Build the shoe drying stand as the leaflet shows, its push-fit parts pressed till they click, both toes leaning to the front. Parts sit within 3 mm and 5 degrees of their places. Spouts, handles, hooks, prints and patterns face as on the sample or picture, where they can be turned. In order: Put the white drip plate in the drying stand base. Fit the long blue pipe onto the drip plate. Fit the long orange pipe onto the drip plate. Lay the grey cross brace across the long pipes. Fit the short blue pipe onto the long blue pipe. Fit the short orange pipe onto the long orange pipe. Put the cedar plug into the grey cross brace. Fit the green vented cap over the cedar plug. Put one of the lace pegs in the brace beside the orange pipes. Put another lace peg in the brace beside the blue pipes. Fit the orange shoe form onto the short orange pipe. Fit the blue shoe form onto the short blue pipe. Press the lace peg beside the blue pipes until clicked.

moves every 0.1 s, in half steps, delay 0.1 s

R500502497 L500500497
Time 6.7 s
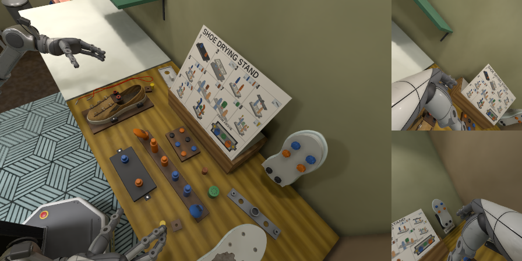C558 R483627264545539581589477462104t509490633i525612635m507613635r489613631e433697203 L412633407583519448453475415104t509510633i525388635m506387635r489387631e295673385

B505502500
B517506500
L500502500 B530510500
R508506503 B535512500
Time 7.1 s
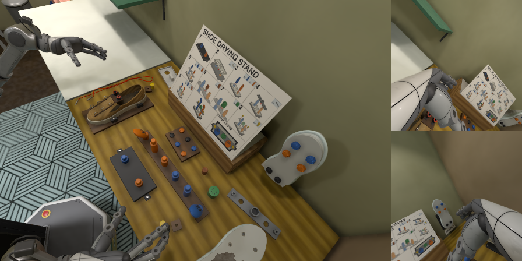C558 R488627267545539581589477461104t509490633i525612635m507613635r489613631e439697206 L417633410583519448453476415104t509510633i525388635m506387635r489387631e301673389

B530510500
B517506500
hold
hold
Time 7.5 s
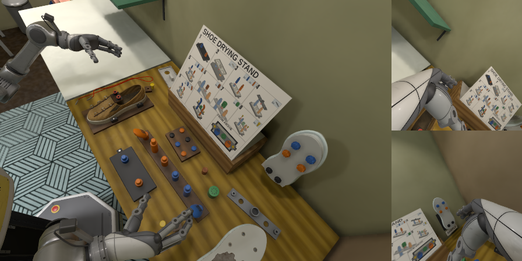C558 R497628273544539581590478462104t509490633i525612635m507613635r489613631e446697211 L425633416583519448453475415104t509510633i525388635m506387635r489387631e308673394

hold
hold
hold
hold
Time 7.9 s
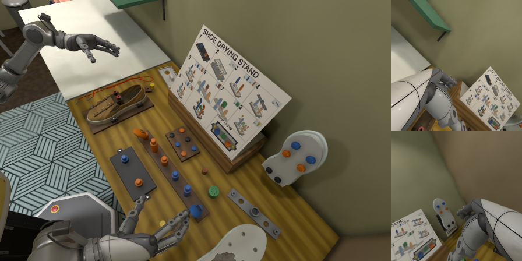C558 R496628273544539581590477462104t509490633i525612635m507613635r489613631e446697211 L425633416583519448453475415104t509510633i525388635m506387635r489387631e308673394

hold
hold
hold
hold
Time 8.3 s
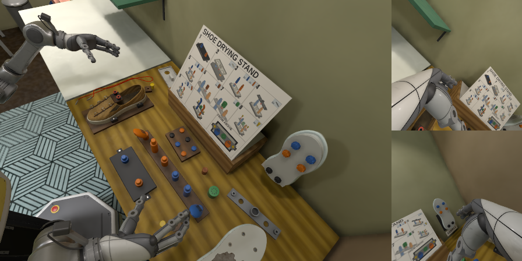C558 R496627273545539581589477462104t509490633i525612635m507613635r489613631e446697211 L425633416583519448453475415104t509510633i525388635m506387635r489387631e308673394

hold
Lr500505501
Lr499529498
Li501500500r499563474
Lr501561447
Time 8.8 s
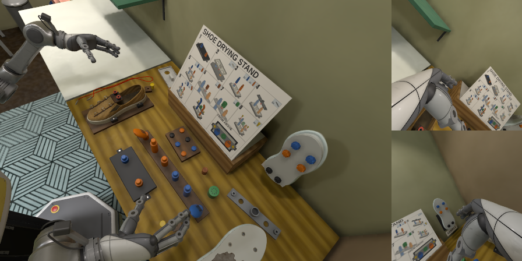C558 R496627273545539581589477462104t509490633i525612635m507613635r489613631e446697211 L425633416583519448453475415104t509510633i525388635m506387635r487407631e308673394

Lr505534447
Lr502507469
Lr499501491
Lr500500495
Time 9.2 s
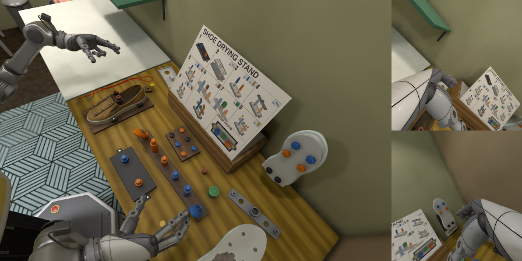C558 R496627273545539581589477462104t509490633i525612635m507613635r489613631e446697211 L425633416583519448453475415104t509510633i526388635m506387635r489456575e308673394

R498500496 L498498496
R498490496e503486502 L498490496e502488501
R498476499e503472502 L498476499e502474501
R498462499e503458502 L498462499e503460502
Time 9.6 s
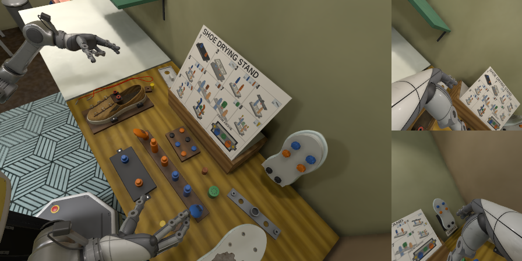C558 R496626273545539581589477461104t509490633i525612635m507613635r489613631e446694211 L425632416583519448453475415104t509510633i526388635m506387635r489456571e308671394

R498454496e508450503 L498452496e502450507
R498450496e511448506 L498448496e502448507
R498452496e509450507 L500450497e502450507
R498456499e506454505 L498456499e502454504
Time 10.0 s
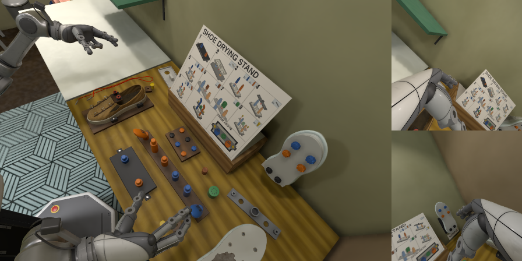C558 R496615273545539581589477462104t509490633i525612635m507613635r489613631e448684212 L425621416583519448453475415104t509510633i526388635m506387635r489456571e308660395

R498460499e503456502 L497460498e502458501
R497460498e502456501 L497460498e502458501
R498460496e502456501 L498458496e503456502
R498462496e500458500 L500460497e502458501
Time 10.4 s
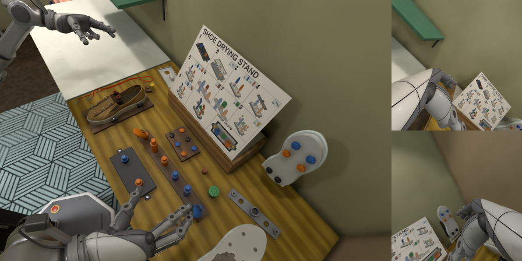C558 R496606273545539581589477462104t509490633i525612635m507613635r489613631e448675212 L425612416583519448453475415104t509510633i526388635m506387635r489456571e308651395

R500460497e502456501 L500460497e502456501
R500460497e502456501 L497460498e502456501
R497462498e500458500 L497462498e500458500
R497472498e491466495 L498470496e501464496
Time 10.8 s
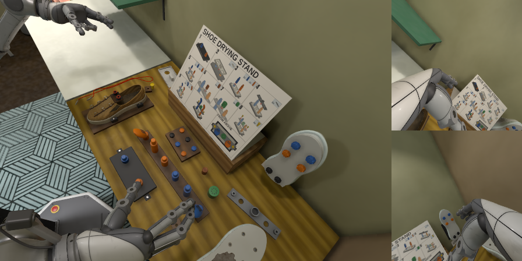C558 R496597273545539581589477462104t509490633i525612635m507613635r489613631e447667212 L425603416583519448453475415104t509510633i526388635m506387635r489456571e308643394

R498486496
L498496496
hold
hold
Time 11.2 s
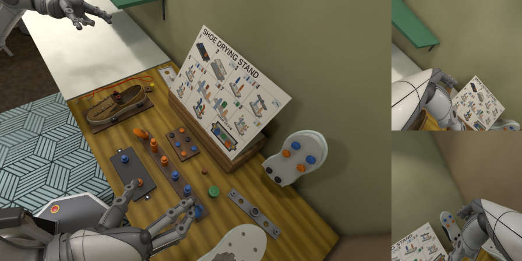C558 R496595273545539581589477462104t509490633i525612635m507613635r489613631e446664211 L425601416583519448453475415104t509510633i526388635m506387635r489456571e308640394

hold
hold
L501498496498500499500
L507492491491502495500
L517482482479506491500e511492512
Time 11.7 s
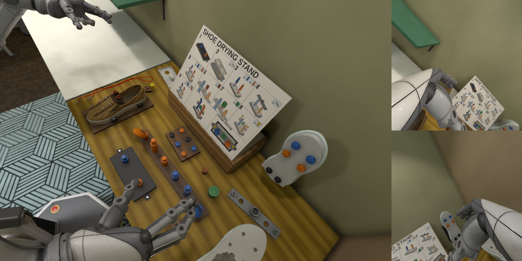C558 R496595273545539581589477462104t509490633i525612635m507613635r489613631e446664211 L425600415583517447452473416104t509510633i526388635m506387635r489456571e309641394

L528472474467508487500e515488517
L538460469452512483500e524488522
L543450468438514479500e533488523
L549444470424516480500e536486526
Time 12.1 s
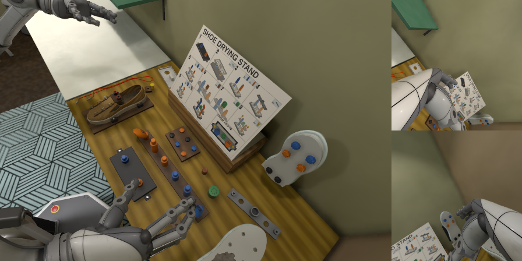C558 R496595273545539581589477461104t509490633i525612635m507613635r489613631e446664211 L433590409579487440442454433104t509510633i526388635m506387635r489456571e313638398

L552440477410518482500e542482528
L557440492396518486500e545478531
L564446510383516493500e548476533
L570462531372516500500e551472533
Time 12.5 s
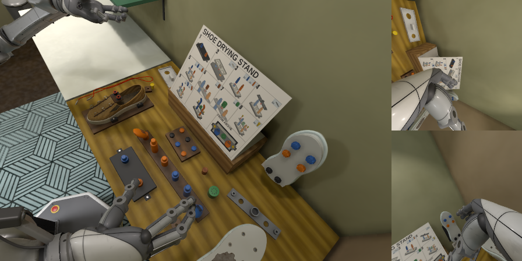C558 R496595273545539581589477461104t509490633i525612635m507613635r489613631e446664211 L446576408569440459431429488104t509510633i526388635m506387635r489456571e323634404

L581484549361514507500e551466533
L590514567355510518500e549460531
L594548578350506524500e549456531
L592582586348498530500
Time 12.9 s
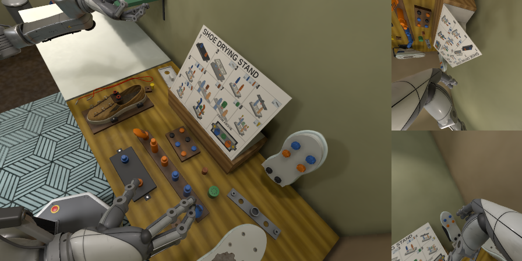C558 R496595273545539581589477461104t509490633i525612635m507613635r489613631e446664211 L465577425575438524440451563104t509510633i526388635m506387635r489456571e333627411

L584614585349490536500
L571632572350484537500
L555644556355478538500
L535652543363472537500
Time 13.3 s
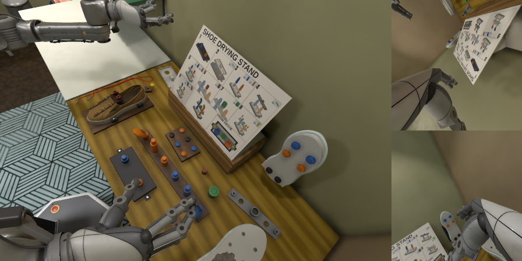C558 R496595273545539581589477461104t509490633i525612635m507613635r489613631e446664211 L481607443577512563436519575104t509510633i526388635m506387635r489456571e342618415

L512652533372464536500
L494648526382458536500
L479638517393452535500
L466624511404450534500e524460509
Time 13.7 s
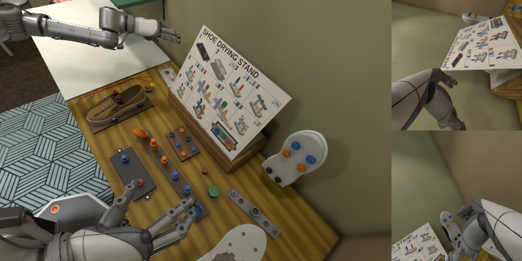C558 R496595273545539581589477461104t509490633i525612635m507613635r489613631e446664211 L481642449549578540413545520104t509510633i526388635m506387635r489456571e348610418

L457606506418450532500e521454509
L453588504432452528500e519460508
L453572501444456525500e516474505
L460554499455462521500e513482503
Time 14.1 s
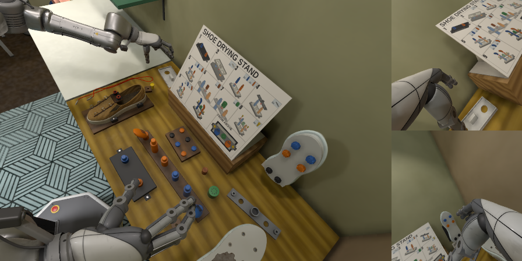C558 R496595273545539581589477461104t509490633i525612635m507613635r489613631e446664211 L471663449523597505408523469104t509510633i526388635m506387635r489456571e351603419

L466540498468470515500e510482503
L477526497478480511500
L487512497489490507500
hold
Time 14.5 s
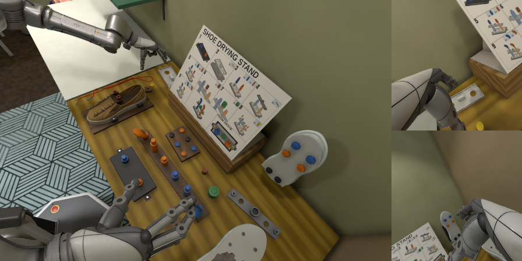C558 R496595273545539581589477461104t509490633i525612635m507613635r489613631e446664211 L465669448515598490413508451104t509510633i526388635m506387635r489456571e352601419

L497500498
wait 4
L498500496
hold
L498500496
L498498496
hold
Lt500497501i500501501m500501500
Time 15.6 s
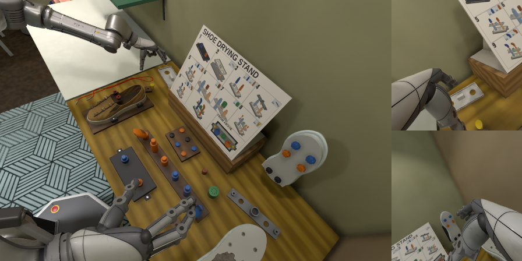C558 R496595273545539581589477462104t509490633i525612635m507613635r489613631e446664211 L465669448514598490413508451104t509510633i526388635m506387635r489456571e352600419

L506508502t501494501i500505501m500504500
L517518511t501491501i500508501m500508500
L533530523t502490500i500509500m500510500
L547540535t502491499m500511500
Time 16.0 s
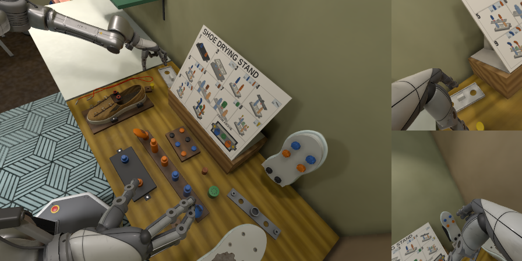C558 R496595273545539581589477461104t509490633i525612635m507613635r489613631e446664211 L469673451514598490413507451088t510501634i526398638m506395635r489456571e356605419

L556550539t501491500m500511500
L559554542501498498500t501491500i500503499m500511500
L556554542t502490500i500507499m500510500
L551554538503498500500t502490500i500510500m500510500
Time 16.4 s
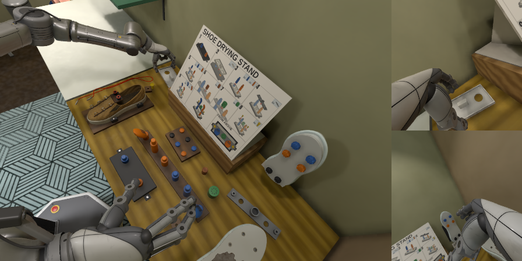C558 R496595273545539581589477461104t509490633i525612635m507613635r489613631e446664211 L481684460515598489413507451067t512489634i526403636m506409635r489456571e374615415

L537544527t502490500i500510500m500511500
L522534515t502491500i500510500m500511500
L508520506t501491500i500511500m500510500
L502508501t501493500i500511500m500505500
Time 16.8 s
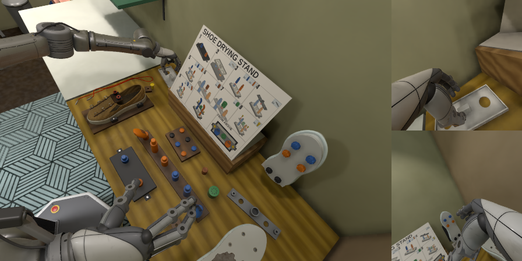C558 R496595273545539581589477461104t509490633i525612635m507613635r489613631e446664212 L487691464514598490413507450042t514477634i526416636m506422635r489456571e387621409

L498502499t500498500i500505500m500503500
Lt500498500i500505500
Lt500498499m500503499
Lt500501500i500501500m501500500
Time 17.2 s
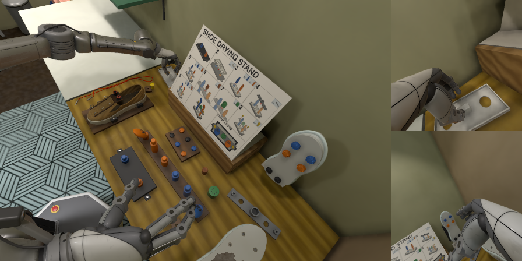C558 R496595273545539581589477462104t509490633i525612635m507613635r489613631e446664211 L487692464514598490413508450033t515474634i526424636m506426635r489456571e387621409

Lt500501500i500501500m501500500
L497504495t500502501i500501500
L495514493t500497500i500505499m500503500
L495520493t501496500i500506500m500505500
L497520495t501495500i500505500
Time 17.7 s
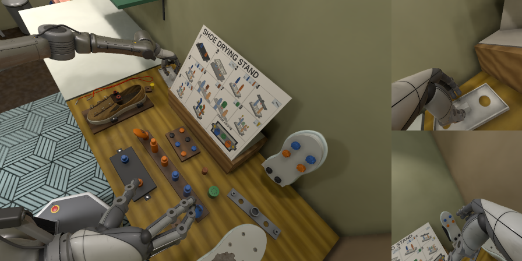C558 R496595273545539581589477462104t509490633i525612635m507613635r489613631e446664211 L486694464514598490414508450030t515473634i526427635m507427635r489456571e387622409

L498520496t501496500i500504500m500505500
L498520496t501496500i500505500m500505500
L498520496t501496500i500505500m500505500
L498518496i500505500m500505500
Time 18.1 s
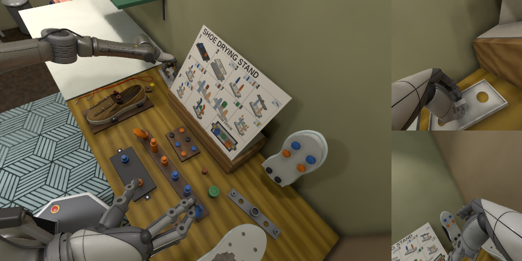C558 R496595273545539581589477462104t509490633i525612635m507613635r489613631e446664212 L486698464514598490413508450019t515468634i526433635m507434635r489456571e389625407

L498514496t501496500i500505500m500505500
Lt501496500i500505500m500505500
Lt500501500i500506500m500501500
Lt500497499i499502499m499502499
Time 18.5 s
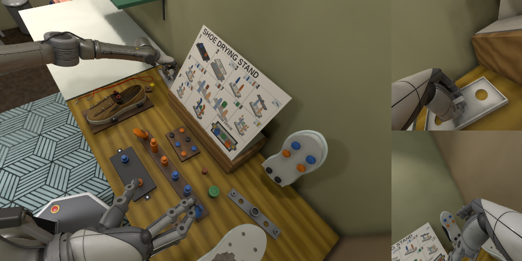C558 R496595273545539581589477462104t509490633i525612635m507613635r489613631e446664212 L486701464515598490414508450011t516466634i526438636m507438636r489456571e390626406

Lt501491497i499503498m499503498r500500497
R498502499 Lt501488497m499504498
Lt501489497i499504498m500504498r500500497
L497482498t501484495i498507497m500507496r500500497
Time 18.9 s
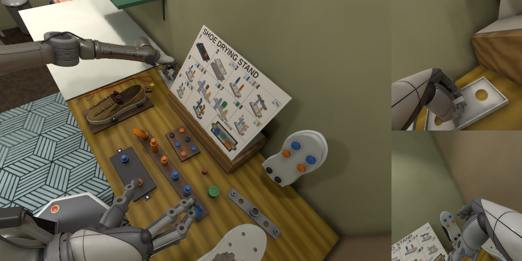C558 R496595273545539581589477462104t509490633i525612635m507613635r489613631e446664212 L486701464514598490414508450010t516465634i526438635m506439635r489456569e390626406

L497462498500502500500t502480493i498510496m500509495r500500497
L497436495500512500500t502480493r500500497e487460520
L497416490500524500500t502480493m499509496r500499497
L498406483500534500500t501480493r500499497
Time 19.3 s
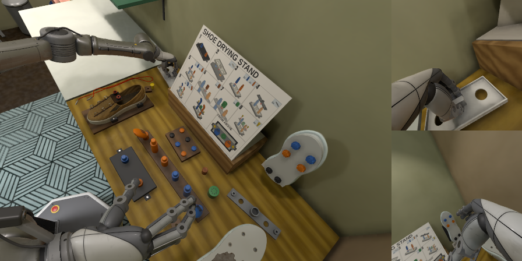C558 R496595273544539581589477462104t509490633i525612635m507613635r489613631e446664211 L486692464514599490411508455009t516464634i526439635m507439634r489456565e386619410

L496406476500538500500t501480493r500499497
L492408468500540500500t501480493r500499497
L492408463500540500500t501480493
L491412454500540500500t501480493r500499499
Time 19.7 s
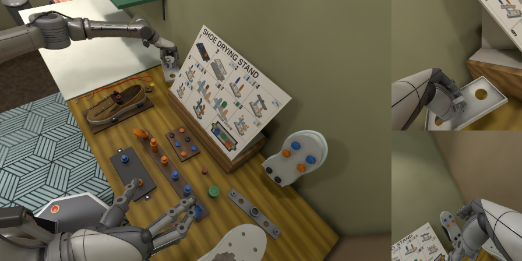C558 R496595273544539581589477462104t509490633i525612635m507613635r489613631e446664211 L485672459511599487402508481009t516464634i526439635m507439635r489454561e382610414

L490418448500540500500t501480493r500499499
L486424443499540502500t501480493e497462508
L486426438499540502500t501480493e495462506
L485432432499540502500t501480493e495470503
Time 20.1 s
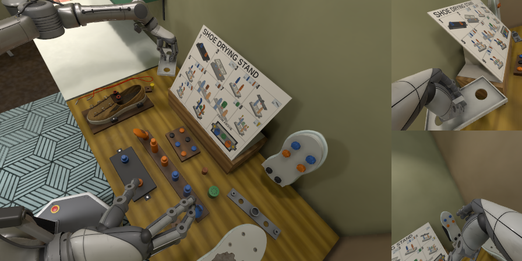C558 R496595273545539581589477462104t509490633i525612635m507613635r489613631e446664211 L483656448506599486401508509009t516464634i526439635m507439635r489453560e379602416

L485436426499540502500t501480493e498472503
L483442422499540502500t501480493
L484446418499540502500t501480493
L483452415500540500500t501480493
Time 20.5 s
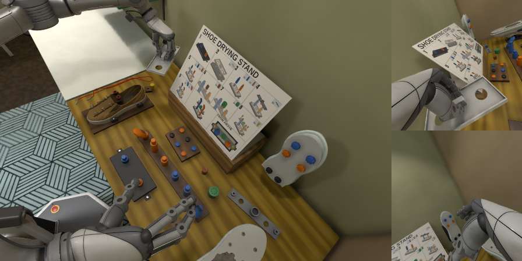C558 R496595273545539581589477462104t509490633i525612635m507613635r489613631e446664211 L480643433501599485407507537009t516464634i526439635m507439635r489453560e376597417

L482458414497540500500t501480493
L481462411497540500500t501480493
L481468408499540502500t501480493
L481474405499540502500t500480493
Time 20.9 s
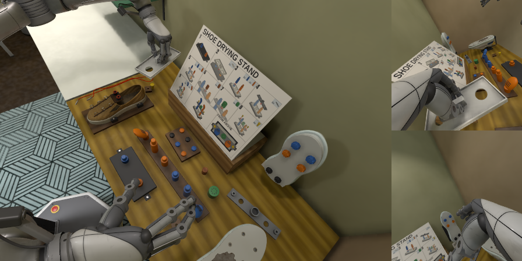C558 R496595273545539581589477462104t509490633i525612635m507613635r489613631e446664211 L476634416497599486421507561009t516464634i526439635m507439635r489453560e376595418

L481476405499540502500t500480493
L481482405500540500500t500480493e521494496
L480486403500540500500t500480493
L479492404499538502500t500480493
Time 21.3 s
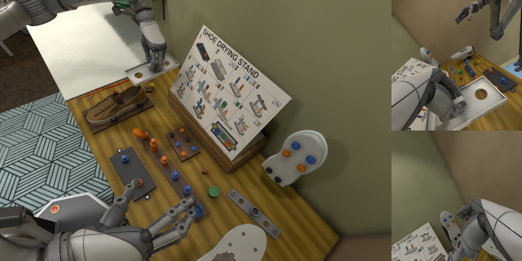C558 R496595273545539581589477461104t509490633i525612635m507613635r489613631e447665212 L472630397493599488442506581009t516464634i526439635m507439635r489453560e378594417

L479496404499538502500t500480493
L479504401499540502500t500480493
L479508401499540502500t500480493
L480512403499540502500t500480493
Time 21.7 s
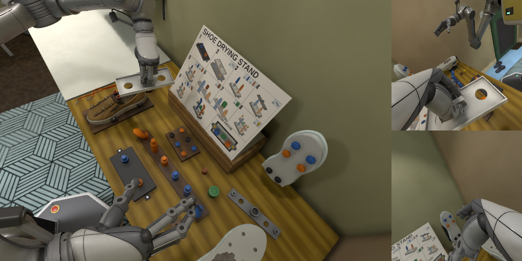C558 R496595273545539581589477462104t509490633i525612635m507613635r489613631e447664212 L467630377489599491467505594009t516464634i526439635m507439635r489453560e384597416

L481518405500540500500t500480493
L480524407500538500500t500480493
L481528408499538502500t500480493e549522477
L481534411499538502500t500480493
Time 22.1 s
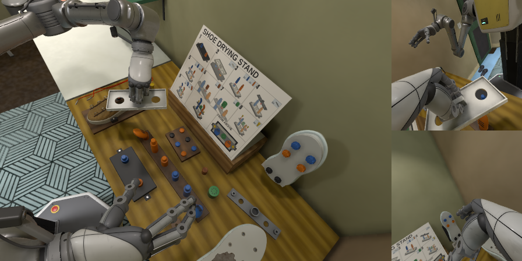C558 R496595273545539581589477461104t509490633i525612635m507613635r489613631e446664212 L463634358487599495495505600009t516464634i526439635m507439635r489453560e393602412

L482542414500538500500t500480493
L481550418500538500500t500480493
L483552422500538500500t499480493
L483560428500538500500t499480493
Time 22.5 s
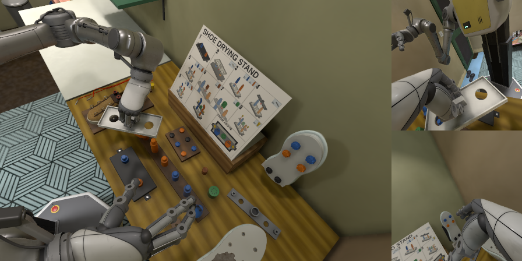C558 R496595273545539581589477461104t509490633i525612635m507613635r489613631e446664212 L460643340485599499523505597009t516464634i526439635m507439635r489453560e404610405

L484568433500538500500t499480493
L486574440500538500500t499480493
L488578447500538500500t499480493
L489582456500538500500t499480493
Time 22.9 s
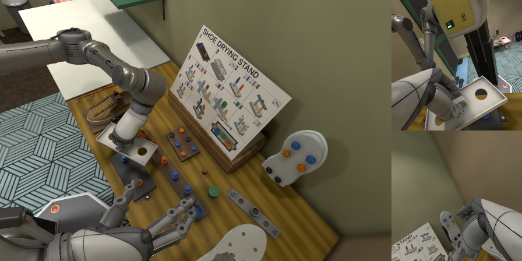C558 R496595273545539581589477461104t509490633i525612635m507613635r489613631e446664212 L457658327485599503550505586009t516464634i526439635m507439635r489453560e413620395

L490586464501538498500t499480493
L493586474501536498500t499480493m500508497
L494584482501534498500t499480493e526524462
L494572488500526500500t499480493e527500473
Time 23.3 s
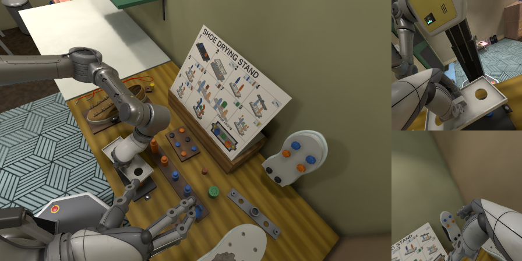C558 R496595273545539581589477461104t509490633i525612635m507613635r489613631e446664212 L456676320486599507572505570009t516464634i526439635m507439635r489453560e418628386

L498554493501516498500t499480493m499509496e519496482
L498532499501508498500t499480493e510500490
L497514500t499480493
Lt499480493
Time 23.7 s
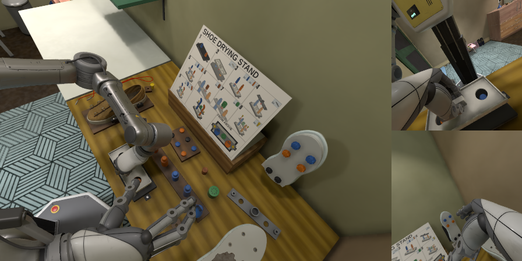C558 R496595273545539581589477461104t509490633i525612635m507613635r489613631e446664212 L455686319487599509579505561009t516464634i526439635m507439635r489453560e420628384

L498500499t499480493
Lt499480493
Lt499480493
Lt499480493
Lt499480493i498509497
Lt499480493
L497502500t498480493
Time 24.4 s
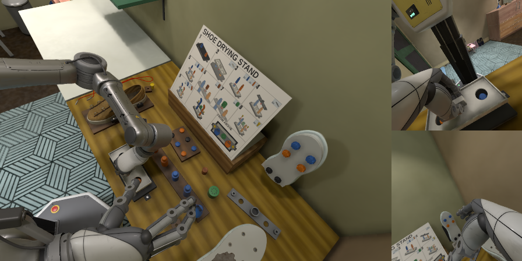C558 R496595273545539581589477461104t509490633i525612635m507613635r489613631e446664212 L456686319487599509579504561009t516464634i525439635m507439635r489453560e420628384

Lt498480493
Lt498480493
Lt498481493
Lt498481493
L499502502t498481493
L500504503497500500500t498481493
L499510504496502502500t498481493
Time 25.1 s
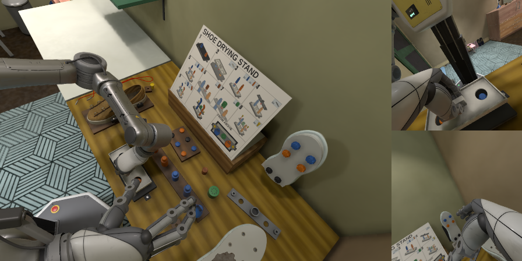C558 R496595273545539581589477461104t509490633i525612635m507613635r489613631e446664212 L456686320487599509579504561009t516464634i525439635m507439635r489453560e420629384

L499520502t498481493
L498526499t498481493
L498522499t498481493
L498516499t498481493
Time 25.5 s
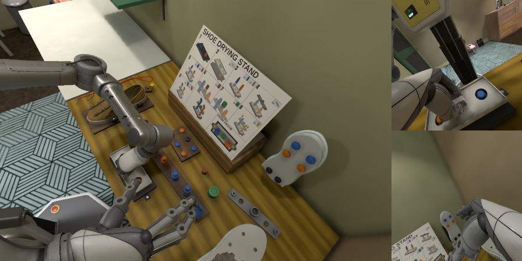C558 R496595273545539581589477461104t509490633i525612635m507613635r489613631e446664212 L456690320486599508579506561009t516464634i525439635m507439635r489453560e419631383

L498514499t498481493
L497516500t498481493
L497522500t498481493
L498524499t498481493
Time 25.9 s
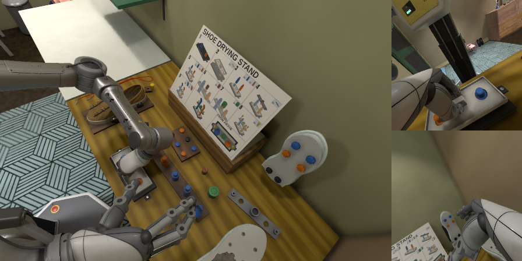C558 R496595273545539581589477461104t509490633i525612635m507613635r489613631e446664212 L456694320486599508579506560009t516464634i525439635m507439635r489453560e419633382

L498520499t498481493
L498514499t498481493
L498508499t498481493
Lt497481493
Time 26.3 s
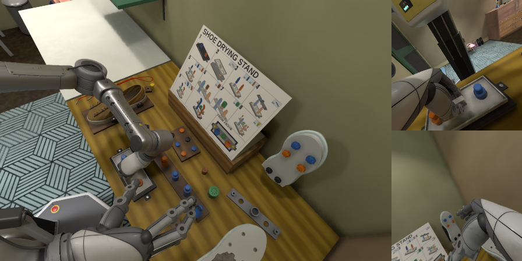C558 R496595273545539581589477462104t509490633i525612635m507613635r489613631e446664212 L456697320486599508579506561009t516464634i525439635m507439635r489453560e419634381

Lt497481493
Lt497481493
Lt497481493
Lt497481493
Lt498487496i499506498m499506497
Lt499497499i500501499m500502499
Lt500501500i500499500m500499500
hold
Li500499500m500499500
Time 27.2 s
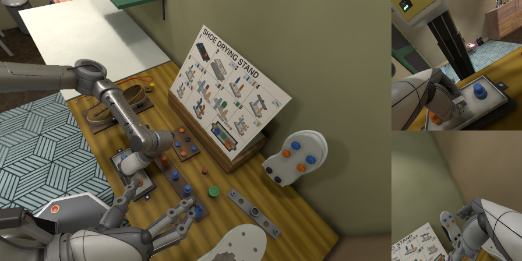C558 R496595273545539581589477461104t509490633i525612635m507613635r489613631e446664212 L456697320487599508579506561012t516465634i526437635m507438635r489453560e419634381

Lt500501500i500499500m500499500
Lt499503500i500496500m500496500
Lt499508500i500491500m500490500r500502504
Li500491500r500503507
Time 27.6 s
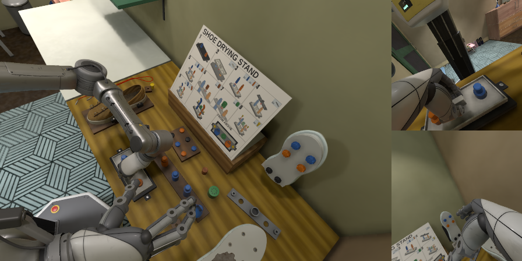C558 R496595273545539581589477461104t509490633i525612635m507613635r489613631e446664212 L456698320487599508579506561020t515469634i526433635m507433635r489454561e419634381

Lt499504500r500503507
Lt500500501r500501506
Lr500500505
L498494499t500499500
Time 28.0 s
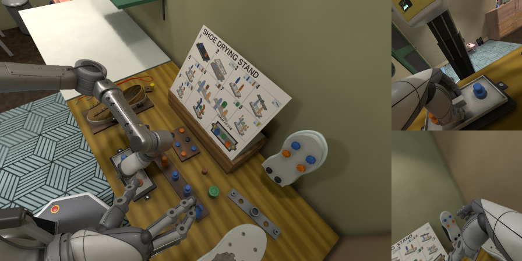C558 R496595273545539581589477462104t509490633i525612635m507613635r489613631e446664212 L456698320487599508579506561030t515473635i526427635m507427635r489457569e419634381

L497476500
L493456505
L477436520
L460426537
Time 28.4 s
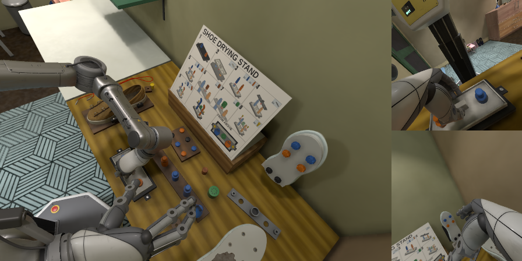C558 R496595272544539581590477462104t509490633i525612635m507613635r489613631e446664212 L454689322487599508579506561029t515472634i526427635m507427635r489456571e418630385

L447422550
L441424555
L439428557
L439430557
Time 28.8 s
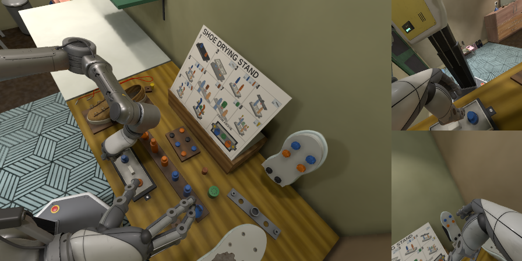C558 R496595273544539581590477462104t509490633i525612635m507613635r489613631e446664212 L442672333488599508579505560029t515472634i526427635m507427635r489456571e408620399

L438430555e446438554
L437430557
L435432559
L437434560
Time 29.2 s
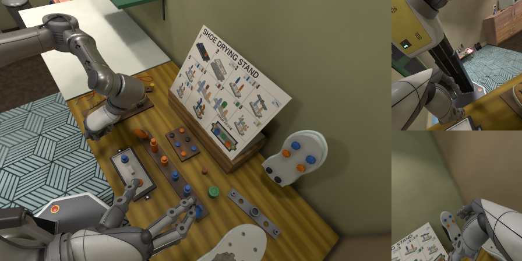C558 R496595273544539581590477462104t509490633i525612635m507613635r489613631e446664212 L430657345488599508579505560029t515472634i526427635m507427635r489456571e394607410

L437432560
L437434557
L438436555
L444444550
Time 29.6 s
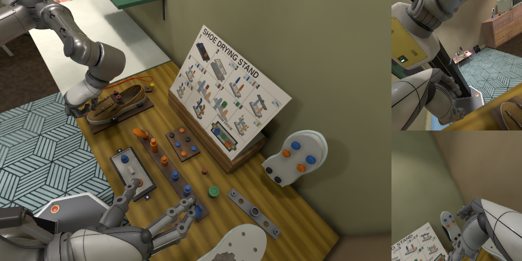C558 R496595273544539581590477462104t509490633i525612635m507613635r489613631e446664212 L417643358488599507579505561029t515472634i526427635m507427635r489456571e377592418

L457458538
L473474524
L486488512
L495496503
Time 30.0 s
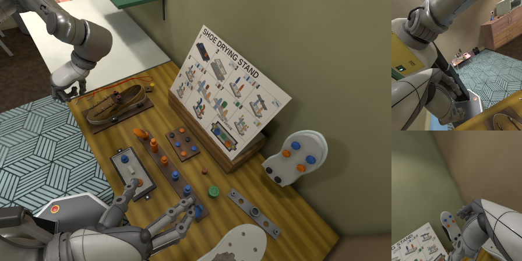C558 R496595273544539581589477462104t509490633i525612635m507613635r489613631e446664212 L410636364487599507579506561029t515472634i526427635m507427635r489456571e368584419

hold
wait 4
L498502496
hold
hold
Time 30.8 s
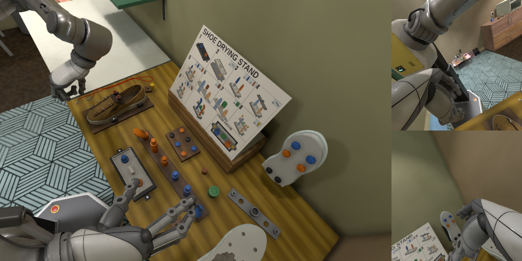C558 R496595273545539581589477462104t509490633i525612635m507613635r489613631e446664212 L410636364487599508579506561029t515472634i526427635m507427635r489456571e368585419

L498500496
hold
Rr499486501
Rr499458493
Ri501500500r500435464
Rr501449445
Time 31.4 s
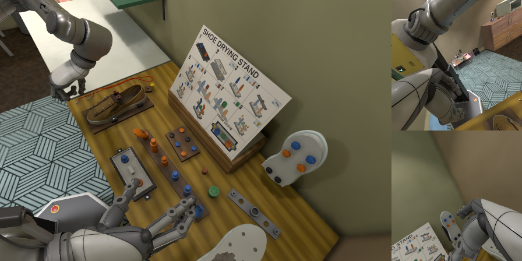C558 R496595273545539581589477462104t509490633i525612635m507613635r487568622e446664212 L410636364487599508579506561029t515472634i526427635m507427635r489456571e368585419

Rr502475454
hold
Rr501499493
Rr500501495
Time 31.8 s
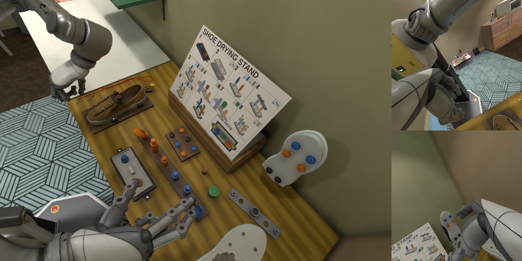C558 R496595273545539581589477462104t509490633i526612635m507613635r489543576e446664212 L410636364487599508579506561029t515472634i526427635m507427635r489456571e368585419

R501506506496498499500r500501496
R510524536483490499500
R524556578463478496500e523480477
R537600611444466496500e536468462
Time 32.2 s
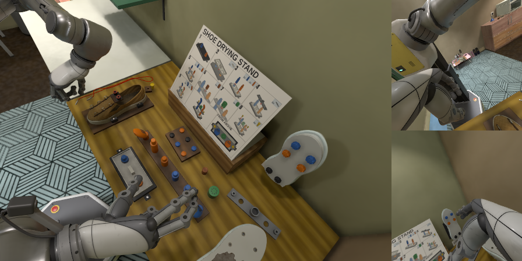C558 R499601281539549578592471472104t509490633i526612635m507613635r489544572e448663210 L410636364487599508579506561029t515472634i526427635m507427635r489456571e368585419

R545644617430460498500e542458454
R551680600425458501500e543454452
R554692561431462504500e540454453
R551678520442470505500e533458455
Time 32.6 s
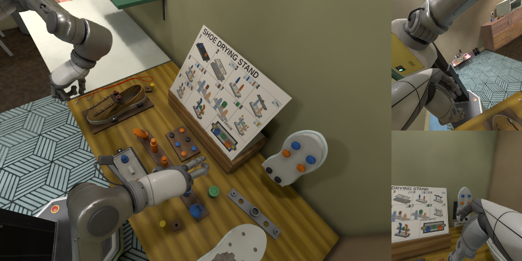C558 R509637301520584550594469516104t509490633i526612635m507613635r489544572e457654200 L410636364487599508579506561029t515472634i526427635m507427635r489456571e368585419

R539638493458478505500e525466466
R524582486475488503500e515478478
R510534490
R501506496497498500500
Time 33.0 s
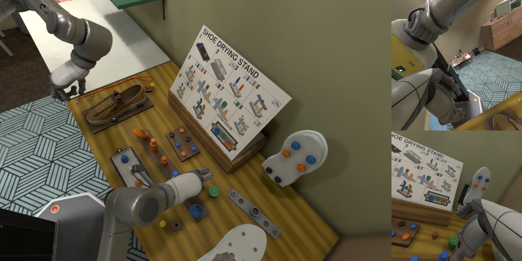C558 R514657299513593533592476531104t509490633i526612635m507613635r489544572e460649195 L410636364487599508579506561029t515472634i526427635m507427635r489456571e368584419

hold
hold
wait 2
R497502498
hold
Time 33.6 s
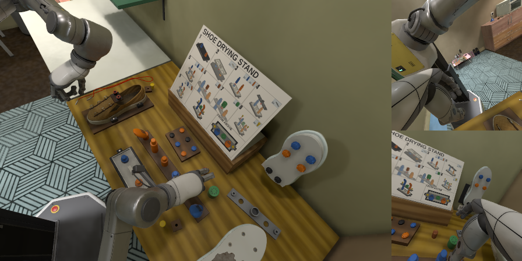C558 R514657299513594533592476531104t509490633i526612635m507613635r489544572e460649195 L410636364487599508579506561029t515472634i526427635m507427635r489456571e368584419

hold
R498504496t500502501i500499500
R498518496t501506501i500496501m500496500
R498534496t501509501i500493501m500493500
R497554498t502510500i500490500m500490500
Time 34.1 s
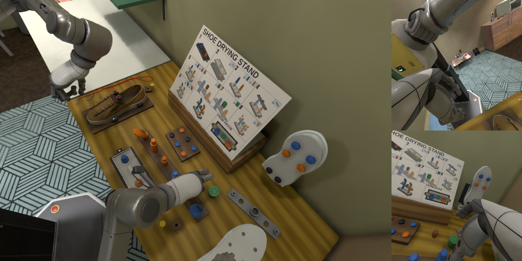C558 R514659299513594533592476532101t509493634i526610636m507611635r489544572e458651195 L410636364487599508579506561029t515472634i526427635m507427635r489456571e368584419

R497566498t501507500i500489500m500489500
R498556496i500491499m500489500
R498540496t501502499i500491500m500489500
R498522499t501506500i500490500m500489500
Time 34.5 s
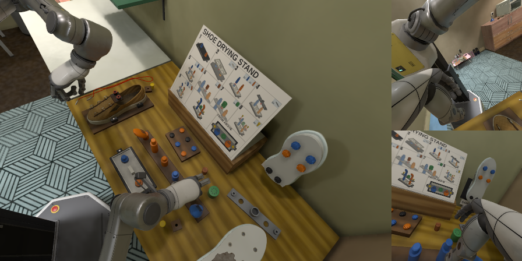C558 R514671299513594533592476532078t511502634i526596635m506597635r489544572e454656194 L410636364487599508579506561029t515472634i526427635m507427635r489456571e368584419

R498510499t501509500i500495500m500494500
R498502499500500500500t502510500i500496500m500495500
Rt501505500i500499500m500499500
Rt500507500i500493500m500494499r500500499
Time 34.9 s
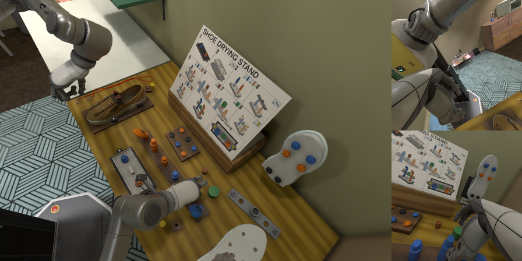C558 R514673299513594533592477532060t512512634i526588636m506588635r489544572e453656194 L410636364487599508579506561029t515472634i526427635m507427635r489456571e368584419

Rt500499500i500499500m500499500
Rt500502500i500498500m500499500
R500502497t500504500i500497500m500498500
R498516499t501510499i500494499m500495499r500500497e502498501
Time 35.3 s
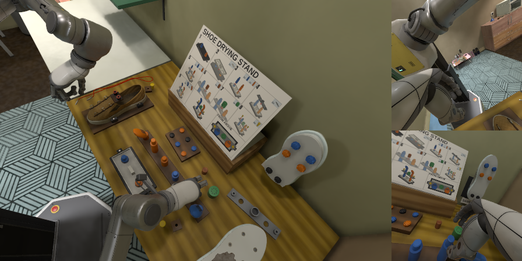C558 R514673299513594533592477532054t513515634i526585636m506585635r489544571e453656194 L410636364487599508579506561029t515472634i526427635m507427635r489456571e368584419

R498530499500502500500t500502500i500497500m500497500r500500501
R500538497t500502500i500496500m500496501
R498540499t500503500i500496500m500496500
R497542498i500495500m500495500
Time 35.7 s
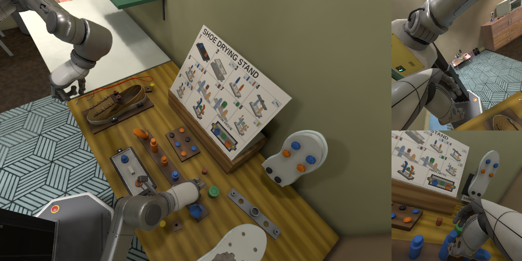C558 R514680299513594532592477531043t514520634i526579635m506580635r489544572e451659195 L410636364487599508579506561029t515472634i526427635m507427635r489456571e368584419

R498542496t501504500i500495500m500495500
R500538497t501504500i500496500m500496500
R498532499i500495500m500495500
R497518498t501504500i500495500m501495500
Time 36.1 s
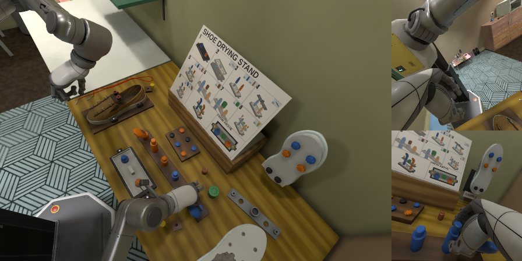C558 R514688299513594532592477531032t514525634i526573635m506574635r489544572e448662195 L410636364487599508579506561029t515472634i526427635m507427635r489456571e368584419

R498504499500500500500t501504500i500495500m501496500
R500500497i500495500m500495500
Rt500499500i499500500m500495500
Ri500501500m500495500
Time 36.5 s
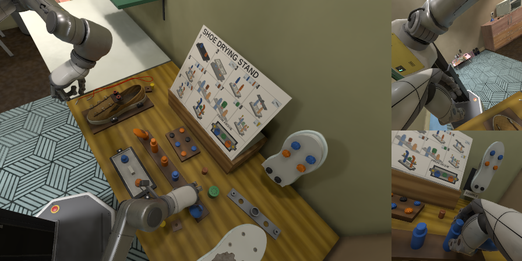C558 R514689299513594532592477531026t515527634i526569636m507569635r489544572e447662195 L410636364487599508579506561029t515472634i526427635m507427635r489456571e368584419

Rt500504499i500497499m500500499r500500499
R498496499t501511498i500494499m500498499r500500498
R498478499t502517496i499491498m499495497r500500497e517486498
R496452499t502523494i498489497m499491496r500500497
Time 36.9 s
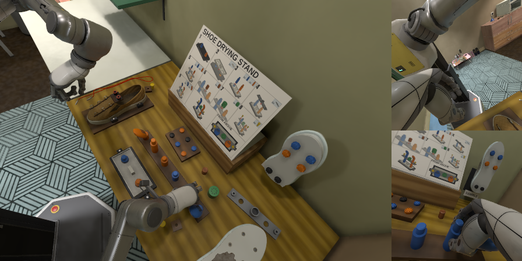C558 R514687299513594532592477531024t515528634i526569636m507568635r489544570e448661195 L410636364487599508579506561029t515472634i526427635m507427635r489456571e368585419

R488426503500498500500t502526492i498486495m499489495r500500497
R471412510499496502500t503529490i497484494m500488495r500500497
R444422525499494502500t503530489i497483494m500487494r500500497
R422442537498494503500t504534487i497482494m499486494r500500497e516488531
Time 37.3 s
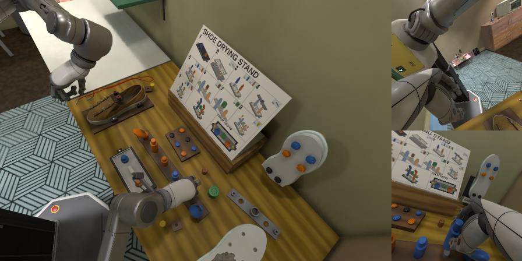C558 R508670302511594532592478533022t515530634i526568635m507567634r489544566e453657196 L410636364487599508579506561029t515472634i526427635m507427635r489456571e368585419

R407462543498492503500t504537485i497480493m499484493r500501497e507498539
R399480547498492503500t504537485r500501497e495508545
R397494549499492502500t504537484i496480492r500501497e487516548
R397502549500492503500t504537484m499485493e482520552
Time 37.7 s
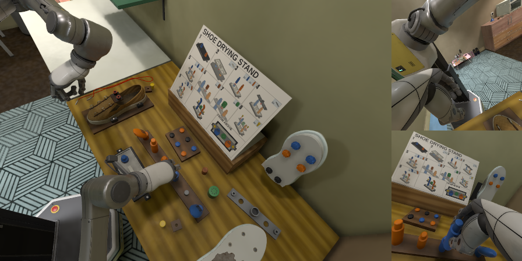C558 R488665312509595531590479538021t515530634i527568635m507567634r489545562e452659205 L410636364487599508579506561029t515472634i526427635m507427635r489456571e368584419

R399510547499492504500t504537484r500501498e478522554
R399516547498492503500t504537484e475522554
R400522548498492503500t504537485r499501499e470522553
R401526547499494504500t504536485e467522551
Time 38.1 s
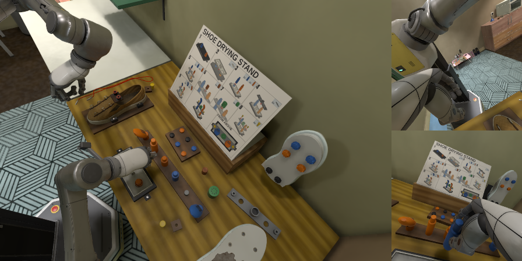C558 R466668323505595531588481543021t515530634i526568636m506567634r489546560e446664216 L410636364487599508579506560029t515472634i526427635m507427635r489456571e368585419

R407532543499494504500t504537484e467520545
R417536536500494503500t504537484
R442534525499494502500t503537484
R463528514t503537484
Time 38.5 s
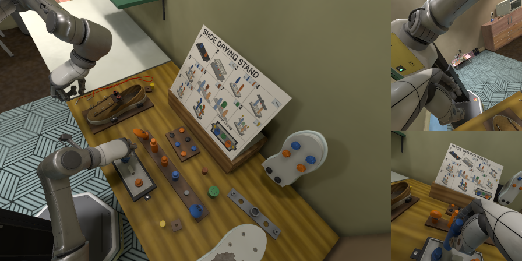C558 R449675331502595530587483547021t515530634i526568635m506567634r488546560e439668224 L410636364487599508579506561029t515472634i526427635m507427635r489456571e369585419

R483518505t503537484
R494508501t503537484
Rt503537484
Rt503536484
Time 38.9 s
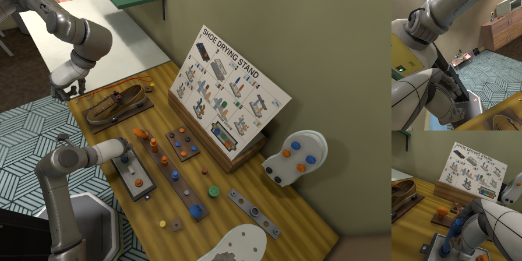C558 R447677332502595530587484547021t515530634i526568636m506567634r488546560e437669225 L410636364487599508579506561029t515472634i526427635m507427635r489456571e369585419

Rt503536484
Rt503536485
R500502497502500501500t503536485
R499504494503500502500t503536485
R499506494503500505500t503536485
R500510497t503536485
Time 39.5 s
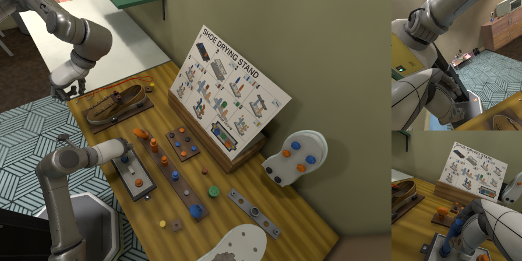C558 R447678332500595531587484547021t515530634i526568635m506567634r488546560e437670223 L410636364487599508579506561029t515472634i526427635m507427635r489456571e369585419

R500514497t503536485
R500520497t503536485i496479492
R498524499t503536485
R497526498t502536485
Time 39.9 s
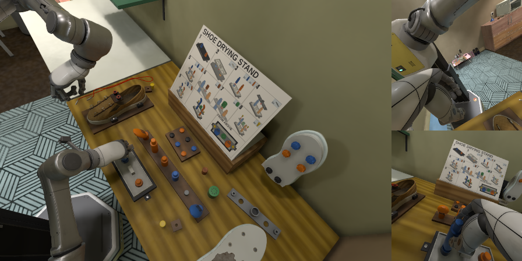C558 R447681332499595531587485547021t515530634i525568636m506567634r488546560e436671222 L410636364487599508579506561029t515472634i526427635m507427635r489456571e369585419

R498528496t502536485e499502492
R498528496t502536485m500486494e500502490
R500536497t502536485e497504490
R500536497t504536485i498480493m500484493
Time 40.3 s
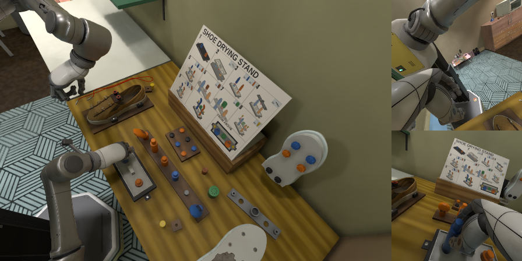C558 R447683332500594533587484547021t515531633i525569636m506567634r488546560e435671220 L410636364487599508579506561029t515472634i526427635m507427635r489456571e369585419

R500536497t504536485
R501536498497500500500t504535485i497479492
Rt504535485
Rt504535486
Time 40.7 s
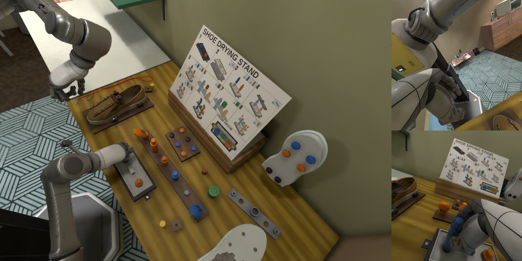C558 R447684332500594533587484547020t516532633i527569636m507568634r488546560e435671220 L410636364487599508579506561029t515472634i526427635m507427635r489456571e369585419

Rt504534486
R500530500t504534486
R500518500t504534486
R500508500t504534486
R500500500t504535486
R500494500t504535485
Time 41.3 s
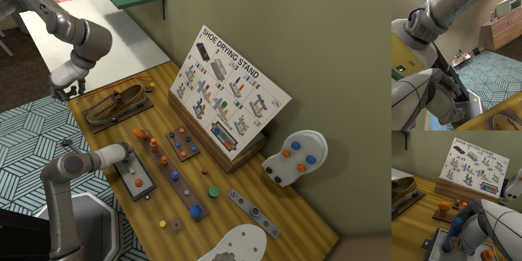C558 R447683332499595532587485547021t516531633i527569636m507568634r488546560e435671221 L410636364487599508579506561029t515472634i526427635m507427635r489456571e369585419

R498494499t504535485i496480492
Rt504536485
Rt504536485
Rt504536485
Rt503526491i497486495m499488495
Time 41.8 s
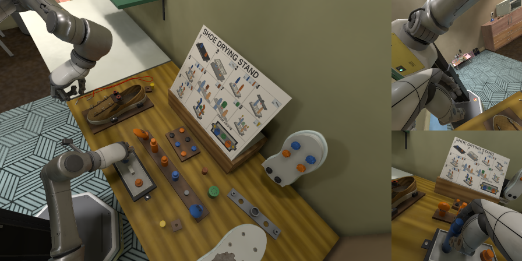C558 R447683332499595531587485547021t515530633i526569636m507567635r488546560e435671221 L410636364487599508579506561029t515472634i526427635m507427635r489456571e369585419

Rt501508498i499496499m500496499
Rt500499500i500501500m500501500
hold
Ri500501500
Rt500500499i500501500m500501500
R500502497t500498500i500503500m500503500
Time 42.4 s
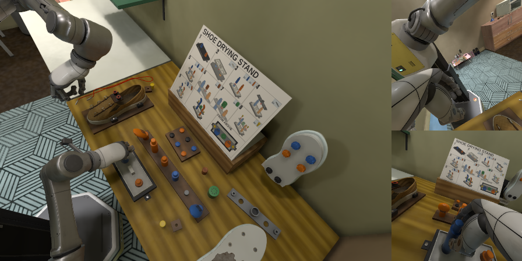C558 R447682332499595532587485547026t515528633i526571636m507570635r488546560e435671221 L410636364487599508579506561029t515472634i526427635m507427635r489456571e369584419

Rt499494500i500507500m500508500r500499504
Rt499492501i500509500m500511500r501497506
Rt498491500i499511499m500511500r501497507
Rt499493500i499508499m500508500r500499506
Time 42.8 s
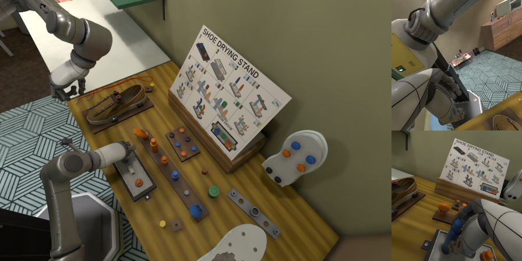C558 R447682332499595532587485547044t514520634i526580636m507581635r489543566e436671221 L410636364487599508579506561029t515472634i526427635m507427635r489456571e369585419

Rr500500505
Ri500502500m500502500
Rr500500502
R498496499
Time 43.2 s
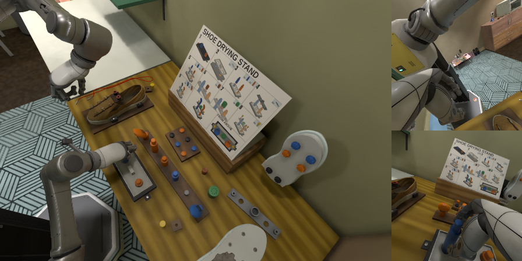C558 R447683332499595532587485547053t513516634i526585635m507585635r489543571e436671221 L410636364487599508579506561029t515472634i526427635m507427635r489456571e369585419

R498478499
R500454497e519486518
R503426500e529476531
R512408504501498498500e536466539
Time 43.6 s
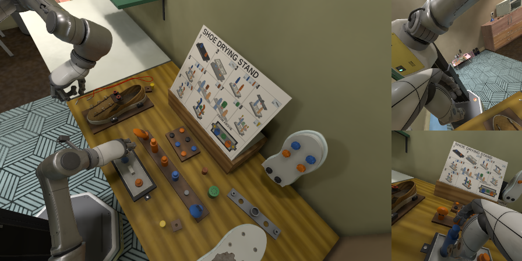C558 R448673332499595532587485547053t513516634i526585635m507585635r489543571e439668225 L410636364487599508579506561029t515472634i526427635m507427635r489456571e369585419

R535414517501494496500
R562438529502494494500
R583480538503494492500
R590518541503492492500e534472502
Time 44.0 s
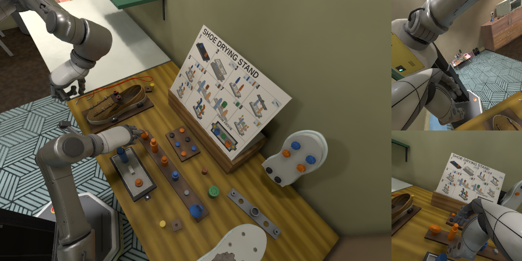C558 R459660338501594533584481550053t513516634i526585635m507585635r489543571e447660231 L410636364487599508579506561029t515472634i526427635m507427635r489456571e369585419

R584544539503492492500e525480494
R573554533505494494500e512490494
R549552521e504498495
R528540510
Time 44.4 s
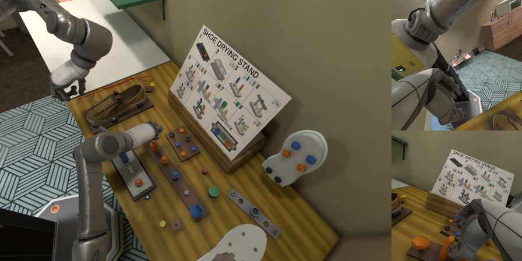C558 R475670346503594534581478554053t513516634i526585635m507585635r489543571e451657230 L410636364487599508579506561029t515472634i526427635m507427635r489456571e368585419

R512524502502500497500
hold
R500504497
hold
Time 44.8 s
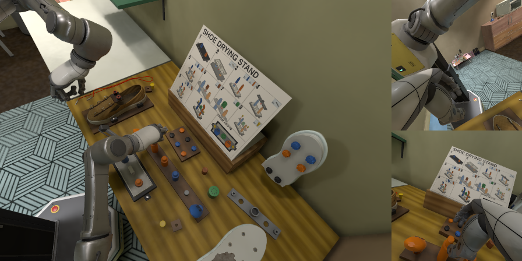C558 R477673346504594535581476554053t513516634i526585635m507585635r489543571e450658229 L410636364487599508579506561029t515472634i526427635m507427635r489456571e368585419

hold
R498504499
R498516499t501504500i500496500m500496500
R497528498499500502500t501505500i500495500m500495500
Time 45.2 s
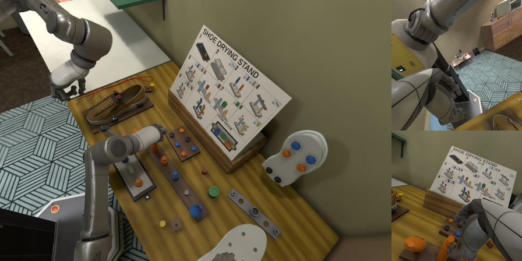C558 R477674346504594535581476554052t513517634i526585635m507584635r489543571e449659229 L410636364487599508579506561029t515472634i526427635m507427635r489456571e368585419

R497538498i500495500m500495500
R498542499t501504500i500495500m500495500
R498542499i500496500m500495500
R498542499t500503500i500496500m500495500
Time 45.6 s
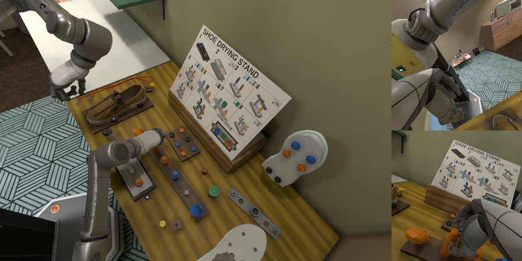C558 R477682346503594534581477554039t514522634i526578635m507577635r489543571e447661229 L410636364487599508579506561029t515472634i526427635m507427635r489456571e368585419

R498538496t500503500i500496500m500495500
R498532496t500503500i500496500m500495500e495504496
R500520497t500503500i500496500m500495500
Rt500503500i500496500m500495500
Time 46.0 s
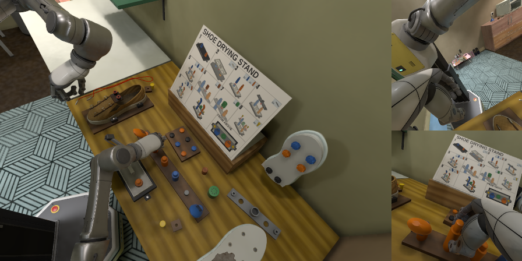C558 R477689346503594535581477554031t514525634i526573635m507571635r489543571e445663228 L410636364487599508579506561029t515472634i526427635m507427635r489456571e369585419

Rt500503500i500496500m500495500
R497500498t501503500i500496500m500495500
Rt500499500i500495500m500500499
Rt500503500i500499500m500498499
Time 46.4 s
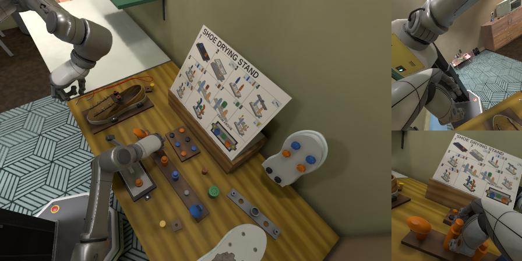C558 R477689346503594535581477554026t515526634i526569636m507568636r489543571e445663228 L410636364487599508579506561029t515472634i526427635m507427635r489456571e368585419

R498498499t501510498i499497499m500495498r500500498
R498482499t502522494i498492497m499490496r500500497
R498464493t503527492i498488496m499487495r500500497
R493450474500504500500t502526492r500500497
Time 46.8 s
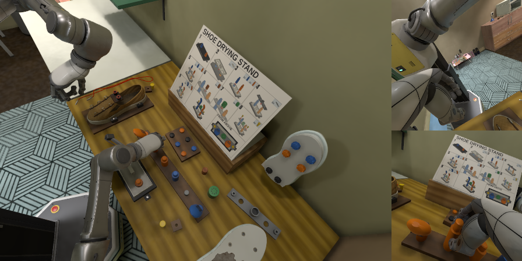C558 R476685346503594535581477554023t515529634i525569635m506567635r489543568e446662228 L410636364487599508579506561029t515472634i526427635m507427635r489456571e368585419

R485444452500510500500t502527492i498487496m500486495r500500497
R479456427499518502500t503529490i498486495m500485494r500500497e497510465
R473472409498524503500t503532488i498484495m499484493r500501497e487518456
R472482401496526505500t504536485i497483493m499482491r500501497e476526453
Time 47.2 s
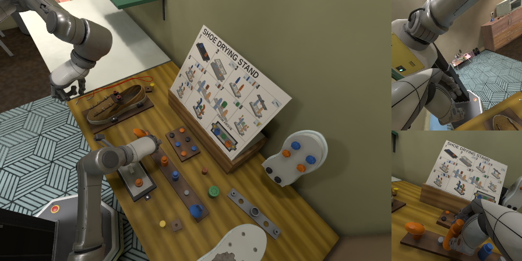C558 R473676332506594534587478544022t515529634i526568635m507567635r489544565e444665220 L410636364487599507579506561029t515472634i526427635m507427635r489456571e368585419

R472490401496528505500t504538484i497482493m499481491r500501497e471526454
R472498404496526505500t504537484r500501497e468526457
R473506412496524505500t504537484e467524458
R481514434498518503500t504537484r500501499e475518467
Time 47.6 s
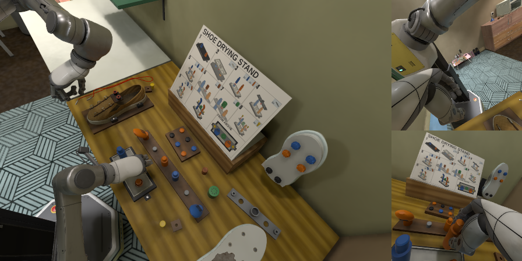C558 R467674313509595531594482528021t515530634i526568635m508567635r489545561e437671210 L410636364487599507579506561029t515472634i526427635m507427635r489456571e368585419

R488518460499510502500t504537484r500502499
R495516481t504537484
Rt504537484
R498502496t504537484
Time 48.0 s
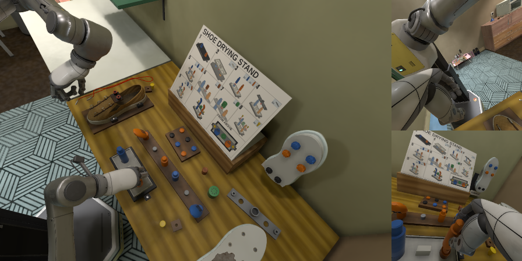C558 R466677307510595530596482523021t515530634i526568635m508567635r489547560e434673206 L410636364487599508579506561029t515472634i526427635m507427635r489456571e368585419

Rt504537484
Rt504537484
Rt504537484
R498502499497500500500t504537484
R500506497495500503500t504537484
R501508498492500504500t504537484
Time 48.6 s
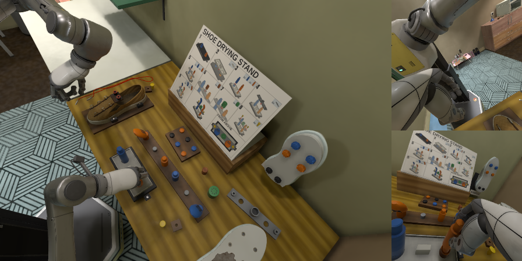C558 R466677307509595528596484524021t515530634i526568635m508567635r489547560e435672207 L410636364487599508579506561029t515472634i526427635m507427635r489456571e368585419

R501512498t504537484
R500516497t504537484
R498520496t504537484
R498524496t504537484
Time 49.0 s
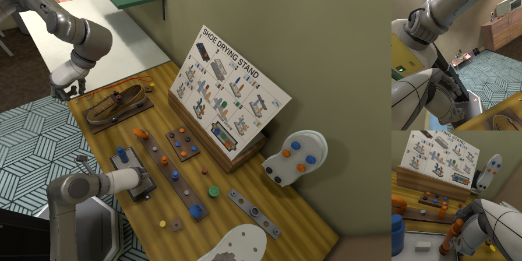C558 R466680307508596526596485524021t515530634i526568635m508567635r489547560e434673207 L410636364487599508579506561029t515472634i526427635m507427635r489456571e368585419

R498526499t504537484
R498526499t504537484
R498528496t504537485
R498536496t504537485e496502492
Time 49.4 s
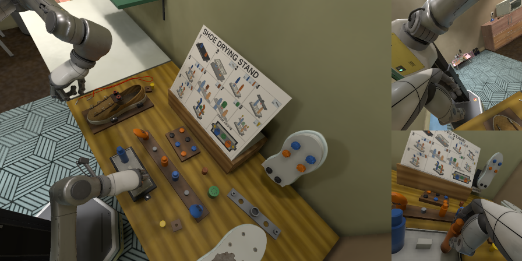C558 R466684307509596527596484524021t515530633i526568635m508567635r489547560e433673205 L410636364487599508579506561029t515472634i526427635m507427635r489456571e369585419

R500536497t504536485 L501502498
R500538497t504536485
Rt504536485
Rt504535485
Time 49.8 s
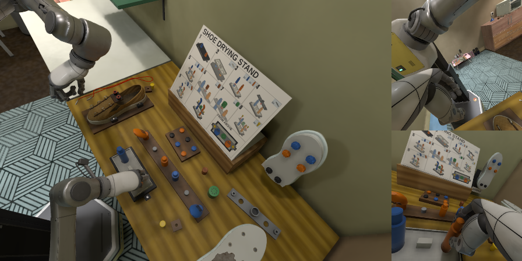C558 R466684307509596527596484524021t516531633i527569635m508568635r489547560e433673205 L410636364487599508579506561029t515472634i526427635m507427635r489456571e369585419

Rt504535485
Rt504535485
R501532498t504535486
R501520498t504535486
R501508498t504535486
R501500498t504535486
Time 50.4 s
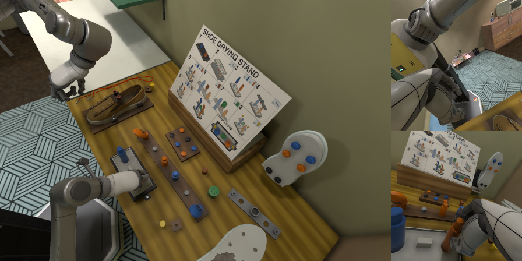C558 R466684307508596526596485524021t515531633i527569635m508568635r489547560e433673205 L410636364487599508579506561029t515472634i526427635m507427635r489456571e369585419

R500494497t504536485
Rt504536485m498481491
Rt504537485
Rt504537485
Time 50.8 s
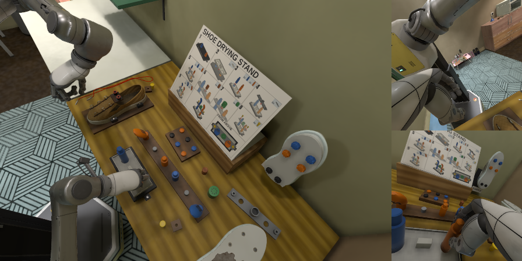C558 R466683307508596526596486524021t515530633i526568635m507567635r489547560e433673206 L410636364487599508579506561029t515472634i526427635m507427635r489456571e369585419

Rt504537485
Rt503528490i497486495m499486493
Rt501510498i499495499m500495498
Rt500499500i500501500m500501500
hold
Ri500501500m500501500
Rt500500499
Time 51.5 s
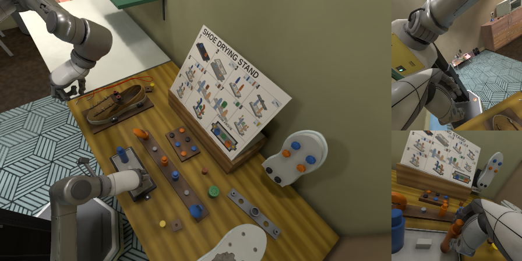C558 R466683307508596526596485524026t515527633i527571635m507569636r489547560e433673206 L410636364487599508579506561029t515472634i526427635m507427635r489456571e368585419

Rt500498500i500503500m500503500
Rt499495500i500507500m500508500r500498503
Rt499492501i499510500m500511500r500499505
Rt498491501i499511500m500512500r500499506
Rr500499506
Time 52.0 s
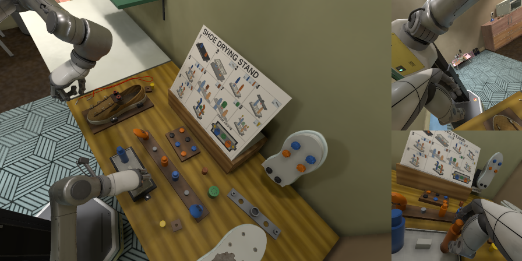C558 R466683307508596526596485524044t514520634i526581636m507580636r489546565e433673206 L410636364487599508579506561029t515472634i526427635m507427635r489456571e369585419

Rr500499505
Rr500498504
R498500499r500499503
R498498499
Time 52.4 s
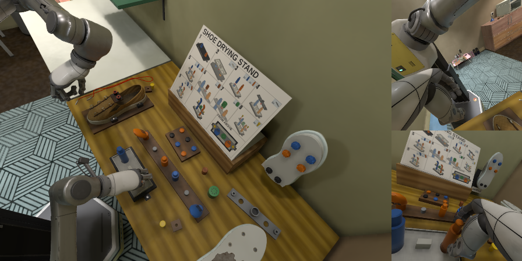C558 R466683307508596526596485524051t513517634i526584635m507584636r489544570e433673206 L410636364487599508579506561029t515472634i526427635m507427635r489456571e369585419

R498480499
R500458497e522486517
R508432496497500500500e536476529
R522416495496500499500e547468537
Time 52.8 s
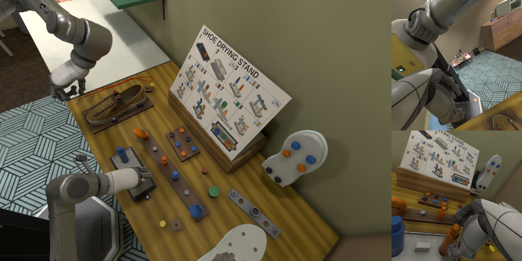C558 R467674307508596525596485524051t513516634i526584635m507584636r489544571e437671209 L410636364487599508579506561029t515472634i526427635m507427635r489456571e368585419

R549418490492500497500e556458532
R572434486490500497500e563452520
R591448483487500497500e563448507
R599462479487500497500e558448498
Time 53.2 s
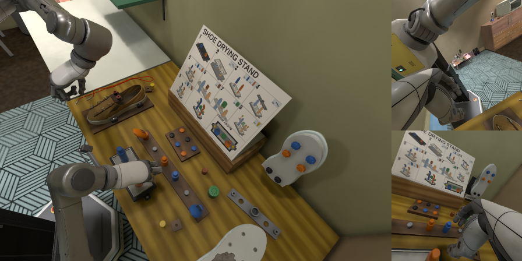C558 R481660304510598518596486525051t513516634i526584635m507584636r489544571e449662213 L410636364487599508579506561029t515472634i526427635m507427635r489456571e369585419

R601472479488498496500e552448490
R601480479488498496500e547452489
R604486478488500493500e543452488
R606490477488500493500e542452490
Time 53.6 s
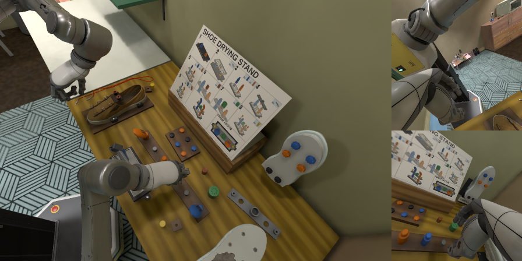C558 R503655300512599509595486528051t513516634i526584635m507584636r489544571e460651211 L410636364487599508579506561029t515472634i526427635m507427635r489456571e368585419

R606492477489500494500e537452492
R604496478488500496500
R604498478488500496500
R604502478489500494500
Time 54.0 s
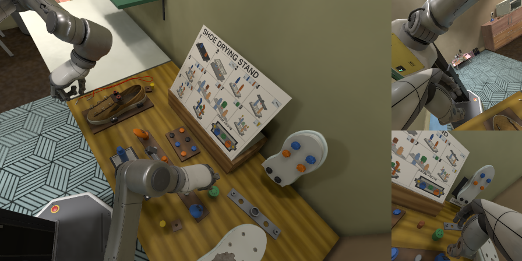C558 R526653295514599500595487529051t513516634i526584635m507584636r489544571e467641211 L410636364487599508579506561029t515472634i526427635m507427635r489456571e368584419

R606504477489498494500
R606506477489498494500
R606508477488500493500e525450520
R604512478488500493500
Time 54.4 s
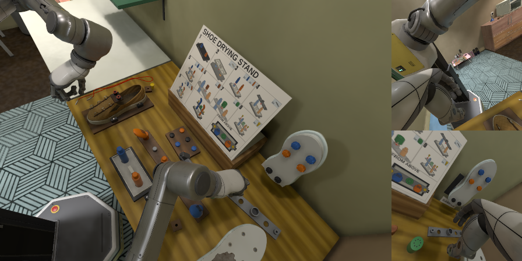C558 R549654291516598491594487531051t513516634i526584635m507584636r489544571e472631214 L410636364487599508579506561029t515472634i526427635m507427635r489456571e368584419

R604514478488498493500
R603518480488498496500
R599520479489500494500
R590522480489500494500
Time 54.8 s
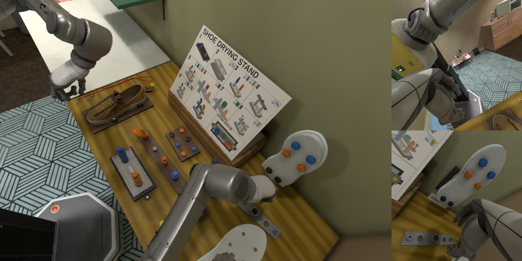C558 R571657287518597482594488533051t513516634i526584635m507584636r489544571e476621224 L410636364487599508579506560029t515472634i526427635m507427635r489456571e368584419

R568524482492500494500
R540522488495498493500
R516516492
R505508494500500497500
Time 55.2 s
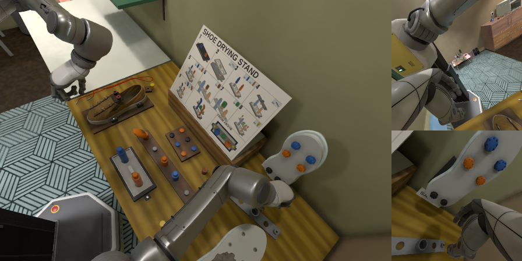C558 R582661284521595478593488534051t513516634i526584635m507584636r489544571e475616235 L410636364487599508579506560029t515472634i526427635m507427635r489456571e368584419

hold
R497502498
hold
hold
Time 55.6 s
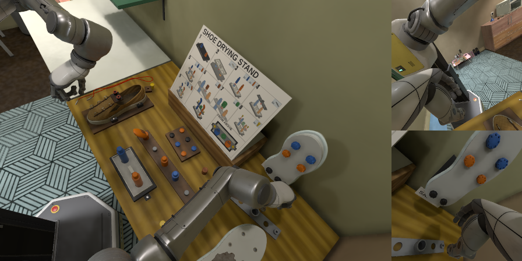C558 R583661284521595478593487534051t513516634i526584635m507584636r489544571e475616236 L410636364487599508579506561029t515472634i526427635m507427635r489456571e368584419

hold
hold
R494500495
hold
hold
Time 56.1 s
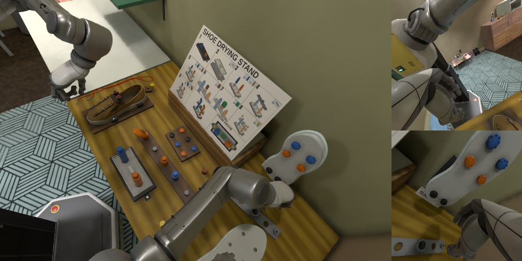C558 R582661284521595478593487534051t513516634i526584635m507584636r489544571e475616235 L410636364487599508579506561029t515472634i526427635m507427635r489456571e368584419

hold
R495504496 L498504499
R495514496e501508506 L497514498e506512499
R495528496e501524506 L498530496e506528499
R498542496e500536510 L500542497e506542499
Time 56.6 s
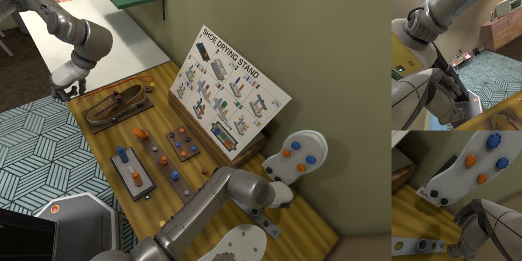C558 R582663284521595478593487534051t513516634i526584635m507584636r489544571e475619235 L410638364487599508579506561029t515472634i526427635m507427635r489456571e368587419

R498552496e498542512 L500552497e506550499
R497554498e497542513 L498554499e506552499
R497548498e497540510 L497548498e506548499
R495544496e498540509 L497544498e506546499
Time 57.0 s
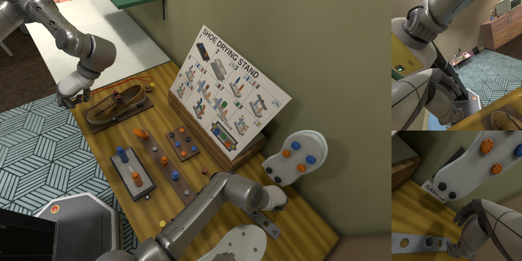C558 R582674284521595478593487534051t513516634i526584635m507584636r489544571e475629235 L410649364486599508579506561029t515472634i526427635m507427635r489456571e368597419

R495538496e499536507 L498540496e506542499
R497538498e498534509 L500538497e506540499
R497542498e500536510 L500542497e506544499
R497542498e498538509 L498542499e506544499
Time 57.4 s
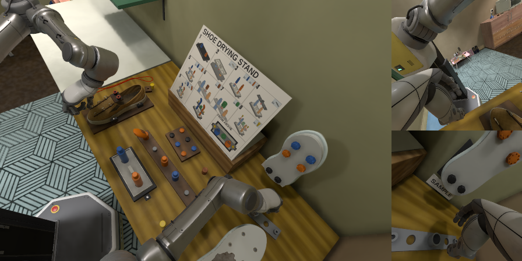C558 R582683284521595478593487534051t513516634i526584635m507584636r489544571e475637235 L410658364487599508579506561029t515472634i526427635m507427635r489456571e368606419

R498540496e499538507 L497542498e506544499
R498534496e501538506 L497536498e504542498
R495524496e502530504 L498526496e506534499
R497510498 L500510497
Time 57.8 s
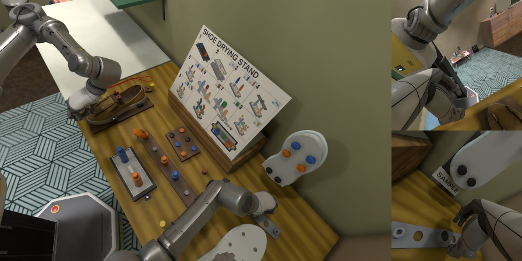C558 R582691284521595478593487534051t513516634i526584635m507584636r489544571e475646235 L410666364487599508579506561029t515472634i526427635m507427635r489456571e368614419

hold
hold
hold
hold
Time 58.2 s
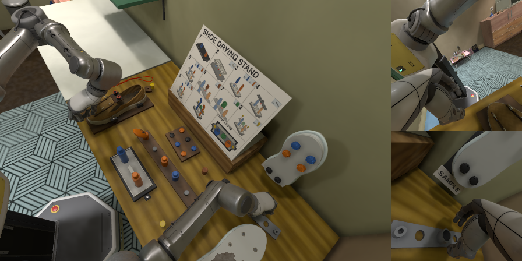C558 R582691284521595478593487534051t513516634i526584635m507584636r489544571e475646235 L410666364487599508579506561029t515472634i526427635m507427635r489456571e368614419

R496512499t501503500i500498500m499497500
R496522499t501506500i500495500m499494500
R496530499i500495500
R496532499t501505500i500495500m500494500
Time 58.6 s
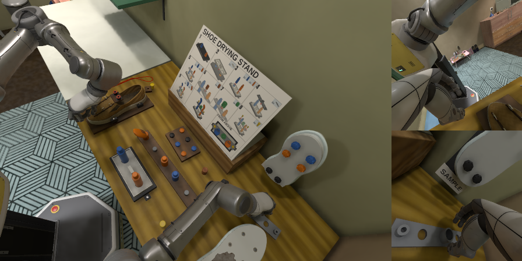C558 R582695284521595478593487534042t514521634i526580635m506579636r489544571e474647237 L410666364487599508579506561029t515472634i526427635m507427635r489456571e368614419

R494530498t501505500i500495500m500494500
R495524496t501505500i500495500m500494500
Rt501505500i500495500m500494500
R497504498t501505500i500495500m500494500
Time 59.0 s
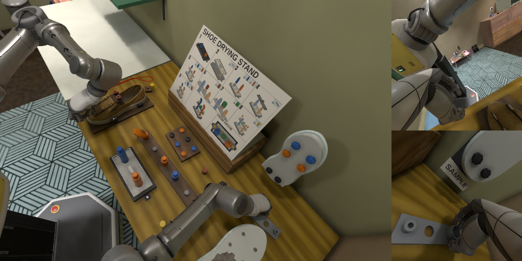C558 R582700284521595478593487534031t515526635i526574635m506573636r489544571e473649239 L410666364487599508579506561029t515472634i526427635m507427635r489456571e368614419

Rt500500499i500495500m500499499
Ri500495500
R495502496t501504499i500499500m500497499
Rt501510499i500498499m500494499r500500499
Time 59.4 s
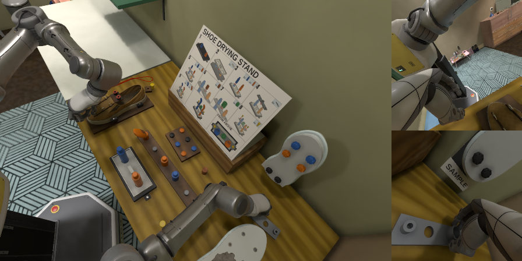C558 R582700284521595478593487534029t514525634i526570636m506571635r489544571e473649239 L410666364487599508579506561029t515472634i526427635m507427635r489456571e368614419

R495500496t501510499i499499499m500495499r500500497
R495496496t501509499i499497499 L498496499
R497488498t501509498m500495498r500500497e498484503 L498488499e504490501
R497478498t501509498r500500497e498474506 L497480498e506480499
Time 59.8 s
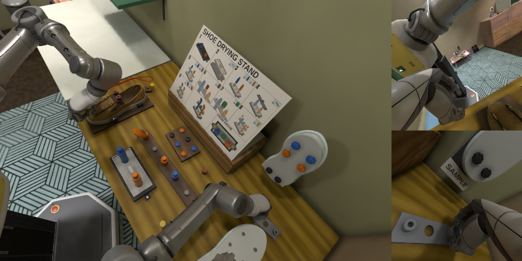C558 R582699284521595478593487534027t515527634i525571635m507571636r489544568e473648238 L410665364486599507579506561029t515472634i526427635m507427635r489456571e368613419

R497468498t501509498i500496499m500494498r500500497e499464507 L497472498e506472499
R495462496t501509498r500500497e499464504 L497464498e506468499
R495454496t501511498r500501497e500462503 L500458497e506466499
R495460496t501511498i499495499m500493498r500501497e499462504 L500462497e506468499
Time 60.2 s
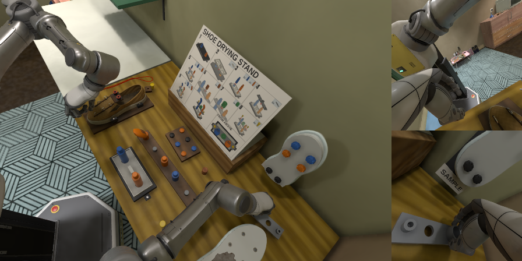C558 R582691284521595478593487534027t515527634i526571635m507571636r489544564e474641237 L410657364487599508579506561029t515472634i526427635m507427635r489456571e368606419

R495468496t501512498r500501497e498462509 L497468498e506470499
R497466498t501511498e495460509 L497468498e504468501
R495462496t501512497r500501498e498460509 L498466499e506466499
R495462496e498460509 L500466497e506466499
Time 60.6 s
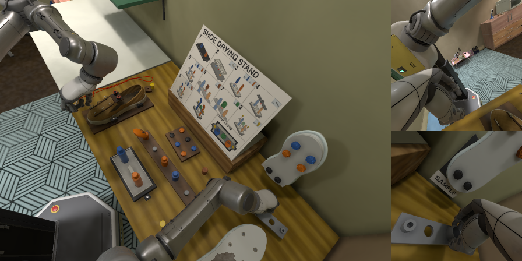C558 R582683284521595478593487534027t515527635i526571635m507570636r489545561e474634237 L410650364487599508579506561029t515472634i526427635m507427635r489456571e368598419

R495466496e498460509 L498466496e506468499
R497466498e498460509 L497466498e506468499
R497466498e498462509 L497468498e506470499
R495468496e498466509 L497470498e506472499
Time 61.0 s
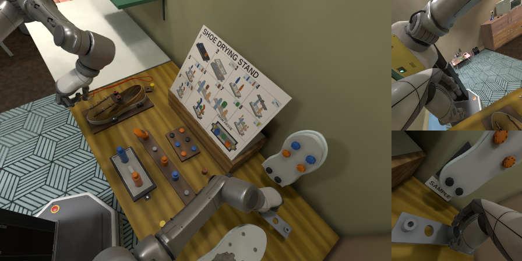C558 R582676284521595478593487534027t515528634i526571635m507571636r489546560e474626237 L410643364487599508579506560029t515472634i526427635m507427635r489456571e368591419

R495470496e497466510 L500470497e506472499
R495466496e498462509 L500468497e506470499
R495466496e498462509 L497468498e506470499
R495464496e498462509 L497466498e506468499
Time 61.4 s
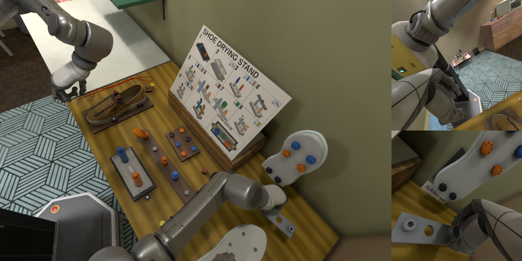C558 R582669284521595478593487534027t515528634i526571635m507571636r489546560e474619237 L410636364487599508579506561029t515472634i526427635m507427635r489456571e368584419

R495466496e497462510 L497466498e506468499
R495464496e498460509 L500466497e506468499
R495466496e497460510 L500468497e506468499
R497464498e497458510 L498466496e506468499
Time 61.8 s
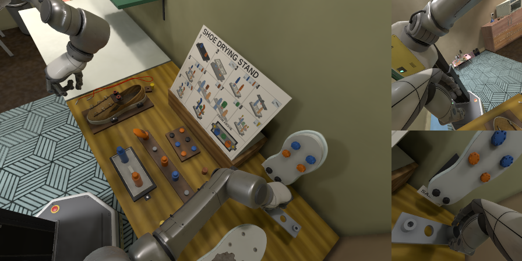C558 R582662284521595478593487534027t515528634i526571635m507571636r489546560e474612237 L410628364487599508579506561029t515472634i526427635m507427635r489456571e368577419

R497466498e497460510 L497466498e506470499
R495466496e498464509 L497468498e506470499
R495468496t501511498m499492497r500501500e497464510 L497472498e506472499
R495466496e498464509 L498468496e506470499
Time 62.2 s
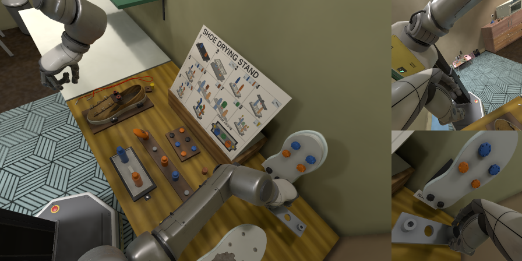C558 R582655284521595478593487534027t515528634i526571635m507571636r489546560e474605237 L410621364487599508579506561029t515472634i526427635m507427635r489456571e368570419

R495466496e498464509 L500468497e506472499
R495470496e497464510 L498470499e506472499
R495470496e497464510 L497470498e506472499
R495466496e497462510 L497468498e506470499
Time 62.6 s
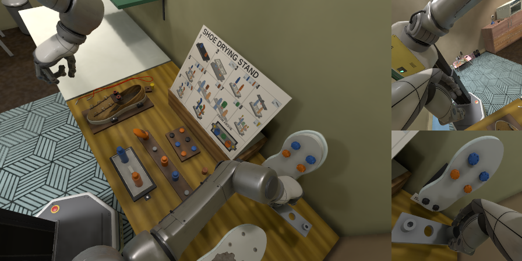C558 R582648285521595478593487534027t515527635i526571635m506570636r489547560e474598237 L410614364487599508579506561029t515472634i526427635m507427635r489456571e368563419

R495466496e497462510 L498468496e506470499
R495468496e497462510 L498470496e507472501
R495468496e497462510 L498470496e506470499
R495466496e497462510 L497468498e506470499
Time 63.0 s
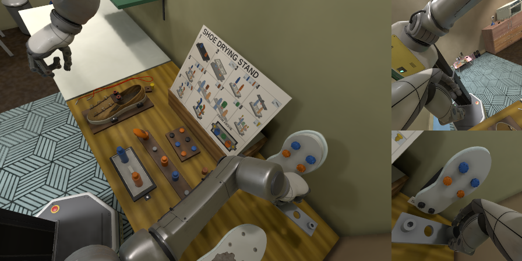C558 R582641284521595478593487534027t515527635i526571635m506570636r489547560e474591237 L410608364487599508579506561029t515472634i526427635m507427635r489456571e368556419

R495466496e497462510 L497466498e506470499
R495466496e497462510 L497468498e506470499
R495466496e497462510 L500470497e507470501
R495468496e497462510 L500470497e507472501
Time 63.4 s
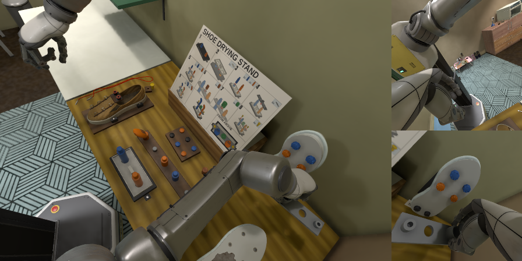C558 R582634284521595478593487534027t515527635i526571635m506570636r489547560e474584237 L410601364487599508579506561029t515472634i526427635m507427635r489456571e368549419

R495474496t501512497i500496499e496464512 L498474496e506474499
R495480496t501512497e492466517 L497482498e506476502
R494488495t501512498e495478516 L497490498
R494496495t501511498
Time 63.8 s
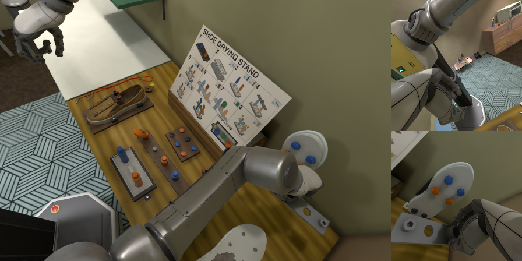C558 R582630284521595478593487534027t515527634i526571635m506570636r489547560e473579238 L410596364486599508579506561029t515472634i526427635m507427635r489456571e368544419

Rt501511498
Rt501512497
Rt501512497
Rt501511497
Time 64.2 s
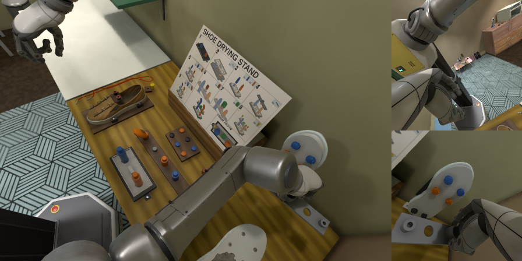C558 R582630284521595478593487534027t515527634i526571635m506570636r489547560e473579238 L410596364486599508579506561029t515472634i526427635m507427635r489456571e368544419

R484500500t501519495i499492498m500489495r500499501
R465506505t503529491i498488496m500485493
R440514511t503530491i498487496m500484493
R415520517500502500500t503530490r500501499
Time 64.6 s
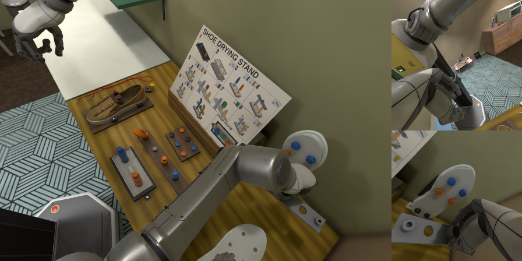C558 R576632286522595478593487534025t515528634i526570635m507569635r489546561e473585231 L410596364487599507579506561029t515472634i526427635m507427635r489456571e368544419

R401524521500504500500t503530490
R395524526502504501500t503530490
R394526528502504501500t503530490
R395526529499506502500t503530490e476540491
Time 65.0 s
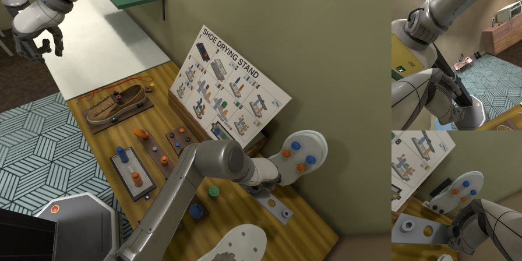C558 R555636292522595479594486531025t515528634i526570635m507569635r489547560e468598222 L410596364487599507579506561029t515472634i526427635m507427635r489456571e368544419

R396526527499506502500t503530490
R396524527t503530490
R395526526500504503500t503530490
R395526529499506502500t503530490
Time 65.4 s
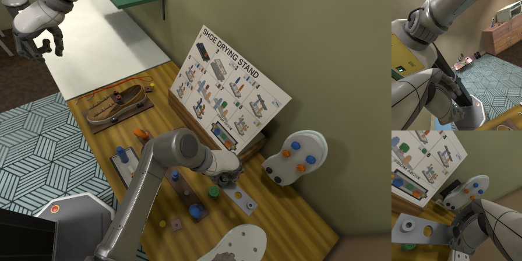C558 R533641298521595478595486528025t515528634i526570635m507569635r489547560e462607221 L410596364486599507579506561029t515472634i526427635m507427635r489456571e368544419

R395526529499506502500t503530490e468536521
R395526529499504502500t503530490e468532521
R394526528499504502500t503530490e464534523
R394526528499504502500t503530490e459534529
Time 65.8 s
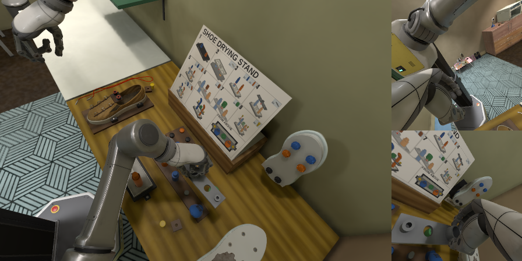C558 R511647305520595477596486525025t515528634i526570635m507569635r489547560e454615224 L410596364487599508579506561029t515472634i526427635m507427635r489456571e368544419

R396526527499504502500t503530490e458532530
R395528529499504502500t503530490m499484493e457530532
R394530528499506502500t503530490e454530535
R396528527500506500500t503530490e453528537
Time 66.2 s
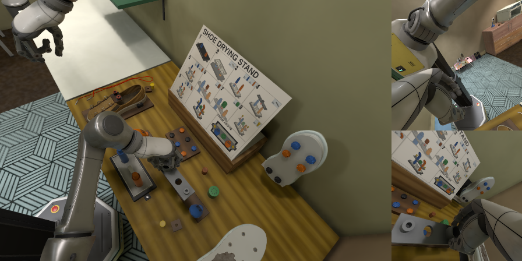C558 R489652311519595476597486522025t515528634i526570635m507569635r489547560e445623230 L410596364487599508579506561029t515472634i526427635m507427635r489456571e368544419

R396528527500504500500t503530490e450526537
R398530526499504502500t503530490e449524536
R402532527499504502500t503530490e464512535
R405534526500504500500t503530490e488496534
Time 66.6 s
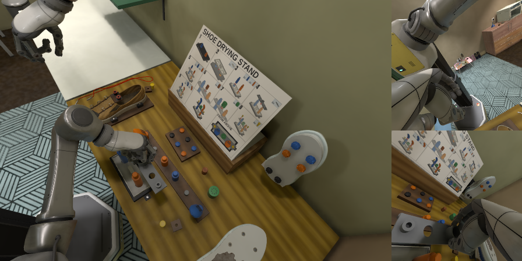C558 R468659317518595475597486519025t515528634i526570635m507569635r489547560e435628237 L410596364487599508579506561029t515472634i526427635m507427635r489456571e369544419

R425532520500504500500t503530490e506484528
R453528511t503530490e509484520
R473520504t503530490e513486513
Rt503530490e515488507
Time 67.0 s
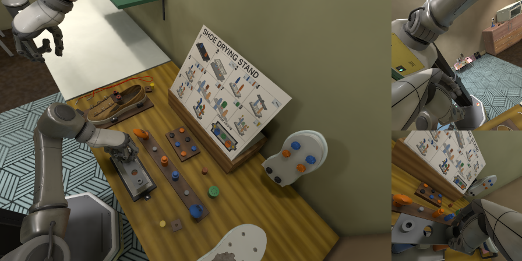C558 R456665320518595475598486517025t515528634i526570635m507569635r489547560e436625241 L410596364487599508579506561029t515472634i526427635m507427635r489456571e369544419

R497502498t503530490
Rt503530490
Rt503530490
Rt503530490
Rt503530490
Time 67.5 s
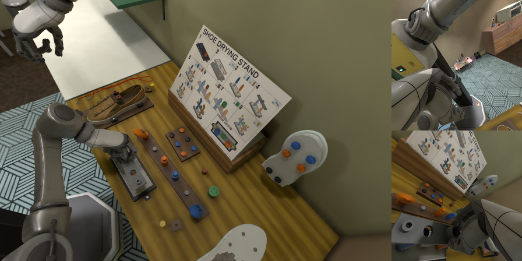C558 R456665320518595475598486517025t515528634i526570635m507569635r489547560e437625241 L410596364487599508579506561029t515472634i526427635m507427635r489456571e369544419

Rt503530490
Rt503530490
R501500498t503530490
Rt503530490
Rt503530490
Rt504530490
Rt504530490
R500502497502500501500t504530490
R501504496504500508500t504530490
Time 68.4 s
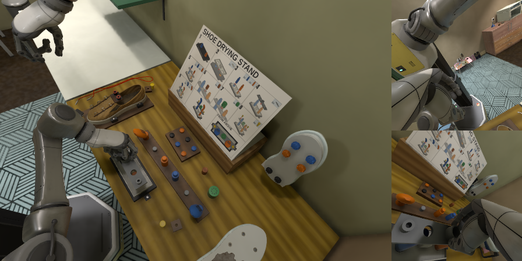C558 R456665320518595475598486517025t515528634i526570635m507569635r489547560e437625241 L410596364487599508579506561029t515472634i526427635m507427635r489456571e369544419

R501508496504498514500t504530490
R501510496t504530490
R500514497t504530490e504496498
R500522497t504530490e503498500
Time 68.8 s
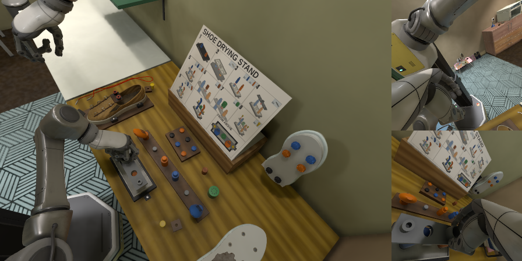C558 R456667320512597477598492518025t515528634i526570635m507569635r489547560e437625239 L410596364487599508579506561029t515472634i526427635m507427635r489456571e369544419

R498526496t504530490
R497524498t504530490
R498518499t504530490
R500514497t504530490
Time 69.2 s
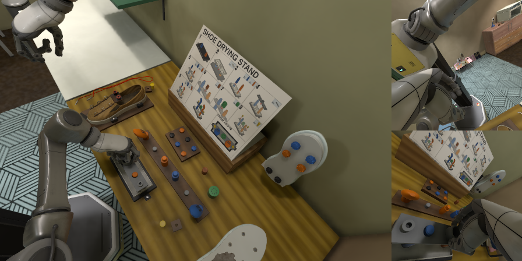C558 R456672320512597477598492518025t515528634i526570635m507569635r489547560e436626239 L410596364487599508579506561029t515472634i526427635m507427635r489456571e369544419

R498510499t504530490
R497506498t504530490
Rt504530490
Rt504530490
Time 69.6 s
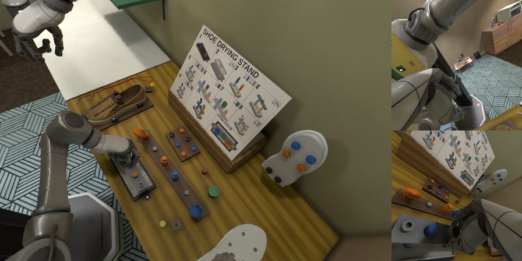C558 R456673320512597477598492518025t515528634i526570635m507569635r489547560e436626239 L410596364487599508579506561029t515472634i526427635m507427635r489456571e369544419

Rt504530490
R500504497t503521494i498491497m499489495
Rt501506499i499497500m500497499
Rt500499500i500501500m500501500
hold
Ri500501500m500501500
Rt500500499i500501500
Rt500497500i500503500m500503500
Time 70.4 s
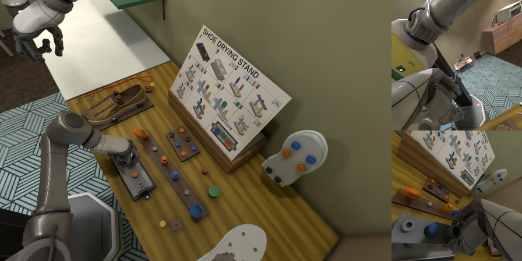C558 R456674320512597477598492518030t514526634i526572636m507571635r489547560e436626239 L410596364487599508579506561029t515472634i526427635m507427635r489456571e369544419

Rt499494500i500507500m500508500r500498504
Rt499492500i500510500m500511500r500499505
Rt499492500i500510500m500511500r500499506
Rt499495500r500499506
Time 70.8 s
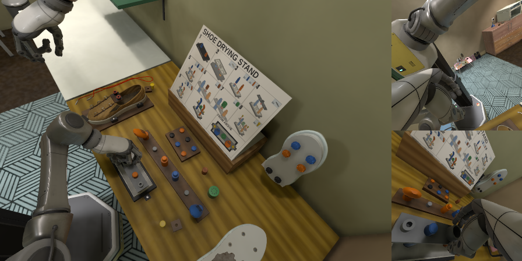C558 R456674320512597477598492518048t513518634i526582636m507582635r489546565e436626239 L410596364487599508579506561029t515472634i526427635m507427635r489456571e369544419

Rt500498500r500499505
Rr500498504
hold
R498496499
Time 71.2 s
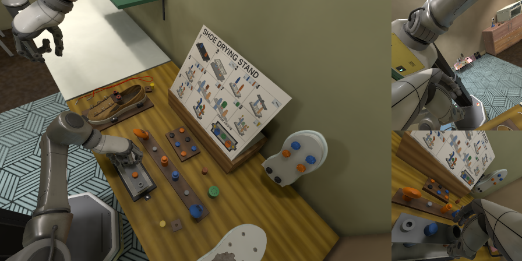C558 R456674320512597477598492518053t513516634i526585635m507585635r489543571e436626239 L410596364487599508579506561029t515472634i526427635m507427635r489456571e369544419

R498480499
R502462497503500500500
R523448493508496499500
R547450489516494500500e545480467
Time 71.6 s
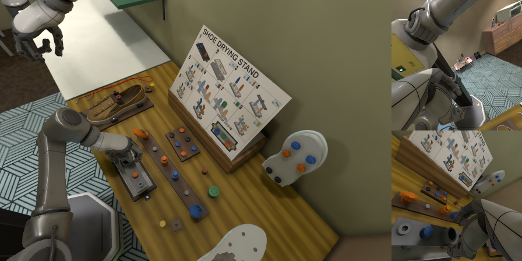C558 R458666320512597480598491518053t513516634i526585635m507585635r489543571e438625237 L410596364487599507579506561029t515472634i526427635m507427635r489456571e369544419

R572472483523490500500e551480443
R589500481528488500500e546484427
R595522481531488499500e536490419
R593532482532486498500e528492420
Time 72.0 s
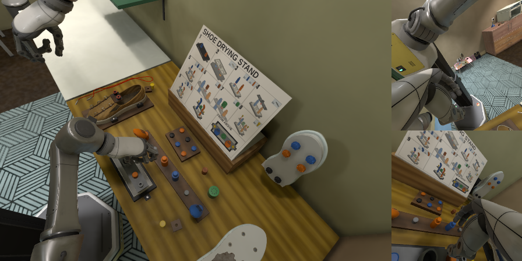C558 R476665318513599499596488524053t513516634i526585635m507585635r489543571e448622223 L410596364487599508579506561029t515472634i526427635m507427635r489456571e369544419

R591540483532486498500e520494424
R586548482534486499500e510496433
R578554483532488498500e501500444
R568554482530490498500
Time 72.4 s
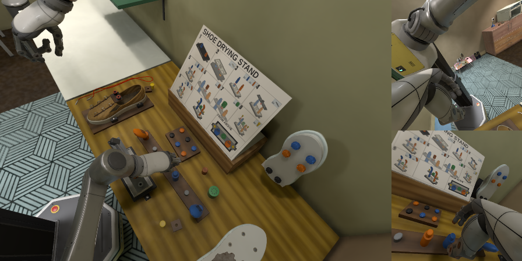C558 R495674316513597523593480530053t513516634i526585635m507585635r489543571e450621209 L410596364487599508579506561029t515472634i526427635m507427635r489456571e368544419

R546546488520492501500
R525534492511496499500
R508520496
R500510497503500500500 L497502498
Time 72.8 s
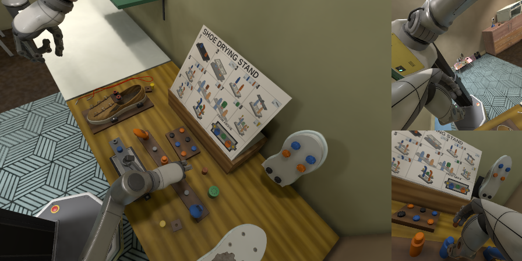C558 R502681315512594532592477531053t513516634i526585635m507585635r489543571e448623207 L410596364487599508579506561029t515472634i526427635m507427635r489456571e368544419

hold
hold
R500504497t500501500i500499500
R500514497t501504500i500496500m500496500
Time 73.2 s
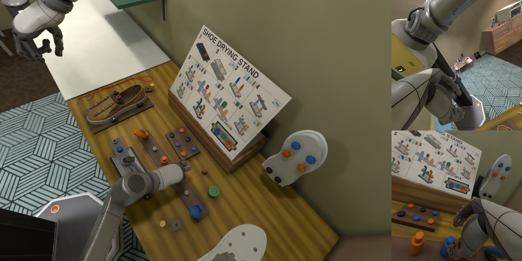C558 R501681315512594533592477531053t513516634i526585635m507585635r489543571e448623207 L410596364487599508579506561029t515472634i526427635m507427635r489456571e368544419

R498526499t501505500i500495500m500495500
R498532499t501505500i500495500m500495500
R498534499t501504500i500495500m500495500
R497536498t501504500i500495500m500495500e492506514
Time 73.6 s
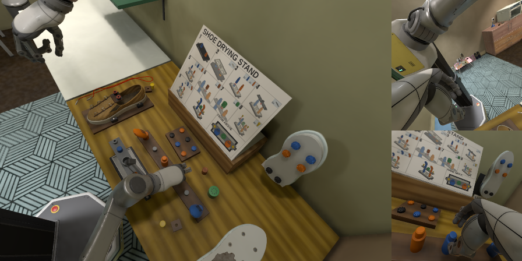C558 R502687315512594532592477531041t514522634i526579636m507580635r489543571e445625209 L410596364487599508579506561029t515472634i526427635m507427635r489456571e368544419

R498538496t501504500i500495500m500495500
R500534497t501504500i500494500m500495500
R497528498t501504500i500495500m500495500
R497516498t501504500i500494500m500495500
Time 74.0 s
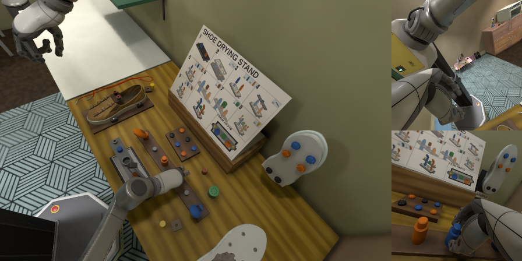C558 R501694315512594533592477531030t515526634i526572636m507573635r489543571e443627212 L410596364487599508579506561029t515472634i526427635m507427635r489456571e368544419

Rt501504500i500494500m500495500
Rt500501500i499499500m500495500
Rt500502499i499497499m500499499
Rt500507498i499495498m500498498r500501499
Rt501511497i499493498m500497498r500500497
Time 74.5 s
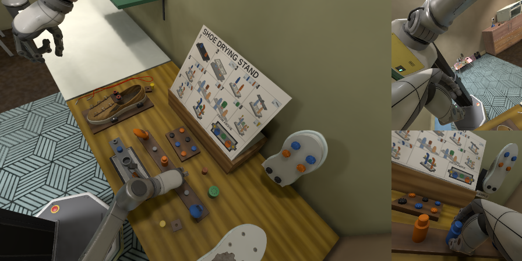C558 R501695315512594533592477531026t515528634i526570636m507570635r489543571e442627212 L410596364487599508579506561029t515472634i526427635m507427635r489456571e368544419

R498498499t501514497i499492498m500494498r500500497
R500480497t502525492i498486496m499489496r500500497
R497456498t504537485i497480493m499483493r500500497
R486432502t504537485r500500497e530478478
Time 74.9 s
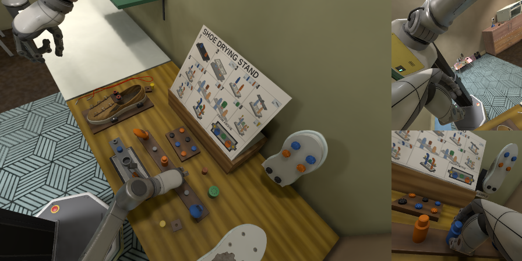C558 R501692315512594533592477531022t515530634i526569635m507569634r489544567e444626210 L410596364487599508579506561029t515472634i526427635m507427635r489456571e368544419

R470416509t504538484i496479492m499483493r500501497e532476479
R448416514499500502500t504537484r500501497e520482488
R427424521t504537484r500501497e508492499
R414434524498500503500t504537484r500501497
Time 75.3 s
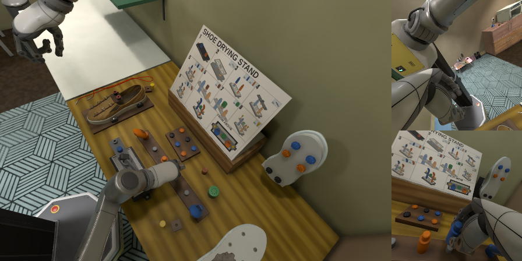C558 R493675317512594532592478531021t515531634i525568635m505568634r489544563e447623207 L410596364486599508579506561029t515472634i526427635m507427635r489456571e368544419

R409442527t504537484
R406450528499500504500t504537484r500501498e488510528
R402456530t503537484r500501499e485512534
R398464529t503537484e478516541
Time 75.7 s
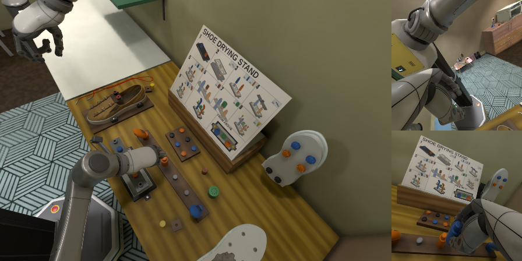C558 R475663323510594532593480531021t515531634i525568635m505568634r489546560e445626211 L410596364487599508579506561029t515472634i526427635m507427635r489456571e368544419

R394474530498498503500t503537484r500501500e471520546
R399490530t503537484e463520547
R406506528499500504500t503537484e461520543
R437520519t503537484
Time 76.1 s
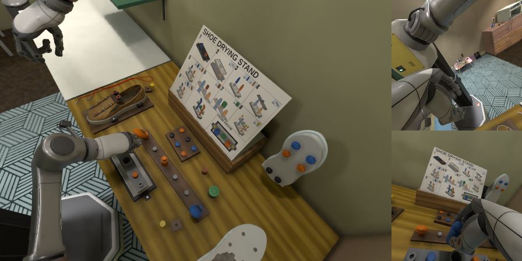C558 R453659330508595531593481532021t515531634i525568635m505568634r489547560e437630220 L410596364487599508579506561029t515472634i526427635m507427635r489456571e369544419

R467530507t503537484
R487522500t502537484m501484493
R497512498t502537484
Rt502537484
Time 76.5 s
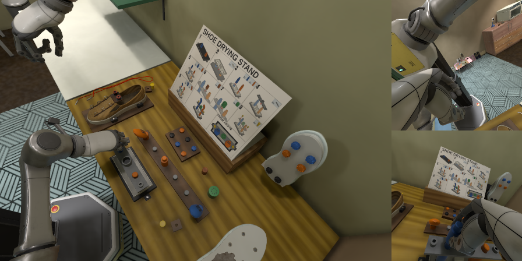C558 R447663332507595531593483531021t515530634i525568635m506568635r489547560e434632222 L410596364487599508579506560029t515472634i526427635m507427635r489456571e369544419

Rt502537484
Rt502537484
R497500498t502537484
Rt502537484
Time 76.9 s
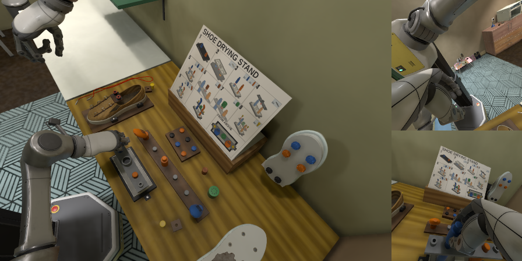C558 R447663332507595531593483531021t515530634i526568635m507568635r489547560e434632221 L410596364487599508579506561029t515472634i526427635m507427635r489456571e369544419

Rt502537484
Rt502537484
R498504499497500500500t502537484
R498510499t502537484
R498512499498500499500t502537484
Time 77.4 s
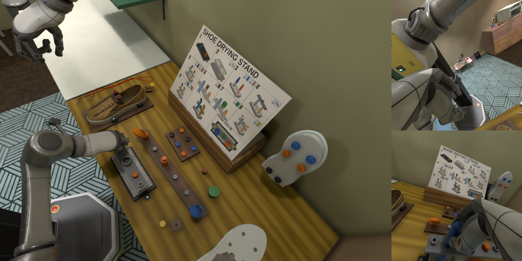C558 R447664332507595530593483532021t515530634i526568635m507568635r489547560e434632222 L410596364487599508579506561029t515472634i526427635m507427635r489456571e369544419

R497516498t502537484
R498522496t502537484
R498526496t502537484
R498526499t501537484e501500498
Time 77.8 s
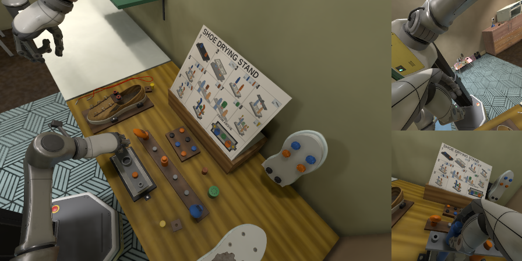C558 R447668332507595529593483532021t515530634i526568635m507568635r489547560e432633221 L410596364487599508579506561029t515472634i526427635m507427635r489456571e369544419

R498526499t501537484i497480493
R498532496t501537484
R500536497t504537484
R500536497t504536484i496479492
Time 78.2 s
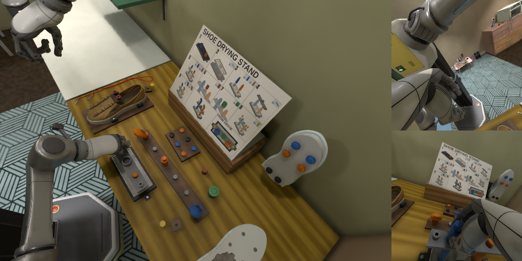C558 R446670332508595530593482532021t516532633i527569636m507569634r489547560e432633221 L410596363487599508579506561029t515472634i526427635m507427635r489456571e369544419

R501534498t504536485
R501534498t504535485
Rt504535485
Rt504535485
Rt504535485
R501526498t504535485
R501514498t504535485
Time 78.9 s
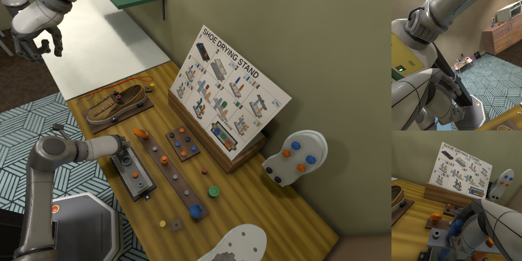C558 R446670332508595531593482532021t516533633i527570636m508570634r489547560e432633221 L410596364487599508579506561029t515472634i526427635m507427635r489456571e369544419

R500504500t504535485
R500496500t504535485m498482492
R498494499t504536485e509494502
R498494499t504536484
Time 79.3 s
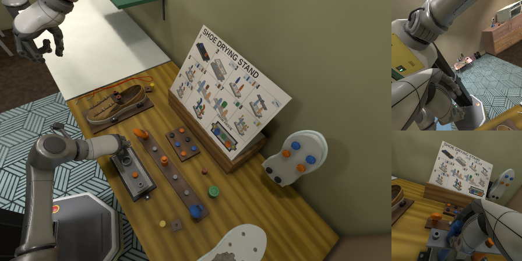C558 R447670332507595529593483532021t516532633i526569636m506569634r489547560e432633222 L410597364486599507579506561029t515472634i526427635m507427635r489456571e369544419

Rt504536484
Rt504537484
Rt504537484
Rt502520494i498489497m500491497
Rt500500499i501500500m500499500
Rt500499500i500501500m500501500
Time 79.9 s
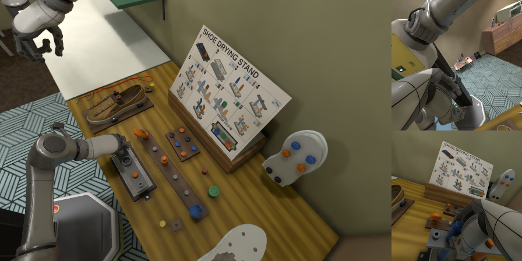C558 R447669332507595529593483532022t515531634i526569636m506569635r489547560e433633222 L410596364487599508579506561029t515472634i526427635m507427635r489456571e369544419

hold
Rt500501500i499501500m500501500
Rt500501500i500501500m500501500
Rt500497499i500505499m500505499
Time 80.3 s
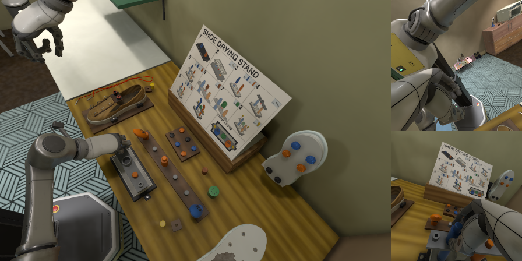C558 R447669332507595529593483532026t515528634i526571636m506571635r489547560e433633222 L410596364487599508579506561029t515472634i526427635m507427635r489456571e369544419

Rt499493500i500509500m501510500r500498505
Rt498490500i500511500m501512500
Rt498490501i500510500m501511501r500499506
Rm500506500r500499506
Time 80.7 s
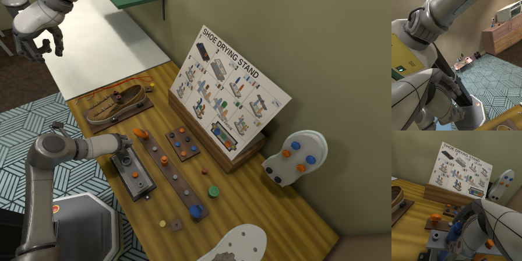C558 R447669332507595529593483532047t513519634i526582636m506583635r489545565e433633222 L410596364487599508579506561029t515472634i526427635m507427635r489456571e369544419

Rm500502500r500499505
Rr500499504
Ri499500500
R500490497
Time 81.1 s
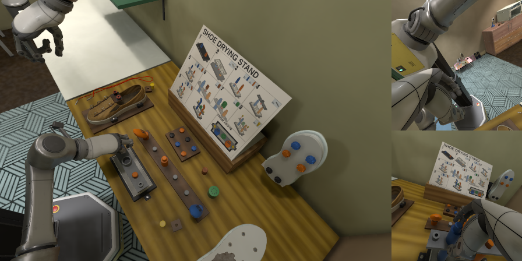C558 R447669332507595529593483532053t513516634i526585636m506585635r489544571e433633222 L410596364487599508579506561029t515472634i526427635m507427635r489456571e369544419

R500468497t500501500
R504442498
R512418497502504501500e525482517
R538428497503508502500
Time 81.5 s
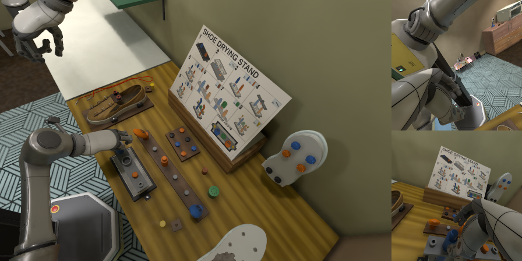C558 R448657332507595530594483531053t513516634i525585636m506585635r489544571e435631223 L410596364487599508579506561029t515472634i526427635m507427635r489456571e369544419

R575464496503510502500
R596508495503512502500e528482494
R599542495505514504500e522486492
R593564492505514504500e511492493
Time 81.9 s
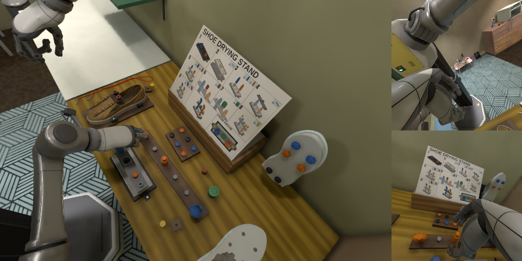C558 R466656332507595531596485522053t513516634i525585636m506585635r489544571e441628222 L410596364487599508579506561029t515472634i526427635m507427635r489456571e369544419

R586574492505514504500e504498498
R577578493506514502500e501500506
R571582495504514501500e497500513
R555574495504510501500
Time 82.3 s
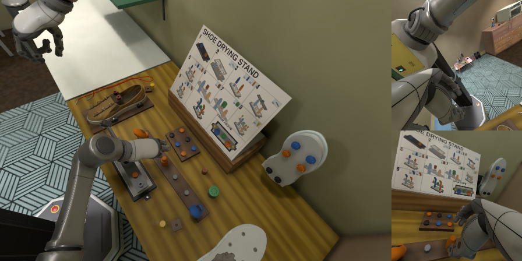C558 R484672331508594533598487512053t513516634i525585636m506585635r489544571e441627223 L410596364487599508579506561029t515472634i526427635m507427635r489456571e368544419

R535556495504506501500
R517536495502504501500
R505520497
hold
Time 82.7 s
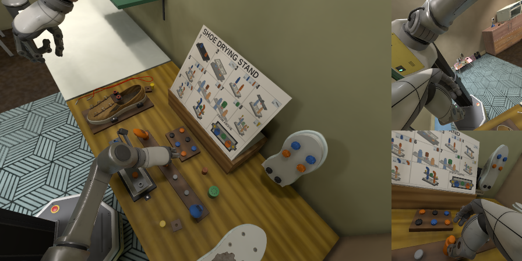C558 R489681331508594534599489509053t513516634i525585636m506585635r489544571e440628225 L410596364487599508579506561029t515472634i526427635m507427635r489456571e368544419

hold
hold
R498514496501500498500t500502500i500498500m500499500
R498528496500502497500t501505500i500495500m500495500
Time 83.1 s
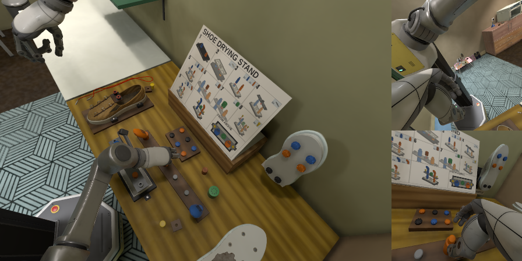C558 R489682331508594534599488509052t513517634i525585636m506585635r489544571e439628225 L410596364487599508579506561029t515472634i526427635m507427635r489456571e368544419

R497534498
R498534499t501505500i500495500m500495500
R498536499t501504500i500495500m500496500e495500509
R498536499t501504500i500495500m500496500e497500510
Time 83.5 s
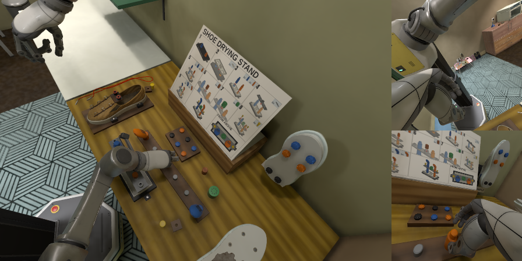C558 R489689331509594533599487508040t514523634i525578636m506579635r489544571e437629227 L410596364487599508579506561029t515472634i526427635m507427635r489456571e368544419

R500532497t501504500i500495500m500496500e495500509
R498528496t501504500i500495500m500496500
R498516496t501504500i500495500m500496500
Rt501504500i500495500m500496500
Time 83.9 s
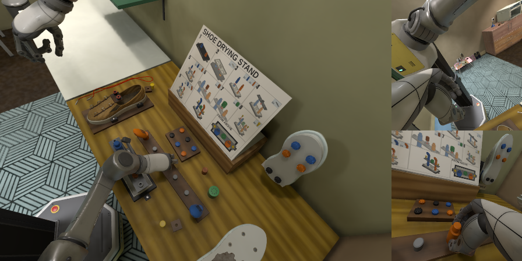C558 R489695330509594533599487508030t515527634i525572636m506574635r489544571e435630229 L410596364487599508579506561029t515472634i526427635m507427635r489456571e368544419

Rt501504500i500494500m500496500
Rt500501500i500499500m500496500
R498502499t500499500i500500499m500496500
Rm500495500
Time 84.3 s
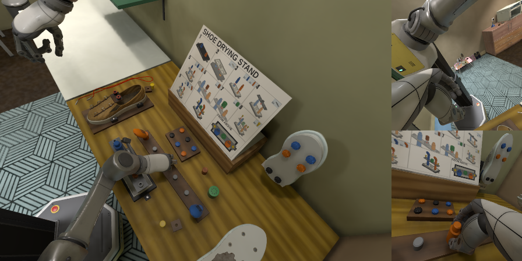C558 R489695330509594534599487508026t515528634i526571636m506570635r489544571e435630229 L410596364487599508579506561029t515472634i526427635m507427635r489456571e368544419

R498498499t501507499i500494499m500499500
R497480498t502519495i499488498m500494497r500500497
R497460498t503530490i498483495m500488494
R492434491500504500500t503528490r500500497e515494481
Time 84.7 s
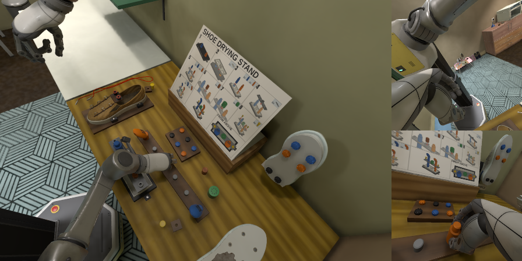C558 R489691331509594534599487508022t515530634i526569636m507568635r489544569e436630227 L410596364487599507579506561029t515472634i526427635m507427635r489456571e368544419

R484416482502510501500t503530489i497483494m499487494r500500497e514494476
R467412468502518501500t503533487i496482494m499486494r500500497e500504474
R455418454500524503500t504536485i496480493m499484493r500500497e484514475
R441430443499526502500t504538484i496479492r500501497e473522476
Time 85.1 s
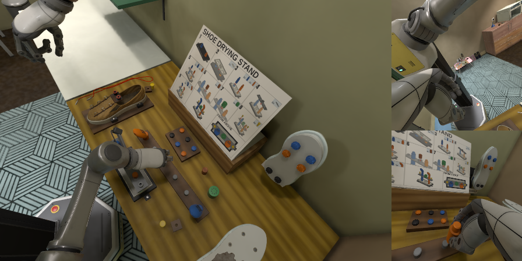C558 R483673325512593533599488496021t515531634i526569636m506568634r489544565e436631221 L410596364486599507579506561029t515472634i526427635m507427635r489456571e368544419

R436442436499526502500t504537484r500501497e466524478
R433456434498526503500t504537484r500501497e459526480
R436470436499524504500t504537484r500501497e458524482
R451490453499518502500t504537484e466518485
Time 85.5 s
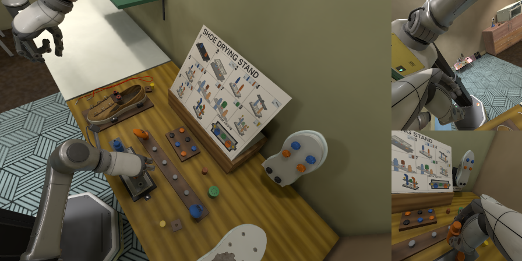C558 R469662311516594531597490479021t515531634i525569636m506568635r489545562e427636215 L410596364487599507579506561029t515472634i526427635m507427635r489456571e368544419

R468506469499510502500t504537484r500501499
R482510483t504537484r500501499
Rt503537484
R498504496t503537484
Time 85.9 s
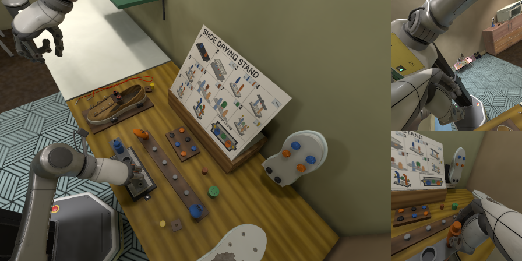C558 R465663307517594530596491474021t515531634i525569636m506568635r489546560e424638213 L410596364487599508579506561029t515472634i526427635m507427635r489456571e369544419

Rt503537484
Rt503537484i497478491
Rt503537484
Rt503537484
R498504496501500498500t503537484
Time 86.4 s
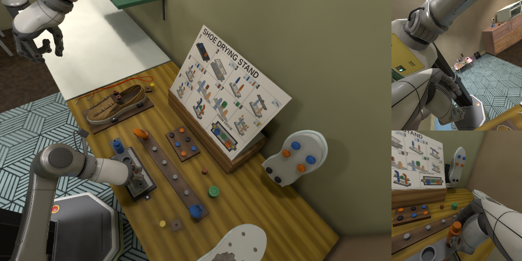C558 R465663307517594529596491474021t515531634i525569636m506568634r489546560e424638213 L410596364487599508579506561029t515472634i526427635m507427635r489456571e369544419

R498508496t503537484m500485493
R498512496t503537484
R498514496t503537484
R498520496t502537484
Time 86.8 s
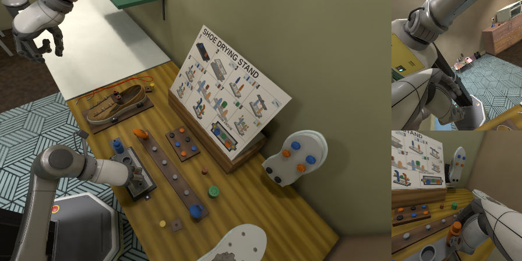C558 R465665307517594530596491474021t515531634i525569636m506568634r489546560e423639212 L410596364487599508579506561029t515472634i526427635m507427635r489456571e369544419

R498524499t502537484
R498526499t502537484
R497526498t502537484
R498528496t502537484e501500496
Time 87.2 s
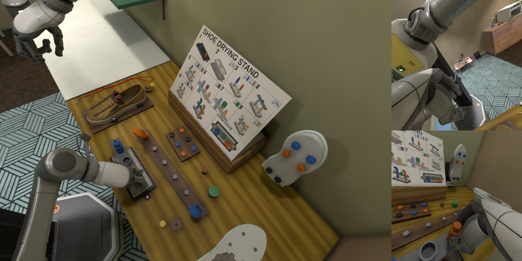C558 R465669307518594530596490474021t515531634i525569635m506568634r489546560e422639212 L410596364487599508579506561029t515472634i526427635m507427635r489456571e369544419

R498536496t502537484e501500496
R500538497t504537484i497479493e498502499
R500538497t504536484e496504499
R501536496t504535485m500483493e497504498
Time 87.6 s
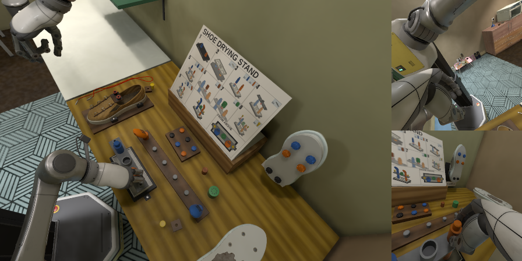C558 R465670307518593531596490474020t516533633i526571636m506569634r489546560e422639212 L410596364487599508579506561029t515472634i526427635m507427635r489456571e369544419

Rt504534485i497477492e498502499
Rt504534485
Rt504534485
R502530497499502502500t504534485
R502518497t504534485
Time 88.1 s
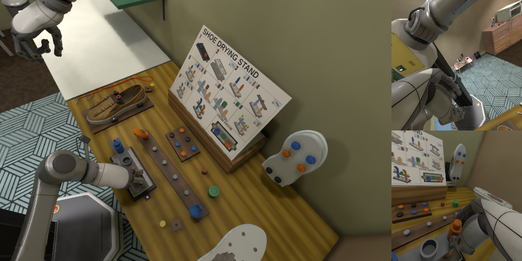C558 R465670307518593531596490474020t516534633i528571636m505570634r489546560e422639212 L410596364487599508579506561029t515472634i526427635m507427635r489456571e369544419

R502506497t504534485
R502498497t504534485
R502494497t504534485
R501492496t504535485
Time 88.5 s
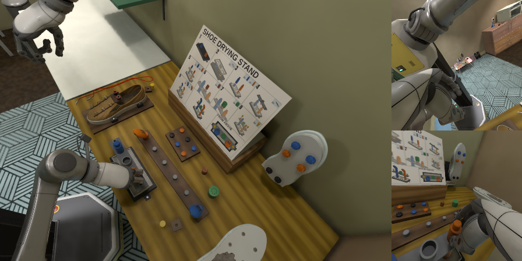C558 R465670307517594530596491474020t516533633i527570636m505568634r489546560e422639212 L410597364486599507579506561029t515472634i526427635m507427635r489456571e369544419

R500494497t504536485
R500494497t504536484i495479492
Rt504536484
Rt503528490i497484495m501488495
Rt501510498i500494499m500496499
Rt500499500i501500500m500501500
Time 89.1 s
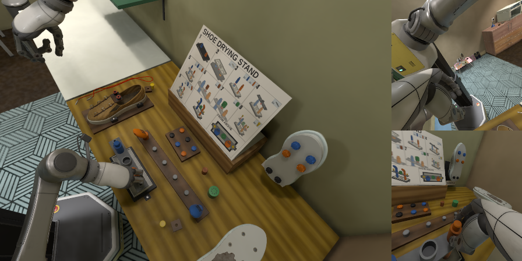C558 R465670307517594530596491474021t516532633i527570636m505569635r489546560e422639212 L410596364487599508579506561029t515472634i526427635m507427635r489456571e369544419

Ri500501500
hold
Rt500501500i500501500m500501500
Rt500499499i500503499m500503499
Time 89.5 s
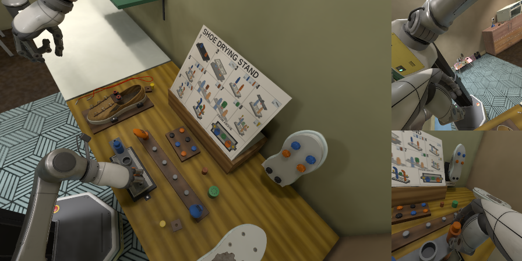C558 R465669307518594530596490474025t515529634i527572636m505570635r489546560e422639212 L410596364487599508579506561029t515472634i526427635m507427635r489456571e369544419

Rt499495500i500507499m500507500r500499503
Rt498490499i499509499m501510500r500499505
Rt499491500m501508501r500499507
Rt499495500r500499506
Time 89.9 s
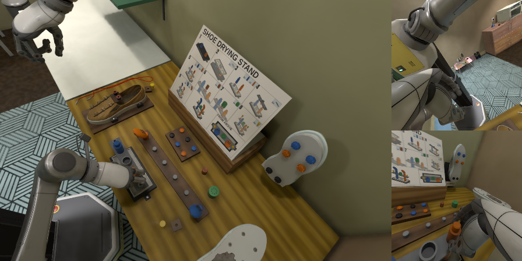C558 R465669307518594530596490474043t514521633i527580635m506580635r489545565e422639212 L410596364487599508579506561029t515472634i526427635m507427635r489456571e369544419

Rt500499501i499501500m501501500r500499505
R498498499r500499504
R500480497r500499503
R501458498500498500500e518492507
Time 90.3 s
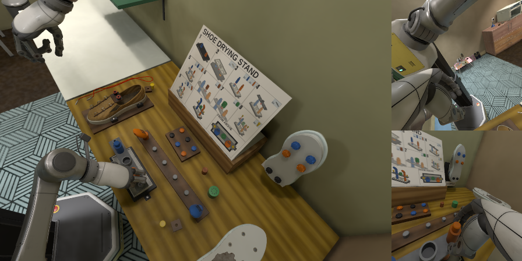C558 R465667307518594530596490473045t514520634i526581635m507581635r489544571e422639212 L410596364487599508579506561029t515472634i526427635m507427635r489456571e369544419

R512432502499492502500e537482509
R529418505496486499500e552474511
R558434513494476498500e569464506
R586462520491468498500e581454498
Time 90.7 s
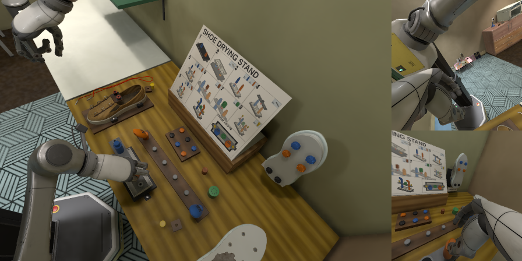C558 R472653309515594529598489484045t514520634i526581635m507581635r489543571e432634213 L410596364487599508579506561029t515472634i526427635m507427635r489456571e369544419

R604492524491464498500e582448491
R609514523491464498500e576446489
R605528522493464499500e565446493
R602534523493464499500e558448501
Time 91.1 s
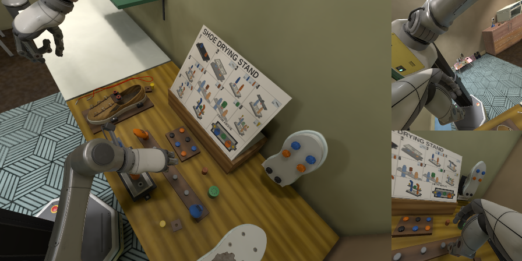C558 R494654314508596525599489511045t514520634i526581635m507581635r489544571e448623212 L411596364487599508579506561029t515472634i526427635m507427635r489456571e368544419

R599542523492464497500e554448510
R598548522492464497500e549450519
R598554522492464497500e543450532
R596558520494464498500
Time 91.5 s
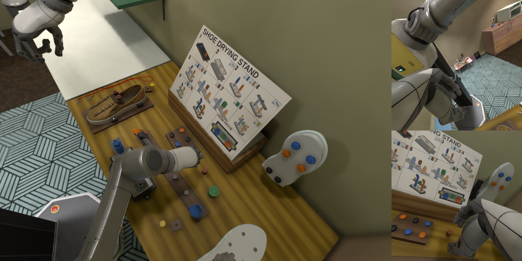C558 R515664320503598520592490538045t514520634i526581635m507581635r489544571e458612216 L410596364487599508579506561029t515472634i526427635m507427635r489456571e368544419

R589560520494466498500
R579560517494468498500
R557550509497478498500
R533534503498488496500
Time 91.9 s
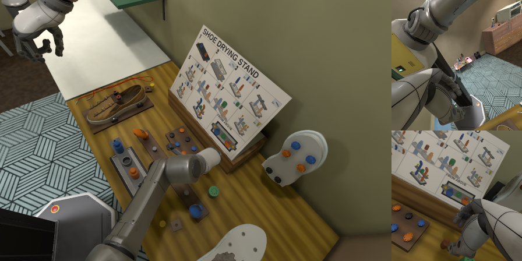C558 R531676324499599515581492558045t514520634i526581635m507581635r489544571e462604230 L410596364487599508579506560029t515472634i526427635m507427635r489456571e368544419

R514520498
R504510498
R501504496500500500500
hold
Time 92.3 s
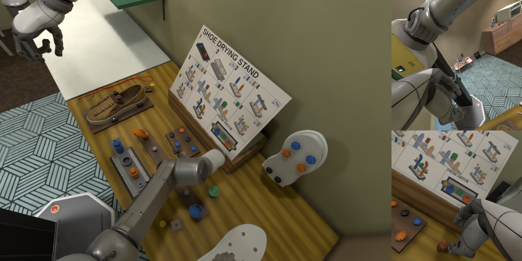C558 R533679324500599515580491560045t514520634i526581635m507581635r489544571e462603235 L410596364487599508579506561029t515472634i526427635m507427635r489456571e368544419

hold
hold
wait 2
R495500496
hold
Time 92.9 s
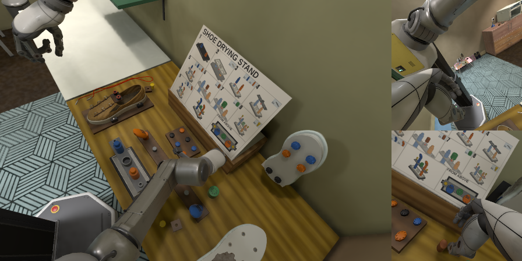C558 R533679324500599515580491560045t514520634i526581635m507581635r489544571e462603234 L410596364487599508579506561029t515472634i526427635m507427635r489456571e368544419

R497500498
hold
hold
R497504498 L498506496
R497518498e503514502 L498518496e506524499
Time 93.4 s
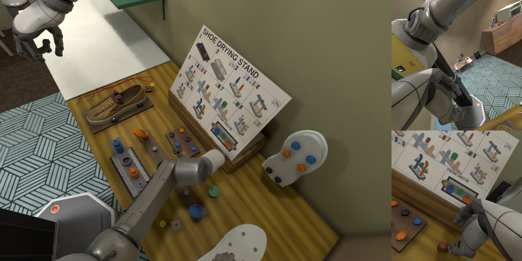C558 R533679324500599515580491560045t514520634i526581635m507581635r489544571e462603235 L410597364487599508579506561029t515472634i526427635m507427635r489456571e368544419

R497534498e504532501 L497534498e504540501
R498544496e502544501 L498546499e503548500
R500542497e500540503 L500544497e506546499
R498536496e502532504 L498534496e506538499
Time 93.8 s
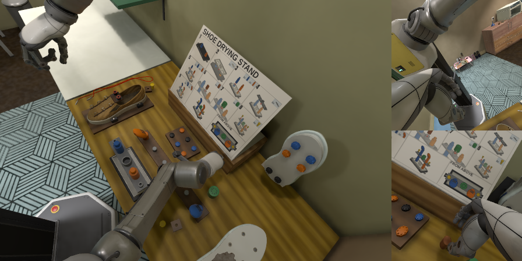C558 R533687324500599515580492560045t514520634i526581635m507581635r489544571e462612234 L410605364486599508579506561029t515472634i526427635m507427635r489456571e368553419

R497518498 L497518498
hold
hold
hold
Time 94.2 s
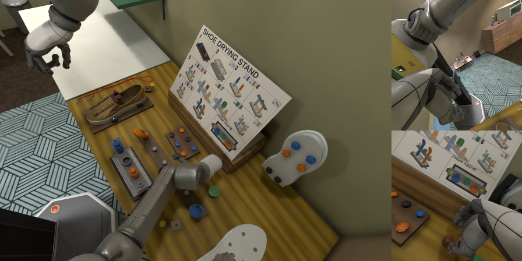C558 R533689324500599515580491560045t514520634i526581635m507581635r489544571e462614234 L410607364487599508579506561029t515472634i526427635m507427635r489456571e368555419

hold
R500508497t500502500m500499500
R500516497t501505500i500496500m500496500
R497520498t501505500m500495500
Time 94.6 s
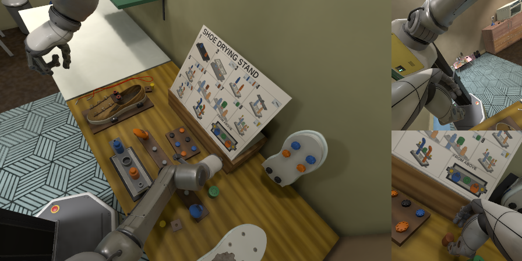C558 R533691324500599515580492560042t514522634i526581635m507579635r489544571e461614236 L410608364487599508579506561029t515472634i526427635m507427635r489456571e368555419

R497520498t501505500i500496500m500495500
R497520498t501504500i500496500m500495500
R497520498t501504500i500496500m500495500
R497520498t501504500i500496500m500495500
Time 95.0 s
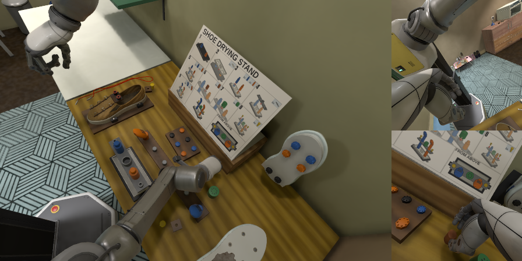C558 R533696324499599515580492560030t515527634i526575635m507573635r489544571e459615239 L410608364487599508579506561029t515472634i526427635m507427635r489456571e368555419

R498518496t501504500i500496500m500495500
R497510498t501504500i500496500m500495500
Rt501504500i500496500m500495500
Rt501504500i500496500m500495500
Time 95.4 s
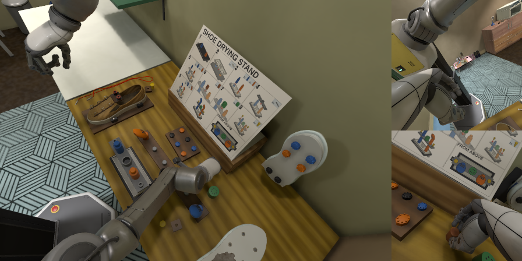C558 R533698324500599515580491560021t515531634i526570635m507567635r489544571e458616242 L410608364487599508579506561029t515472634i526427635m507427635r489456571e368555419

Rt500499500i500496500m500501500
Ri500496500
Rt501506499i500499500m500497499
R495498496t501512497i499499499m500494498r500500497
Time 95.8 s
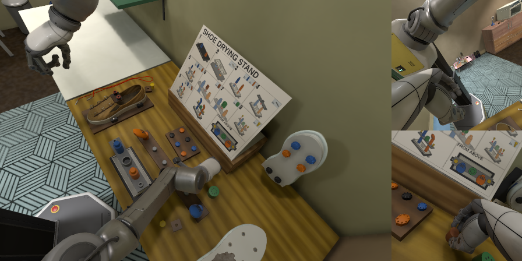C558 R533698324500599515580491560021t515530635i526567636m507567635r489544571e458616242 L410608364487599508579506561029t515472634i526427635m507427635r489456571e368555419

R495480496t501511497
R490456497t501511497i499496498m500494498r500500497 L498500496
R467434494502494501500t501511497i499494498r500500497
R439424493502490501500t501513496m499492497r500500497
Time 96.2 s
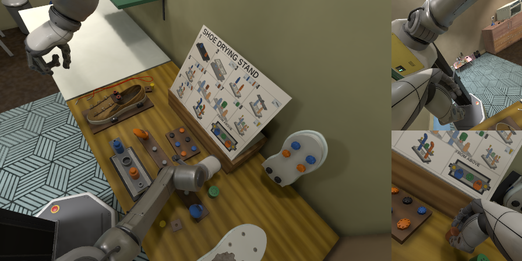C558 R530690324500599515579491561018t516533634i525568635m507567636r489544568e462615232 L410608364487599507579506561029t515472634i526427635m507427635r489456571e368555419

R421424490502488501500t501515496i499493499r500500497e530486411
R408430493499486502500t501516495i499493498m499491496r500501497
R403440494499486502500t501517495i499492498r500501497
R397446495500486503500t501517495r500501497
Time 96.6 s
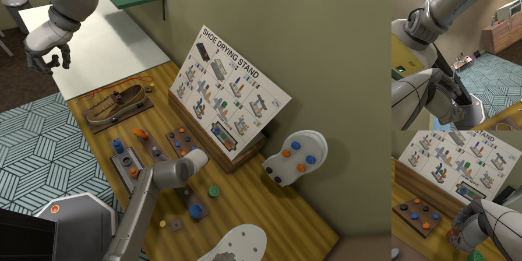C558 R512674323499599515574491567017t516534634i525568635m506566635r489544564e466614215 L410607364487599507579506561029t515472634i526427635m507427635r489456571e368555419

R395450493500484503500t501517495r500501497
R394454492500484503500t501517495e506490467
R391460492499486504500t501516495r500501499e506492474
R389464491499486504500t501516495r500501499e502496481
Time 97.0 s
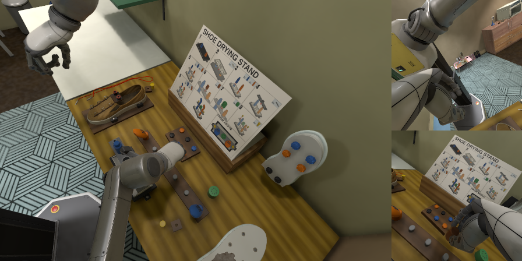C558 R490664321497599515567491574017t516534634i526568635m506566635r489546561e466614206 L410607364487599507579506561029t515472634i526427635m507427635r489456571e368555419

R388468493499484502500t501516495e497502488
R387474494499484502500t501516495e495506493
R388490493498486503500t501516495e491514498
R395502493500488503500t500516495e488518503
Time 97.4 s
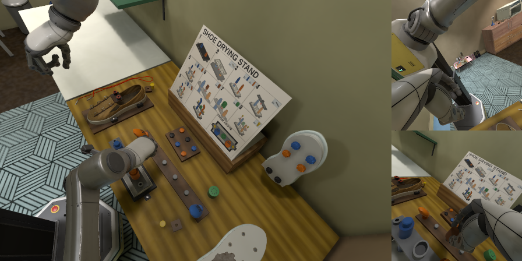C558 R467658320495599514559492580017t516534634i526568635m506566635r489546560e464617204 L410608364487599507579506561029t515472634i526427635m507427635r489456571e368555419

R425516494500490503500t500516495e486520502
R457528496499494502500t500516495e488518503
R481524498t500516495e493510502
R493510499499498502500t500516495
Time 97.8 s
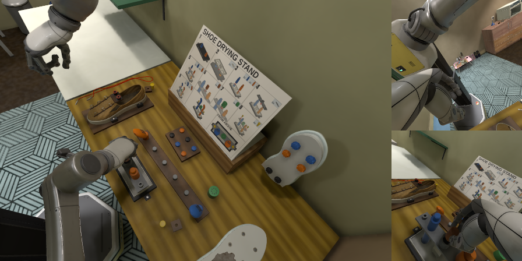C558 R456662320494599514555492583017t516534634i526568635m506566635r489546560e461621204 L410607364487599508579506561029t515472634i526427635m507427635r489456571e368555419

R497504498t500516495
Rt500516495
Rt500516495
Rt500516495
Rt500516495
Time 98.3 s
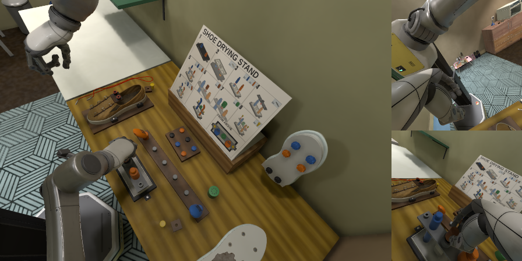C558 R456662320493599513555493583017t516534634i526568635m506566635r489546560e461620204 L410607364487599508579506561029t515472634i526427635m507427635r489456571e368555419

Rt500516495
Rt500516495
R501502498t499516495
Rt499516495i499491497
Rt499516495
Rt499516495
Rt499516495
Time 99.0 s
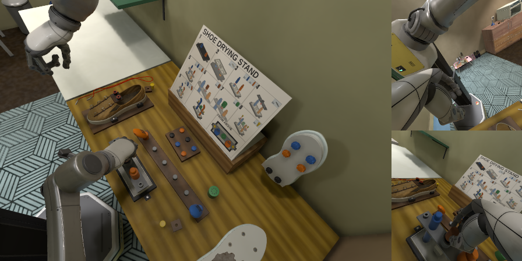C558 R457663320493599513555493583017t516534634i526568635m506565635r489546560e461620204 L410607364487599508579506561029t515472634i526427635m507427635r489456571e368555419

R497502498500500497500t498511497i498495498m501495498
R497504498499500494500t498511497
R497510498498500493500t498511497
R500514497t498511497
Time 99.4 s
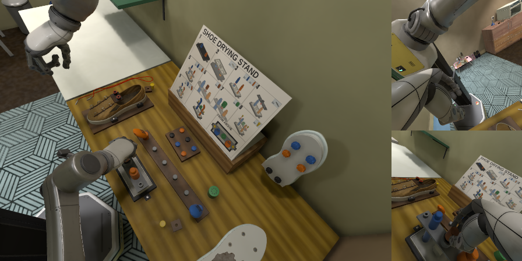C558 R457663320496599512555492583017t516533634i525568635m507566635r489546560e461621205 L410607364487599508579506561029t515472634i526427635m507427635r489456571e368555419

R500518497t498512497i499494499
R500522497t498512497
R497524498t499513496i499493498m499494498
R498518499t499513496
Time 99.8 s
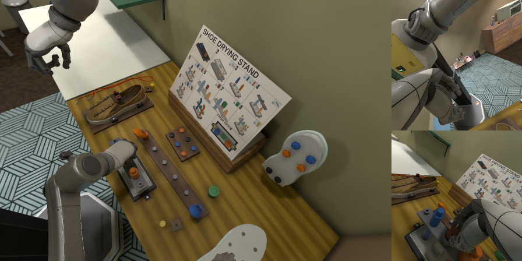C558 R457668320496599512554492584017t516533634i526568635m507566635r489546560e459623204 L410607364487599508579506561029t515472634i526427635m507427635r489456571e368555419

R498514499t499513496
R500510497t499513496
R498508496t498513496
Rt499514496m500494498
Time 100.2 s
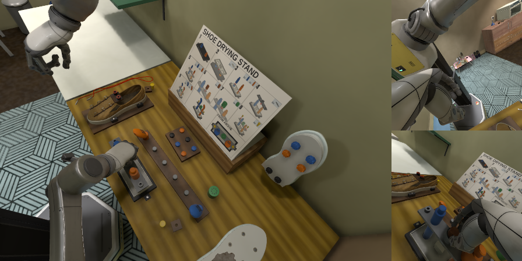C558 R457669320497599512554492584017t516533634i526568635m506565635r489546560e458624204 L410607364487599508579506561029t515472634i526427635m507427635r489456571e368555419

Rt499516495i499492498m500493497
Rt499517495
Rt499517495
Rt499508498i499496499m500496499
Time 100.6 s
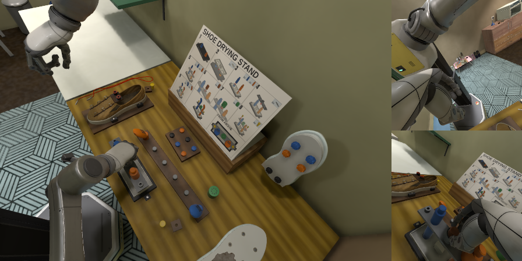C558 R457669320497599512554492584017t516534634i526568635m506565635r489546560e458624204 L410607364487599508579506561029t515472634i526427635m507427635r489456571e368555419

Rt500499500i499500500m500499500
Rm500501500
Rt500499500i500501500
Ri500501500m500502501
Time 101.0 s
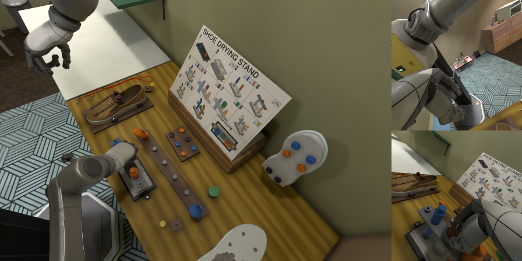C558 R457669320497599512554492584020t515531634i525569635m506566634r489546560e458624204 L410607364487599508579506561029t515472634i526427635m507427635r489456571e368555419

Rt500499500i500502500m500502501
Rt499496500i500505500m500507501r500500501
Rt499491500i500508500m500514501r500498505
Rt498488500i500511500m500519501r500497507
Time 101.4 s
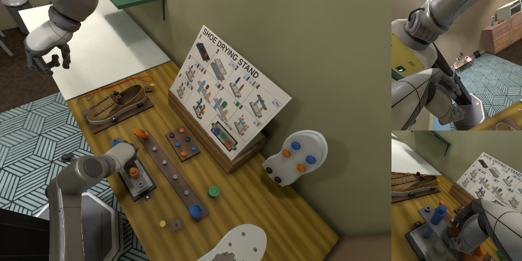C558 R456670320497599512554492584030t515527634i526574635m506572635r489546561e458624204 L410607364487599508579506561029t515472634i526427635m507427635r489456571e368555419

Rt498489500i500512500m500517500r500497507
Rt498490500i500512500r500499506
Rr500500504
Ri500503500
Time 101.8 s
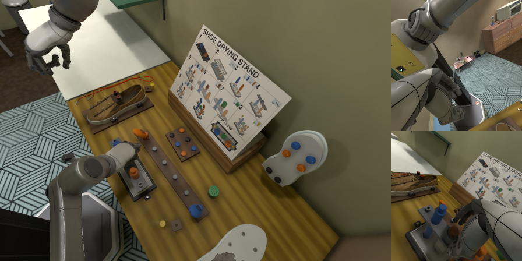C558 R456670320496599512554492583058t513514634i526589635m506589635r489543570e458624204 L410607364487599508579506561029t515472634i526427635m507427635r489456571e368555419

Rr500500501
Rr500500501
hold
R498490499
R498470499
R509448495501504498500
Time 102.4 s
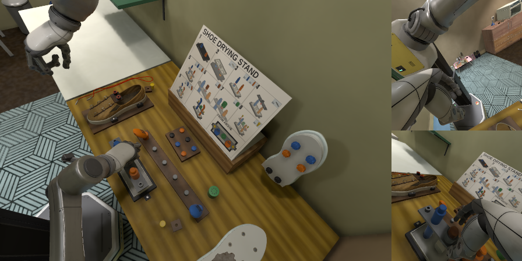C558 R457668320497599512554492583060t512513634i526589635m506589635r489543571e459623204 L410607364487599508579506561029t515472634i526427635m507427635r489456571e368555419

R527428491501512498500e529464502
R552430486501520498500e530460498
R579448481502526497500e523468493
R596470476502528494500e514478488
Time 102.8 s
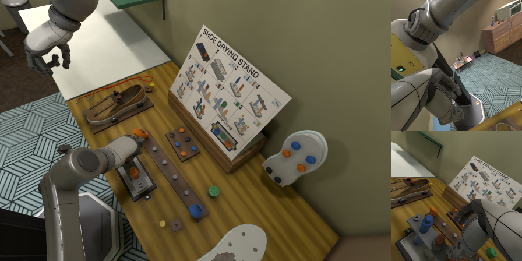C558 R465654318499599513563490577060t512513634i526589635m506589635r489543571e464617203 L410607364487599508579506561029t515472634i526427635m507427635r489456571e368555419

R602490474502530494500e509486489
R604504475502530494500
R604514475502530494500
R601522476502528494500
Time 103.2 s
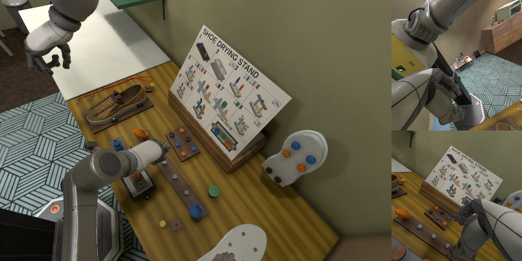C558 R487653313505599514578487562060t512513634i526589635m506589635r489543571e465615201 L410607364487599508579506561029t515472634i526427635m507427635r489456571e368555419

R600528475502528494500e499502504
R600534475502530494500e498504512
R598540476502530494500e495508519
R593548477502530494500e492514527
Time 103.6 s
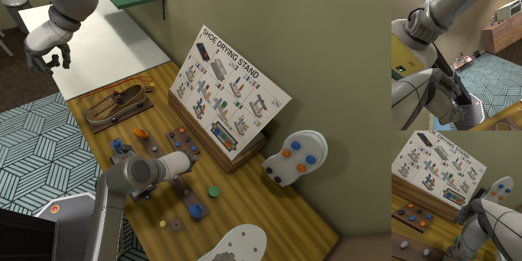C558 R509658308511598514589484544060t512513634i526589635m506589635r489543571e464616203 L410607364487599508579506561029t515472634i526427635m507427635r489456571e368555419

R591554478502530494500e491516534
R587562477502530494500e488518541
R582568481501528493500e486518550
R571576482502528491500e481520559
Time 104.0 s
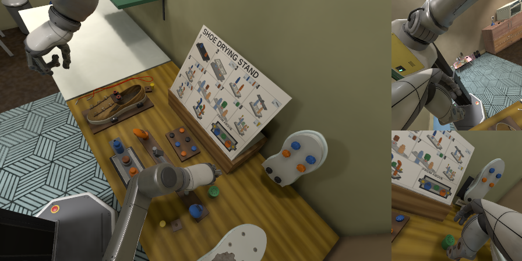C558 R529670304516598512595481523060t512513634i526589635m506589635r489543571e462620211 L410607364487599508579506561029t515472634i526427635m507427635r489456571e368555419

R557582486503528492500e478522567
R539576490502522494500
R519560495501514496500
R505538497
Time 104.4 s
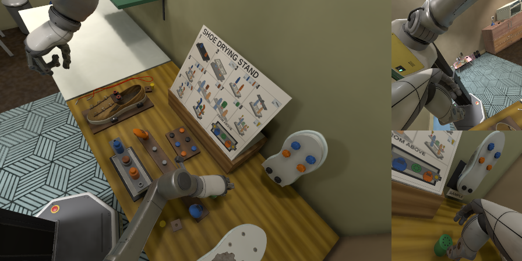C558 R541685301522597509597478506060t512513634i526589635m506589635r489543571e457623223 L410608364487599508579506560029t515472634i526427635m507427635r489456571e368555419

R497520498
R497506498
hold
hold
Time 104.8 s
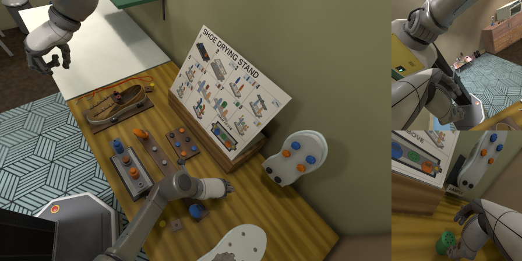C558 R541689301523597509597477505060t512513634i526589635m506589635r489543571e456624224 L410607364487599508579506561029t515472634i526427635m507427635r489456571e368555419

hold
hold
R497512498t501503500i500497500m500497500
R496526499t501504500i500495500m500495500
R496536499t501504500i500495500
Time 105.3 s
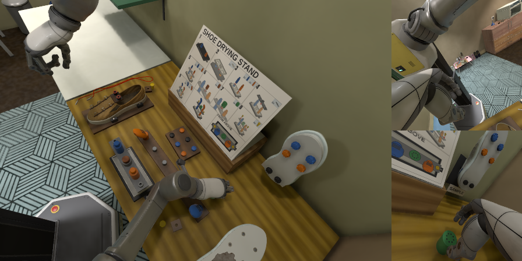C558 R541691302523597509597477505055t513515634i526586635m506586635r489543571e455625225 L410607364487599508579506561029t515472634i526427635m507427635r489456571e368555419

R498538499t501504500i500495500m500495500
R498534499t501504500i500495500m500495500
R498526496t501504500i500495500
R498514496t501504500i500495500m500496500
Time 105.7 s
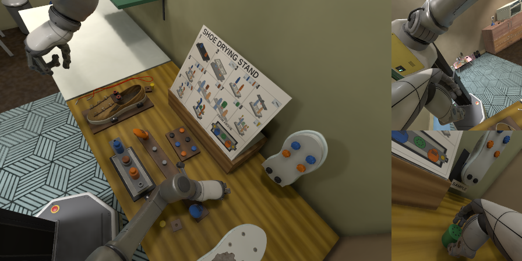C558 R541698302523597509597477505044t514520634i525580636m506580635r489543571e453626230 L410607364487599508579506561029t515472634i526427635m507427635r489456571e368555419

Rt501504500i500495500m500496500
Rt501504500i500495500m500496500
Rt500500499i500499500m501496500
Rt500502500i500498500m501500500
Rt501507499i500497499m500499499r500500499
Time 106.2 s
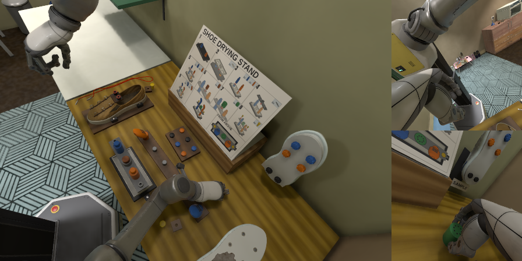C558 R541699302523597509597477505039t514521634i526576636m507576635r489543571e453627230 L410607364487599508579506561029t515472634i526427635m507427635r489456571e368555419

R497498498t501513498i499494499m500497499r500500497
R497480498t502521495i499490497m499492497
R494458498t503529492i498485496m499487496r500500497e518488474
R482432501500494500500t503529492m499487496r500500497e526484452
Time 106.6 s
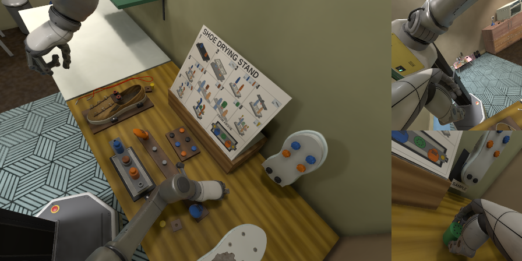C558 R541695302523597509597476505035t514524634i526575635m506576634r489543568e454626227 L410607364487599507579506561029t515472634i526427635m507427635r489456571e368555419

R465414505500488503500t503532490i498483495m500486495r500500497e526484439
R447410509500484503500t504535488i497481495m500484495r500500497e521486438
R432416512499480502500t504539486i497480494m500483494r500501497e516488444
R419424515499480502500t504538486r500501497e512490453
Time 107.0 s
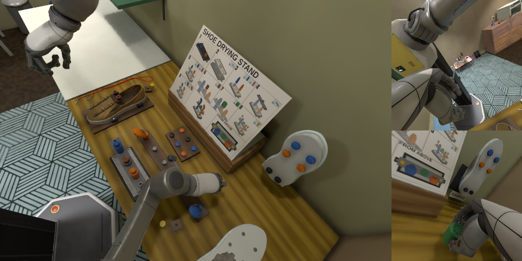C558 R530676304521597511596477515034t514525634i526575635m506575635r489544564e459623213 L410607364486599507579506561029t515472634i526427635m507427635r489456571e368555419

R414432515500480503500t504538486r500501497e509492463
R409438517500480503500t504538486r500501498e506492474
R407444518499482502500t504538486r500501498e505494484
R403450520498482503500t504538486r500502499e505496491
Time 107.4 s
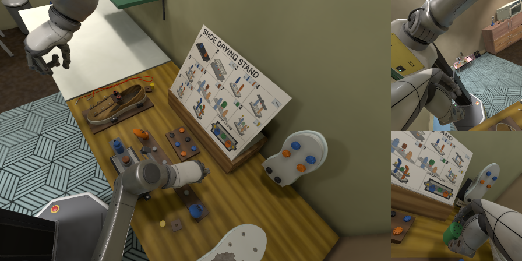C558 R512662308519597514593478528034t514525634i526575635m506575635r489545561e459622206 L410607364487599507579506561029t515472634i526427635m507427635r489456571e368555419

R401454521499480504500t504538486e502498497
R399458521500480503500t504538486e499500502
R394464520500482503500t504538486e498502506
R394470520500482503500t504538486
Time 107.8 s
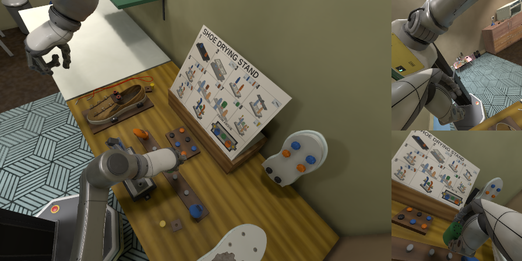C558 R491653312516597516589479541034t514525634i526575635m506575635r489547561e459623205 L410607364487599507579506561029t515472634i526427635m507427635r489456571e368555419

R393476522499480504500t504538486
R390488522498480503500t504538486e491512524
R390502522499480502500t504538486e487514526
R400524520500482503500t504538486e479522519
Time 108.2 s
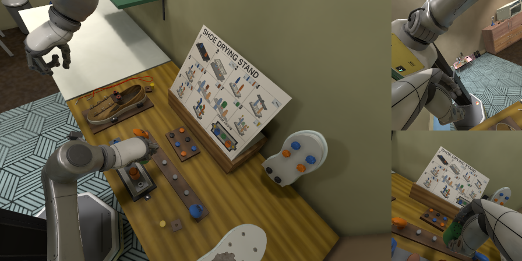C558 R468650317512598518583480553034t514525634i526575635m506575635r489547561e456626210 L410607364486599508579506561029t515472634i526427635m507427635r489456571e368555419

R418544516500484503500t504538486e476526511
R448548510499488502500t503538486
R476542501499492502500t503538486
R491526498t503538486
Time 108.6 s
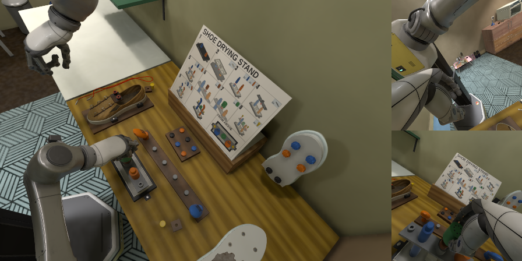C558 R456659320510598518578481560034t514525634i526575635m506575635r489547561e452631211 L410607364487599508579506561029t515472634i526427635m507427635r489456571e368555419

Rt503538486
R498504499t503538486
R498502499t503538486
Rt503538486
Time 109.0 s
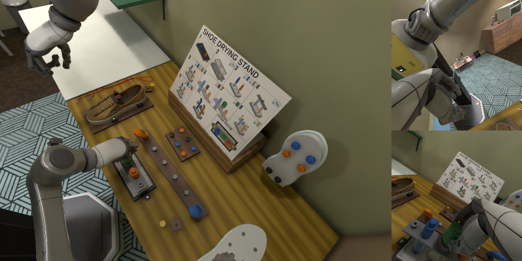C558 R456661320509598518578482561034t514525634i526575635m506575635r489547561e451631210 L410607364487599508579506561029t515472634i526427635m507427635r489456571e368555419

Rt503538486
Rt503538486
R498504496502500497500t503538486
R498508496504500495500t503538486
R498518496t503538486
R500526497t503538486
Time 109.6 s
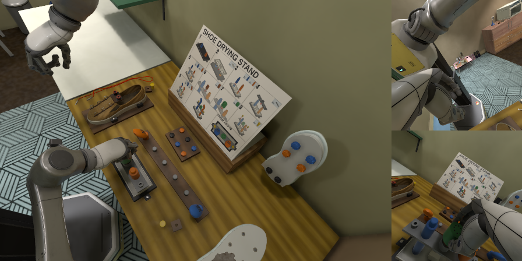C558 R456661320511598519577479560034t514525634i526575635m506575635r489547561e450633209 L410607364487599508579506561029t515472634i526427635m507427635r489456571e368555419

R500524497t503538486
R498520496t503538486
R497520498t503538486e500500497
R498528496t503538486i497479494e498500499
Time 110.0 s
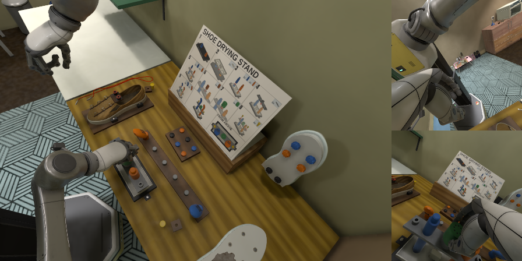C558 R456665320511597520577479560034t514525634i526575635m506576635r489547561e449633209 L410607364487599508579506561029t515472634i526427635m507427635r489456571e368555419

R500538497t503537486m500482493
R500546497t504537486i497478494
R501550496t504536487
R501552496t504536487
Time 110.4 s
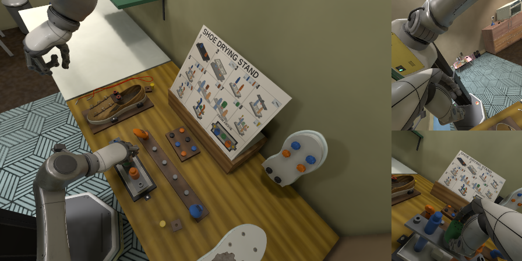C558 R456670320511598519577480560035t515526633i527577636m506578635r489547561e447635208 L410608364487599508579506561029t515472634i526427635m507427635r489456571e369556419

R500528497t504538485i496480494m500482494
R498526496t504538486i496480494
Rt504537486
Rt504537486m500482494
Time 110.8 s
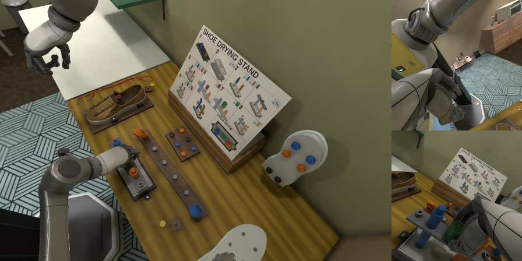C558 R456673320511597520577478560034t515526633i527576636m506577634r489547561e446636207 L410607364487599508579506561029t515472634i526427635m507427635r489456571e368555419

Rt504537486
R500524497t504537486
R500522497t504537486
R500514497t504537486
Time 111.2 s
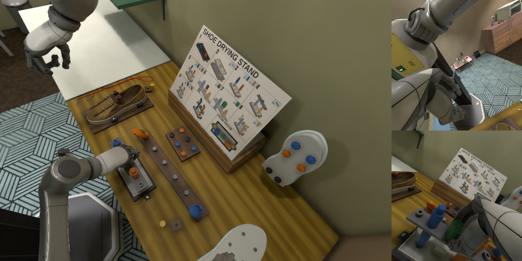C558 R456673320511597520577478560034t515526633i527576636m506577634r489547561e446636207 L410607364487599508579506561029t515472634i526427635m507427635r489456571e369556419

R500504497t504537486
R500498497t504537486e508492503
R500492497t504537486
R498490499t504537486
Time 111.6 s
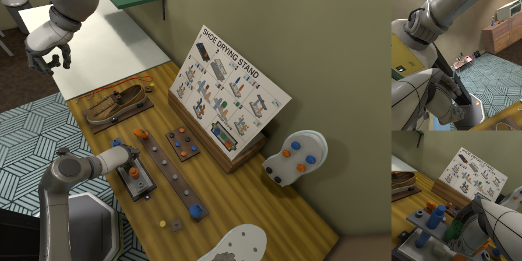C558 R456672320511598519577480560034t514526634i527575636m506576634r489547561e447635208 L410608364486599507579506561029t515472634i526427635m507427635r489456571e368555419

R497492498t504538486
Rt504538486i497480494
Rt504538486
Rt503529491i497485496m500487496
Rt501510498i499495499m500495499
Rt500500499i500501500m500501500
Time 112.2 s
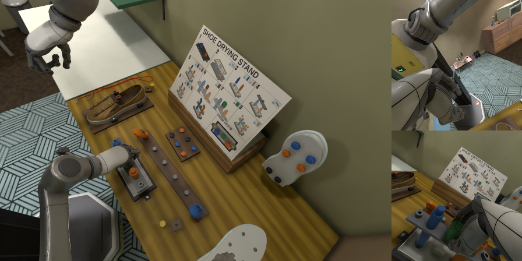C558 R456672320511598519577480560035t514524634i527575636m506576635r489547561e447635208 L410607364487599508579506561029t515472634i526427635m507427635r489456571e368555419

Rt500500499i500501500
Ri499501500
Rt500500501i499501499m500501499
Rt500498500i500503499m500502499
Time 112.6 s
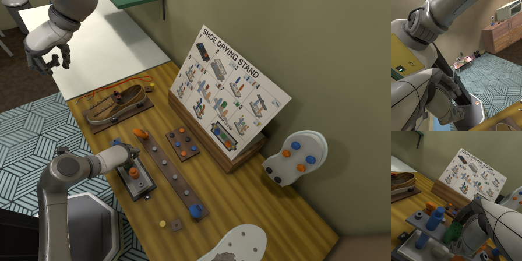C558 R456671320511597520577479560039t514523633i527577636m506578635r489547561e447635208 L410607364487599508579506561029t515472634i526427635m507427635r489456571e368555419

Rt499493500i500507500m500507500r500499503
Rt499491500i499509500m500511501r500498506
Rt499492500i499508500m500510501r500497507
Rt499496500m500505500r500498507
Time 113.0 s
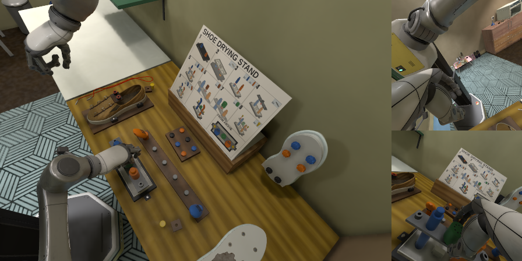C558 R456671320511597519577479560057t513514634i526586635m506589635r489544566e447635208 L410607364487599508579506561029t515472634i526427635m507427635r489456571e368555419

Rt500499500i500501500m500501500
R500498497m500498500r500500503
R500480497
R502460494
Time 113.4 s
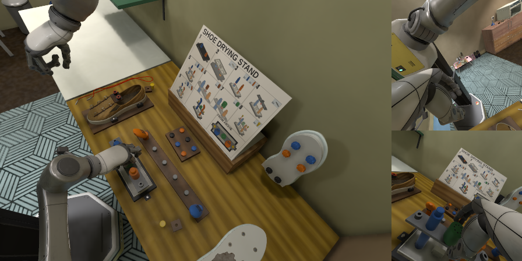C558 R456669320511597519577479560058t513513634i526588635m506589635r489543571e448634208 L410607364487599508579506561029t515472634i526427635m507427635r489456571e368555419

R520450472499504502500e527478486
R538452446499508502500e531470461
R553476427499510502500e523474436
R561504413498512503500e510478423
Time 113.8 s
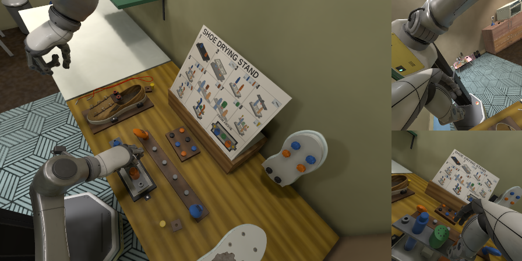C558 R463661311511598518580481557058t513513634i526587635m506588635r489543571e452630200 L410607364487599507579506561029t515472634i526427635m507427635r489456571e368555419

R564524410496512505500e501482419
R563534412496512505500e496482422
R563542415498514503500e492484427
R560548418498514503500e488486434
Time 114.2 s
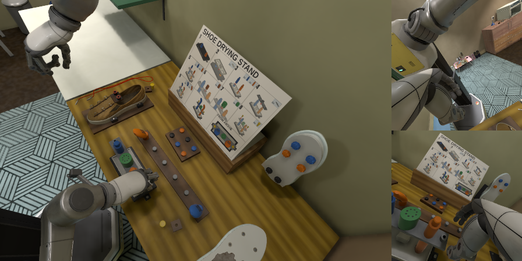C558 R477667292509598515586485549058t513513634i526587635m506588635r489543571e451626183 L410607364487599508579506561029t515472634i526427635m507427635r489456571e368555419

R558554421498514503500e485488442
R555562421496514502500e483492451
R550568427496514502500e482498462
R543572440498512503500e482504475
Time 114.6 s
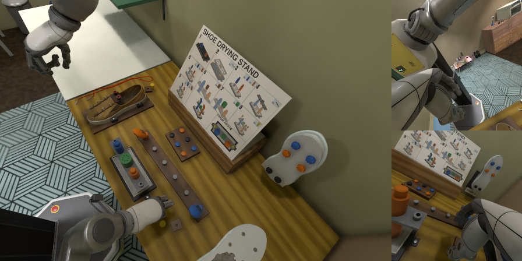C558 R489680276508599512590488541058t513513634i526587635m506588635r489543571e447625172 L410607364487599508579506561029t515472634i526427635m507427635r489456571e368555419

R527562460499508502500e483508489
R512546479e487510500
R503526492500502500500e495508503
R500512497e499504504
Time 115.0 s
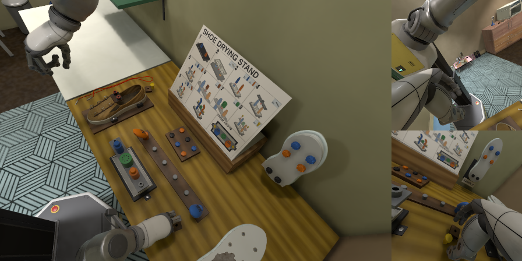C558 R493690270507599511592490538058t513513634i526587635m506588635r489543571e444627170 L410607364487599508579506561029t515472634i526427635m507427635r489456571e368555419

Re502500504
hold
hold
R497506500t500502500i500498500m500499500
R497512500498500499500t501505500i500495500m500495500
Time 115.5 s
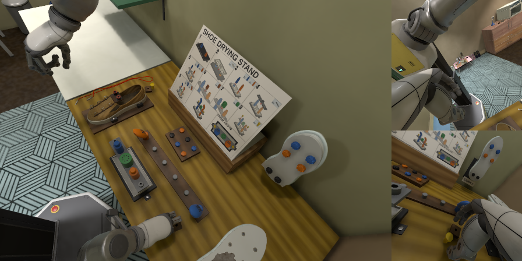C558 R493690270507599511592490537058t513514634i526587635m506588635r489543571e444627171 L410607364487599508579506561029t515472634i526427635m507427635r489456571e368555419

R497516500i500495500
R499516502t501505500i500495500m501495500
R500516500t501504500i500495500m501495500
R498516499i500495500m500495500
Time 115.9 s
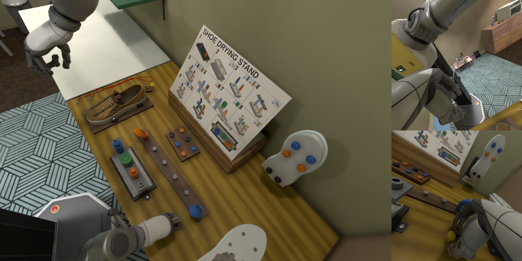C558 R493693271507599510592490537045t514520634i526581635m507582635r489543571e443628172 L410607364487599508579506561029t515472634i526427635m507427635r489456571e368555419

R497516498t500503500i500495500m500495500
R498518496t500503500i500495500m500495500
R500518497t500503500i500495500m500495500
R498516499t501504500i500495500m500495500
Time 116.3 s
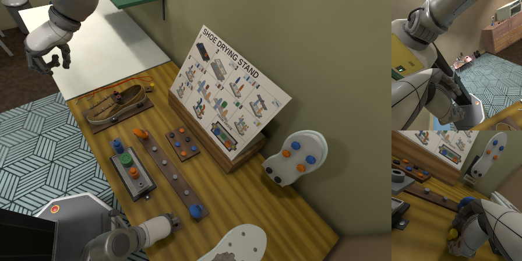C558 R493697271507599510592490537035t514523634i526574635m507575635r489543571e442630173 L410607364487599508579506561029t515472634i526427635m507427635r489456571e368555419

R498514499i500495500m500495500
R498514499t501504500i500495500m500495500
R498510499i500495500m500495500
Rt501503500i500495500m500495500
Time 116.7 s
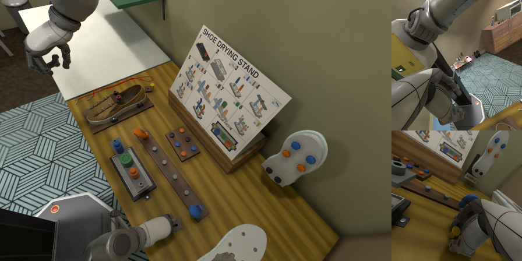C558 R493699271507599510592490537025t515527634i526568635m507569635r489543571e441631173 L410607364487599508579506561029t515472634i526427635m507427635r489456571e368555419

Rt501503500i500495500m500495500
Rt501504500i500495500m500495500
Ri500495500m500495500
Rt501504500i500495500m500495500
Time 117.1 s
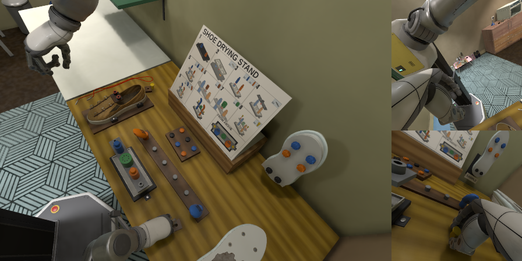C558 R493700271507599510592489537015t515531634i526562636m507563635r489543571e441631173 L410607364487599508579506561029t515472634i526427635m507427635r489456571e368555419

Rt501504501i500495500m500495500
Ri500494500m500495500
Rt500500501i500497500m500497500
Rt500505499i499498499m500499499
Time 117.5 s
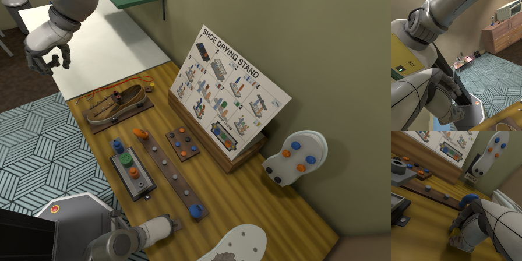C558 R493699271507599510592489537009t515532635i526557636m507558636r489543571e441631173 L410607364487599508579506561029t515472634i526427635m507427635r489456571e368555419

R498498499t501510497i498497498m499498498r500500497e510494500
R498480499t501512496m499497498e515488497
R497458500500502500500t501512496i499494498m499494497r500500497e518482494
R490434513500504500500t501510497i499493498m500493498r500500497e522480502
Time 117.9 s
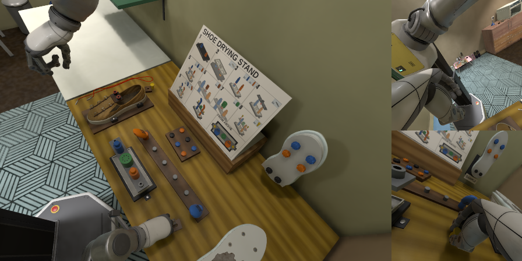C558 R493695271507599510592489537006t516536634i526557635m506559635r489543568e443629172 L410607364487599508579506561029t515472634i526427635m507427635r489456571e368555419

R480418525500508500500t500509498r500500497e524484514
R468414543497510500500t500509498r500500497e525494536
R459420557497510500500t500510497i499495498r500501497e524506557
R452428569497512500500t500511497i499496499r500501497e521514576
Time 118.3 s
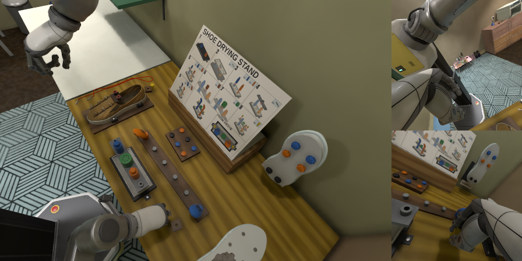C558 R487677279508599509595489531005t516535634i526555635m507557636r489544564e447628178 L410607364487599508579506561029t515472634i526427635m507427635r489456571e368555419

R449438574497512500500t500511497r500501497e517518591
R446448577497512500500t500511497e511520598
R447462573499512502500t500511497r500501498e504518598
R458482556499508502500t500511497
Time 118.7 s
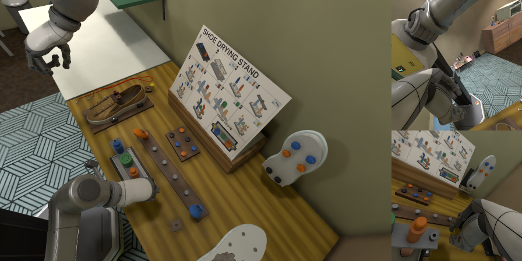C558 R476666295508599507597490522005t516535634i526556636m507558636r489545561e449632198 L410607364487599508579506560029t515472634i526427635m507427635r489456571e368555419

R473502534t500511497r500502499
R488508516t500511497
Rt500511497
Rt500510497
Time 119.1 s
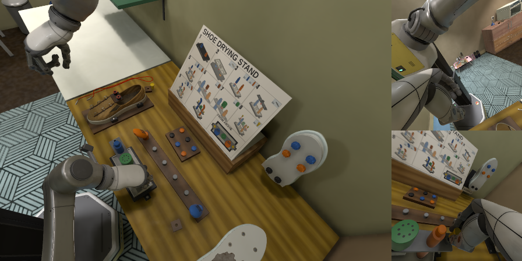C558 R473666300508599506597491521005t516535634i526556636m507558636r489547560e448634204 L410607364487599508579506560029t515472634i526427635m507427635r489456571e368555419

Rt500510497
Rt500511497
Rt500511497
R497502498t500510497
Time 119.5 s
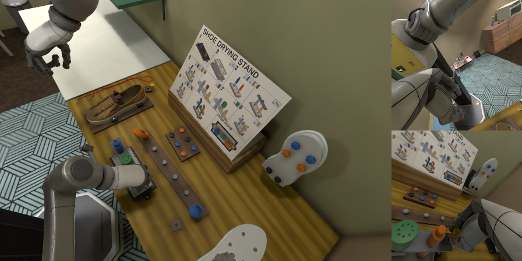C558 R473666300508599506597491521005t516535634i526556636m507558636r489547560e448634204 L410607364487599508579506561029t515472634i526427635m507427635r489456571e368555419

R497504498496502502500t500510497
R498504499493502505500t500510497
R500502500492500507500t500511497
R498504499492500507500t500511497
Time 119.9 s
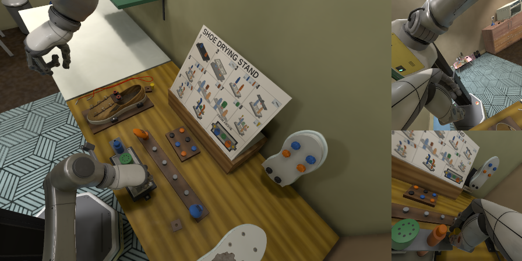C558 R473667300505600502598495521005t516535634i526556636m507558636r489547560e448634206 L410607364487599508579506561029t515472634i526427635m507427635r489456571e368555419

R497508498495500503500t500510497
R497510498t500510497
R498510496t500510497
R500510497t500511497m500494497
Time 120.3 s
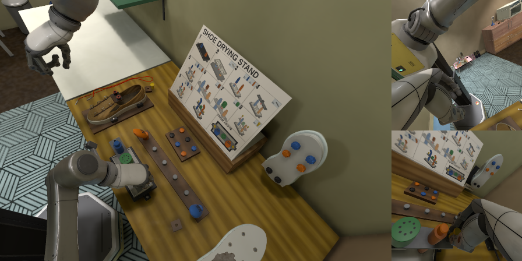C558 R473668300503600500598497521005t516535634i526556636m507558636r489547560e448634207 L410607364487599508579506561029t515472634i526427635m507427635r489456571e368555419

R500508497t500510497
Rt499510497
Rt499510497m499494497
Rt499510497
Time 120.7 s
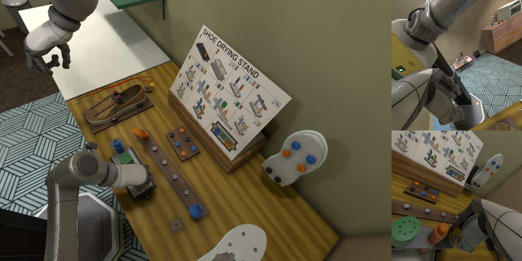C558 R473669300503600500598497521005t516535634i526555636m507557635r489547560e448634207 L410607364487599508579506561029t515472634i526427635m507427635r489456571e368555419

Rt499510497
R497500498t499510497
R497494498t499510497
R500494497t499510497
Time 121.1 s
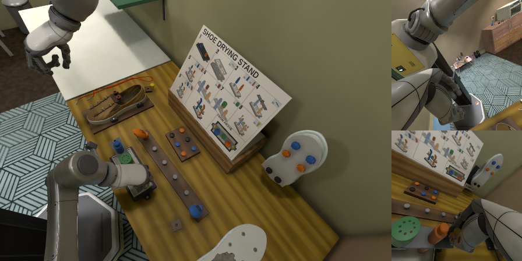C558 R473668300503600500598497521005t516535634i526555636m507557635r489547560e448634207 L410608364487599508579506561029t515472634i526427635m507427635r489456571e368555419

R498496496t499510497
R498502496t499510497
R498506496t499510497
R500510497t499510497
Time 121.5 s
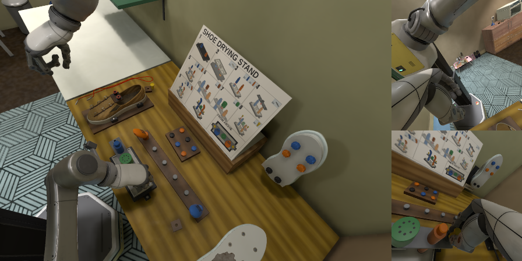C558 R473668300503600500598497521005t516535634i526555636m507557635r489547560e448634207 L410607364487599508579506561029t515472634i526427635m507427635r489456571e368555419

R498510499t499510497
Rt499510497
R497506498t499510498
Rt499510498
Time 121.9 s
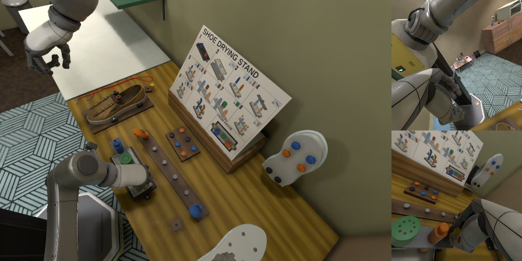C558 R473669300504600500598497521005t516535634i526555636m507557635r489547560e448634207 L410607364487599508579506561029t515472634i526427635m507427635r489456571e368555419

Rt499510497
Rt499510497
R500500497t499510497
R500494497t499510497
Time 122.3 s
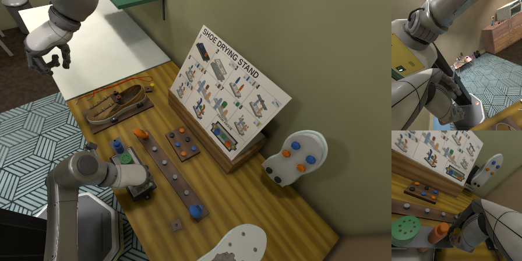C558 R473668300503600500598497521005t516535634i526555636m507557635r489547560e448634207 L410608364487599508579506561029t515472634i526427635m507427635r489456571e368555419

R498494499t499510497
R497496498t499510497e509492502
R497502498t498510497
R498506496t498510497
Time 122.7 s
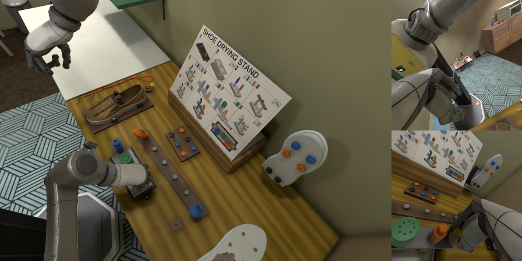C558 R473668300504600500598497521005t516535634i526555636m507557635r489547560e449633207 L410607364487599508579506561029t515472634i526427635m507427635r489456571e368555419

R498510499t498510497
R498510499t498510497
Rt498510497
Rt498510497
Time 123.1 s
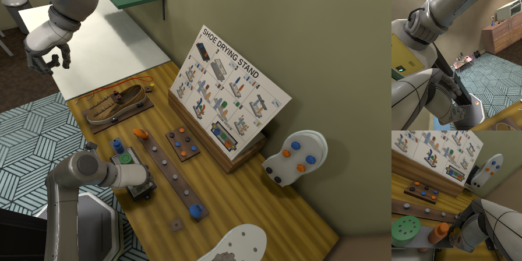C558 R473669300504600500598497521005t516535634i526555636m507557635r489547560e449634207 L410607364487599508579506561029t515472634i526427635m507427635r489456571e368555419

Rt498510498
Rt498510498
Rt498510497
R498500496t498510497
R498494496t498510497
R498494499t498510497
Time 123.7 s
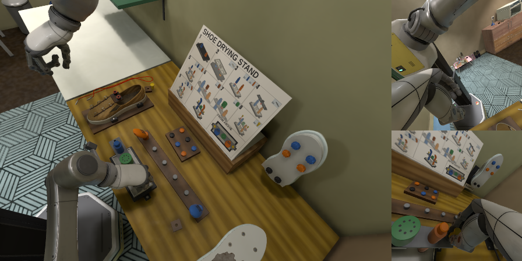C558 R472668300503600500598497521005t516535634i526555636m507557635r489547560e449634207 L410608364487599508579506561029t515472634i526427635m507427635r489456571e368555419

Rt498510497
R497502498t498510497
R498506496t498510497
R498510496t498510497
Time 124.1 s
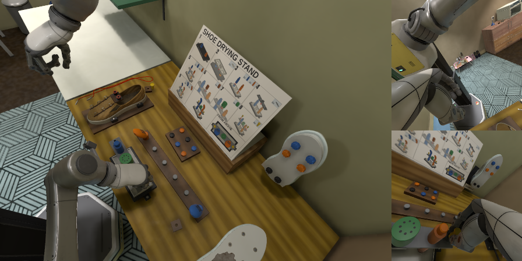C558 R472668300503600500598497521005t516535634i526555636m507557635r489547560e448634207 L410607364487599508579506561029t515472634i526427635m507427635r489456571e368555419

R500512497t498510497
Rt498510497
Rt497510497
Rt497510497
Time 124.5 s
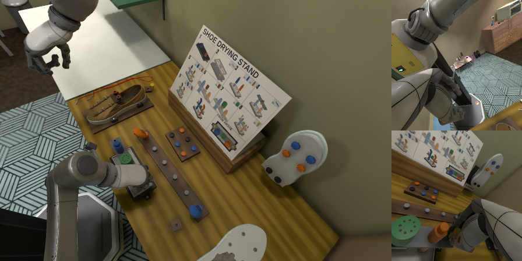C558 R472669300504600500598497521005t516535634i526555636m507557635r489547560e448634207 L410607364487599508579506561029t515472634i526427635m507427635r489456571e368555419

Rt497510497
Rt497510497
R497502498t497510497
R497496498t497510497
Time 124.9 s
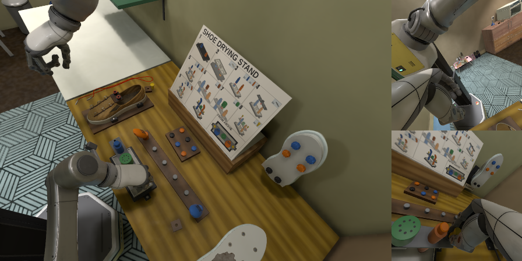C558 R472669300503600500598497521005t516535634i526555636m507557635r489547560e448634207 L410607364487599508579506561029t515472634i526427635m507427635r489456571e368555419

R498496499498502496500t497510497
R498498499493502492500t497510497
R497500500489500491500t497510497
R498498503486500492500t497510497
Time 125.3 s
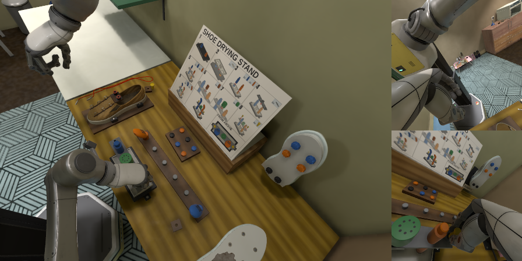C558 R472668300508600495598494520005t516535634i526555636m507557635r489547560e449634209 L410607364487599508579506561029t515472634i526427635m507427635r489456571e368555419

R498498503488500493500t497510497
R497500500491500493500t497510497
Rt497510497
Rt497510498
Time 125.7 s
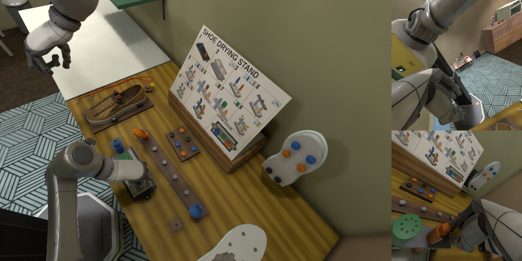C558 R472668300512599488597490521005t516535634i526555636m507557635r489547560e449633213 L410607364487599508579506561029t515472634i526427635m507427635r489456571e368555419

Rt497510498
Rt497510497
Rt497510497
R501502498499500504500t497510497
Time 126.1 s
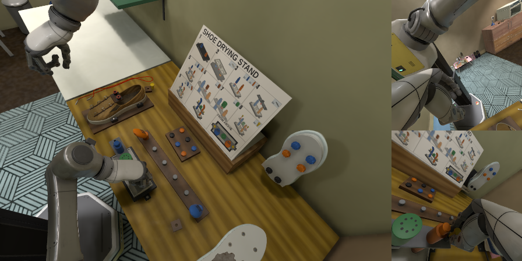C558 R472668300512599489597490521005t516535634i526555636m507557636r489547560e449633213 L410607364487599508579506561029t515472634i526427635m507427635r489456571e368555419

R501502498498500506500t496510497
R501504498499500504500t496510497
R498510499t496510497e506494499
R498512499t496510497e506496499
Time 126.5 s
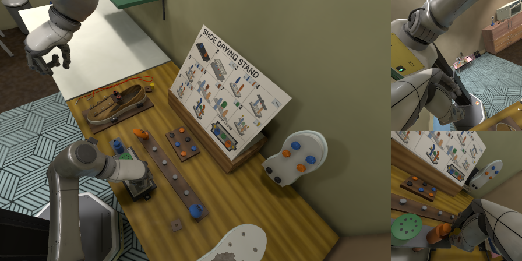C558 R473669300509599488598494521005t516535634i526555636m507557635r489547560e450632213 L410607364487599508579506561029t515472634i526427635m507427635r489456571e368555419

R500510497t496510497
Rt496510497
R498508496t496510497
Rt496510497
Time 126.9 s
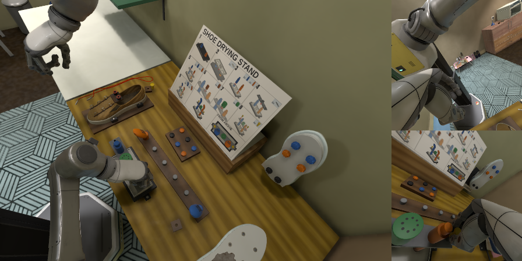C558 R473669300509599488598494521005t516535634i526555636m507557635r489547560e450632213 L410607364487599508579506561029t515472634i526427635m507427635r489456571e368555419

Rt496510497
Rt496512497i498495498m500493497
R500512497t497519494i497492497m499490495
R500518497t498521493i497491496m499489494
R498526496t498521492
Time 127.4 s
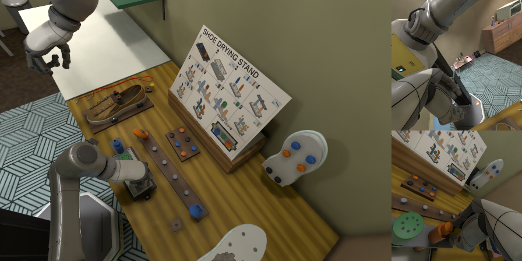C558 R473670301509599488598494521004t516535634i525555635m506556635r489547560e450633213 L410607364487599508579506561029t515472634i526427635m507427635r489456571e368555419

R499534494t497521492
R499538494t502522493i498491496m500491496
R499538494t502521493
R499530494t502522493
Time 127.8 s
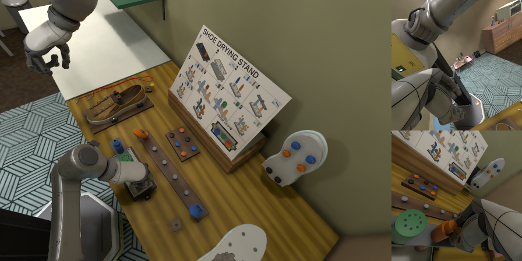C558 R473672301510599488598493521003t516535634i525553635m507556634r489547560e449633213 L410607364487599508579506561029t515472634i526427635m507427635r489456571e369556419

Rt502522493
R498520496t502522493
R498510496t502522493
R498510496t502522493
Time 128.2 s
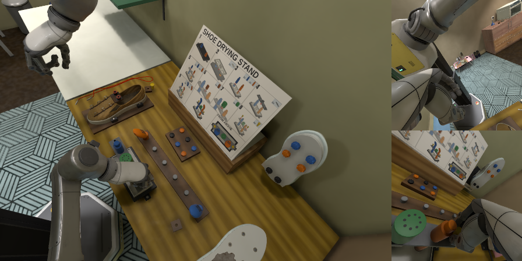C558 R473672301509599488598494521003t516535634i525553635m507556634r489547560e449634213 L410608364487599508579506561029t515472634i526427635m507427635r489456571e369556419

Rt502522493
Rt502522493
Rt502522493
Rt502516495i498494497m499493497
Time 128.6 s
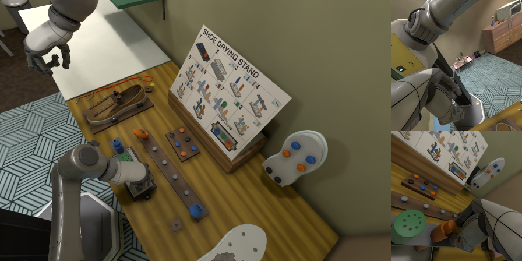C558 R473672301509599488598494521004t516535634i525554635m507557634r489547560e449634213 L410607364487599508579506561029t515472634i526427635m507427635r489456571e369556419

Rt500506499i499498499m499497499
Rt500499500i500501500m500501500
hold
R498510496t500499499i500501500m501501500
Ri500501500m501502501
Rt500498500i500503500m501505501
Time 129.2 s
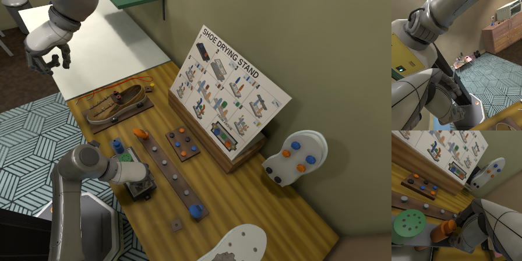C558 R473673300509599488598494521007t516532634i526556635m507557633r489547560e449634213 L410607364487599508579506561029t515472634i526427635m507427635r489456571e368555419

Rt499495500i500511500m500512502r500499503
Rt498491500i501517500m500519502r500497506
Rt498490500i500520500m499524503r500497507
Rt499495500i500511500m499512501r500498507
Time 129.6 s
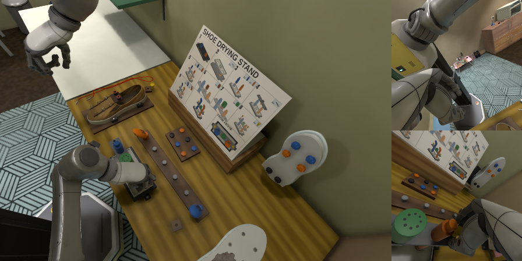C558 R473673300509599488598494521033t514524634i526572635m507575635r489544566e448634213 L410607364487599508579506561029t515472634i526427635m507427635r489456571e368555419

Rt500500501i499503500m499501500
R498498496t500503500i500499501m500496500r500500503
R498482496
R502464497t500502500r500500501e516484502
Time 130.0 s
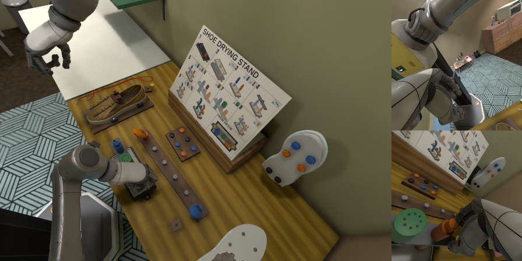C558 R473672300509599488598494521035t514525634i526576636m507576635r489543571e449634213 L410607364487599508579506561029t515472634i526427635m507427635r489456571e368555419

R518454484504498498500m500499500
R539458467510494497500t500501500
R557476451519490495500
R569496442528486494500
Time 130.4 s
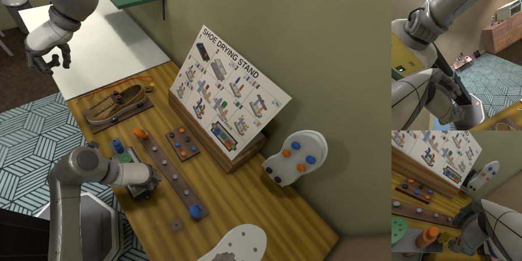C558 R480664295511599495596490524033t515526634i526575636m507575635r489543571e453630203 L410608364487599507579506561029t515472634i526427635m507427635r489456571e368555419

R573510438532484492500e499476374
R573516438532484492500e490474377
R567520441532484492500e480478390
R562520447529486492500
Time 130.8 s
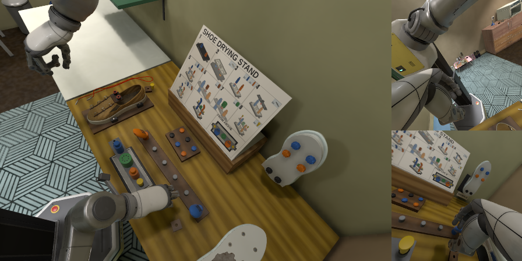C558 R496666284515597519592479532033t515526634i526575636m507575635r489543571e451625178 L410607364487599507579506561029t515472634i526427635m507427635r489456571e368555419

R548518456522490495500
R532514469512494497500
R517510482
R505506494
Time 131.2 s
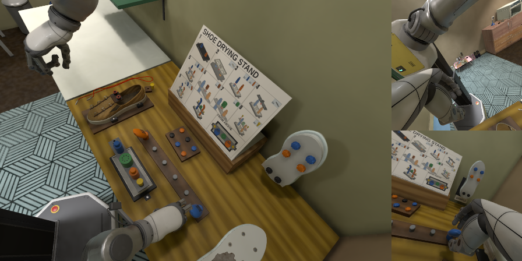C558 R504668278516594529590474535033t515526634i526575636m507575635r489543571e447623169 L410607364487599508579506561029t515472634i526427635m507427635r489456571e368555419

R501504498
hold
hold
hold
R497496498e503492500 L498496499e506496499
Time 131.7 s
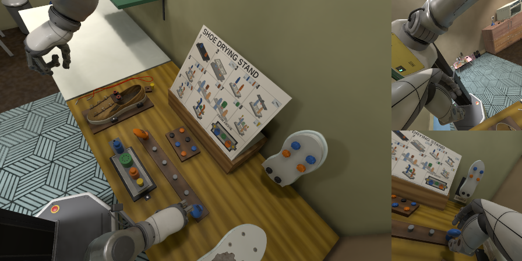C558 R504669278517594529590474534033t515526634i526575636m507575635r489543571e447623169 L410607364487599508579506561029t515472634i526427635m507427635r489456571e368555419

R497484498e503478500 L498484499e506484499
R498466499e503462500 L497468498e506468499
R498456499e503454500 L497458498e506458499
R498458499e502454501 L497458498e506458499
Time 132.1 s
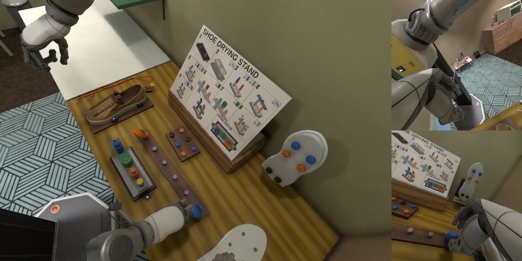C558 R504662278517594529590473534033t515526634i526575636m507575635r489543571e447617169 L410601364487599508579506560029t515472634i526427635m507427635r489456571e368549419

R498466499e502460501 L497466498e506464499
R498482499e502476501 L498482499
hold
hold
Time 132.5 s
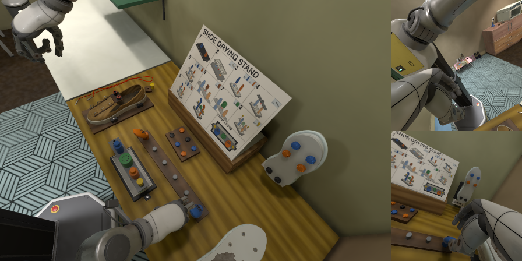C558 R504658278516594529590474534033t515526634i526575636m507575635r489543571e447612169 L410596364487599508579506561029t515472634i526427635m507427635r489456571e368544419

L498500496
hold
hold
L501502498500496500500
L514512498501482498500
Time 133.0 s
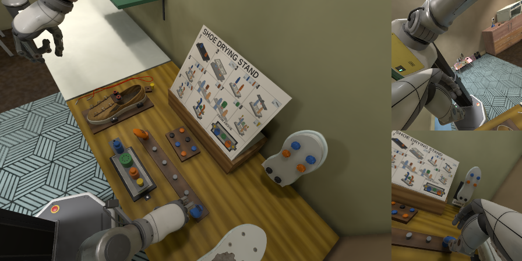C558 R504657278517594529590474534033t515526634i526575636m507575635r489543571e447612169 L410596364487599508579506561029t515472634i526427635m507427635r489456571e368544419

L535528497505462497500
L560544502508440496500
L585562512508418496500
L606580528511400496500
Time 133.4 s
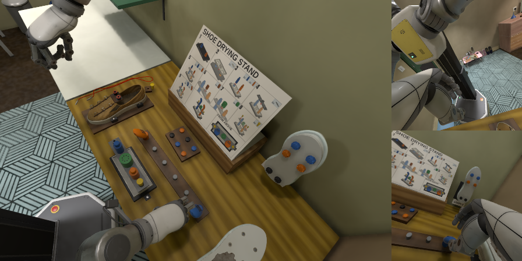C558 R504657278517594529590474534033t515526634i526575636m507575635r489543571e447612169 L420603364485599507555502584029t515472634i526427635m507427635r489456571e369548419

L621598550512384497500
L625612577512372497500
L623626609511366496500
L608632640511366493500
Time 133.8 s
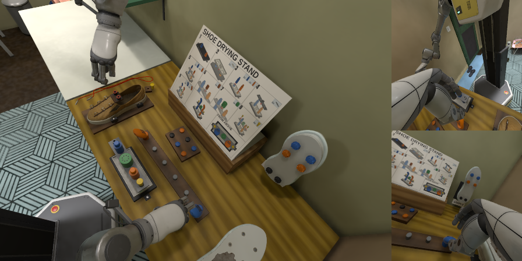C558 R504657278517594529590474534033t515526634i526575636m507575635r489543571e447612169 L446625377481598500472494596029t515472634i526427635m507427635r489456571e368558419

L585630663509374489500
L560622675508384483500e480540497
L531608670508398481500
L508590660509412479500
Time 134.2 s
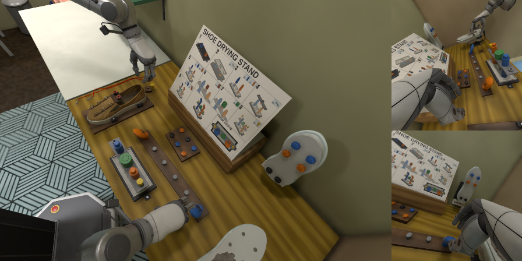C558 R504657278517594529590474534033t515526634i526575636m507575635r489543571e447612169 L463651411490599490408494538029t515472634i526427635m507427635r489456571e365568418

L491572639507432478500
L484552610506450479500e484528495
L481536582505464484500e488518496
L486520550506478489500e492512497
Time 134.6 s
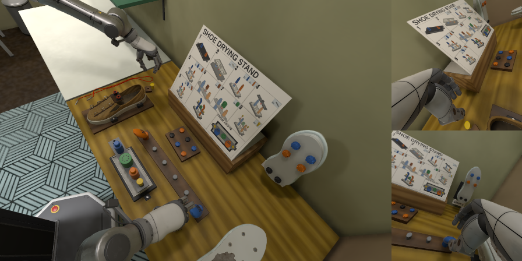C558 R504657278517594529590474534033t515526634i526575636m507575635r489543571e447612169 L463665437507599492400506493029t515472634i526427635m507427635r489456571e361574417

L491510524505488494500e498508499
L498504506502496497500e501504498
hold
L498500499
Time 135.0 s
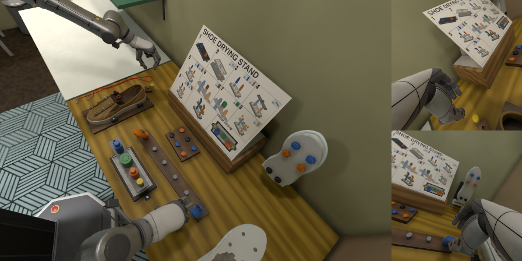C558 R504657278517594529590474534033t515526634i526575636m507575635r489543571e447612169 L462667442511599494402510486029t515472634i526427635m507427635r489456571e360575417

Lt500501500i500499500m500499500
L497508498t499504500i500496500m500496500
L497522498t499506500i500494500m500494500
L498544496
L500564497
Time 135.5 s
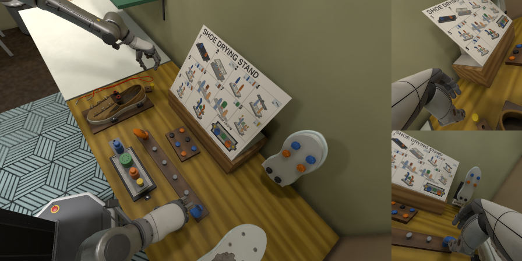C558 R504657278517594529590474534033t515526634i526575636m507575635r489543571e447612169 L461670443511599494401510486038t514476634i526422635m507422635r489456571e362578416

L500572497
L498572499
L498560499503500500500
L498544499
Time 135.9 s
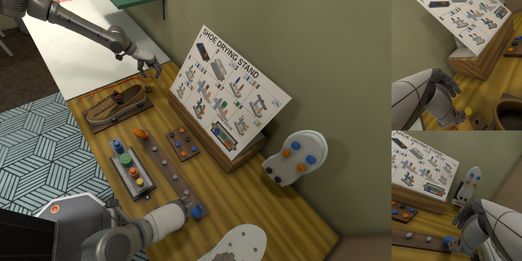C558 R504657278517594529590474534033t515526634i526575636m507575635r489543571e447612169 L462685442511599494402510486041t514478634i526421635m507421635r489456571e366590411

L498524499
L498510499
hold
hold
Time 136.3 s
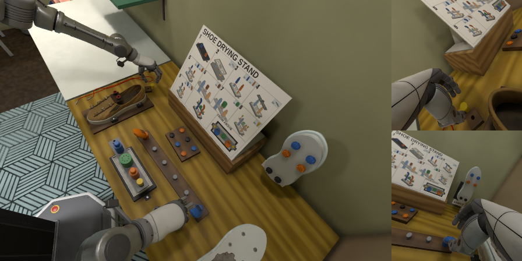C558 R504657278517594529590474534033t515526634i526575636m507575635r489543571e447612169 L461690443511599495401510486041t514478634i526421635m507421635r489456571e368593409

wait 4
L500498497
hold
hold
L497502498t500499500
L500512497t501496500i500504500m500504500
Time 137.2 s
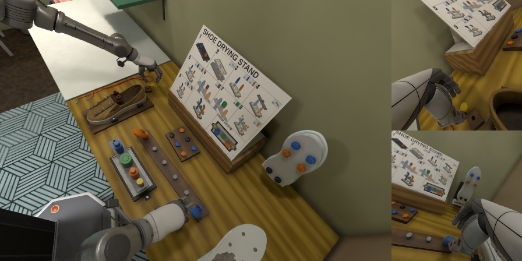C558 R504657278517594529590474534033t515526634i526575636m507575635r489543571e447612169 L462690443511599495401511486041t514478634i526421635m507421635r489456571e368593409

L501522496t501495500i500505500m500505500
L502530494498500499500t501495500i500505500m500505500
L500532497t501496500i500505500m500505500
L500532497t501497500i500505500m500505500
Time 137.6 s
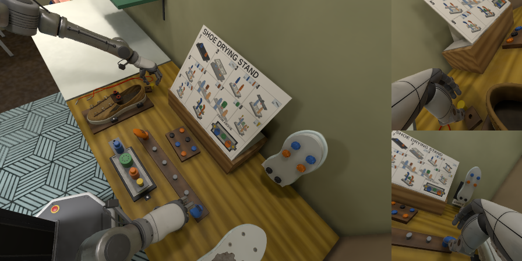C558 R504657278517594529590474534033t515526634i526575636m507575635r489543571e447612169 L462696442512599494402511486030t515472634i526427635m507427635r489456571e370599405

L498526499t501497500i500505500m500505500
L497516498t501497500i500505500m500505500
Lt501497500i500505500m500505500
Lt501497500i500505500m500505500
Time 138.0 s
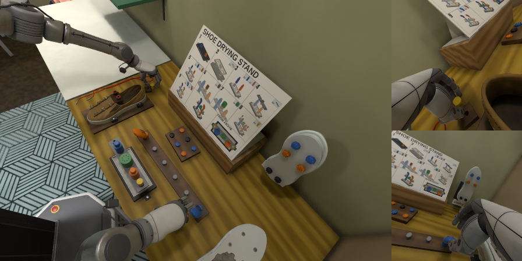C558 R504657278517594529590474534033t515526634i526575636m507575635r489543571e447612169 L462699442512599494402511486020t515469634i526433635m507433635r489456571e372602403

Lt501497500i500505500m500505500
Lt501496500i500505500m500505500
Li500505500m500505500
Lt500501500i500506500m500506500
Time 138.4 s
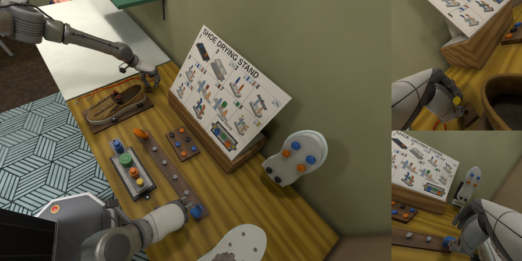C558 R504657278517594529590474534033t515526634i526575636m507575635r489543571e447612169 L462699442511599494402511486012t516467634i526439636m507439636r489456571e372602403

Lt500501500i500506500m500503500
L500502497500500500500t500496499i499501499m499502499
Lt501490498i499501498m499502498r500500498
Lt502486497i499502498m499504498r500500497
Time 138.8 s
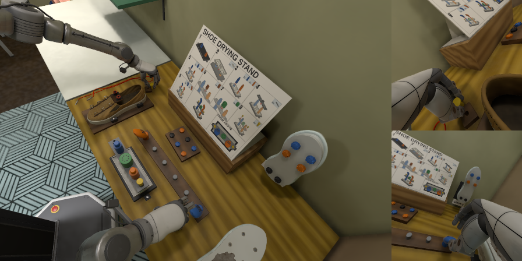C558 R504657278517594529590474534033t515526634i526575636m507575635r489543571e447612169 L462699442511599494401510486009t516467634i525442635m507441635r489456571e373602403

L500498497t501488497m500504498r500500497
L500480497t500492498i499505499m500505498r500500497
L500458497t500493498i499506498m500506497r500500497e483454530
L498436493502496501500t500493498r500500497e477424545
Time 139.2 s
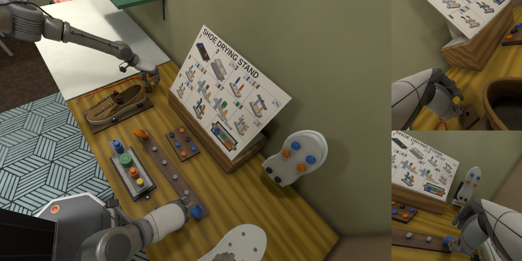C558 R504658278517594529590474534033t515526634i526575636m507575635r489543571e447612169 L462695442511599494402510486007t516464634i526442635m507441636r489456567e371597406

L494424485502494501500t500492498i499505498r500499497e462424544
L490424464499492502500t500492498i499503499r500499497e436466523
L488426447497490500500t500491498r500499497e416508502
L486426440500488500500t500491498r500499497e418520494
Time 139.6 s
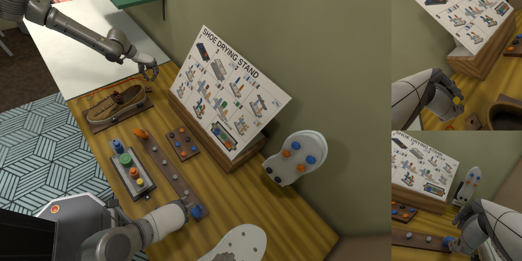C558 R504657278517594529590474534033t515526634i526575636m507575635r489543571e447612169 L461679436510599495402509481007t516464634i526442635m507441635r489455563e358589412

L483432428500486500500t500492498i499504499
L482440414499486502500t500492498r500499498
L480452403499486502500t499492498r500499499
L477460397500484503500t499492497
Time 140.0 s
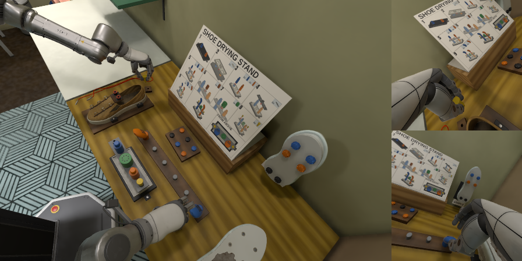C558 R504657278517594529590474534033t515526634i526575636m507575635r489543571e447612169 L457666419509599496405508471007t516464634i526442635m507441635r489454560e344594409

L477470394500484503500t499492497
L477478394500486503500t499492498
L475484393500486503500t499492498m500505498
L475488390500484503500t499491498
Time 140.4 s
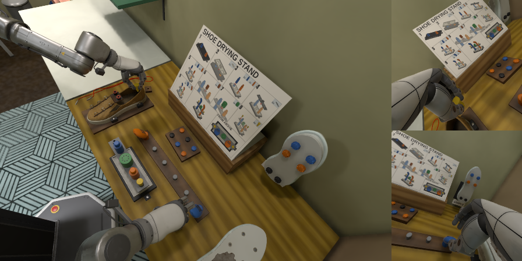C558 R504657278517594529590474534033t515526634i526575636m507575635r489543571e447612169 L453661397508600498408507461007t516464634i526442635m507441635r489454560e338603403

L475494390499486504500t499491498e504554463
L475500390499486504500t499491498e512556459
L475504390499486504500t499492497e517560452
L476508392499486504500t499492497e522566443
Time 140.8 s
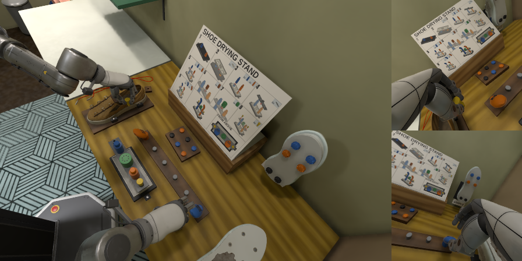C558 R504657278517594529590474534033t515526634i526575636m507575635r489543571e447612169 L448660374507600498413505452007t516464634i526442635m507441636r489454560e338616394

L478512390499486504500t499492497e525568433
L476516392500484503500t499492498e527566427
L477520394500486503500t499492498e526560426
L478524406499488504500t499492498e523552429
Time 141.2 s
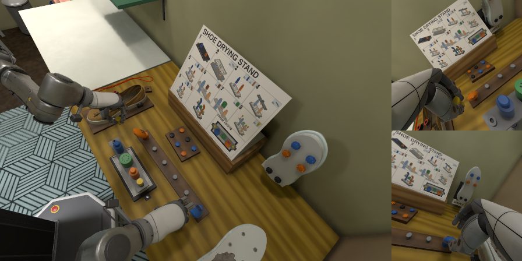C558 R504657278517594529590474534033t515526634i526575636m507575635r489543571e447612169 L443662351506600499418504442007t516464634i526442635m507441635r489454560e342629379

L485524432499492504500t499491498
L490524458500496503500t499491498
L494516482t499491498
L497508495t498491497
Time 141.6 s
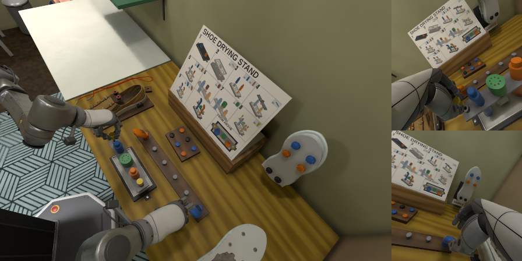C558 R504657278517594529590474534033t515526634i526575636m507575635r489543571e447612169 L441666341504600499421503439007t516464634i526442635m507441635r489454560e344635370

Lt498492497
Lt498492497
Lt498492498
Lt498492498
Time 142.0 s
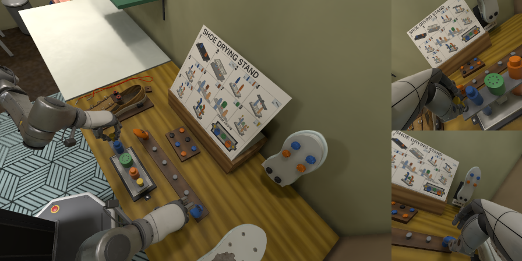C558 R504657278517594529590474534033t515526634i526575636m507575635r489543571e447612169 L441667341504600499421502439007t516464634i526442635m507441635r489454560e344635370

Lt498492498
Lt498491498
L497502500t498491498
L496504502t498491498
Lt498492497
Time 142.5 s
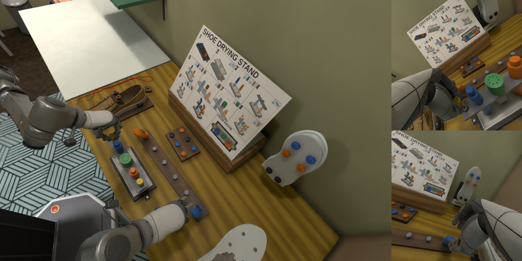C558 R504657278517594529590474534033t515526634i526575636m507575635r489543571e447612169 L441667341504600499421502439007t516464634i526442635m507441635r489454560e343635370

Lt498492497
Lt498492497
Lt498492498
L498502499506500499500t498492498
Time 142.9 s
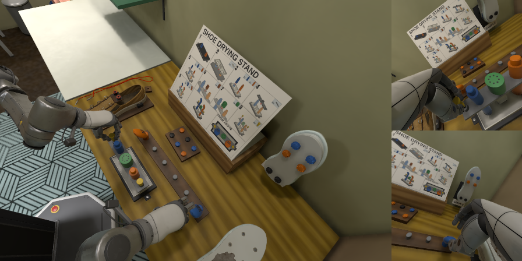C558 R504657278517594529590474534033t515526634i526575636m507575635r489543571e447612169 L440667341504600499421502439007t516464633i526442635m507441635r489454560e343635370

L498502496511500499500t498492498
L498502493516500500500t498491498
L496502492517500501500t498491498
L497504495513500500500t498492498
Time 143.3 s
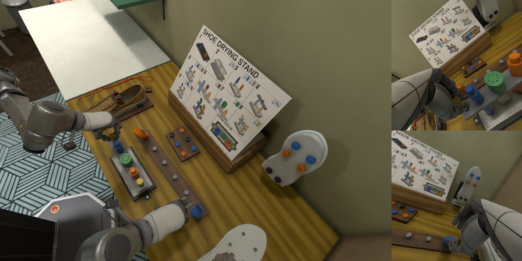C558 R504657278517594529590474534033t515526634i526575636m507575635r489543571e447612169 L440667341504600507421507440007t516465634i526442635m507441635r489454560e345636368

L497508498t498492497
L497512500t497492497
L497512500t497492498
L498510499t497492498
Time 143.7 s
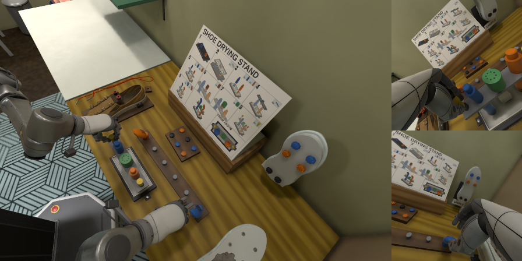C558 R504657278517594529590474534033t515526634i526575636m507575635r489543571e447612169 L440668341504599512421510440006t516464633i526442635m507442635r489454560e345636368

Lt497492498
Lt497492498
Lt497492498
L497506500t497492498
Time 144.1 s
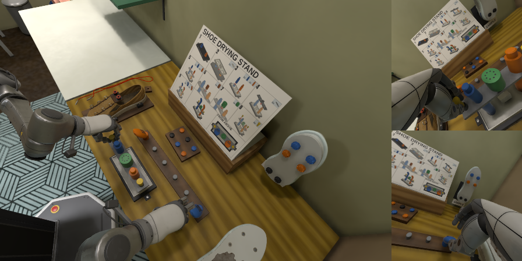C558 R504657278517594529590474534033t515526634i526575636m507575635r489543571e447612169 L440669340504599512421510440006t516464634i526442635m507442635r489454560e345636368

L497510500t498486495i498506497m499507496r500500501
L497514500t498481493i498508496m499509495
L497522500t498481494e500498503
L497530500t498482494e500498503
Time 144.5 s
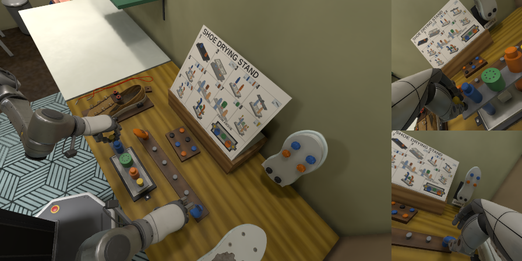C558 R504657278517594529590474534033t515526634i526575636m507575635r489543571e447612169 L440669340504599512421510440004t516463633i525443634m507442634r489454561e345636368

L497534500t498482494r500500499
L497534500t498482494
L497530500t502481494
L496528502t502481494i498507498
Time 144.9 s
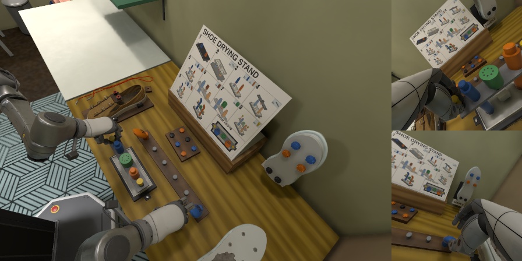C558 R504657277517594529590473534033t515526634i526575636m507575635r489543571e447612169 L441672340504599512421511440004t516463633i525444634m507443633r489454560e345636368

L496518502t502480494
L496508502t502480493
L496504502t502481493i498507497
Lt502481493
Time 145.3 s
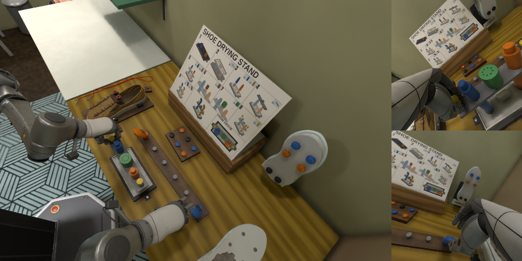C558 R504658277517594529590474534033t515526634i526575636m507575635r489543571e447612169 L440672340504599512421510440004t516463634i525444635m507443633r489454560e345636368

Lt502481493
Lt502481493
Lt502482494
Lt501491498i499504499m500504499
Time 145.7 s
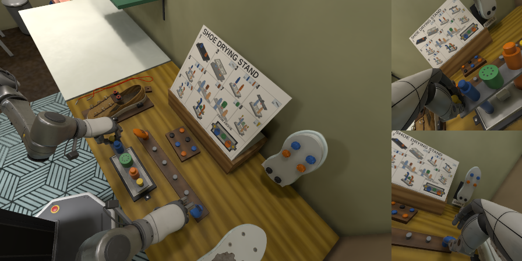C558 R504657277517594529590474534033t515526634i526575636m507575635r489543571e447612169 L440672340504599512421510440004t516463633i526444635m507442633r489454560e345636367

Lt500501500i500501500m500501500
Li500499500m500499500
hold
L497506500t500500499i500499500m500498500
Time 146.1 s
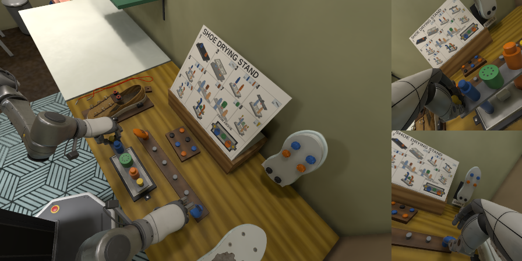C558 R504657278517594529590474534033t515526634i526575636m507575635r489543571e447612169 L440672341504599511421510440007t516465634i526442635m507442633r489454560e345636368

Lt500501500i500498500
Lt499505500i500494500m500493501r500501501
Lt499509501i500485500m500485502r500502505
Lt498511500i499482500m500479502r500501507
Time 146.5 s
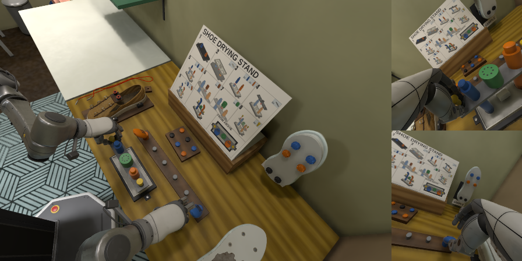C558 R504657278517594529590474534033t515526634i526575636m507575635r489543571e447612169 L440673341504599511421510440018t515470634i526436635m507435634r489455562e345636367

Lt498511500i500485500m500480501r500500507
Lt498510500i500489500m500489500r500501506
Lt499508500i500492500m500494500
Lr500501503
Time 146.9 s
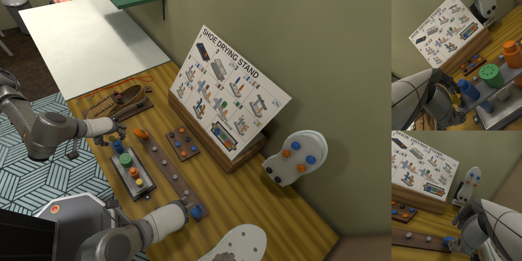C558 R504657278517594529590474534033t515526634i526575636m507575635r489543571e447612169 L440673341504599511421510440049t513483634i526418635m507416635r489456570e344636367

Lt500501500
hold
Lt500499500
L498490499
L498470499
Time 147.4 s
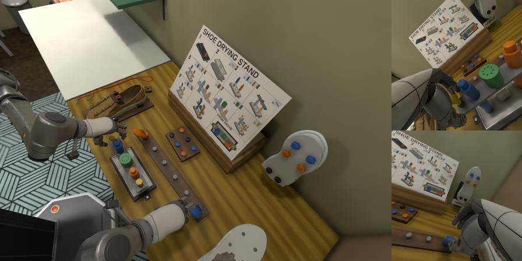C558 R504657278517594529590474534033t515526634i526575636m507575635r489543571e447612169 L440672341504599511421510440052t513484634i525416635m507415635r489456571e345636367

L499444502500500497500e517496508
L499422502499500494500e523494513
L501408506499502489500e522492517
L508402512497504485500e519490521
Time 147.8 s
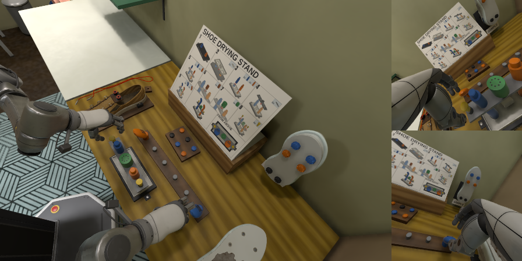C558 R504658278517594529590474534033t515526634i526575636m507575635r489543571e447612169 L441656341508599511421513440052t513484634i525416635m507415635r489456571e348635370

L520442526497506482500e503484528
L534504540498506480500e480478535
L539556547498504480500e461478530
L535584543496504479500e455482518
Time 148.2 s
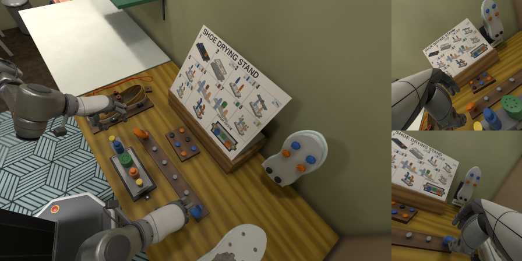C558 R504657278517594529590474534033t515526634i526575636m507575635r489543571e447612169 L448653348522597508421522443052t513483634i525416635m507415635r489456571e344631376

L525594536496506479500e457490506
L520594529496506479500e464498497
L515580522498504483500e476502491
L512560514499502489500e490504490
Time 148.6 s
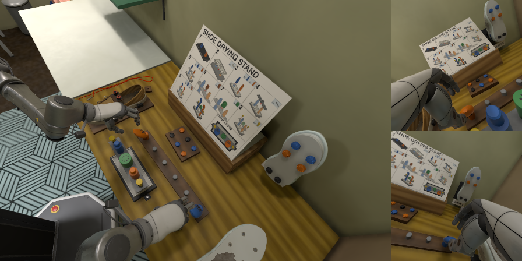C558 R504657278517594529590474534033t515526634i526575636m507575635r489543571e447612169 L454671355535594505423531445052t513483634i525416635m507415635r489456571e337630376

L507536508
L500518503
hold
L498502499
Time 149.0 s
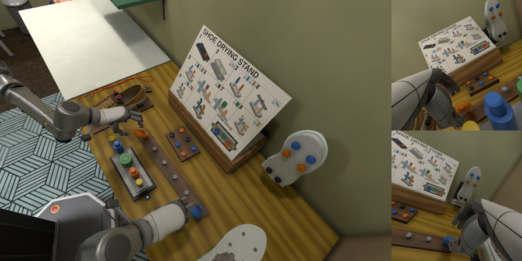C558 R504657278517594529590474534033t515526634i526575636m507575635r489543571e447612169 L455676356537593504423533445052t513483634i525416635m507415635r489456571e336631375

hold
hold
L500504500
L503514502t501496500i500503500m500503500
L508524506t501495500i500504500m500504500
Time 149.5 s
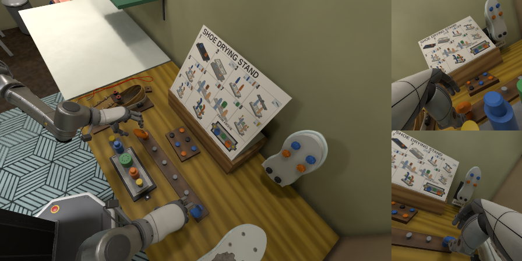C558 R504657278517594529590474534033t515526634i526575636m507575635r489543571e447612169 L456677356537593504423533445051t513483634i525416635m507415635r489456571e337631375

L511532509i500504500m500504500
L511534509t501496500i500504500m500504500
L511534509t501497500i500504500m500504500
L511534509t501497500i500504500m500504500e517504495
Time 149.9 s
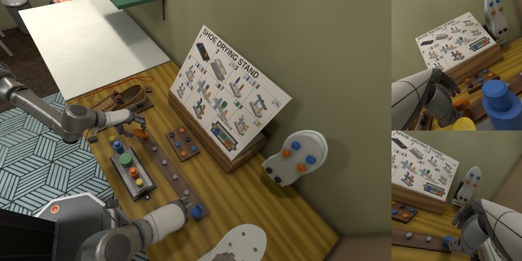C558 R504657278517594529590474534033t515526634i526575636m507575635r489543571e447612169 L458684358537593504423533445040t514477634i525422635m507421635r489456571e339633373

L508532509t501497500i500504500m500504500e515504497
L507528508t501497500i500503500m500504500e512504497
L505516504t501497500i500503500m500504500e510504497
Lt501497500i500503500m500504500e506500499
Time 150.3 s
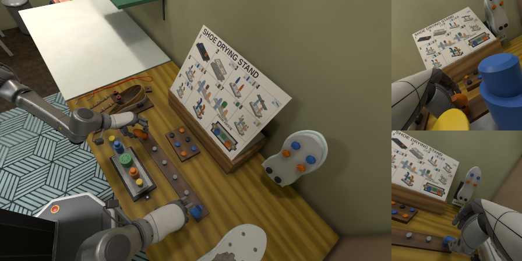C558 R504657278517594529590474534033t515526634i526575636m507575635r489543571e447612169 L460689360537593504423533445032t515474634i525426635m507426635r489456571e341633372

Lt501497500i500503500m500504500
Lt501497500i500503500m500504500
Lt501497500i500503500m500504500
Lt500501500i500503500m500499500
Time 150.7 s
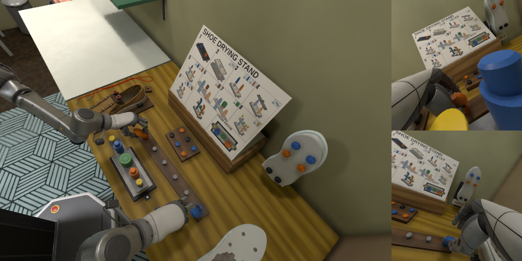C558 R504657278517594529590474534033t515526634i526575636m507575635r489543571e447612169 L460689360537593504423533445026t515471634i525430635m507430635r489456571e341633372

L498498499i500504500
L498480499t500496500i500501500m500502500
L498458499t502482496i499505499m500509498r500500498
L498428493t503469489i498511496m499515494r500500497e506486525
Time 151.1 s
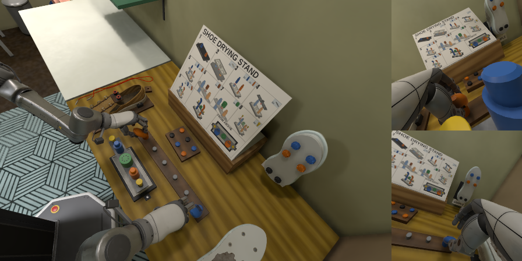C558 R504657278517594529590474534033t515526634i526575636m507575635r489543571e447612169 L461684360537593504423533445024t515470634i525431635m507430635r489456571e340632373

L499408482t504462484i497518493m499518491r500500497e510484529
L500402462t504465485m499519491r500500497e520492516
L499408443t504465485i498521492m499520491r500500497e528504500
L500416426500502500500t504465485r500500497e538516482
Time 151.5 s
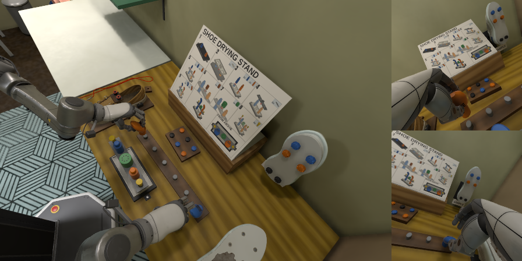C558 R504657278517594529590474534033t515526634i526575636m507575635r489543571e447612169 L461665352537593504423533445021t516467633i525431635m507431635r489456567e343631376

L502426414t504465485r500500497e546524468
L502438407t504465485i496520493r500499497e553530453
L503446400t504464485r500499497e559532442
L503456397500502500500t504464485r500499497e562532432
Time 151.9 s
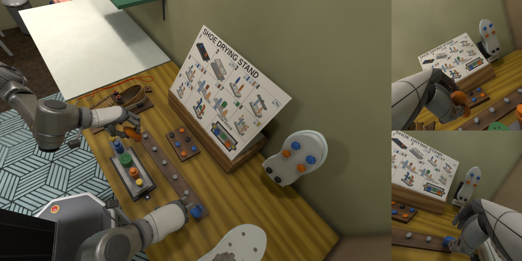C558 R504657278517594529590474534033t515526634i526575636m507575635r489543571e447612169 L461651333537593504423533446021t516468634i525431635m506431635r489455563e353637367

L502464394t504464484r500499498e560530425
L502474394t503464484i498520492r500499498e557526422
L500484400500502500500t503464484r500498499e550520425
L500500426t503464485
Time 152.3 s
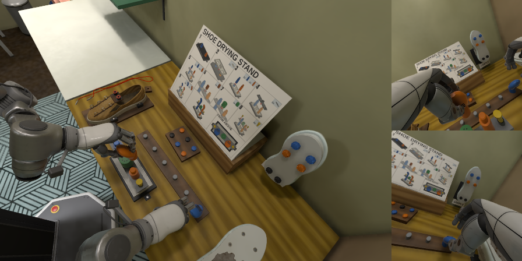C558 R504657277517594529590474534033t515526634i526575636m507575635r489543571e447612169 L462644311537593504422533447020t516468634i526431635m506431635r489454560e364643351

L501512454t503464485
L499510479t503464485
L498506493t503464485
Lt503464485
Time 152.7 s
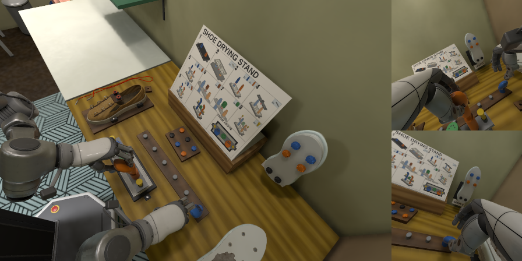C558 R504657277517594529590474534033t515526634i526575636m507575635r489543571e447612169 L462646305537593504422533447020t516468634i526431635m506431635r489453560e366644346

Lt503464485
Lt503464485
Lt503464485
Lt503464485
L496504502501502496500t503464485
L493506502505502491500t503464485
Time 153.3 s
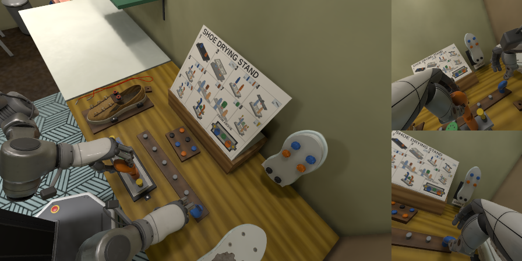C558 R504657277517594529590474534033t515526634i526575636m507575635r489543571e447612169 L462646305537593503422533447020t516468634i526431635m506431635r489453560e365644346

L493506502507502491500t503464485
L494508501506502492500t503464485
L494512501t503464485
L496514502500502497500t502464485
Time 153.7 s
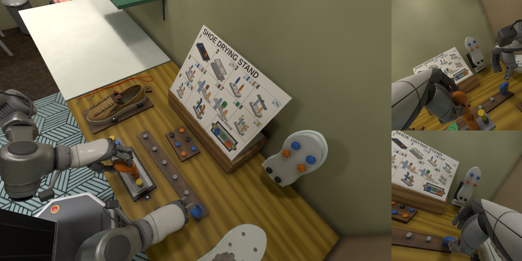C558 R504657277517594529590474534033t515526634i526575636m507575635r489543571e447612169 L462647305543590507423540450020t516468634i526431635m506431635r489453560e363643348

L499520502t502464485
L499524502t502464485e499498507
L497526500t502464485e501498506
L497526500t502464485e498498503
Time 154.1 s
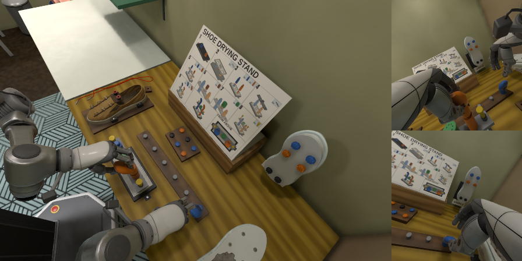C558 R504657277517594529590474534033t515526634i526575636m507575635r489543571e447612169 L462651305544590506423541450020t516468634i526431635m506431635r489453560e361643350

L497528500t502465485e496498502
L499536502t502465485
L500538503t504464484i497519493
L500536503t504465485
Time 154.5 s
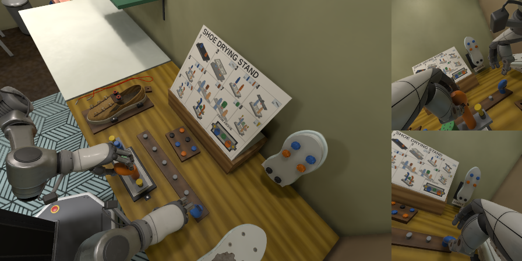C558 R503657277517594529590473534033t515526634i526575636m507575635r489543571e447612169 L461653305546589506424542450020t516466633i526430635m506429635r489453560e360643350

L500536503t504466485m499521492
Lt504467485
Lt504467485
Lt504467485
L500532503t504467486
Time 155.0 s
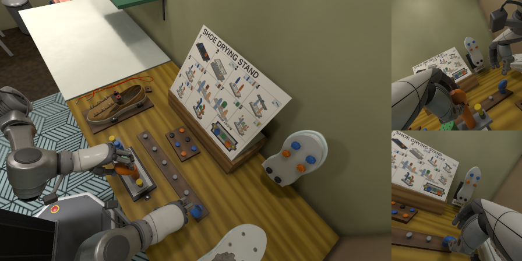C558 R504657277517594529590473534033t515526634i526575636m507575635r489543571e447612170 L461653305546588506425543450020t516465632i527429635m506429635r489453560e360643350

L502520504t504467486
L502508504t504467486
L500500503t504467485
L499494502t504466485
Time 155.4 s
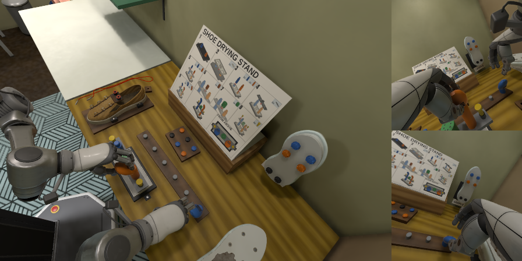C558 R504658277516594529590474534033t515526634i526575636m507575635r489543571e447612169 L462652305544589506424541450020t516466633i527430635m506430635r489453560e360643350

Lt504465484i496519493
L497496500t504464484i496518494m500519492
R496500499 Lt504464484
Lt504463483
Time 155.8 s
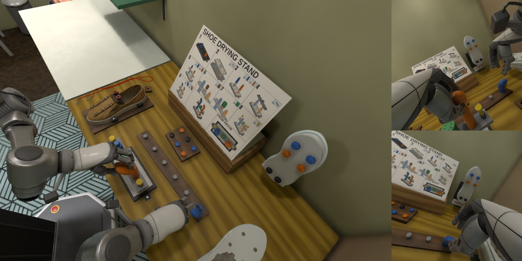C558 R504657277517594529590474534033t515526634i526575636m507575635r489543571e447612169 L462652305544590506423541450021t516467634i525431635m507431635r489453560e361643349

R500504500501498498500t500498500i500501500m500502500 Lt503471489i498514496m499514494
R510518500501494498500t499495500i500505500m500505500 Lt501490497i500505498m500505498
R522534497502490497500t499492500i500508500m500508500 Lt500501500i500499500m500499500
R532544498502480494500t499493500i500508500m500508500
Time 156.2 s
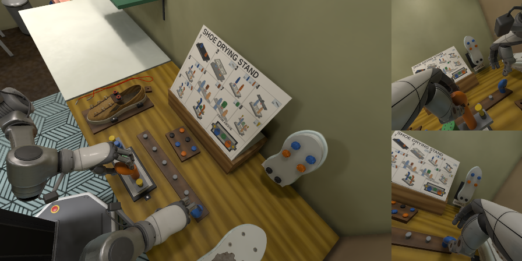C558 R507661277516594531588472538042t514522634i526580636m507580635r489543571e447612169 L462652305544590506423541450023t515469634i526430635m507430636r489453560e361643349

R535550497503470492500t499495500 Li500499500m500499500
R537550496505466491500 Lt500499500i500499500m500499500
R535548495506468489500 Lt500501499i500497500m500497500
R527542498503476492500 Lt499505499i500493500m500494500r500501503
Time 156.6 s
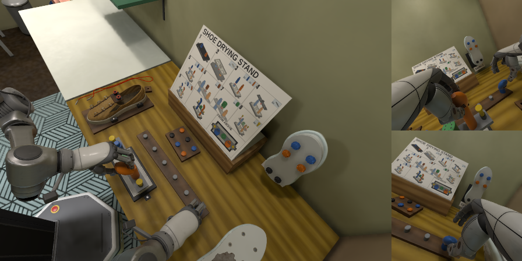C558 R515671277515592536576466556052t513517634i526585636m507585635r489543571e447612170 L462652305544590506423541450027t515471634i526428635m507428636r489453560e361643349

R517534501501484496500 L495500503t498510500i500490500m500491500r500503506
R510520503502492497500 L483494515t498511500i500490500m500490500r500503507e496496515
L471486530t499507501i500494500r500502507e483494528
R496502502500500500500 L455480553t500502500i500498500e464488545
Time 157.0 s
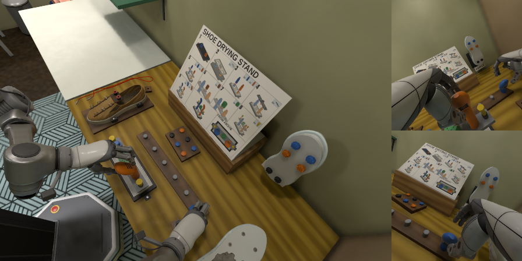C558 R518676277514591539571464561052t513517634i526585636m507585635r489543571e447614173 L459650308544590506423541450049t513482634i526417635m507417636r489456568e358643352

L444478573r500500503e446478562
R499500502 L447486588e437466575
L457498599r500500501e435456584
L462506605e433446587
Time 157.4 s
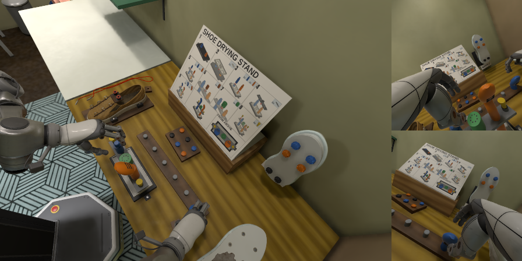C558 R517676277514591539571464561052t513517634i526585636m507585635r489543571e447614173 L449647326543590506423540450049t513481634i526417635m507416636r489456571e345636368

L465508605e433438584
L465510605e434430580
L466512603e436424574
L467514602e440422565
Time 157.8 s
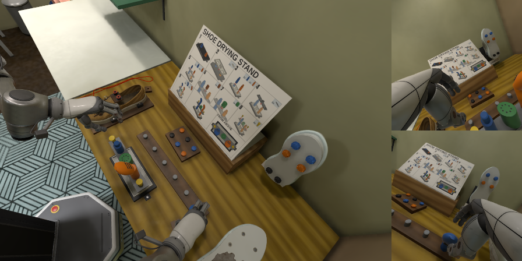C558 R518676277514591538571464561052t513517634i526585636m507585635r489543571e447614173 L442648349543590505423540450049t513481634i526417635m507416636r489456571e330621386

L471516594e448426553
L477514571e464444535
L484512546e479464519
L493508522
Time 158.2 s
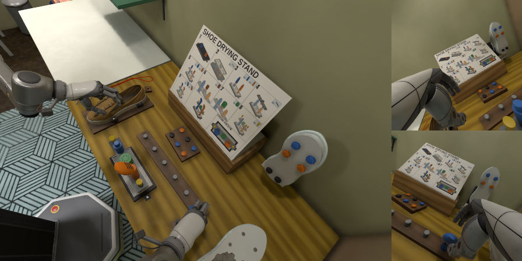C558 R517676277514591538571464561052t513517634i526585636m507585635r489543571e447614173 L437651365544590506423540450049t513481634i526417635m507416636r489456571e320608394

L495504506
hold
L498500499
hold
hold
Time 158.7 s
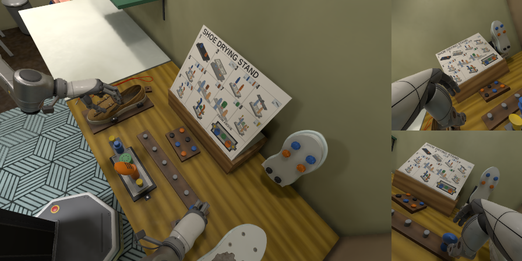C558 R518676277514591538571464561052t513517634i526585636m507585635r489543571e447614173 L437651366544590506423540450049t513481634i526417635m507416636r489456571e320608394

R504514501t501503500i500497500m500498500
R509526505500498500500t501507500i500494500m500495500
R512532507t501506500
R512534507t501505500i500494500m500495500
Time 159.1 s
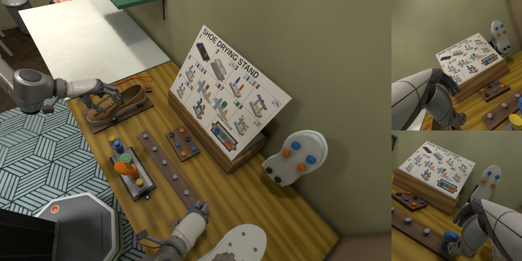C558 R519680278513591538570464562042t514522634i526580636m507581635r489543571e447616176 L437651366544590506423540450049t513481634i526417635m507416636r489456571e320608394

R511536509t501504500i500494500m500495500
R510534510i500494500m500495500
R511530509t501504500i500494500m500495500
R508526506t501504500i500494500m500495500
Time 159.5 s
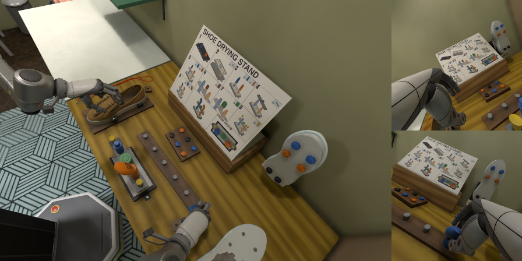C558 R522687281513591539570464562031t515526634i526573636m507575635r489543571e446620183 L437651366544590506423540450049t513481634i526417635m507416636r489456571e320608394

R505516504t501504500i500494500m500495500
Rt501504500i500493500m500495500
Rt500499500i500498499m500495500
Rt500501500i499497499m500499500
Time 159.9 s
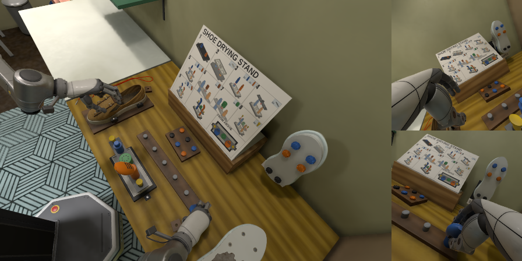C558 R523689281513591539570464562024t515528635i526568636m507570636r489543571e445621186 L437651366544590506423540450049t513481634i526417635m507416636r489456571e320608394

Rt501507499i499496499m500499499r500500499
Rt501512497i499494498m500498498r500500497
R498500499t502516496i499491498m500495498
R498482499t503526491i497485495m499488495r500500497
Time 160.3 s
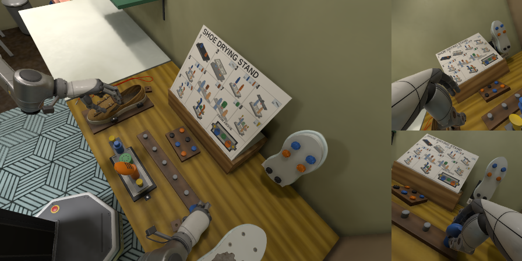C558 R523689281513591538570464562023t515530634i526568636m507570635r489543569e445622186 L437651366544590506423540450049t513481634i526417635m507416636r489456571e320608394

R497458498t504537484i496479492m499482492r500500497
R490430503t504537484i496479491r500500497
R481412508t504537484i497477491m499482492r500500497e543436455
R464408520499500502500t504536484r500501497
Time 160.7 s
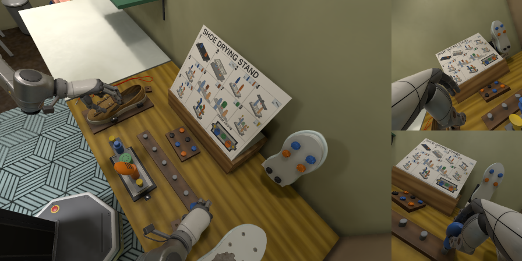C558 R521675282514591538570464561020t516532634i526567636m506569635r489543565e451613178 L437651366544590506423540450049t513481634i526417635m507416636r489456571e320608394

R448414530t504536484r500501497
R434422537t504537484m500482492r500501497
R429428541500500500500t504536484r500501498
R424436544500502500500t504537484
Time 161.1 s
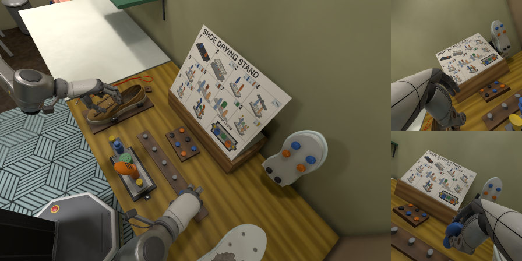C558 R509658290513592538571465561020t516532634i529567636m507569635r489545561e456605174 L437651366544590506423540450049t513481634i526417635m507416636r489456571e320608394

R420442546t504537484r500502499
R419448548t504537484e517492524
R417450549t504537484
R415456552499500502500t504537484i493478491
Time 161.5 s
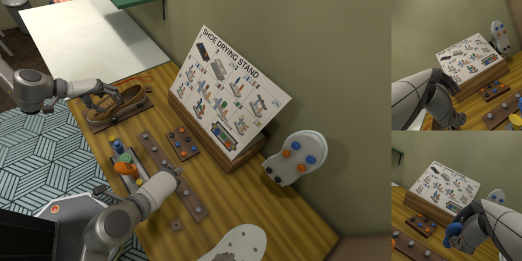C558 R492646300514592537571465560020t516532634i529566636m507569635r489547560e458604178 L437651366544590506423540450049t513481634i526417635m507416636r489456571e320608394

R412460553t504537484
R410464551t504537484e508516557
R409468553t504537484e504518565
R409474553500502500500t504537484e498524573
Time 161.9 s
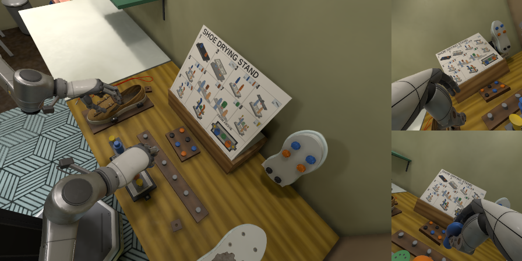C558 R473638312513592537572465560020t516532634i525568636m506569635r489547560e459608190 L437651366544590506423540450049t513481634i526417635m507416636r489456571e320608394

R406482553t504536484e492530581
R408492554t504536484e482534583
R408504554499500502500t504536484e475536582
R417524546t504536484e467536571
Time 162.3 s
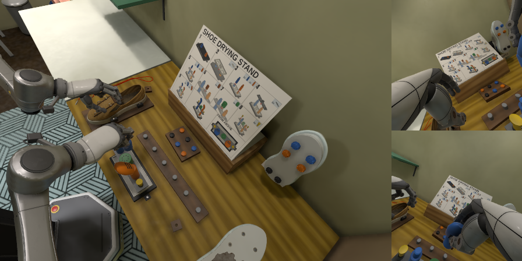C558 R454636324514592536573466560020t516532634i525568636m506569635r489547560e455616207 L437651366544590506423540450049t513481634i526417635m507416636r489456571e320608394

R429544538t503536484e462538554
R456548523t503536484e469528529
R480540509t503536484e481516508
R494524498t503536484e491506498
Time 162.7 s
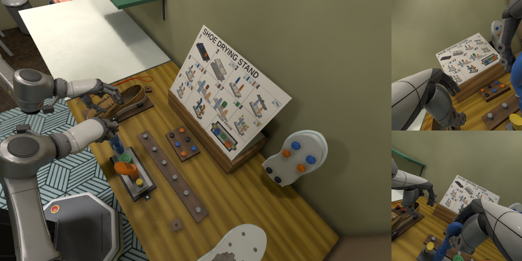C558 R444645330514592536573466560020t516532634i525568636m506569635r489547560e449622214 L437651366544590506423540450049t513481634i526417635m507416636r489456571e320608394

R498512496t503536484e498502499
Rt503536484e502500501
Rt503536484
Rt503536484
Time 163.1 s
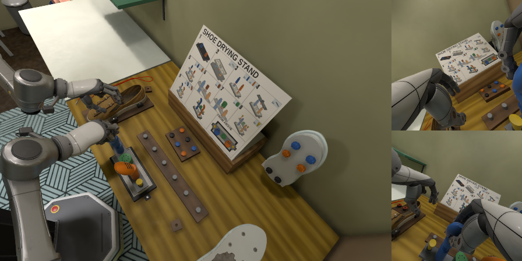C558 R443646330513592536573466560020t516532634i525568636m506569635r489547560e448623214 L437651366544590506423540450049t513481634i526417635m507416636r489456571e320608394

Rt503536484
Rt502536484
R498502496504502498500t502536485
R497504495508504493500t502536485
R495506496509504492500t502536484
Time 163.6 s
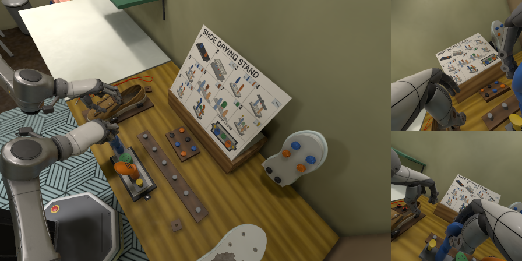C558 R443646330515592538573464558020t516532634i525568636m506569635r489547560e447624213 L437651366544590506423540450049t513481634i526417635m507416636r489456571e320608394

R495506496508502493500t502536484
R497510498t502536484
R500514497501500498500t502536484
R500520497t502536484
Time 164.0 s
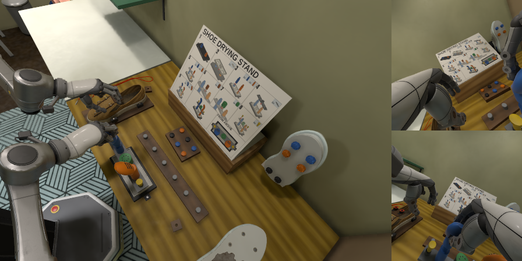C558 R443648330519589541572459556020t516532634i525568636m506569635r489547560e445626212 L437651366544590506423540450049t513481634i526417635m507416636r489456571e320608394

R498524496t502536485
R498526496t501536485e497500498
R497526498t501536485e498500499
R500528497t501536485e497502498
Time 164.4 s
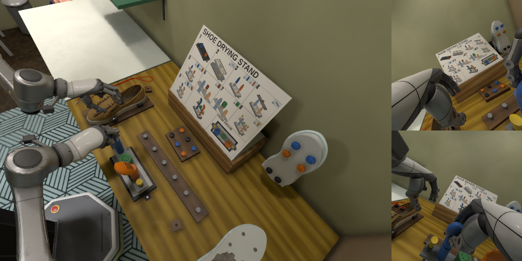C558 R443652330519589541572459556020t516532634i525568636m506569635r489547560e444626211 L437651366544590506423541450049t513481634i526417635m507416636r489456571e320608394

R500536497t501536485e494506498
R501538498t504536484i497477491
Rt504536484
R503536500t504535484
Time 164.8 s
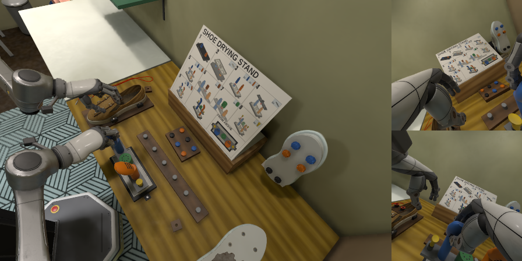C558 R443653329520588543571457555019t516534633i527569636m506571634r489547560e443626211 L436651365544590506423541450049t513481634i526417635m507416636r489456571e320608394

Rt504534485i495476491
Rt504534485
R502534501t504534485
R502532501t504534485
R502520501t504534485
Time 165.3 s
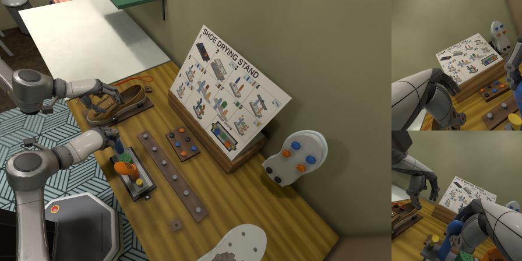C558 R443653329520588543572457555019t516535633i528569636m506571634r489547560e443627211 L436651365544590506423541450049t513481634i526417635m507416636r489456571e320608394

R502506501t504534485
R502498501t504534485
R500494500t504535484
R498494499t504536484i495478492m499482493
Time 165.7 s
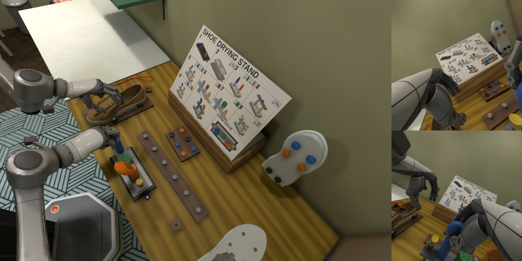C558 R443652330519589541572459555020t516532634i527567636m506569634r489547560e443627211 L437652366544590506423540450049t513481634i526417635m507416636r489456571e320608394

Rt504537484i495479492m500483493
Rt505537484i495480492m500484493
Rt505538484
Rt503529490i497484495m499488495
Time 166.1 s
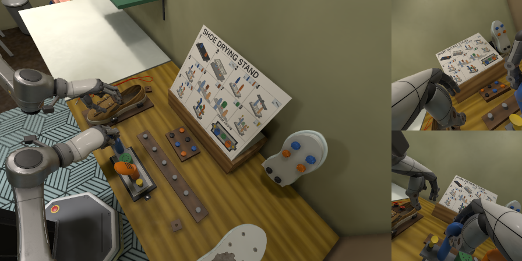C558 R443652330519589541572459556020t515531634i525567636m507568635r489547560e443627211 L437651366544590506423540450049t513481634i526417635m507416636r489456571e320608394

Rt501510498i500495499m500496499
Rt500500499i501500500m501500500
Rt500500499i500501500m500501500
Ri500501500m500501500
Rt500501500i500502500m500501500
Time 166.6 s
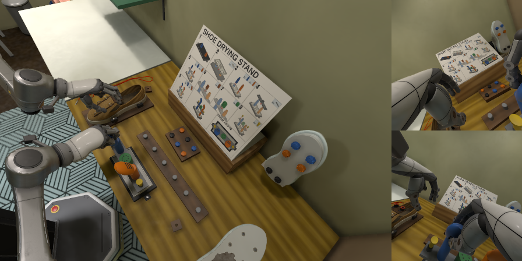C558 R443652330519589541572459556025t515528634i526568636m507570635r489547560e444626211 L437651366544590506423540450049t513481634i526417635m507416636r489456571e320608394

Rt500499500i500503500m500503500
Rt499496500i500508499m500507500r500499503
Rt499493500i499510499m500510500r500499506
Rt499491500i499511499m500511500r500499506
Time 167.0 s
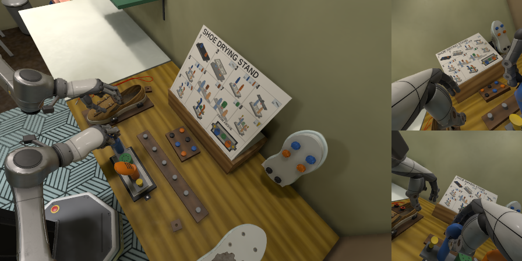C558 R443652330519589541572459556035t514524634i526576636m507577635r489546563e444626211 L437651366544590506423540450049t513481634i526417635m507416636r489456571e320608394

Rt498491500i500511500m500511500r500499506
Rt498490500i500510500m500511500r500498505
Rt498490500i500510500m500511500r500498504
Ri500508500m500508500
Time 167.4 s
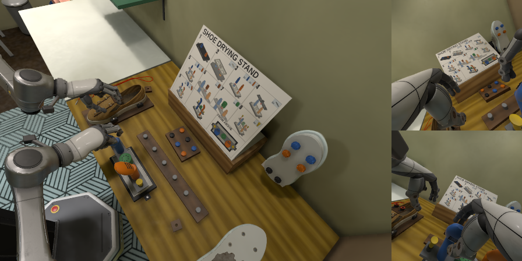C558 R443652330519589541572459556061t512512634i526589635m507591635r489544570e444626211 L437651366544590506423540450049t513481634i526417635m507416636r489456571e320608394

Rm500504500
Rm500501500
R499500494m500499500
R508494481e514490486
R517484462e521484468
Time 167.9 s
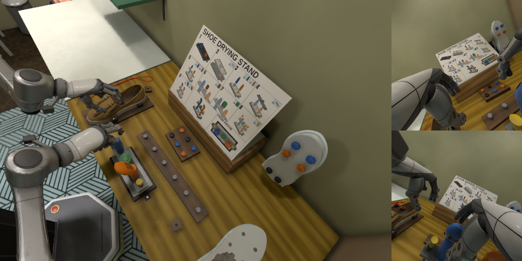C558 R443651329519589541572459556069t512508634i526594636m507594635r489543571e445626210 L437651366544590506423540450049t513481634i526417635m507416636r489456571e320608394

R526468442e527476447
R533454427e531468432
R535440423e535458431
R537434425e535452431
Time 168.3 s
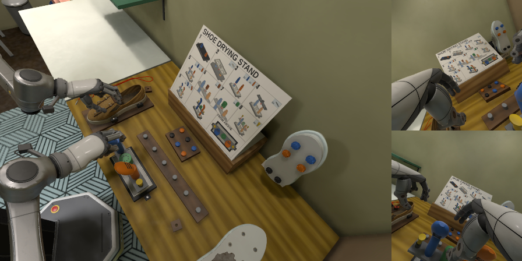C558 R450643316519589541572459556069t512508634i526594636m507594635r489543571e451619196 L437651366544590506423540450049t513481634i526417635m507416636r489456571e320608394

R541442423e531448422
R548456418e525444410
R553474414e513442403
R553488417e502444404
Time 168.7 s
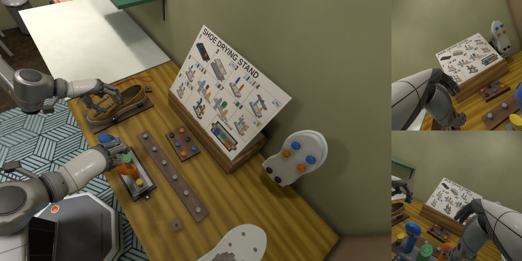C558 R459632300519589541572459556069t512508634i526594636m507594635r489543571e455608177 L437651366544590506423540450049t513481634i526417635m507416636r489456571e320608394

R541498436e496456425
R528502458e495470452
R513504480e496486476
R503504492e499494492
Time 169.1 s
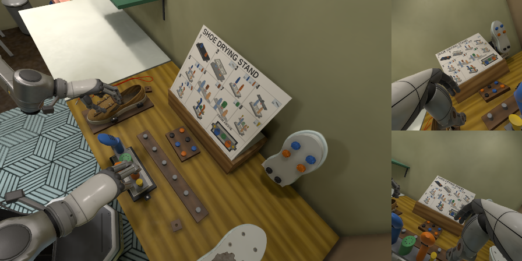C558 R468631288519589541572459556069t512508634i526594636m507594635r489543571e454601166 L437651365544590506423541450049t513481634i526417635m507416636r489456571e320608394

R500502497
hold
hold
hold
Lt500497501i500496500
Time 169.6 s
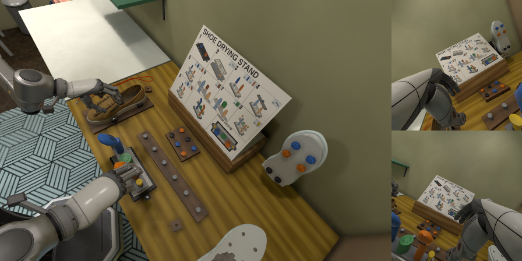C558 R468631288519589541572459556069t512508634i526594636m507594635r489543571e454601165 L437651366544590506423540450049t513481634i526417635m507416636r489456571e320608394

Lt503481501i501479499m500488502r500501507
Lt508452494i502455490m500461501r498491536
Lt513431478i503439473m499437488r495447558
Lt513436469i502452472m498436475r492399534
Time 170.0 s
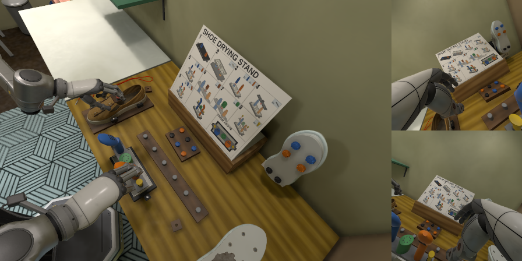C558 R468631288519589541572459556069t512508634i526594636m507594635r489543571e454601165 L437651366544590506423540450047t521438630i528372626m507377637r487447611e320608394

Lt510457470i501478483m498460476r493398496
Lt505481484i500491491m499483486r497438474
Lt501495495i499500501m500497497
Lt499506502i493523519m499524516r501504503
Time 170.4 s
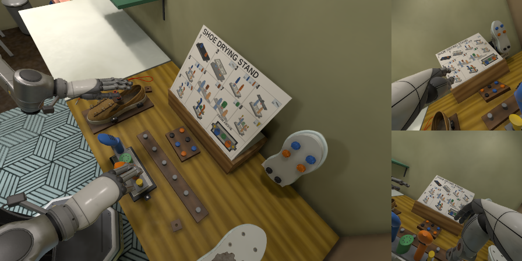C558 R468631288519589541572459556069t512508634i526594636m507594635r489543571e454601165 L437651366544590506423540450039t530397603i529346606m505337613r480345607e320608394

Lt496522499i489559532m499576520r503553524
Lt494541491i492586525m501607484r507599503
Lt494546485i497575508m503585454r507597460
Lt496533483m503539453r505556447
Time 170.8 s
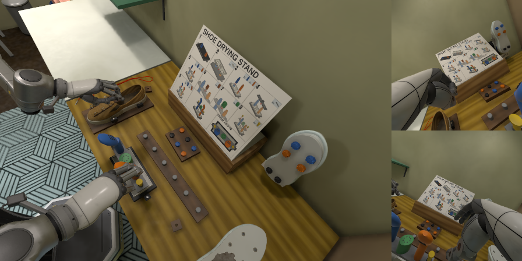C558 R468631288519589541572459556069t512508634i526594636m507594635r489543571e454601165 L437651366544590506423540450000t524437601i517424639m505445607r487443611e320608394

Lt499514486i501522496
Lt500503495i500507498m500502492r501502490
Lt500501498i500503499m500500495r500500494
L499502489t500501499r500499495
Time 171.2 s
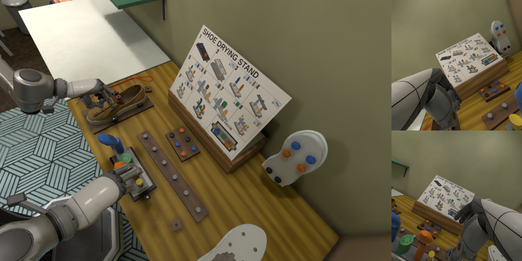C558 R468631288519589541572459556069t512508634i526594636m507594635r489543571e454601165 L437651366544590506423540450000t523451588i518447635m507454582r489457575e320608394

L501502470r500499496
L505506445500498503500
L507512421499498507500e541560461
L507522411500500510500e547566453
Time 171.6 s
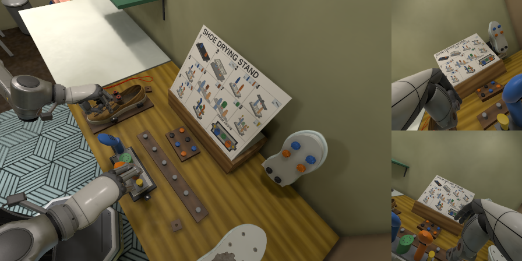C558 R468631288519589541572459556069t512508634i526594636m507594635r489543571e454601165 L438653355542591506423539449000t523452587i519448634m507453581r489456571e324616388

L507532414500500510500e545564447
L506538431499500507500e534552451
L502536458499500504500e518530468
L498530483e507512485
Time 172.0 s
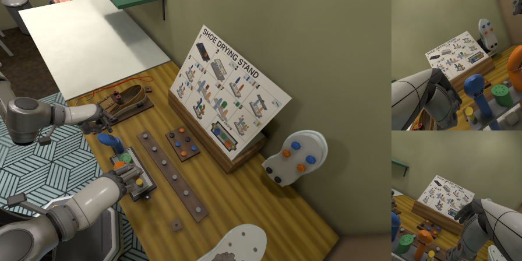C558 R468631287519589541572459556069t512508634i526594636m507594635r489543571e454601166 L439660341537593506421535449000t523452587i519448634m507453581r489456571e330627379

L497516495
hold
L498502499
hold
hold
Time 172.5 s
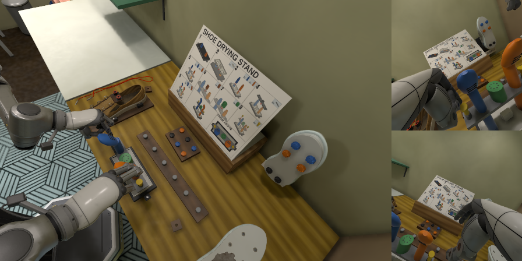C558 R468631288519589541572459556069t512508634i526594636m507594635r489543571e454601165 L439662340536593506421534449000t523452587i519448634m507453581r489456571e331627378

hold
L497506500
L497512500
L499514502
L499512502
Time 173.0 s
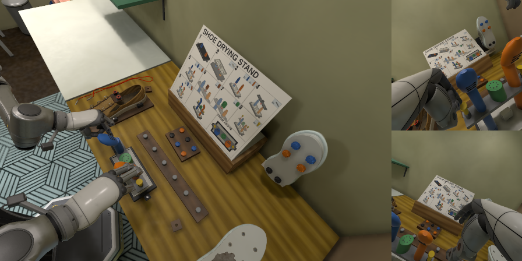C558 R468631288519589541572459556069t512508634i526594636m507594635r489543571e454601165 L439663341536593506421534449000t523452587i519448634m507453581r489456571e330627378

L499508502
L500504503
L501504506
L501504506
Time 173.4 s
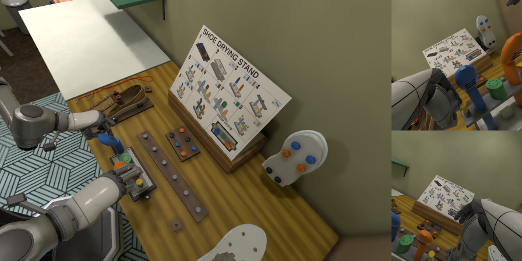C558 R468631288519589541572459556069t512508634i526594636m507594635r489543571e454601165 L439664341536593506421534449000t523452587i519448634m507453581r489456571e330627378

hold
hold
hold
L497506500
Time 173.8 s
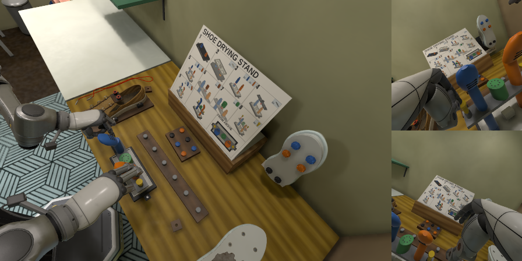C558 R468631288519589541572459556069t512508634i526594636m507594635r489543571e454601165 L440664342536593506421534449000t523452587i519448635m507453581r489456571e330627378

L499508502
L497510500
L498514499
L498516499
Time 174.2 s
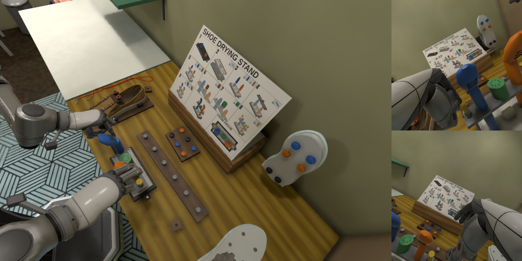C558 R468631288519589541572459556069t512508634i526594636m507594635r489543571e454601165 L440665342537593506421534449000t523452587i518445635m507453581r489456571e330627378

L498518499
L497518498
L497518498
hold
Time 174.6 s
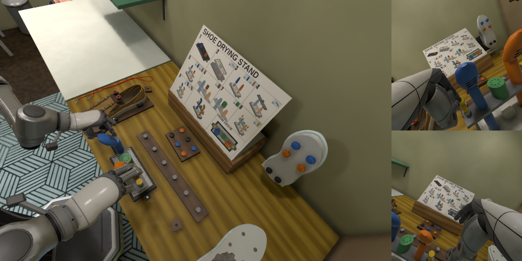C558 R468631288519589541572459556069t512508634i526594636m507594635r489543571e454601165 L440665342537593506421535449000t523452587i518443636m507453581r489456571e330627378

Li501507498
hold
Li501508497
Li502509497
L495518496
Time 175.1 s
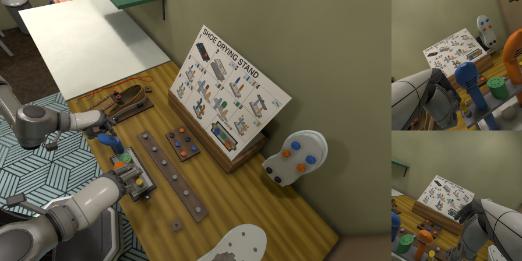C558 R468631288519589541572459556069t512508634i526594636m507594635r489543571e454601165 L440666342537593506421535449000t523452587i518442636m507453581r489456571e330627378

L494516495i503515495
L492516494
Li502515495
L495518493i501514495
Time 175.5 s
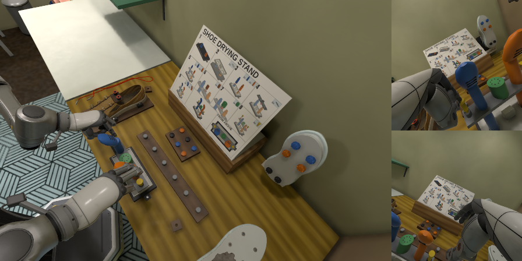C558 R468631288519589541572459556069t512508634i526594636m507594635r489543571e454601165 L439665342537592506422535449000t523452587i519444636m507453581r489456571e329627378

hold
hold
Li502514495
hold
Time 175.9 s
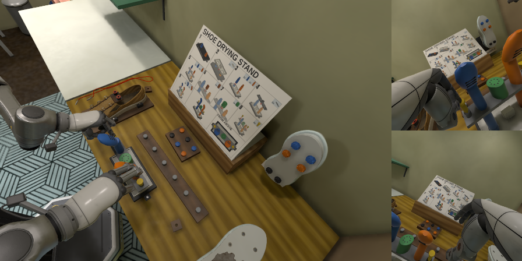C558 R468631288519589541572459556069t512508634i526594636m507594635r489543571e454601165 L439665342538592506422535449000t523452587i518445635m507453581r489456571e329627377

L494518495
L492518494i503515494
L491518493
Li503516494
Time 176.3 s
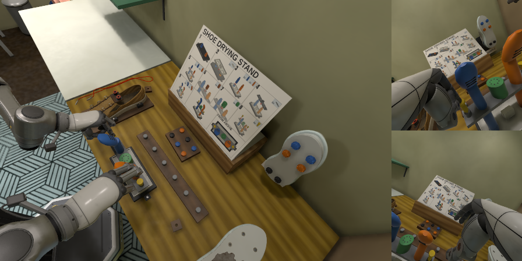C558 R468631288519589541572459556069t512508634i526594636m507594635r489543571e454601165 L439665342538592507422536449000t523452587i519445636m507453581r489456571e329627377

Li501517493
L495520493
hold
Li500512494
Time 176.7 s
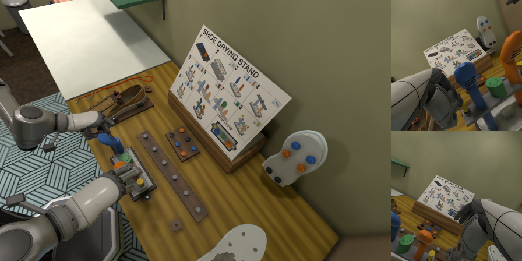C558 R468631288519589541572459556069t512508634i526594636m507594635r489543571e454601165 L438666341537593506421535449000t522453587i521453633m507453581r489456571e328628377

Li501511495
hold
Li501506497
Li500505498
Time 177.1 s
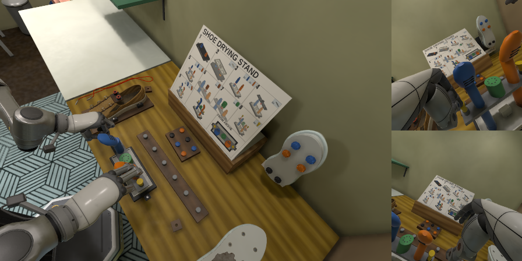C558 R468631287519589541572459556069t512508634i526594636m507594635r489543571e454601165 L438666341537593506421535449000t522454587i520455632m507453581r489456571e328628377

L499516502i500503499
L500516503
L499518504i500503499
L501518506i499502499
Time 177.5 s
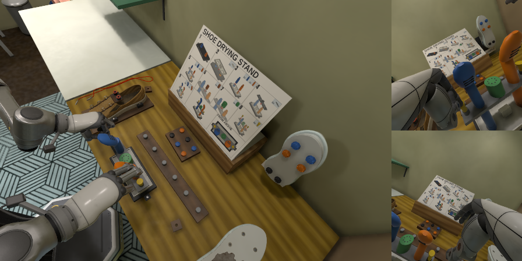C558 R468631287519589541572459556069t512508634i526594636m507594635r489543571e454601165 L439666341537593506421535449000t522454587i520454632m507453581r489456571e329628377

Li499501499e508498506
Li499500500
Li499501499
Li499500500
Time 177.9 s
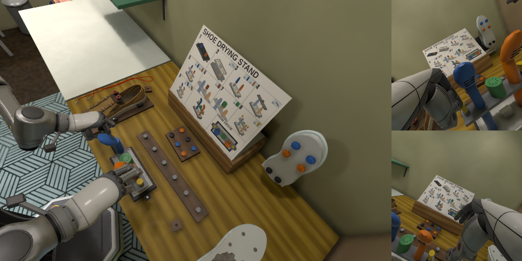C558 R468631287519589541572459556069t512508634i526594636m507594635r489543571e454601165 L439666341537593506421535449000t522453587i520455632m507453581r489456571e330627378

Li498499500
Li498498501
Li498497501
L499516502i498497501
L499512502i497497501
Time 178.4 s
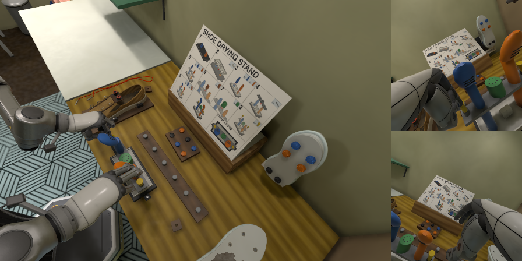C558 R468631287519589541572459556069t512508634i526594636m507594635r489543571e454601165 L439666341537593506421535449000t522453587i519453633m507453581r489456571e330627378

L497508500i496494502
L496504499
L494500498
L494496498i497496501
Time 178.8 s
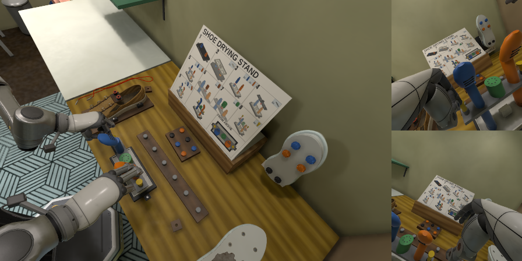C558 R468631288519589541572459556069t512508634i526594636m507594635r489543571e454601165 L438666341536593506421534449000t522452587i518448635m507453581r489456571e329628377

L497490498
L497484498i499501500
L498486499i500502499
L498492499
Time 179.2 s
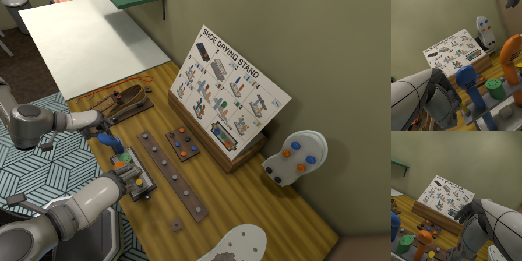C558 R468631288519589541572459556069t512508634i526594636m507594635r489543571e454601165 L438663341536593506421534449000t522452587i518448635m507453581r489456571e329627378

hold
hold
L497500500
L491492508
L482480519
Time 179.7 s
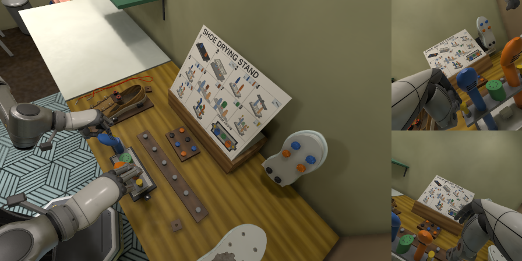C558 R468631288519589541572459556069t512508634i526594636m507594635r489543571e454601165 L438662341536593506421534449000t522452587i519448634m507453581r489456571e329627378

L470470535500502497500e473458540
L459464552500504497500
L450464563498504496500
L448468566498504496500
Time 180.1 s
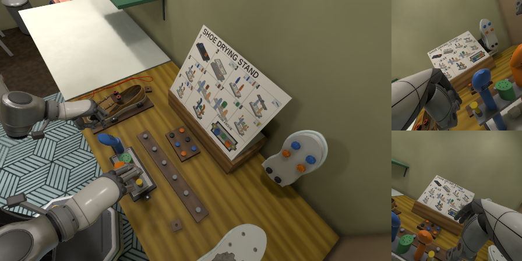C558 R468631288519589541572459556069t512508634i526594636m507594635r489543571e454601165 L431655349538593505420535450000t522452587i519448634m507453581r489456571e319614388

L449474564499504494500e442402551
L454480558
L464488543500502497500
L475494528
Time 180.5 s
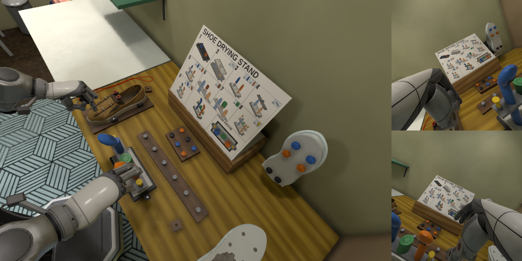C558 R468631288519589541572459556069t512508634i526594636m507594635r489543571e454601165 L421649363540592503420536452000t522452587i519448634m507453581r489456571e308596397

L486498514
hold
hold
L498502499
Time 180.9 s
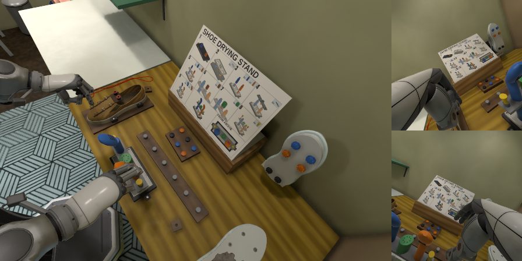C558 R468631288519589541572459556069t512508634i526594636m507594635r489543571e454601165 L419649366541591502420537452000t522452587i519448634m507453581r489456571e306593397

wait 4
L498502496
hold
hold
hold
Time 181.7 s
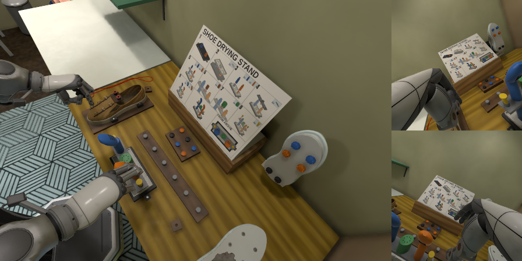C558 R468631288519589541572459556069t512508634i526594636m507594635r489543571e454601165 L419649365541591503420537452000t522452587i519448634m507453581r489456571e306593397

Lt500500502i500497501
Lt498502519i499482505m499499512r500501505
Lt493519541i500466505m498490533r499499526
Lt489543543i502450500m499460549r498471554
Lt489553526i505463498m500444541r498441553
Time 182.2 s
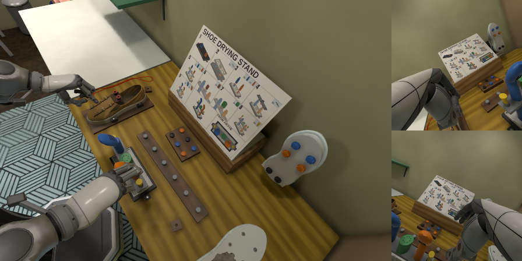C558 R468631288519589541572459556069t512508634i526594636m507594635r489543571e454601165 L419649365541591503420537452024t516469627i518416639m505442616r488455601e306593397

Lt493538507i506473496m501453520r500441531
Lt497518499i505487497m502474503r501462506
Lt499507499m501486500r501483498
Li501497499r501489499
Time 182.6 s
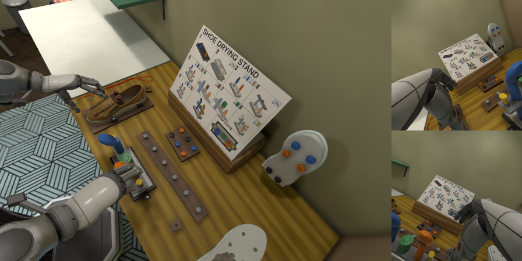C558 R468631288519589541572459556069t512508634i526594636m507594635r489543571e454601165 L419649365541591503420537452102t509508634i525389635m507392635r488394632e306593397

Lm500495500
hold
hold
hold
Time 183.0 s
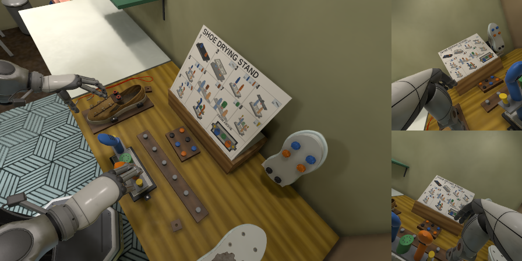C558 R468631288519589541572459556069t512508634i526594636m507594635r489543571e454601165 L419649365541591503420537452104t509510633i525390636m507387635r489386632e306593397

hold
hold
hold
hold
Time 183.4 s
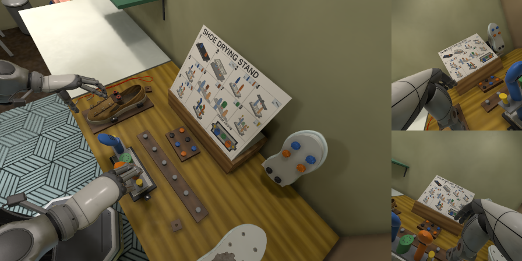C558 R468631288519589541572459556069t512508634i526594636m507594635r489543571e454601165 L419649365541591503420537452104t509510633i525390636m507387635r489386632e306593397

hold
hold
hold
hold
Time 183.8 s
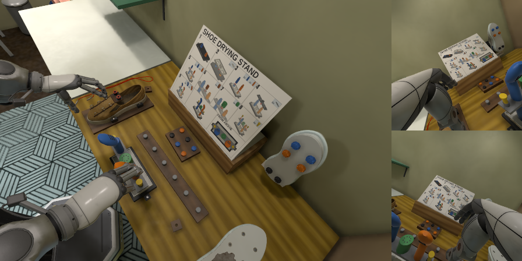C558 R468631288519589541572459556069t512508634i526594636m507594635r489543571e454601165 L419649365541591503420537452104t509510633i525390636m507387635r489386632e306593397

done
